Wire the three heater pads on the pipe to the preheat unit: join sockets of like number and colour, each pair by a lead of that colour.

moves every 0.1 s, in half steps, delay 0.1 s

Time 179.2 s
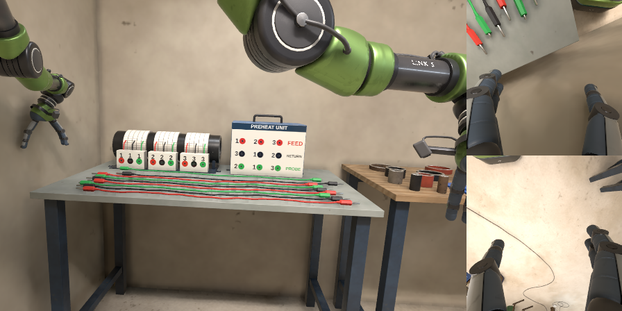C510 R595546355500600500551500586126t500425646i512574647m488574647e520478354 L321546529500600500449500414126t500575645i512426647m488426647e349477460

R499498498 L499498498
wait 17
R496500500t500501500i500499500m500499500 L500502496t500499500i500501500m500501500
R481508501501498497500t500509500i500491500m500491500 L507510484504504499500t500491500i500509500m500509500
R465518505505494496500t500512500i500488500m500488500 L514520471506506498500t500488500i500512500m500512500
R442530510506490493500t500511500i500489500m500489500 L527530453509508496500t500489500i500511500m500511500
R426534514508490493500t500510499i500490499m500490499 L536534439509510496500t500489500i500511500m500511500
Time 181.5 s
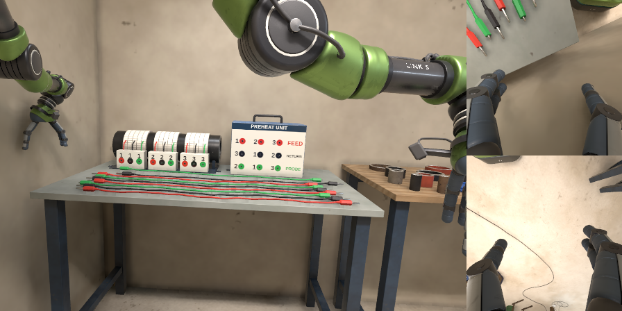C510 R592548355501600501549498587112t500435646i512564647m488564647e514483353 L322548526501600502447502415113t500566646i512436647m488436647e351482455

R407538519510490492500t500511500i500489500m500489500 L547538422511510496500t500489500i500511500m500511500
R395538521512490491500t500511500i500489500m500489500 L555538410513510495500t500489500i500511500m500511500
R382536527512490491500t500512500i500488500m500488500 L564536400513508495500t500489500i500511500m500511500
R373534528512492491500t500511498i500489497m500489497 L570532393512508493500t500489498i500511497m500511497
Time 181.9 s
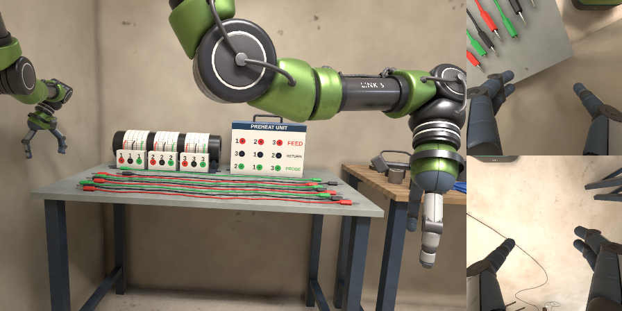C510 R576555359506600507543491590088t500447646i512552647m488552647e493495351 L331555513503600509443509419089t500553646i512448647m488448647e356494435

R368530530512494493500t500511494i500489493m500489493 L573528390512506493500t500489494i500511493m500511493
R366526530512496493500t500512488i500488487m500488487 L574524388512504493500t500488489i500512488m500512488
R368522530512498493500t500512485i500488486m500488486 L576522387512502493500t500487485i500512486m500512486
R368522530510498494500t500511489i500489490m500489490 L576520387510502492500t500489489i500511490m500511490
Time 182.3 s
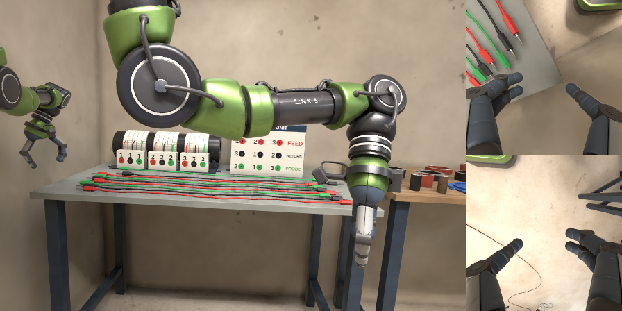C510 R554560364511598514540483590057t500462638i512536638m488536638e470501346 L343560495507598516440517422059t500539639i512463638m488463638e362501411

R370520529511498496500t500511494i500490495m500490495 L574520388510502492500t500489494i500511495m500511495
R373520528511500496500t500510498i500491499m500491499 L572518393510502492500t500490498i500510499m500510499
R382516527511500496500t500508496i500494498m500494498 L566518399510502494500t500495498i500503499m500503499
R394516524511500496500t500503500i500497500m500497500 L557516409509502495500t500486493i500510496m500510496
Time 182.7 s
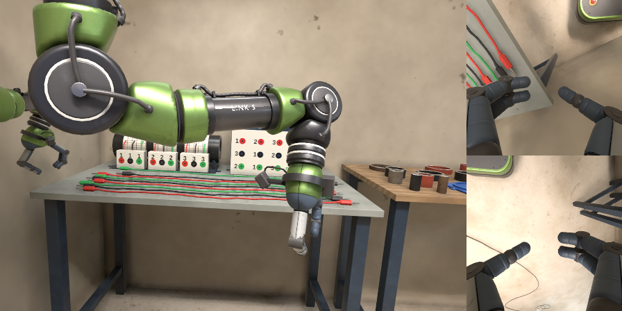C510 R532563370514597520539476589033t500474630i512524631m488524631e450501338 L356563477511597522440524424033t500526630i512476631m488476631e364501389

R411512519509498496500t500507497i500495498m500495498 L548514424507502495500t500496498i500503499m500503499
R429510515t500515492i500488495m500488495 L537510441505502496500t500489495i500509497m500509497
R456506508t500503499i500497499m500497499 L524506463503500497500t500504504i500498502m500498502
Rt500495503i500502502m500502502 L510504481501500497500
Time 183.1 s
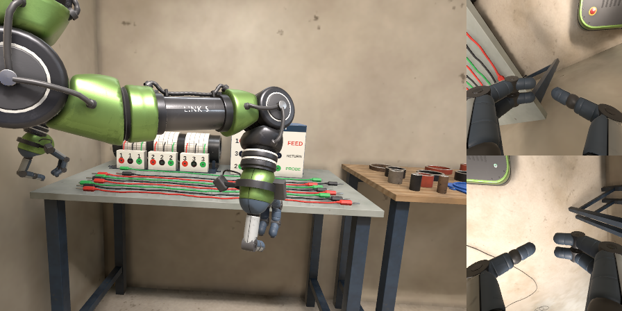C510 R517565373516596524537471588014t500485624i512517628m488517628e440499331 L365565464513596526440529425018t500517626i512482629m488482629e362499377

R494502502502500499500t500491506 L502500495i500496502m500496502
Lt500503501
R500500500
R499498498i500501500m500501500
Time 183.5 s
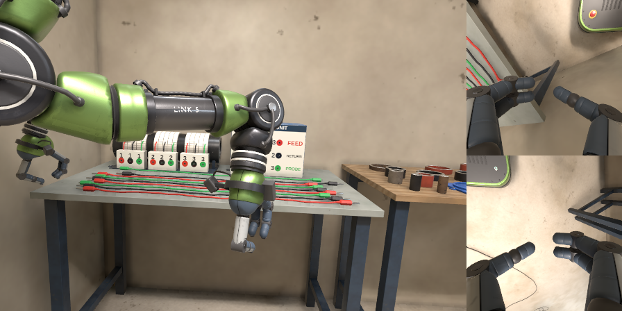C510 R516566374517595525537470588026t500478629i512521630m488521630e440499331 L365565463514595526440529425027t500522630i512479630m488479630e362499376

R499488498e501490502 L499490498e500490500
R499472498e501474502 L499474498e500474500
R499456498e501458502 L500456500e500458500
R499452498e501450502 L500452500e500450500
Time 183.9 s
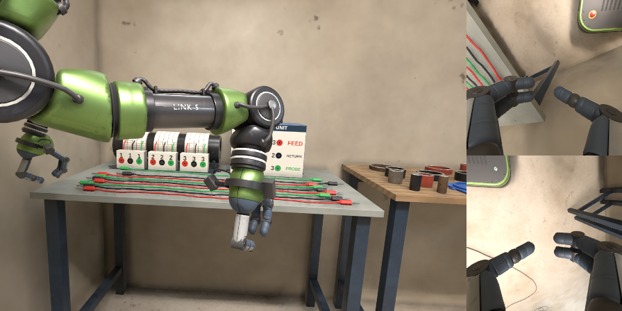C510 R516563374517595525537470588027t500478629i512521630m488521630e440496331 L365563463514595526440529425027t500522629i512479630m488479630e362496376

R499460498e501458502 L500460500e500458500
L499476498
hold
hold
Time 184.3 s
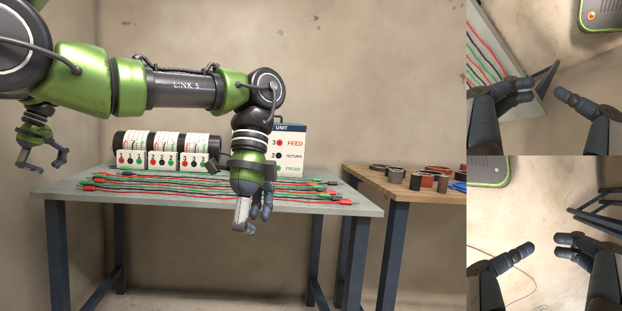C510 R516557373517595525537470588027t500478629i512521630m488521630e440490331 L365557463514595526440529425027t500522629i512479630m488479630e362490376

R500498500
hold
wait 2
B504499502
B509498505
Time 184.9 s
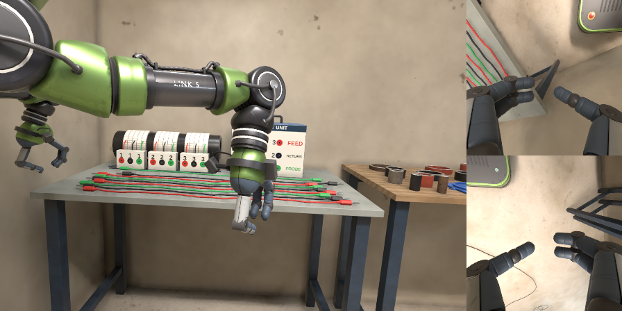C510 R516557374517595525537470588027t500478629i512521630m488521630e440491331 L365557463514595526441529425027t500522629i512479630m488479630e362490376

B516497508
B523496511
B530494515
B536493518
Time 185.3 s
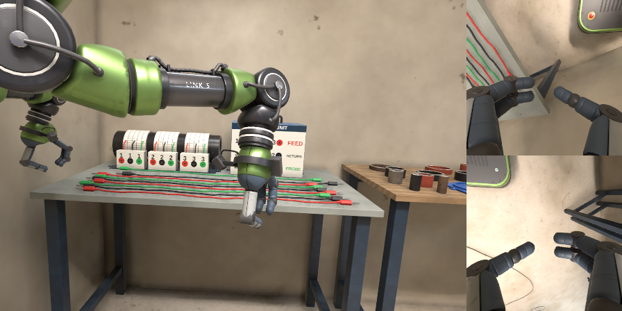C510 R521556384516595526534470589027t500478629i512521630m488521630e446491339 L368556468513595527443530423027t500522629i512479630m488479630e367490381

B541492520
B546491523
B551491526
B555490528
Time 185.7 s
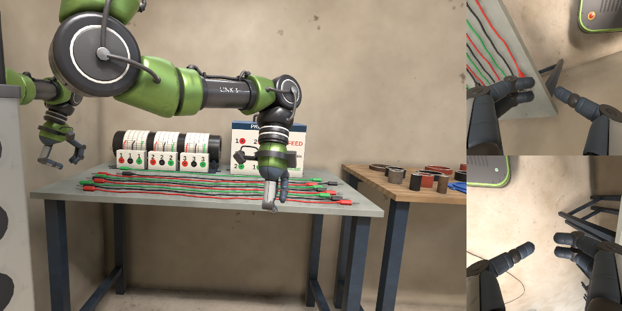C510 R531557406514595527529470591027t500478629i512521630m488521630e460491356 L373556480512595528448530420027t500522629i512479630m488479630e378490393

B559490529
B562489531
B566489533
B568488534
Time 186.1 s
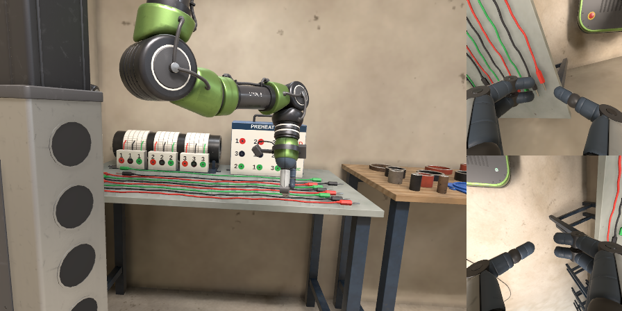C510 R542557437512595528520470593027t500478629i512521630m488521630e476491381 L378556497509595529455529416027t500522629i512479630m488479630e391490411

B569488535
B569487535
B569488535
L498500498 B569488534
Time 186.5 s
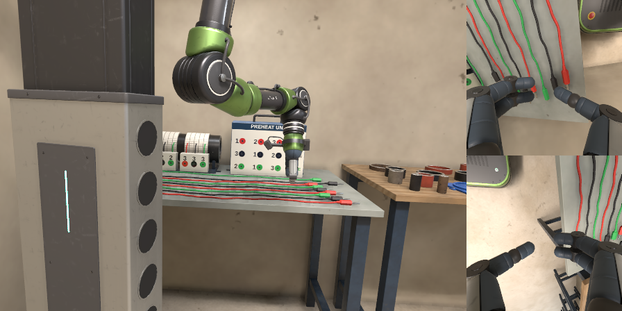C510 R552557474509595529511470595027t500478629i512521630m488521630e491491411 L383557517506595529464529411027t500522629i512479630m488479630e404490432

B568488534
B566488533
B564489532
B561489530
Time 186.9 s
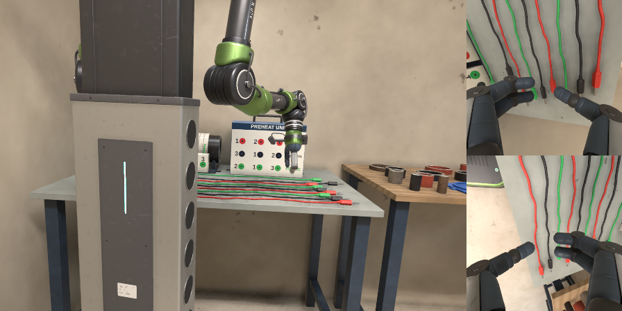C510 R558557509506595529502471596027t500478629i512521630m488521630e503491441 L385557536503595530472529408027t500522629i512479630m488479630e414490454

B557489529
B553490527
B548491524
B543492521
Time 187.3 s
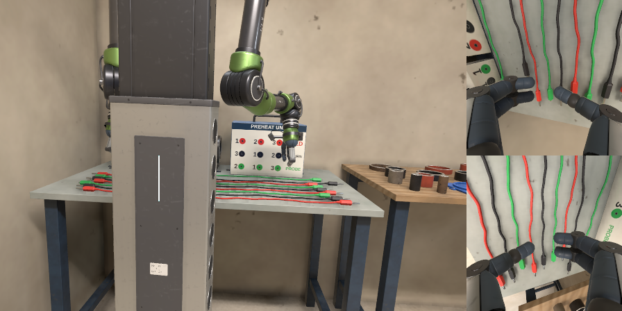C510 R560557538504595530494471595027t500478629i512521630m488521630e510490466 L385557552501595530480529407027t500522629i512479630m488479630e421490472

B537493519
B532494516
B525495513
B519497510
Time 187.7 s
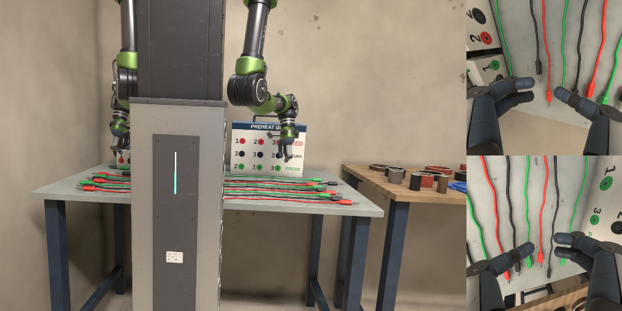C510 R560557556502595530490471595027t500478629i512521630m488521630e514490481 L385557561500596530484529406027t500522629i512479630m488479630e424490483

B512498507
B506499503
hold
hold
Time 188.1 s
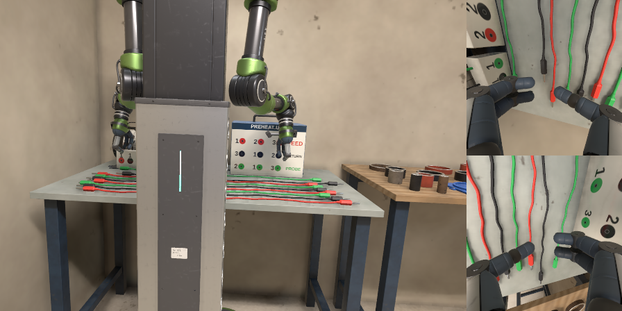C510 R559557560502595530489471595027t500478629i512521630m488521630e514490485 L384557563499595530485529405027t500522629i512479630m488479630e425490485

hold
hold
hold
R514504486498502500500 L487504490498498500500
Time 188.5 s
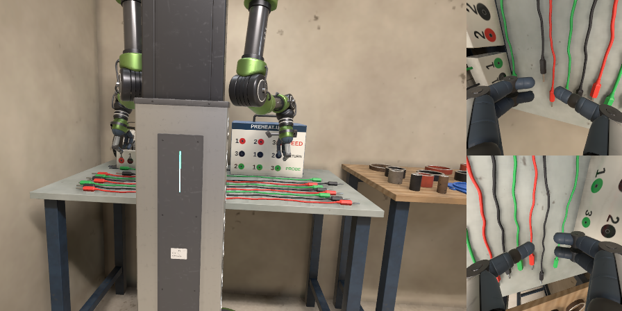C510 R559557560502595530489470595027t500478629i512521630m488521630e514491485 L384557563499595530485529406027t500522629i512479630m488479630e424490486

R529510468 L475508476496498497500
R549516447496504499500 L460514459494496497500
R559522432494506499500 L451518448494494497500
R571528420492508499500 L445526439494494497500
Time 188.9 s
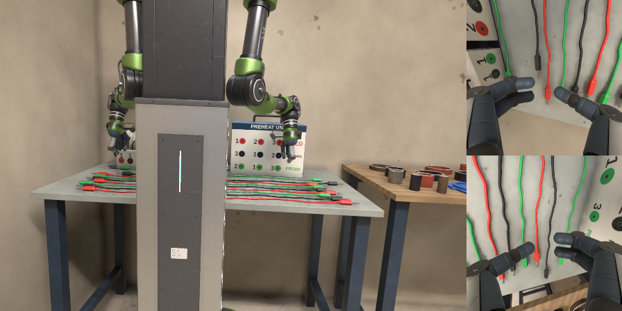C510 R566559553503596528490472596027t500478629i512521630m488521630e511490486 L379559558500596527488527405027t500522629i512479630m488479630e427490487

R574534410490510499500 L444532431492492497500
R579538405490510499500 L445538425492494497500
R577540402490510497500 L447540419492494499500
R575542402492508497500 L454542418494494499500
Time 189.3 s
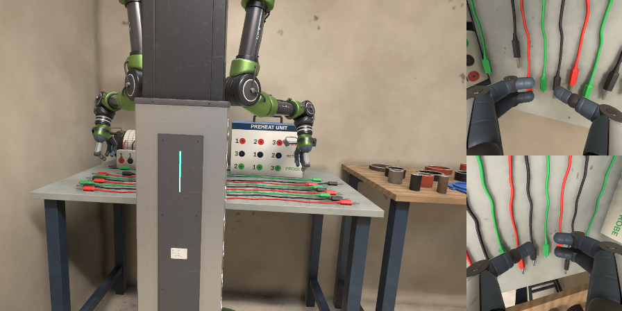C510 R579565538504597523496477597027t500478629i512521630m488521630e508491492 L369565545502597524492524403027t500522629i512479630m488479630e431490491

R571542406492508497500 L460544417494494501500
R562538414490508497500 L469542425496494501500
R553534427490508497500 L474538431496496501500
R541526445492506497500 L482530447496496499500
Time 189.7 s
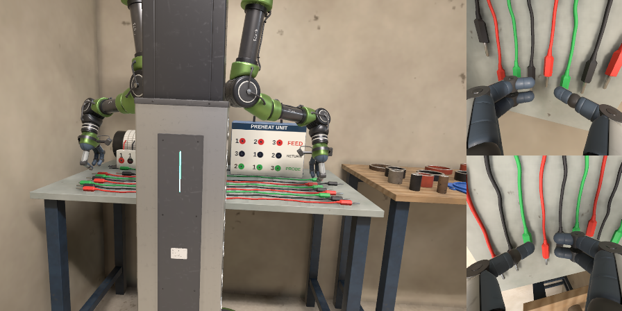C510 R590572523506598519500481598027t500478629i512521630m488521630e510492498 L363572532501598522495522403027t500522629i512479630m488479630e434490494

R528520460494504499500 L488522460
R515512478494504499500 L493514477
R508506489 L496508487498498502500
hold
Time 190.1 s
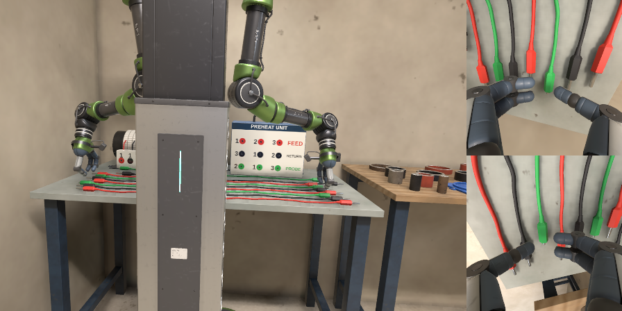C510 R594575518507598516502484599027t500478629i512521630m488521630e512492500 L362575527501598520496521402027t500522629i512479630m488479630e435490496

hold
hold
R496508499504500499500 L500508498502500500500
R494518499506500499500t500504498i500497499m500497499 L498518498t500496498i500503499m500503499
R492534499508500499500t500502500i500498500m500498500 L499534496504500499500t500498500i500502500m500502500
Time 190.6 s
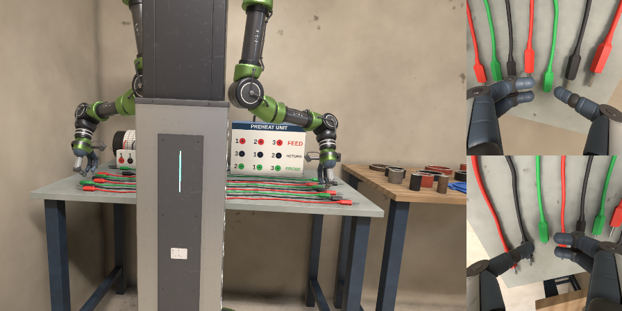C510 R594576518508598516502483599027t500478629i512521630m488521630e512492500 L362576527500598520497520402027t500522629i512479630m488479630e435490496

R494546499508500499500t500505498i500496499m500496499 L496546497506500499500t500495498i500504499m500504499
R494554499508500499500t500499501i500500501m500500501 L498552498t500501501i500500501m500500501
R496554499t500499501 L498552498t500501501
R498546500 L500546498
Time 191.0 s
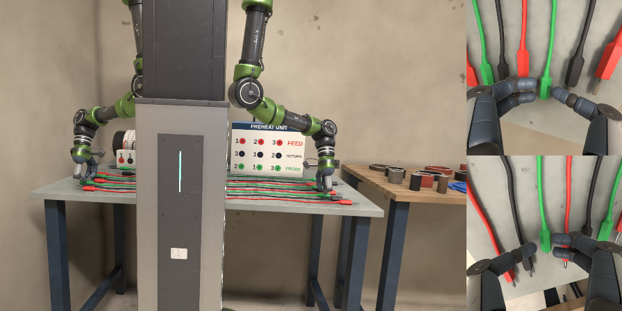C510 R593583518508597521502479598021t500481629i512519630m488519630e513492501 L361583527501597523497523403021t500519628i512481630m488481630e432491498

R500534500 L500536498
R498528502 L504528501
Rt500495506 Lt500506505
Rt500492508 L508524501i500501500
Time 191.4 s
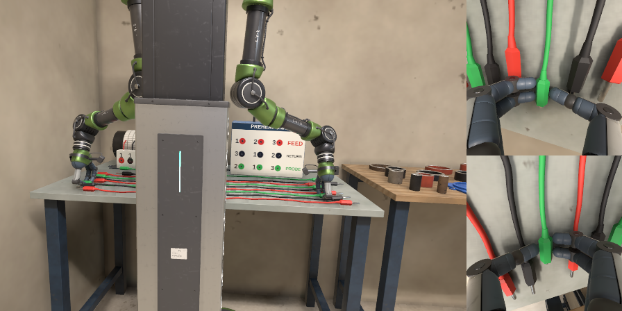C510 R593587517508597521502479598017t500485624i512520631m488520631e514492501 L360586526501597522497522403018t500515625i512480630m488480631e431491499

Rt500490509i500499500 Lt500509507
Rt500489510 Lt500510508i500501501
Rt500487511 Lt500512508
Rt500494509i500496500m500495500 Lt500504506i500503501m500505499
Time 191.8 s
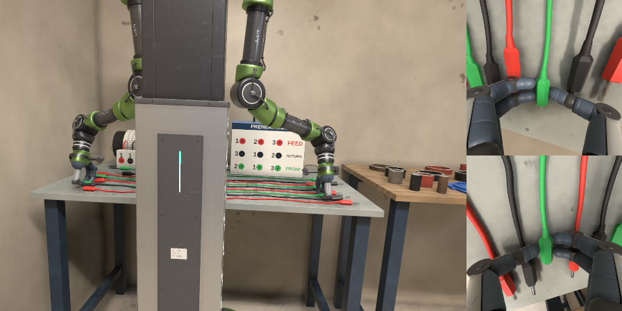C510 R593587517508598520502479598017t500486624i512520631m488520631e514492501 L360586526501598522497522403018t500515626i512480630m488480631e431491499

Rt500498507i500495500 Lt500500505i500504501
Rt500494506i500499500m500494500 Lt500500504m500505500
Rt500499503i500495498m500495498 Lt500506504m500499500
Rt500509496i500487493m500487492 Lt500500501i500503499m500504498
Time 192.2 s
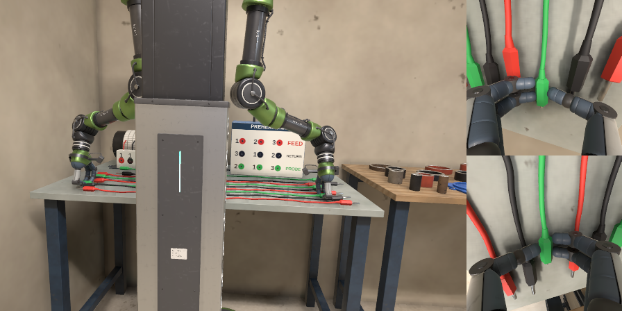C510 R593587517508598521502479598014t500487624i512519631m488517632e514492501 L360586526501597523497523403014t500512626i512479631m488482631e431491499

Rt500518489i500480488m500480487 Lt500490494i500512494m500513493
Rt500519488i500478488m500479487 Lt500482487i500519490m500520488
Ri500479489 Lt500480485i500521489m500522487
Rt500517490 Lt500482486
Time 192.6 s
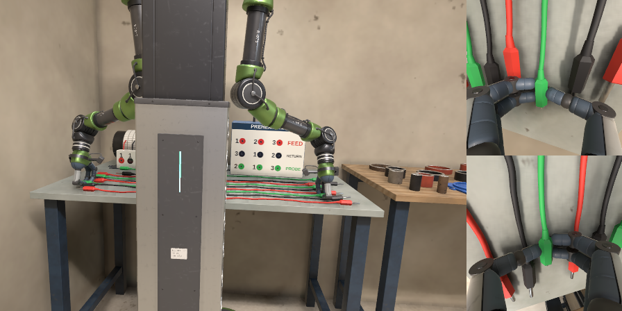C510 R593587517508597521502479598011t500489621i512517628m488516630e514492501 L360587526501597525497525403011t500509623i512480628m488482630e431491499

Lt500484488
Lt500486491m500523486
hold
R495510503 L508516503494500501500
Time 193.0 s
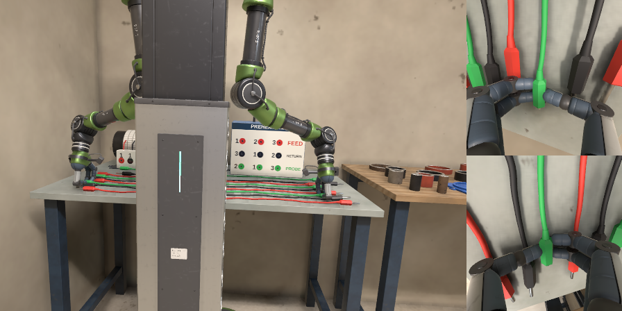C510 R593588517508597522502478598010t500490620i512517628m488516630e514492501 L360587526501596526497526404009t500507621i512480629m488482631e432491499

R495494507500494500500t500514494 L509500507494506501500
R492474513500486500500 L510478514494514501500
R484450526498476502500 L512452526492524501500
R478430537498468502500i500478487m500478486 L512428538494532501500
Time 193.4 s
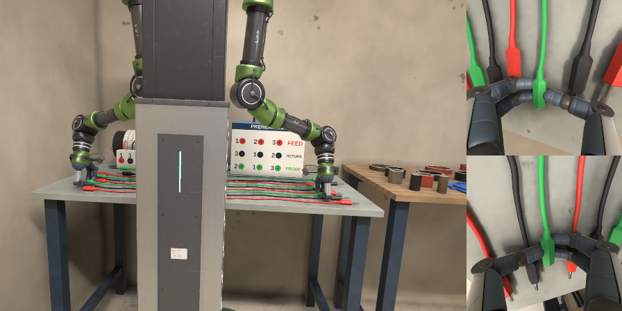C510 R592585519507597522498478597008t500492620i512517631m488517631e512492500 L361585527502597525493525403009t500507621i512480630m488482631e433491497

R468424550500462502500 L521422552496538501500
R456428562500458502500 L529428563498542500500
R446438575500454502500 L538440572500546500500
R436446585500452502500 L547452578500548498500
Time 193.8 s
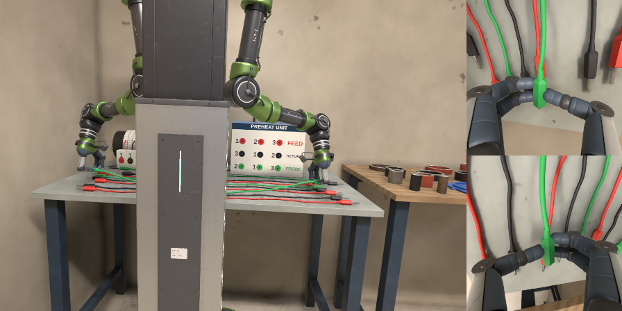C510 R586573528501598522477479595008t500492620i512517632m488517632e507491495 L365573537507598521471522407009t500507621i512481630m488482631e433490492

R427456592500452502500 L556462583500548498500
R421464597502452502500 L564470585500548498500
R413476596502452502500 L572478584502548500500
R407484595502452502500 L579488583502548500500
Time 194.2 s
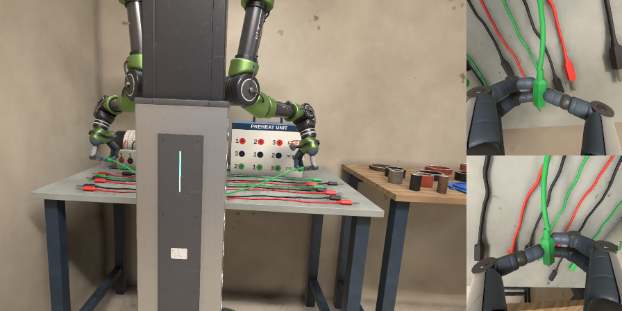C510 R574565543495598520451480585008t500492620i512517632m488517632e509490487 L375566551513598517446522419009t500507621i512481630m488482631e428490488

R401494590502450502500 L585496580504548499500
R398502588504450503500 L589502578504548499500
R394512585504450503500 L592510575504548499500
R393518581504452503500 L592516573504548499500
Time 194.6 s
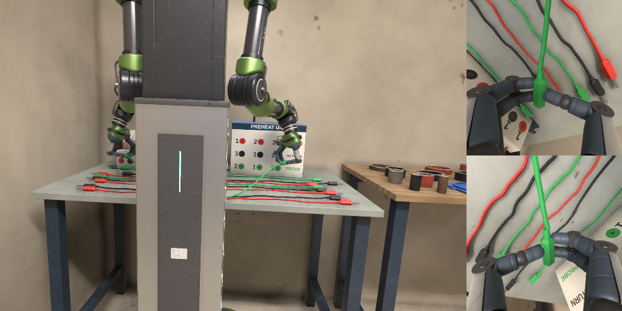C510 R557564559489598518429479567008t500492620i512517632m488517632e517490484 L389565564517598514425522437009t500507621i512481630m488482631e420491488

R391524577504452503500 L593522569502548498500
R394528571506452503500 L591524566502548498500
R397532565506452503500 L590528560504550499500
R402534560506452503500 L585530553505548497500i500521487
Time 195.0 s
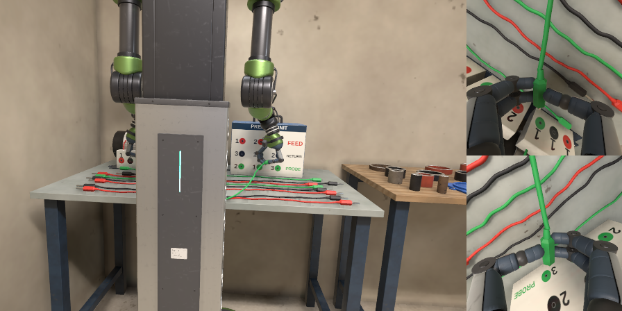C510 R539568572483597516413478544008t500492620i512517632m488517632e524492488 L405569576520597510411522461009t500507621i512481630m488482631e415492494

R407534553504454503500 L580530546505548497500
R414534548504456503500 L575530542505544497500
R425532539504460503500 L567526536504540499500
R434528533504464503500 L558524529502534498500
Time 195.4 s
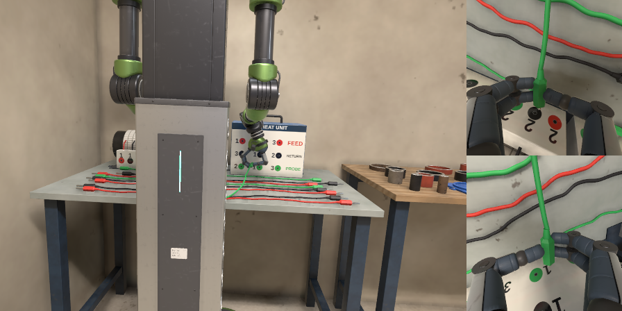C510 R523574581479597512404477518008t500492620i512517632m488517632e526493495 L419574584523597506404524488009t500507621i512481630m488482631e414493501

R450520523504474503500 L545520521502526498500
R463516515502482502500 L534514515502518498500
R478510509502490500500 L521510507
L512504504
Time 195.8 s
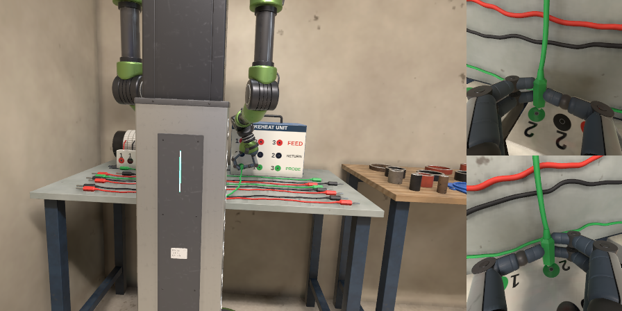C510 R515578585476597510403476503008t500492620i512517632m488517632e526493500 L427577588524597503403524503009t500507621i512481630m488482631e414493505

R496502499502498500500
hold
hold
hold
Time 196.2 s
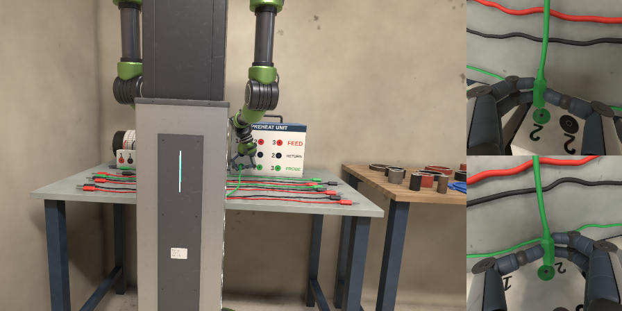C510 R514578585476597510403476501008t500492620i512517632m488517632e526493500 L428578589525597503403525503009t500507621i512481630m488482631e415493506

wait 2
L501498496
R499498496
Lt500486492i500521486m500522487
Ri500478485m500478485
hold
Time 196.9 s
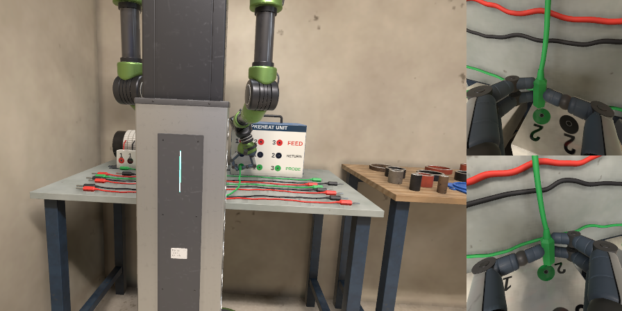C510 R514578585476597511403476501008t500492620i512517632m488517632e526493499 L428578589525597503403525503009t500507622i512481630m488482632e415493505

L498500498
R502500500 L498500500500502500500
R507500509500498500500 L493500507502504498500
R513500518500496502500 L489500517502506498500
R512500526 L490500523
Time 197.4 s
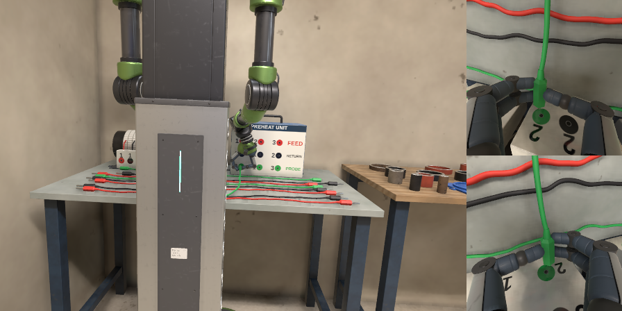C510 R514578586476597510403476501008t500492620i512517632m488517632e526493500 L427578589525597504403525505009t500507622i512481630m488482632e415493506

R508498528 L494500525502502500500
R502498527 L498500524
R500498524 L500498526502500500500
R500498524502500498500 L502498525504500501500
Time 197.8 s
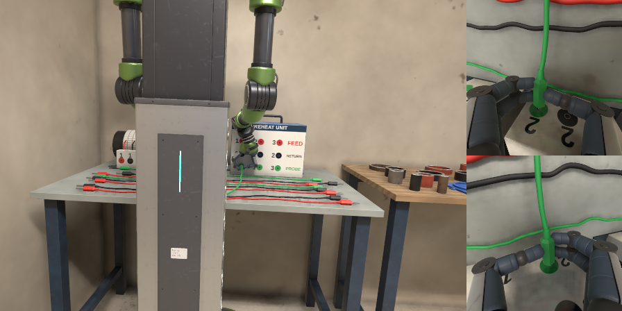C510 R515579590475596509403475500008t500492620i512517632m488517632e525493504 L426578594525597504403525506009t500507622i512481630m488482632e415493510

R502496527504500499500 L502498529
R502496529 L503496533506500499500
R502496529504502501500 L503496535t500486490i500520488m500523485
R500496528504502501500 L503496535
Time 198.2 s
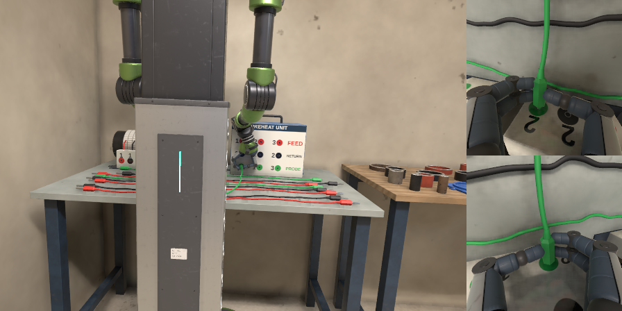C510 R515579592476596511403476499008t500492620i512517632m488517632e525493507 L426578594525597505403525507009t500507622i512481630m488482632e415493510

R501496520
R500496512500500500500 L502494525500498500500
R500496502 L502492516
R500496498498500500500 L502492512498500500500
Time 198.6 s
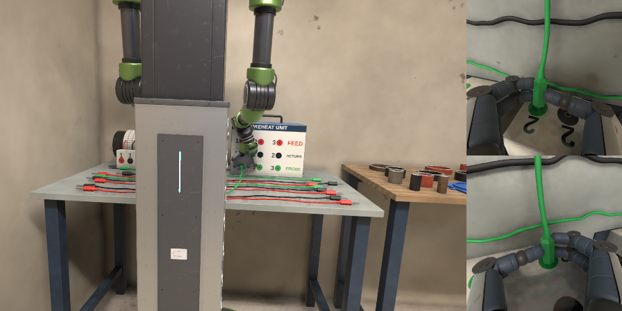C510 R515578592476596511403476499008t500492620i512517632m488517632e525493507 L426579594525597506403525507009t500507621i512481630m488482632e415493510

R501496494 L501494508496500499500
R501496494498502500500
R501496496
hold
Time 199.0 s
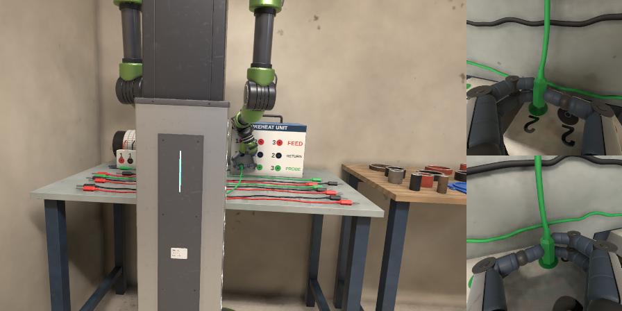C510 R515578592476597510403476500008t500492620i512517632m488517633e525493506 L426578594525597504403525507009t500507621i512481630m488482632e415493510

hold
L502496512
Rt500514493m500477483 L502496516502500500500
L502496525504500501500
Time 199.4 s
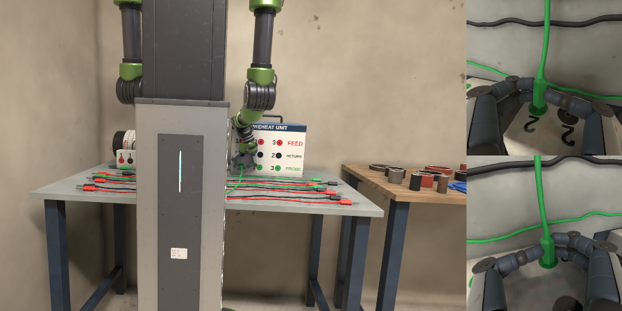C510 R515578592476597510403476500008t500492620i512517632m488517633e525493506 L426578594525597504403525507009t500507621i512481630m488482632e415493510

L501496533506498501500
L501494535506498499500
L501494533
L499494530
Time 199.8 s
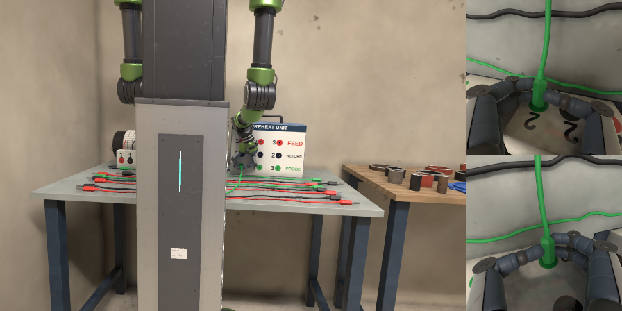C510 R515578592476597510403476500008t500492621i512517632m488517633e525493506 L426579596525597505403524507009t500507621i512481630m488482632e416493512

L500494528
L500494516
L499492504500498500500
L498494498498498500500
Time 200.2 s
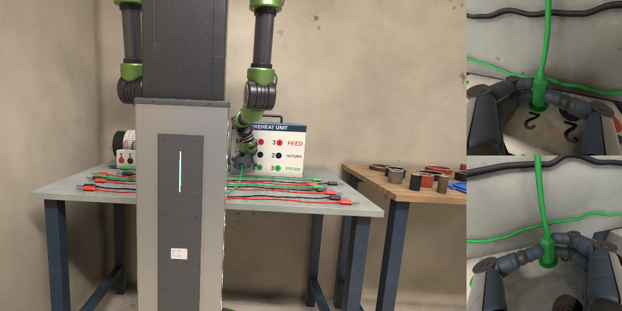C510 R515578592476597510403476500008t500492621i512517632m488517633e525493506 L426579596525597506403525508009t500507621i512481630m488482632e416493511

L499494492496498499500
L499494492
hold
hold
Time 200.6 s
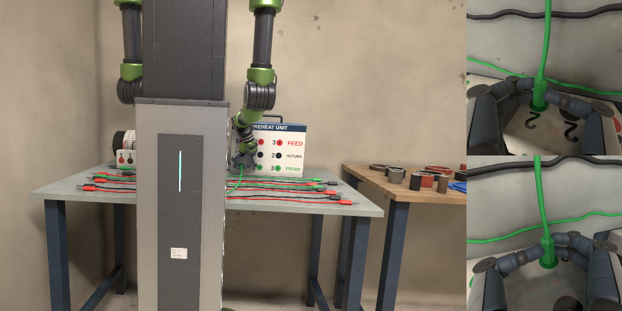C510 R515578592476597510403476500008t500492621i512517632m488517633e525493506 L426578596525597505403525507009t500507621i512481630m488482632e415493511

R498498498t500510494i500483489m500482488 L501496494t500489493i500516492m500518489
R496498497t500504498i500493497m500493497 L505496497t500496498i500506498m500507497
R494498499500500500500t500499500i500501500m500501500 L507498497t500501500i500499500m500499500
R494494497t500498501i500502500m500502500 L509496497t500502500i500498500m500498500
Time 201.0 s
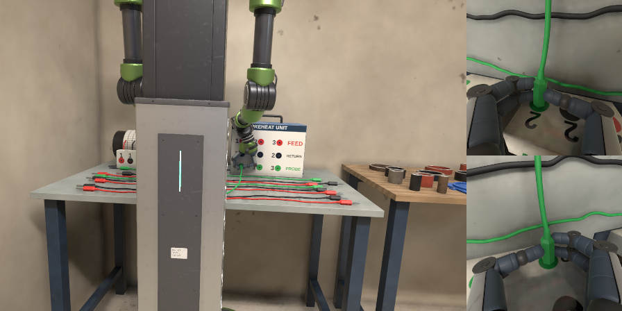C510 R515578592476597510403476500009t500491621i512518633m488517633e525493506 L427578596525597504403525506010t500508622i512480631m488482633e416493511

R497480491500504500500t500497500i500503499m500503499 L503482490502496500500t500503500i500497499m500496499
R504462484500510500500t500496500i500503499m500504499 L496466483502490500500t500503500i500497499m500496499
R516450472500518500500t500492504i500503499m500504499 L484454473502480500500
R532446462500524500500t500492507m500503499 L471450465502472500500t500505502i500501500
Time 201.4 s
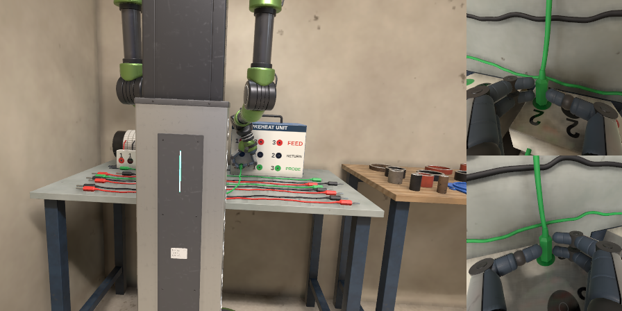C510 R515574591476597511403476503016t500488621i512521632m488520632e525493503 L427575595525597506403525503017t500511622i512477630m488478632e415493508

R550450453500532500500t500493507i500500499m500501499 L458452457502466500500t500507504m500500499
R562456449498538500500t500495504m500500499 L447456449502462500500t500508506m500501499
R573464444498544500500t500497502 L437464446500458500500t500507505
R582468442498546500500 L434468443500456500500
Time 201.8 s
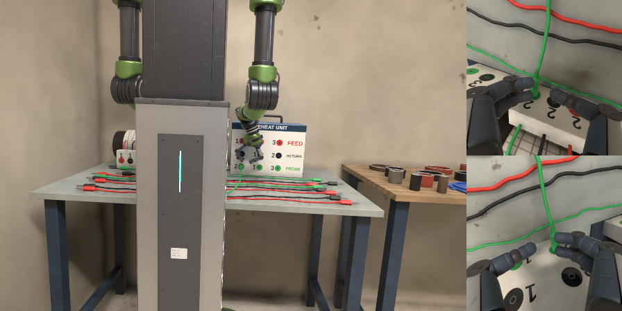C510 R523566583478597515405476522026t500479628i512522631m488522631e526492494 L420567587523597512404525484024t500518627i512478630m488478631e414493498

R586474440498548502500t500499501 L429474445500454502500t500503502
R590480441498548502500 L430480443500452502500
R590486439498548502500 L427486445500452502500
R592490441498548502500 L427490445500452502500
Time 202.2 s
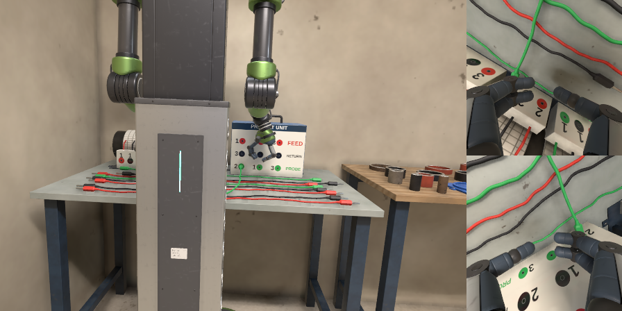C510 R538562574482596519416475547027t500478629i512522631m488522631e522491486 L408563578519597518412524459027t500522629i512479630m488478631e416492489

R592494443498548502500 L427494448500452502500
R591498447498548500500 L429496451501452504500
R589504449496548499500 L430502453499452504500
R588508453498546500500 L432506455499454504500
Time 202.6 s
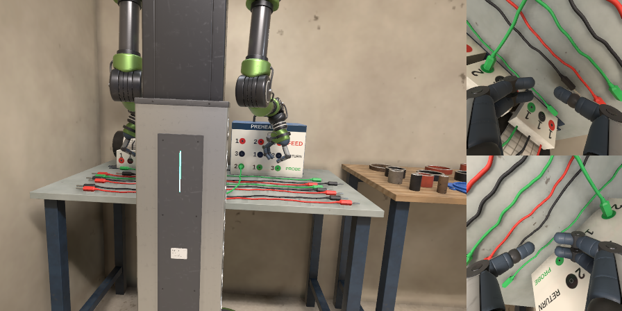C510 R554561565487596523433474569027t500478629i512522631m488522631e517491486 L395562570512597523427524436027t500522629i512479630m488478631e420491485

R586512456498546502500 L433510460500454502500
R583514458498546502500 L435514462500454502500
R581518462498546502500 L436516466500454502500
R578520463498546500500 L438520468499454504500
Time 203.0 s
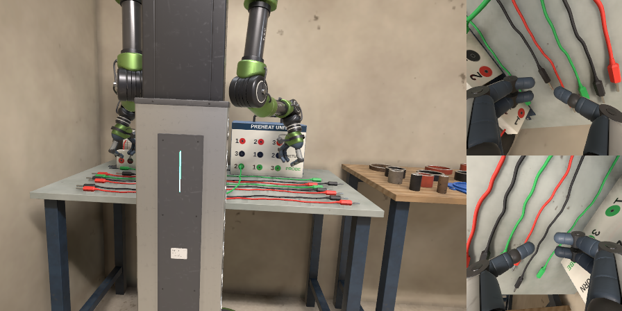C510 R569563557492597525455474585027t500478629i512522631m488522631e515492491 L383564563505597525447523418027t500522629i512479630m488478631e424490486

R576524467498544500500 L440524471499456504500
R573524471500542500500 L443526475499456504500
R567528474500540502500 L447528478500460502500
R562528477500538502500 L450528480498462502500
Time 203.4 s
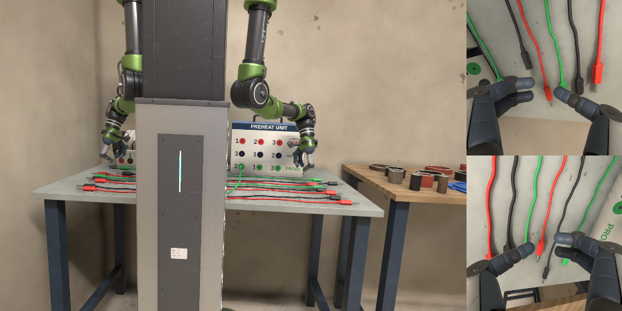C510 R582567552497597526478474594027t500478629i512522631m488522631e518493498 L373568558496597525470523407027t500522629i512479630m488478631e425491490

R555528482498534500500 L454530483498466502500
R549526485498528500500 L459528488500472502500
R540524488500522500500 L467526489500478502500
R532520491500516500500 L473522492500484502500
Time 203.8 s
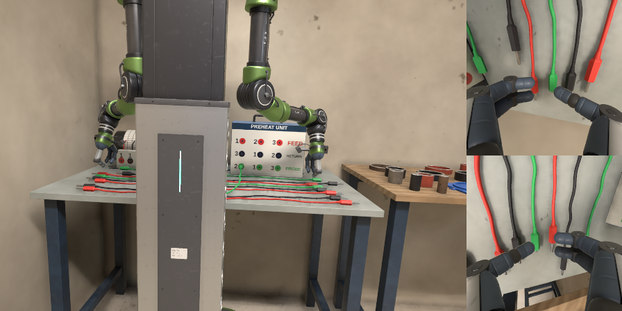C510 R591572549502597525497475597027t500478629i512522631m488522631e523493503 L365573556491597523488522403027t500522629i512479630m488478631e424492495

R519514493500510500500 L483516493
R511506496 L490508497500494500500
hold
hold
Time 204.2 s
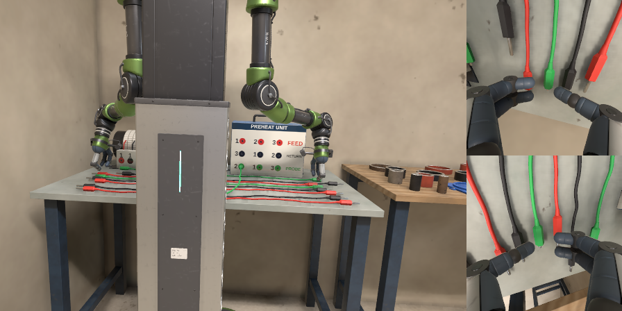C510 R595575548503597525503475597027t500478629i512522631m488522631e525493505 L362575555489597522494522403027t500522629i512479630m488478631e423492497

L500500498
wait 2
R500494500 L500488502498506500500
R502486502 L501476504498514502500
R503478507 L500462510498522502500
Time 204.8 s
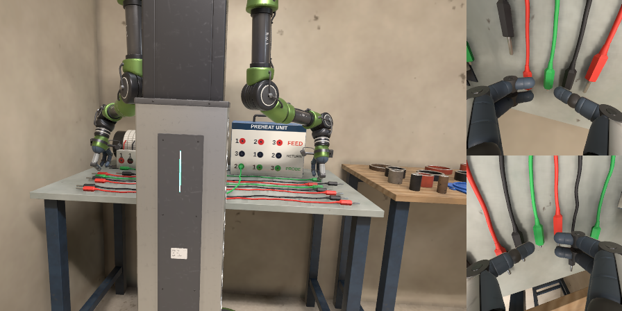C510 R595574548503597525503475597027t500478629i512522631m488522631e525493504 L362575555490597522493521403027t500522629i512479630m488478631e423492497

R503474509 L502458512496526501500
R504470511 L502452516496532501500
R504468513502500498500 L503452521495536503500
R506468515 L503452523495540503500
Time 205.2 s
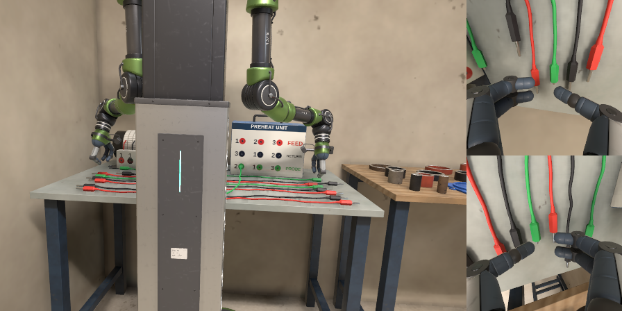C510 R596570550503597525503475597027t500478629i512522631m488522631e526493505 L363567558492597521477519405027t500522629i512479630m488478631e423492496

R506468517 L504456527495542505500
R507470521500502498500 L504462529495544505500
R507472523 L503468531495546505500
R508476526 L505474533495546505500
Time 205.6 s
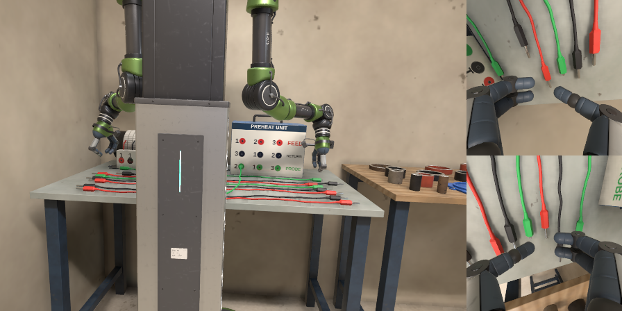C510 R597565553504596526503474597027t500478629i512522631m488522631e527493506 L364560562494598520453515413027t500522629i512479630m488478631e422492495

R508480528 L505478537495546505500
R508484529502500498500 L504484539495546505500
R507490531 L504490541497546508500
R507496533 L504496541497546508500
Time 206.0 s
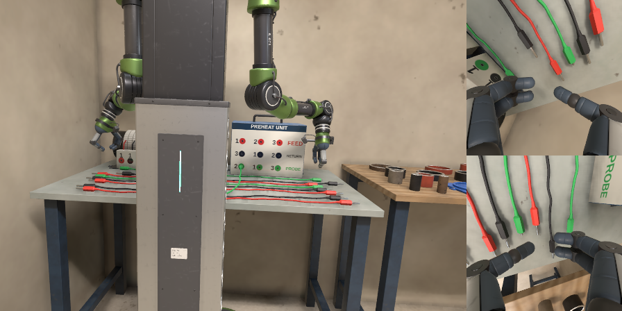C510 R598562558505596526503474596027t500478629i512522631m488522631e529493508 L364557569497598518431511428027t500522629i512479630m488478631e420492497

R509500536 L506500543499548508500
R507506535500500498500 L505504545499546508500
R508510538 L505508547499546508500
R506516539 L503512547499544508500
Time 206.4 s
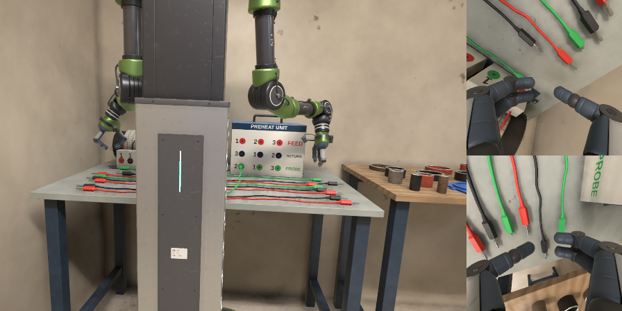C510 R600562565506596526503473596027t500478629i512522631m488522631e533493511 L365557577497598517414506450027t500522629i512479630m488478631e418493498

R506520539 L505514547501544506500
R506524539502500498500 L505518545501542506500
R506526539 L505520545503542507500
R506528537 L503522545501538506500
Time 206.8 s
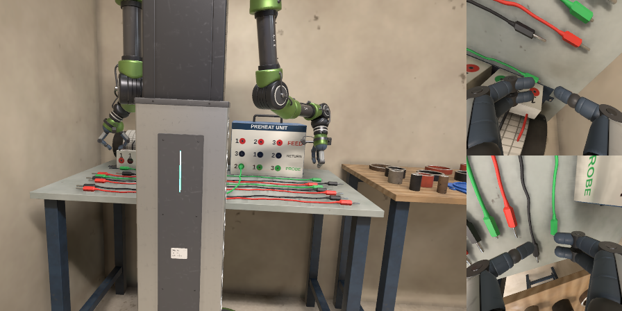C510 R601566572507596527503473596027t500478629i512522631m488522631e537492516 L366560585497598517404502474027t500522629i512479630m488478631e417493501

R505528537 L504522543503534507500
R505528533 L504522539501530504500
R505528531500500498500 L503522535503526505500
R502524527 L501520531501520504500
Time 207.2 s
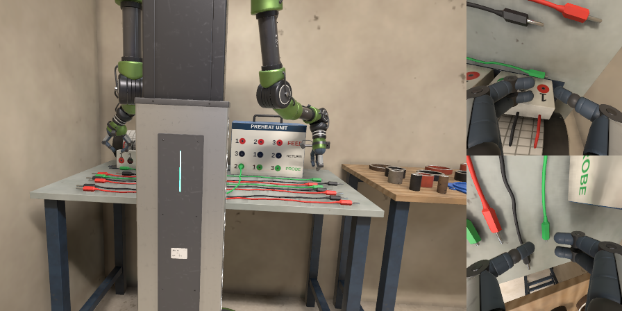C510 R602571578507596527503473596027t500478629i512522631m488522631e541490521 L367564593498598519400499494027t500522629i512479630m488478631e415493504

R503520523 L500518524502516502500
R500512512 L502512516
R501506506 L501506508502504500500
R500502502
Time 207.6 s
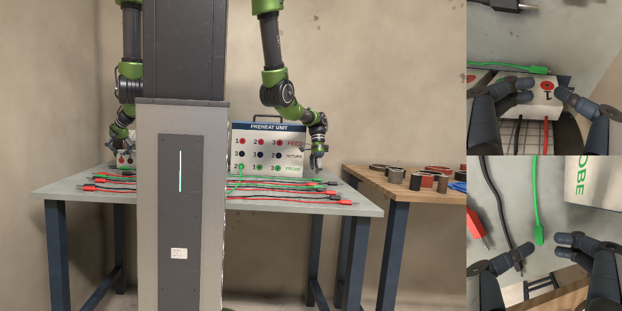C510 R602574582508596527503473596027t500478629i512522631m488522631e543489524 L367567597498598519400498503027t500522629i512479630m488478631e414493507

hold
hold
hold
L494510499500502500500
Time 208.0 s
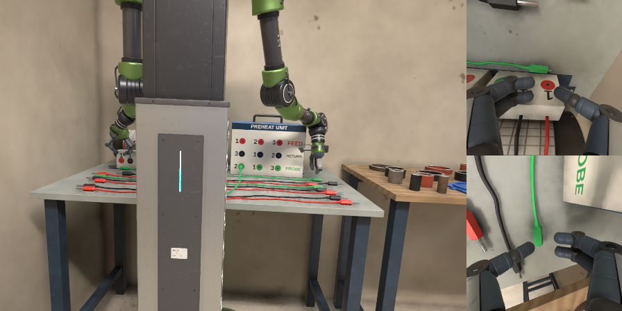C510 R603575582508596527503473596027t500478629i512522631m488522631e543489524 L367567597498598520400497503027t500522629i512479630m488478631e414493506

L490524502500504500500
L485546504500506500500
L483564504
L486572502500504500500
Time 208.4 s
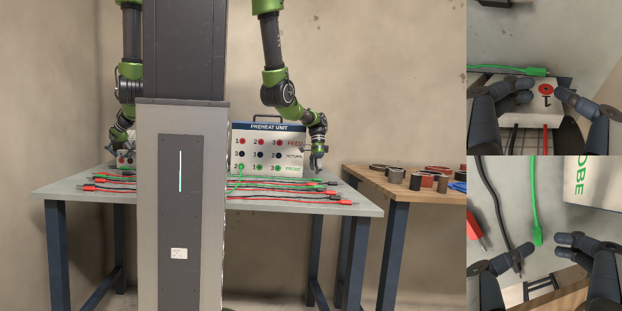C510 R603575582508596527503473596027t500478629i512522631m488522631e543489524 L366573598498598520400497505027t500522629i512479630m488478631e413493509

L490570502
L496554499
L498536498
L498518484
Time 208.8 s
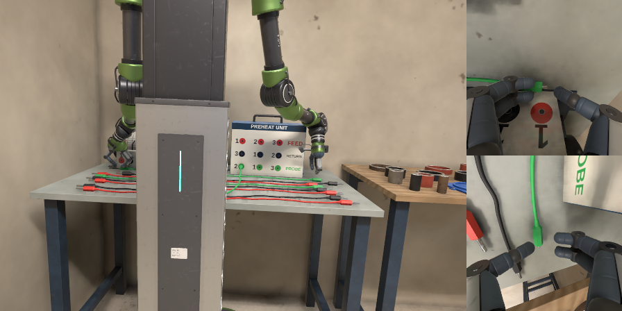C510 R602575582508596527503473596027t500478629i512522631m488522631e543489524 L364583599499598520400497506027t500522629i512479630m488479629e412493514

L499512467
L497510443m500498503
L497508429m500497504
L497506429
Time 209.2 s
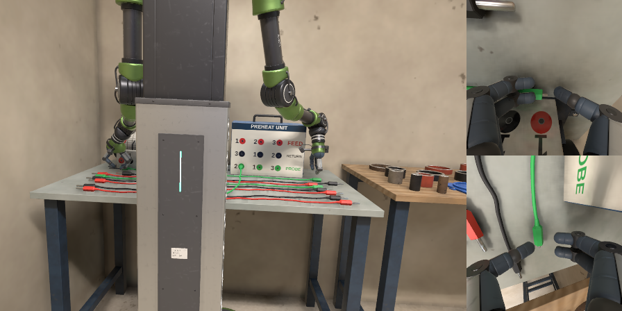C510 R603575582508596527503473596027t500478629i512522631m488522631e543489524 L364584592499598520400498506026t500522629i512479630m488480630e414493508

L496500445
L499492465500494500500m500500499
R501498496 L501486482500486500500m500500499
L503480494498476500500
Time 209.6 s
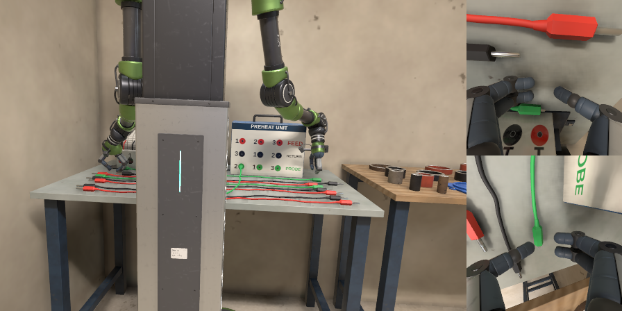C510 R602575582508596527503473596027t500478629i512522631m488522631e543489524 L364584584498598520400498503027t500522629i512479630m488478631e416493502

R499496496 L503478496496468497500
L504476499496462497500
R499496496 L504476499497458495500
R501496496 L506476499497456495500
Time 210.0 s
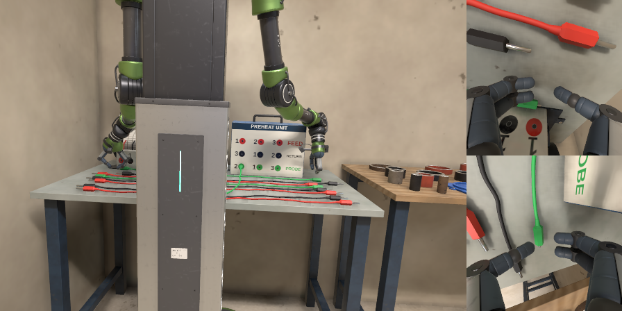C510 R602574582508596527503473596027t500478629i512522631m488522631e543489523 L365580584496598517402499483027t500522629i512479630m488478631e416493504

R501494496 L506478499497454495500
L508482499495452495500
R500496498 L506484501497452495500
L508486501497452495500
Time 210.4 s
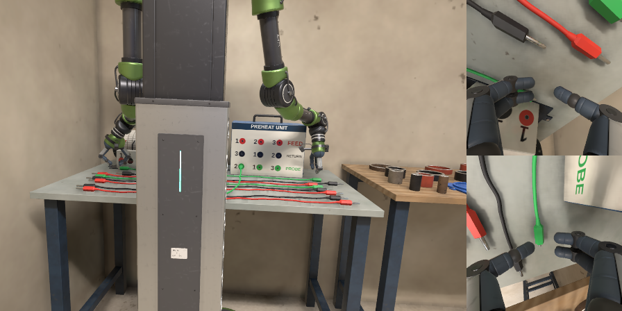C510 R603574581508596527503473596027t500478629i512522631m488522631e543490523 L366577584494599514410500456027t500522629i512479630m488478631e414493508

R500498498500502498500 L508488499497452495500
R501498496 L508488499497452493500
L506492499497452493500
L506492501499452494500
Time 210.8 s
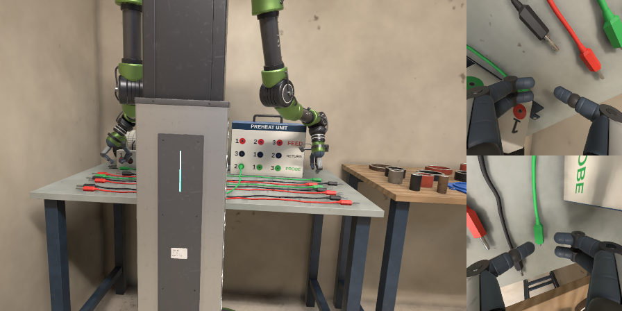C510 R603574581509596527503473596027t500478629i512522631m488522631e542490523 L367575584493599511426502433027t500522629i512479630m488478631e412493513

R498498498502502500500 L506494499499452494500
L508494501499454494500
L508498499499454494500
R500500500500502500500 L508498501499452494500
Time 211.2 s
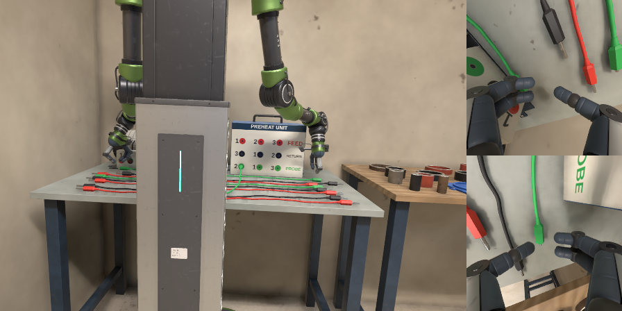C510 R603574581509596528504472596027t500478629i512522631m488522631e542490523 L369574585494599508448504415027t500522629i512479630m488478631e410492518

L506498501499452496500
R500502500500502500500 L506500501501454496500
R498500500500502500500 L506500501501456496500
R498500500 L506502501501460494500
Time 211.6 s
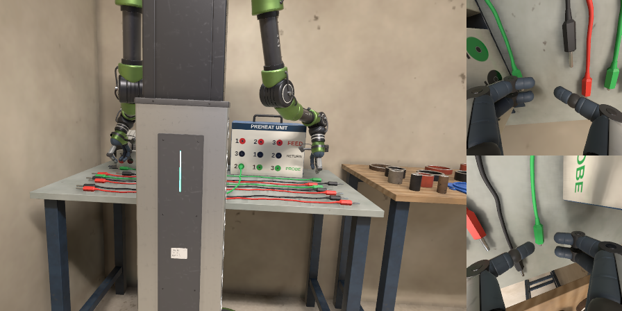C510 R603574582509596527505472596027t500478629i512522631m488522631e542490523 L370574585494600507473505404027t500522629i512479630m488478631e408492522

R498500500500502500500 L504500501501466496500
R500500500500502500500 L502500500501474496500
R500502502 L504500499500482498500
L504500501
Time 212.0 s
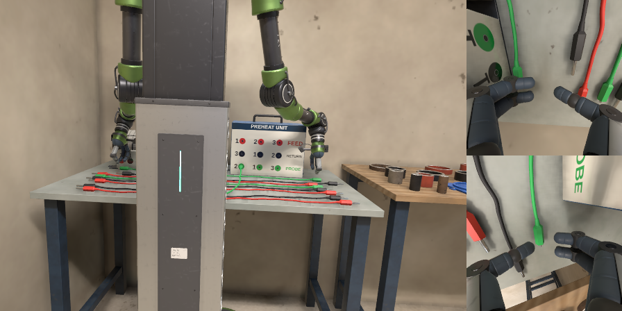C510 R603574582509596527506472596027t500478629i512522631m488522631e543489523 L371574585495600506491505401027t500522629i512479630m488478631e407491524

hold
hold
hold
L499492494502506500500t500505500i500495500m500496500
L498484490504514501500t500507500i500493500m500494500
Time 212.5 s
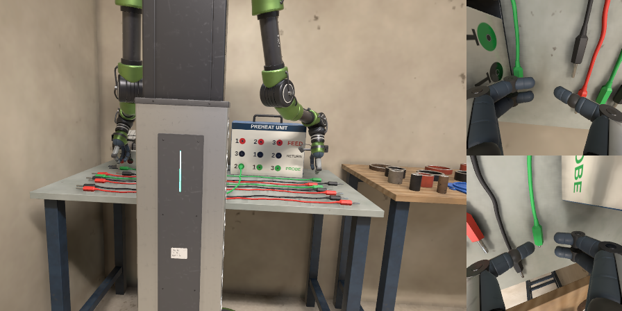C510 R603575582509596527506472596027t500478629i512522631m488522631e543489524 L371574586495600506492505400027t500522629i512479630m488478631e407491524

L496472485504524503500
L496466483501532504500
L496460485501538504500
L498458488501540504500
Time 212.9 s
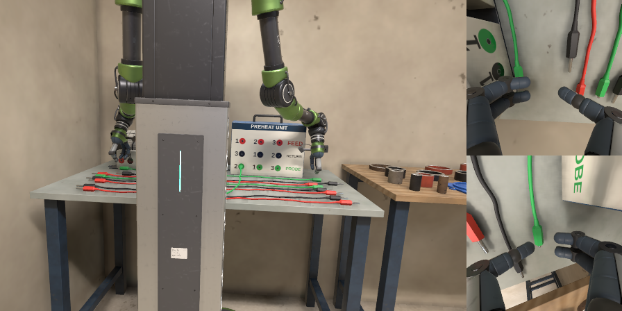C510 R603575582509596527506472596027t500478629i512522631m488522631e543489524 L371570584495600508478507403040t500529629i512472630m488473631e410492518

L499458494501542504500
L500462498501544506500
L500468502503546507500
L501472506503546507500
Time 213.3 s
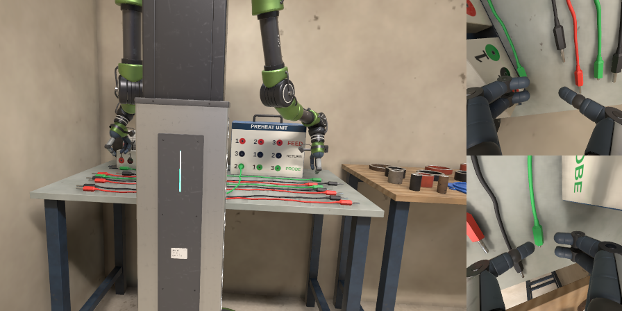C510 R603575582509596527506472596027t500478629i512522631m488522631e543489524 L370563583494599510454507411040t500529629i512472630m488472631e412493512

L501478508503546505500
L500482510503544505500
L499488510503544505500
L499494510503544505500
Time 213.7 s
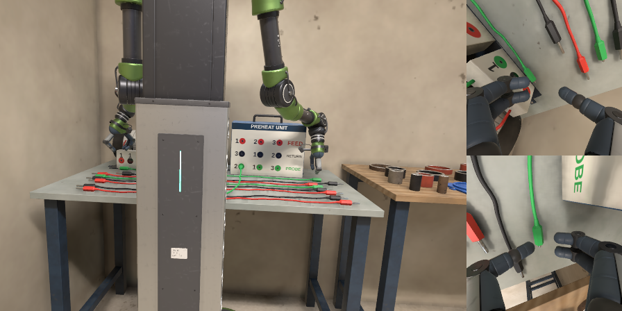C510 R603575582509596527506472596027t500478629i512522631m488522631e543489524 L371559585495599514432507427040t500529629i512472630m488472631e414493508

L499496510503544505500
L499500510505544505500
L499502510505542505500
L498506512506544503500
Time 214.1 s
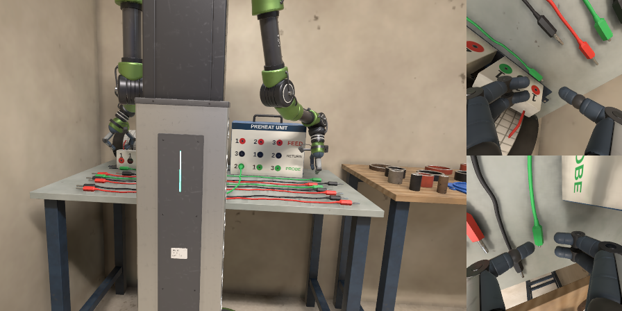C510 R603575582509596527506472596027t500478629i512522631m488522631e543489524 L371559587496599517415506447040t500529629i512472630m488472631e415493505

L498508514506544503500
L498512514506544503500
L498516516506544503500
L498518516506544501500
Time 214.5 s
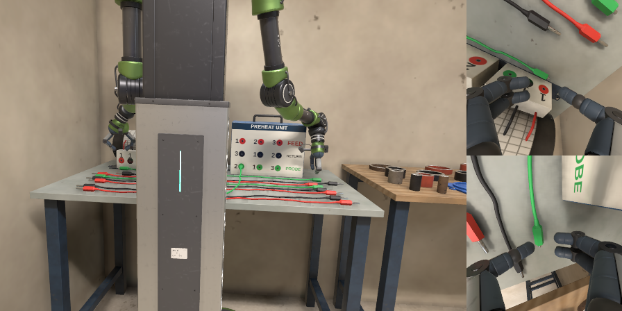C510 R603575582509596527506472596027t500478629i512522631m488522631e543489524 L370561590499598520404505471040t500529629i512472630m488472631e416493502

L499522518506544501500
L499526520506544501500
L499530520506542501500
L497532522506540501500
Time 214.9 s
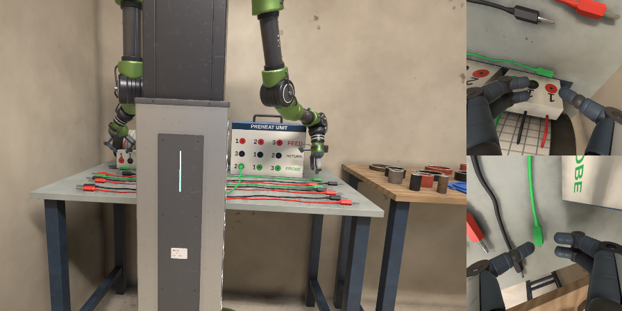C510 R603575582509596527506472596027t500478629i512522631m488522631e543489524 L370565593505597522400505497040t500529629i512472630m488472631e416493502

L499534522506534499500
L499534522506530499500
L499532520504524499500
L500526516504516501500
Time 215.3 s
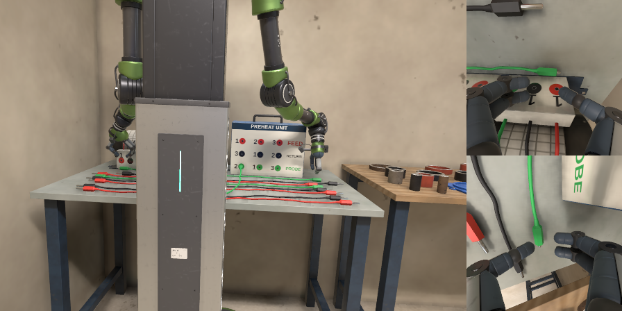C510 R603575582509596527506472596027t500478629i512522631m488522631e543489524 L370571597510597524402506518040t500529629i512472630m488472631e415493505

L499518510502510500500
hold
hold
L500500498
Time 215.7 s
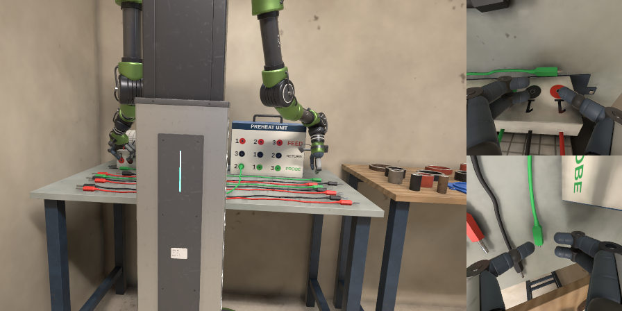C510 R603575582509596527506472596027t500478629i512522631m488522631e543489524 L370574599511596524403505524040t500529629i512472630m488472631e415493506

hold
hold
L500514500500498502500
L500530502
L499544504
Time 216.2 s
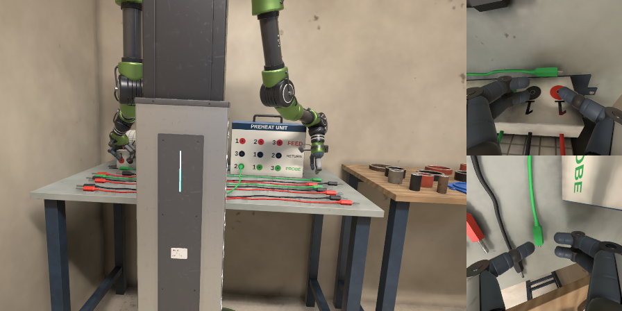C510 R603575582509596527506472596027t500478629i512522631m488522631e543489524 L371576599510597524403505523040t500529629i512472630m488472631e414493507

L499546504500500502500
L499542504
L500536502
L500528500
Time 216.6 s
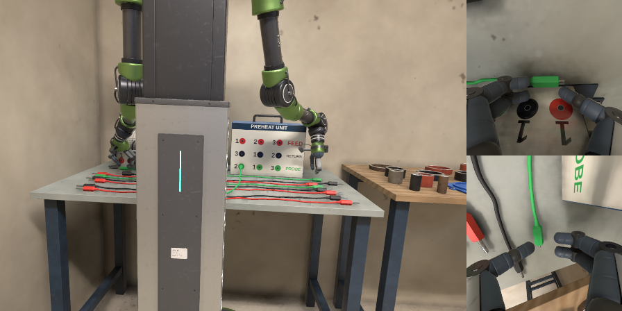C510 R603575582509596527506472596027t500478629i512522631m488522631e543489524 L370583600509597524403504523040t500529629i512472630m488472631e413493510

L500520500
L498512498
L497506491
L497504477
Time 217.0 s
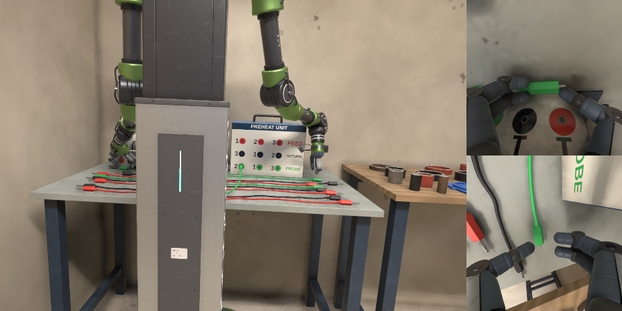C510 R603575582509596527506472596027t500478629i512522631m488522631e543489524 L370586600509597524403504523040t500529629i512471630m488472631e412493511

L498504461t500501501i500501501
L498504445
L498504435
L499504437t500501502
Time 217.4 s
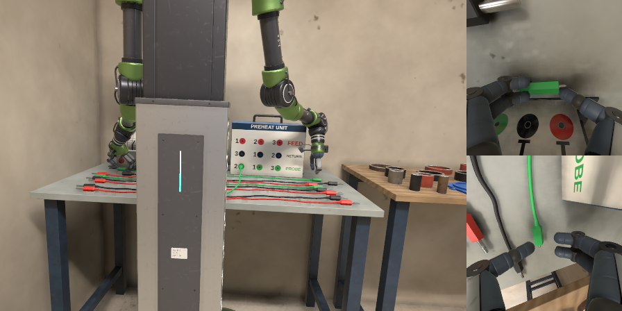C510 R603575582509596527506472596027t500478629i512522631m488522631e543489524 L370586594509597524403503523040t500529629i512472630m488472631e415493506

L500500447
L499490465
L499474480
L497452491
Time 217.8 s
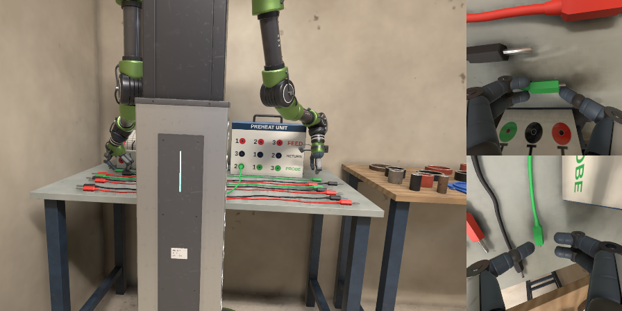C510 R603575582509596527506472596027t500478629i512522631m488522631e543489524 L370584587509597524403504523041t500530631i512472631m488472631e418493500

L498436498t500499499
L500448498
L500470498
hold
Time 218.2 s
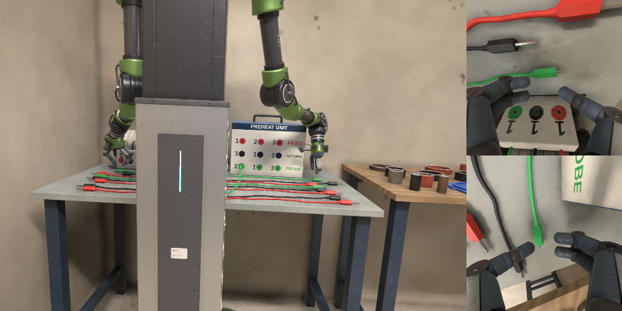C510 R603575582509596527506472596027t500478629i512522631m488522631e543489524 L370576587509597524403504523040t500529630i512472631m488472631e419493497

hold
hold
hold
L499496496500492500500t500495500i500505500m500504500
L499492494500486500500m500505500
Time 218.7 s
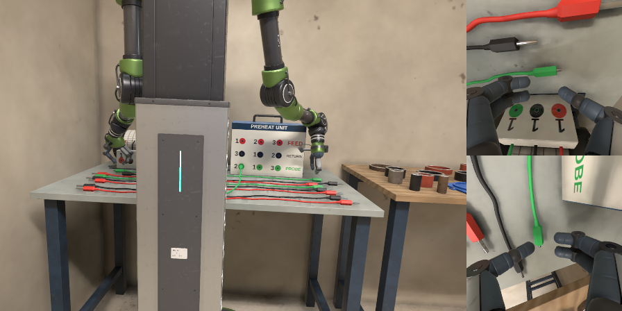C510 R603575582509596527506472596027t500478629i512522631m488522631e543489524 L370575587509597524403504522039t500528630i512473631m488473631e419493497

L501486492498476500500t500495500i500505500m500505500
L501484492498470500500t500497499i500502499m500502500
L501480492496462499500t500490495i500507497m500507497
L500480490496458499500t500497498i500503499m500502499
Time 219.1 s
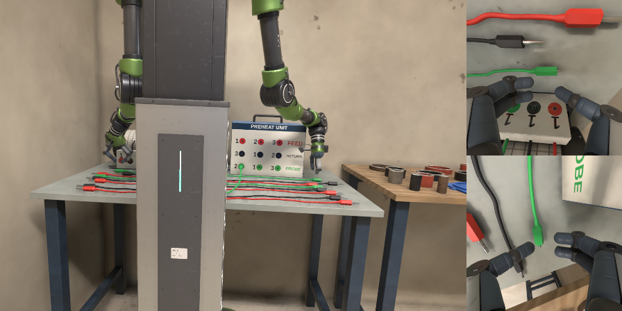C510 R603575582509596527506472596027t500478629i512522631m488522631e543489524 L370573586505597524400504506027t500522629i512478630m488478630e419492496

L500478490494456499500t500493497i500506498m500505498
L500478488494454499500t500504503i500498502m500498502
L500478490494452497500
L500480490494452497500
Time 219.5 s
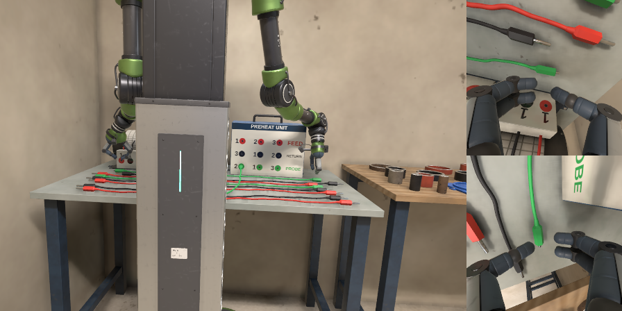C510 R603575582509596527506472596027t500478629i512522631m488522631e543489524 L370569584500598522402504479023t500520629i512480630m488480630e418493497

L499482492496452497500
L501484492494452497500t500501500i500499500
L501488492494452497500
L499490494495452495500
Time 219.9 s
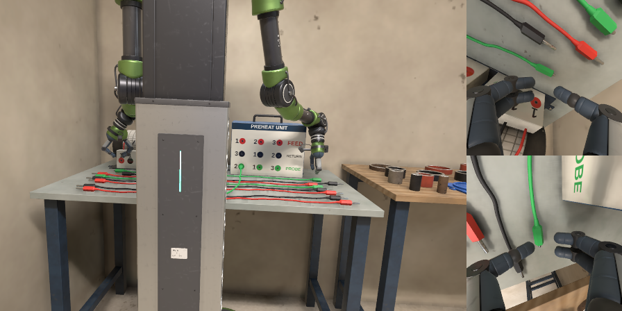C510 R603575582509596527506472596027t500478629i512522631m488522631e543489524 L370567583495598519412505452027t500522630i512479631m488478631e416493501

L499494496497452495500
L498496498497452495500
L500500500497452495500
L500504500497452493500
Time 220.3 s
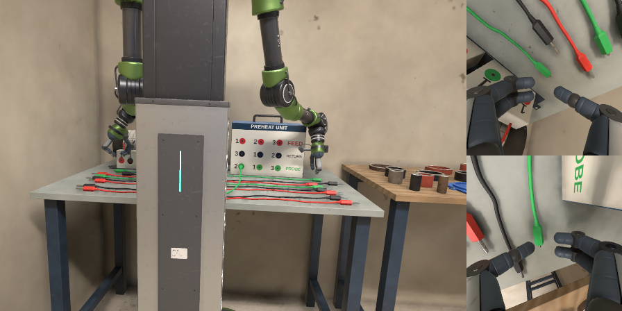C510 R603575582509596527506472596027t500478629i512522631m488522631e543489524 L370566582493599515430506429027t500522630i512479631m488478631e415493506

L500508500497452493500
L500510502497452493500
L500514502497454493500
L499516504497452493500
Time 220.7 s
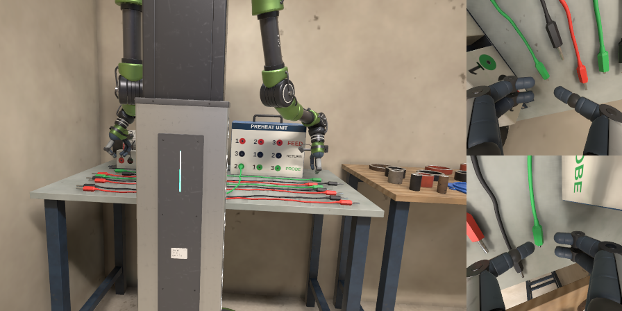C510 R603575582509596527506472596027t500478629i512522631m488522631e543489524 L370568583493599511453507412027t500522630i512479631m488478631e412493513

L499518504499452496500
L499516506499454496500
L499518506499456496500
L501518506499458494500
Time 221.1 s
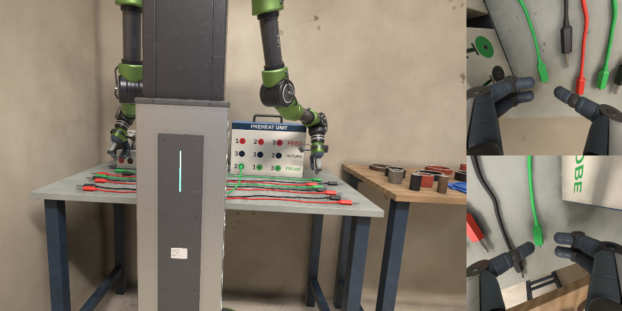C510 R603575582509596527506472596027t500478629i512522631m488522631e543489524 L370571584493599508479507403027t500522630i512479631m488478631e409492519

L501518506499462494500
L501516506501468494500
L501512504501476496500
L501510504500484498500
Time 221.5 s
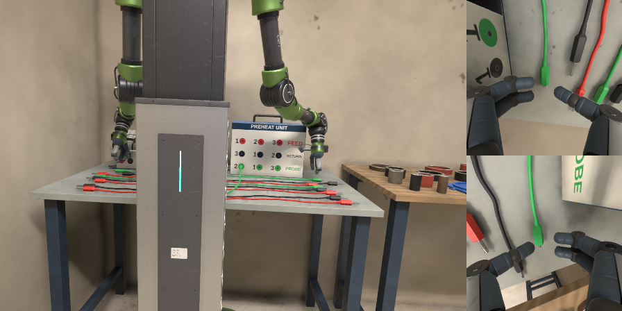C510 R603575582509596527506472596027t500478629i512522631m488522631e543489524 L371574585494600507499507400027t500522630i512479631m488478631e407491523

L502506502500490498500
L502504502
hold
hold
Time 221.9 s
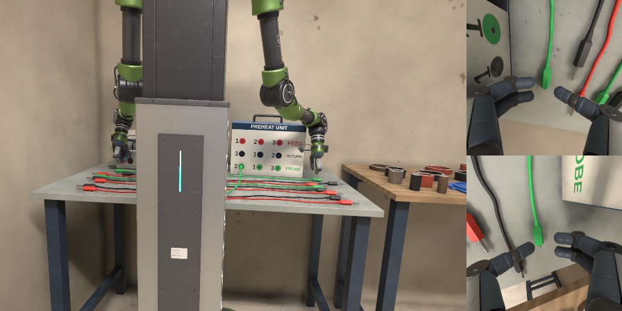C510 R603575582509596527506472596027t500478629i512522631m488522631e543489524 L371575586494600507503507400027t500522630i512479631m488478631e407491524

hold
R498508498m500499500 L500508498498500500500i500501500m500501500
R498518498500502500500t500504498i500497498m500497498 L501518496t500496498i500503499m500503499
R498534498t500502500i500498500m500498500 L501534496496502499500t500499500i500501500m500501500
R500544498t500505498i500496499m500496499 L501544496496502499500t500495497i500504498m500504498
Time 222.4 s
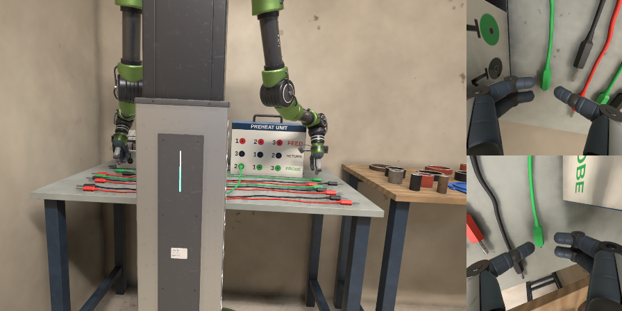C510 R602577582509596527507472596024t500479629i512521630m488520630e544489524 L371577586495600506504506400024t500521629i512480631m488480630e406491526

R500552498t500499501i500500501m500500501 L501552496t500500501i500501500m500501500
R500552498t500499501i500499500 L500552498
R500546498i500501500m500501500 L501546496i500499501m500499501
R498536498 L500534498500500500500
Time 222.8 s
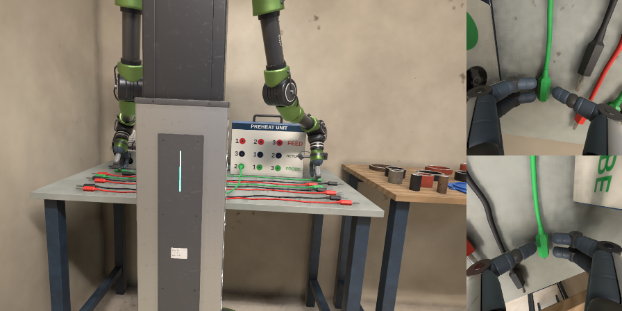C510 R603585582509596527507473596021t500481628i512519631m488519631e547488528 L371586585495600504503504400022t500520629i512481630m488481630e404489531

R498526500 L500522498
Rt500494505 Lt500502503
Rt500491507 Lt500503504
Rt500489509i500499500 Lt500504505
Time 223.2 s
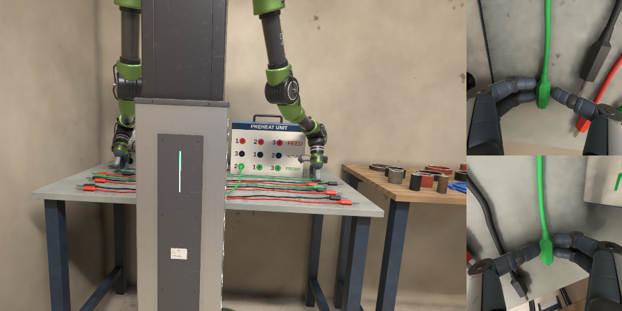C510 R603587581509596527507473596016t500487623i512520630m488520630e548487529 L371587585495600504503504400020t500518626i512481630m488481630e403488532

Rt500487510 Lt500505505
Rt500494508i500496500m500496500 Lt500501504i500503501m500504500
Rt500497506i500495500m500495500 Lt500499503i500504501m500505500
R499518506t500493506i500498500
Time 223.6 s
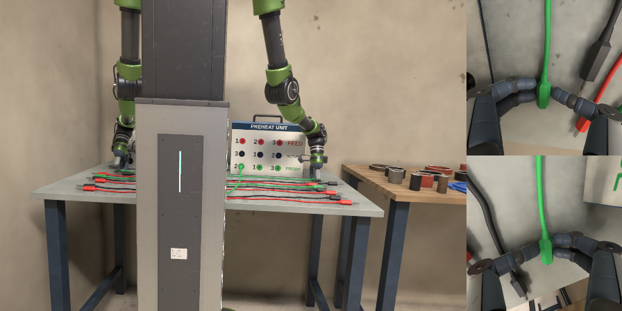C510 R603587581509596526507473596015t500486624i512519631m488519630e548487529 L371587585495600503503503400019t500518626i512482629m488482630e403489532

R499518506t500498503i500496498m500497498 Lt500504503i500501501m500505500
Rt500507498i500488494m500489494 Lt500499501i500502500m500503499
Rt500516491i500481489m500482489 Lt500489494i500510495m500511494
Rt500517489i500480488m500480488 Lt500480487i500517491m500517490
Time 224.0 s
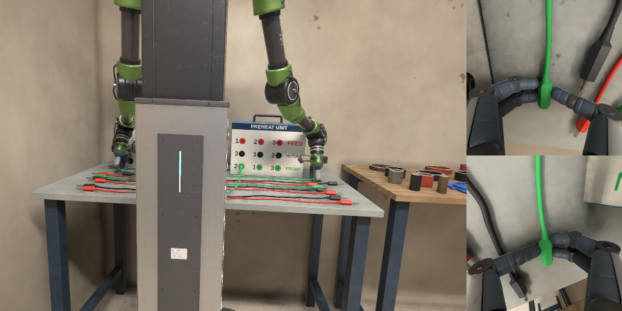C510 R603587582509596527507472596012t500488622i512517629m488517629e548487529 L371587585495600503503504400016t500517626i512484629m488486630e403489532

Rt500516490i500480489 Lt500479485i500518490m500518489
Rt500514493i500480491m500480489 Lt500480487i500517492
R496510499t500513495 Lm500517491
hold
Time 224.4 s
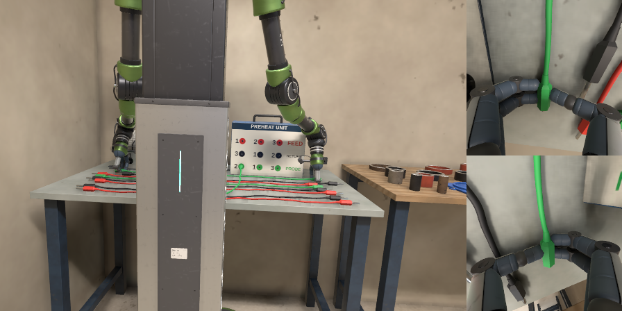C510 R603588582509596528507472596008t500491619i512517628m488517629e548487529 L371588585495600504503504400011t500514623i512486626m488487627e403489532

hold
R496508497 L503508496
R499494492498496502500i500480490m500479487 L503492490502506500500
R500478486498490502500 L509470483504512499500
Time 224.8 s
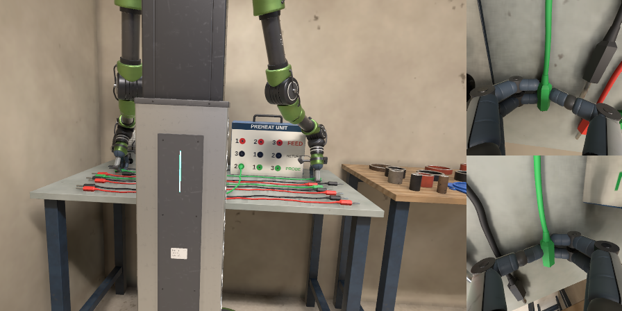C510 R603587582509596528507472596008t500491620i512517629m488516630e548487528 L371587585495600504502504400011t500514624i512486627m488487628e404489531

R499458480500482502500 L520440473508522499500
R494442473500476502500i500479486 L533414469510528498500
R482436471502468502500 L552412465512536498500
R469438475500462500500 L565422471510540498500
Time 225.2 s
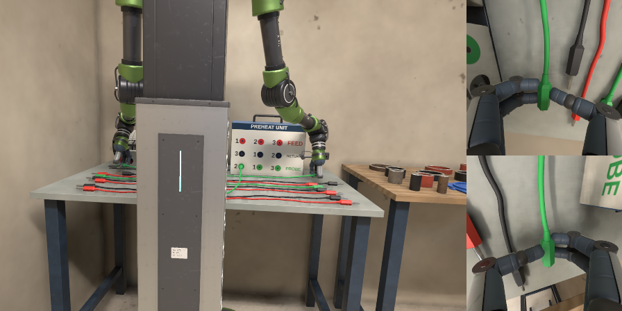C510 R602580578504596528495472596008t500492620i512517631m488516631e542490522 L376576581497599510488510401011t500514625i512486627m488487628e411493516

R458446484500456500500t500512495i500478485m500479485 L580442480510544500500
R451452491498454500500 L589456487508546499500
R446460496498452500500 L598470493507548497500
R444466498498452500500 L604478495507548497500
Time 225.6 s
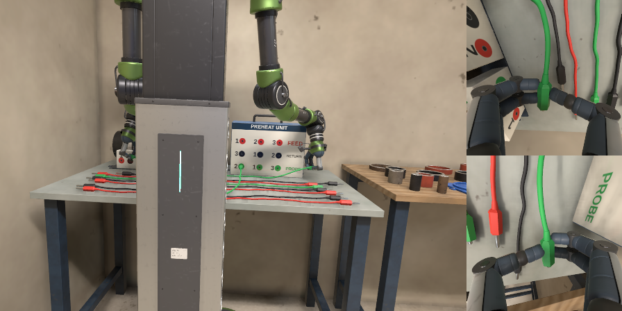C510 R594571576497596528470473591008t500492620i512517631m488516631e534492515 L391567579501599515462515409011t500514625i512486627m488487628e415493503

R441474499500452498500 L609486498505548497500
R441482499500452498500t500511496 L613494501505550497500
R443490503500452498500 L615500503503550496500
R444496508500452498500 L615506505503548496500
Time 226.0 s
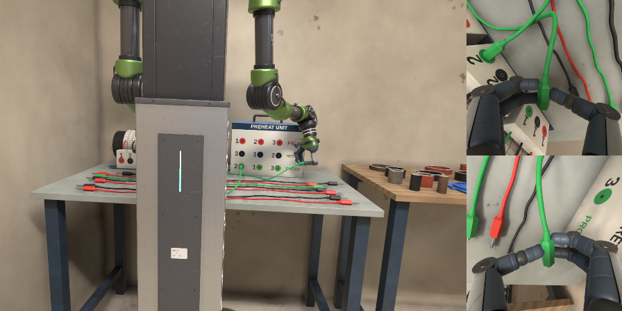C510 R584567576490596525445474579008t500492621i512517631m488516631e528493509 L410565579507598517438517424011t500514625i512486627m488487628e414493498

R446502508500452498500 L614510507503548496500
R450506511502452498500 L614514509503548496500
R452510509502452498500 L612516511503548496500
R454514511502452498500 L608518510503548494500
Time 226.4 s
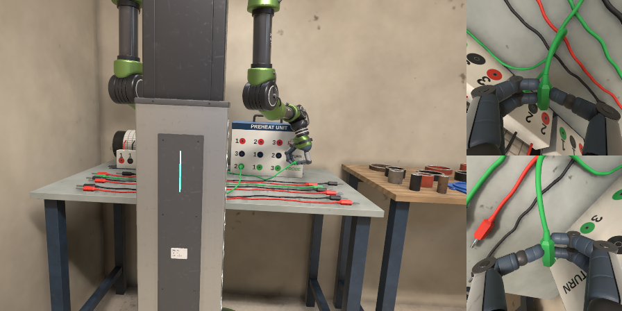C510 R575568578485596522424474560008t500492621i512517631m488516631e525493505 L430568581512598515419519445011t500514625i512486627m488487628e413493501

R456516510500452498500t500511497i500478484 L602520509501548494500
R458520512500452500500 L597522511501548494500
R462520512502454500500 L593522512501546496500
R464522513502456500500 L589522513501544494500
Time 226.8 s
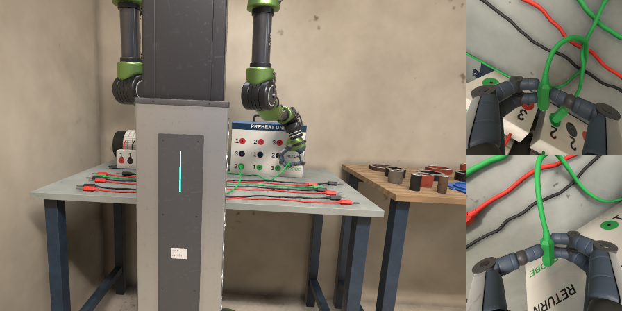C510 R568571580480597517410475536008t500491622i512516631m488516631e524493503 L447571583518598511407521470011t500514625i512486627m488487628e415493507

R466522513502458498500 L581522512501540494500
R468522511502462498500 L573520513501538494500
R470520512502466498500 L565518514501532496500
R474518510502472500500t500513494i500478483m500479484 L556516515501528496500
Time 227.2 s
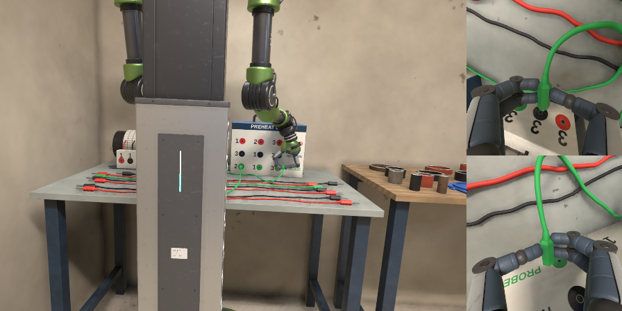C510 R563575583477597513404476514009t500490623i512516631m488516631e524493503 L460575585523597506403523492011t500514625i512486627m488487628e420493514

R478516511502478500500 L544514515501522496500
R482512509502484500500 L533512511501516496500
R487508506502490500500 L521508507500510498500
R492506501
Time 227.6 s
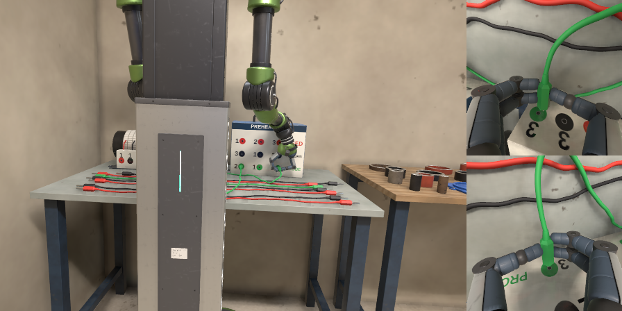C510 R559578584476596510403475503009t500491623i512516631m488516631e525493503 L467577588525597504403525503011t500514625i512486627m488487628e423492518

hold
hold
hold
hold
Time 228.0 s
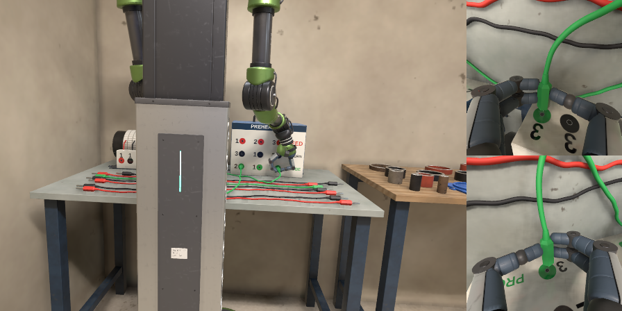C510 R559578584475596511403475502009t500491623i512516631m488516631e525493503 L468578588525597504403525503011t500514625i512486627m488487628e423492518

hold
R503500507500496498500 L499502508500502500500
R506502515500494498500 L500506516500504500500
R505502523 L500506524t500480485i500517491m500517491
R502500525 L500504526
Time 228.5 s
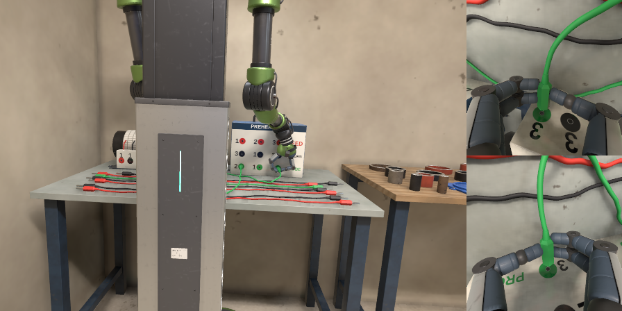C510 R560579587476597510403476500009t500491623i512516631m488516631e525493505 L468578590525597503403525505011t500514624i512486627m488487628e425491520

R500498524 L502498527
R500496524 L500498524502500500500
R500496526504500499500 L500498528504500501500
R499496530 L501498533504500499500
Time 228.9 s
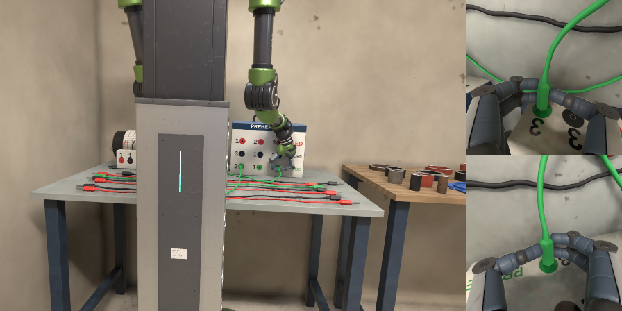C510 R560579589476597510403476500009t500490623i512516631m488516631e527493508 L468579593524597503403524506011t500513624i512486628m488486628e426491523

R501496533 L503498535504500499500
R501496535504500501500 L501500533t500482486m500518489
R500498528 L501500531
Rt500515490i500480487m500480487 L502498529
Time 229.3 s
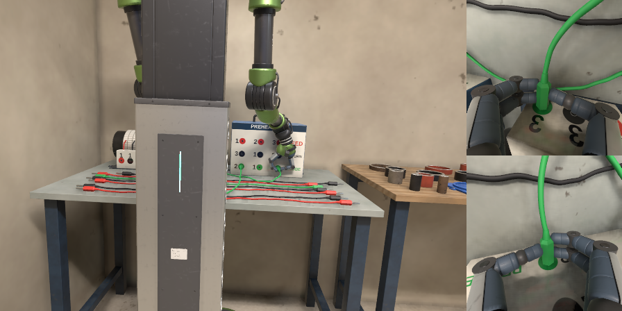C510 R560579591476596511403476499009t500491622i512516631m488516631e527493509 L468579594525597505403524506010t500513623i512486628m488486629e427490524

R501496518 L501498518
R501496508498500500500 L502498510498500498500
R499496504 L501498506
R500496502 L502498502496500499500
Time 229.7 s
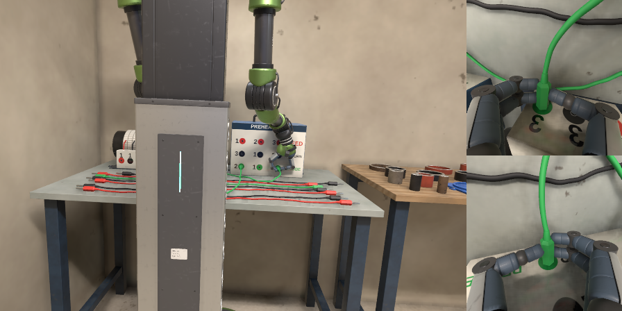C510 R560579591475596511403475500008t500491621i512517631m488516631e527493509 L468579594525597504403525506010t500513623i512486628m488486629e426491524

R500496502498500498500
L499498504
hold
hold
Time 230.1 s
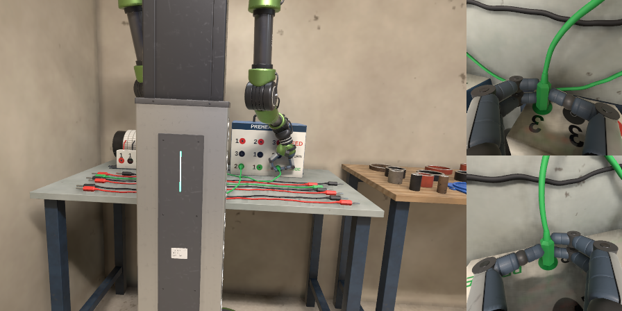C510 R560579590476597510403476500008t500491621i512517631m488516631e527493509 L468579594525597503403524506010t500513623i512486628m488486629e426491524

R497496504t500510494i500484490m500484490 Lt500486491i500513493m500514492
R496496501t500504498i500494497m500494497 L500500502t500495497i500505498m500505498
R494496501t500499500i500501500m500501500 Lt500501500i500500501m500500501
R492494499t500498500i500502500m500502500 L500498498500500500500t500502500i500498500m500498500
R495482495500500498500t500497500i500503499m500503499 L497484493502502502500t500503500i500497500m500497500
R498466488500502498500t500497500i500503499m500504499 L494468487
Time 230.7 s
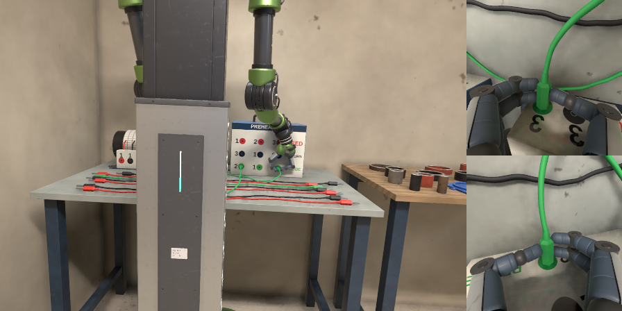C510 R560578590476597510403476500013t500488622i512519631m488518632e526493508 L468578594524597503403524506015t500516624i512484629m488484630e426491523

R505454481500504498500i500503500m500503500 L487456476503502505500
R510450473500506498500t500498501m500503500 L483454467503498505500t500501501i500498500m500497500
R516454474500510498500t500495504m500501500 L475458462503494507500t500503503i500497501m500497500
R520460475500514498500t500494506 L473460464501492506500t500504504m500497501
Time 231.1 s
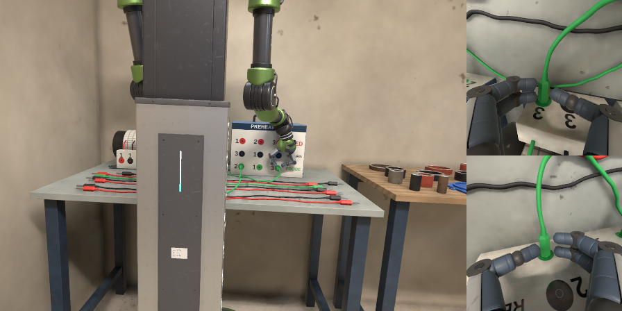C510 R561571588478597511403477502019t500486622i512521631m488522631e525493503 L466572590522597505403522506019t500517624i512482629m488482629e422492517

R523466479501516496500t500494506 L466466469499488504500t500504504i500498502m500498501
R525472480501518496500t500495504 L464472472499484504500
R527476480499520496500 L459478476499480504500t500502502i500499501
R530480478498524498500t500498501 L457480477499478504500m500499500
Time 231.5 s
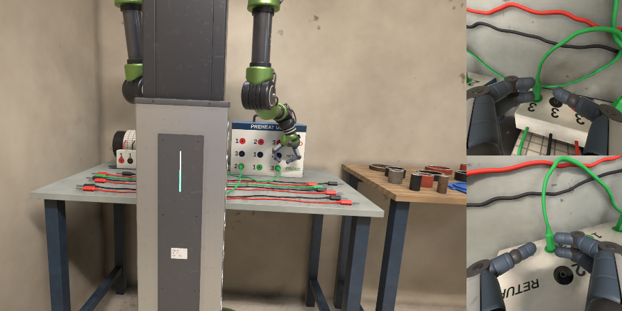C510 R565565584481597513403479511026t500479629i512521631m488522631e524493501 L460566585519598507402519499025t500521629i512479630m488479630e418493511

R530482478498526498500 L455482479499476504500
R531486480498526498500 L452486481499474504500
R533490481499528496500 L450490480499472504500
R535492483499528496500 L448492484500472502500
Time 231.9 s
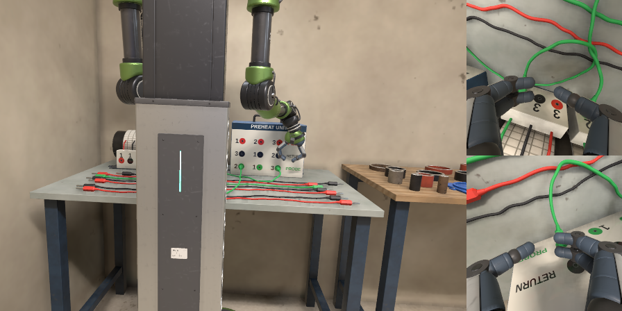C510 R570563581484598515405480526027t500478629i512521631m488522631e523493501 L453563582515598509403517485027t500522629i512479631m488479630e415493507

R535494483499530496500 L446494484500470502500
R535496483498530498500 L446496486500468502500
R535500481498532498500 L444498485499466504500
R537502481498532498500 L443500487497466504500
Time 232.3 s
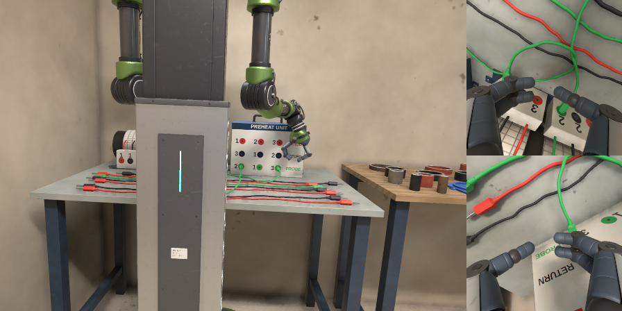C510 R577562578489598517411482542027t500478629i512521631m488522631e524493503 L444562580513599511407516467027t500522630i512479631m488479630e413493503

R537502483498534498500 L443502487497466504500
R539502486496534497500 L441504489498466502500
R539504486496534497500 L441506489500464502500
R539506486496534497500 L441506489500464502500
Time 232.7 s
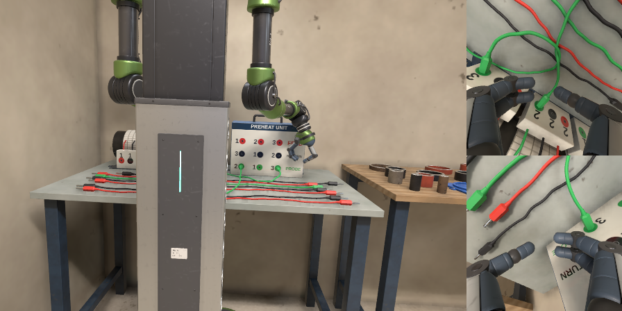C510 R583563576493598517421484559027t500478629i512521631m488522631e526493506 L434563578509599512415514449027t500522630i512479631m488479630e412493500

R539508486498534498500 L441506491500464502500
R539508486496534497500 L441508491498464502500
R537508485496534497500 L441510491498464502500
R539508486496534497500 L441512489498466502500
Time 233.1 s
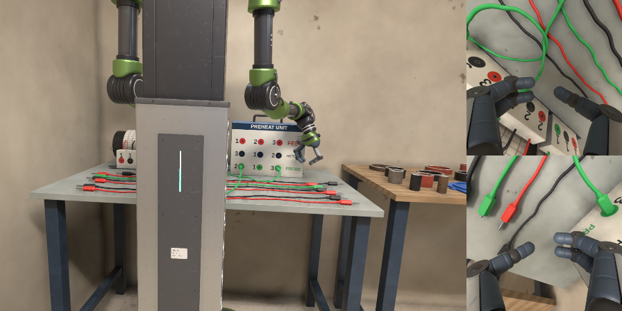C510 R590564574498599517435486574027t500478629i512521631m488522631e529493510 L424564577505599513428513432027t500522630i512479631m488479630e413493499

R537510485498532498500 L441512491500466502500
R538510488498532500500 L441512491500466502500
R536512487498532500500 L443514491498466502500
R536512489496532499500 L445514492498466502500
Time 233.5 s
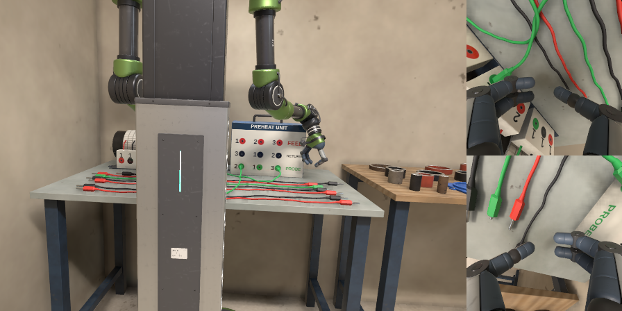C510 R597566572501599515450487586027t500478629i512521631m488522631e533492514 L414566575502599513443512419027t500522630i512479631m488479630e414493498

R536512487496530499500 L446514494498468502500
R536510489496530497500 L446514494498468502500
R534512489496530499500 L446514494498470502500
R534512491496528499500 L448512494498470502500
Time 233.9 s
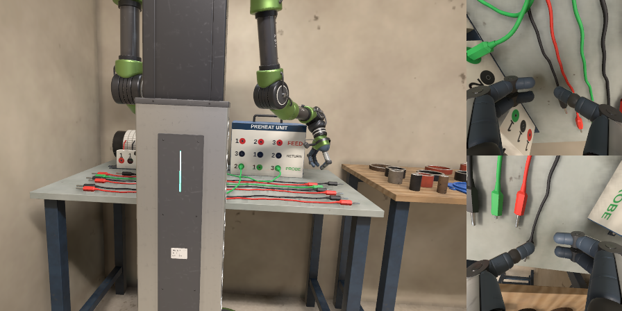C510 R603568570505599513467490594027t500478629i512521631m488522631e538491518 L404569574499599511460510409027t500522630i512479631m488479630e415493500

R532512491498526500500 L450512494498472502500
R530510490498526500500 L454512495498472500500
R530510490498524500500 L456512495498474500500
R528510492498522500500 L458512496498476500500
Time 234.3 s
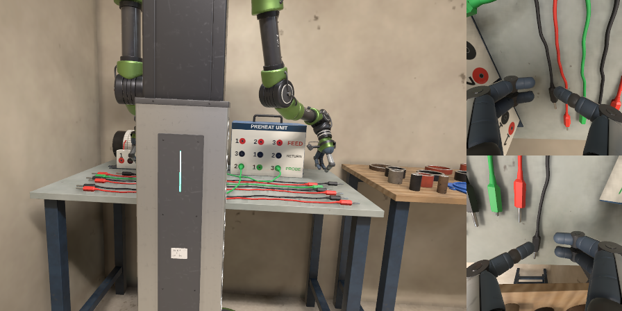C510 R609571569506599510482491598027t500478629i512521631m488522631e544489522 L396571574497599510476509403027t500522630i512479631m488479630e415493503

R526508492498520500500 L460510496498478502500
R523508493498520500500 L462510494498480502500
R521506493498518500500 L466510495498482502500
R519508495498514500500 L470508496498484500500
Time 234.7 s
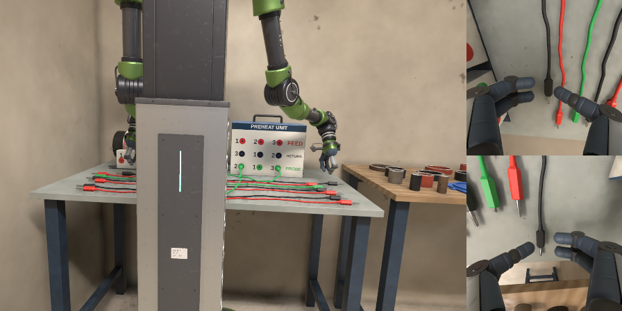C510 R614573567507599508494492600027t500478629i512521631m488522631e549488526 L390573573496600508488507401027t500522630i512479631m488479630e415493506

R515506494498512500500 L476506498498486500500
R511506496498510500500 L480506497498490500500
R509502495 L486504498
R505502497 L490502497500496500500
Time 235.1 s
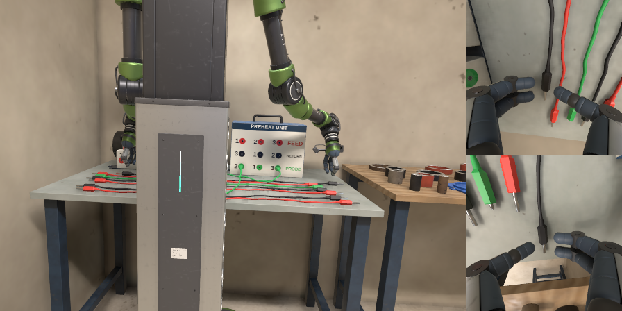C510 R616574567508599506501494600027t500478629i512521631m488522631e552486528 L386575573495600506496506400027t500522630i512479631m488479630e414493508

R503500496
hold
hold
hold
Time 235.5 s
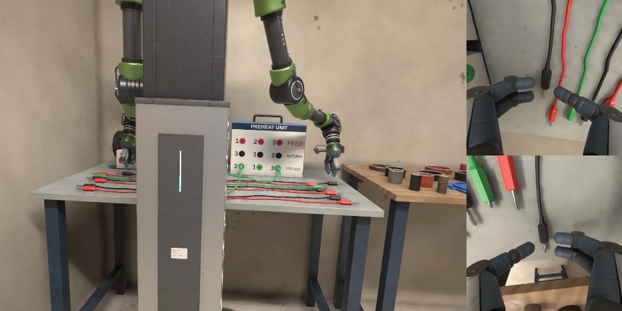C510 R617574567508599506502494600027t500478629i512521631m488522631e552486528 L385575573495600506497506400027t500522630i512479631m488479630e414493508

hold
hold
R498498500
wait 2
R496506499500500502500t500501499i500498499m500498499 L500508500t500498499i500501500m500501500
R496516499t500506497i500495498m500495498 L500518498t500494497i500504498m500504498
R496534499t500502499i500498499m500498499 L500534498t500497499i500502500m500502500
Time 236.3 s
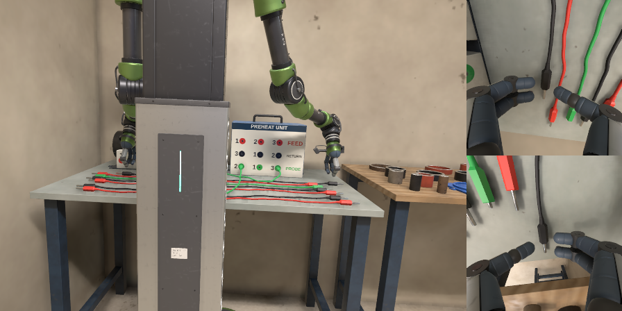C510 R617575567507600506502494600024t500479628i512520630m488520630e553486529 L385576573495600506497506400024t500520629i512480630m488480630e414493509

R498546500t500507497i500495498m500495498 L498546498500502500500t500494497i500505498m500505498
R498554498t500498502i500501501m500501501 L498554498t500502502i500499501m500500501
R498554498m500501501 L498554498i500499501
R498546498 L500546498
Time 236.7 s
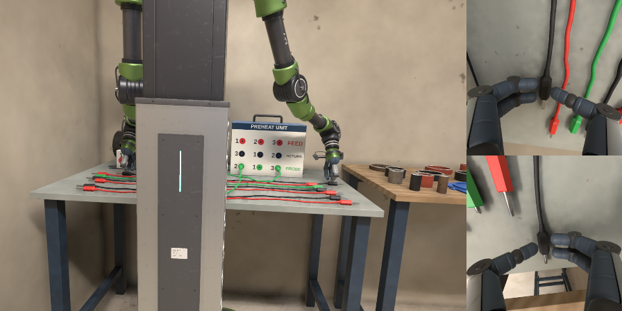C510 R616584567507600506502494600020t500481628i512518630m488518630e557483532 L385584572495600506497506400020t500519629i512482630m488482630e413493512

R498534498500500500500 L500534498
R498520498 L500522498
Rt500498503 L500520500t500503503
Rt500497504 Lt500504505
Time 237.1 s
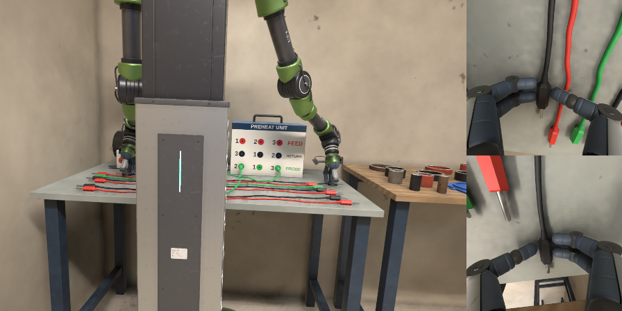C510 R617587566507600506502494600020t500482626i512519629m488519630e561480536 L385587572496600506497506400019t500517626i512481629m488481630e412492514

Rt500496505 Lt500505506
Rt500495506i500500502 Lt500506507
Rt500499505i500497501m500496500 Lt500502506i500503502m500504501
Rt500500504i500496501m500495500 Lt500500504i500504501
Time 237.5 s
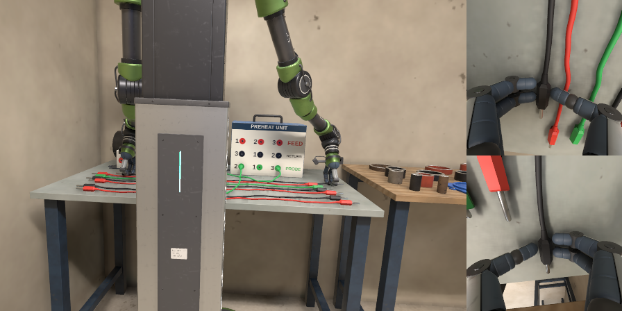C510 R617587566507600505502495600019t500483626i512519630m488519630e561480536 L385587572496600506497505400019t500517626i512481630m488481630e412493513

Rt500501503 Lt500499504m500505500
R497516504t500496503i500499501m500501500 Lt500504503i500499501m500501500
Rt500506498i500494498m500493496 Lt500494498i500507497m500508496
Rt500515490i500486493m500485491 Lt500485491i500514493m500515492
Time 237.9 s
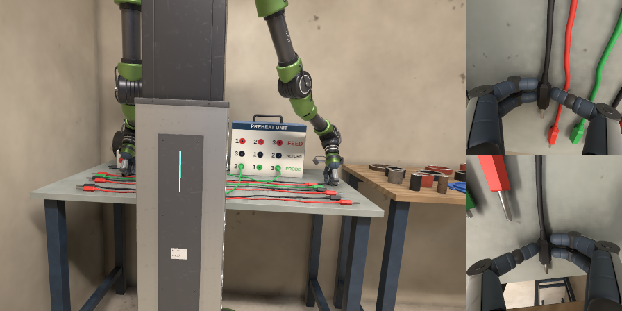C510 R617587566507600505502495600016t500484626i512516629m488516630e561480536 L385587572496600506497506400016t500516625i512483629m488484630e412493513

Rt500522484i500481489m500479487 Lt500478484i500520489m500520487
Rt500520486i500482491m500481489 Lt500480486m500519489
Lt500481487i500517492
Rt500519488i500484493m500483491 Lt500482488m500518491
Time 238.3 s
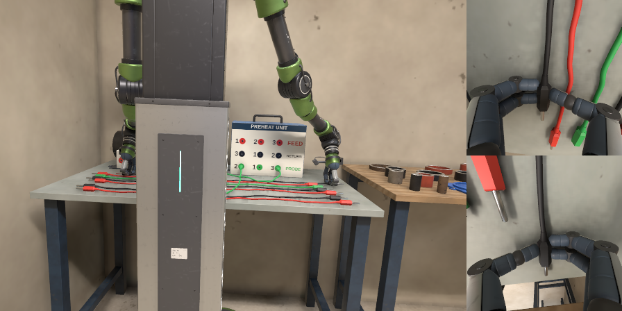C510 R617588567507600506502494600011t500486623i512514626m488514628e561480536 L385588573495600506497506400011t500513623i512485627m488486628e412493513

R496506499 L502508498
R490490499502494500500 L507492497502504500500
R482468499504486501500 L515472496504512501500
R466436499506478501500 L525448494506520499500
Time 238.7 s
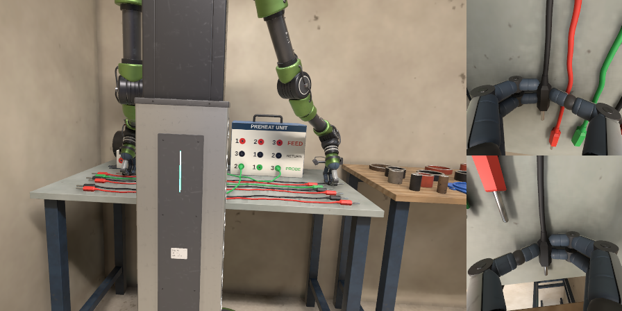C510 R616587567506600507499493600011t500487624i512515627m488514628e557483533 L386586573495600507494507400011t500514624i512486627m488487628e413493511

R450410496508474499500t500520486i500482491m500481490 L534430491508526499500t500480486i500517491m500518490
R428402493508468499500 L545426487509532497500
R412408493508464499500 L554432488510536498500
R401422497508460501500 L564444491510540498500
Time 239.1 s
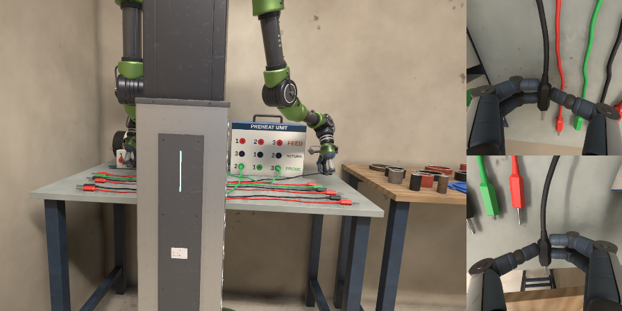C510 R606571567505599512482489598011t500486625i512514628m488514629e540491519 L393574571498599513477512403011t500514624i512486628m488487628e416493500

R395438500508458501500 L570454494509544497500
R389450501506456501500 L573466497509546495500
R387460501506454503500 L575472499507548495500
R385468501506452503500 L577482500507548495500
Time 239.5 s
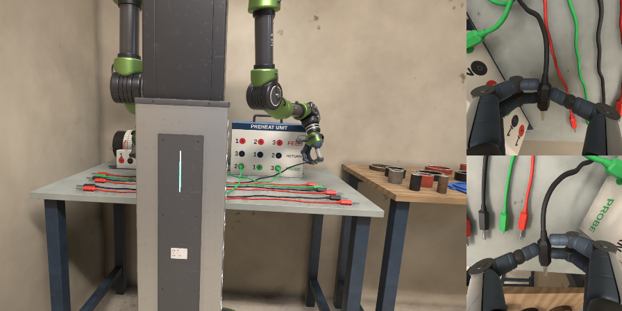C510 R587562568501599517458485590011t500486625i512514628m488514629e527493507 L405568571504598518453517413011t500514624i512486628m488487628e415492492

R384476503505452505500 L577488500507548495500
R384482505504452503500 L576496503507548493500
R385488509503452505500 L576500507505548493500
R387492511503450505500 L577504512503548492500
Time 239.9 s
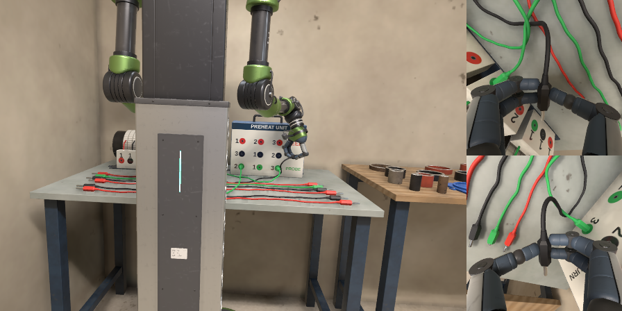C510 R568558569495598518435483574011t500486625i512514628m488514629e520493495 L419566572512597519431522431011t500514624i512486628m488487628e412492490

R389494514503452505500 L577508514503548492500
R390498516501452504500 L577510516505548493500
R392500516501454504500 L574512517505548493500
R396502519501454504500 L574512519503546492500
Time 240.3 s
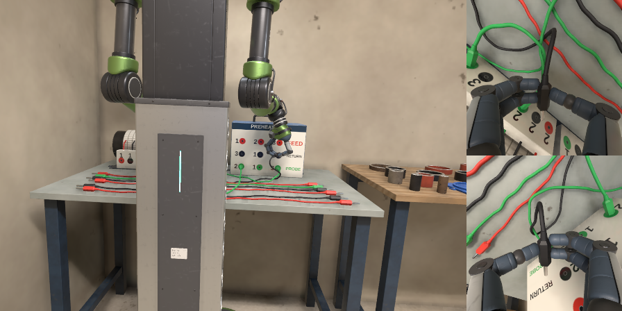C510 R549558571488598516417481553011t500486625i512514628m488514629e521492488 L432568575520597517415526454011t500514624i512486628m488487628e411492493

R398504519501454506500 L572514519503546492500
R402506522501456506500 L570516521503544490500
R408508522501458506500 L568518520503542490500
R416508524503462505500 L563518522501538490500
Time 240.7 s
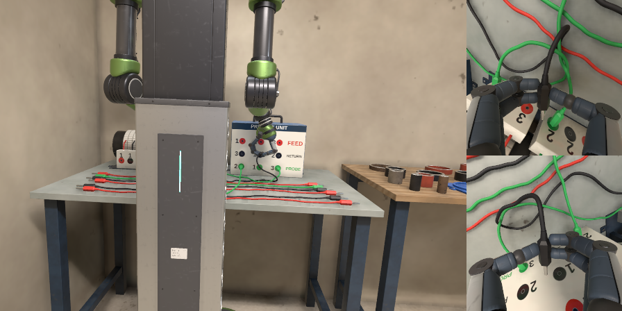C510 R532559575482598513407479529011t500486625i512514628m488514629e525492487 L444570578528595512407530478011t500514624i512486628m488486628e411493499

R421510525503464505500 L560520521501536492500
R430510524501468506500 L552522520501532492500
R438510521501472506500 L544524517501528492500
R451508519501478504500 L530524513501520494500
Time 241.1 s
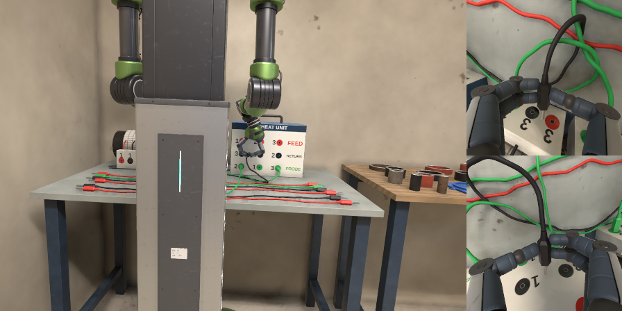C510 R519560579477597509403476510011t500486625i512514628m488514629e527492491 L454574582534594506406535497011t500514624i512486628m488486629e414493505

R461508514502484502500t500520484m500482490 L519524509501514496500
R476504509500490502500 L509518505501508496500
R487502504
L500504498500502498500
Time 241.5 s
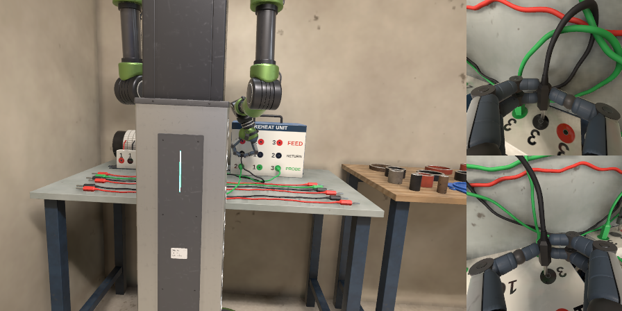C510 R514562581476597507403475503011t500486625i512514628m488514629e527492494 L457578583537593503407537503011t500514624i512486628m488486629e415493507

hold
L498500498
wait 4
R500500498
hold
hold
R501502504502494500500 L501500506502504502500
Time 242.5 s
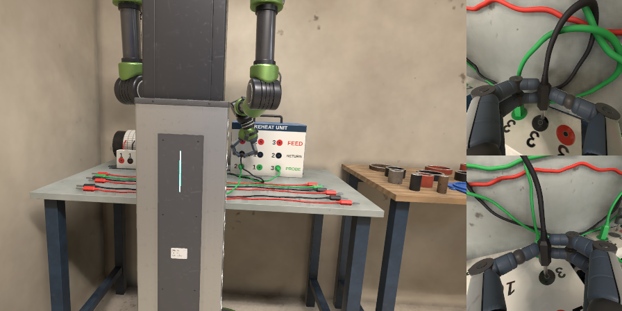C510 R514562581475597507403475502011t500486625i512514628m488514629e527492494 L456578583537593503407537504011t500514624i512486628m488486629e415493507

R502506510502488500500 L502500514502508502500
R503504519502488500500 L503500523502508502500
R502502525 L502500529500506500500
R501498531 L501500531
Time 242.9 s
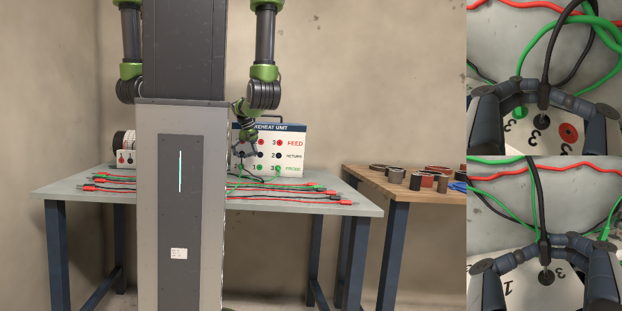C510 R514563584475597507403475497011t500486625i512514628m488514629e527493496 L457578586536593502407536507011t500514624i512486628m488486629e417493510

R501498535 L501498535
R501496535 L501498535
R501496535 L503498537
R501498535502500500500 L503500537504500501500
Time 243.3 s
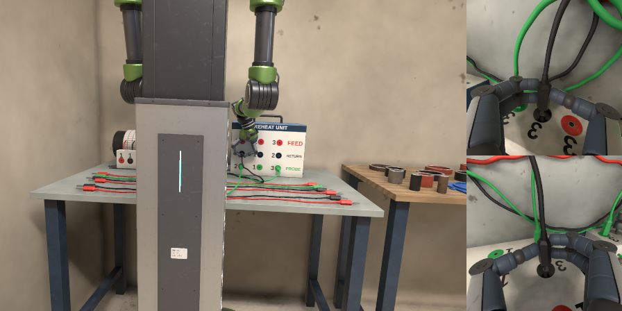C510 R514562589475597506403475496011t500486625i512514628m488514629e526493501 L457578591536593501407536508011t500514624i512486628m488486628e419493515

R502498539504500501500 L502498539
R502498541506500499500 L504498541506500499500
R503498537 L503498537
R502498529
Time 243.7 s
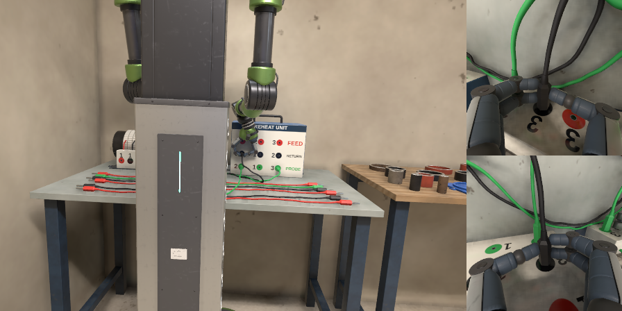C510 R514562592475596508403475496010t500487624i512515628m488514629e525493504 L457578594536593503407536509011t500513624i512485628m488486629e420492517

R501498522t500519486m500481489
R502498516 L503498519
R501498508498500502500 L503498509498500500500
R500498502 L501498504
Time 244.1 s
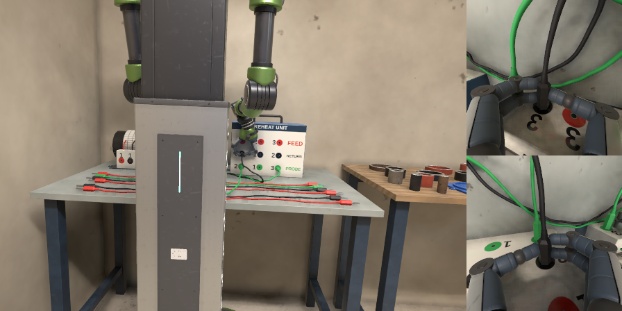C510 R514562592475597509403476496010t500487624i512515628m488514629e525493504 L457578594536593504407536509011t500513624i512485628m488486629e420492517

R500498500496500501500 L502498500496500499500
R500498500
hold
hold
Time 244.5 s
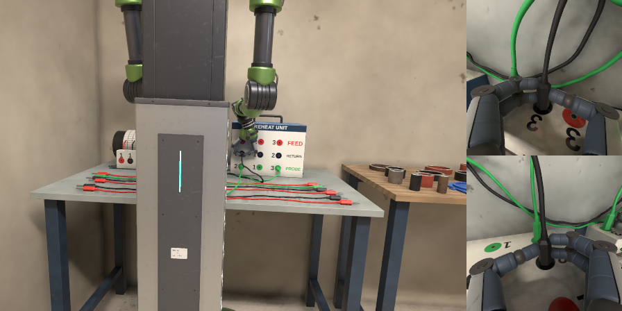C510 R514562592475597507403475496010t500487624i512515628m488514629e525493503 L457578594536593502407536508011t500513624i512485628m488486629e419492517

Rt500510494i500490496m500490495 L502498502t500490494i500510496m500510495
R500500500t500501500i500499500m500499500 Lt500500499i500501500m500501500
Rt500499500i500501500m500501500 L502500500t500501500i500499500m500499500
R498498498t500498500i500502500m500502500 L500498498502500502500t500502500i500498500m500498500
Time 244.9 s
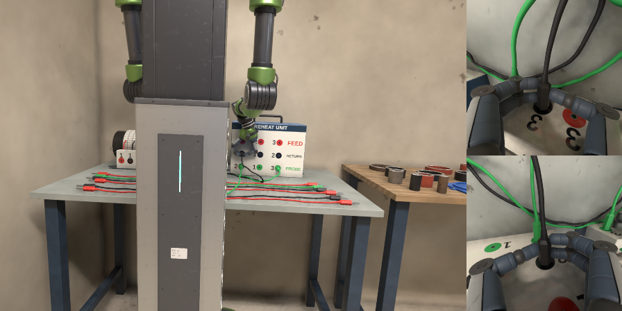C510 R514562592475597507403475496013t500486625i512516629m488515630e525493503 L457578594536593502407536508013t500515625i512485629m488485630e419492517

R501484492502504500500t500497499i500502499m500503499 L495482491501494504500t500502500i500497500m500497500
R504466484502510498500 L488464484501488504500
R516452472502518498500i500502499 L472450473501478506500i500498499
R530450462501526496500t500499502i500502501m500503501 L453446463501472506500t500502502i500498500m500497500
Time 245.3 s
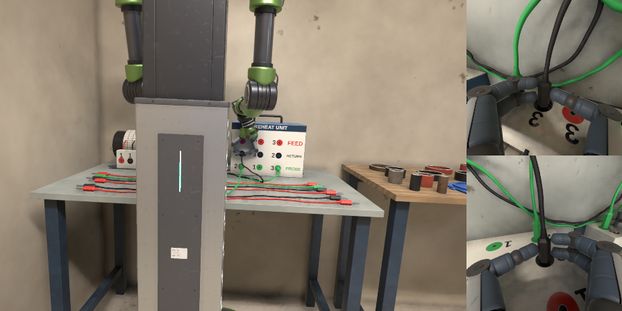C510 R515559591475597508403475499018t500483624i512518629m488518629e526493500 L456575593534594504406534504018t500517625i512482629m488483630e418493513

R547456459498536498500t500497503i500503501m500503501 L434450458501464508500t500503503i500498501m500497500
R561464457498544498500t500496504i500502502 L420456455499460508500t500504504m500497501
R573474456498548498500i500502501m500502501 L409464458499458508500t500504503i500498502
R582482456497548495500 L401468459499456506500
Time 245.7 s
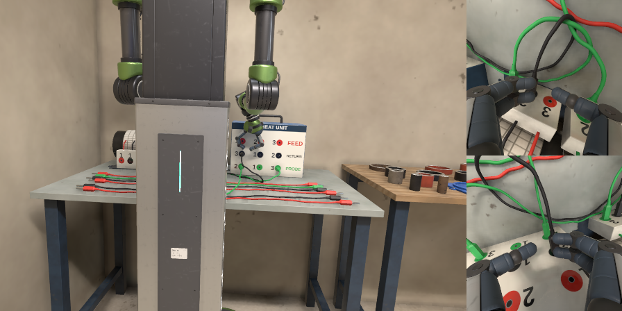C510 R523552584479597513405477520024t500480628i512520630m488520630e526492494 L445566586528595511406530485023t500520628i512480630m488480630e413493502

R586492454497548495500t500498501 L397474458497454506500m500499500
R586498452497548495500 L395476458497452506500
R586502450497548495500 L395482462497452508500
R586506452497548495500 L394486464495452507500
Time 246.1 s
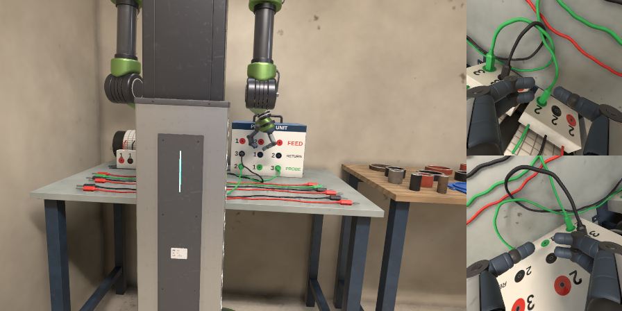C510 R538550577485597517414479546027t500478629i512521630m488521631e523492489 L427562580522596517413527459026t500522629i512479631m488479630e412492493

R586512454497548495500 L394490466495452507500
R585516458497548495500 L396494468495452505500
R583520460497548495500 L397498470495452505500
R582522464495548495500 L399502473495452505500
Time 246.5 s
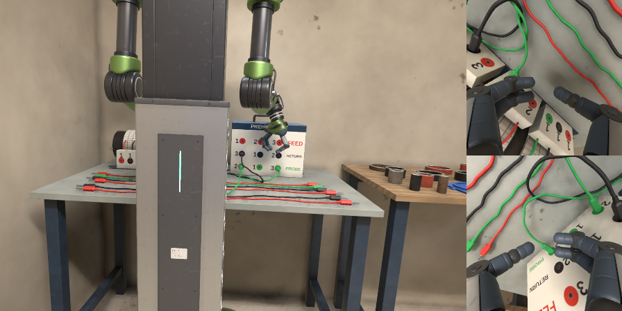C510 R553553569492598518430481569027t500477629i512521630m488521631e520492489 L409560574514597519427523436027t500522629i512479631m488479630e415492489

R582524466495548495500 L401506475493454507500
R579526470494548497500 L400508477493454507500
R577530471496548497500 L404512481493454505500
R575534475496548497500 L406516482495454505500
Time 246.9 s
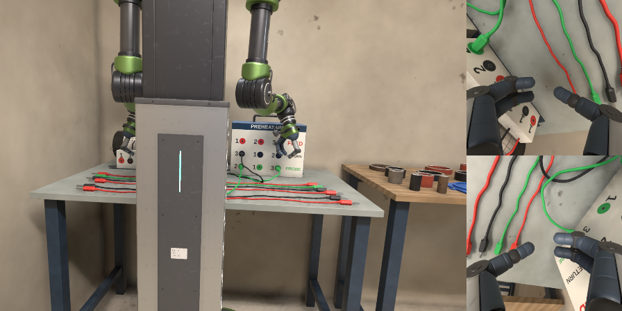C510 R567557564498599517452484586027t500477629i512521630m488521631e520492494 L391561570506598518447518417027t500522629i512479631m488479630e419492492

R572536479494546497500 L409522484493454503500
R570538480494544497500 L413526485493456503500
R567538484494542499500 L417526489493458503500
R563540485496538499500 L423528490493462503500
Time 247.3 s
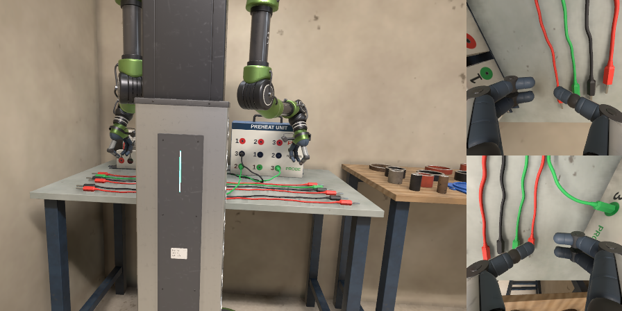C510 R579563560504599514477487597027t500477629i512521630m488521631e523493502 L376565567500599516471515406027t500522629i512479631m488479630e418493500

R556538490496534499500 L432528494493466503500
R548536491498530498500 L440526495496470501500
R537530494498524498500 L452522497496478501500
R529524492498516500500 L464518497498484502500
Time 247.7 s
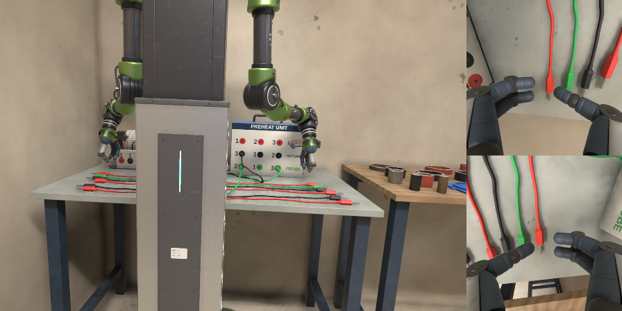C510 R589570559506599511497489599027t500477629i512521630m488521631e529493508 L364570567496599512490512401027t500522629i512479631m488479630e414493508

R519516497498510500500 L478512497
R509510497 L488506498
L496502497500498500500
R500500498
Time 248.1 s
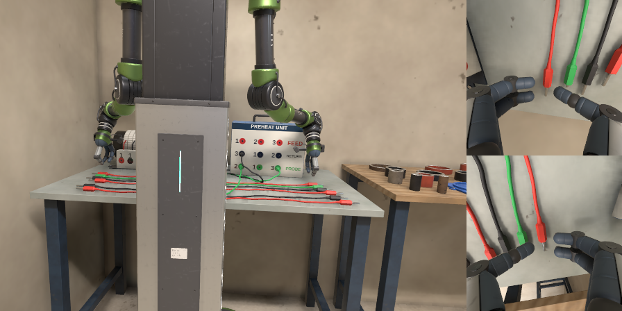C510 R592573558507599510503490599027t500477629i512521630m488521631e531493511 L360572566495599511495510401027t500522629i512479631m488479630e412493510

hold
hold
R498514498500496500500 L498518498498498500500
R498530498500492500500 L498536498498496500500
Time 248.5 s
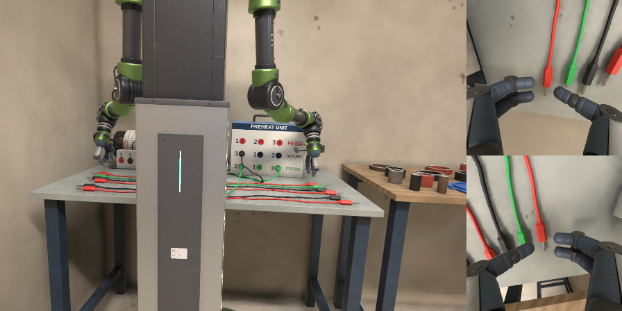C510 R592574558507599510503490599027t500477629i512521630m488521631e531493511 L360573566495599510496510401027t500522629i512479631m488479630e412493510

R498544500500492500500 L498550498
R498548502 L500550500
R497544504 L500544502
R499536506 L501536508
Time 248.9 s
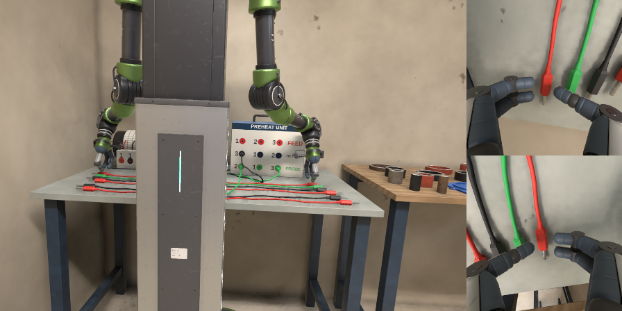C510 R591581559507599510499490600027t500477629i512521630m488521631e533492512 L360581566495599509497509400027t500522629i512479631m488479630e410493513

R500522516 L500524516
R500514526 L500514526
R499506534 L501506533
R501502536 L501502536
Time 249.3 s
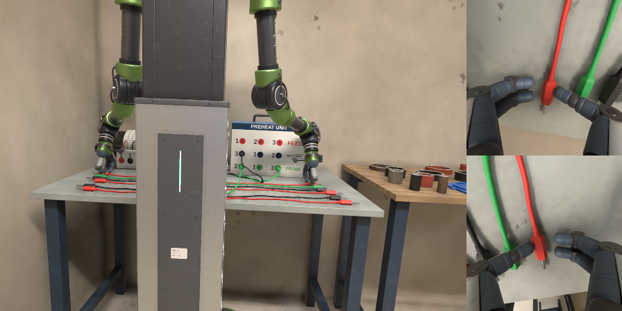C510 R592585563507599510499490600027t500477629i512521630m488521631e535492516 L360585570495599510497509400027t500522629i512479631m488479630e407492517

R500496528 L502498529
R500488516 L499488518t500501501
R500474500 L500474500
R500458484 L498458484
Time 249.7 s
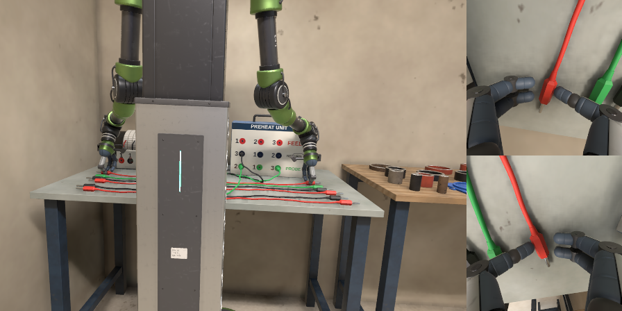C510 R591583567507599510499490600027t500477629i512521630m488521631e537491518 L360583575495599509497509400027t500523630i512479631m488479630e406492520

R500450460 L500448460
R501448439 L501448439
R508464422498502500500 L508462420496500499500
R515480417494506499500 L513480413492500501500
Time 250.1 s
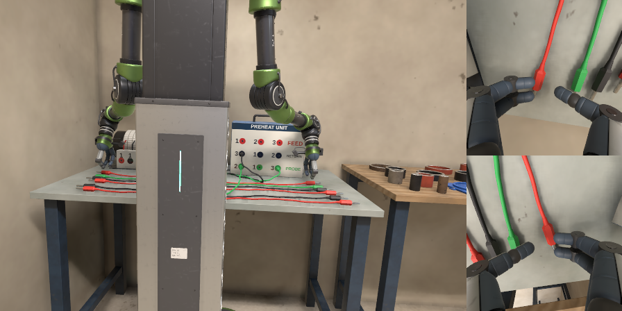C510 R592575558507599510499490599027t500477629i512521630m488521631e531493511 L360575566495599509497509400028t500523630i512479631m488479630e411493511

R517494428492508501500 L516494423490500500500
R514500448 L512500445490500500500
R508500471496504499500 L507500469
hold
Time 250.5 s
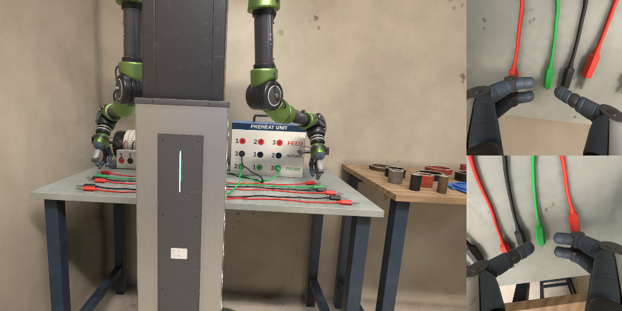C510 R594575548507600506503493600027t500477629i512521630m488521631e529493508 L363574555495600504497504400028t500523630i512479631m488479630e416493505

hold
hold
R500508498498500500500 L500508498t500499499i500501499
R500516498t500504498i500497499m500497499 L500516498t500496498i500503499m500503499
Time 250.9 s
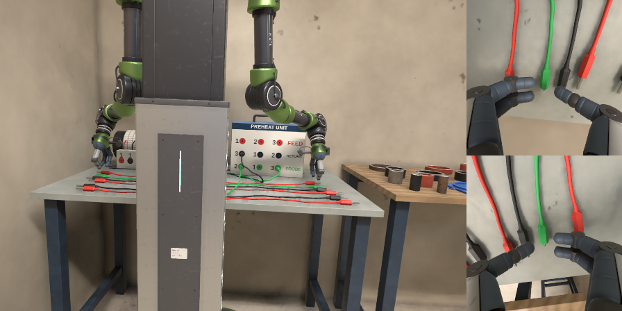C510 R594575548507600506503494600027t500477629i512521630m488521631e529493508 L363575555495600503497503400027t500523630i512479631m488479630e416493505

R502530500496500501500t500502500i500498500m500498500 L502528498498500500500t500498500i500502500m500502500
R500540500494502501500t500506497i500496498m500495498 L502538500t500495498i500504499m500504499
R500548500t500500502i500500501m500500501 L500544500t500501500i500500501m500500501
R500548498 L500546500t500500501
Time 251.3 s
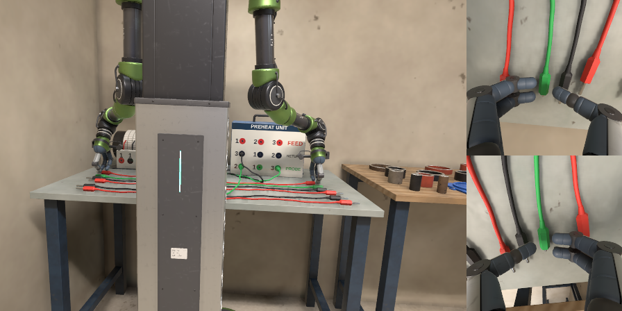C510 R595581548507600502504497600020t500482627i512518629m488518630e532493511 L363581555495600502497502400021t500519628i512482630m488481630e414493507

R500540498498500500500t500498502 L500540498500502500500
R500532498m500501500 L500532498i500499500
R500524502 L499526506
R497524504 L500524512
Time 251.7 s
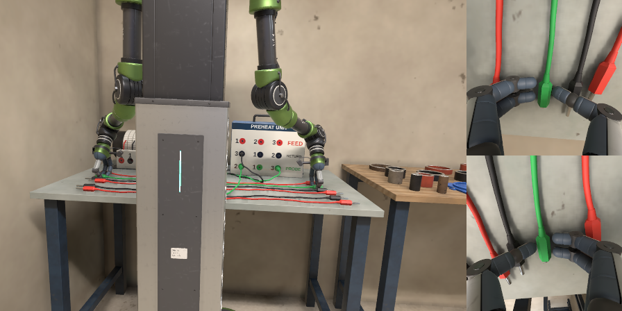C510 R595586548507600501504499600021t500481628i512519630m488519631e535492513 L363586555495600502497502400022t500519629i512481631m488480631e412493509

Rt500498502 L502522510t500502501
Rt500497503
Rt500497503 L503518507t500503503
Rt500500501i500498500m500497499 Lt500501502i500500501m500502500
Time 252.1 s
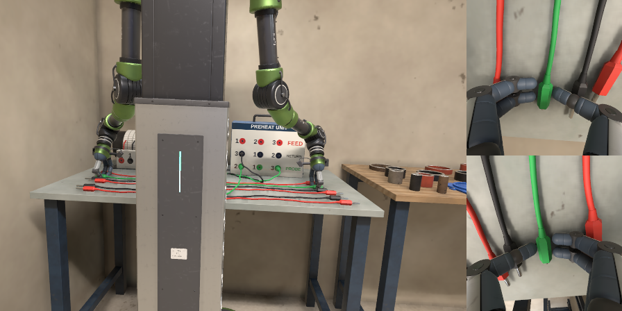C510 R595587548507600501504498600021t500481627i512519629m488519630e536492514 L363587556495600502497501400021t500519627i512482629m488481630e411493511

Rt500504499i500496499m500495498 Lt500497501i500503500m500504499
Rt500508497i500493498m500491497 Lt500492497i500506498m500507497
Rt500515492i500487496m500487494 Lt500484492i500512495m500513494
Rt500520486i500483492m500482490 Lt500479485i500518491m500518489
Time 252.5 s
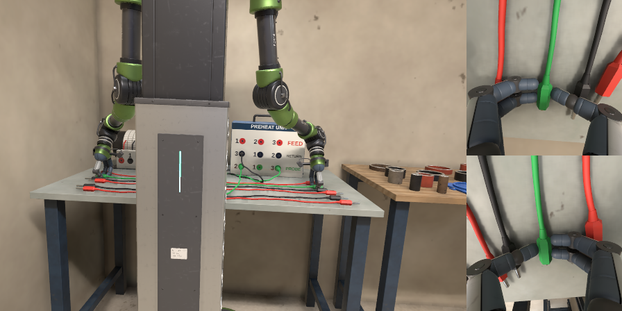C510 R595587549507600502504498600013t500485624i512516627m488515628e536492514 L363587557495600502497502400014t500515624i512485627m488485628e411493511

Rt500519487i500484493 Lt500481487i500516493m500517491
R496512497t500519487i500483493m500482491 Lt500481488i500516494m500517492
Rt500518488i500484494m500483492 L503510496i500516494
R496508497500498500500 L503508496
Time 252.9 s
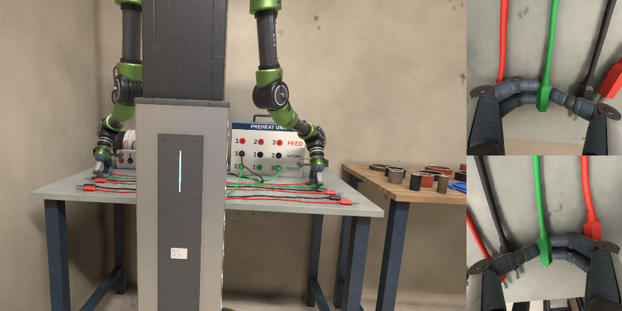C510 R595588549507600502504498600011t500487623i512515626m488514627e536492514 L363588557495600503497503400011t500514623i512486626m488486627e411493511

R492490499502492500500 L504498499500506500500
R486470500502484500500 L508484499502514500500
R475446504504476499500 L514468502502526500500
R467430507506468499500t500520486i500483492m500482491 L515452506504534499500t500480486i500518492m500518491
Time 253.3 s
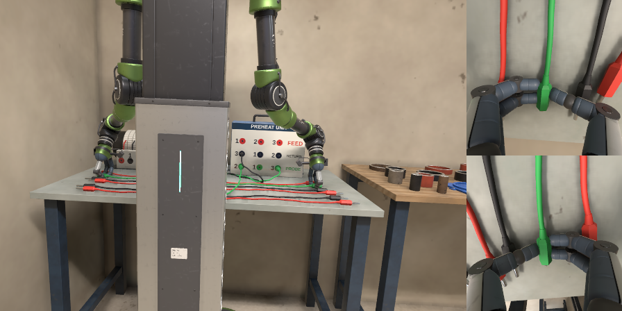C510 R593584550507600504497497600011t500486624i512514627m488514628e532493511 L364586558495600504490503401011t500514625i512486627m488486628e413493508

R454430509506460499500 L519446507506540499500
R448438512506454501500 L521446511508544499500
R439448517506452501500 L524450516506546499500
R436458523508452503500 L527454520507548497500
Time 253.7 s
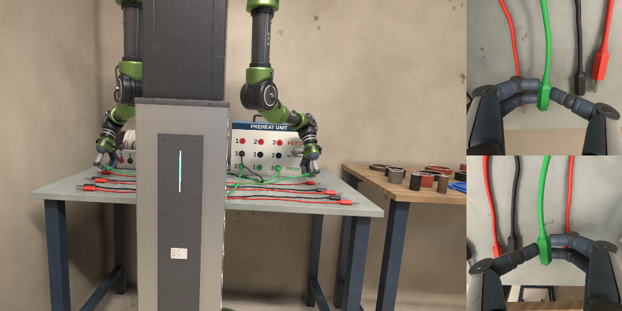C510 R585573552505599509472493596011t500486625i512514627m488514628e523493502 L367576560498600508466507406011t500514625i512487628m488486628e417493501

R431468526508452503500 L529460523507548497500t500479484i500518490m500518490
R431474530508452503500 L529466525507548497500
R428482532508452503500 L528474527505548495500
R428488534508452503500 L526478530505548495500
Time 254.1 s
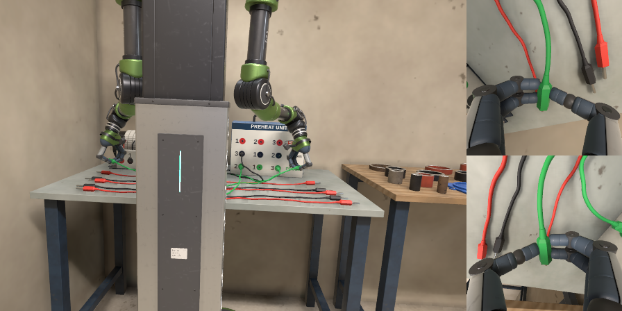C510 R573568557501599513446489584011t500486625i512514627m488514628e518492493 L372570564502599511441511420011t500514625i512487628m488486628e419493497

R428494538508450503500 L525484532505548495500
R429498540505450505500 L525490534507548495500
R431502544505452505500 L527496536505548495500
R432506546505452505500 L527500538505548495500
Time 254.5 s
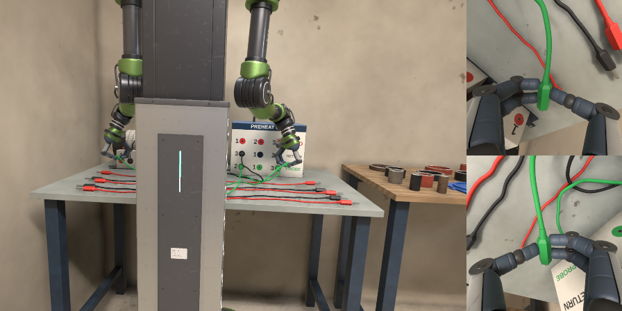C510 R561567564494599516425485564011t500486625i512514627m488514628e519492489 L377568570509599513421515440011t500514625i512487628m488486628e419492496

R432508548505452505500 L526506542505548495500
R434510551505452507500 L526510544505548495500
R436512551505452507500 L526516544503548492500
R438514551505452507500 L524518544503548492500
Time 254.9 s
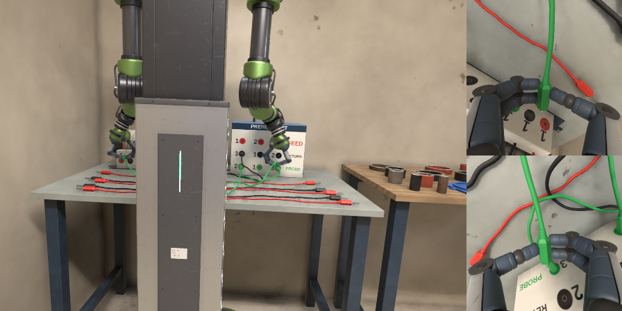C510 R549569573487598515410482540011t500486625i512514627m488514628e522492490 L382570578516598511408519465011t500514625i512487628m488486628e417493498

R444518550503454507500 L522522544501546492500
R448522549503456507500 L520524541503544494500
R457526544503460507500 L518524539503538494500
R464528537503466507500 L517524535501532496500
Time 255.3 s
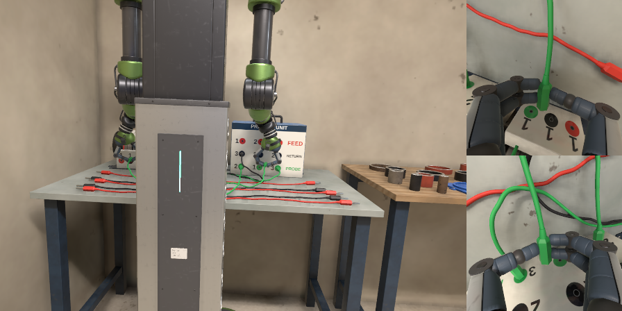C510 R540572582480597512404478515011t500486625i512514627m488514628e524493494 L385574585522597507403523491011t500514625i512487628m488486628e415493504

R476530525501474504500 L514522530501524496500
R485528516501482504500 L513520524501518496500
R495522507 L508514515
R500512502502496502500
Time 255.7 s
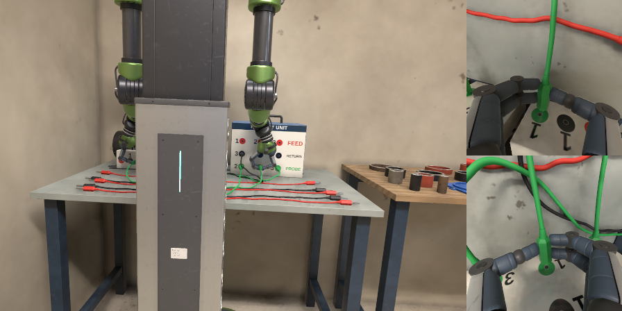C510 R536577585476597510403476502011t500486625i512514627m488514628e524493498 L387578590525597504403525503011t500514625i512487628m488486628e414493508

L502502500502502500500
hold
L500498498
hold
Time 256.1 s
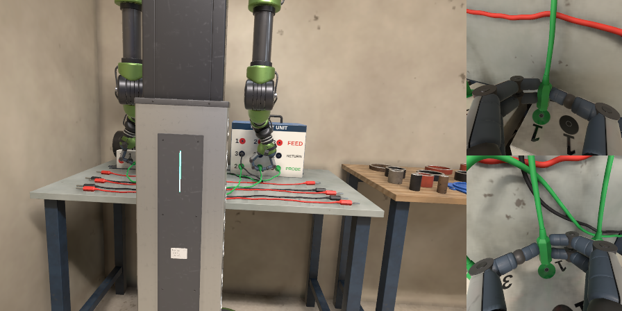C510 R537578585475596510403475502011t500486625i512514627m488514628e524493498 L388578590525597504403525504011t500514625i512487628m488486628e414493508

hold
R500500510 L501500508498496500500i500518489m500517491
R501502520 L502502516498494500500
R502502527 L502502525
R502500527 L502502525
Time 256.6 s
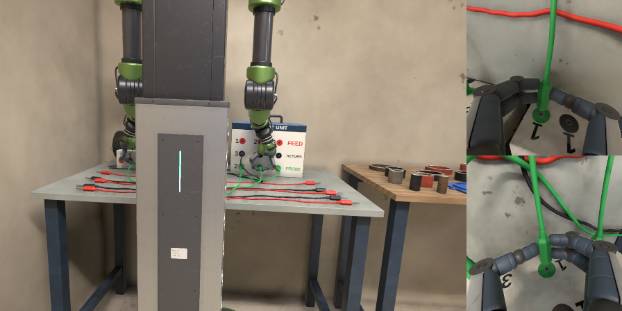C510 R537578587476596510403475502011t500486625i512514627m488514628e525493501 L388578592525597504403525501011t500514625i512487628m488486628e413493511

R500498526t500521484i500483491m500483491 L502500527
R500498524 L500500524502500500500
R502496527502502498500 L500498528504500501500
R501496531504502499500 L501498533
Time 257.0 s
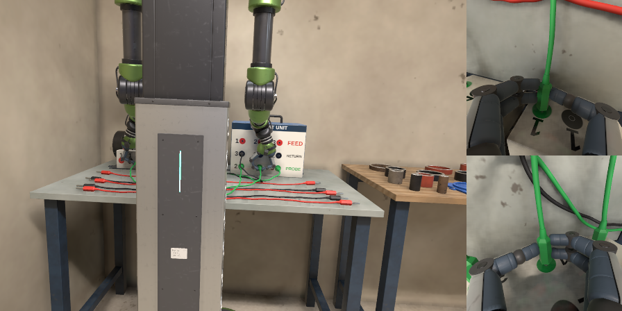C510 R537578591476596510403475502010t500487625i512514628m488514628e525493505 L388579595525597504403525501011t500514625i512487628m488486628e412493514

R501496535 L501498535504500501500
R501498536504500501500 L501500531504500501500
Rt500520485m500481489 L499500530t500480485i500517491m500518490
R500498526
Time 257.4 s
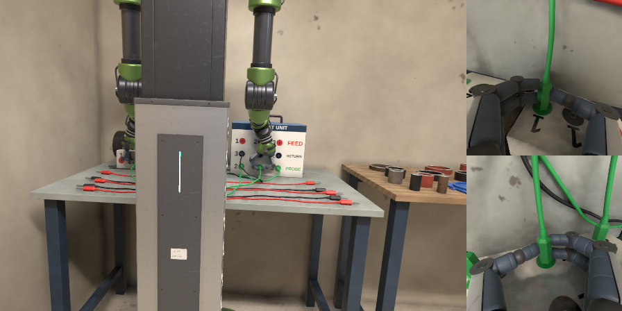C510 R537578592476596511403476502010t500487625i512514628m488514629e525493506 L388579596525597506403525501011t500514625i512487628m488486629e412493515

R501498518 L499498520500500500500
R500498510500500500500 L500498512498500500500
R499498504498500500500 L499498508
R500498502 L499498504496500499500
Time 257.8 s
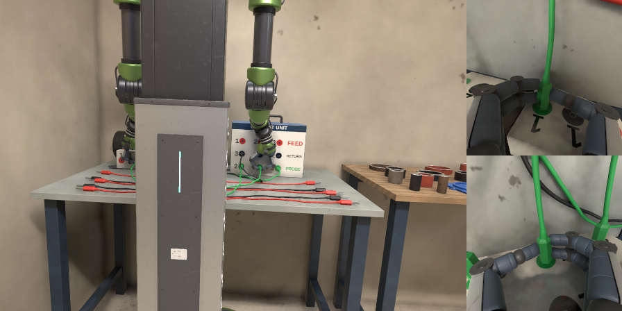C510 R537578592476596512403476502010t500487625i512514628m488514629e525493505 L388579596525597506403525501011t500514625i512487628m488486629e412493515

R500498502
hold
hold
Rt500515490i500487494m500486493 L499498506t500484489i500514493m500514492
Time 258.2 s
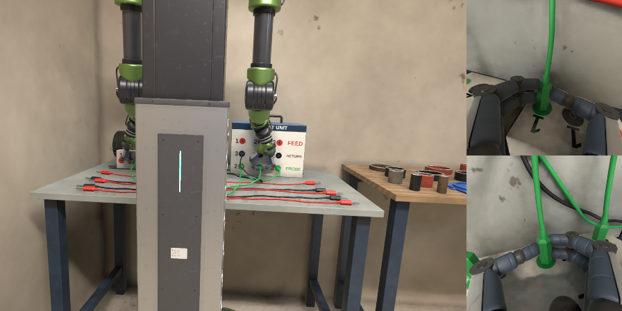C510 R537578592476597511403476502010t500487625i512514628m488514629e525493505 L388578596525597504403525501011t500514625i512487628m488486629e412493515

R500500502t500506497i500495498m500495498 L499500504t500494497i500505498m500506498
Rt500499500i500500501m500500501 L500500502t500501500i500500501m500500501
R500498498t500498500i500502500m500502500 L498498500t500502500i500498500m500498500
R501482492500506498500t500497500i500503500m500503500 L497486495500496502500t500503500i500497500m500497500
R505464483501512496500 L494470489500492502500
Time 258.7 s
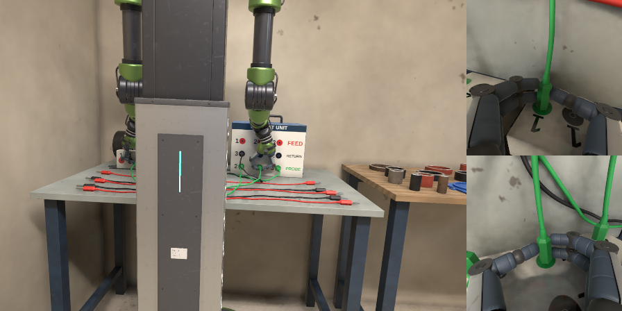C510 R537578592476596511403476502015t500484626i512516629m488516630e525493504 L388578596525597504403525501015t500516625i512485629m488484630e412493514

R512450472501522496500 L489458480501482504500
R518448462501530496500t500498501i500502500m500503500 L482454469501474504500i500498500m500498500
R527456454499538494500t500497502i500503501 L480458459501464506500t500502502i500497501m500497500
R535464453497542493500t500496503i500503502m500503501 L478464456499458506500t500503503i500496501m500497501
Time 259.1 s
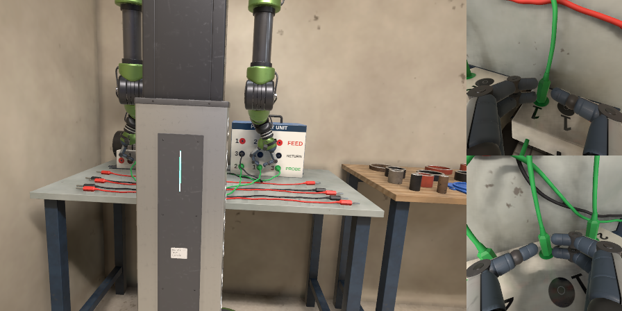C510 R539570588480597514404478515019t500482626i512518628m488519630e524493498 L386572593522597508403523490019t500518625i512483629m488482629e414493509

R544472448497546493500 L477474452497454506500t500504503
R551480445497548495500t500497502 L475480450497454506500t500503502i500498501m500498501
R558486440497548495500 L474488443497452506500
R562490439495548495500 L474490442497452506500t500501501
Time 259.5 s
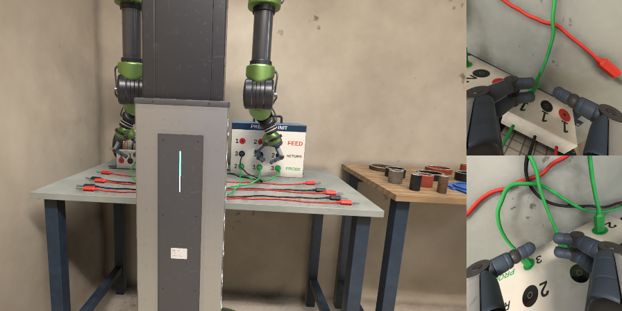C510 R547566579488598517411482541025t500478629i512521630m488521630e523492493 L382567585516598512408519465026t500522629i512479630m488479630e416493503

R567496433495548495500i500501500 L473496437495452505500
R569500434495548495500 L473498437495452505500
R571506432495548495500 L473502435495452505500
R573508432495548495500 L473504437495452505500
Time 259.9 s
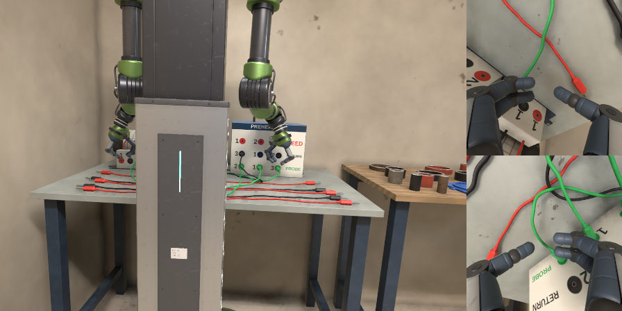C510 R558565568495598517425485565027t500478629i512521630m488521630e520492490 L377567575509599513422516440027t500522629i512479630m488479630e418493499

R575510432494550497500 L475508438495452505500
R577512433494550497500 L475510440493452505500
R574514436492550497500 L475512440493452505500
R574518438492548497500 L476512442493452503500
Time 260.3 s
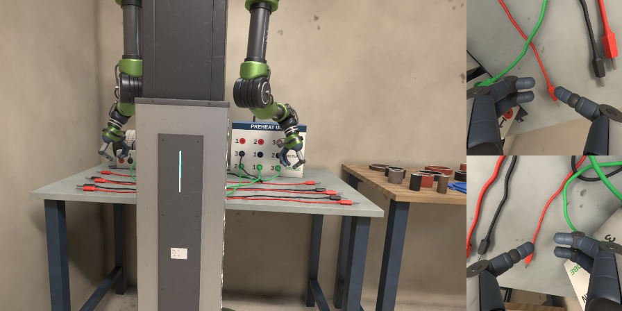C510 R571567557501599515447488584027t500478629i512521630m488521630e517492492 L372568565503599512442512420027t500522629i512479630m488479630e420492497

R572518440492548497500 L476514442493452503500
R569520442492548499500 L478514446493452503500
R565518447492548499500 L479516450493452503500
R558518450492546499500 L481516455494454501500
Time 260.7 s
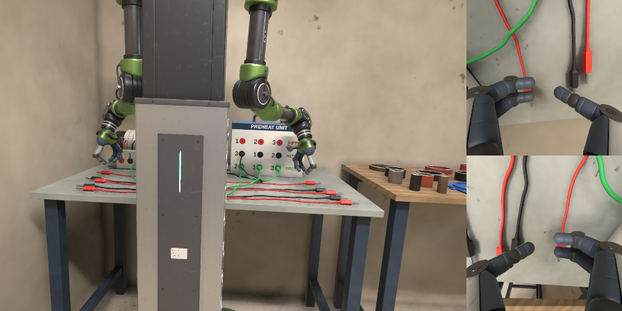C510 R583570547505599510473492596027t500478629i512521630m488521630e519493498 L368571555498600509467508406027t500522629i512479630m488479630e421492497

R553516455492542499500 L482514459496458501500
R546516461492536499500 L484514461496464501500
R539512469494526501500 L487512468496474501500
R530510476496518499500 L490510474496482499500
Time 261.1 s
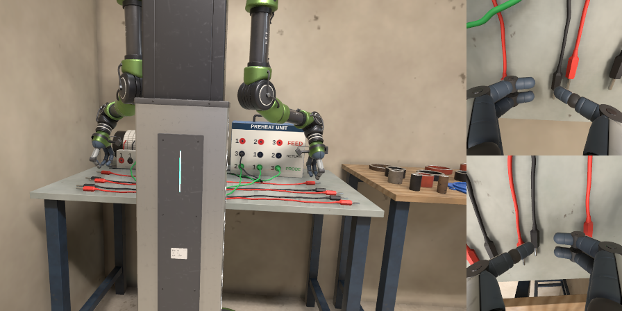C510 R592573540507600504497496600027t500478629i512521630m488521630e524493504 L365573548495600505490505401027t500522629i512479630m488479630e421493498

R519506485498510500500 L493506483498490500500
R510504489
L497500495
hold
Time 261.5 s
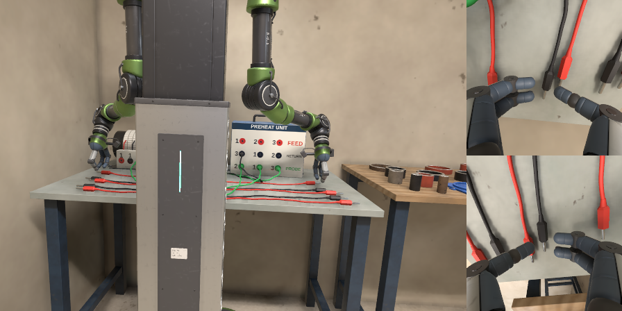C510 R596575537507600502503498600027t500478629i512521630m488521630e526493505 L364574545495600504496504400027t500522629i512479630m488479630e421493499

hold
hold
R498508500t500502500i500499500m500499500 L498506498498504500500t500498499i500501500m500501500
R494518499502502500500t500507497i500495498m500495498 L497516495498508500500t500494497i500504498m500505498
R492534499t500503499i500498499m500498499 L495528495498514500500t500497499i500502500m500502500
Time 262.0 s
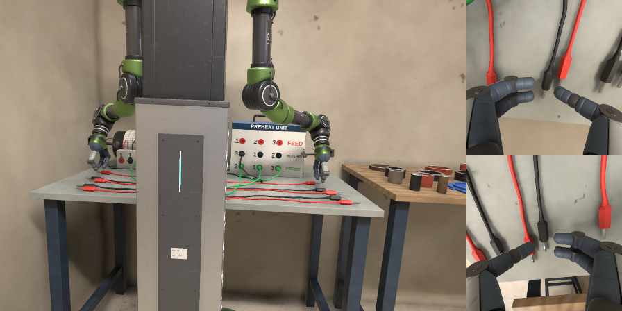C510 R596576537507600502503498600024t500479629i512520630m488520630e526493505 L364575545495600503495503400024t500521628i512480630m488480630e421493499

R492544499t500508496i500494498m500493498 L495536495498516502500t500493497i500505498m500506498
R494552499502500500500t500498502i500501501m500501501 L496540497t500502502i500499501m500499501
R496552499t500497502 L498540498500508500500i500499501
R498546498 L498536498500504500500
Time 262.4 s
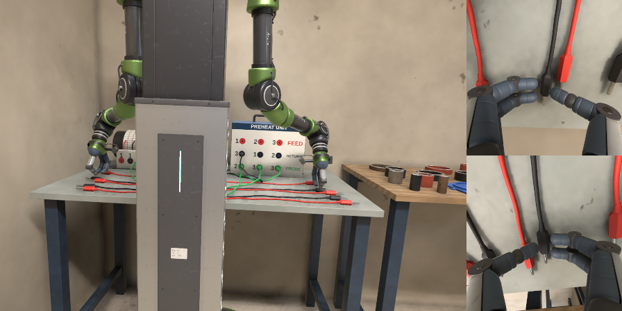C510 R594584537507600503504497600019t500482628i512518630m488517630e528493506 L363582545495600502487502401020t500519628i512482630m488482630e420493500

R498536498i500501501 L500530500
L502530512
R500518500 L506532527
Rt500497504 L506524525
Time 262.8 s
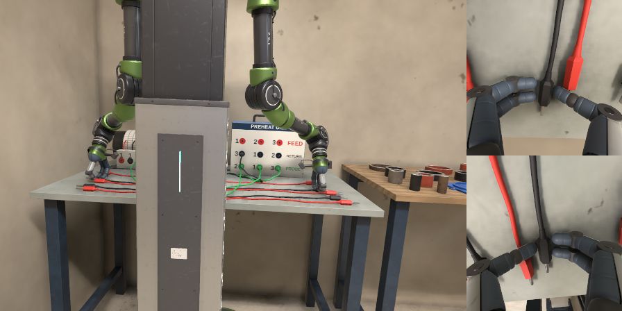C510 R594587537507600503504497600020t500482626i512519629m488519630e529493508 L363586546495600502486501401022t500519628i512481630m488481630e417493503

Ri500501501 L507520519
Rt500499502i500499500m500498499 Lt500503503
Rt500502500i500496499m500495498 Lt500499502i500501501m500502500
Rt500503500i500495499m500494498 Lt500495500i500503500m500505499
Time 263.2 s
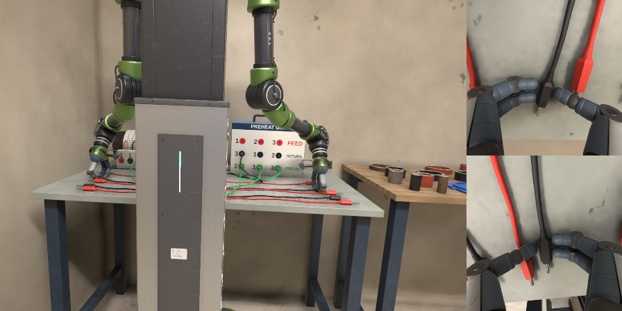C510 R594587536507600503504497600018t500483625i512518628m488518629e529493508 L363587548495600501486501401021t500520626i512483629m488482630e416493504

Rt500503500 Lt500491497i500506498m500507497
Rt500502501i500497501 L504516503t500495499i500503499m500504498
Rt500501502i500498501m500498500 Lt500499502i500500501m500502500
Rt500504501i500496501m500496499 Lt500497501i500502501m500503500
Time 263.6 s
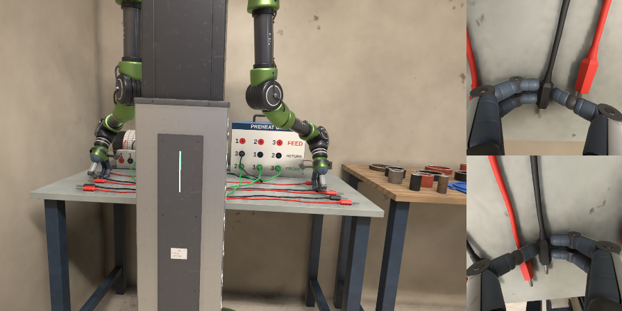C510 R595587537507600503504497600015t500484624i512516627m488516629e529493508 L363587549495600502486502401014t500516624i512486627m488484628e416493504

Rt500512495i500490497m500489495 Lt500489496i500508498m500510497
Rt500519487i500483492m500483490 Lt500481488i500515493m500517491
Rt500519487m500482490 Lt500480486i500516492m500518490
R498512500t500519487i500483492m500482490 Lt500480487i500516493m500518491
Ri500484494m500483492
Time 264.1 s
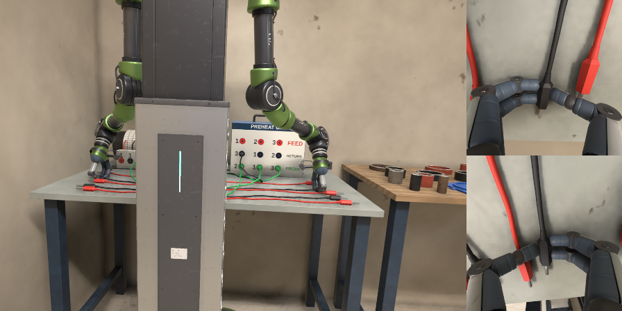C510 R595588537507600503504496600011t500486623i512515626m488514627e529493508 L363588549495600503486502401011t500514623i512487626m488486627e416493504

hold
hold
R496506499500498500500 L504506499500502500500
R491488503500492500500 L506490501502506500500
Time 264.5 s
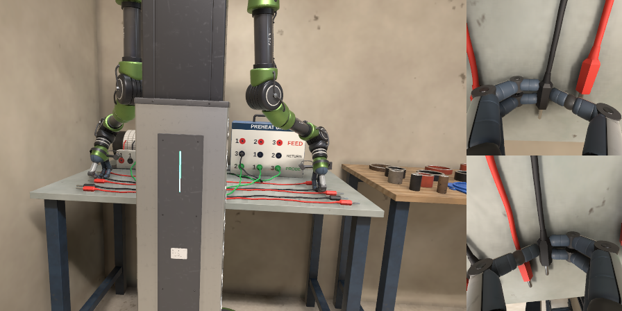C510 R595588537507600504504496600011t500487623i512515626m488514627e529493507 L363588549495600503486502401011t500514624i512487626m488486627e416493504

R485468506502484500500 L509472505502514500500
R476444511504474499500t500519487i500483492m500482490 L510452512504522501500
R470428514506468499500 L512442516506528499500t500480485i500517491m500519490
R459422518506460499500 L511446518509534497500
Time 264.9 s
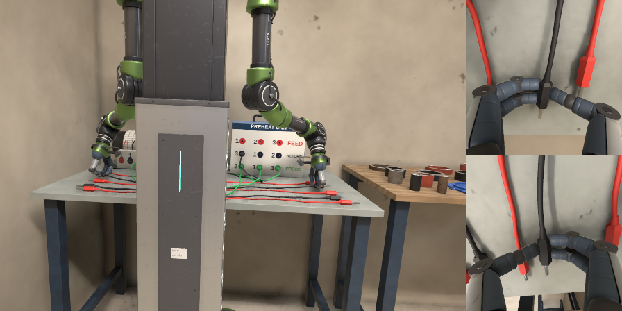C510 R591580539507600506491494599011t500486624i512514627m488514628e523493503 L365581551496600505475504403011t500514625i512487627m488486628e419493500

R452424521506456501500 L513456520509538497500
R445430528506454501500 L513464524509542495500
R440438533506452503500 L512472526509544495500
R435446539506452503500 L512478528509546493500
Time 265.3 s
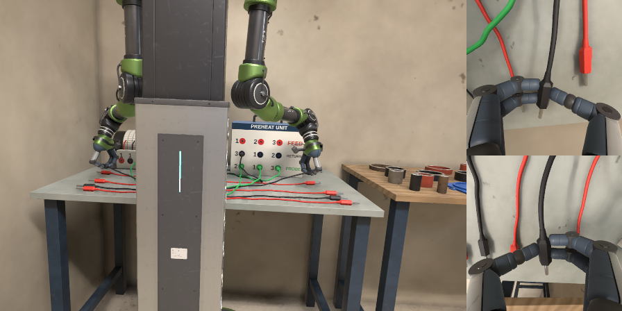C510 R583568544504599511465491593011t500486625i512514627m488514628e515492494 L367574555500599511454510412011t500514625i512487627m488486628e421492496

R433454540507452505500 L512482530509548493500
R431462542507452505500t500520485i500483491 L511484532509548493500
R428470546507452505500 L511488532509548493500
R428478548505452505500 L511492534509548491500
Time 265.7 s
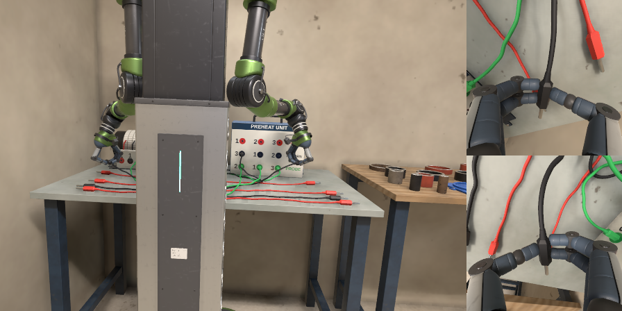C510 R571561551498599515441487579011t500486625i512514627m488514628e513491487 L369572561508599515431516429011t500514625i512487627m488486628e422492495

R430484550505452505500 L512496538507548491500
R431490552505450505500 L512500540507548491500
R431494552505450507500 L512504542505546491500
R433498553505452507500 L510508542505546491500
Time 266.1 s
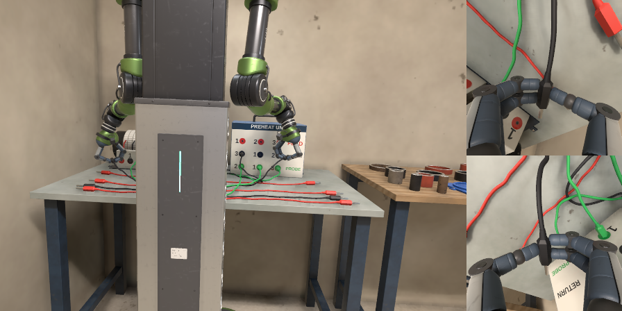C510 R559558560491598515421484559011t500486625i512514627m488514628e516490483 L372571567517597515415523452011t500514625i512487627m488486628e421492496

R435500553505452507500 L510510544505546491500
R440504552503452507500 L510512542505546491500
R444506550503452507500 L510514544503544490500
R448510549503454507500 L510516542503542490500
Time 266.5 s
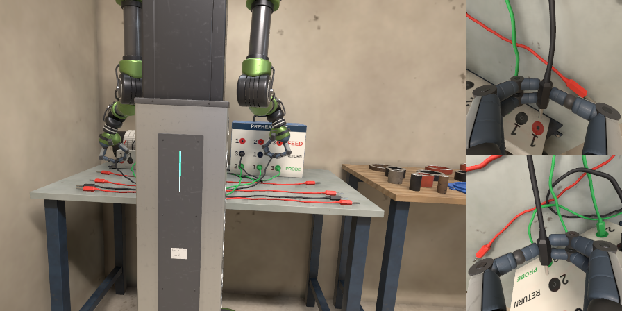C510 R548559569484598513408480534011t500486625i512514627m488514628e520491485 L374573575527596511407528477011t500514625i512487627m488486628e418493501

R452510547503456507500m500482491 L510516542501538490500
R459512542501460506500 L510516540501532490500
R464510539501466504500 L509514536501528490500
R469512530501476504500 L509514532501522492500
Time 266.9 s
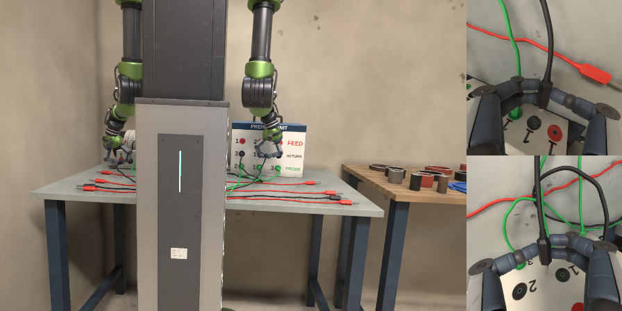C510 R540561577478597509403477510011t500486625i512514627m488514628e523492489 L375576582534594506406534496011t500514625i512487627m488486628e414493508

R476508525502484502500 L509510524501516494500
R486506514 L506506515
R493502507500496502500 L503504507
hold
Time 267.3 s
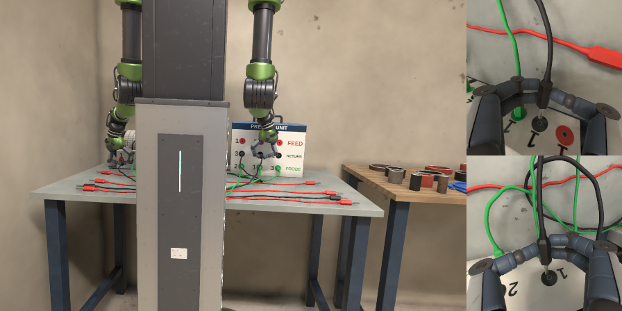C510 R537562580476597508403476503011t500486625i512514627m488514628e524492492 L376578586537593503407537503011t500514625i512487627m488486628e412493511

hold
hold
R499502506502496500500 L502500510500496500500
R498504516 L505502521500492500500
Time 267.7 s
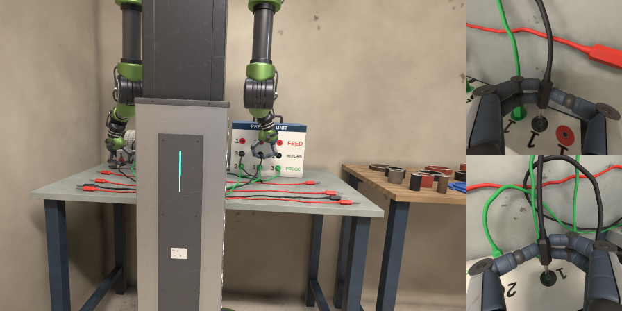C510 R537562581475597507403475503011t500486625i512514627m488514628e524492492 L377578586537593504407537503011t500514625i512487627m488486628e412493511

R498504524502496500500 L503502531
R499500530 L503500531
R501498533500498500500 L501498533t500479484i500518490m500518491
R503496535 L501496533
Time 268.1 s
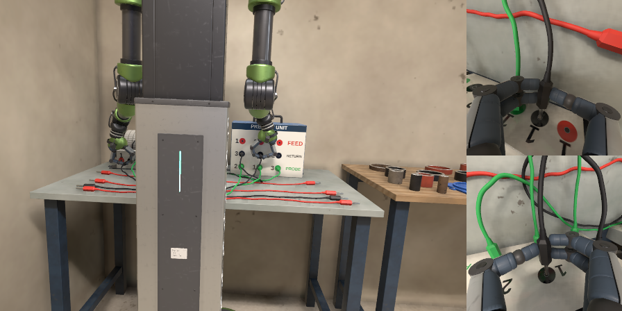C510 R536563586475597508403475501011t500486625i512514627m488514628e524493497 L377579592537593505407537500011t500514625i512487627m488486628e410492516

R503496533 L501496535
R503494535 L500496538502500500500
R501496535502500498500 L502498539502500500500
R500496538506500499500 L500498540506500501500
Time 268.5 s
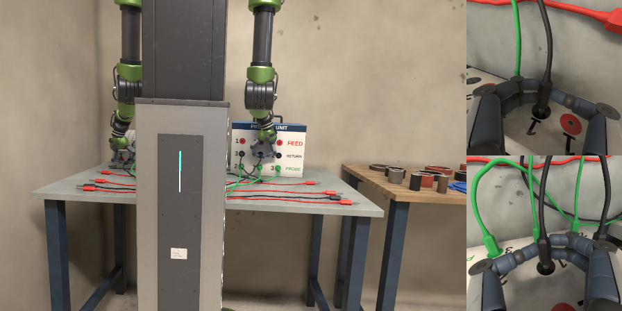C510 R536563589475597507403475500011t500486625i512514627m488514629e525493501 L377578595537593504407537499011t500514625i512487627m488486628e408492520

R502498543 L500498542t500480485i500517491m500518489
R503500537504500501500 L501500536
hold
R500496524
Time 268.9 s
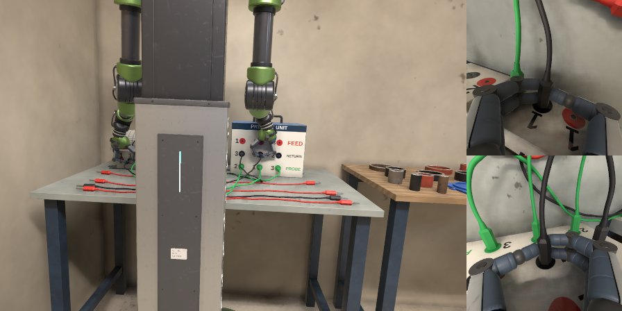C510 R537563592475596509403475500010t500487624i512514628m488514629e525493503 L377578598536593506407537500011t500514625i512487627m488486628e407491522

R500496516500500500500 L499498518
R501498508498500500500 L499498510
R499498504 L499498504498500500500
R500498500498500500500 L500498502
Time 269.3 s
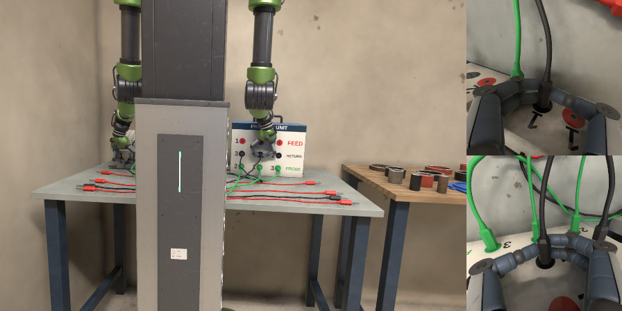C510 R537563592475597509403475500010t500487624i512514628m488514629e525493502 L377578598536593506407537500011t500514625i512487628m488486629e408492521

L500498502
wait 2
R500498502t500515490i500486494m500486492 Lt500484490i500513494m500514493
R500498500t500506497i500495498m500495498 L500500502t500494497i500505498m500505498
Rt500499500i500501500m500500501 Lt500501500i500500501m500500501
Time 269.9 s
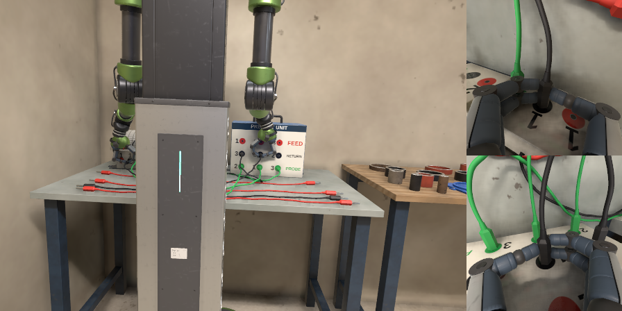C510 R537562592476597508403475500012t500486625i512514628m488514629e525493502 L377578597537593505407537500012t500515625i512487628m488486629e408492521

R500498498t500498500i500502500m500502500 L498498498t500502500i500499500m500499500
R501484492502502498500t500497500i500503500m500503500 L495484493500496502500t500503500i500498500m500498500
R504468484502506498500t500498499 L488468484500492502500i500498499m500498499
R512456472501514496500 L484456471499486504500
R520454459501522496500t500499501i500502500m500504500 L482452457499480506500i500497499m500497499
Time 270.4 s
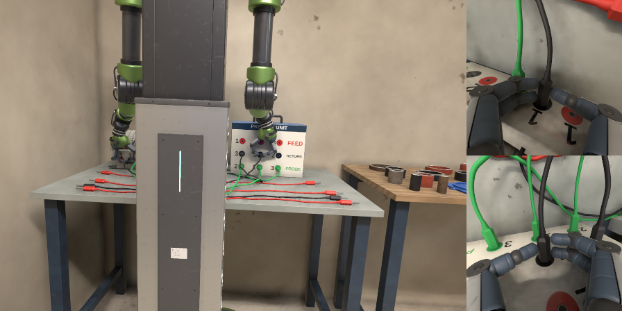C510 R537559591476597510403476502018t500482625i512517628m488517630e525493499 L376575597535593506407536497017t500518625i512484628m488483629e409492518

R532460446501528496500t500497503i500503501 L484456445499474506500t500502502i500496501m500496501
R542470438501534496500t500496504i500503502 L485462437499468508500t500503503i500496502
R553482431499540496500m500502501 L489472427499462508500t500503503i500497502
R562492426497544495500t500498502 L490478420497458508500t500503502i500498502
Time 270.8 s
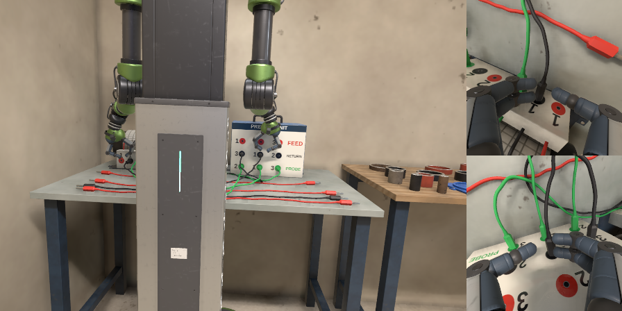C510 R543553582481597514404478518024t500479628i512520630m488520630e523492491 L373568588530595511407532482023t500520627i512481629m488480630e413493508

R571500422495546495500 L493484414495456507500m500499501
R575506416495546495500t500499501i500501500 L493486410495454507500t500501501
R578512415495548495500 L496492406495454509500t500501501
R580516413495548495500 L495496402493452509500
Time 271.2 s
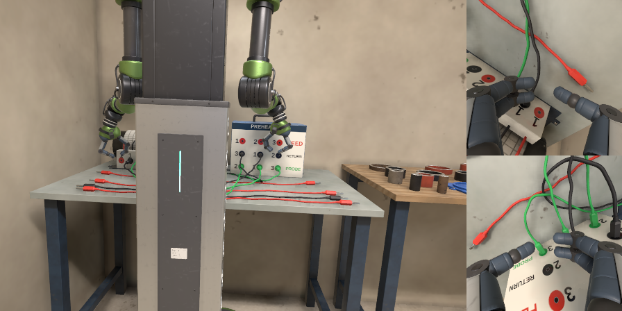C510 R555553569487598516412481544026t500478629i512521630m488521631e518491486 L372565573522596516414527458026t500522629i512479631m488479631e420493498

R582520413495550495500 L495500402493452507500
R582524413495548495500 L494502404491452507500
R578528413495548495500 L496506406491454507500
R574530410495548495500 L496508408489454506500
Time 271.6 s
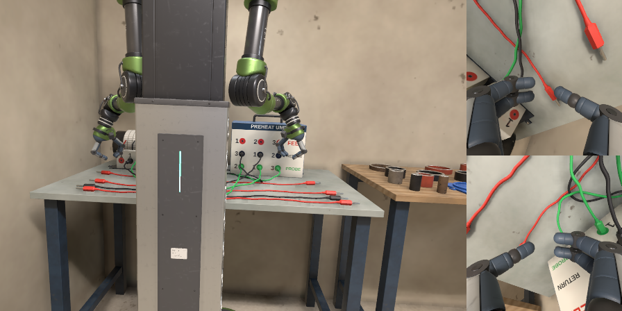C510 R569556554494598516428484568027t500478629i512521630m488521631e512490486 L370565557513598517428522434027t500523630i512479631m488479631e427491490

R573530408495548495500 L493512412489452504500
R569532405495550495500 L492514416490452502500
R567534407494550497500 L492516420490452502500
R562534408492548497500 L494516422488454502500
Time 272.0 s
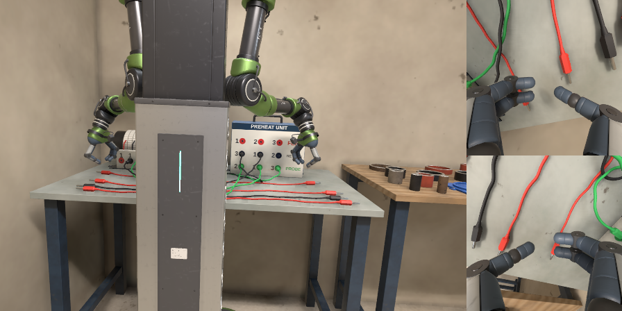C510 R581562539500599515450487586027t500478629i512521630m488521631e508491491 L369567542506599514449516415027t500523630i512479631m488479631e432490488

R560534412492548497500 L497516427488456502500
R558534414492546497500 L498518431488458502500
R553534419492544497500 L500518435490460500500
R550532425494540497500 L501518438490464500500
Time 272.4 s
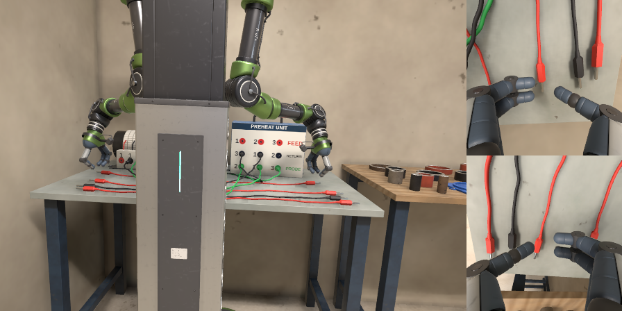C510 R591568524505599511476491597027t500478629i512521630m488521631e510492497 L368570530502600509473509404027t500523630i512479631m488479631e436489489

R544530434494536499500 L504516444492468501500
R539526443494532499500 L508516449492472501500
R531522456494524499500 L509514457494478501500
R521516467496516499500 L507510465494486501500
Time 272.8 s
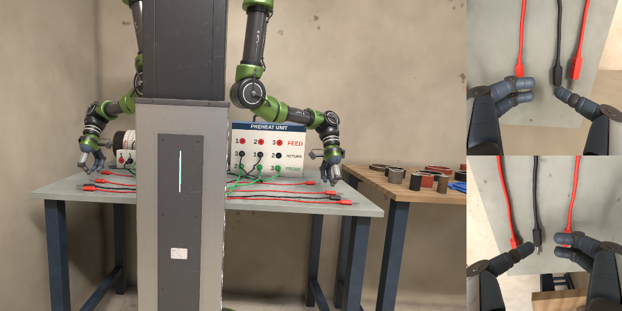C510 R599573512507600506497494600027t500478629i512521630m488521631e516493502 L369573520501600505491505400027t500523630i512479631m488479631e439489491

R515510480498510500500 L506508477496492501500
hold
R503500496498502500500
hold
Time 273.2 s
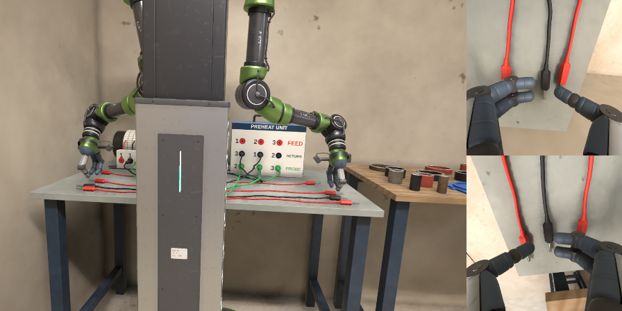C510 R601575509507600505503495600027t500478629i512521630m488521631e519493503 L370574516500600502497502400027t500523630i512479631m488479631e440488491

L498500500
hold
hold
R497508504t500502499i500499499m500499499 L498506500500498500500t500498499i500501499m500501499
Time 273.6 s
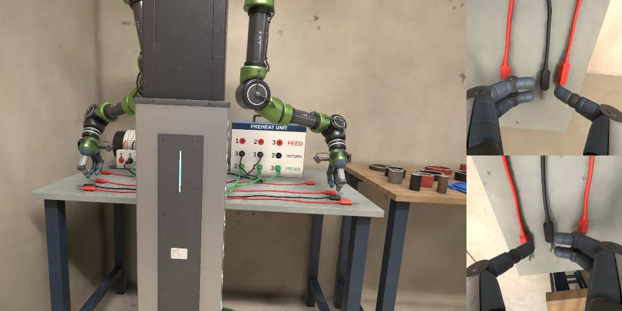C510 R601575509507600504503496600027t500478629i512521630m488521631e519493503 L370575516500600502496502400027t500523630i512479631m488479631e440488491

R497520508500498500500t500506497i500496498m500495498 L498516502500496500500t500494497i500504498m500504498
R496534512500496500500t500503499i500498500m500498499 L497528504500494500500t500497499i500502499m500502499
R496546512t500507497i500495499m500495498 L499538504498494500500t500494497i500505498m500505498
R495552509t500498502i500500501m500501501 L499544504498494498500t500502502i500499501m500499501
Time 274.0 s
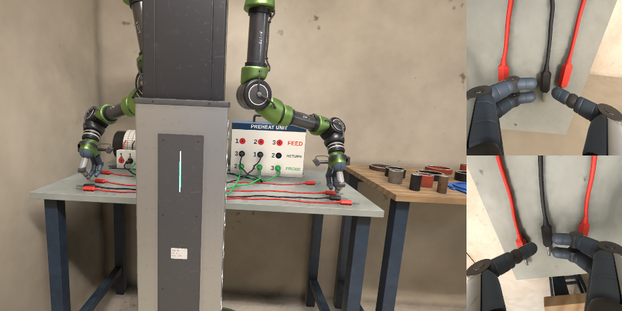C510 R601580511507600504501496600019t500482628i512519629m488518629e520493503 L370578517500600502499502400020t500518628i512482629m488482629e438489492

R497554508500498500500 L500544502
R497546504i500502501 L498538500
R500534502 L500532500m500499501
R498522500 L500528510
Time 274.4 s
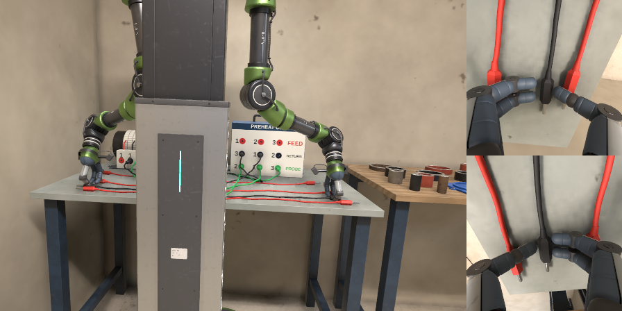C510 R601587511507600503500497600020t500482627i512519630m488519630e523493504 L370585517501600501501501400023t500520629i512481630m488481630e435490494

Rt500497503 L501526518
R498520502t500497504 L504522517
Rt500496504
Rt500499502i500499501m500497499 L505518509t500500501i500501500m500501500
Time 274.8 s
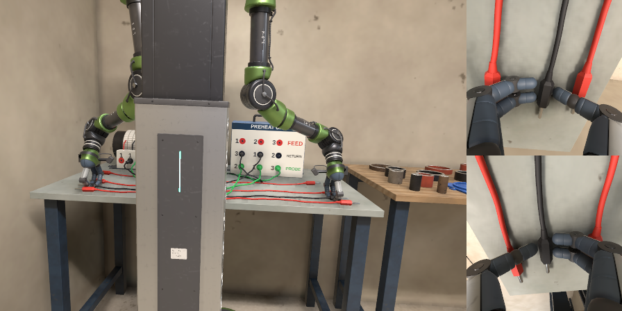C510 R601587511507600503500497600020t500482626i512519629m488519630e524493504 L369587518500600500501500400022t500520627i512481629m488482629e432490494

R497518504t500502500i500496499m500495498 Lt500496500i500503499m500503499
Rt500505499i500495499m500494497 Lt500492498i500506498m500506498
Ri500495500m500495498 L505514505502500500500t500492498i500506499m500506499
Rt500502501i500497501
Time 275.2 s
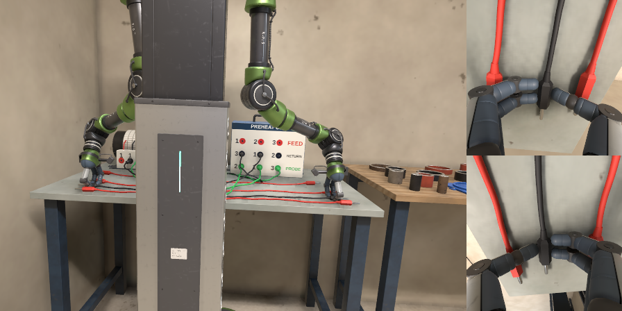C510 R601587511507600504500496600015t500485624i512517627m488516628e524493504 L369587519500600501501501400014t500516624i512485627m488485627e432491494

Rt500501502m500497500 Lt500496501i500503501m500503501
Rt500507498i500493499m500493497 Lt500490497i500507498m500507498
Rt500515492i500487495m500486493 Lt500483490i500514494m500514494
Rt500519487i500483492m500482490 Lt500480486i500517491m500517491
L504512501t500480486
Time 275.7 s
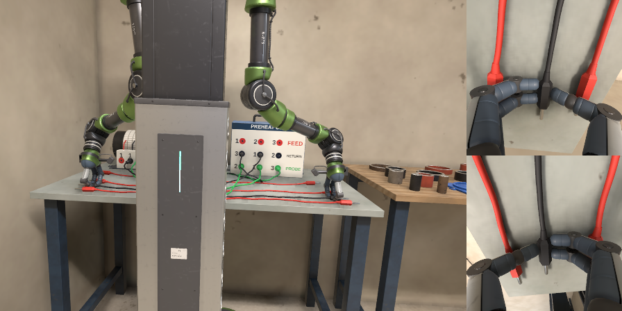C510 R601588512507600504500496600012t500486623i512516626m488515628e524493504 L369587519500600502501502400012t500515624i512486627m488486627e432491494

Rt500518488 Lm500517492
Rt500518489i500484494m500483492 Li500516493
Lt500481488
hold
R496500501500498500500 L504500503500502498500
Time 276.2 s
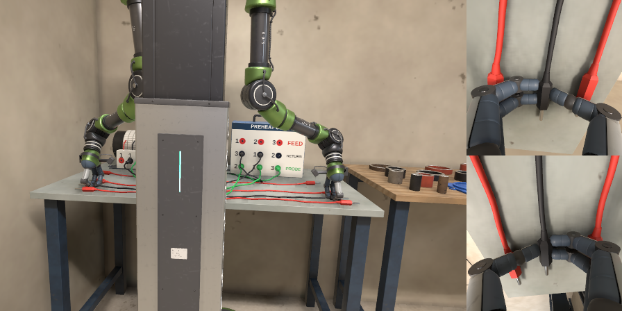C510 R601588512507600504500496600011t500487623i512515626m488515627e524493504 L369588520500600502501502400011t500514624i512486626m488486626e432491494

R491484507500492500500 L501482506500506498500
R486464514502486500500 L497460518500512498500
R483446520504480499500t500520486i500483492m500482490 L493438531502518498500t500479485i500517491m500518491
R480440527504474499500 L493430544505526497500
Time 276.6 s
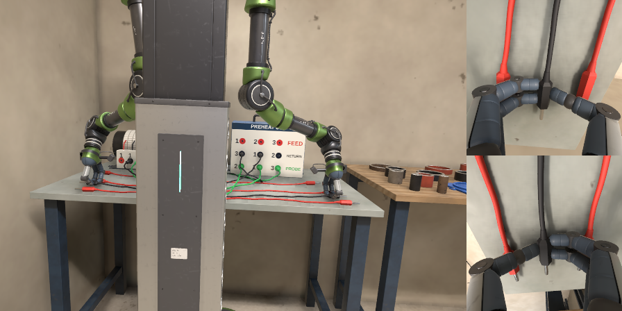C510 R599583514507600506494495600011t500487625i512515627m488514628e519493502 L369582522501600502496502400011t500514625i512487628m488487628e433490493

R475444533504470499500 L498436554505530497500
R469450542504466501500 L505446563505536495500
R467456548506462501500 L511454573507540495500
R462462553506458501500 L521462576509544495500
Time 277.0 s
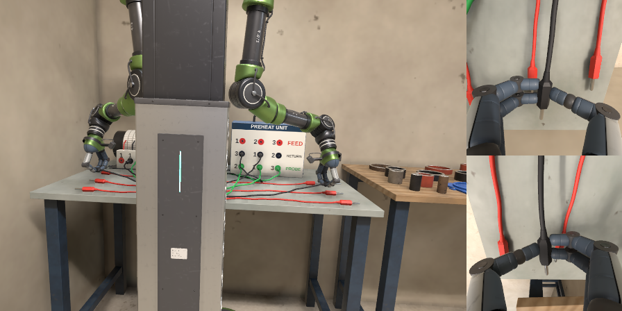C510 R594574520506599509475493596011t500487625i512515627m488514628e512492498 L370572533504600504476505403011t500514625i512487628m488486628e431490490

R461468559506456501500 L531468575509546497500
R458472562506454503500 L542476573511548496500
R456474566508452503500 L550480570511548496500
R455476568507452505500 L559486568511546496500
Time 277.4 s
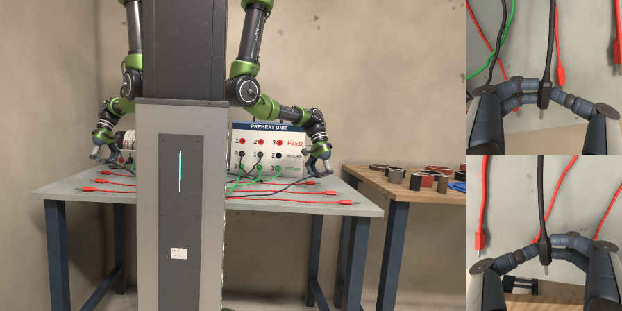C510 R587569531502599513450490586011t500487625i512515627m488514628e508491493 L376567546508599508450511414011t500514625i512487628m488486628e428490487

R453480572505452505500 L563490568511546496500
R452482574505452505500 L567496567511546494500
R452482576505450505500 L569500565511548492500
R452484576505450505500 L571504565511548492500
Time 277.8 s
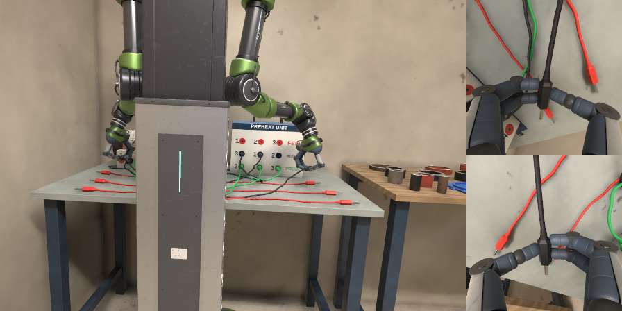C510 R579565544495599515428486568011t500487625i512515627m488514628e509490489 L387566557513599511429517431011t500514625i512487628m488486628e423490485

R454486576505452505500 L571508563511548492500
R454488576505452507500 L571510563509546491500
R456490574503452507500t500520484i500482491m500482491 L570514561509546491500
R458492575503454507500 L566516561509546491500
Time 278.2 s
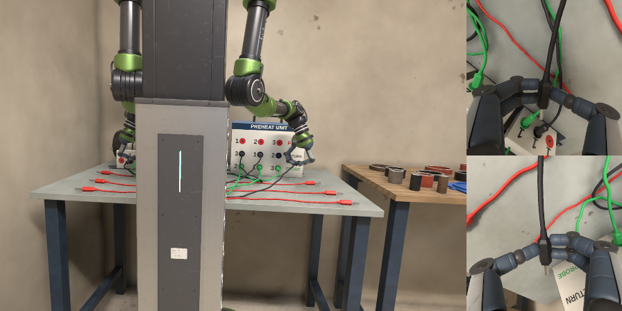C510 R571563557488598515412482544011t500487625i512515627m488514628e513491488 L399568569520597511414523455011t500514625i512487628m488486628e418491487

R461494571503456507500 L562520556508546489500
R463496569503458507500 L556522555508546489500
R466496566503462507500 L551524550506546489500
R469498558501466506500 L546526545506544489500
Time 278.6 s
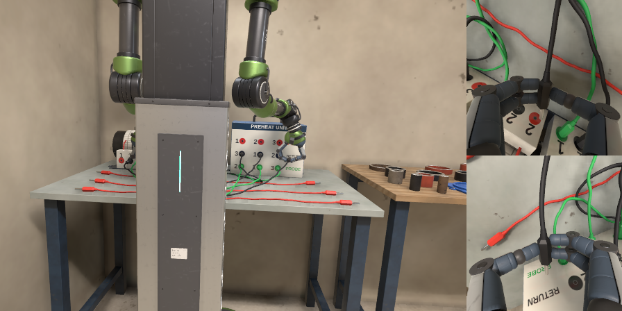C510 R564562569481598511404479521011t500487625i512515628m488514628e518492491 L410572578529595508407530481011t500514625i512487628m488486628e415492493

R472498552501470506500 L539526538504540488500
R477498545501474504500 L530526529503532490500
R480500537501480504500 L519524519503522492500
R486500526502488502500 L511520508
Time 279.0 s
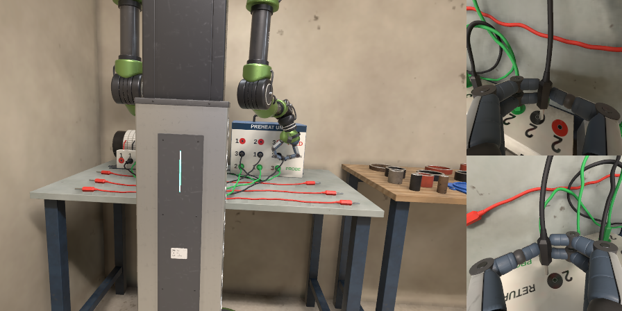C510 R560562578477597508403476505011t500487625i512515628m488514628e521493496 L416576584536593503407536501011t500514625i512487628m488487628e415493499

R492500515502494502500 L504514503503506496500
hold
hold
hold
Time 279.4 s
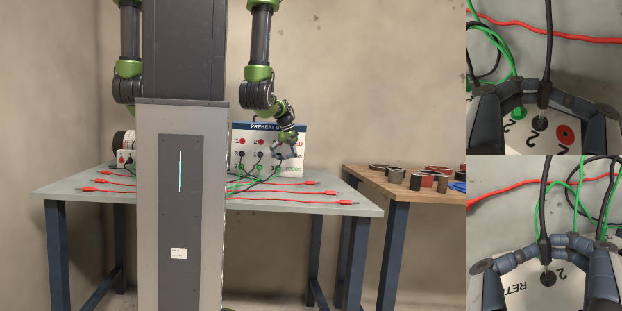C510 R559562580476597508403475502011t500487625i512515628m488514628e522493497 L416578585537593503407537504011t500514625i512487628m488487628e415493500

R499500508500496500500 L503502509
R497500518498494500500 L505506519
R498500526498494500500 L506506527500500502500
R499498530 L503502531
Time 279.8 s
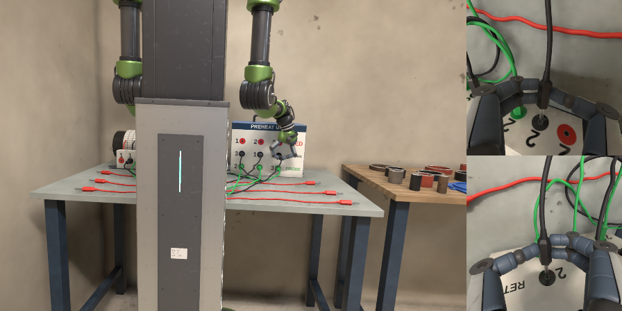C510 R559563582476597507403476500011t500487625i512515628m488514628e523493499 L417579587537593503407537503011t500514625i512487628m488487628e415493503

R501498533 L501498533
R501496535 L501496535
R501496535 L501496535
R501494536 L500496538
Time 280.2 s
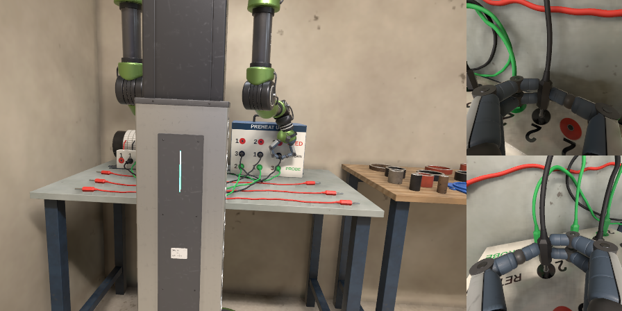C510 R559562587475597506403475500011t500487625i512515628m488514629e525493504 L417579591536593503407536503011t500514625i512487628m488487628e415493508

R500496538502498500500 L501496545504500499500
R502498541506498501500 L500500542504500499500
R502498543 L501498547
R503498545 L501498549
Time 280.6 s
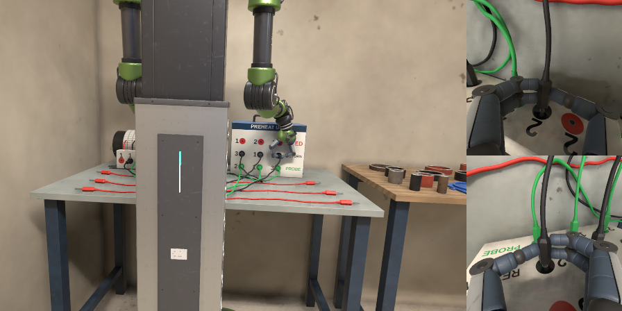C510 R559562589475596508403475499010t500487624i512515628m488514629e526493507 L417579594537593504407537504010t500513625i512486628m488486628e415493511

R500500538t500520486m500481489 L501498545504500501500
R500498526
R500496516 L502498514500500500500
R499496508500500498500 L501498506
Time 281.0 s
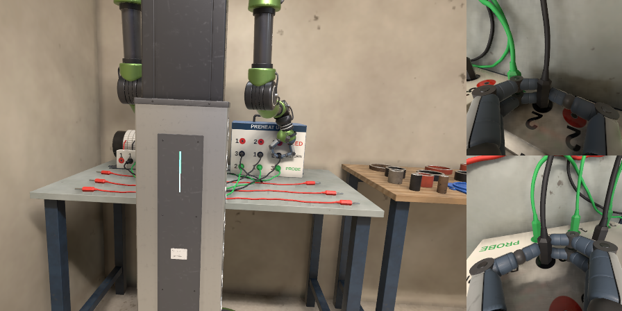C510 R559563591475596508403475499010t500487624i512515628m488514629e526493508 L417579597536593505407536504010t500513624i512486628m488486629e415493513

R500496502498500500500 L502500502
R498496500496500499500 L500500498498500500500
hold
hold
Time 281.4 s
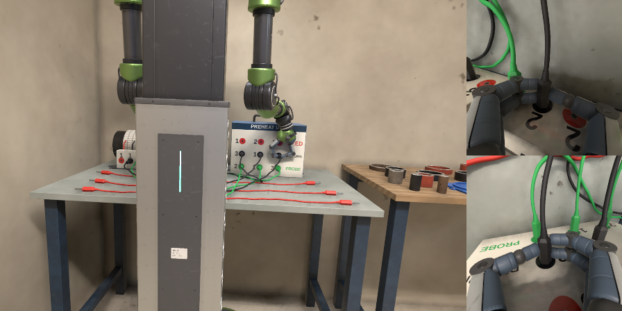C510 R559562591475597507403475500010t500487624i512514628m488514629e526493507 L417579596537593504407536503010t500513624i512486628m488486629e415493512

hold
R498498502t500511494i500490496m500490495 Lt500490494i500510496m500510495
Rt500500499i500499500m500499500 Lt500499500i500501500m500501500
Rt500499500i500501500m500501500 Lt500501500i500499500m500499500
R500498500t500498500i500502500m500502500 L498498498t500502500i500498500m500498500
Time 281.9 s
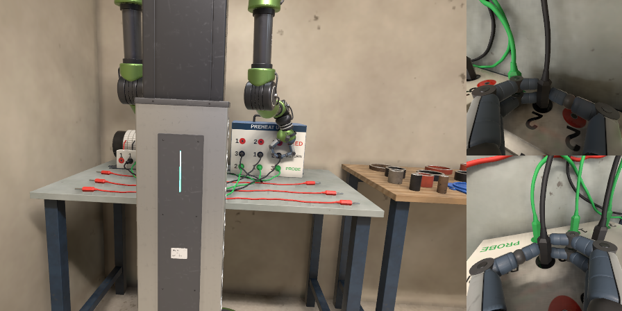C510 R559562591475597507403475499013t500485625i512515629m488515630e526493507 L417578596537593504407536503013t500515625i512485629m488485629e415493512

R501486494500502500500t500498500i500503500m500503500 L495484493500496502500t500503500i500497500m500497500
R504472488500506498500 L488468486500492502500
R509460479501514496500t500498499i500502499m500502499 L481454477501486504500t500502499i500499499
R515456470501520494500t500498501i500502500m500504500 L477452466501480506500t500501501i500498500m500498500
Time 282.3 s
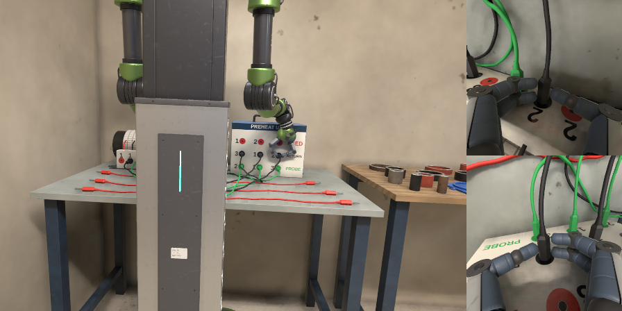C510 R560559590476597508403476503018t500483625i512518629m488517630e525493505 L416574595535593506406535500018t500517625i512482629m488482630e415493508

R520460461501528494500t500497503i500503501 L472456459501474506500t500502503i500497501m500497501
R523468455501534494500t500497504 L468462455499468508500t500503504
R530480450499540496500t500497503 L463470452499464508500t500503503
R533488444497544495500 L461476448497460508500t500503502i500498501
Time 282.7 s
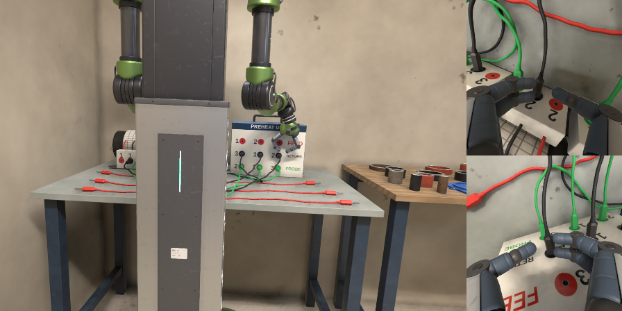C510 R564553583481597512404479520024t500479628i512521630m488521630e523493501 L410567588530595512406531483024t500520628i512480630m488480630e415493500

R537496441497546495500t500498501 L456484443497458508500m500499500
R540502435497548493500 L455488439497456508500
R545508430497548493500m500501501 L453492436497454510500
R545512428497548493500 L451496434495452509500
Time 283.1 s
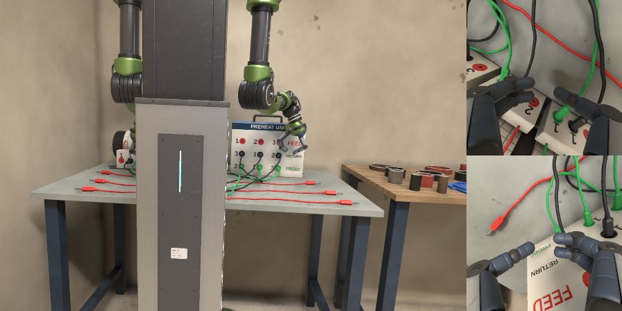C510 R571553573488598515413482546026t500478629i512521630m488521630e521493497 L403565578522596517413527460027t500522629i512479630m488479630e416492492

R546518426497548495500 L449500434493452509500
R547520428495548495500 L449504434493452507500
R547524428495548495500 L450506432493452507500
R550528427495548495500 L449508434493452507500
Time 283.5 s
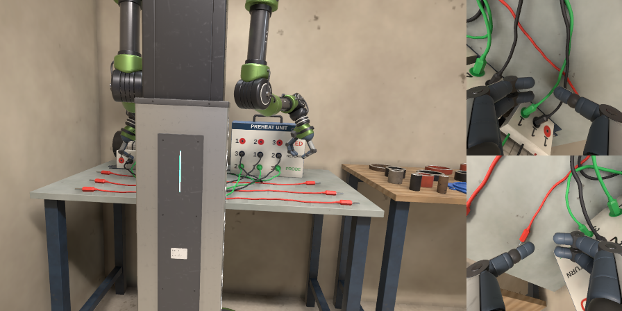C510 R579556561495599516429485569026t500478629i512521630m488521631e518492495 L394566567512598518427521435027t500522629i512479630m488479630e419491486

R548530426494548497500 L449512434493452507500
R547532428494550497500 L449514436491454507500
R547532430494550497500 L451516436491454507500
R547534432492548497500 L453516436491454507500
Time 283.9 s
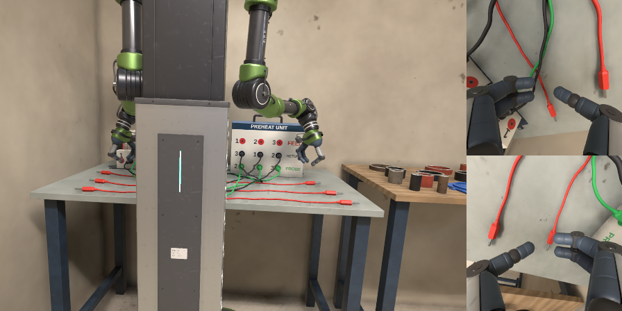C510 R587562549500599513452488587026t500478629i512521630m488521631e518493497 L385568556504599515447515417027t500522629i512479630m488479630e423490484

R544534436492548497500 L454516441491456505500
R542534440492546497500 L456516443491458505500
R539532443494544497500 L459518447491460503500
R536532447494542499500 L463518450491464503500
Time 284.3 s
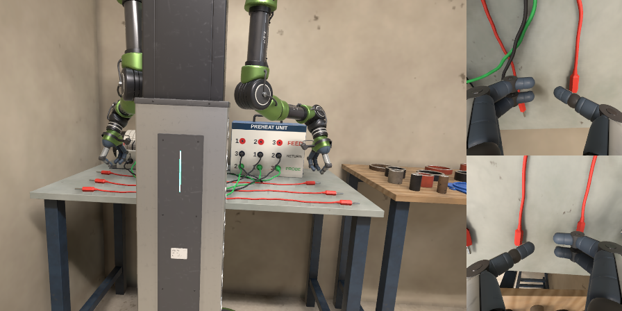C510 R595568538505599509478492597026t500478629i512521630m488521631e520493501 L377571546498599511469510405027t500522629i512479630m488479630e427490486

R531528454494536499500 L466516454491468503500
R527526458494532499500 L470514457491474503500
R523522465496524499500 L475512464494478501500
R518518472496518499500 L480510471496484501500
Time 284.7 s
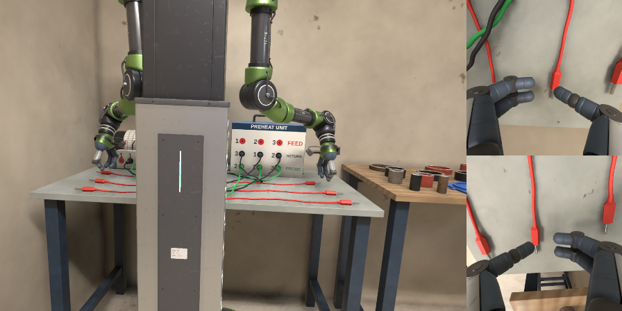C510 R600573531507600505498495600026t500478629i512521630m488521631e524493504 L372573539496600506486505401027t500522629i512479630m488479630e428491489

R513512482 L487506482
L491504491498496502500
L497502495
hold
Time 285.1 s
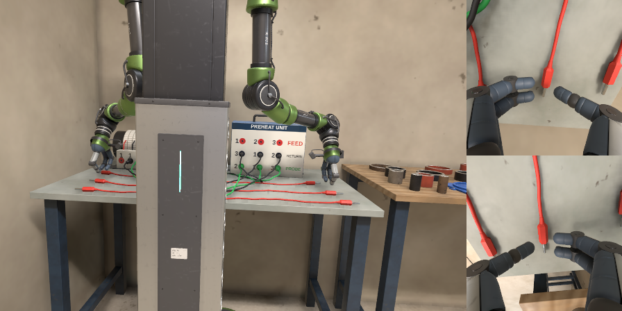C510 R602574528507600504502496600026t500478629i512521630m488521631e526493505 L370574537495600504490504401027t500522629i512479630m488479630e429491490

hold
R498508498500502500500 L501508496500504500500
R499520496t500504499i500498500m500497499 L501518494500508500500t500496498i500503499m500503499
R499536496500504500500t500502500i500499501m500498500 L501536492500510498500t500498500i500502500m500502500
R499546496t500505497i500497499m500496498 L501546494500512498500t500495498i500504499m500504499
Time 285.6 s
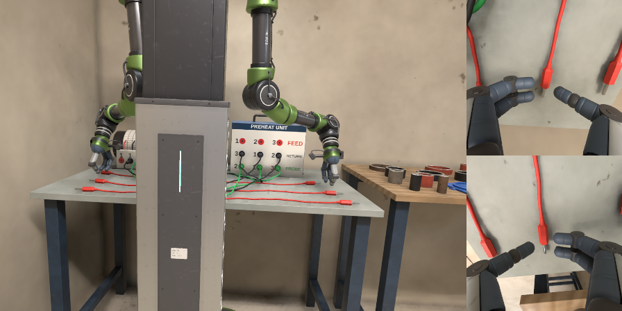C510 R602576528507600503503497600024t500479629i512520630m488520631e527493505 L371576536495600504488504401024t500521628i512479630m488480630e429491490

R500552498t500500501i500499500m500499500 L503554494t500501501i500500501m500500501
R500552498502502500500t500499501 L503554496500506500500t500501501
R498546498i500501501m500501501 L501548496i500499501
R498536498 L500536498
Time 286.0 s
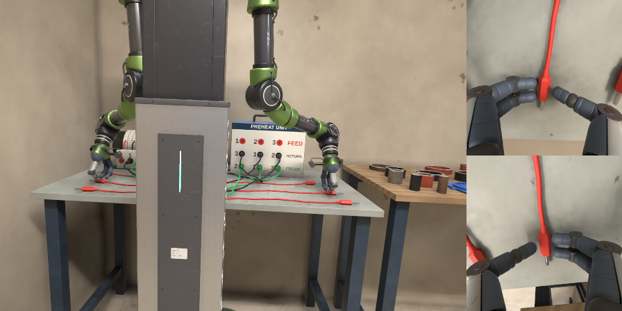C510 R602585528507600504504496600022t500480629i512519630m488519630e530493507 L371585535496600504483504402022t500520629i512481631m488481631e427491492

R498522500500500498500 L500522500
Lt500502503
Rt500497504 L500518502t500503504
Rt500496505 Lt500502503i500501501m500502500
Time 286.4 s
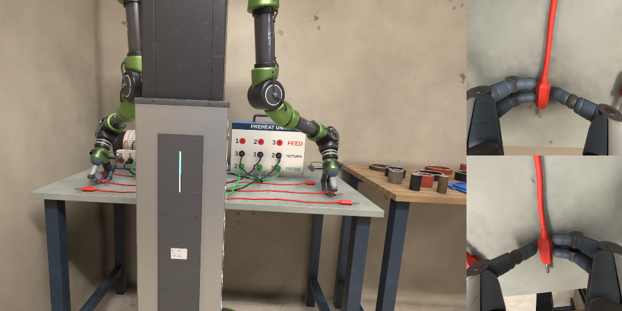C510 R602587527507600503505496600020t500482626i512520629m488519631e531493507 L371587535496600504483504402021t500518626i512480629m488480630e426491493

Rt500498503i500500501m500498500 Lt500498501i500503500m500504499
Rt500503500i500496499m500495498 Lt500494498i500507498m500508497
Rt500512494i500489496m500488494 Lt500486493i500513495m500513494
Rt500519487i500483492m500482490 Lt500480486i500518491m500519490
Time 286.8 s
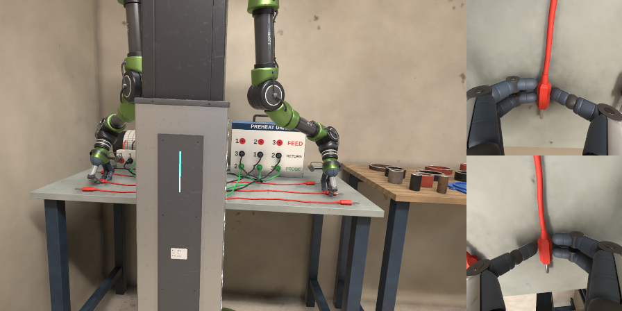C510 R602587527507600503505496600017t500483625i512518628m488517630e531493507 L371587535496600504483504402015t500515624i512483627m488484628e426491493

R498514502t500520486i500482491m500482489
Rt500519488i500483493m500482491 Lt500482488i500517493
Rt500518489m500483492
Ri500484495
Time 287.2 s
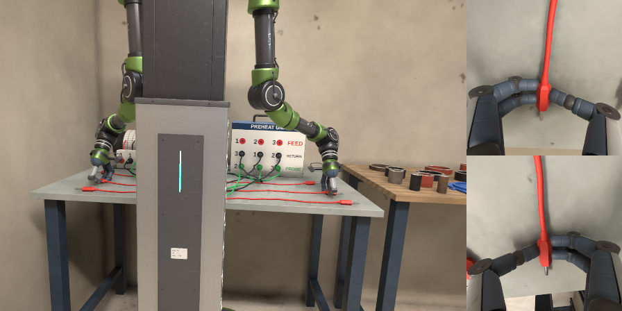C510 R602588528507600504505496600011t500487623i512515626m488514627e531493507 L371588535496600505482504402011t500513623i512485626m488485627e426491493

hold
R496506499 L502506498500502500500
R493490503500492500500 L503490505500506500500
R489470508502484500500 L506472511502512500500
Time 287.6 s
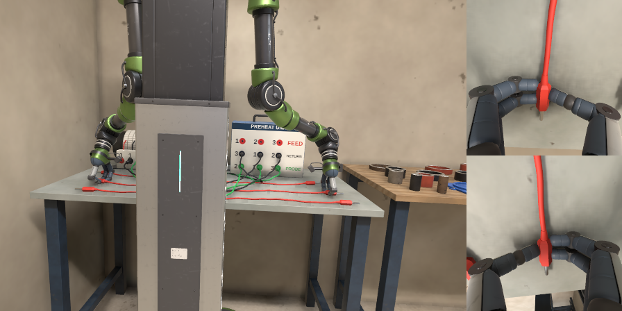C510 R602587528507600504504496600011t500487624i512515627m488514628e530493507 L371587535496600505481504402011t500513623i512485627m488486627e427491492

R481446517504474501500t500519487i500483493m500482491 L509452520504518503500
R478428525504468501500 L510438528504524501500t500480486i500517492m500518491
R467424531506462501500t500520485i500482491m500481490 L513438534504530501500
R460426538506456501500 L516444543506534499500
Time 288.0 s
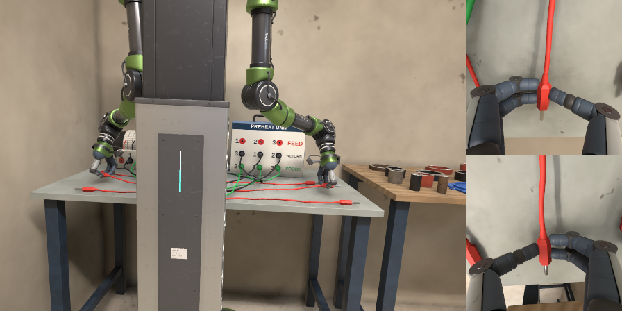C510 R598577532506600507487494599011t500486625i512514628m488514628e523493503 L373578540496600507469506405011t500513624i512485628m488486628e428491488

R453430545506454503500 L521452548507540497500
R448432551506452503500 L524458552507542497500
R441436556508452503500 L530464557507546495500
R434442559508452503500 L533468560507548495500
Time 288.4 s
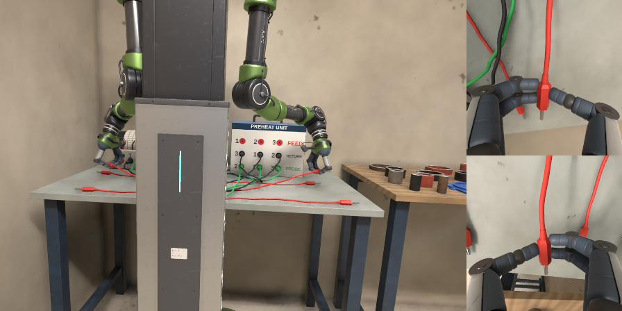C510 R590565541502599512460490591011t500486625i512514628m488514629e516492497 L377571549500599511447509416011t500513625i512485628m488486628e426490485

R428446562507452505500 L537474560505548495500i500518490
R426448564505452505500 L539478561505548495500
R422452563505450507500 L543484561505548495500
R419458565505450507500 L545490561505548495500
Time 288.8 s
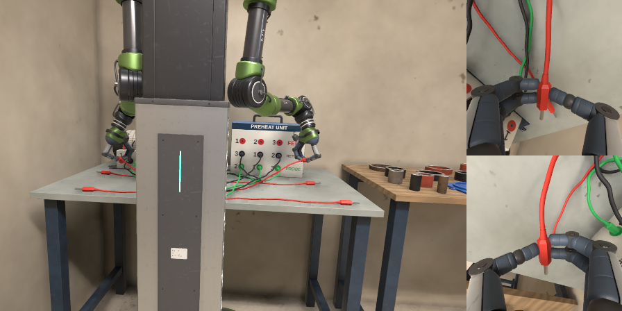C510 R577556552496599514436487576011t500486625i512514628m488514629e514491491 L384567559506599513426513434011t500513625i512486628m488486628e422490485

R417464564505452507500 L548494560505548495500
R417468564505452507500 L548498558503548492500
R418472560505452507500 L548502556503548492500
R418474558503452507500 L547508554503548492500
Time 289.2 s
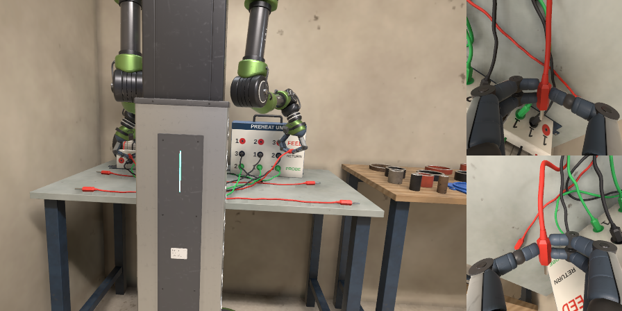C510 R563550563489598514418483554011t500486625i512514628m488514629e517491487 L392566570513598512411517458011t500513625i512486628m488486628e419491488

R419478556503452507500 L545514549503546492500
R423482555503452507500 L543516547503542492500
R428486550503454507500 L540522542501540490500
R432490546501456506500 L536526540501536492500
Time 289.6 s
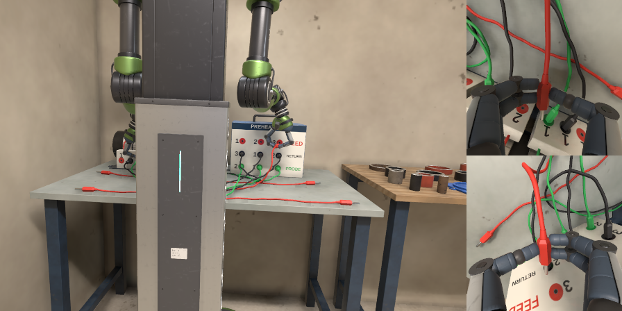C510 R549547572482598511406479529011t500486625i512514628m488514629e521492488 L400569578520598509404522483011t500513625i512486628m488486628e416492493

R437494539501460506500 L529532533501532492500
R446496536501464506500 L524536528501526492500
R457498528501474506500 L517536521501520494500
R466498521501482504500 L510532514501514496500
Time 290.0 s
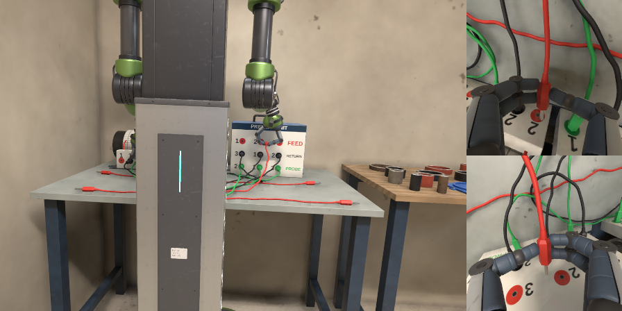C510 R539546579477597507403476508011t500486625i512514628m488514629e523492491 L404575584526596505403526499011t500514625i512486628m488486628e415493499

R478498511500490502500 L505522507501510496500
R489498504 L502512502
R496500501500498502500
Rt500521484i500482490m500482491
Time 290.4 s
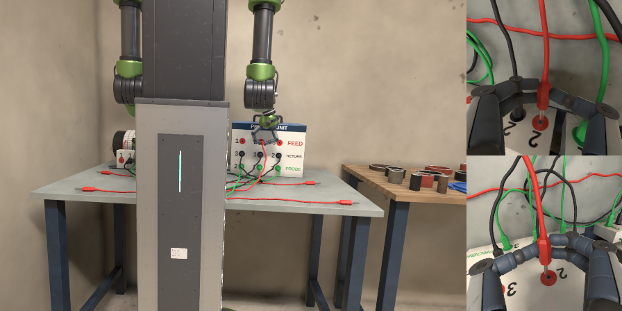C510 R537546581476597505403476503011t500486625i512514628m488514629e524492493 L405578585528596503404528503011t500514625i512486628m488486628e415493501

R500500498
hold
hold
R499500504500498498500 L501500506
R498500512500496498500 L502502514500502502500
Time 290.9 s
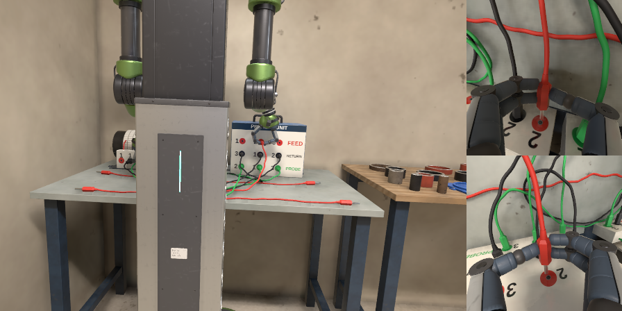C510 R537546581475597505403475503011t500486625i512514628m488514629e524492493 L405578585528596504404528503011t500514625i512486628m488486628e415493501

R499500522 L503502523
R500498528 L502500529
R501498533 L501498533
R501498535 L501498535
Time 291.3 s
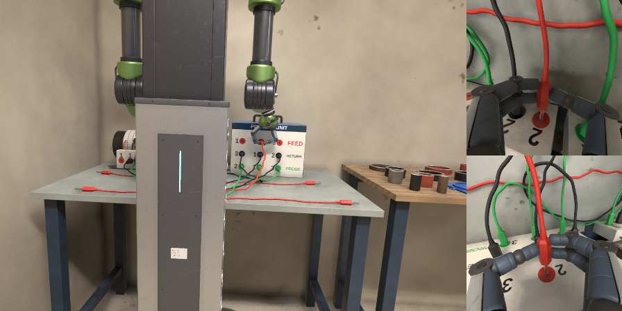C510 R536546585476597505403476501011t500486625i512514628m488514629e524493497 L405578590527596503404527504011t500514625i512486628m488486628e415493505

R501498535502500500500 L501498535502500500500
R501498535 L503498537
R503498537 L502500539
R502498539504500501500 L502500541504500499500
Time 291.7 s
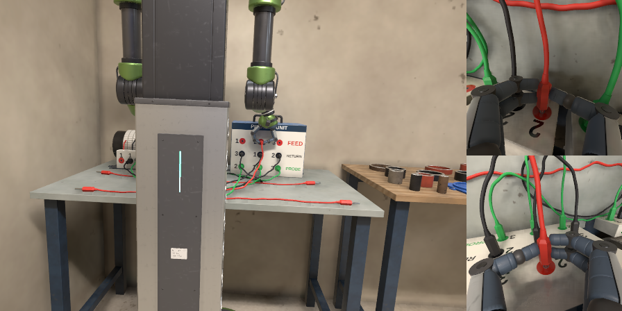C510 R537546589476597505403476501011t500486625i512514628m488514629e525493502 L406578593527596503404526504011t500514625i512486628m488486628e414493510

R502498543506500499500t500520485i500482491m500481489 L502500543
R501498545 L501500545504500499500
L501500535502500500500
hold
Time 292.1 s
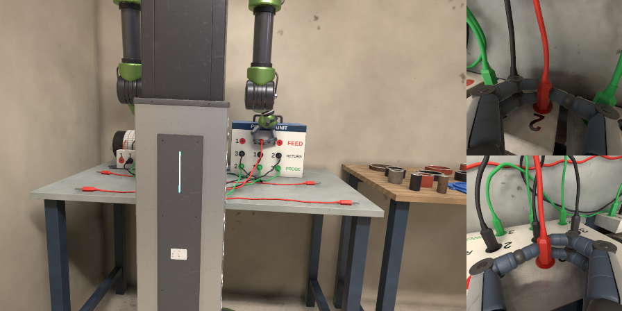C510 R537547592476597507403476501010t500487624i512514628m488514629e525493504 L406578596527596505404527504011t500514625i512486627m488486629e414493512

R500496514500500500500 L499500518
R499496508 L500500510498500500500
R500498502 L499500504
R500498500498500500500 L500500500
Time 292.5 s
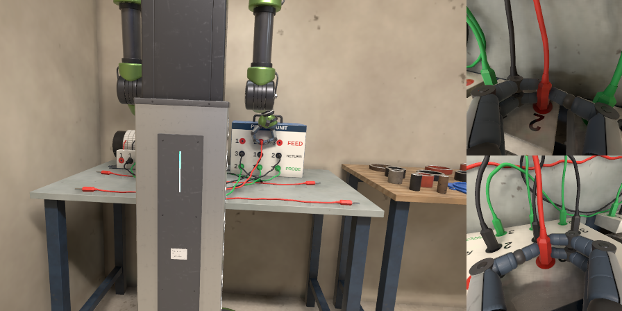C510 R537547592476597507403476501010t500487625i512514629m488514630e525493503 L406578596527596504404527504011t500513625i512486628m488486629e414493512

R500496500498500500500
R500496500
hold
hold
R500498500t500511494i500490496m500490495 L500500502t500489493i500509496m500510495
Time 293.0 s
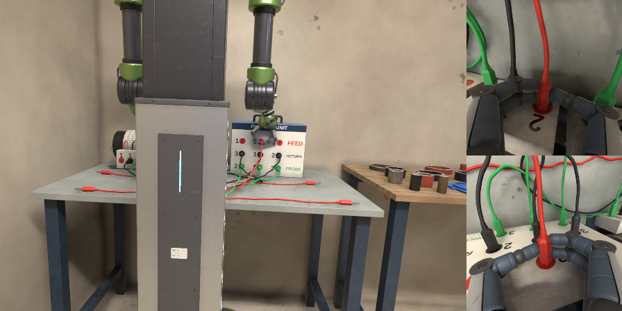C510 R537547592476597506403476501010t500487625i512514629m488514630e525493503 L406578596527596504404527504011t500514625i512486628m488486629e414493511

Rt500500499i500499500m500499500 L500500500t500500501i500501500m500501500
R498498498t500499500i500501500m500501500 Lt500501500i500499500m500499500
R499496496500502498500t500498500i500502500m500502500 L500498498500500502500t500502500i500498500m500498500
R501482490500504498500t500497499i500503499m500503499 L499484494501496504500t500502499i500498499m500498499
R504466484503510496500 L496468487501492506500m500498500
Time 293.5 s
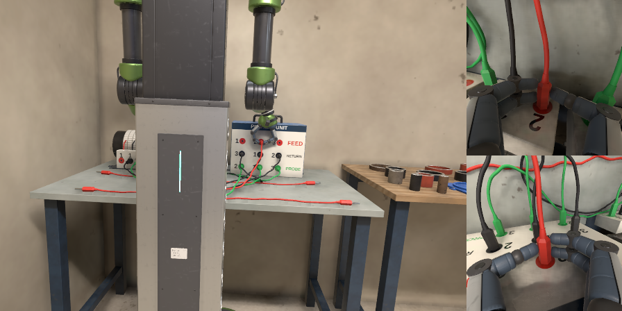C510 R537546591477597506403477502016t500483625i512517630m488516630e525493503 L406578596526596504403526504016t500517626i512483628m488483629e414493510

R512454474503518496500 L485454476501482506500t500501500
R519456466503526496500t500498502i500503501m500504500 L477452466501472508500t500502501i500498501m500497501
R532466460501532494500t500497504m500504501 L468452461501462508500t500503503i500497502m500497501
R544480460499538494500t500497504i500503501 L460456460499456508500t500504503m500497501
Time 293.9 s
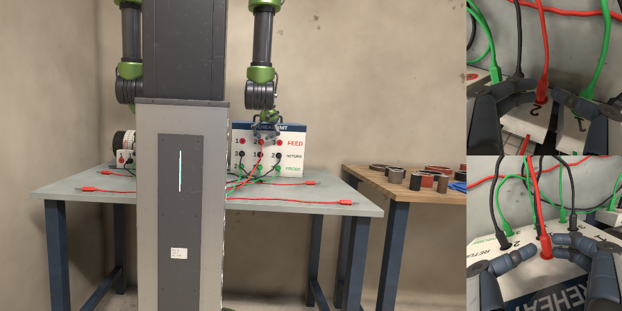C510 R540539587480597510403479514022t500481626i512519630m488520630e524493499 L402570591521597509403521490020t500518626i512482628m488481630e415493504

R557496458499544494500t500497503i500502501 L452462458499452506500i500497502
R565508459497546493500 L447468460497452506500t500503502
R571520456497548493500 L443476459497452506500
R574528455497548493500 L442482459497452508500
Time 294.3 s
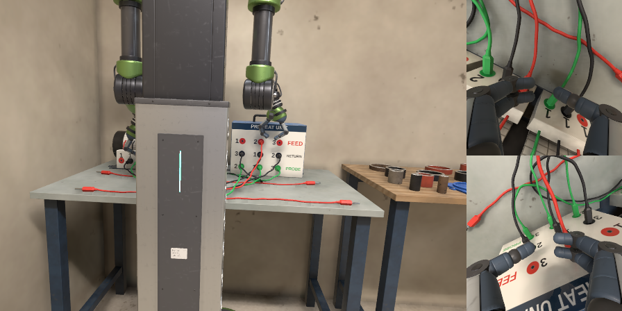C510 R550539580487598514410482539026t500478629i512521630m488521630e523493496 L393564585514598513409518463026t500522629i512479630m488479630e416493500

R578538455497548493500 L439488460495452507500
R579544457497548493500 L439492462495452505500
R579550461497548493500 L438500466495452505500
R578554463495550495500 L440506471495452505500
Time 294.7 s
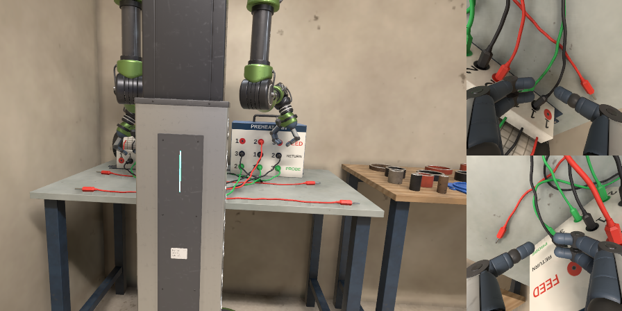C510 R564546573494599515424486564026t500478629i512521630m488521630e522493496 L383563578507599513422514439026t500522629i512479630m488479630e416493500

R576560467495550495500 L441512473495452505500
R573562471495548495500 L443514475493452505500
R569564474495546495500 L447520478493452503500
R564562475493544495500 L450522482493454503500
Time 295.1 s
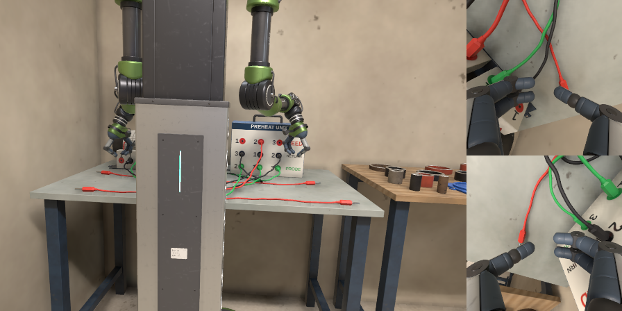C510 R577557568500599513445489583026t500478629i512521630m488521630e523493502 L373565574501599511443510419026t500522629i512479630m488479630e416493504

R560562481495542495500 L454526485495456503500
R553558484495540495500 L455528487495460503500
R546554487494534497500 L461528490495464503500
R540548490494530497500 L465526493496470501500
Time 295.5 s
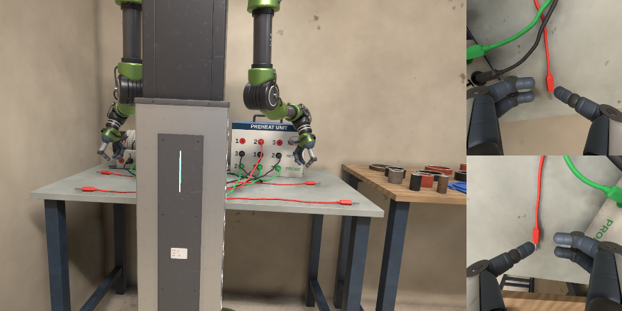C510 R586568565505600509466493594026t500478629i512521630m488521630e528493509 L365570572497600508464507407027t500522629i512479630m488479630e413493510

R531540493496522499500 L472524496496478501500
R523532493496516499500 L476520496496484501500
R515520496498510500500 L486514498498490502500
L492508499
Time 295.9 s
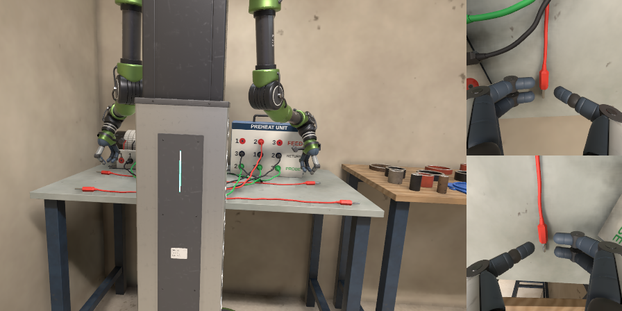C510 R591574564506600506477496597026t500478629i512521630m488521630e532492514 L361574572496600505475504403027t500522629i512479630m488479630e410493514

R502504498 L496504497500498500500
L498500498
hold
hold
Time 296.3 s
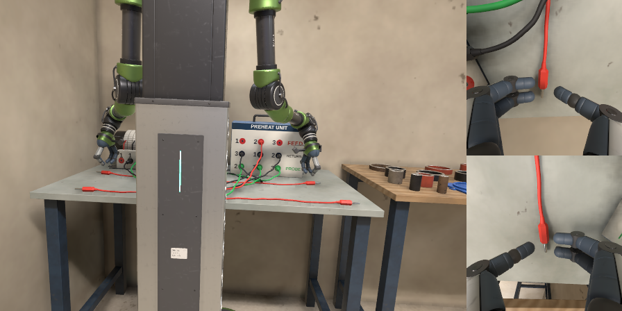C510 R591574564506600506478496597026t500478629i512521630m488521630e533492514 L360574572496600505476504403027t500522629i512479630m488479630e409493515

hold
R499500496504500501500 L500502498
R499502496508500501500t500504498i500497499m500497499 L500504500500498500500t500496498i500502499m500502499
R499508494514500502500t500502500i500498500m500498500 L500510500t500498500i500502500m500501500
R499514496518498503500t500505498i500496499m500496499 L500516502500496500500t500495498i500504499m500504499
R501520494521498505500t500499501i500500501m500500501 L500522502500496500500t500500501i500501501m500500501
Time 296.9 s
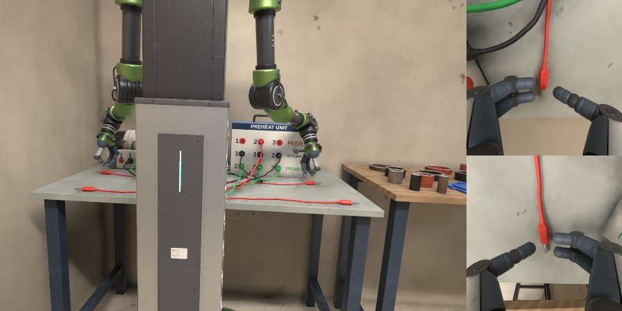C510 R591575564505599511478491597022t500480628i512519630m488519630e531493512 L360576572496600505477504403023t500520629i512480630m488480630e409492516

R499524494523498506500t500499501 L502528502500496500500
R501530494521498505500 L502534502500496500500i500499501m500499501
R499532496518498503500 L502538500
R501536496512500502500 L500540500
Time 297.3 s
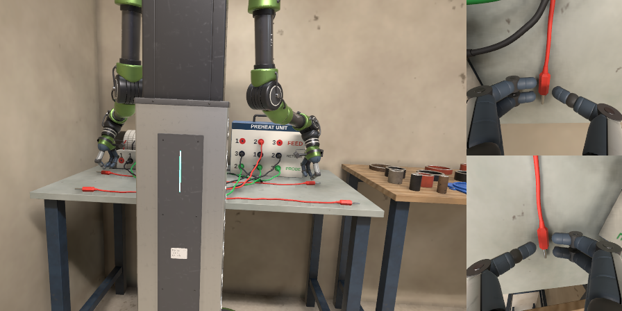C510 R591580564502597523477478595023t500480629i512519631m488519631e530493509 L361581572496600505479504402022t500520629i512481631m488481630e407492519

R498536498506500501500 L500540500
R500532498 L500536498
R500526498 L500528498
R501524490 L500520498
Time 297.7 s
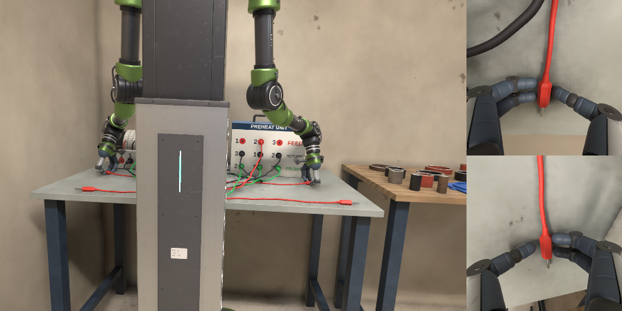C510 R591585564501596527477474594021t500481628i512519631m488519631e530493510 L361586572496600504480503402021t500519628i512481630m488481631e406491521

R502528486 L500520500t500502503
Rt500495505 Lt500503504
R499520494t500490508 Lt500504505
Rt500487510i500498500 Lt500504504i500499501
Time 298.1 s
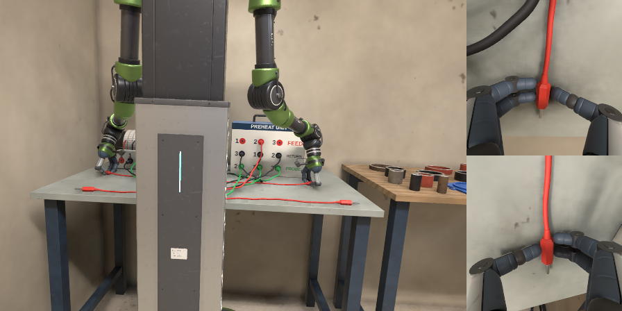C510 R592587562501596527477474594015t500488623i512521631m488520631e531493510 L360587572496600504480503402020t500518626i512481629m488481630e405491522

Rt500484510m500499499 Lt500501502i500501500m500502499
Rt500482511 Lt500498500i500504499m500505498
Rt500492508i500495498m500496498 Lt500493498i500507498m500508497
Rt500506499i500488494m500488494 Lt500486493i500512495m500513494
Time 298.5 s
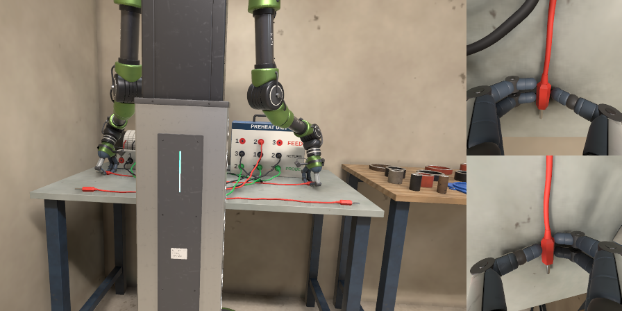C510 R592587562501596527477474594015t500489623i512521631m488520631e531493510 L360587572496600504480503402017t500517625i512483628m488483629e405491522

Rt500515491i500480489m500480489 Lt500480487i500517492m500518490
Rt500516489i500478488m500479488 Lm500517491
Li500517493
Rt500514492i500479490 Li500517494m500517492
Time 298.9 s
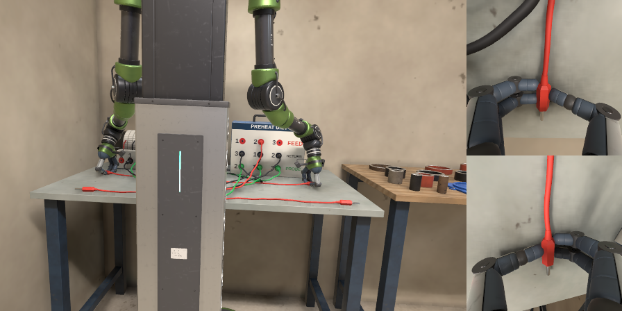C510 R592588562501596527477474594010t500492620i512520628m488518629e531493510 L360588573496600505479504402011t500513623i512485626m488486627e405491522

Rt500512495i500479491
L503510496
R496508497 L503508496
R492492499498494498500 L503500496500506498500
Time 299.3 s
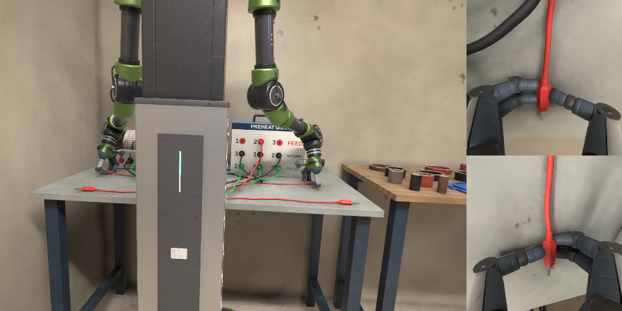C510 R592588562501596528477473594009t500493619i512520628m488518630e531493510 L360588573496600505480504402011t500513623i512485626m488486627e405491522

R484470500498486498500 L503490494502514498500
R470442499500478498500 L503476494504524499500
R456416499500474498500t500513493i500479487m500479487 L501462494508532499500t500481487i500517492m500517491
R440402497502470498500 L501454494509538497500
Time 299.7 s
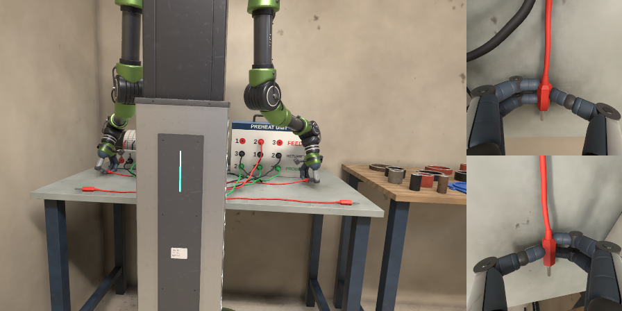C510 R588580562499596527467474591009t500493620i512519631m488518631e525493505 L361585573498600508469507405011t500514624i512486628m488486628e408492517

R426396497503466496500 L501452494511542496500
R415398499502464498500 L502454498509546495500
R407402500502462498500 L504456501509548495500
R402408503502460500500 L505460505509548493500
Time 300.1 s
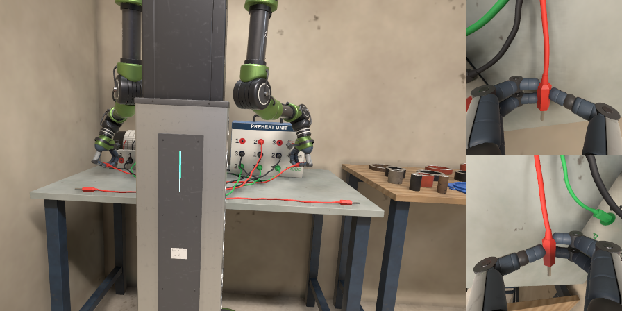C510 R574563562495596528449474582009t500493620i512519631m488518631e517492493 L361577572503599513445513417011t500514624i512486628m488486628e412493510

R400414503502458500500 L507466507509548493500
R398420505502456500500 L507472509509548493500t500480486i500518491m500518491
R396428506502454502500 L506478511507548493500
R395434512502454502500 L506486513507548491500
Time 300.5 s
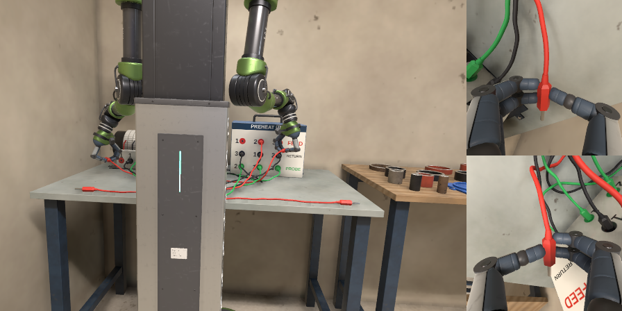C510 R557549563489596526430474567009t500493620i512519631m488518631e515490482 L362571574512598516425519437011t500514625i512486628m488486628e415493506

R396442517500454502500t500512494i500479486 L506492515507546491500
R397452523498452502500 L505498519505546491500
R398464531498452502500 L505504521505548491500
R401480538497452504500 L504510525503548490500
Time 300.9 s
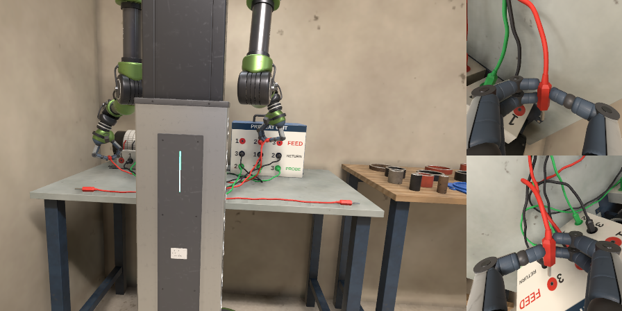C510 R539540567483596521414475545009t500493620i512519631m488518631e521489478 L364571578521597515412526460011t500514625i512486628m488487628e414493507

R405494542495452503500 L504514525503548490500
R410506545496454501500 L504516525503544490500
R416514548496456501500 L502518525503542490500
R426522546496460499500i500479485 L505522523501538490500
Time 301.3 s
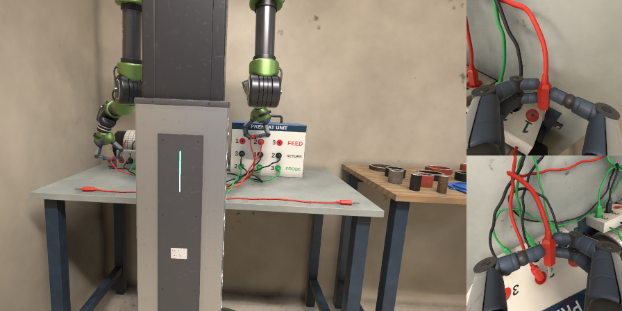C510 R523540574477597513405475521009t500493620i512519631m488518631e527491485 L365574582530595509406532486011t500514625i512486628m488487628e412493511

R439526541496466499500 L503520523501532492500t500479484i500518490m500517491
R459528530496474499500 L504520517501524494500
R475526520498482502500 L504516515501516494500
R491520509498490502500 L503512507501510496500
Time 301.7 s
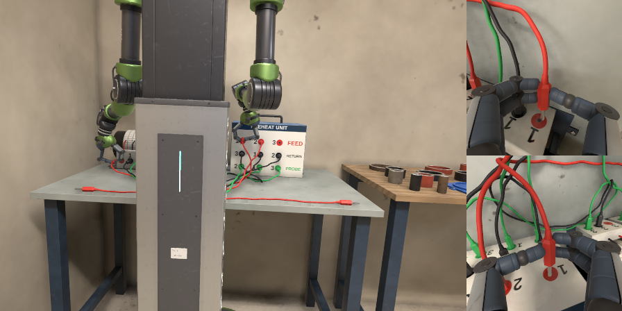C510 R514545580476597506403476504009t500493620i512519631m488518631e527492493 L365577585536593504407536501011t500514625i512486628m488487629e408492515

L501504504
R500504498
hold
R500500498 L502500498
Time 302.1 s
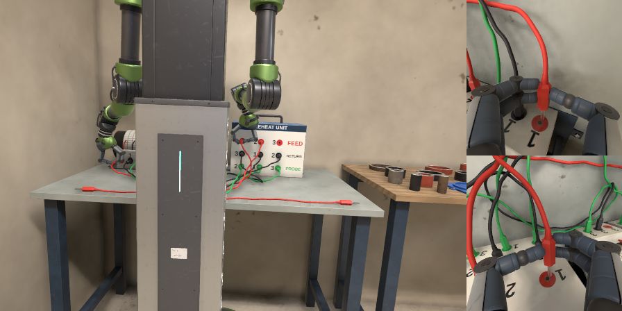C510 R514546581476597505403476503009t500493620i512519631m488518631e527492494 L365578586537593504407537503011t500514625i512486628m488487629e408492516

hold
hold
Rt500512495i500478484
R502500500 L500498500500502500500
R507502507500496500500 L501498506500506500500
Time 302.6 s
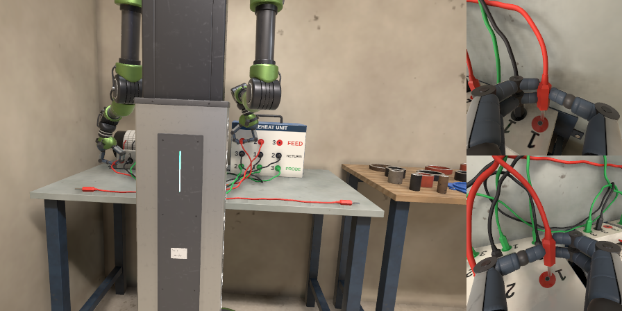C510 R514546581476597505403476503009t500493620i512519631m488518631e527492494 L365578586537593503407537503011t500514625i512486628m488487629e408492516

R514506516500492500500 L502500512500508500500
R512506526 L503500521500508500500
R510504530 L504500527
R503500533 L503498533
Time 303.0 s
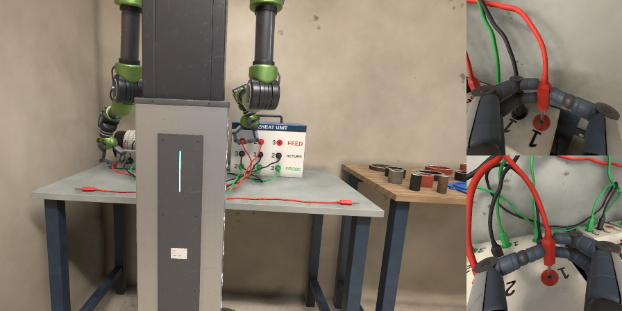C510 R515547585475597505403475499009t500493620i512519631m488518631e526493497 L366578589537593502407537507011t500514625i512486628m488487629e406492519

R503498533 L501498535
R503496535 L501498535
R503496537 L503496537502500500500
R502498539502500500500 L502498539502500500500
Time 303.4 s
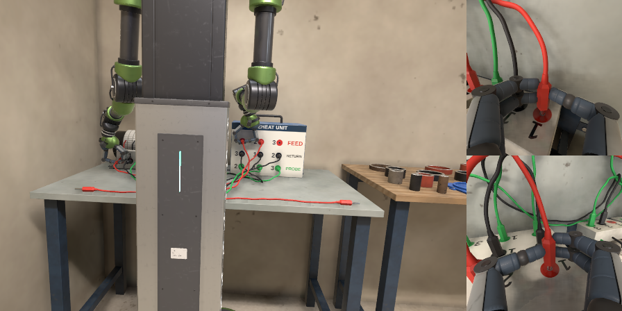C510 R516547589476597504403476499009t500493620i512519631m488518631e525493502 L366578594537593501407537507011t500514625i512486628m488487629e404491523

R502498541 L502496541506500501500
R501498545506502501500t500513493i500479487 L502498543t500480485i500518490m500518489
R502500543 L501498545
R503500533
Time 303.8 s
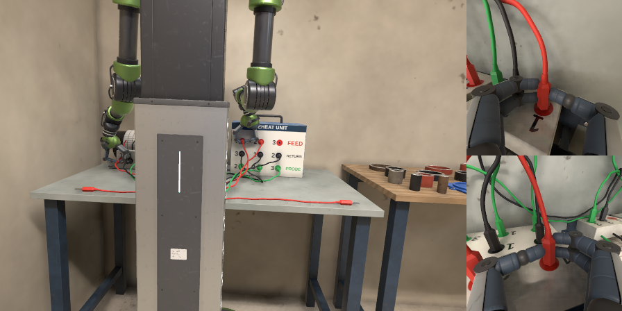C510 R516547592475597505403475499009t500493620i512519631m488518631e525493505 L366578597537593503407537508011t500513625i512486628m488487629e403490526

R502498527
R501498518500500500500 L502498516
R502500510498500500500 L501498508498500500500
R501500504496500499500 L499498504
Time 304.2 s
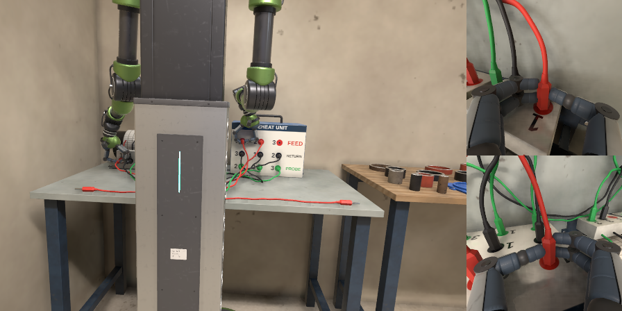C510 R516547592475597506403475498009t500493620i512519631m488518631e525493505 L366578597537593504407537508011t500513625i512486628m488487629e403490525

R502500502 L500498500
R502498502 L500498502498502502500
L502498502
hold
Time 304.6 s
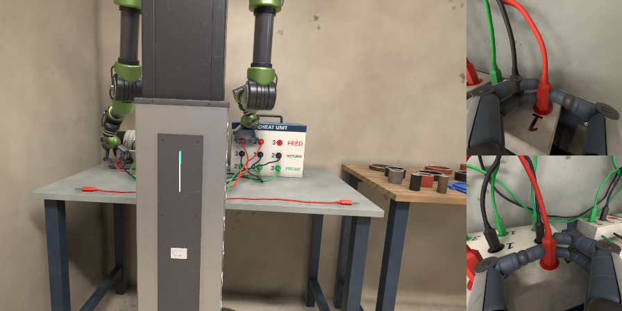C510 R516547592476597505403476499009t500493620i512519631m488518631e525493504 L366578597537593502407537507010t500513625i512486628m488487629e404491525

hold
R500498502t500506497i500489494m500488494 Lt500489494i500510496m500510496
R496498501t500500499i500499500m500499500 Lt500500499i500501500m500501500
R494498501t500499500i500501500m500501500 L502498500t500501500i500499500m500499500
R492494499t500498501i500503500m500503500 L500498498t500502500i500498500m500498500
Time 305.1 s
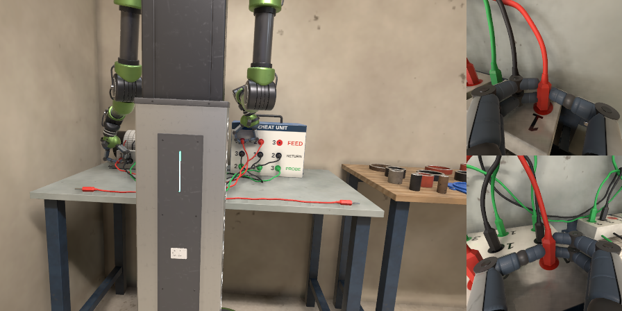C510 R515547592476597505403476499010t500492620i512520632m488519632e525493504 L366578597537593502407536507013t500515625i512485629m488486630e403491525

R495480493500502500500t500497500i500504499m500504499 L497486495502500500500t500502500i500497500m500497500
R500464486500504498500t500498500 L494472489502498502500
R512452475501508496500i500501500m500502500 L487462480502492502500t500501499i500498499m500498499
R525450467501512496500t500497502i500499500 L482460469499486504500t500501501i500498500m500496500
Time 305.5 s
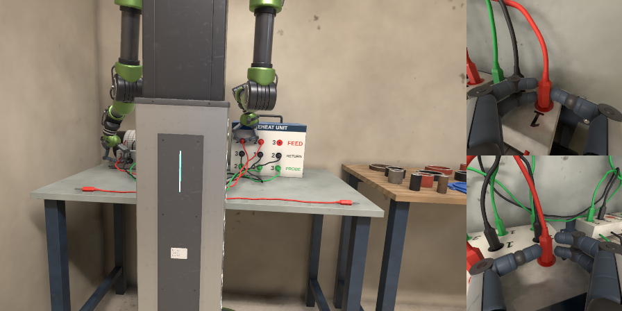C510 R515544591476597505403476500017t500489621i512523631m488522631e525493503 L365576597536593503407536507018t500517625i512482629m488483630e405491522

R541456458501518496500t500493506m500499500 L480462459499480504500t500503503i500497501
R556466452499524496500t500492506m500499499 L483468449499476504500t500504503m500497501
R571478446497530495500t500492506 L485474441499470504500t500503503m500498501
R582488440497534495500 L488480433499466504500t500502502i500499501
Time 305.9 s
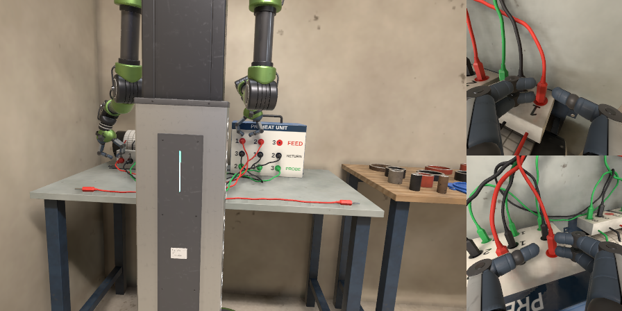C510 R522536585479598508403479511023t500482626i512522631m488522631e526493497 L362570590533594507406534496024t500520628i512480630m488480630e408492516

R591496435497536495500 L489486426497462504500
R598504430497540493500t500498501 L490490418497460504500t500501501
R602510424495542493500i500499499 L491492412497458506500
R605516423495546493500 L494496408495456505500
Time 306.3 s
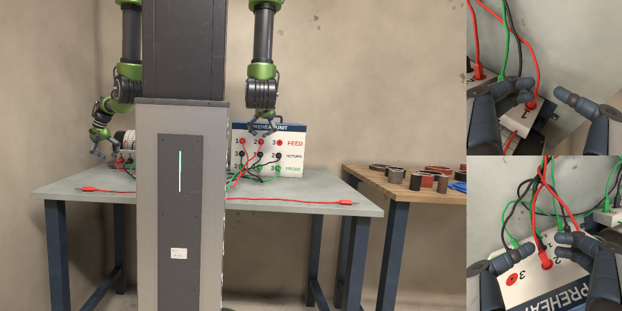C510 R538536574484598510407481532027t500478629i512522631m488522631e523492488 L360567577529595513408531475026t500522630i512479631m488479630e414493507

R607522421495546495500 L496500406495454505500
R607528419495548495500 L496502404495452503500
R606534417495548495500 L499504403495452503500
R602536412495548495500 L501506401495452503500
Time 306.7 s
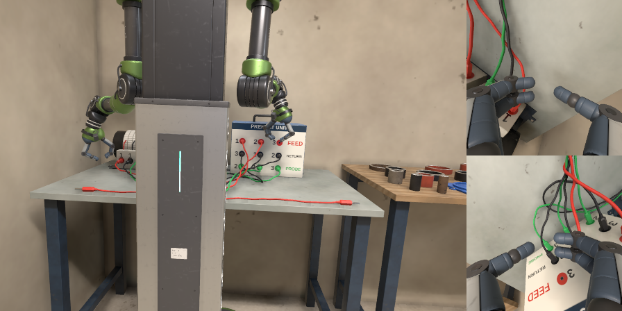C510 R556540561489599511419484557027t500478629i512521630m488522631e517491484 L359567561522596518418528450027t500522630i512479631m488479630e422493499

R598540412495548495500 L505510400495452503500
R595544409495548495500 L505512400495452503500
R589548406495548495500 L507512402493452503500
R585550404495548493500 L510512404493452503500
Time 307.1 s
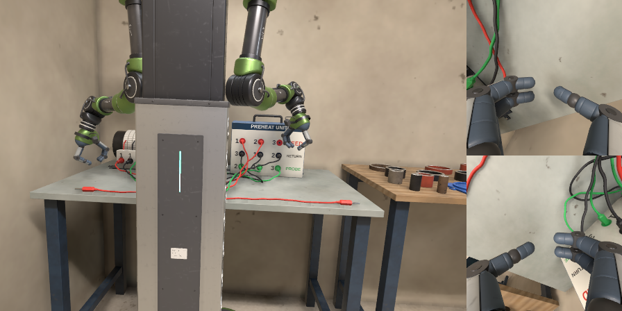C510 R572546546494599511438487578027t500478629i512521630m488522631e510490488 L359569545515597521435526428027t500522630i512479631m488479630e431491495

R582554401495546493500 L512512409493452503500
R578556401495544493500 L515512411493454503500
R574556402495542495500 L517514416494456501500
R569556403495540495500 L520514420494456501500
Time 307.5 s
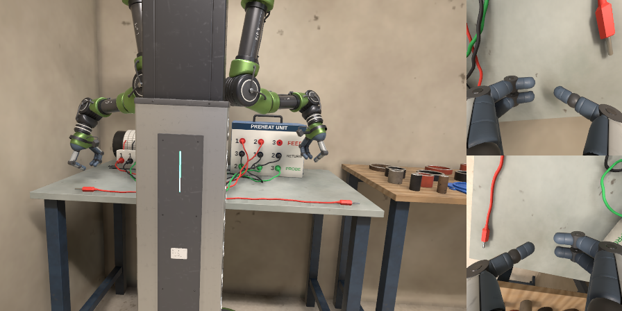C510 R586556529499600510461491592027t500478629i512521630m488522631e508491494 L361571529507597521458522412027t500522630i512479631m488479630e439489494

R563556406495538495500 L523512427493458503500
R560554410497536495500 L529510432491460503500
R553550415497534495500 L532508438491464503500
R548546422497530495500 L533508444491468503500
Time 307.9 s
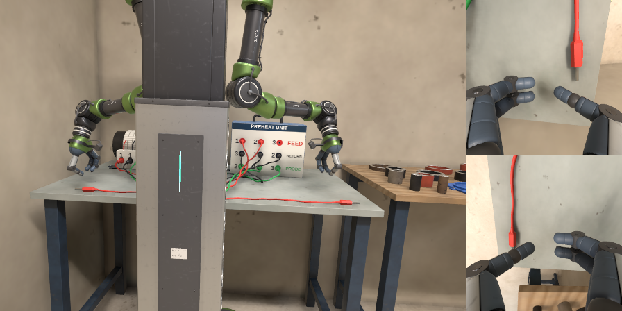C510 R597565513503600508482493598027t500478629i512521630m488522631e513492501 L365573517501598519480519404027t500522630i512479631m488479630e445487495

R541542431495526495500 L533508452493472503500
R533536440495524495500 L532508460493476503500
R527528454496520497500 L529506468493480503500
R517520466498514498500 L524504475493486503500
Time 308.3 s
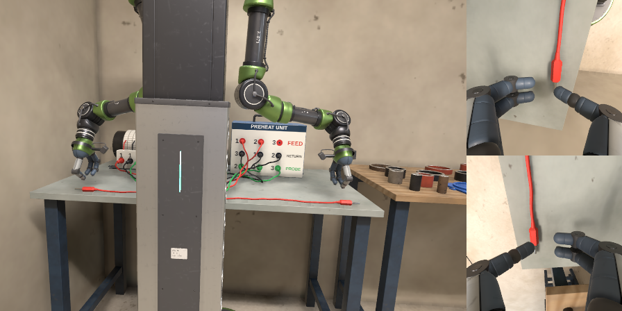C510 R604572502506600505498495600027t500478629i512521630m488522631e519493504 L371574509496599515496515401027t500522630i512479631m488479630e451485496

R511512479498508498500 L515502484496492501500
L507502491
R503502496
hold
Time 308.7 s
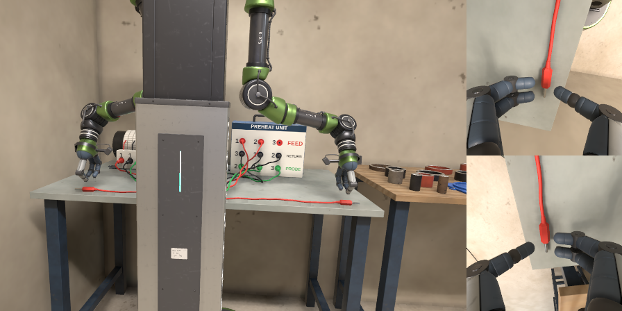C510 R606574498507600504503496600027t500478629i512521630m488522631e521493504 L373575506495599512501512401027t500522630i512479631m488479630e453484496

hold
hold
R498508500500502500500t500501500i500499500m500499500 L500508500t500498499i500501500m500501500
R496518501t500507497i500495498m500494498 L502520502t500494497i500504499m500504499
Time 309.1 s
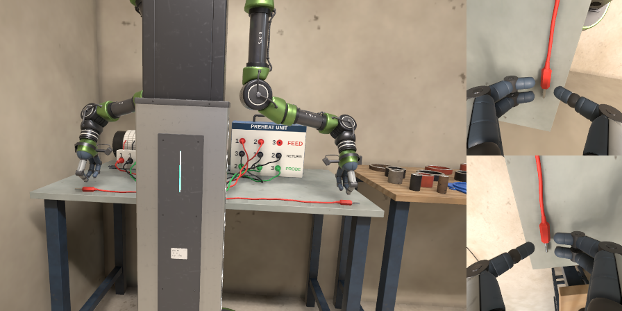C510 R606575498507600504503496600027t500478629i512521630m488522631e521493504 L374575506495599512501512401026t500522630i512479631m488479630e453484496

R495534503t500503499i500498499m500497499 L504536503t500497499i500502500m500501500
R495544503t500508496i500493498m500493497 L504546503498498500500t500494497i500505498m500504498
R497552504500502500500t500498502i500501501m500501501 L502554502t500502502i500499501m500499501
R496554501 L500554500
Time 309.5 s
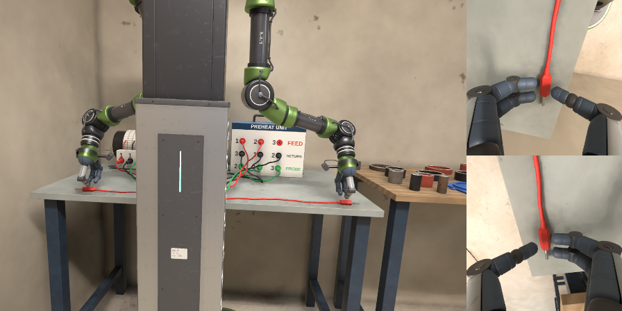C510 R606582499507600504504496600015t500484627i512516629m488516629e523493504 L374582506495599511502512401018t500517627i512483630m488482629e450486495

R498546500 L500548500i500498501
R498536500 L500536500
Rt500498501 L500526502
R498518502 Lt500504504
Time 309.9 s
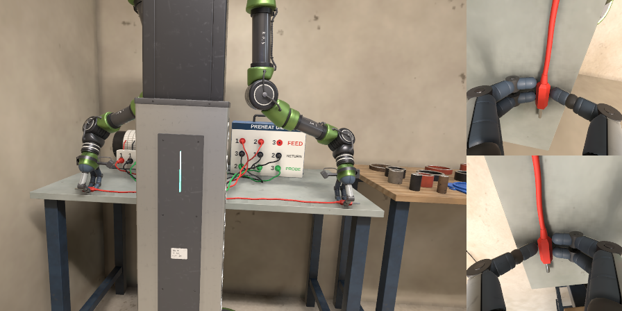C510 R606587498507600503505496600019t500483626i512519629m488519630e526493505 L374587506495599510502511401019t500516625i512481630m488481631e448486496

Rt500495504i500500502 Lt500506506
R497516504t500495506 Lt500507507
Rt500497503i500500501m500499500 Lt500507506i500499501
Rt500503501i500497500m500495499 Lt500501503i500503500m500504499
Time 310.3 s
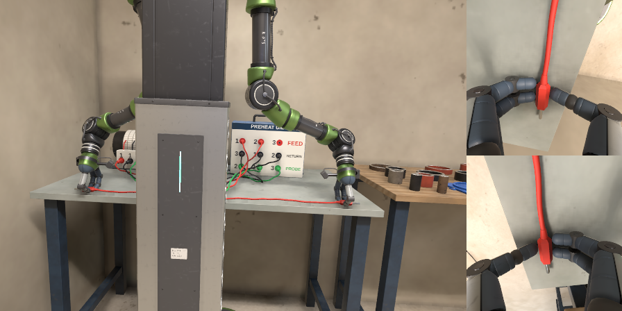C510 R606587498507600503505497600019t500483626i512519629m488519630e526493505 L374587506495599510502510401019t500516625i512481629m488481630e448486496

Rt500511495i500490497m500488495 Lt500492497i500510496m500511495
Rt500519488i500483493m500482491 Lt500483491i500517492m500518491
Rt500519486i500483492m500482490 Lt500481488i500518491m500519489
Rt500519487i500483492m500482490 Lt500483490m500518491
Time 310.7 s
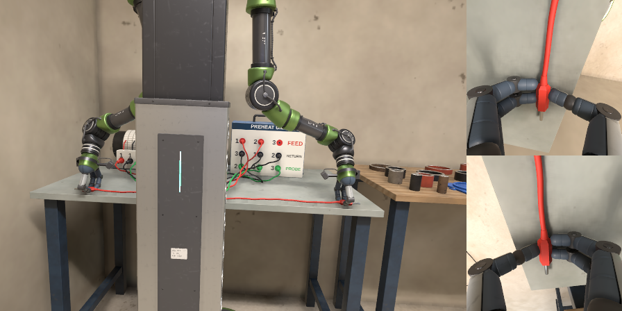C510 R606588499507600504505496600011t500487623i512516626m488515628e527493505 L374588506495599511502511401012t500512622i512484627m488484628e447487496

Ri500483493m500482491 Li500517493
Ri500484494m500483492 L502512500
Rt500518489
R496506501 L502510500
R493490505500496500500 L498498502501500496500
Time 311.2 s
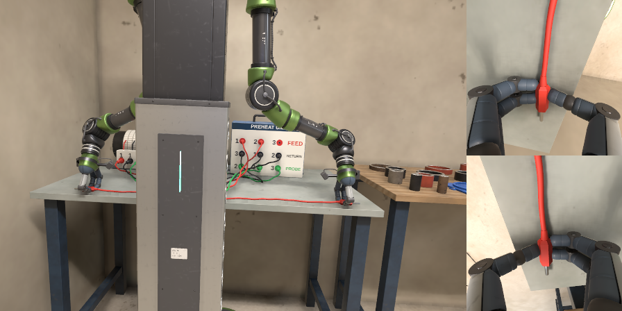C510 R606588499507600504505496600011t500487623i512516626m488515627e526493505 L374588506495599511502511401011t500512622i512484626m488485627e447487496

R490472513500492500500 L493482505501500494500
R487452520502486498500t500519487i500483493m500482491 L486462512501502490500
R484438528502482498500t500520485i500483492m500481490 L481448519500504490500t500481487i500518491m500518490
R478436535504478499500 L475446533500508488500
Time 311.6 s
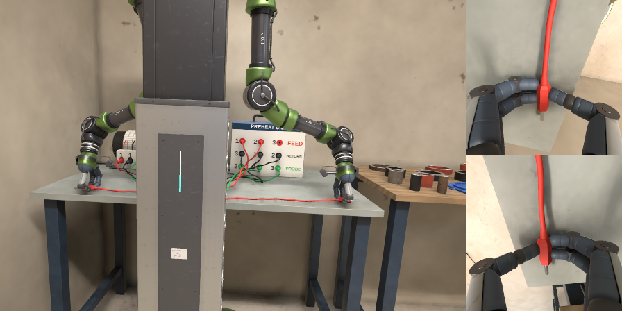C510 R605583501507600505500495600011t500487625i512515628m488514628e521493504 L373584507498599512502512401011t500513624i512485628m488486628e446487496

R476438541504474501500 L473452544500512486500
R472444548506470501500 L475460561500518486500
R472448552506468501500 L483468572500524488500
R467452558506466503500 L496474582501530490500t500480485m500518491
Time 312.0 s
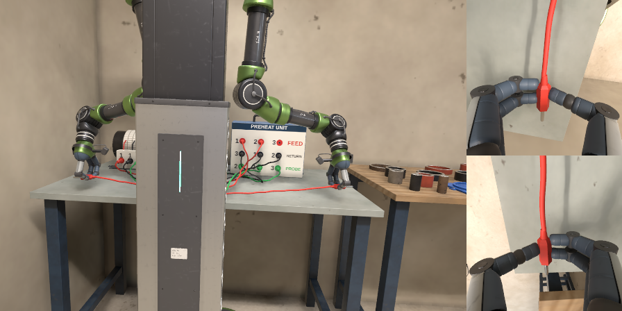C510 R601572509506599508484493599011t500487625i512515628m488514628e513492501 L369576515507599511495511401011t500513624i512485628m488486628e439489495

R464456561506462503500 L509478588501536492500
R462458565506460503500 L525480591501540494500
R462462567506458503500 L539482593501544494500
R459464571506458503500 L553484593503546496500
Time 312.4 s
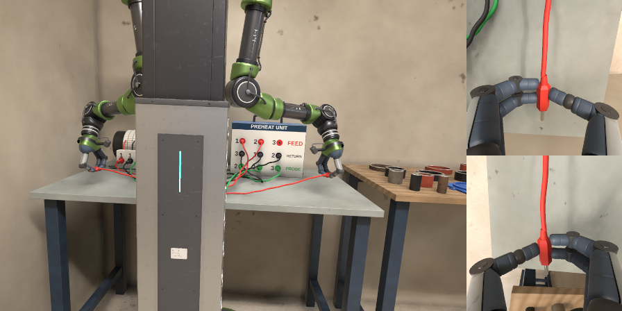C510 R594565519503599512463490592011t500487625i512515628m488514628e508491497 L371572530513599508475511404011t500513624i512485628m488486628e432490491

R459466573505456505500 L567484591505548497500
R456468574505456505500 L582484585506548499500
R456470576505456505500 L591484581506548499500
R456474576505456505500 L601486578508548499500
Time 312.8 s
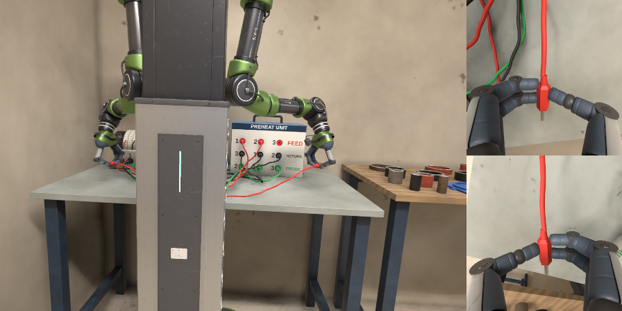C510 R587559532497599514441487580011t500487625i512515628m488514628e506490492 L382569546516599506449513415011t500513624i512485628m488486628e426490486

R456476578505454505500 L606488575508548499500
R456476578503454505500 L613490572508548499500
R456476578503454507500 L615492568509546497500
R456478576503456507500 L615494566509546497500
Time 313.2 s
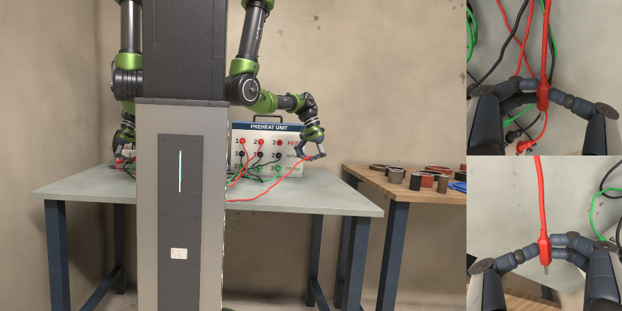C510 R579554546491599514422484561011t500487625i512515628m488514628e510490489 L400567559516599505427515433011t500513624i512485628m488486628e417491486

R458480577503458507500 L614496562511546496500
R458482575503460507500t500521484i500482491m500482491 L613500558511548496500
R459482573503460507500 L609504555511548496500
R459484569503462507500 L603510552509548495500
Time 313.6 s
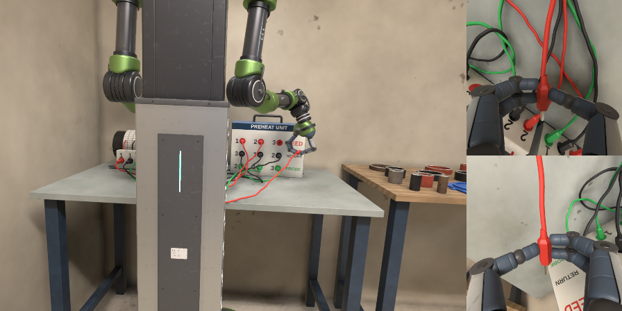C510 R572551559484598512410481540011t500487625i512515628m488514629e515491490 L420567570519598505412519456011t500513624i512485628m488486628e412492492

R462484565503464505500 L596514549509546495500t500480484m500517492
R462486561501466504500 L586520543509544493500
R467486558501470504500 L575526540509540493500
R468486552501474506500 L562534534507534493500
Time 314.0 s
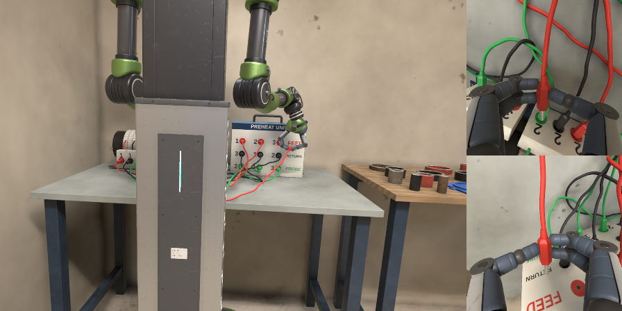C510 R565549570480598509404478519011t500487625i512515628m488514629e519492493 L436569578522597504404523483011t500513624i512485628m488486629e412493500

R471488546501478504500 L548540530507530493500
R476490537499482504500 L532538519505522495500
R481492530500484502500 L518532513505516497500
R487494518 L507522505503510496500
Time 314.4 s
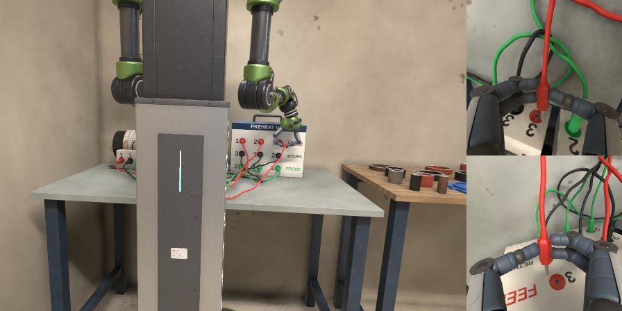C510 R561547578477597506403476507011t500487625i512515628m488514629e522493498 L444576583526596503404526500011t500513624i512485628m488486629e414493505

R493496509502494502500 L504512503t500482487i500516493m500515493
L500504500t500485490i500513495m500512495
R498498500 Lt500486490i500512495
hold
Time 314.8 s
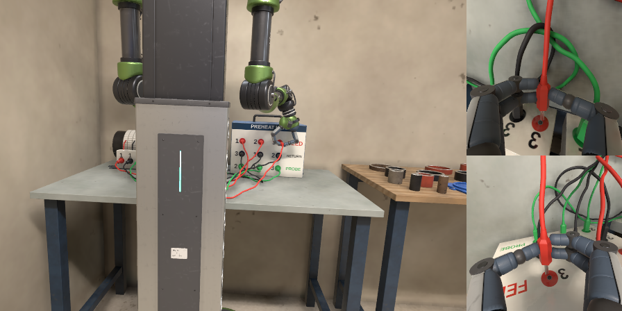C510 R559546580475597505403475503011t500487625i512515628m488514629e522493498 L445578584528596503404528503011t500513624i512485629m488486629e415493506

hold
R497498508500498500500 L499500504502506500500
R496498516500496498500 L499502510502512502500
R496498524 L499502518
R498500528 L500500526
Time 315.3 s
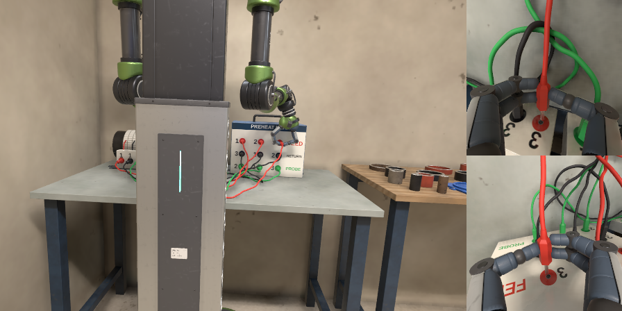C510 R559546582476597505403475502011t500487625i512515628m488514629e523493500 L445578585527596503404527507011t500513624i512485629m488486630e415493507

R501498531 L501498533
R501498535 L501498535
R501498535 L501498536t500484488i500514493
R501498536 L500500538t500482486i500516492m500515492
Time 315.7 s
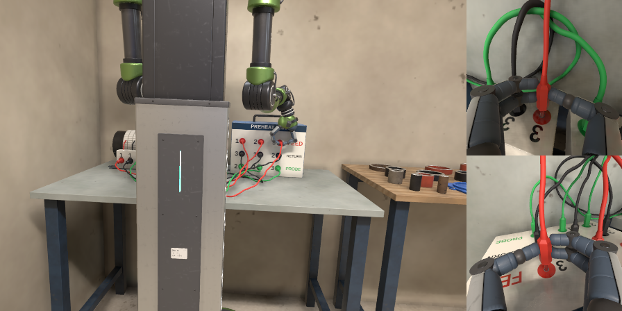C510 R559546587476597505403476501011t500487625i512515628m488514629e525493505 L445578590527596502404527509011t500513624i512485629m488486630e417493512

R501498536502500500500 L500500538502500500500t500480484i500517491m500517491
R502498539504500501500 L502500541504500499500t500480483i500518490m500518490
R502498539 L504500541504500499500t500481486i500520489m500520488
R501498535504500501500 L503502537
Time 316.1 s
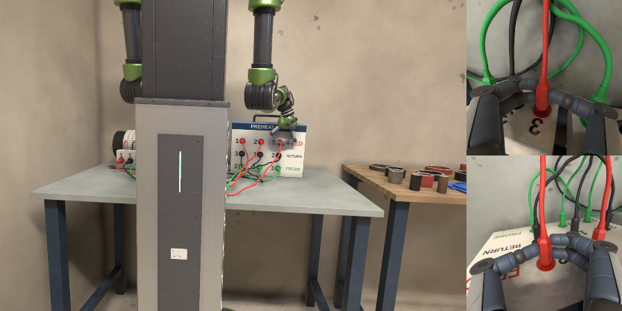C510 R559547591475597506403475501011t500487625i512515628m488514629e527493508 L445578594527596503404526509010t500512624i512485629m488485630e418493515

Rt500520485m500481489
R500496526 L502502529502500498500
R501496518500500498500 L501502520500500498500
R500496510498500498500 L500500510498500500500
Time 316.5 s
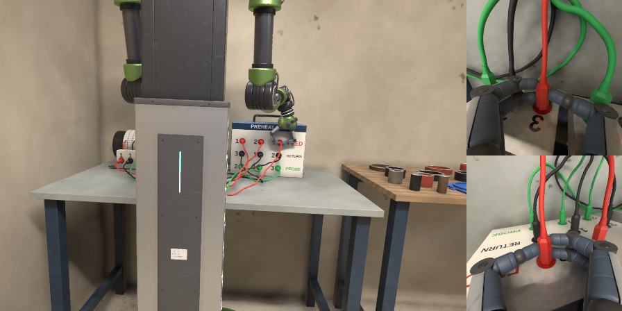C510 R559547591475597507403475501010t500487625i512515628m488514629e527493508 L445578594527596504404526510010t500512624i512485629m488486630e418493516

R499496504496500499500 L501500506
R500496502 L500500502
L500500502498500498500
R499496504
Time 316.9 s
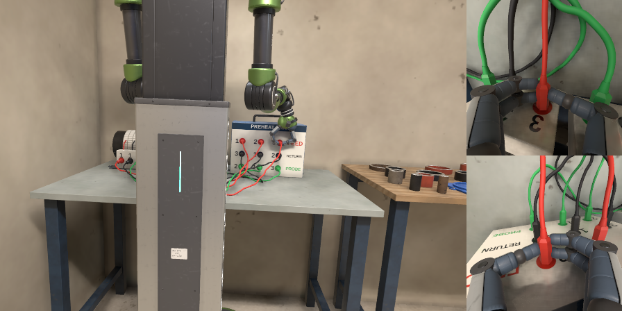C510 R559547591475597505403475501010t500487625i512515628m488514629e526493508 L445578594527596503404526509010t500512624i512485629m488486630e418493514

hold
hold
R499498504t500511493i500490496m500490495 Lt500490494i500511496m500511495
R498498502t500501500i500499500m500499500 L500500502t500500499i500501500m500501500
Rt500499500i500501500m500501500 L500500500500500500500t500501500i500499500m500499500
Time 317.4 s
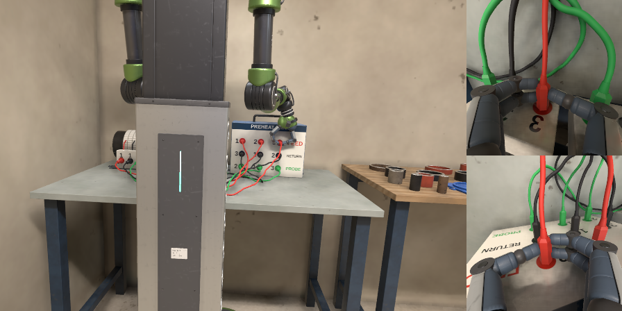C510 R559547591475597505403475501011t500487625i512515629m488515629e526493508 L445578594527596503404527509011t500513625i512485629m488486630e418493514

R498496498t500498500i500502500m500502500 L500496498t500502500i500498500m500498500
R501482490500504500500t500497499i500503499m500503499 L499480492502498502500t500503499i500497499m500497499
R507464481500508500500t500492501i500508500m500509500 L496460483502496502500t500509502i500492500m500490500
R522450461500514500500t500480506i500517504m500518503 L487442466502490502500t500520508i500483503m500481503
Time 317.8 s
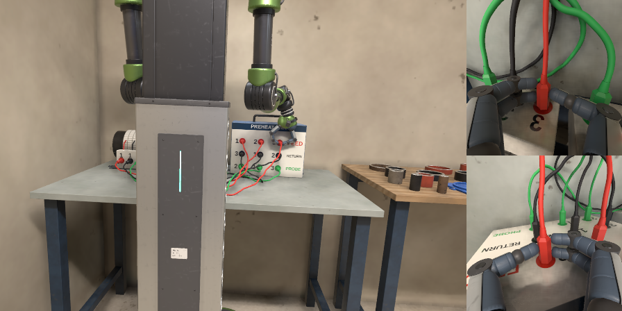C510 R559545591475597506403475502017t500483626i512518629m488517630e526493507 L445577594526596503404526509017t500516624i512482629m488483630e417493512

R537448441500518500500t500475518i500524516m500524515 L480434446502484502500t500526519i500477515m500476514
R554456423500522500500t500481516i500518515m500518514 L470430431502478502500m500482514
R566464413500524500500 L466430420500474502500
R574474410500524500500t500496504i500503504m500503504 L462432415500472500500i500497504m500497504
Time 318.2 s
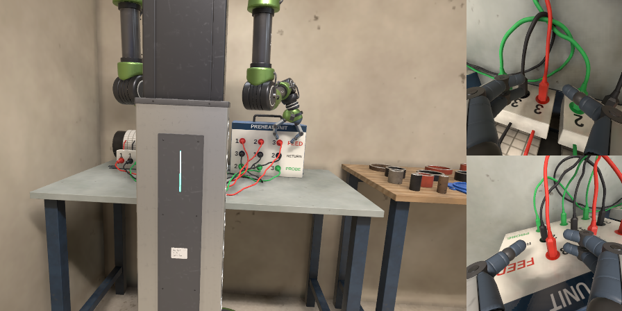C510 R566537581476597509404475513065t500459642i512541643m488541643e524493502 L442565585524597507403524500066t500542642i512459643m488459643e412493500

R576482410498526500500i500501501 L463436413498472498500t500501501
R573488418498524500500t500498501m500501501 L464444420498474498500
R566494425498522498500 L467452426498476498500
R551496443498518498500 L472464443498480498500
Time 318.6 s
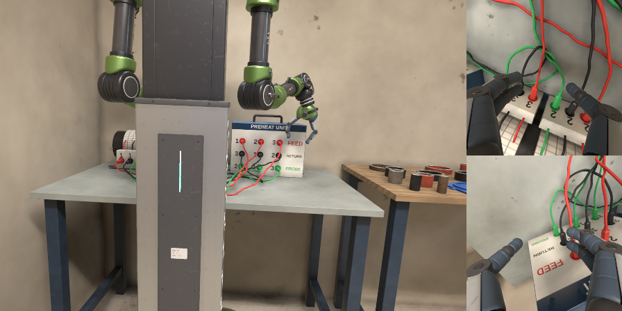C510 R579534567477597512407475527069t500456644i512542645m488543645e521493500 L435555571524597511405525484070t500544644i512457645m488457645e407491487

R534498461498514498500 L480476459500486498500
R519500479500510500500 L487486476500492498500
R510500489 L494494487
hold
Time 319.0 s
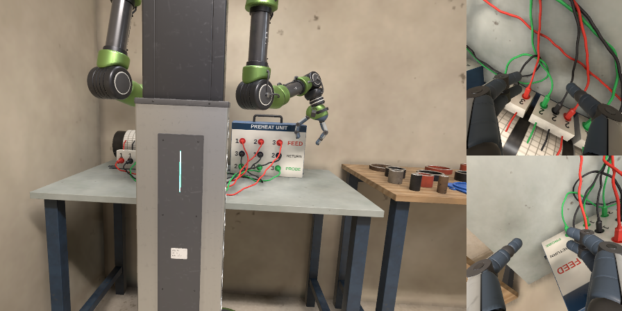C510 R585534560478597514409475534070t500456644i512542645m488543645e521493500 L432551564524596513406526476070t500544644i512457645m488457645e405489481

hold
hold
hold
hold
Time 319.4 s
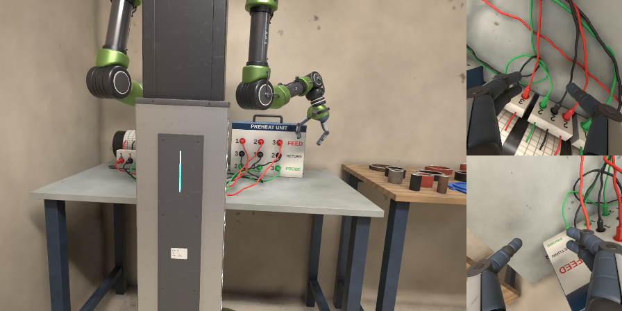C510 R586534560478597514410475535070t500456644i512542645m488543645e521493500 L432551564524596513406526476070t500544644i512457645m488457645e405489481

hold
hold
hold
hold
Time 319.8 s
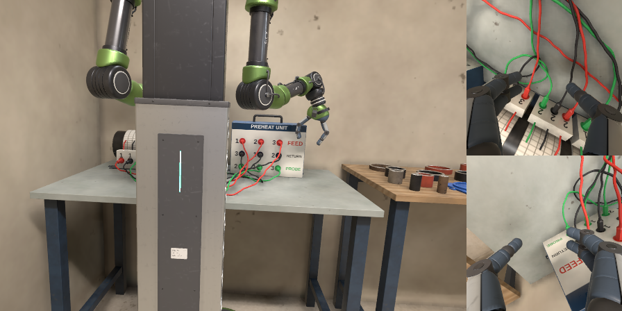C510 R586534560479597514410475535070t500456644i512542645m488543645e521493500 L432551564524596512406526476070t500544644i512457645m488457645e405489481

hold
hold
hold
hold
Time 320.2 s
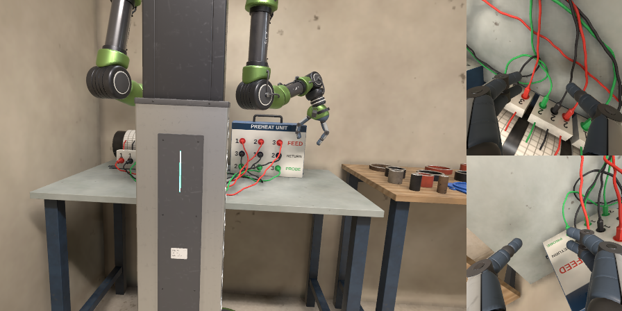C510 R586534560479597514410475535070t500456644i512542645m488543645e521493500 L432551564524596512406526476070t500544644i512457645m488457645e405489481

done
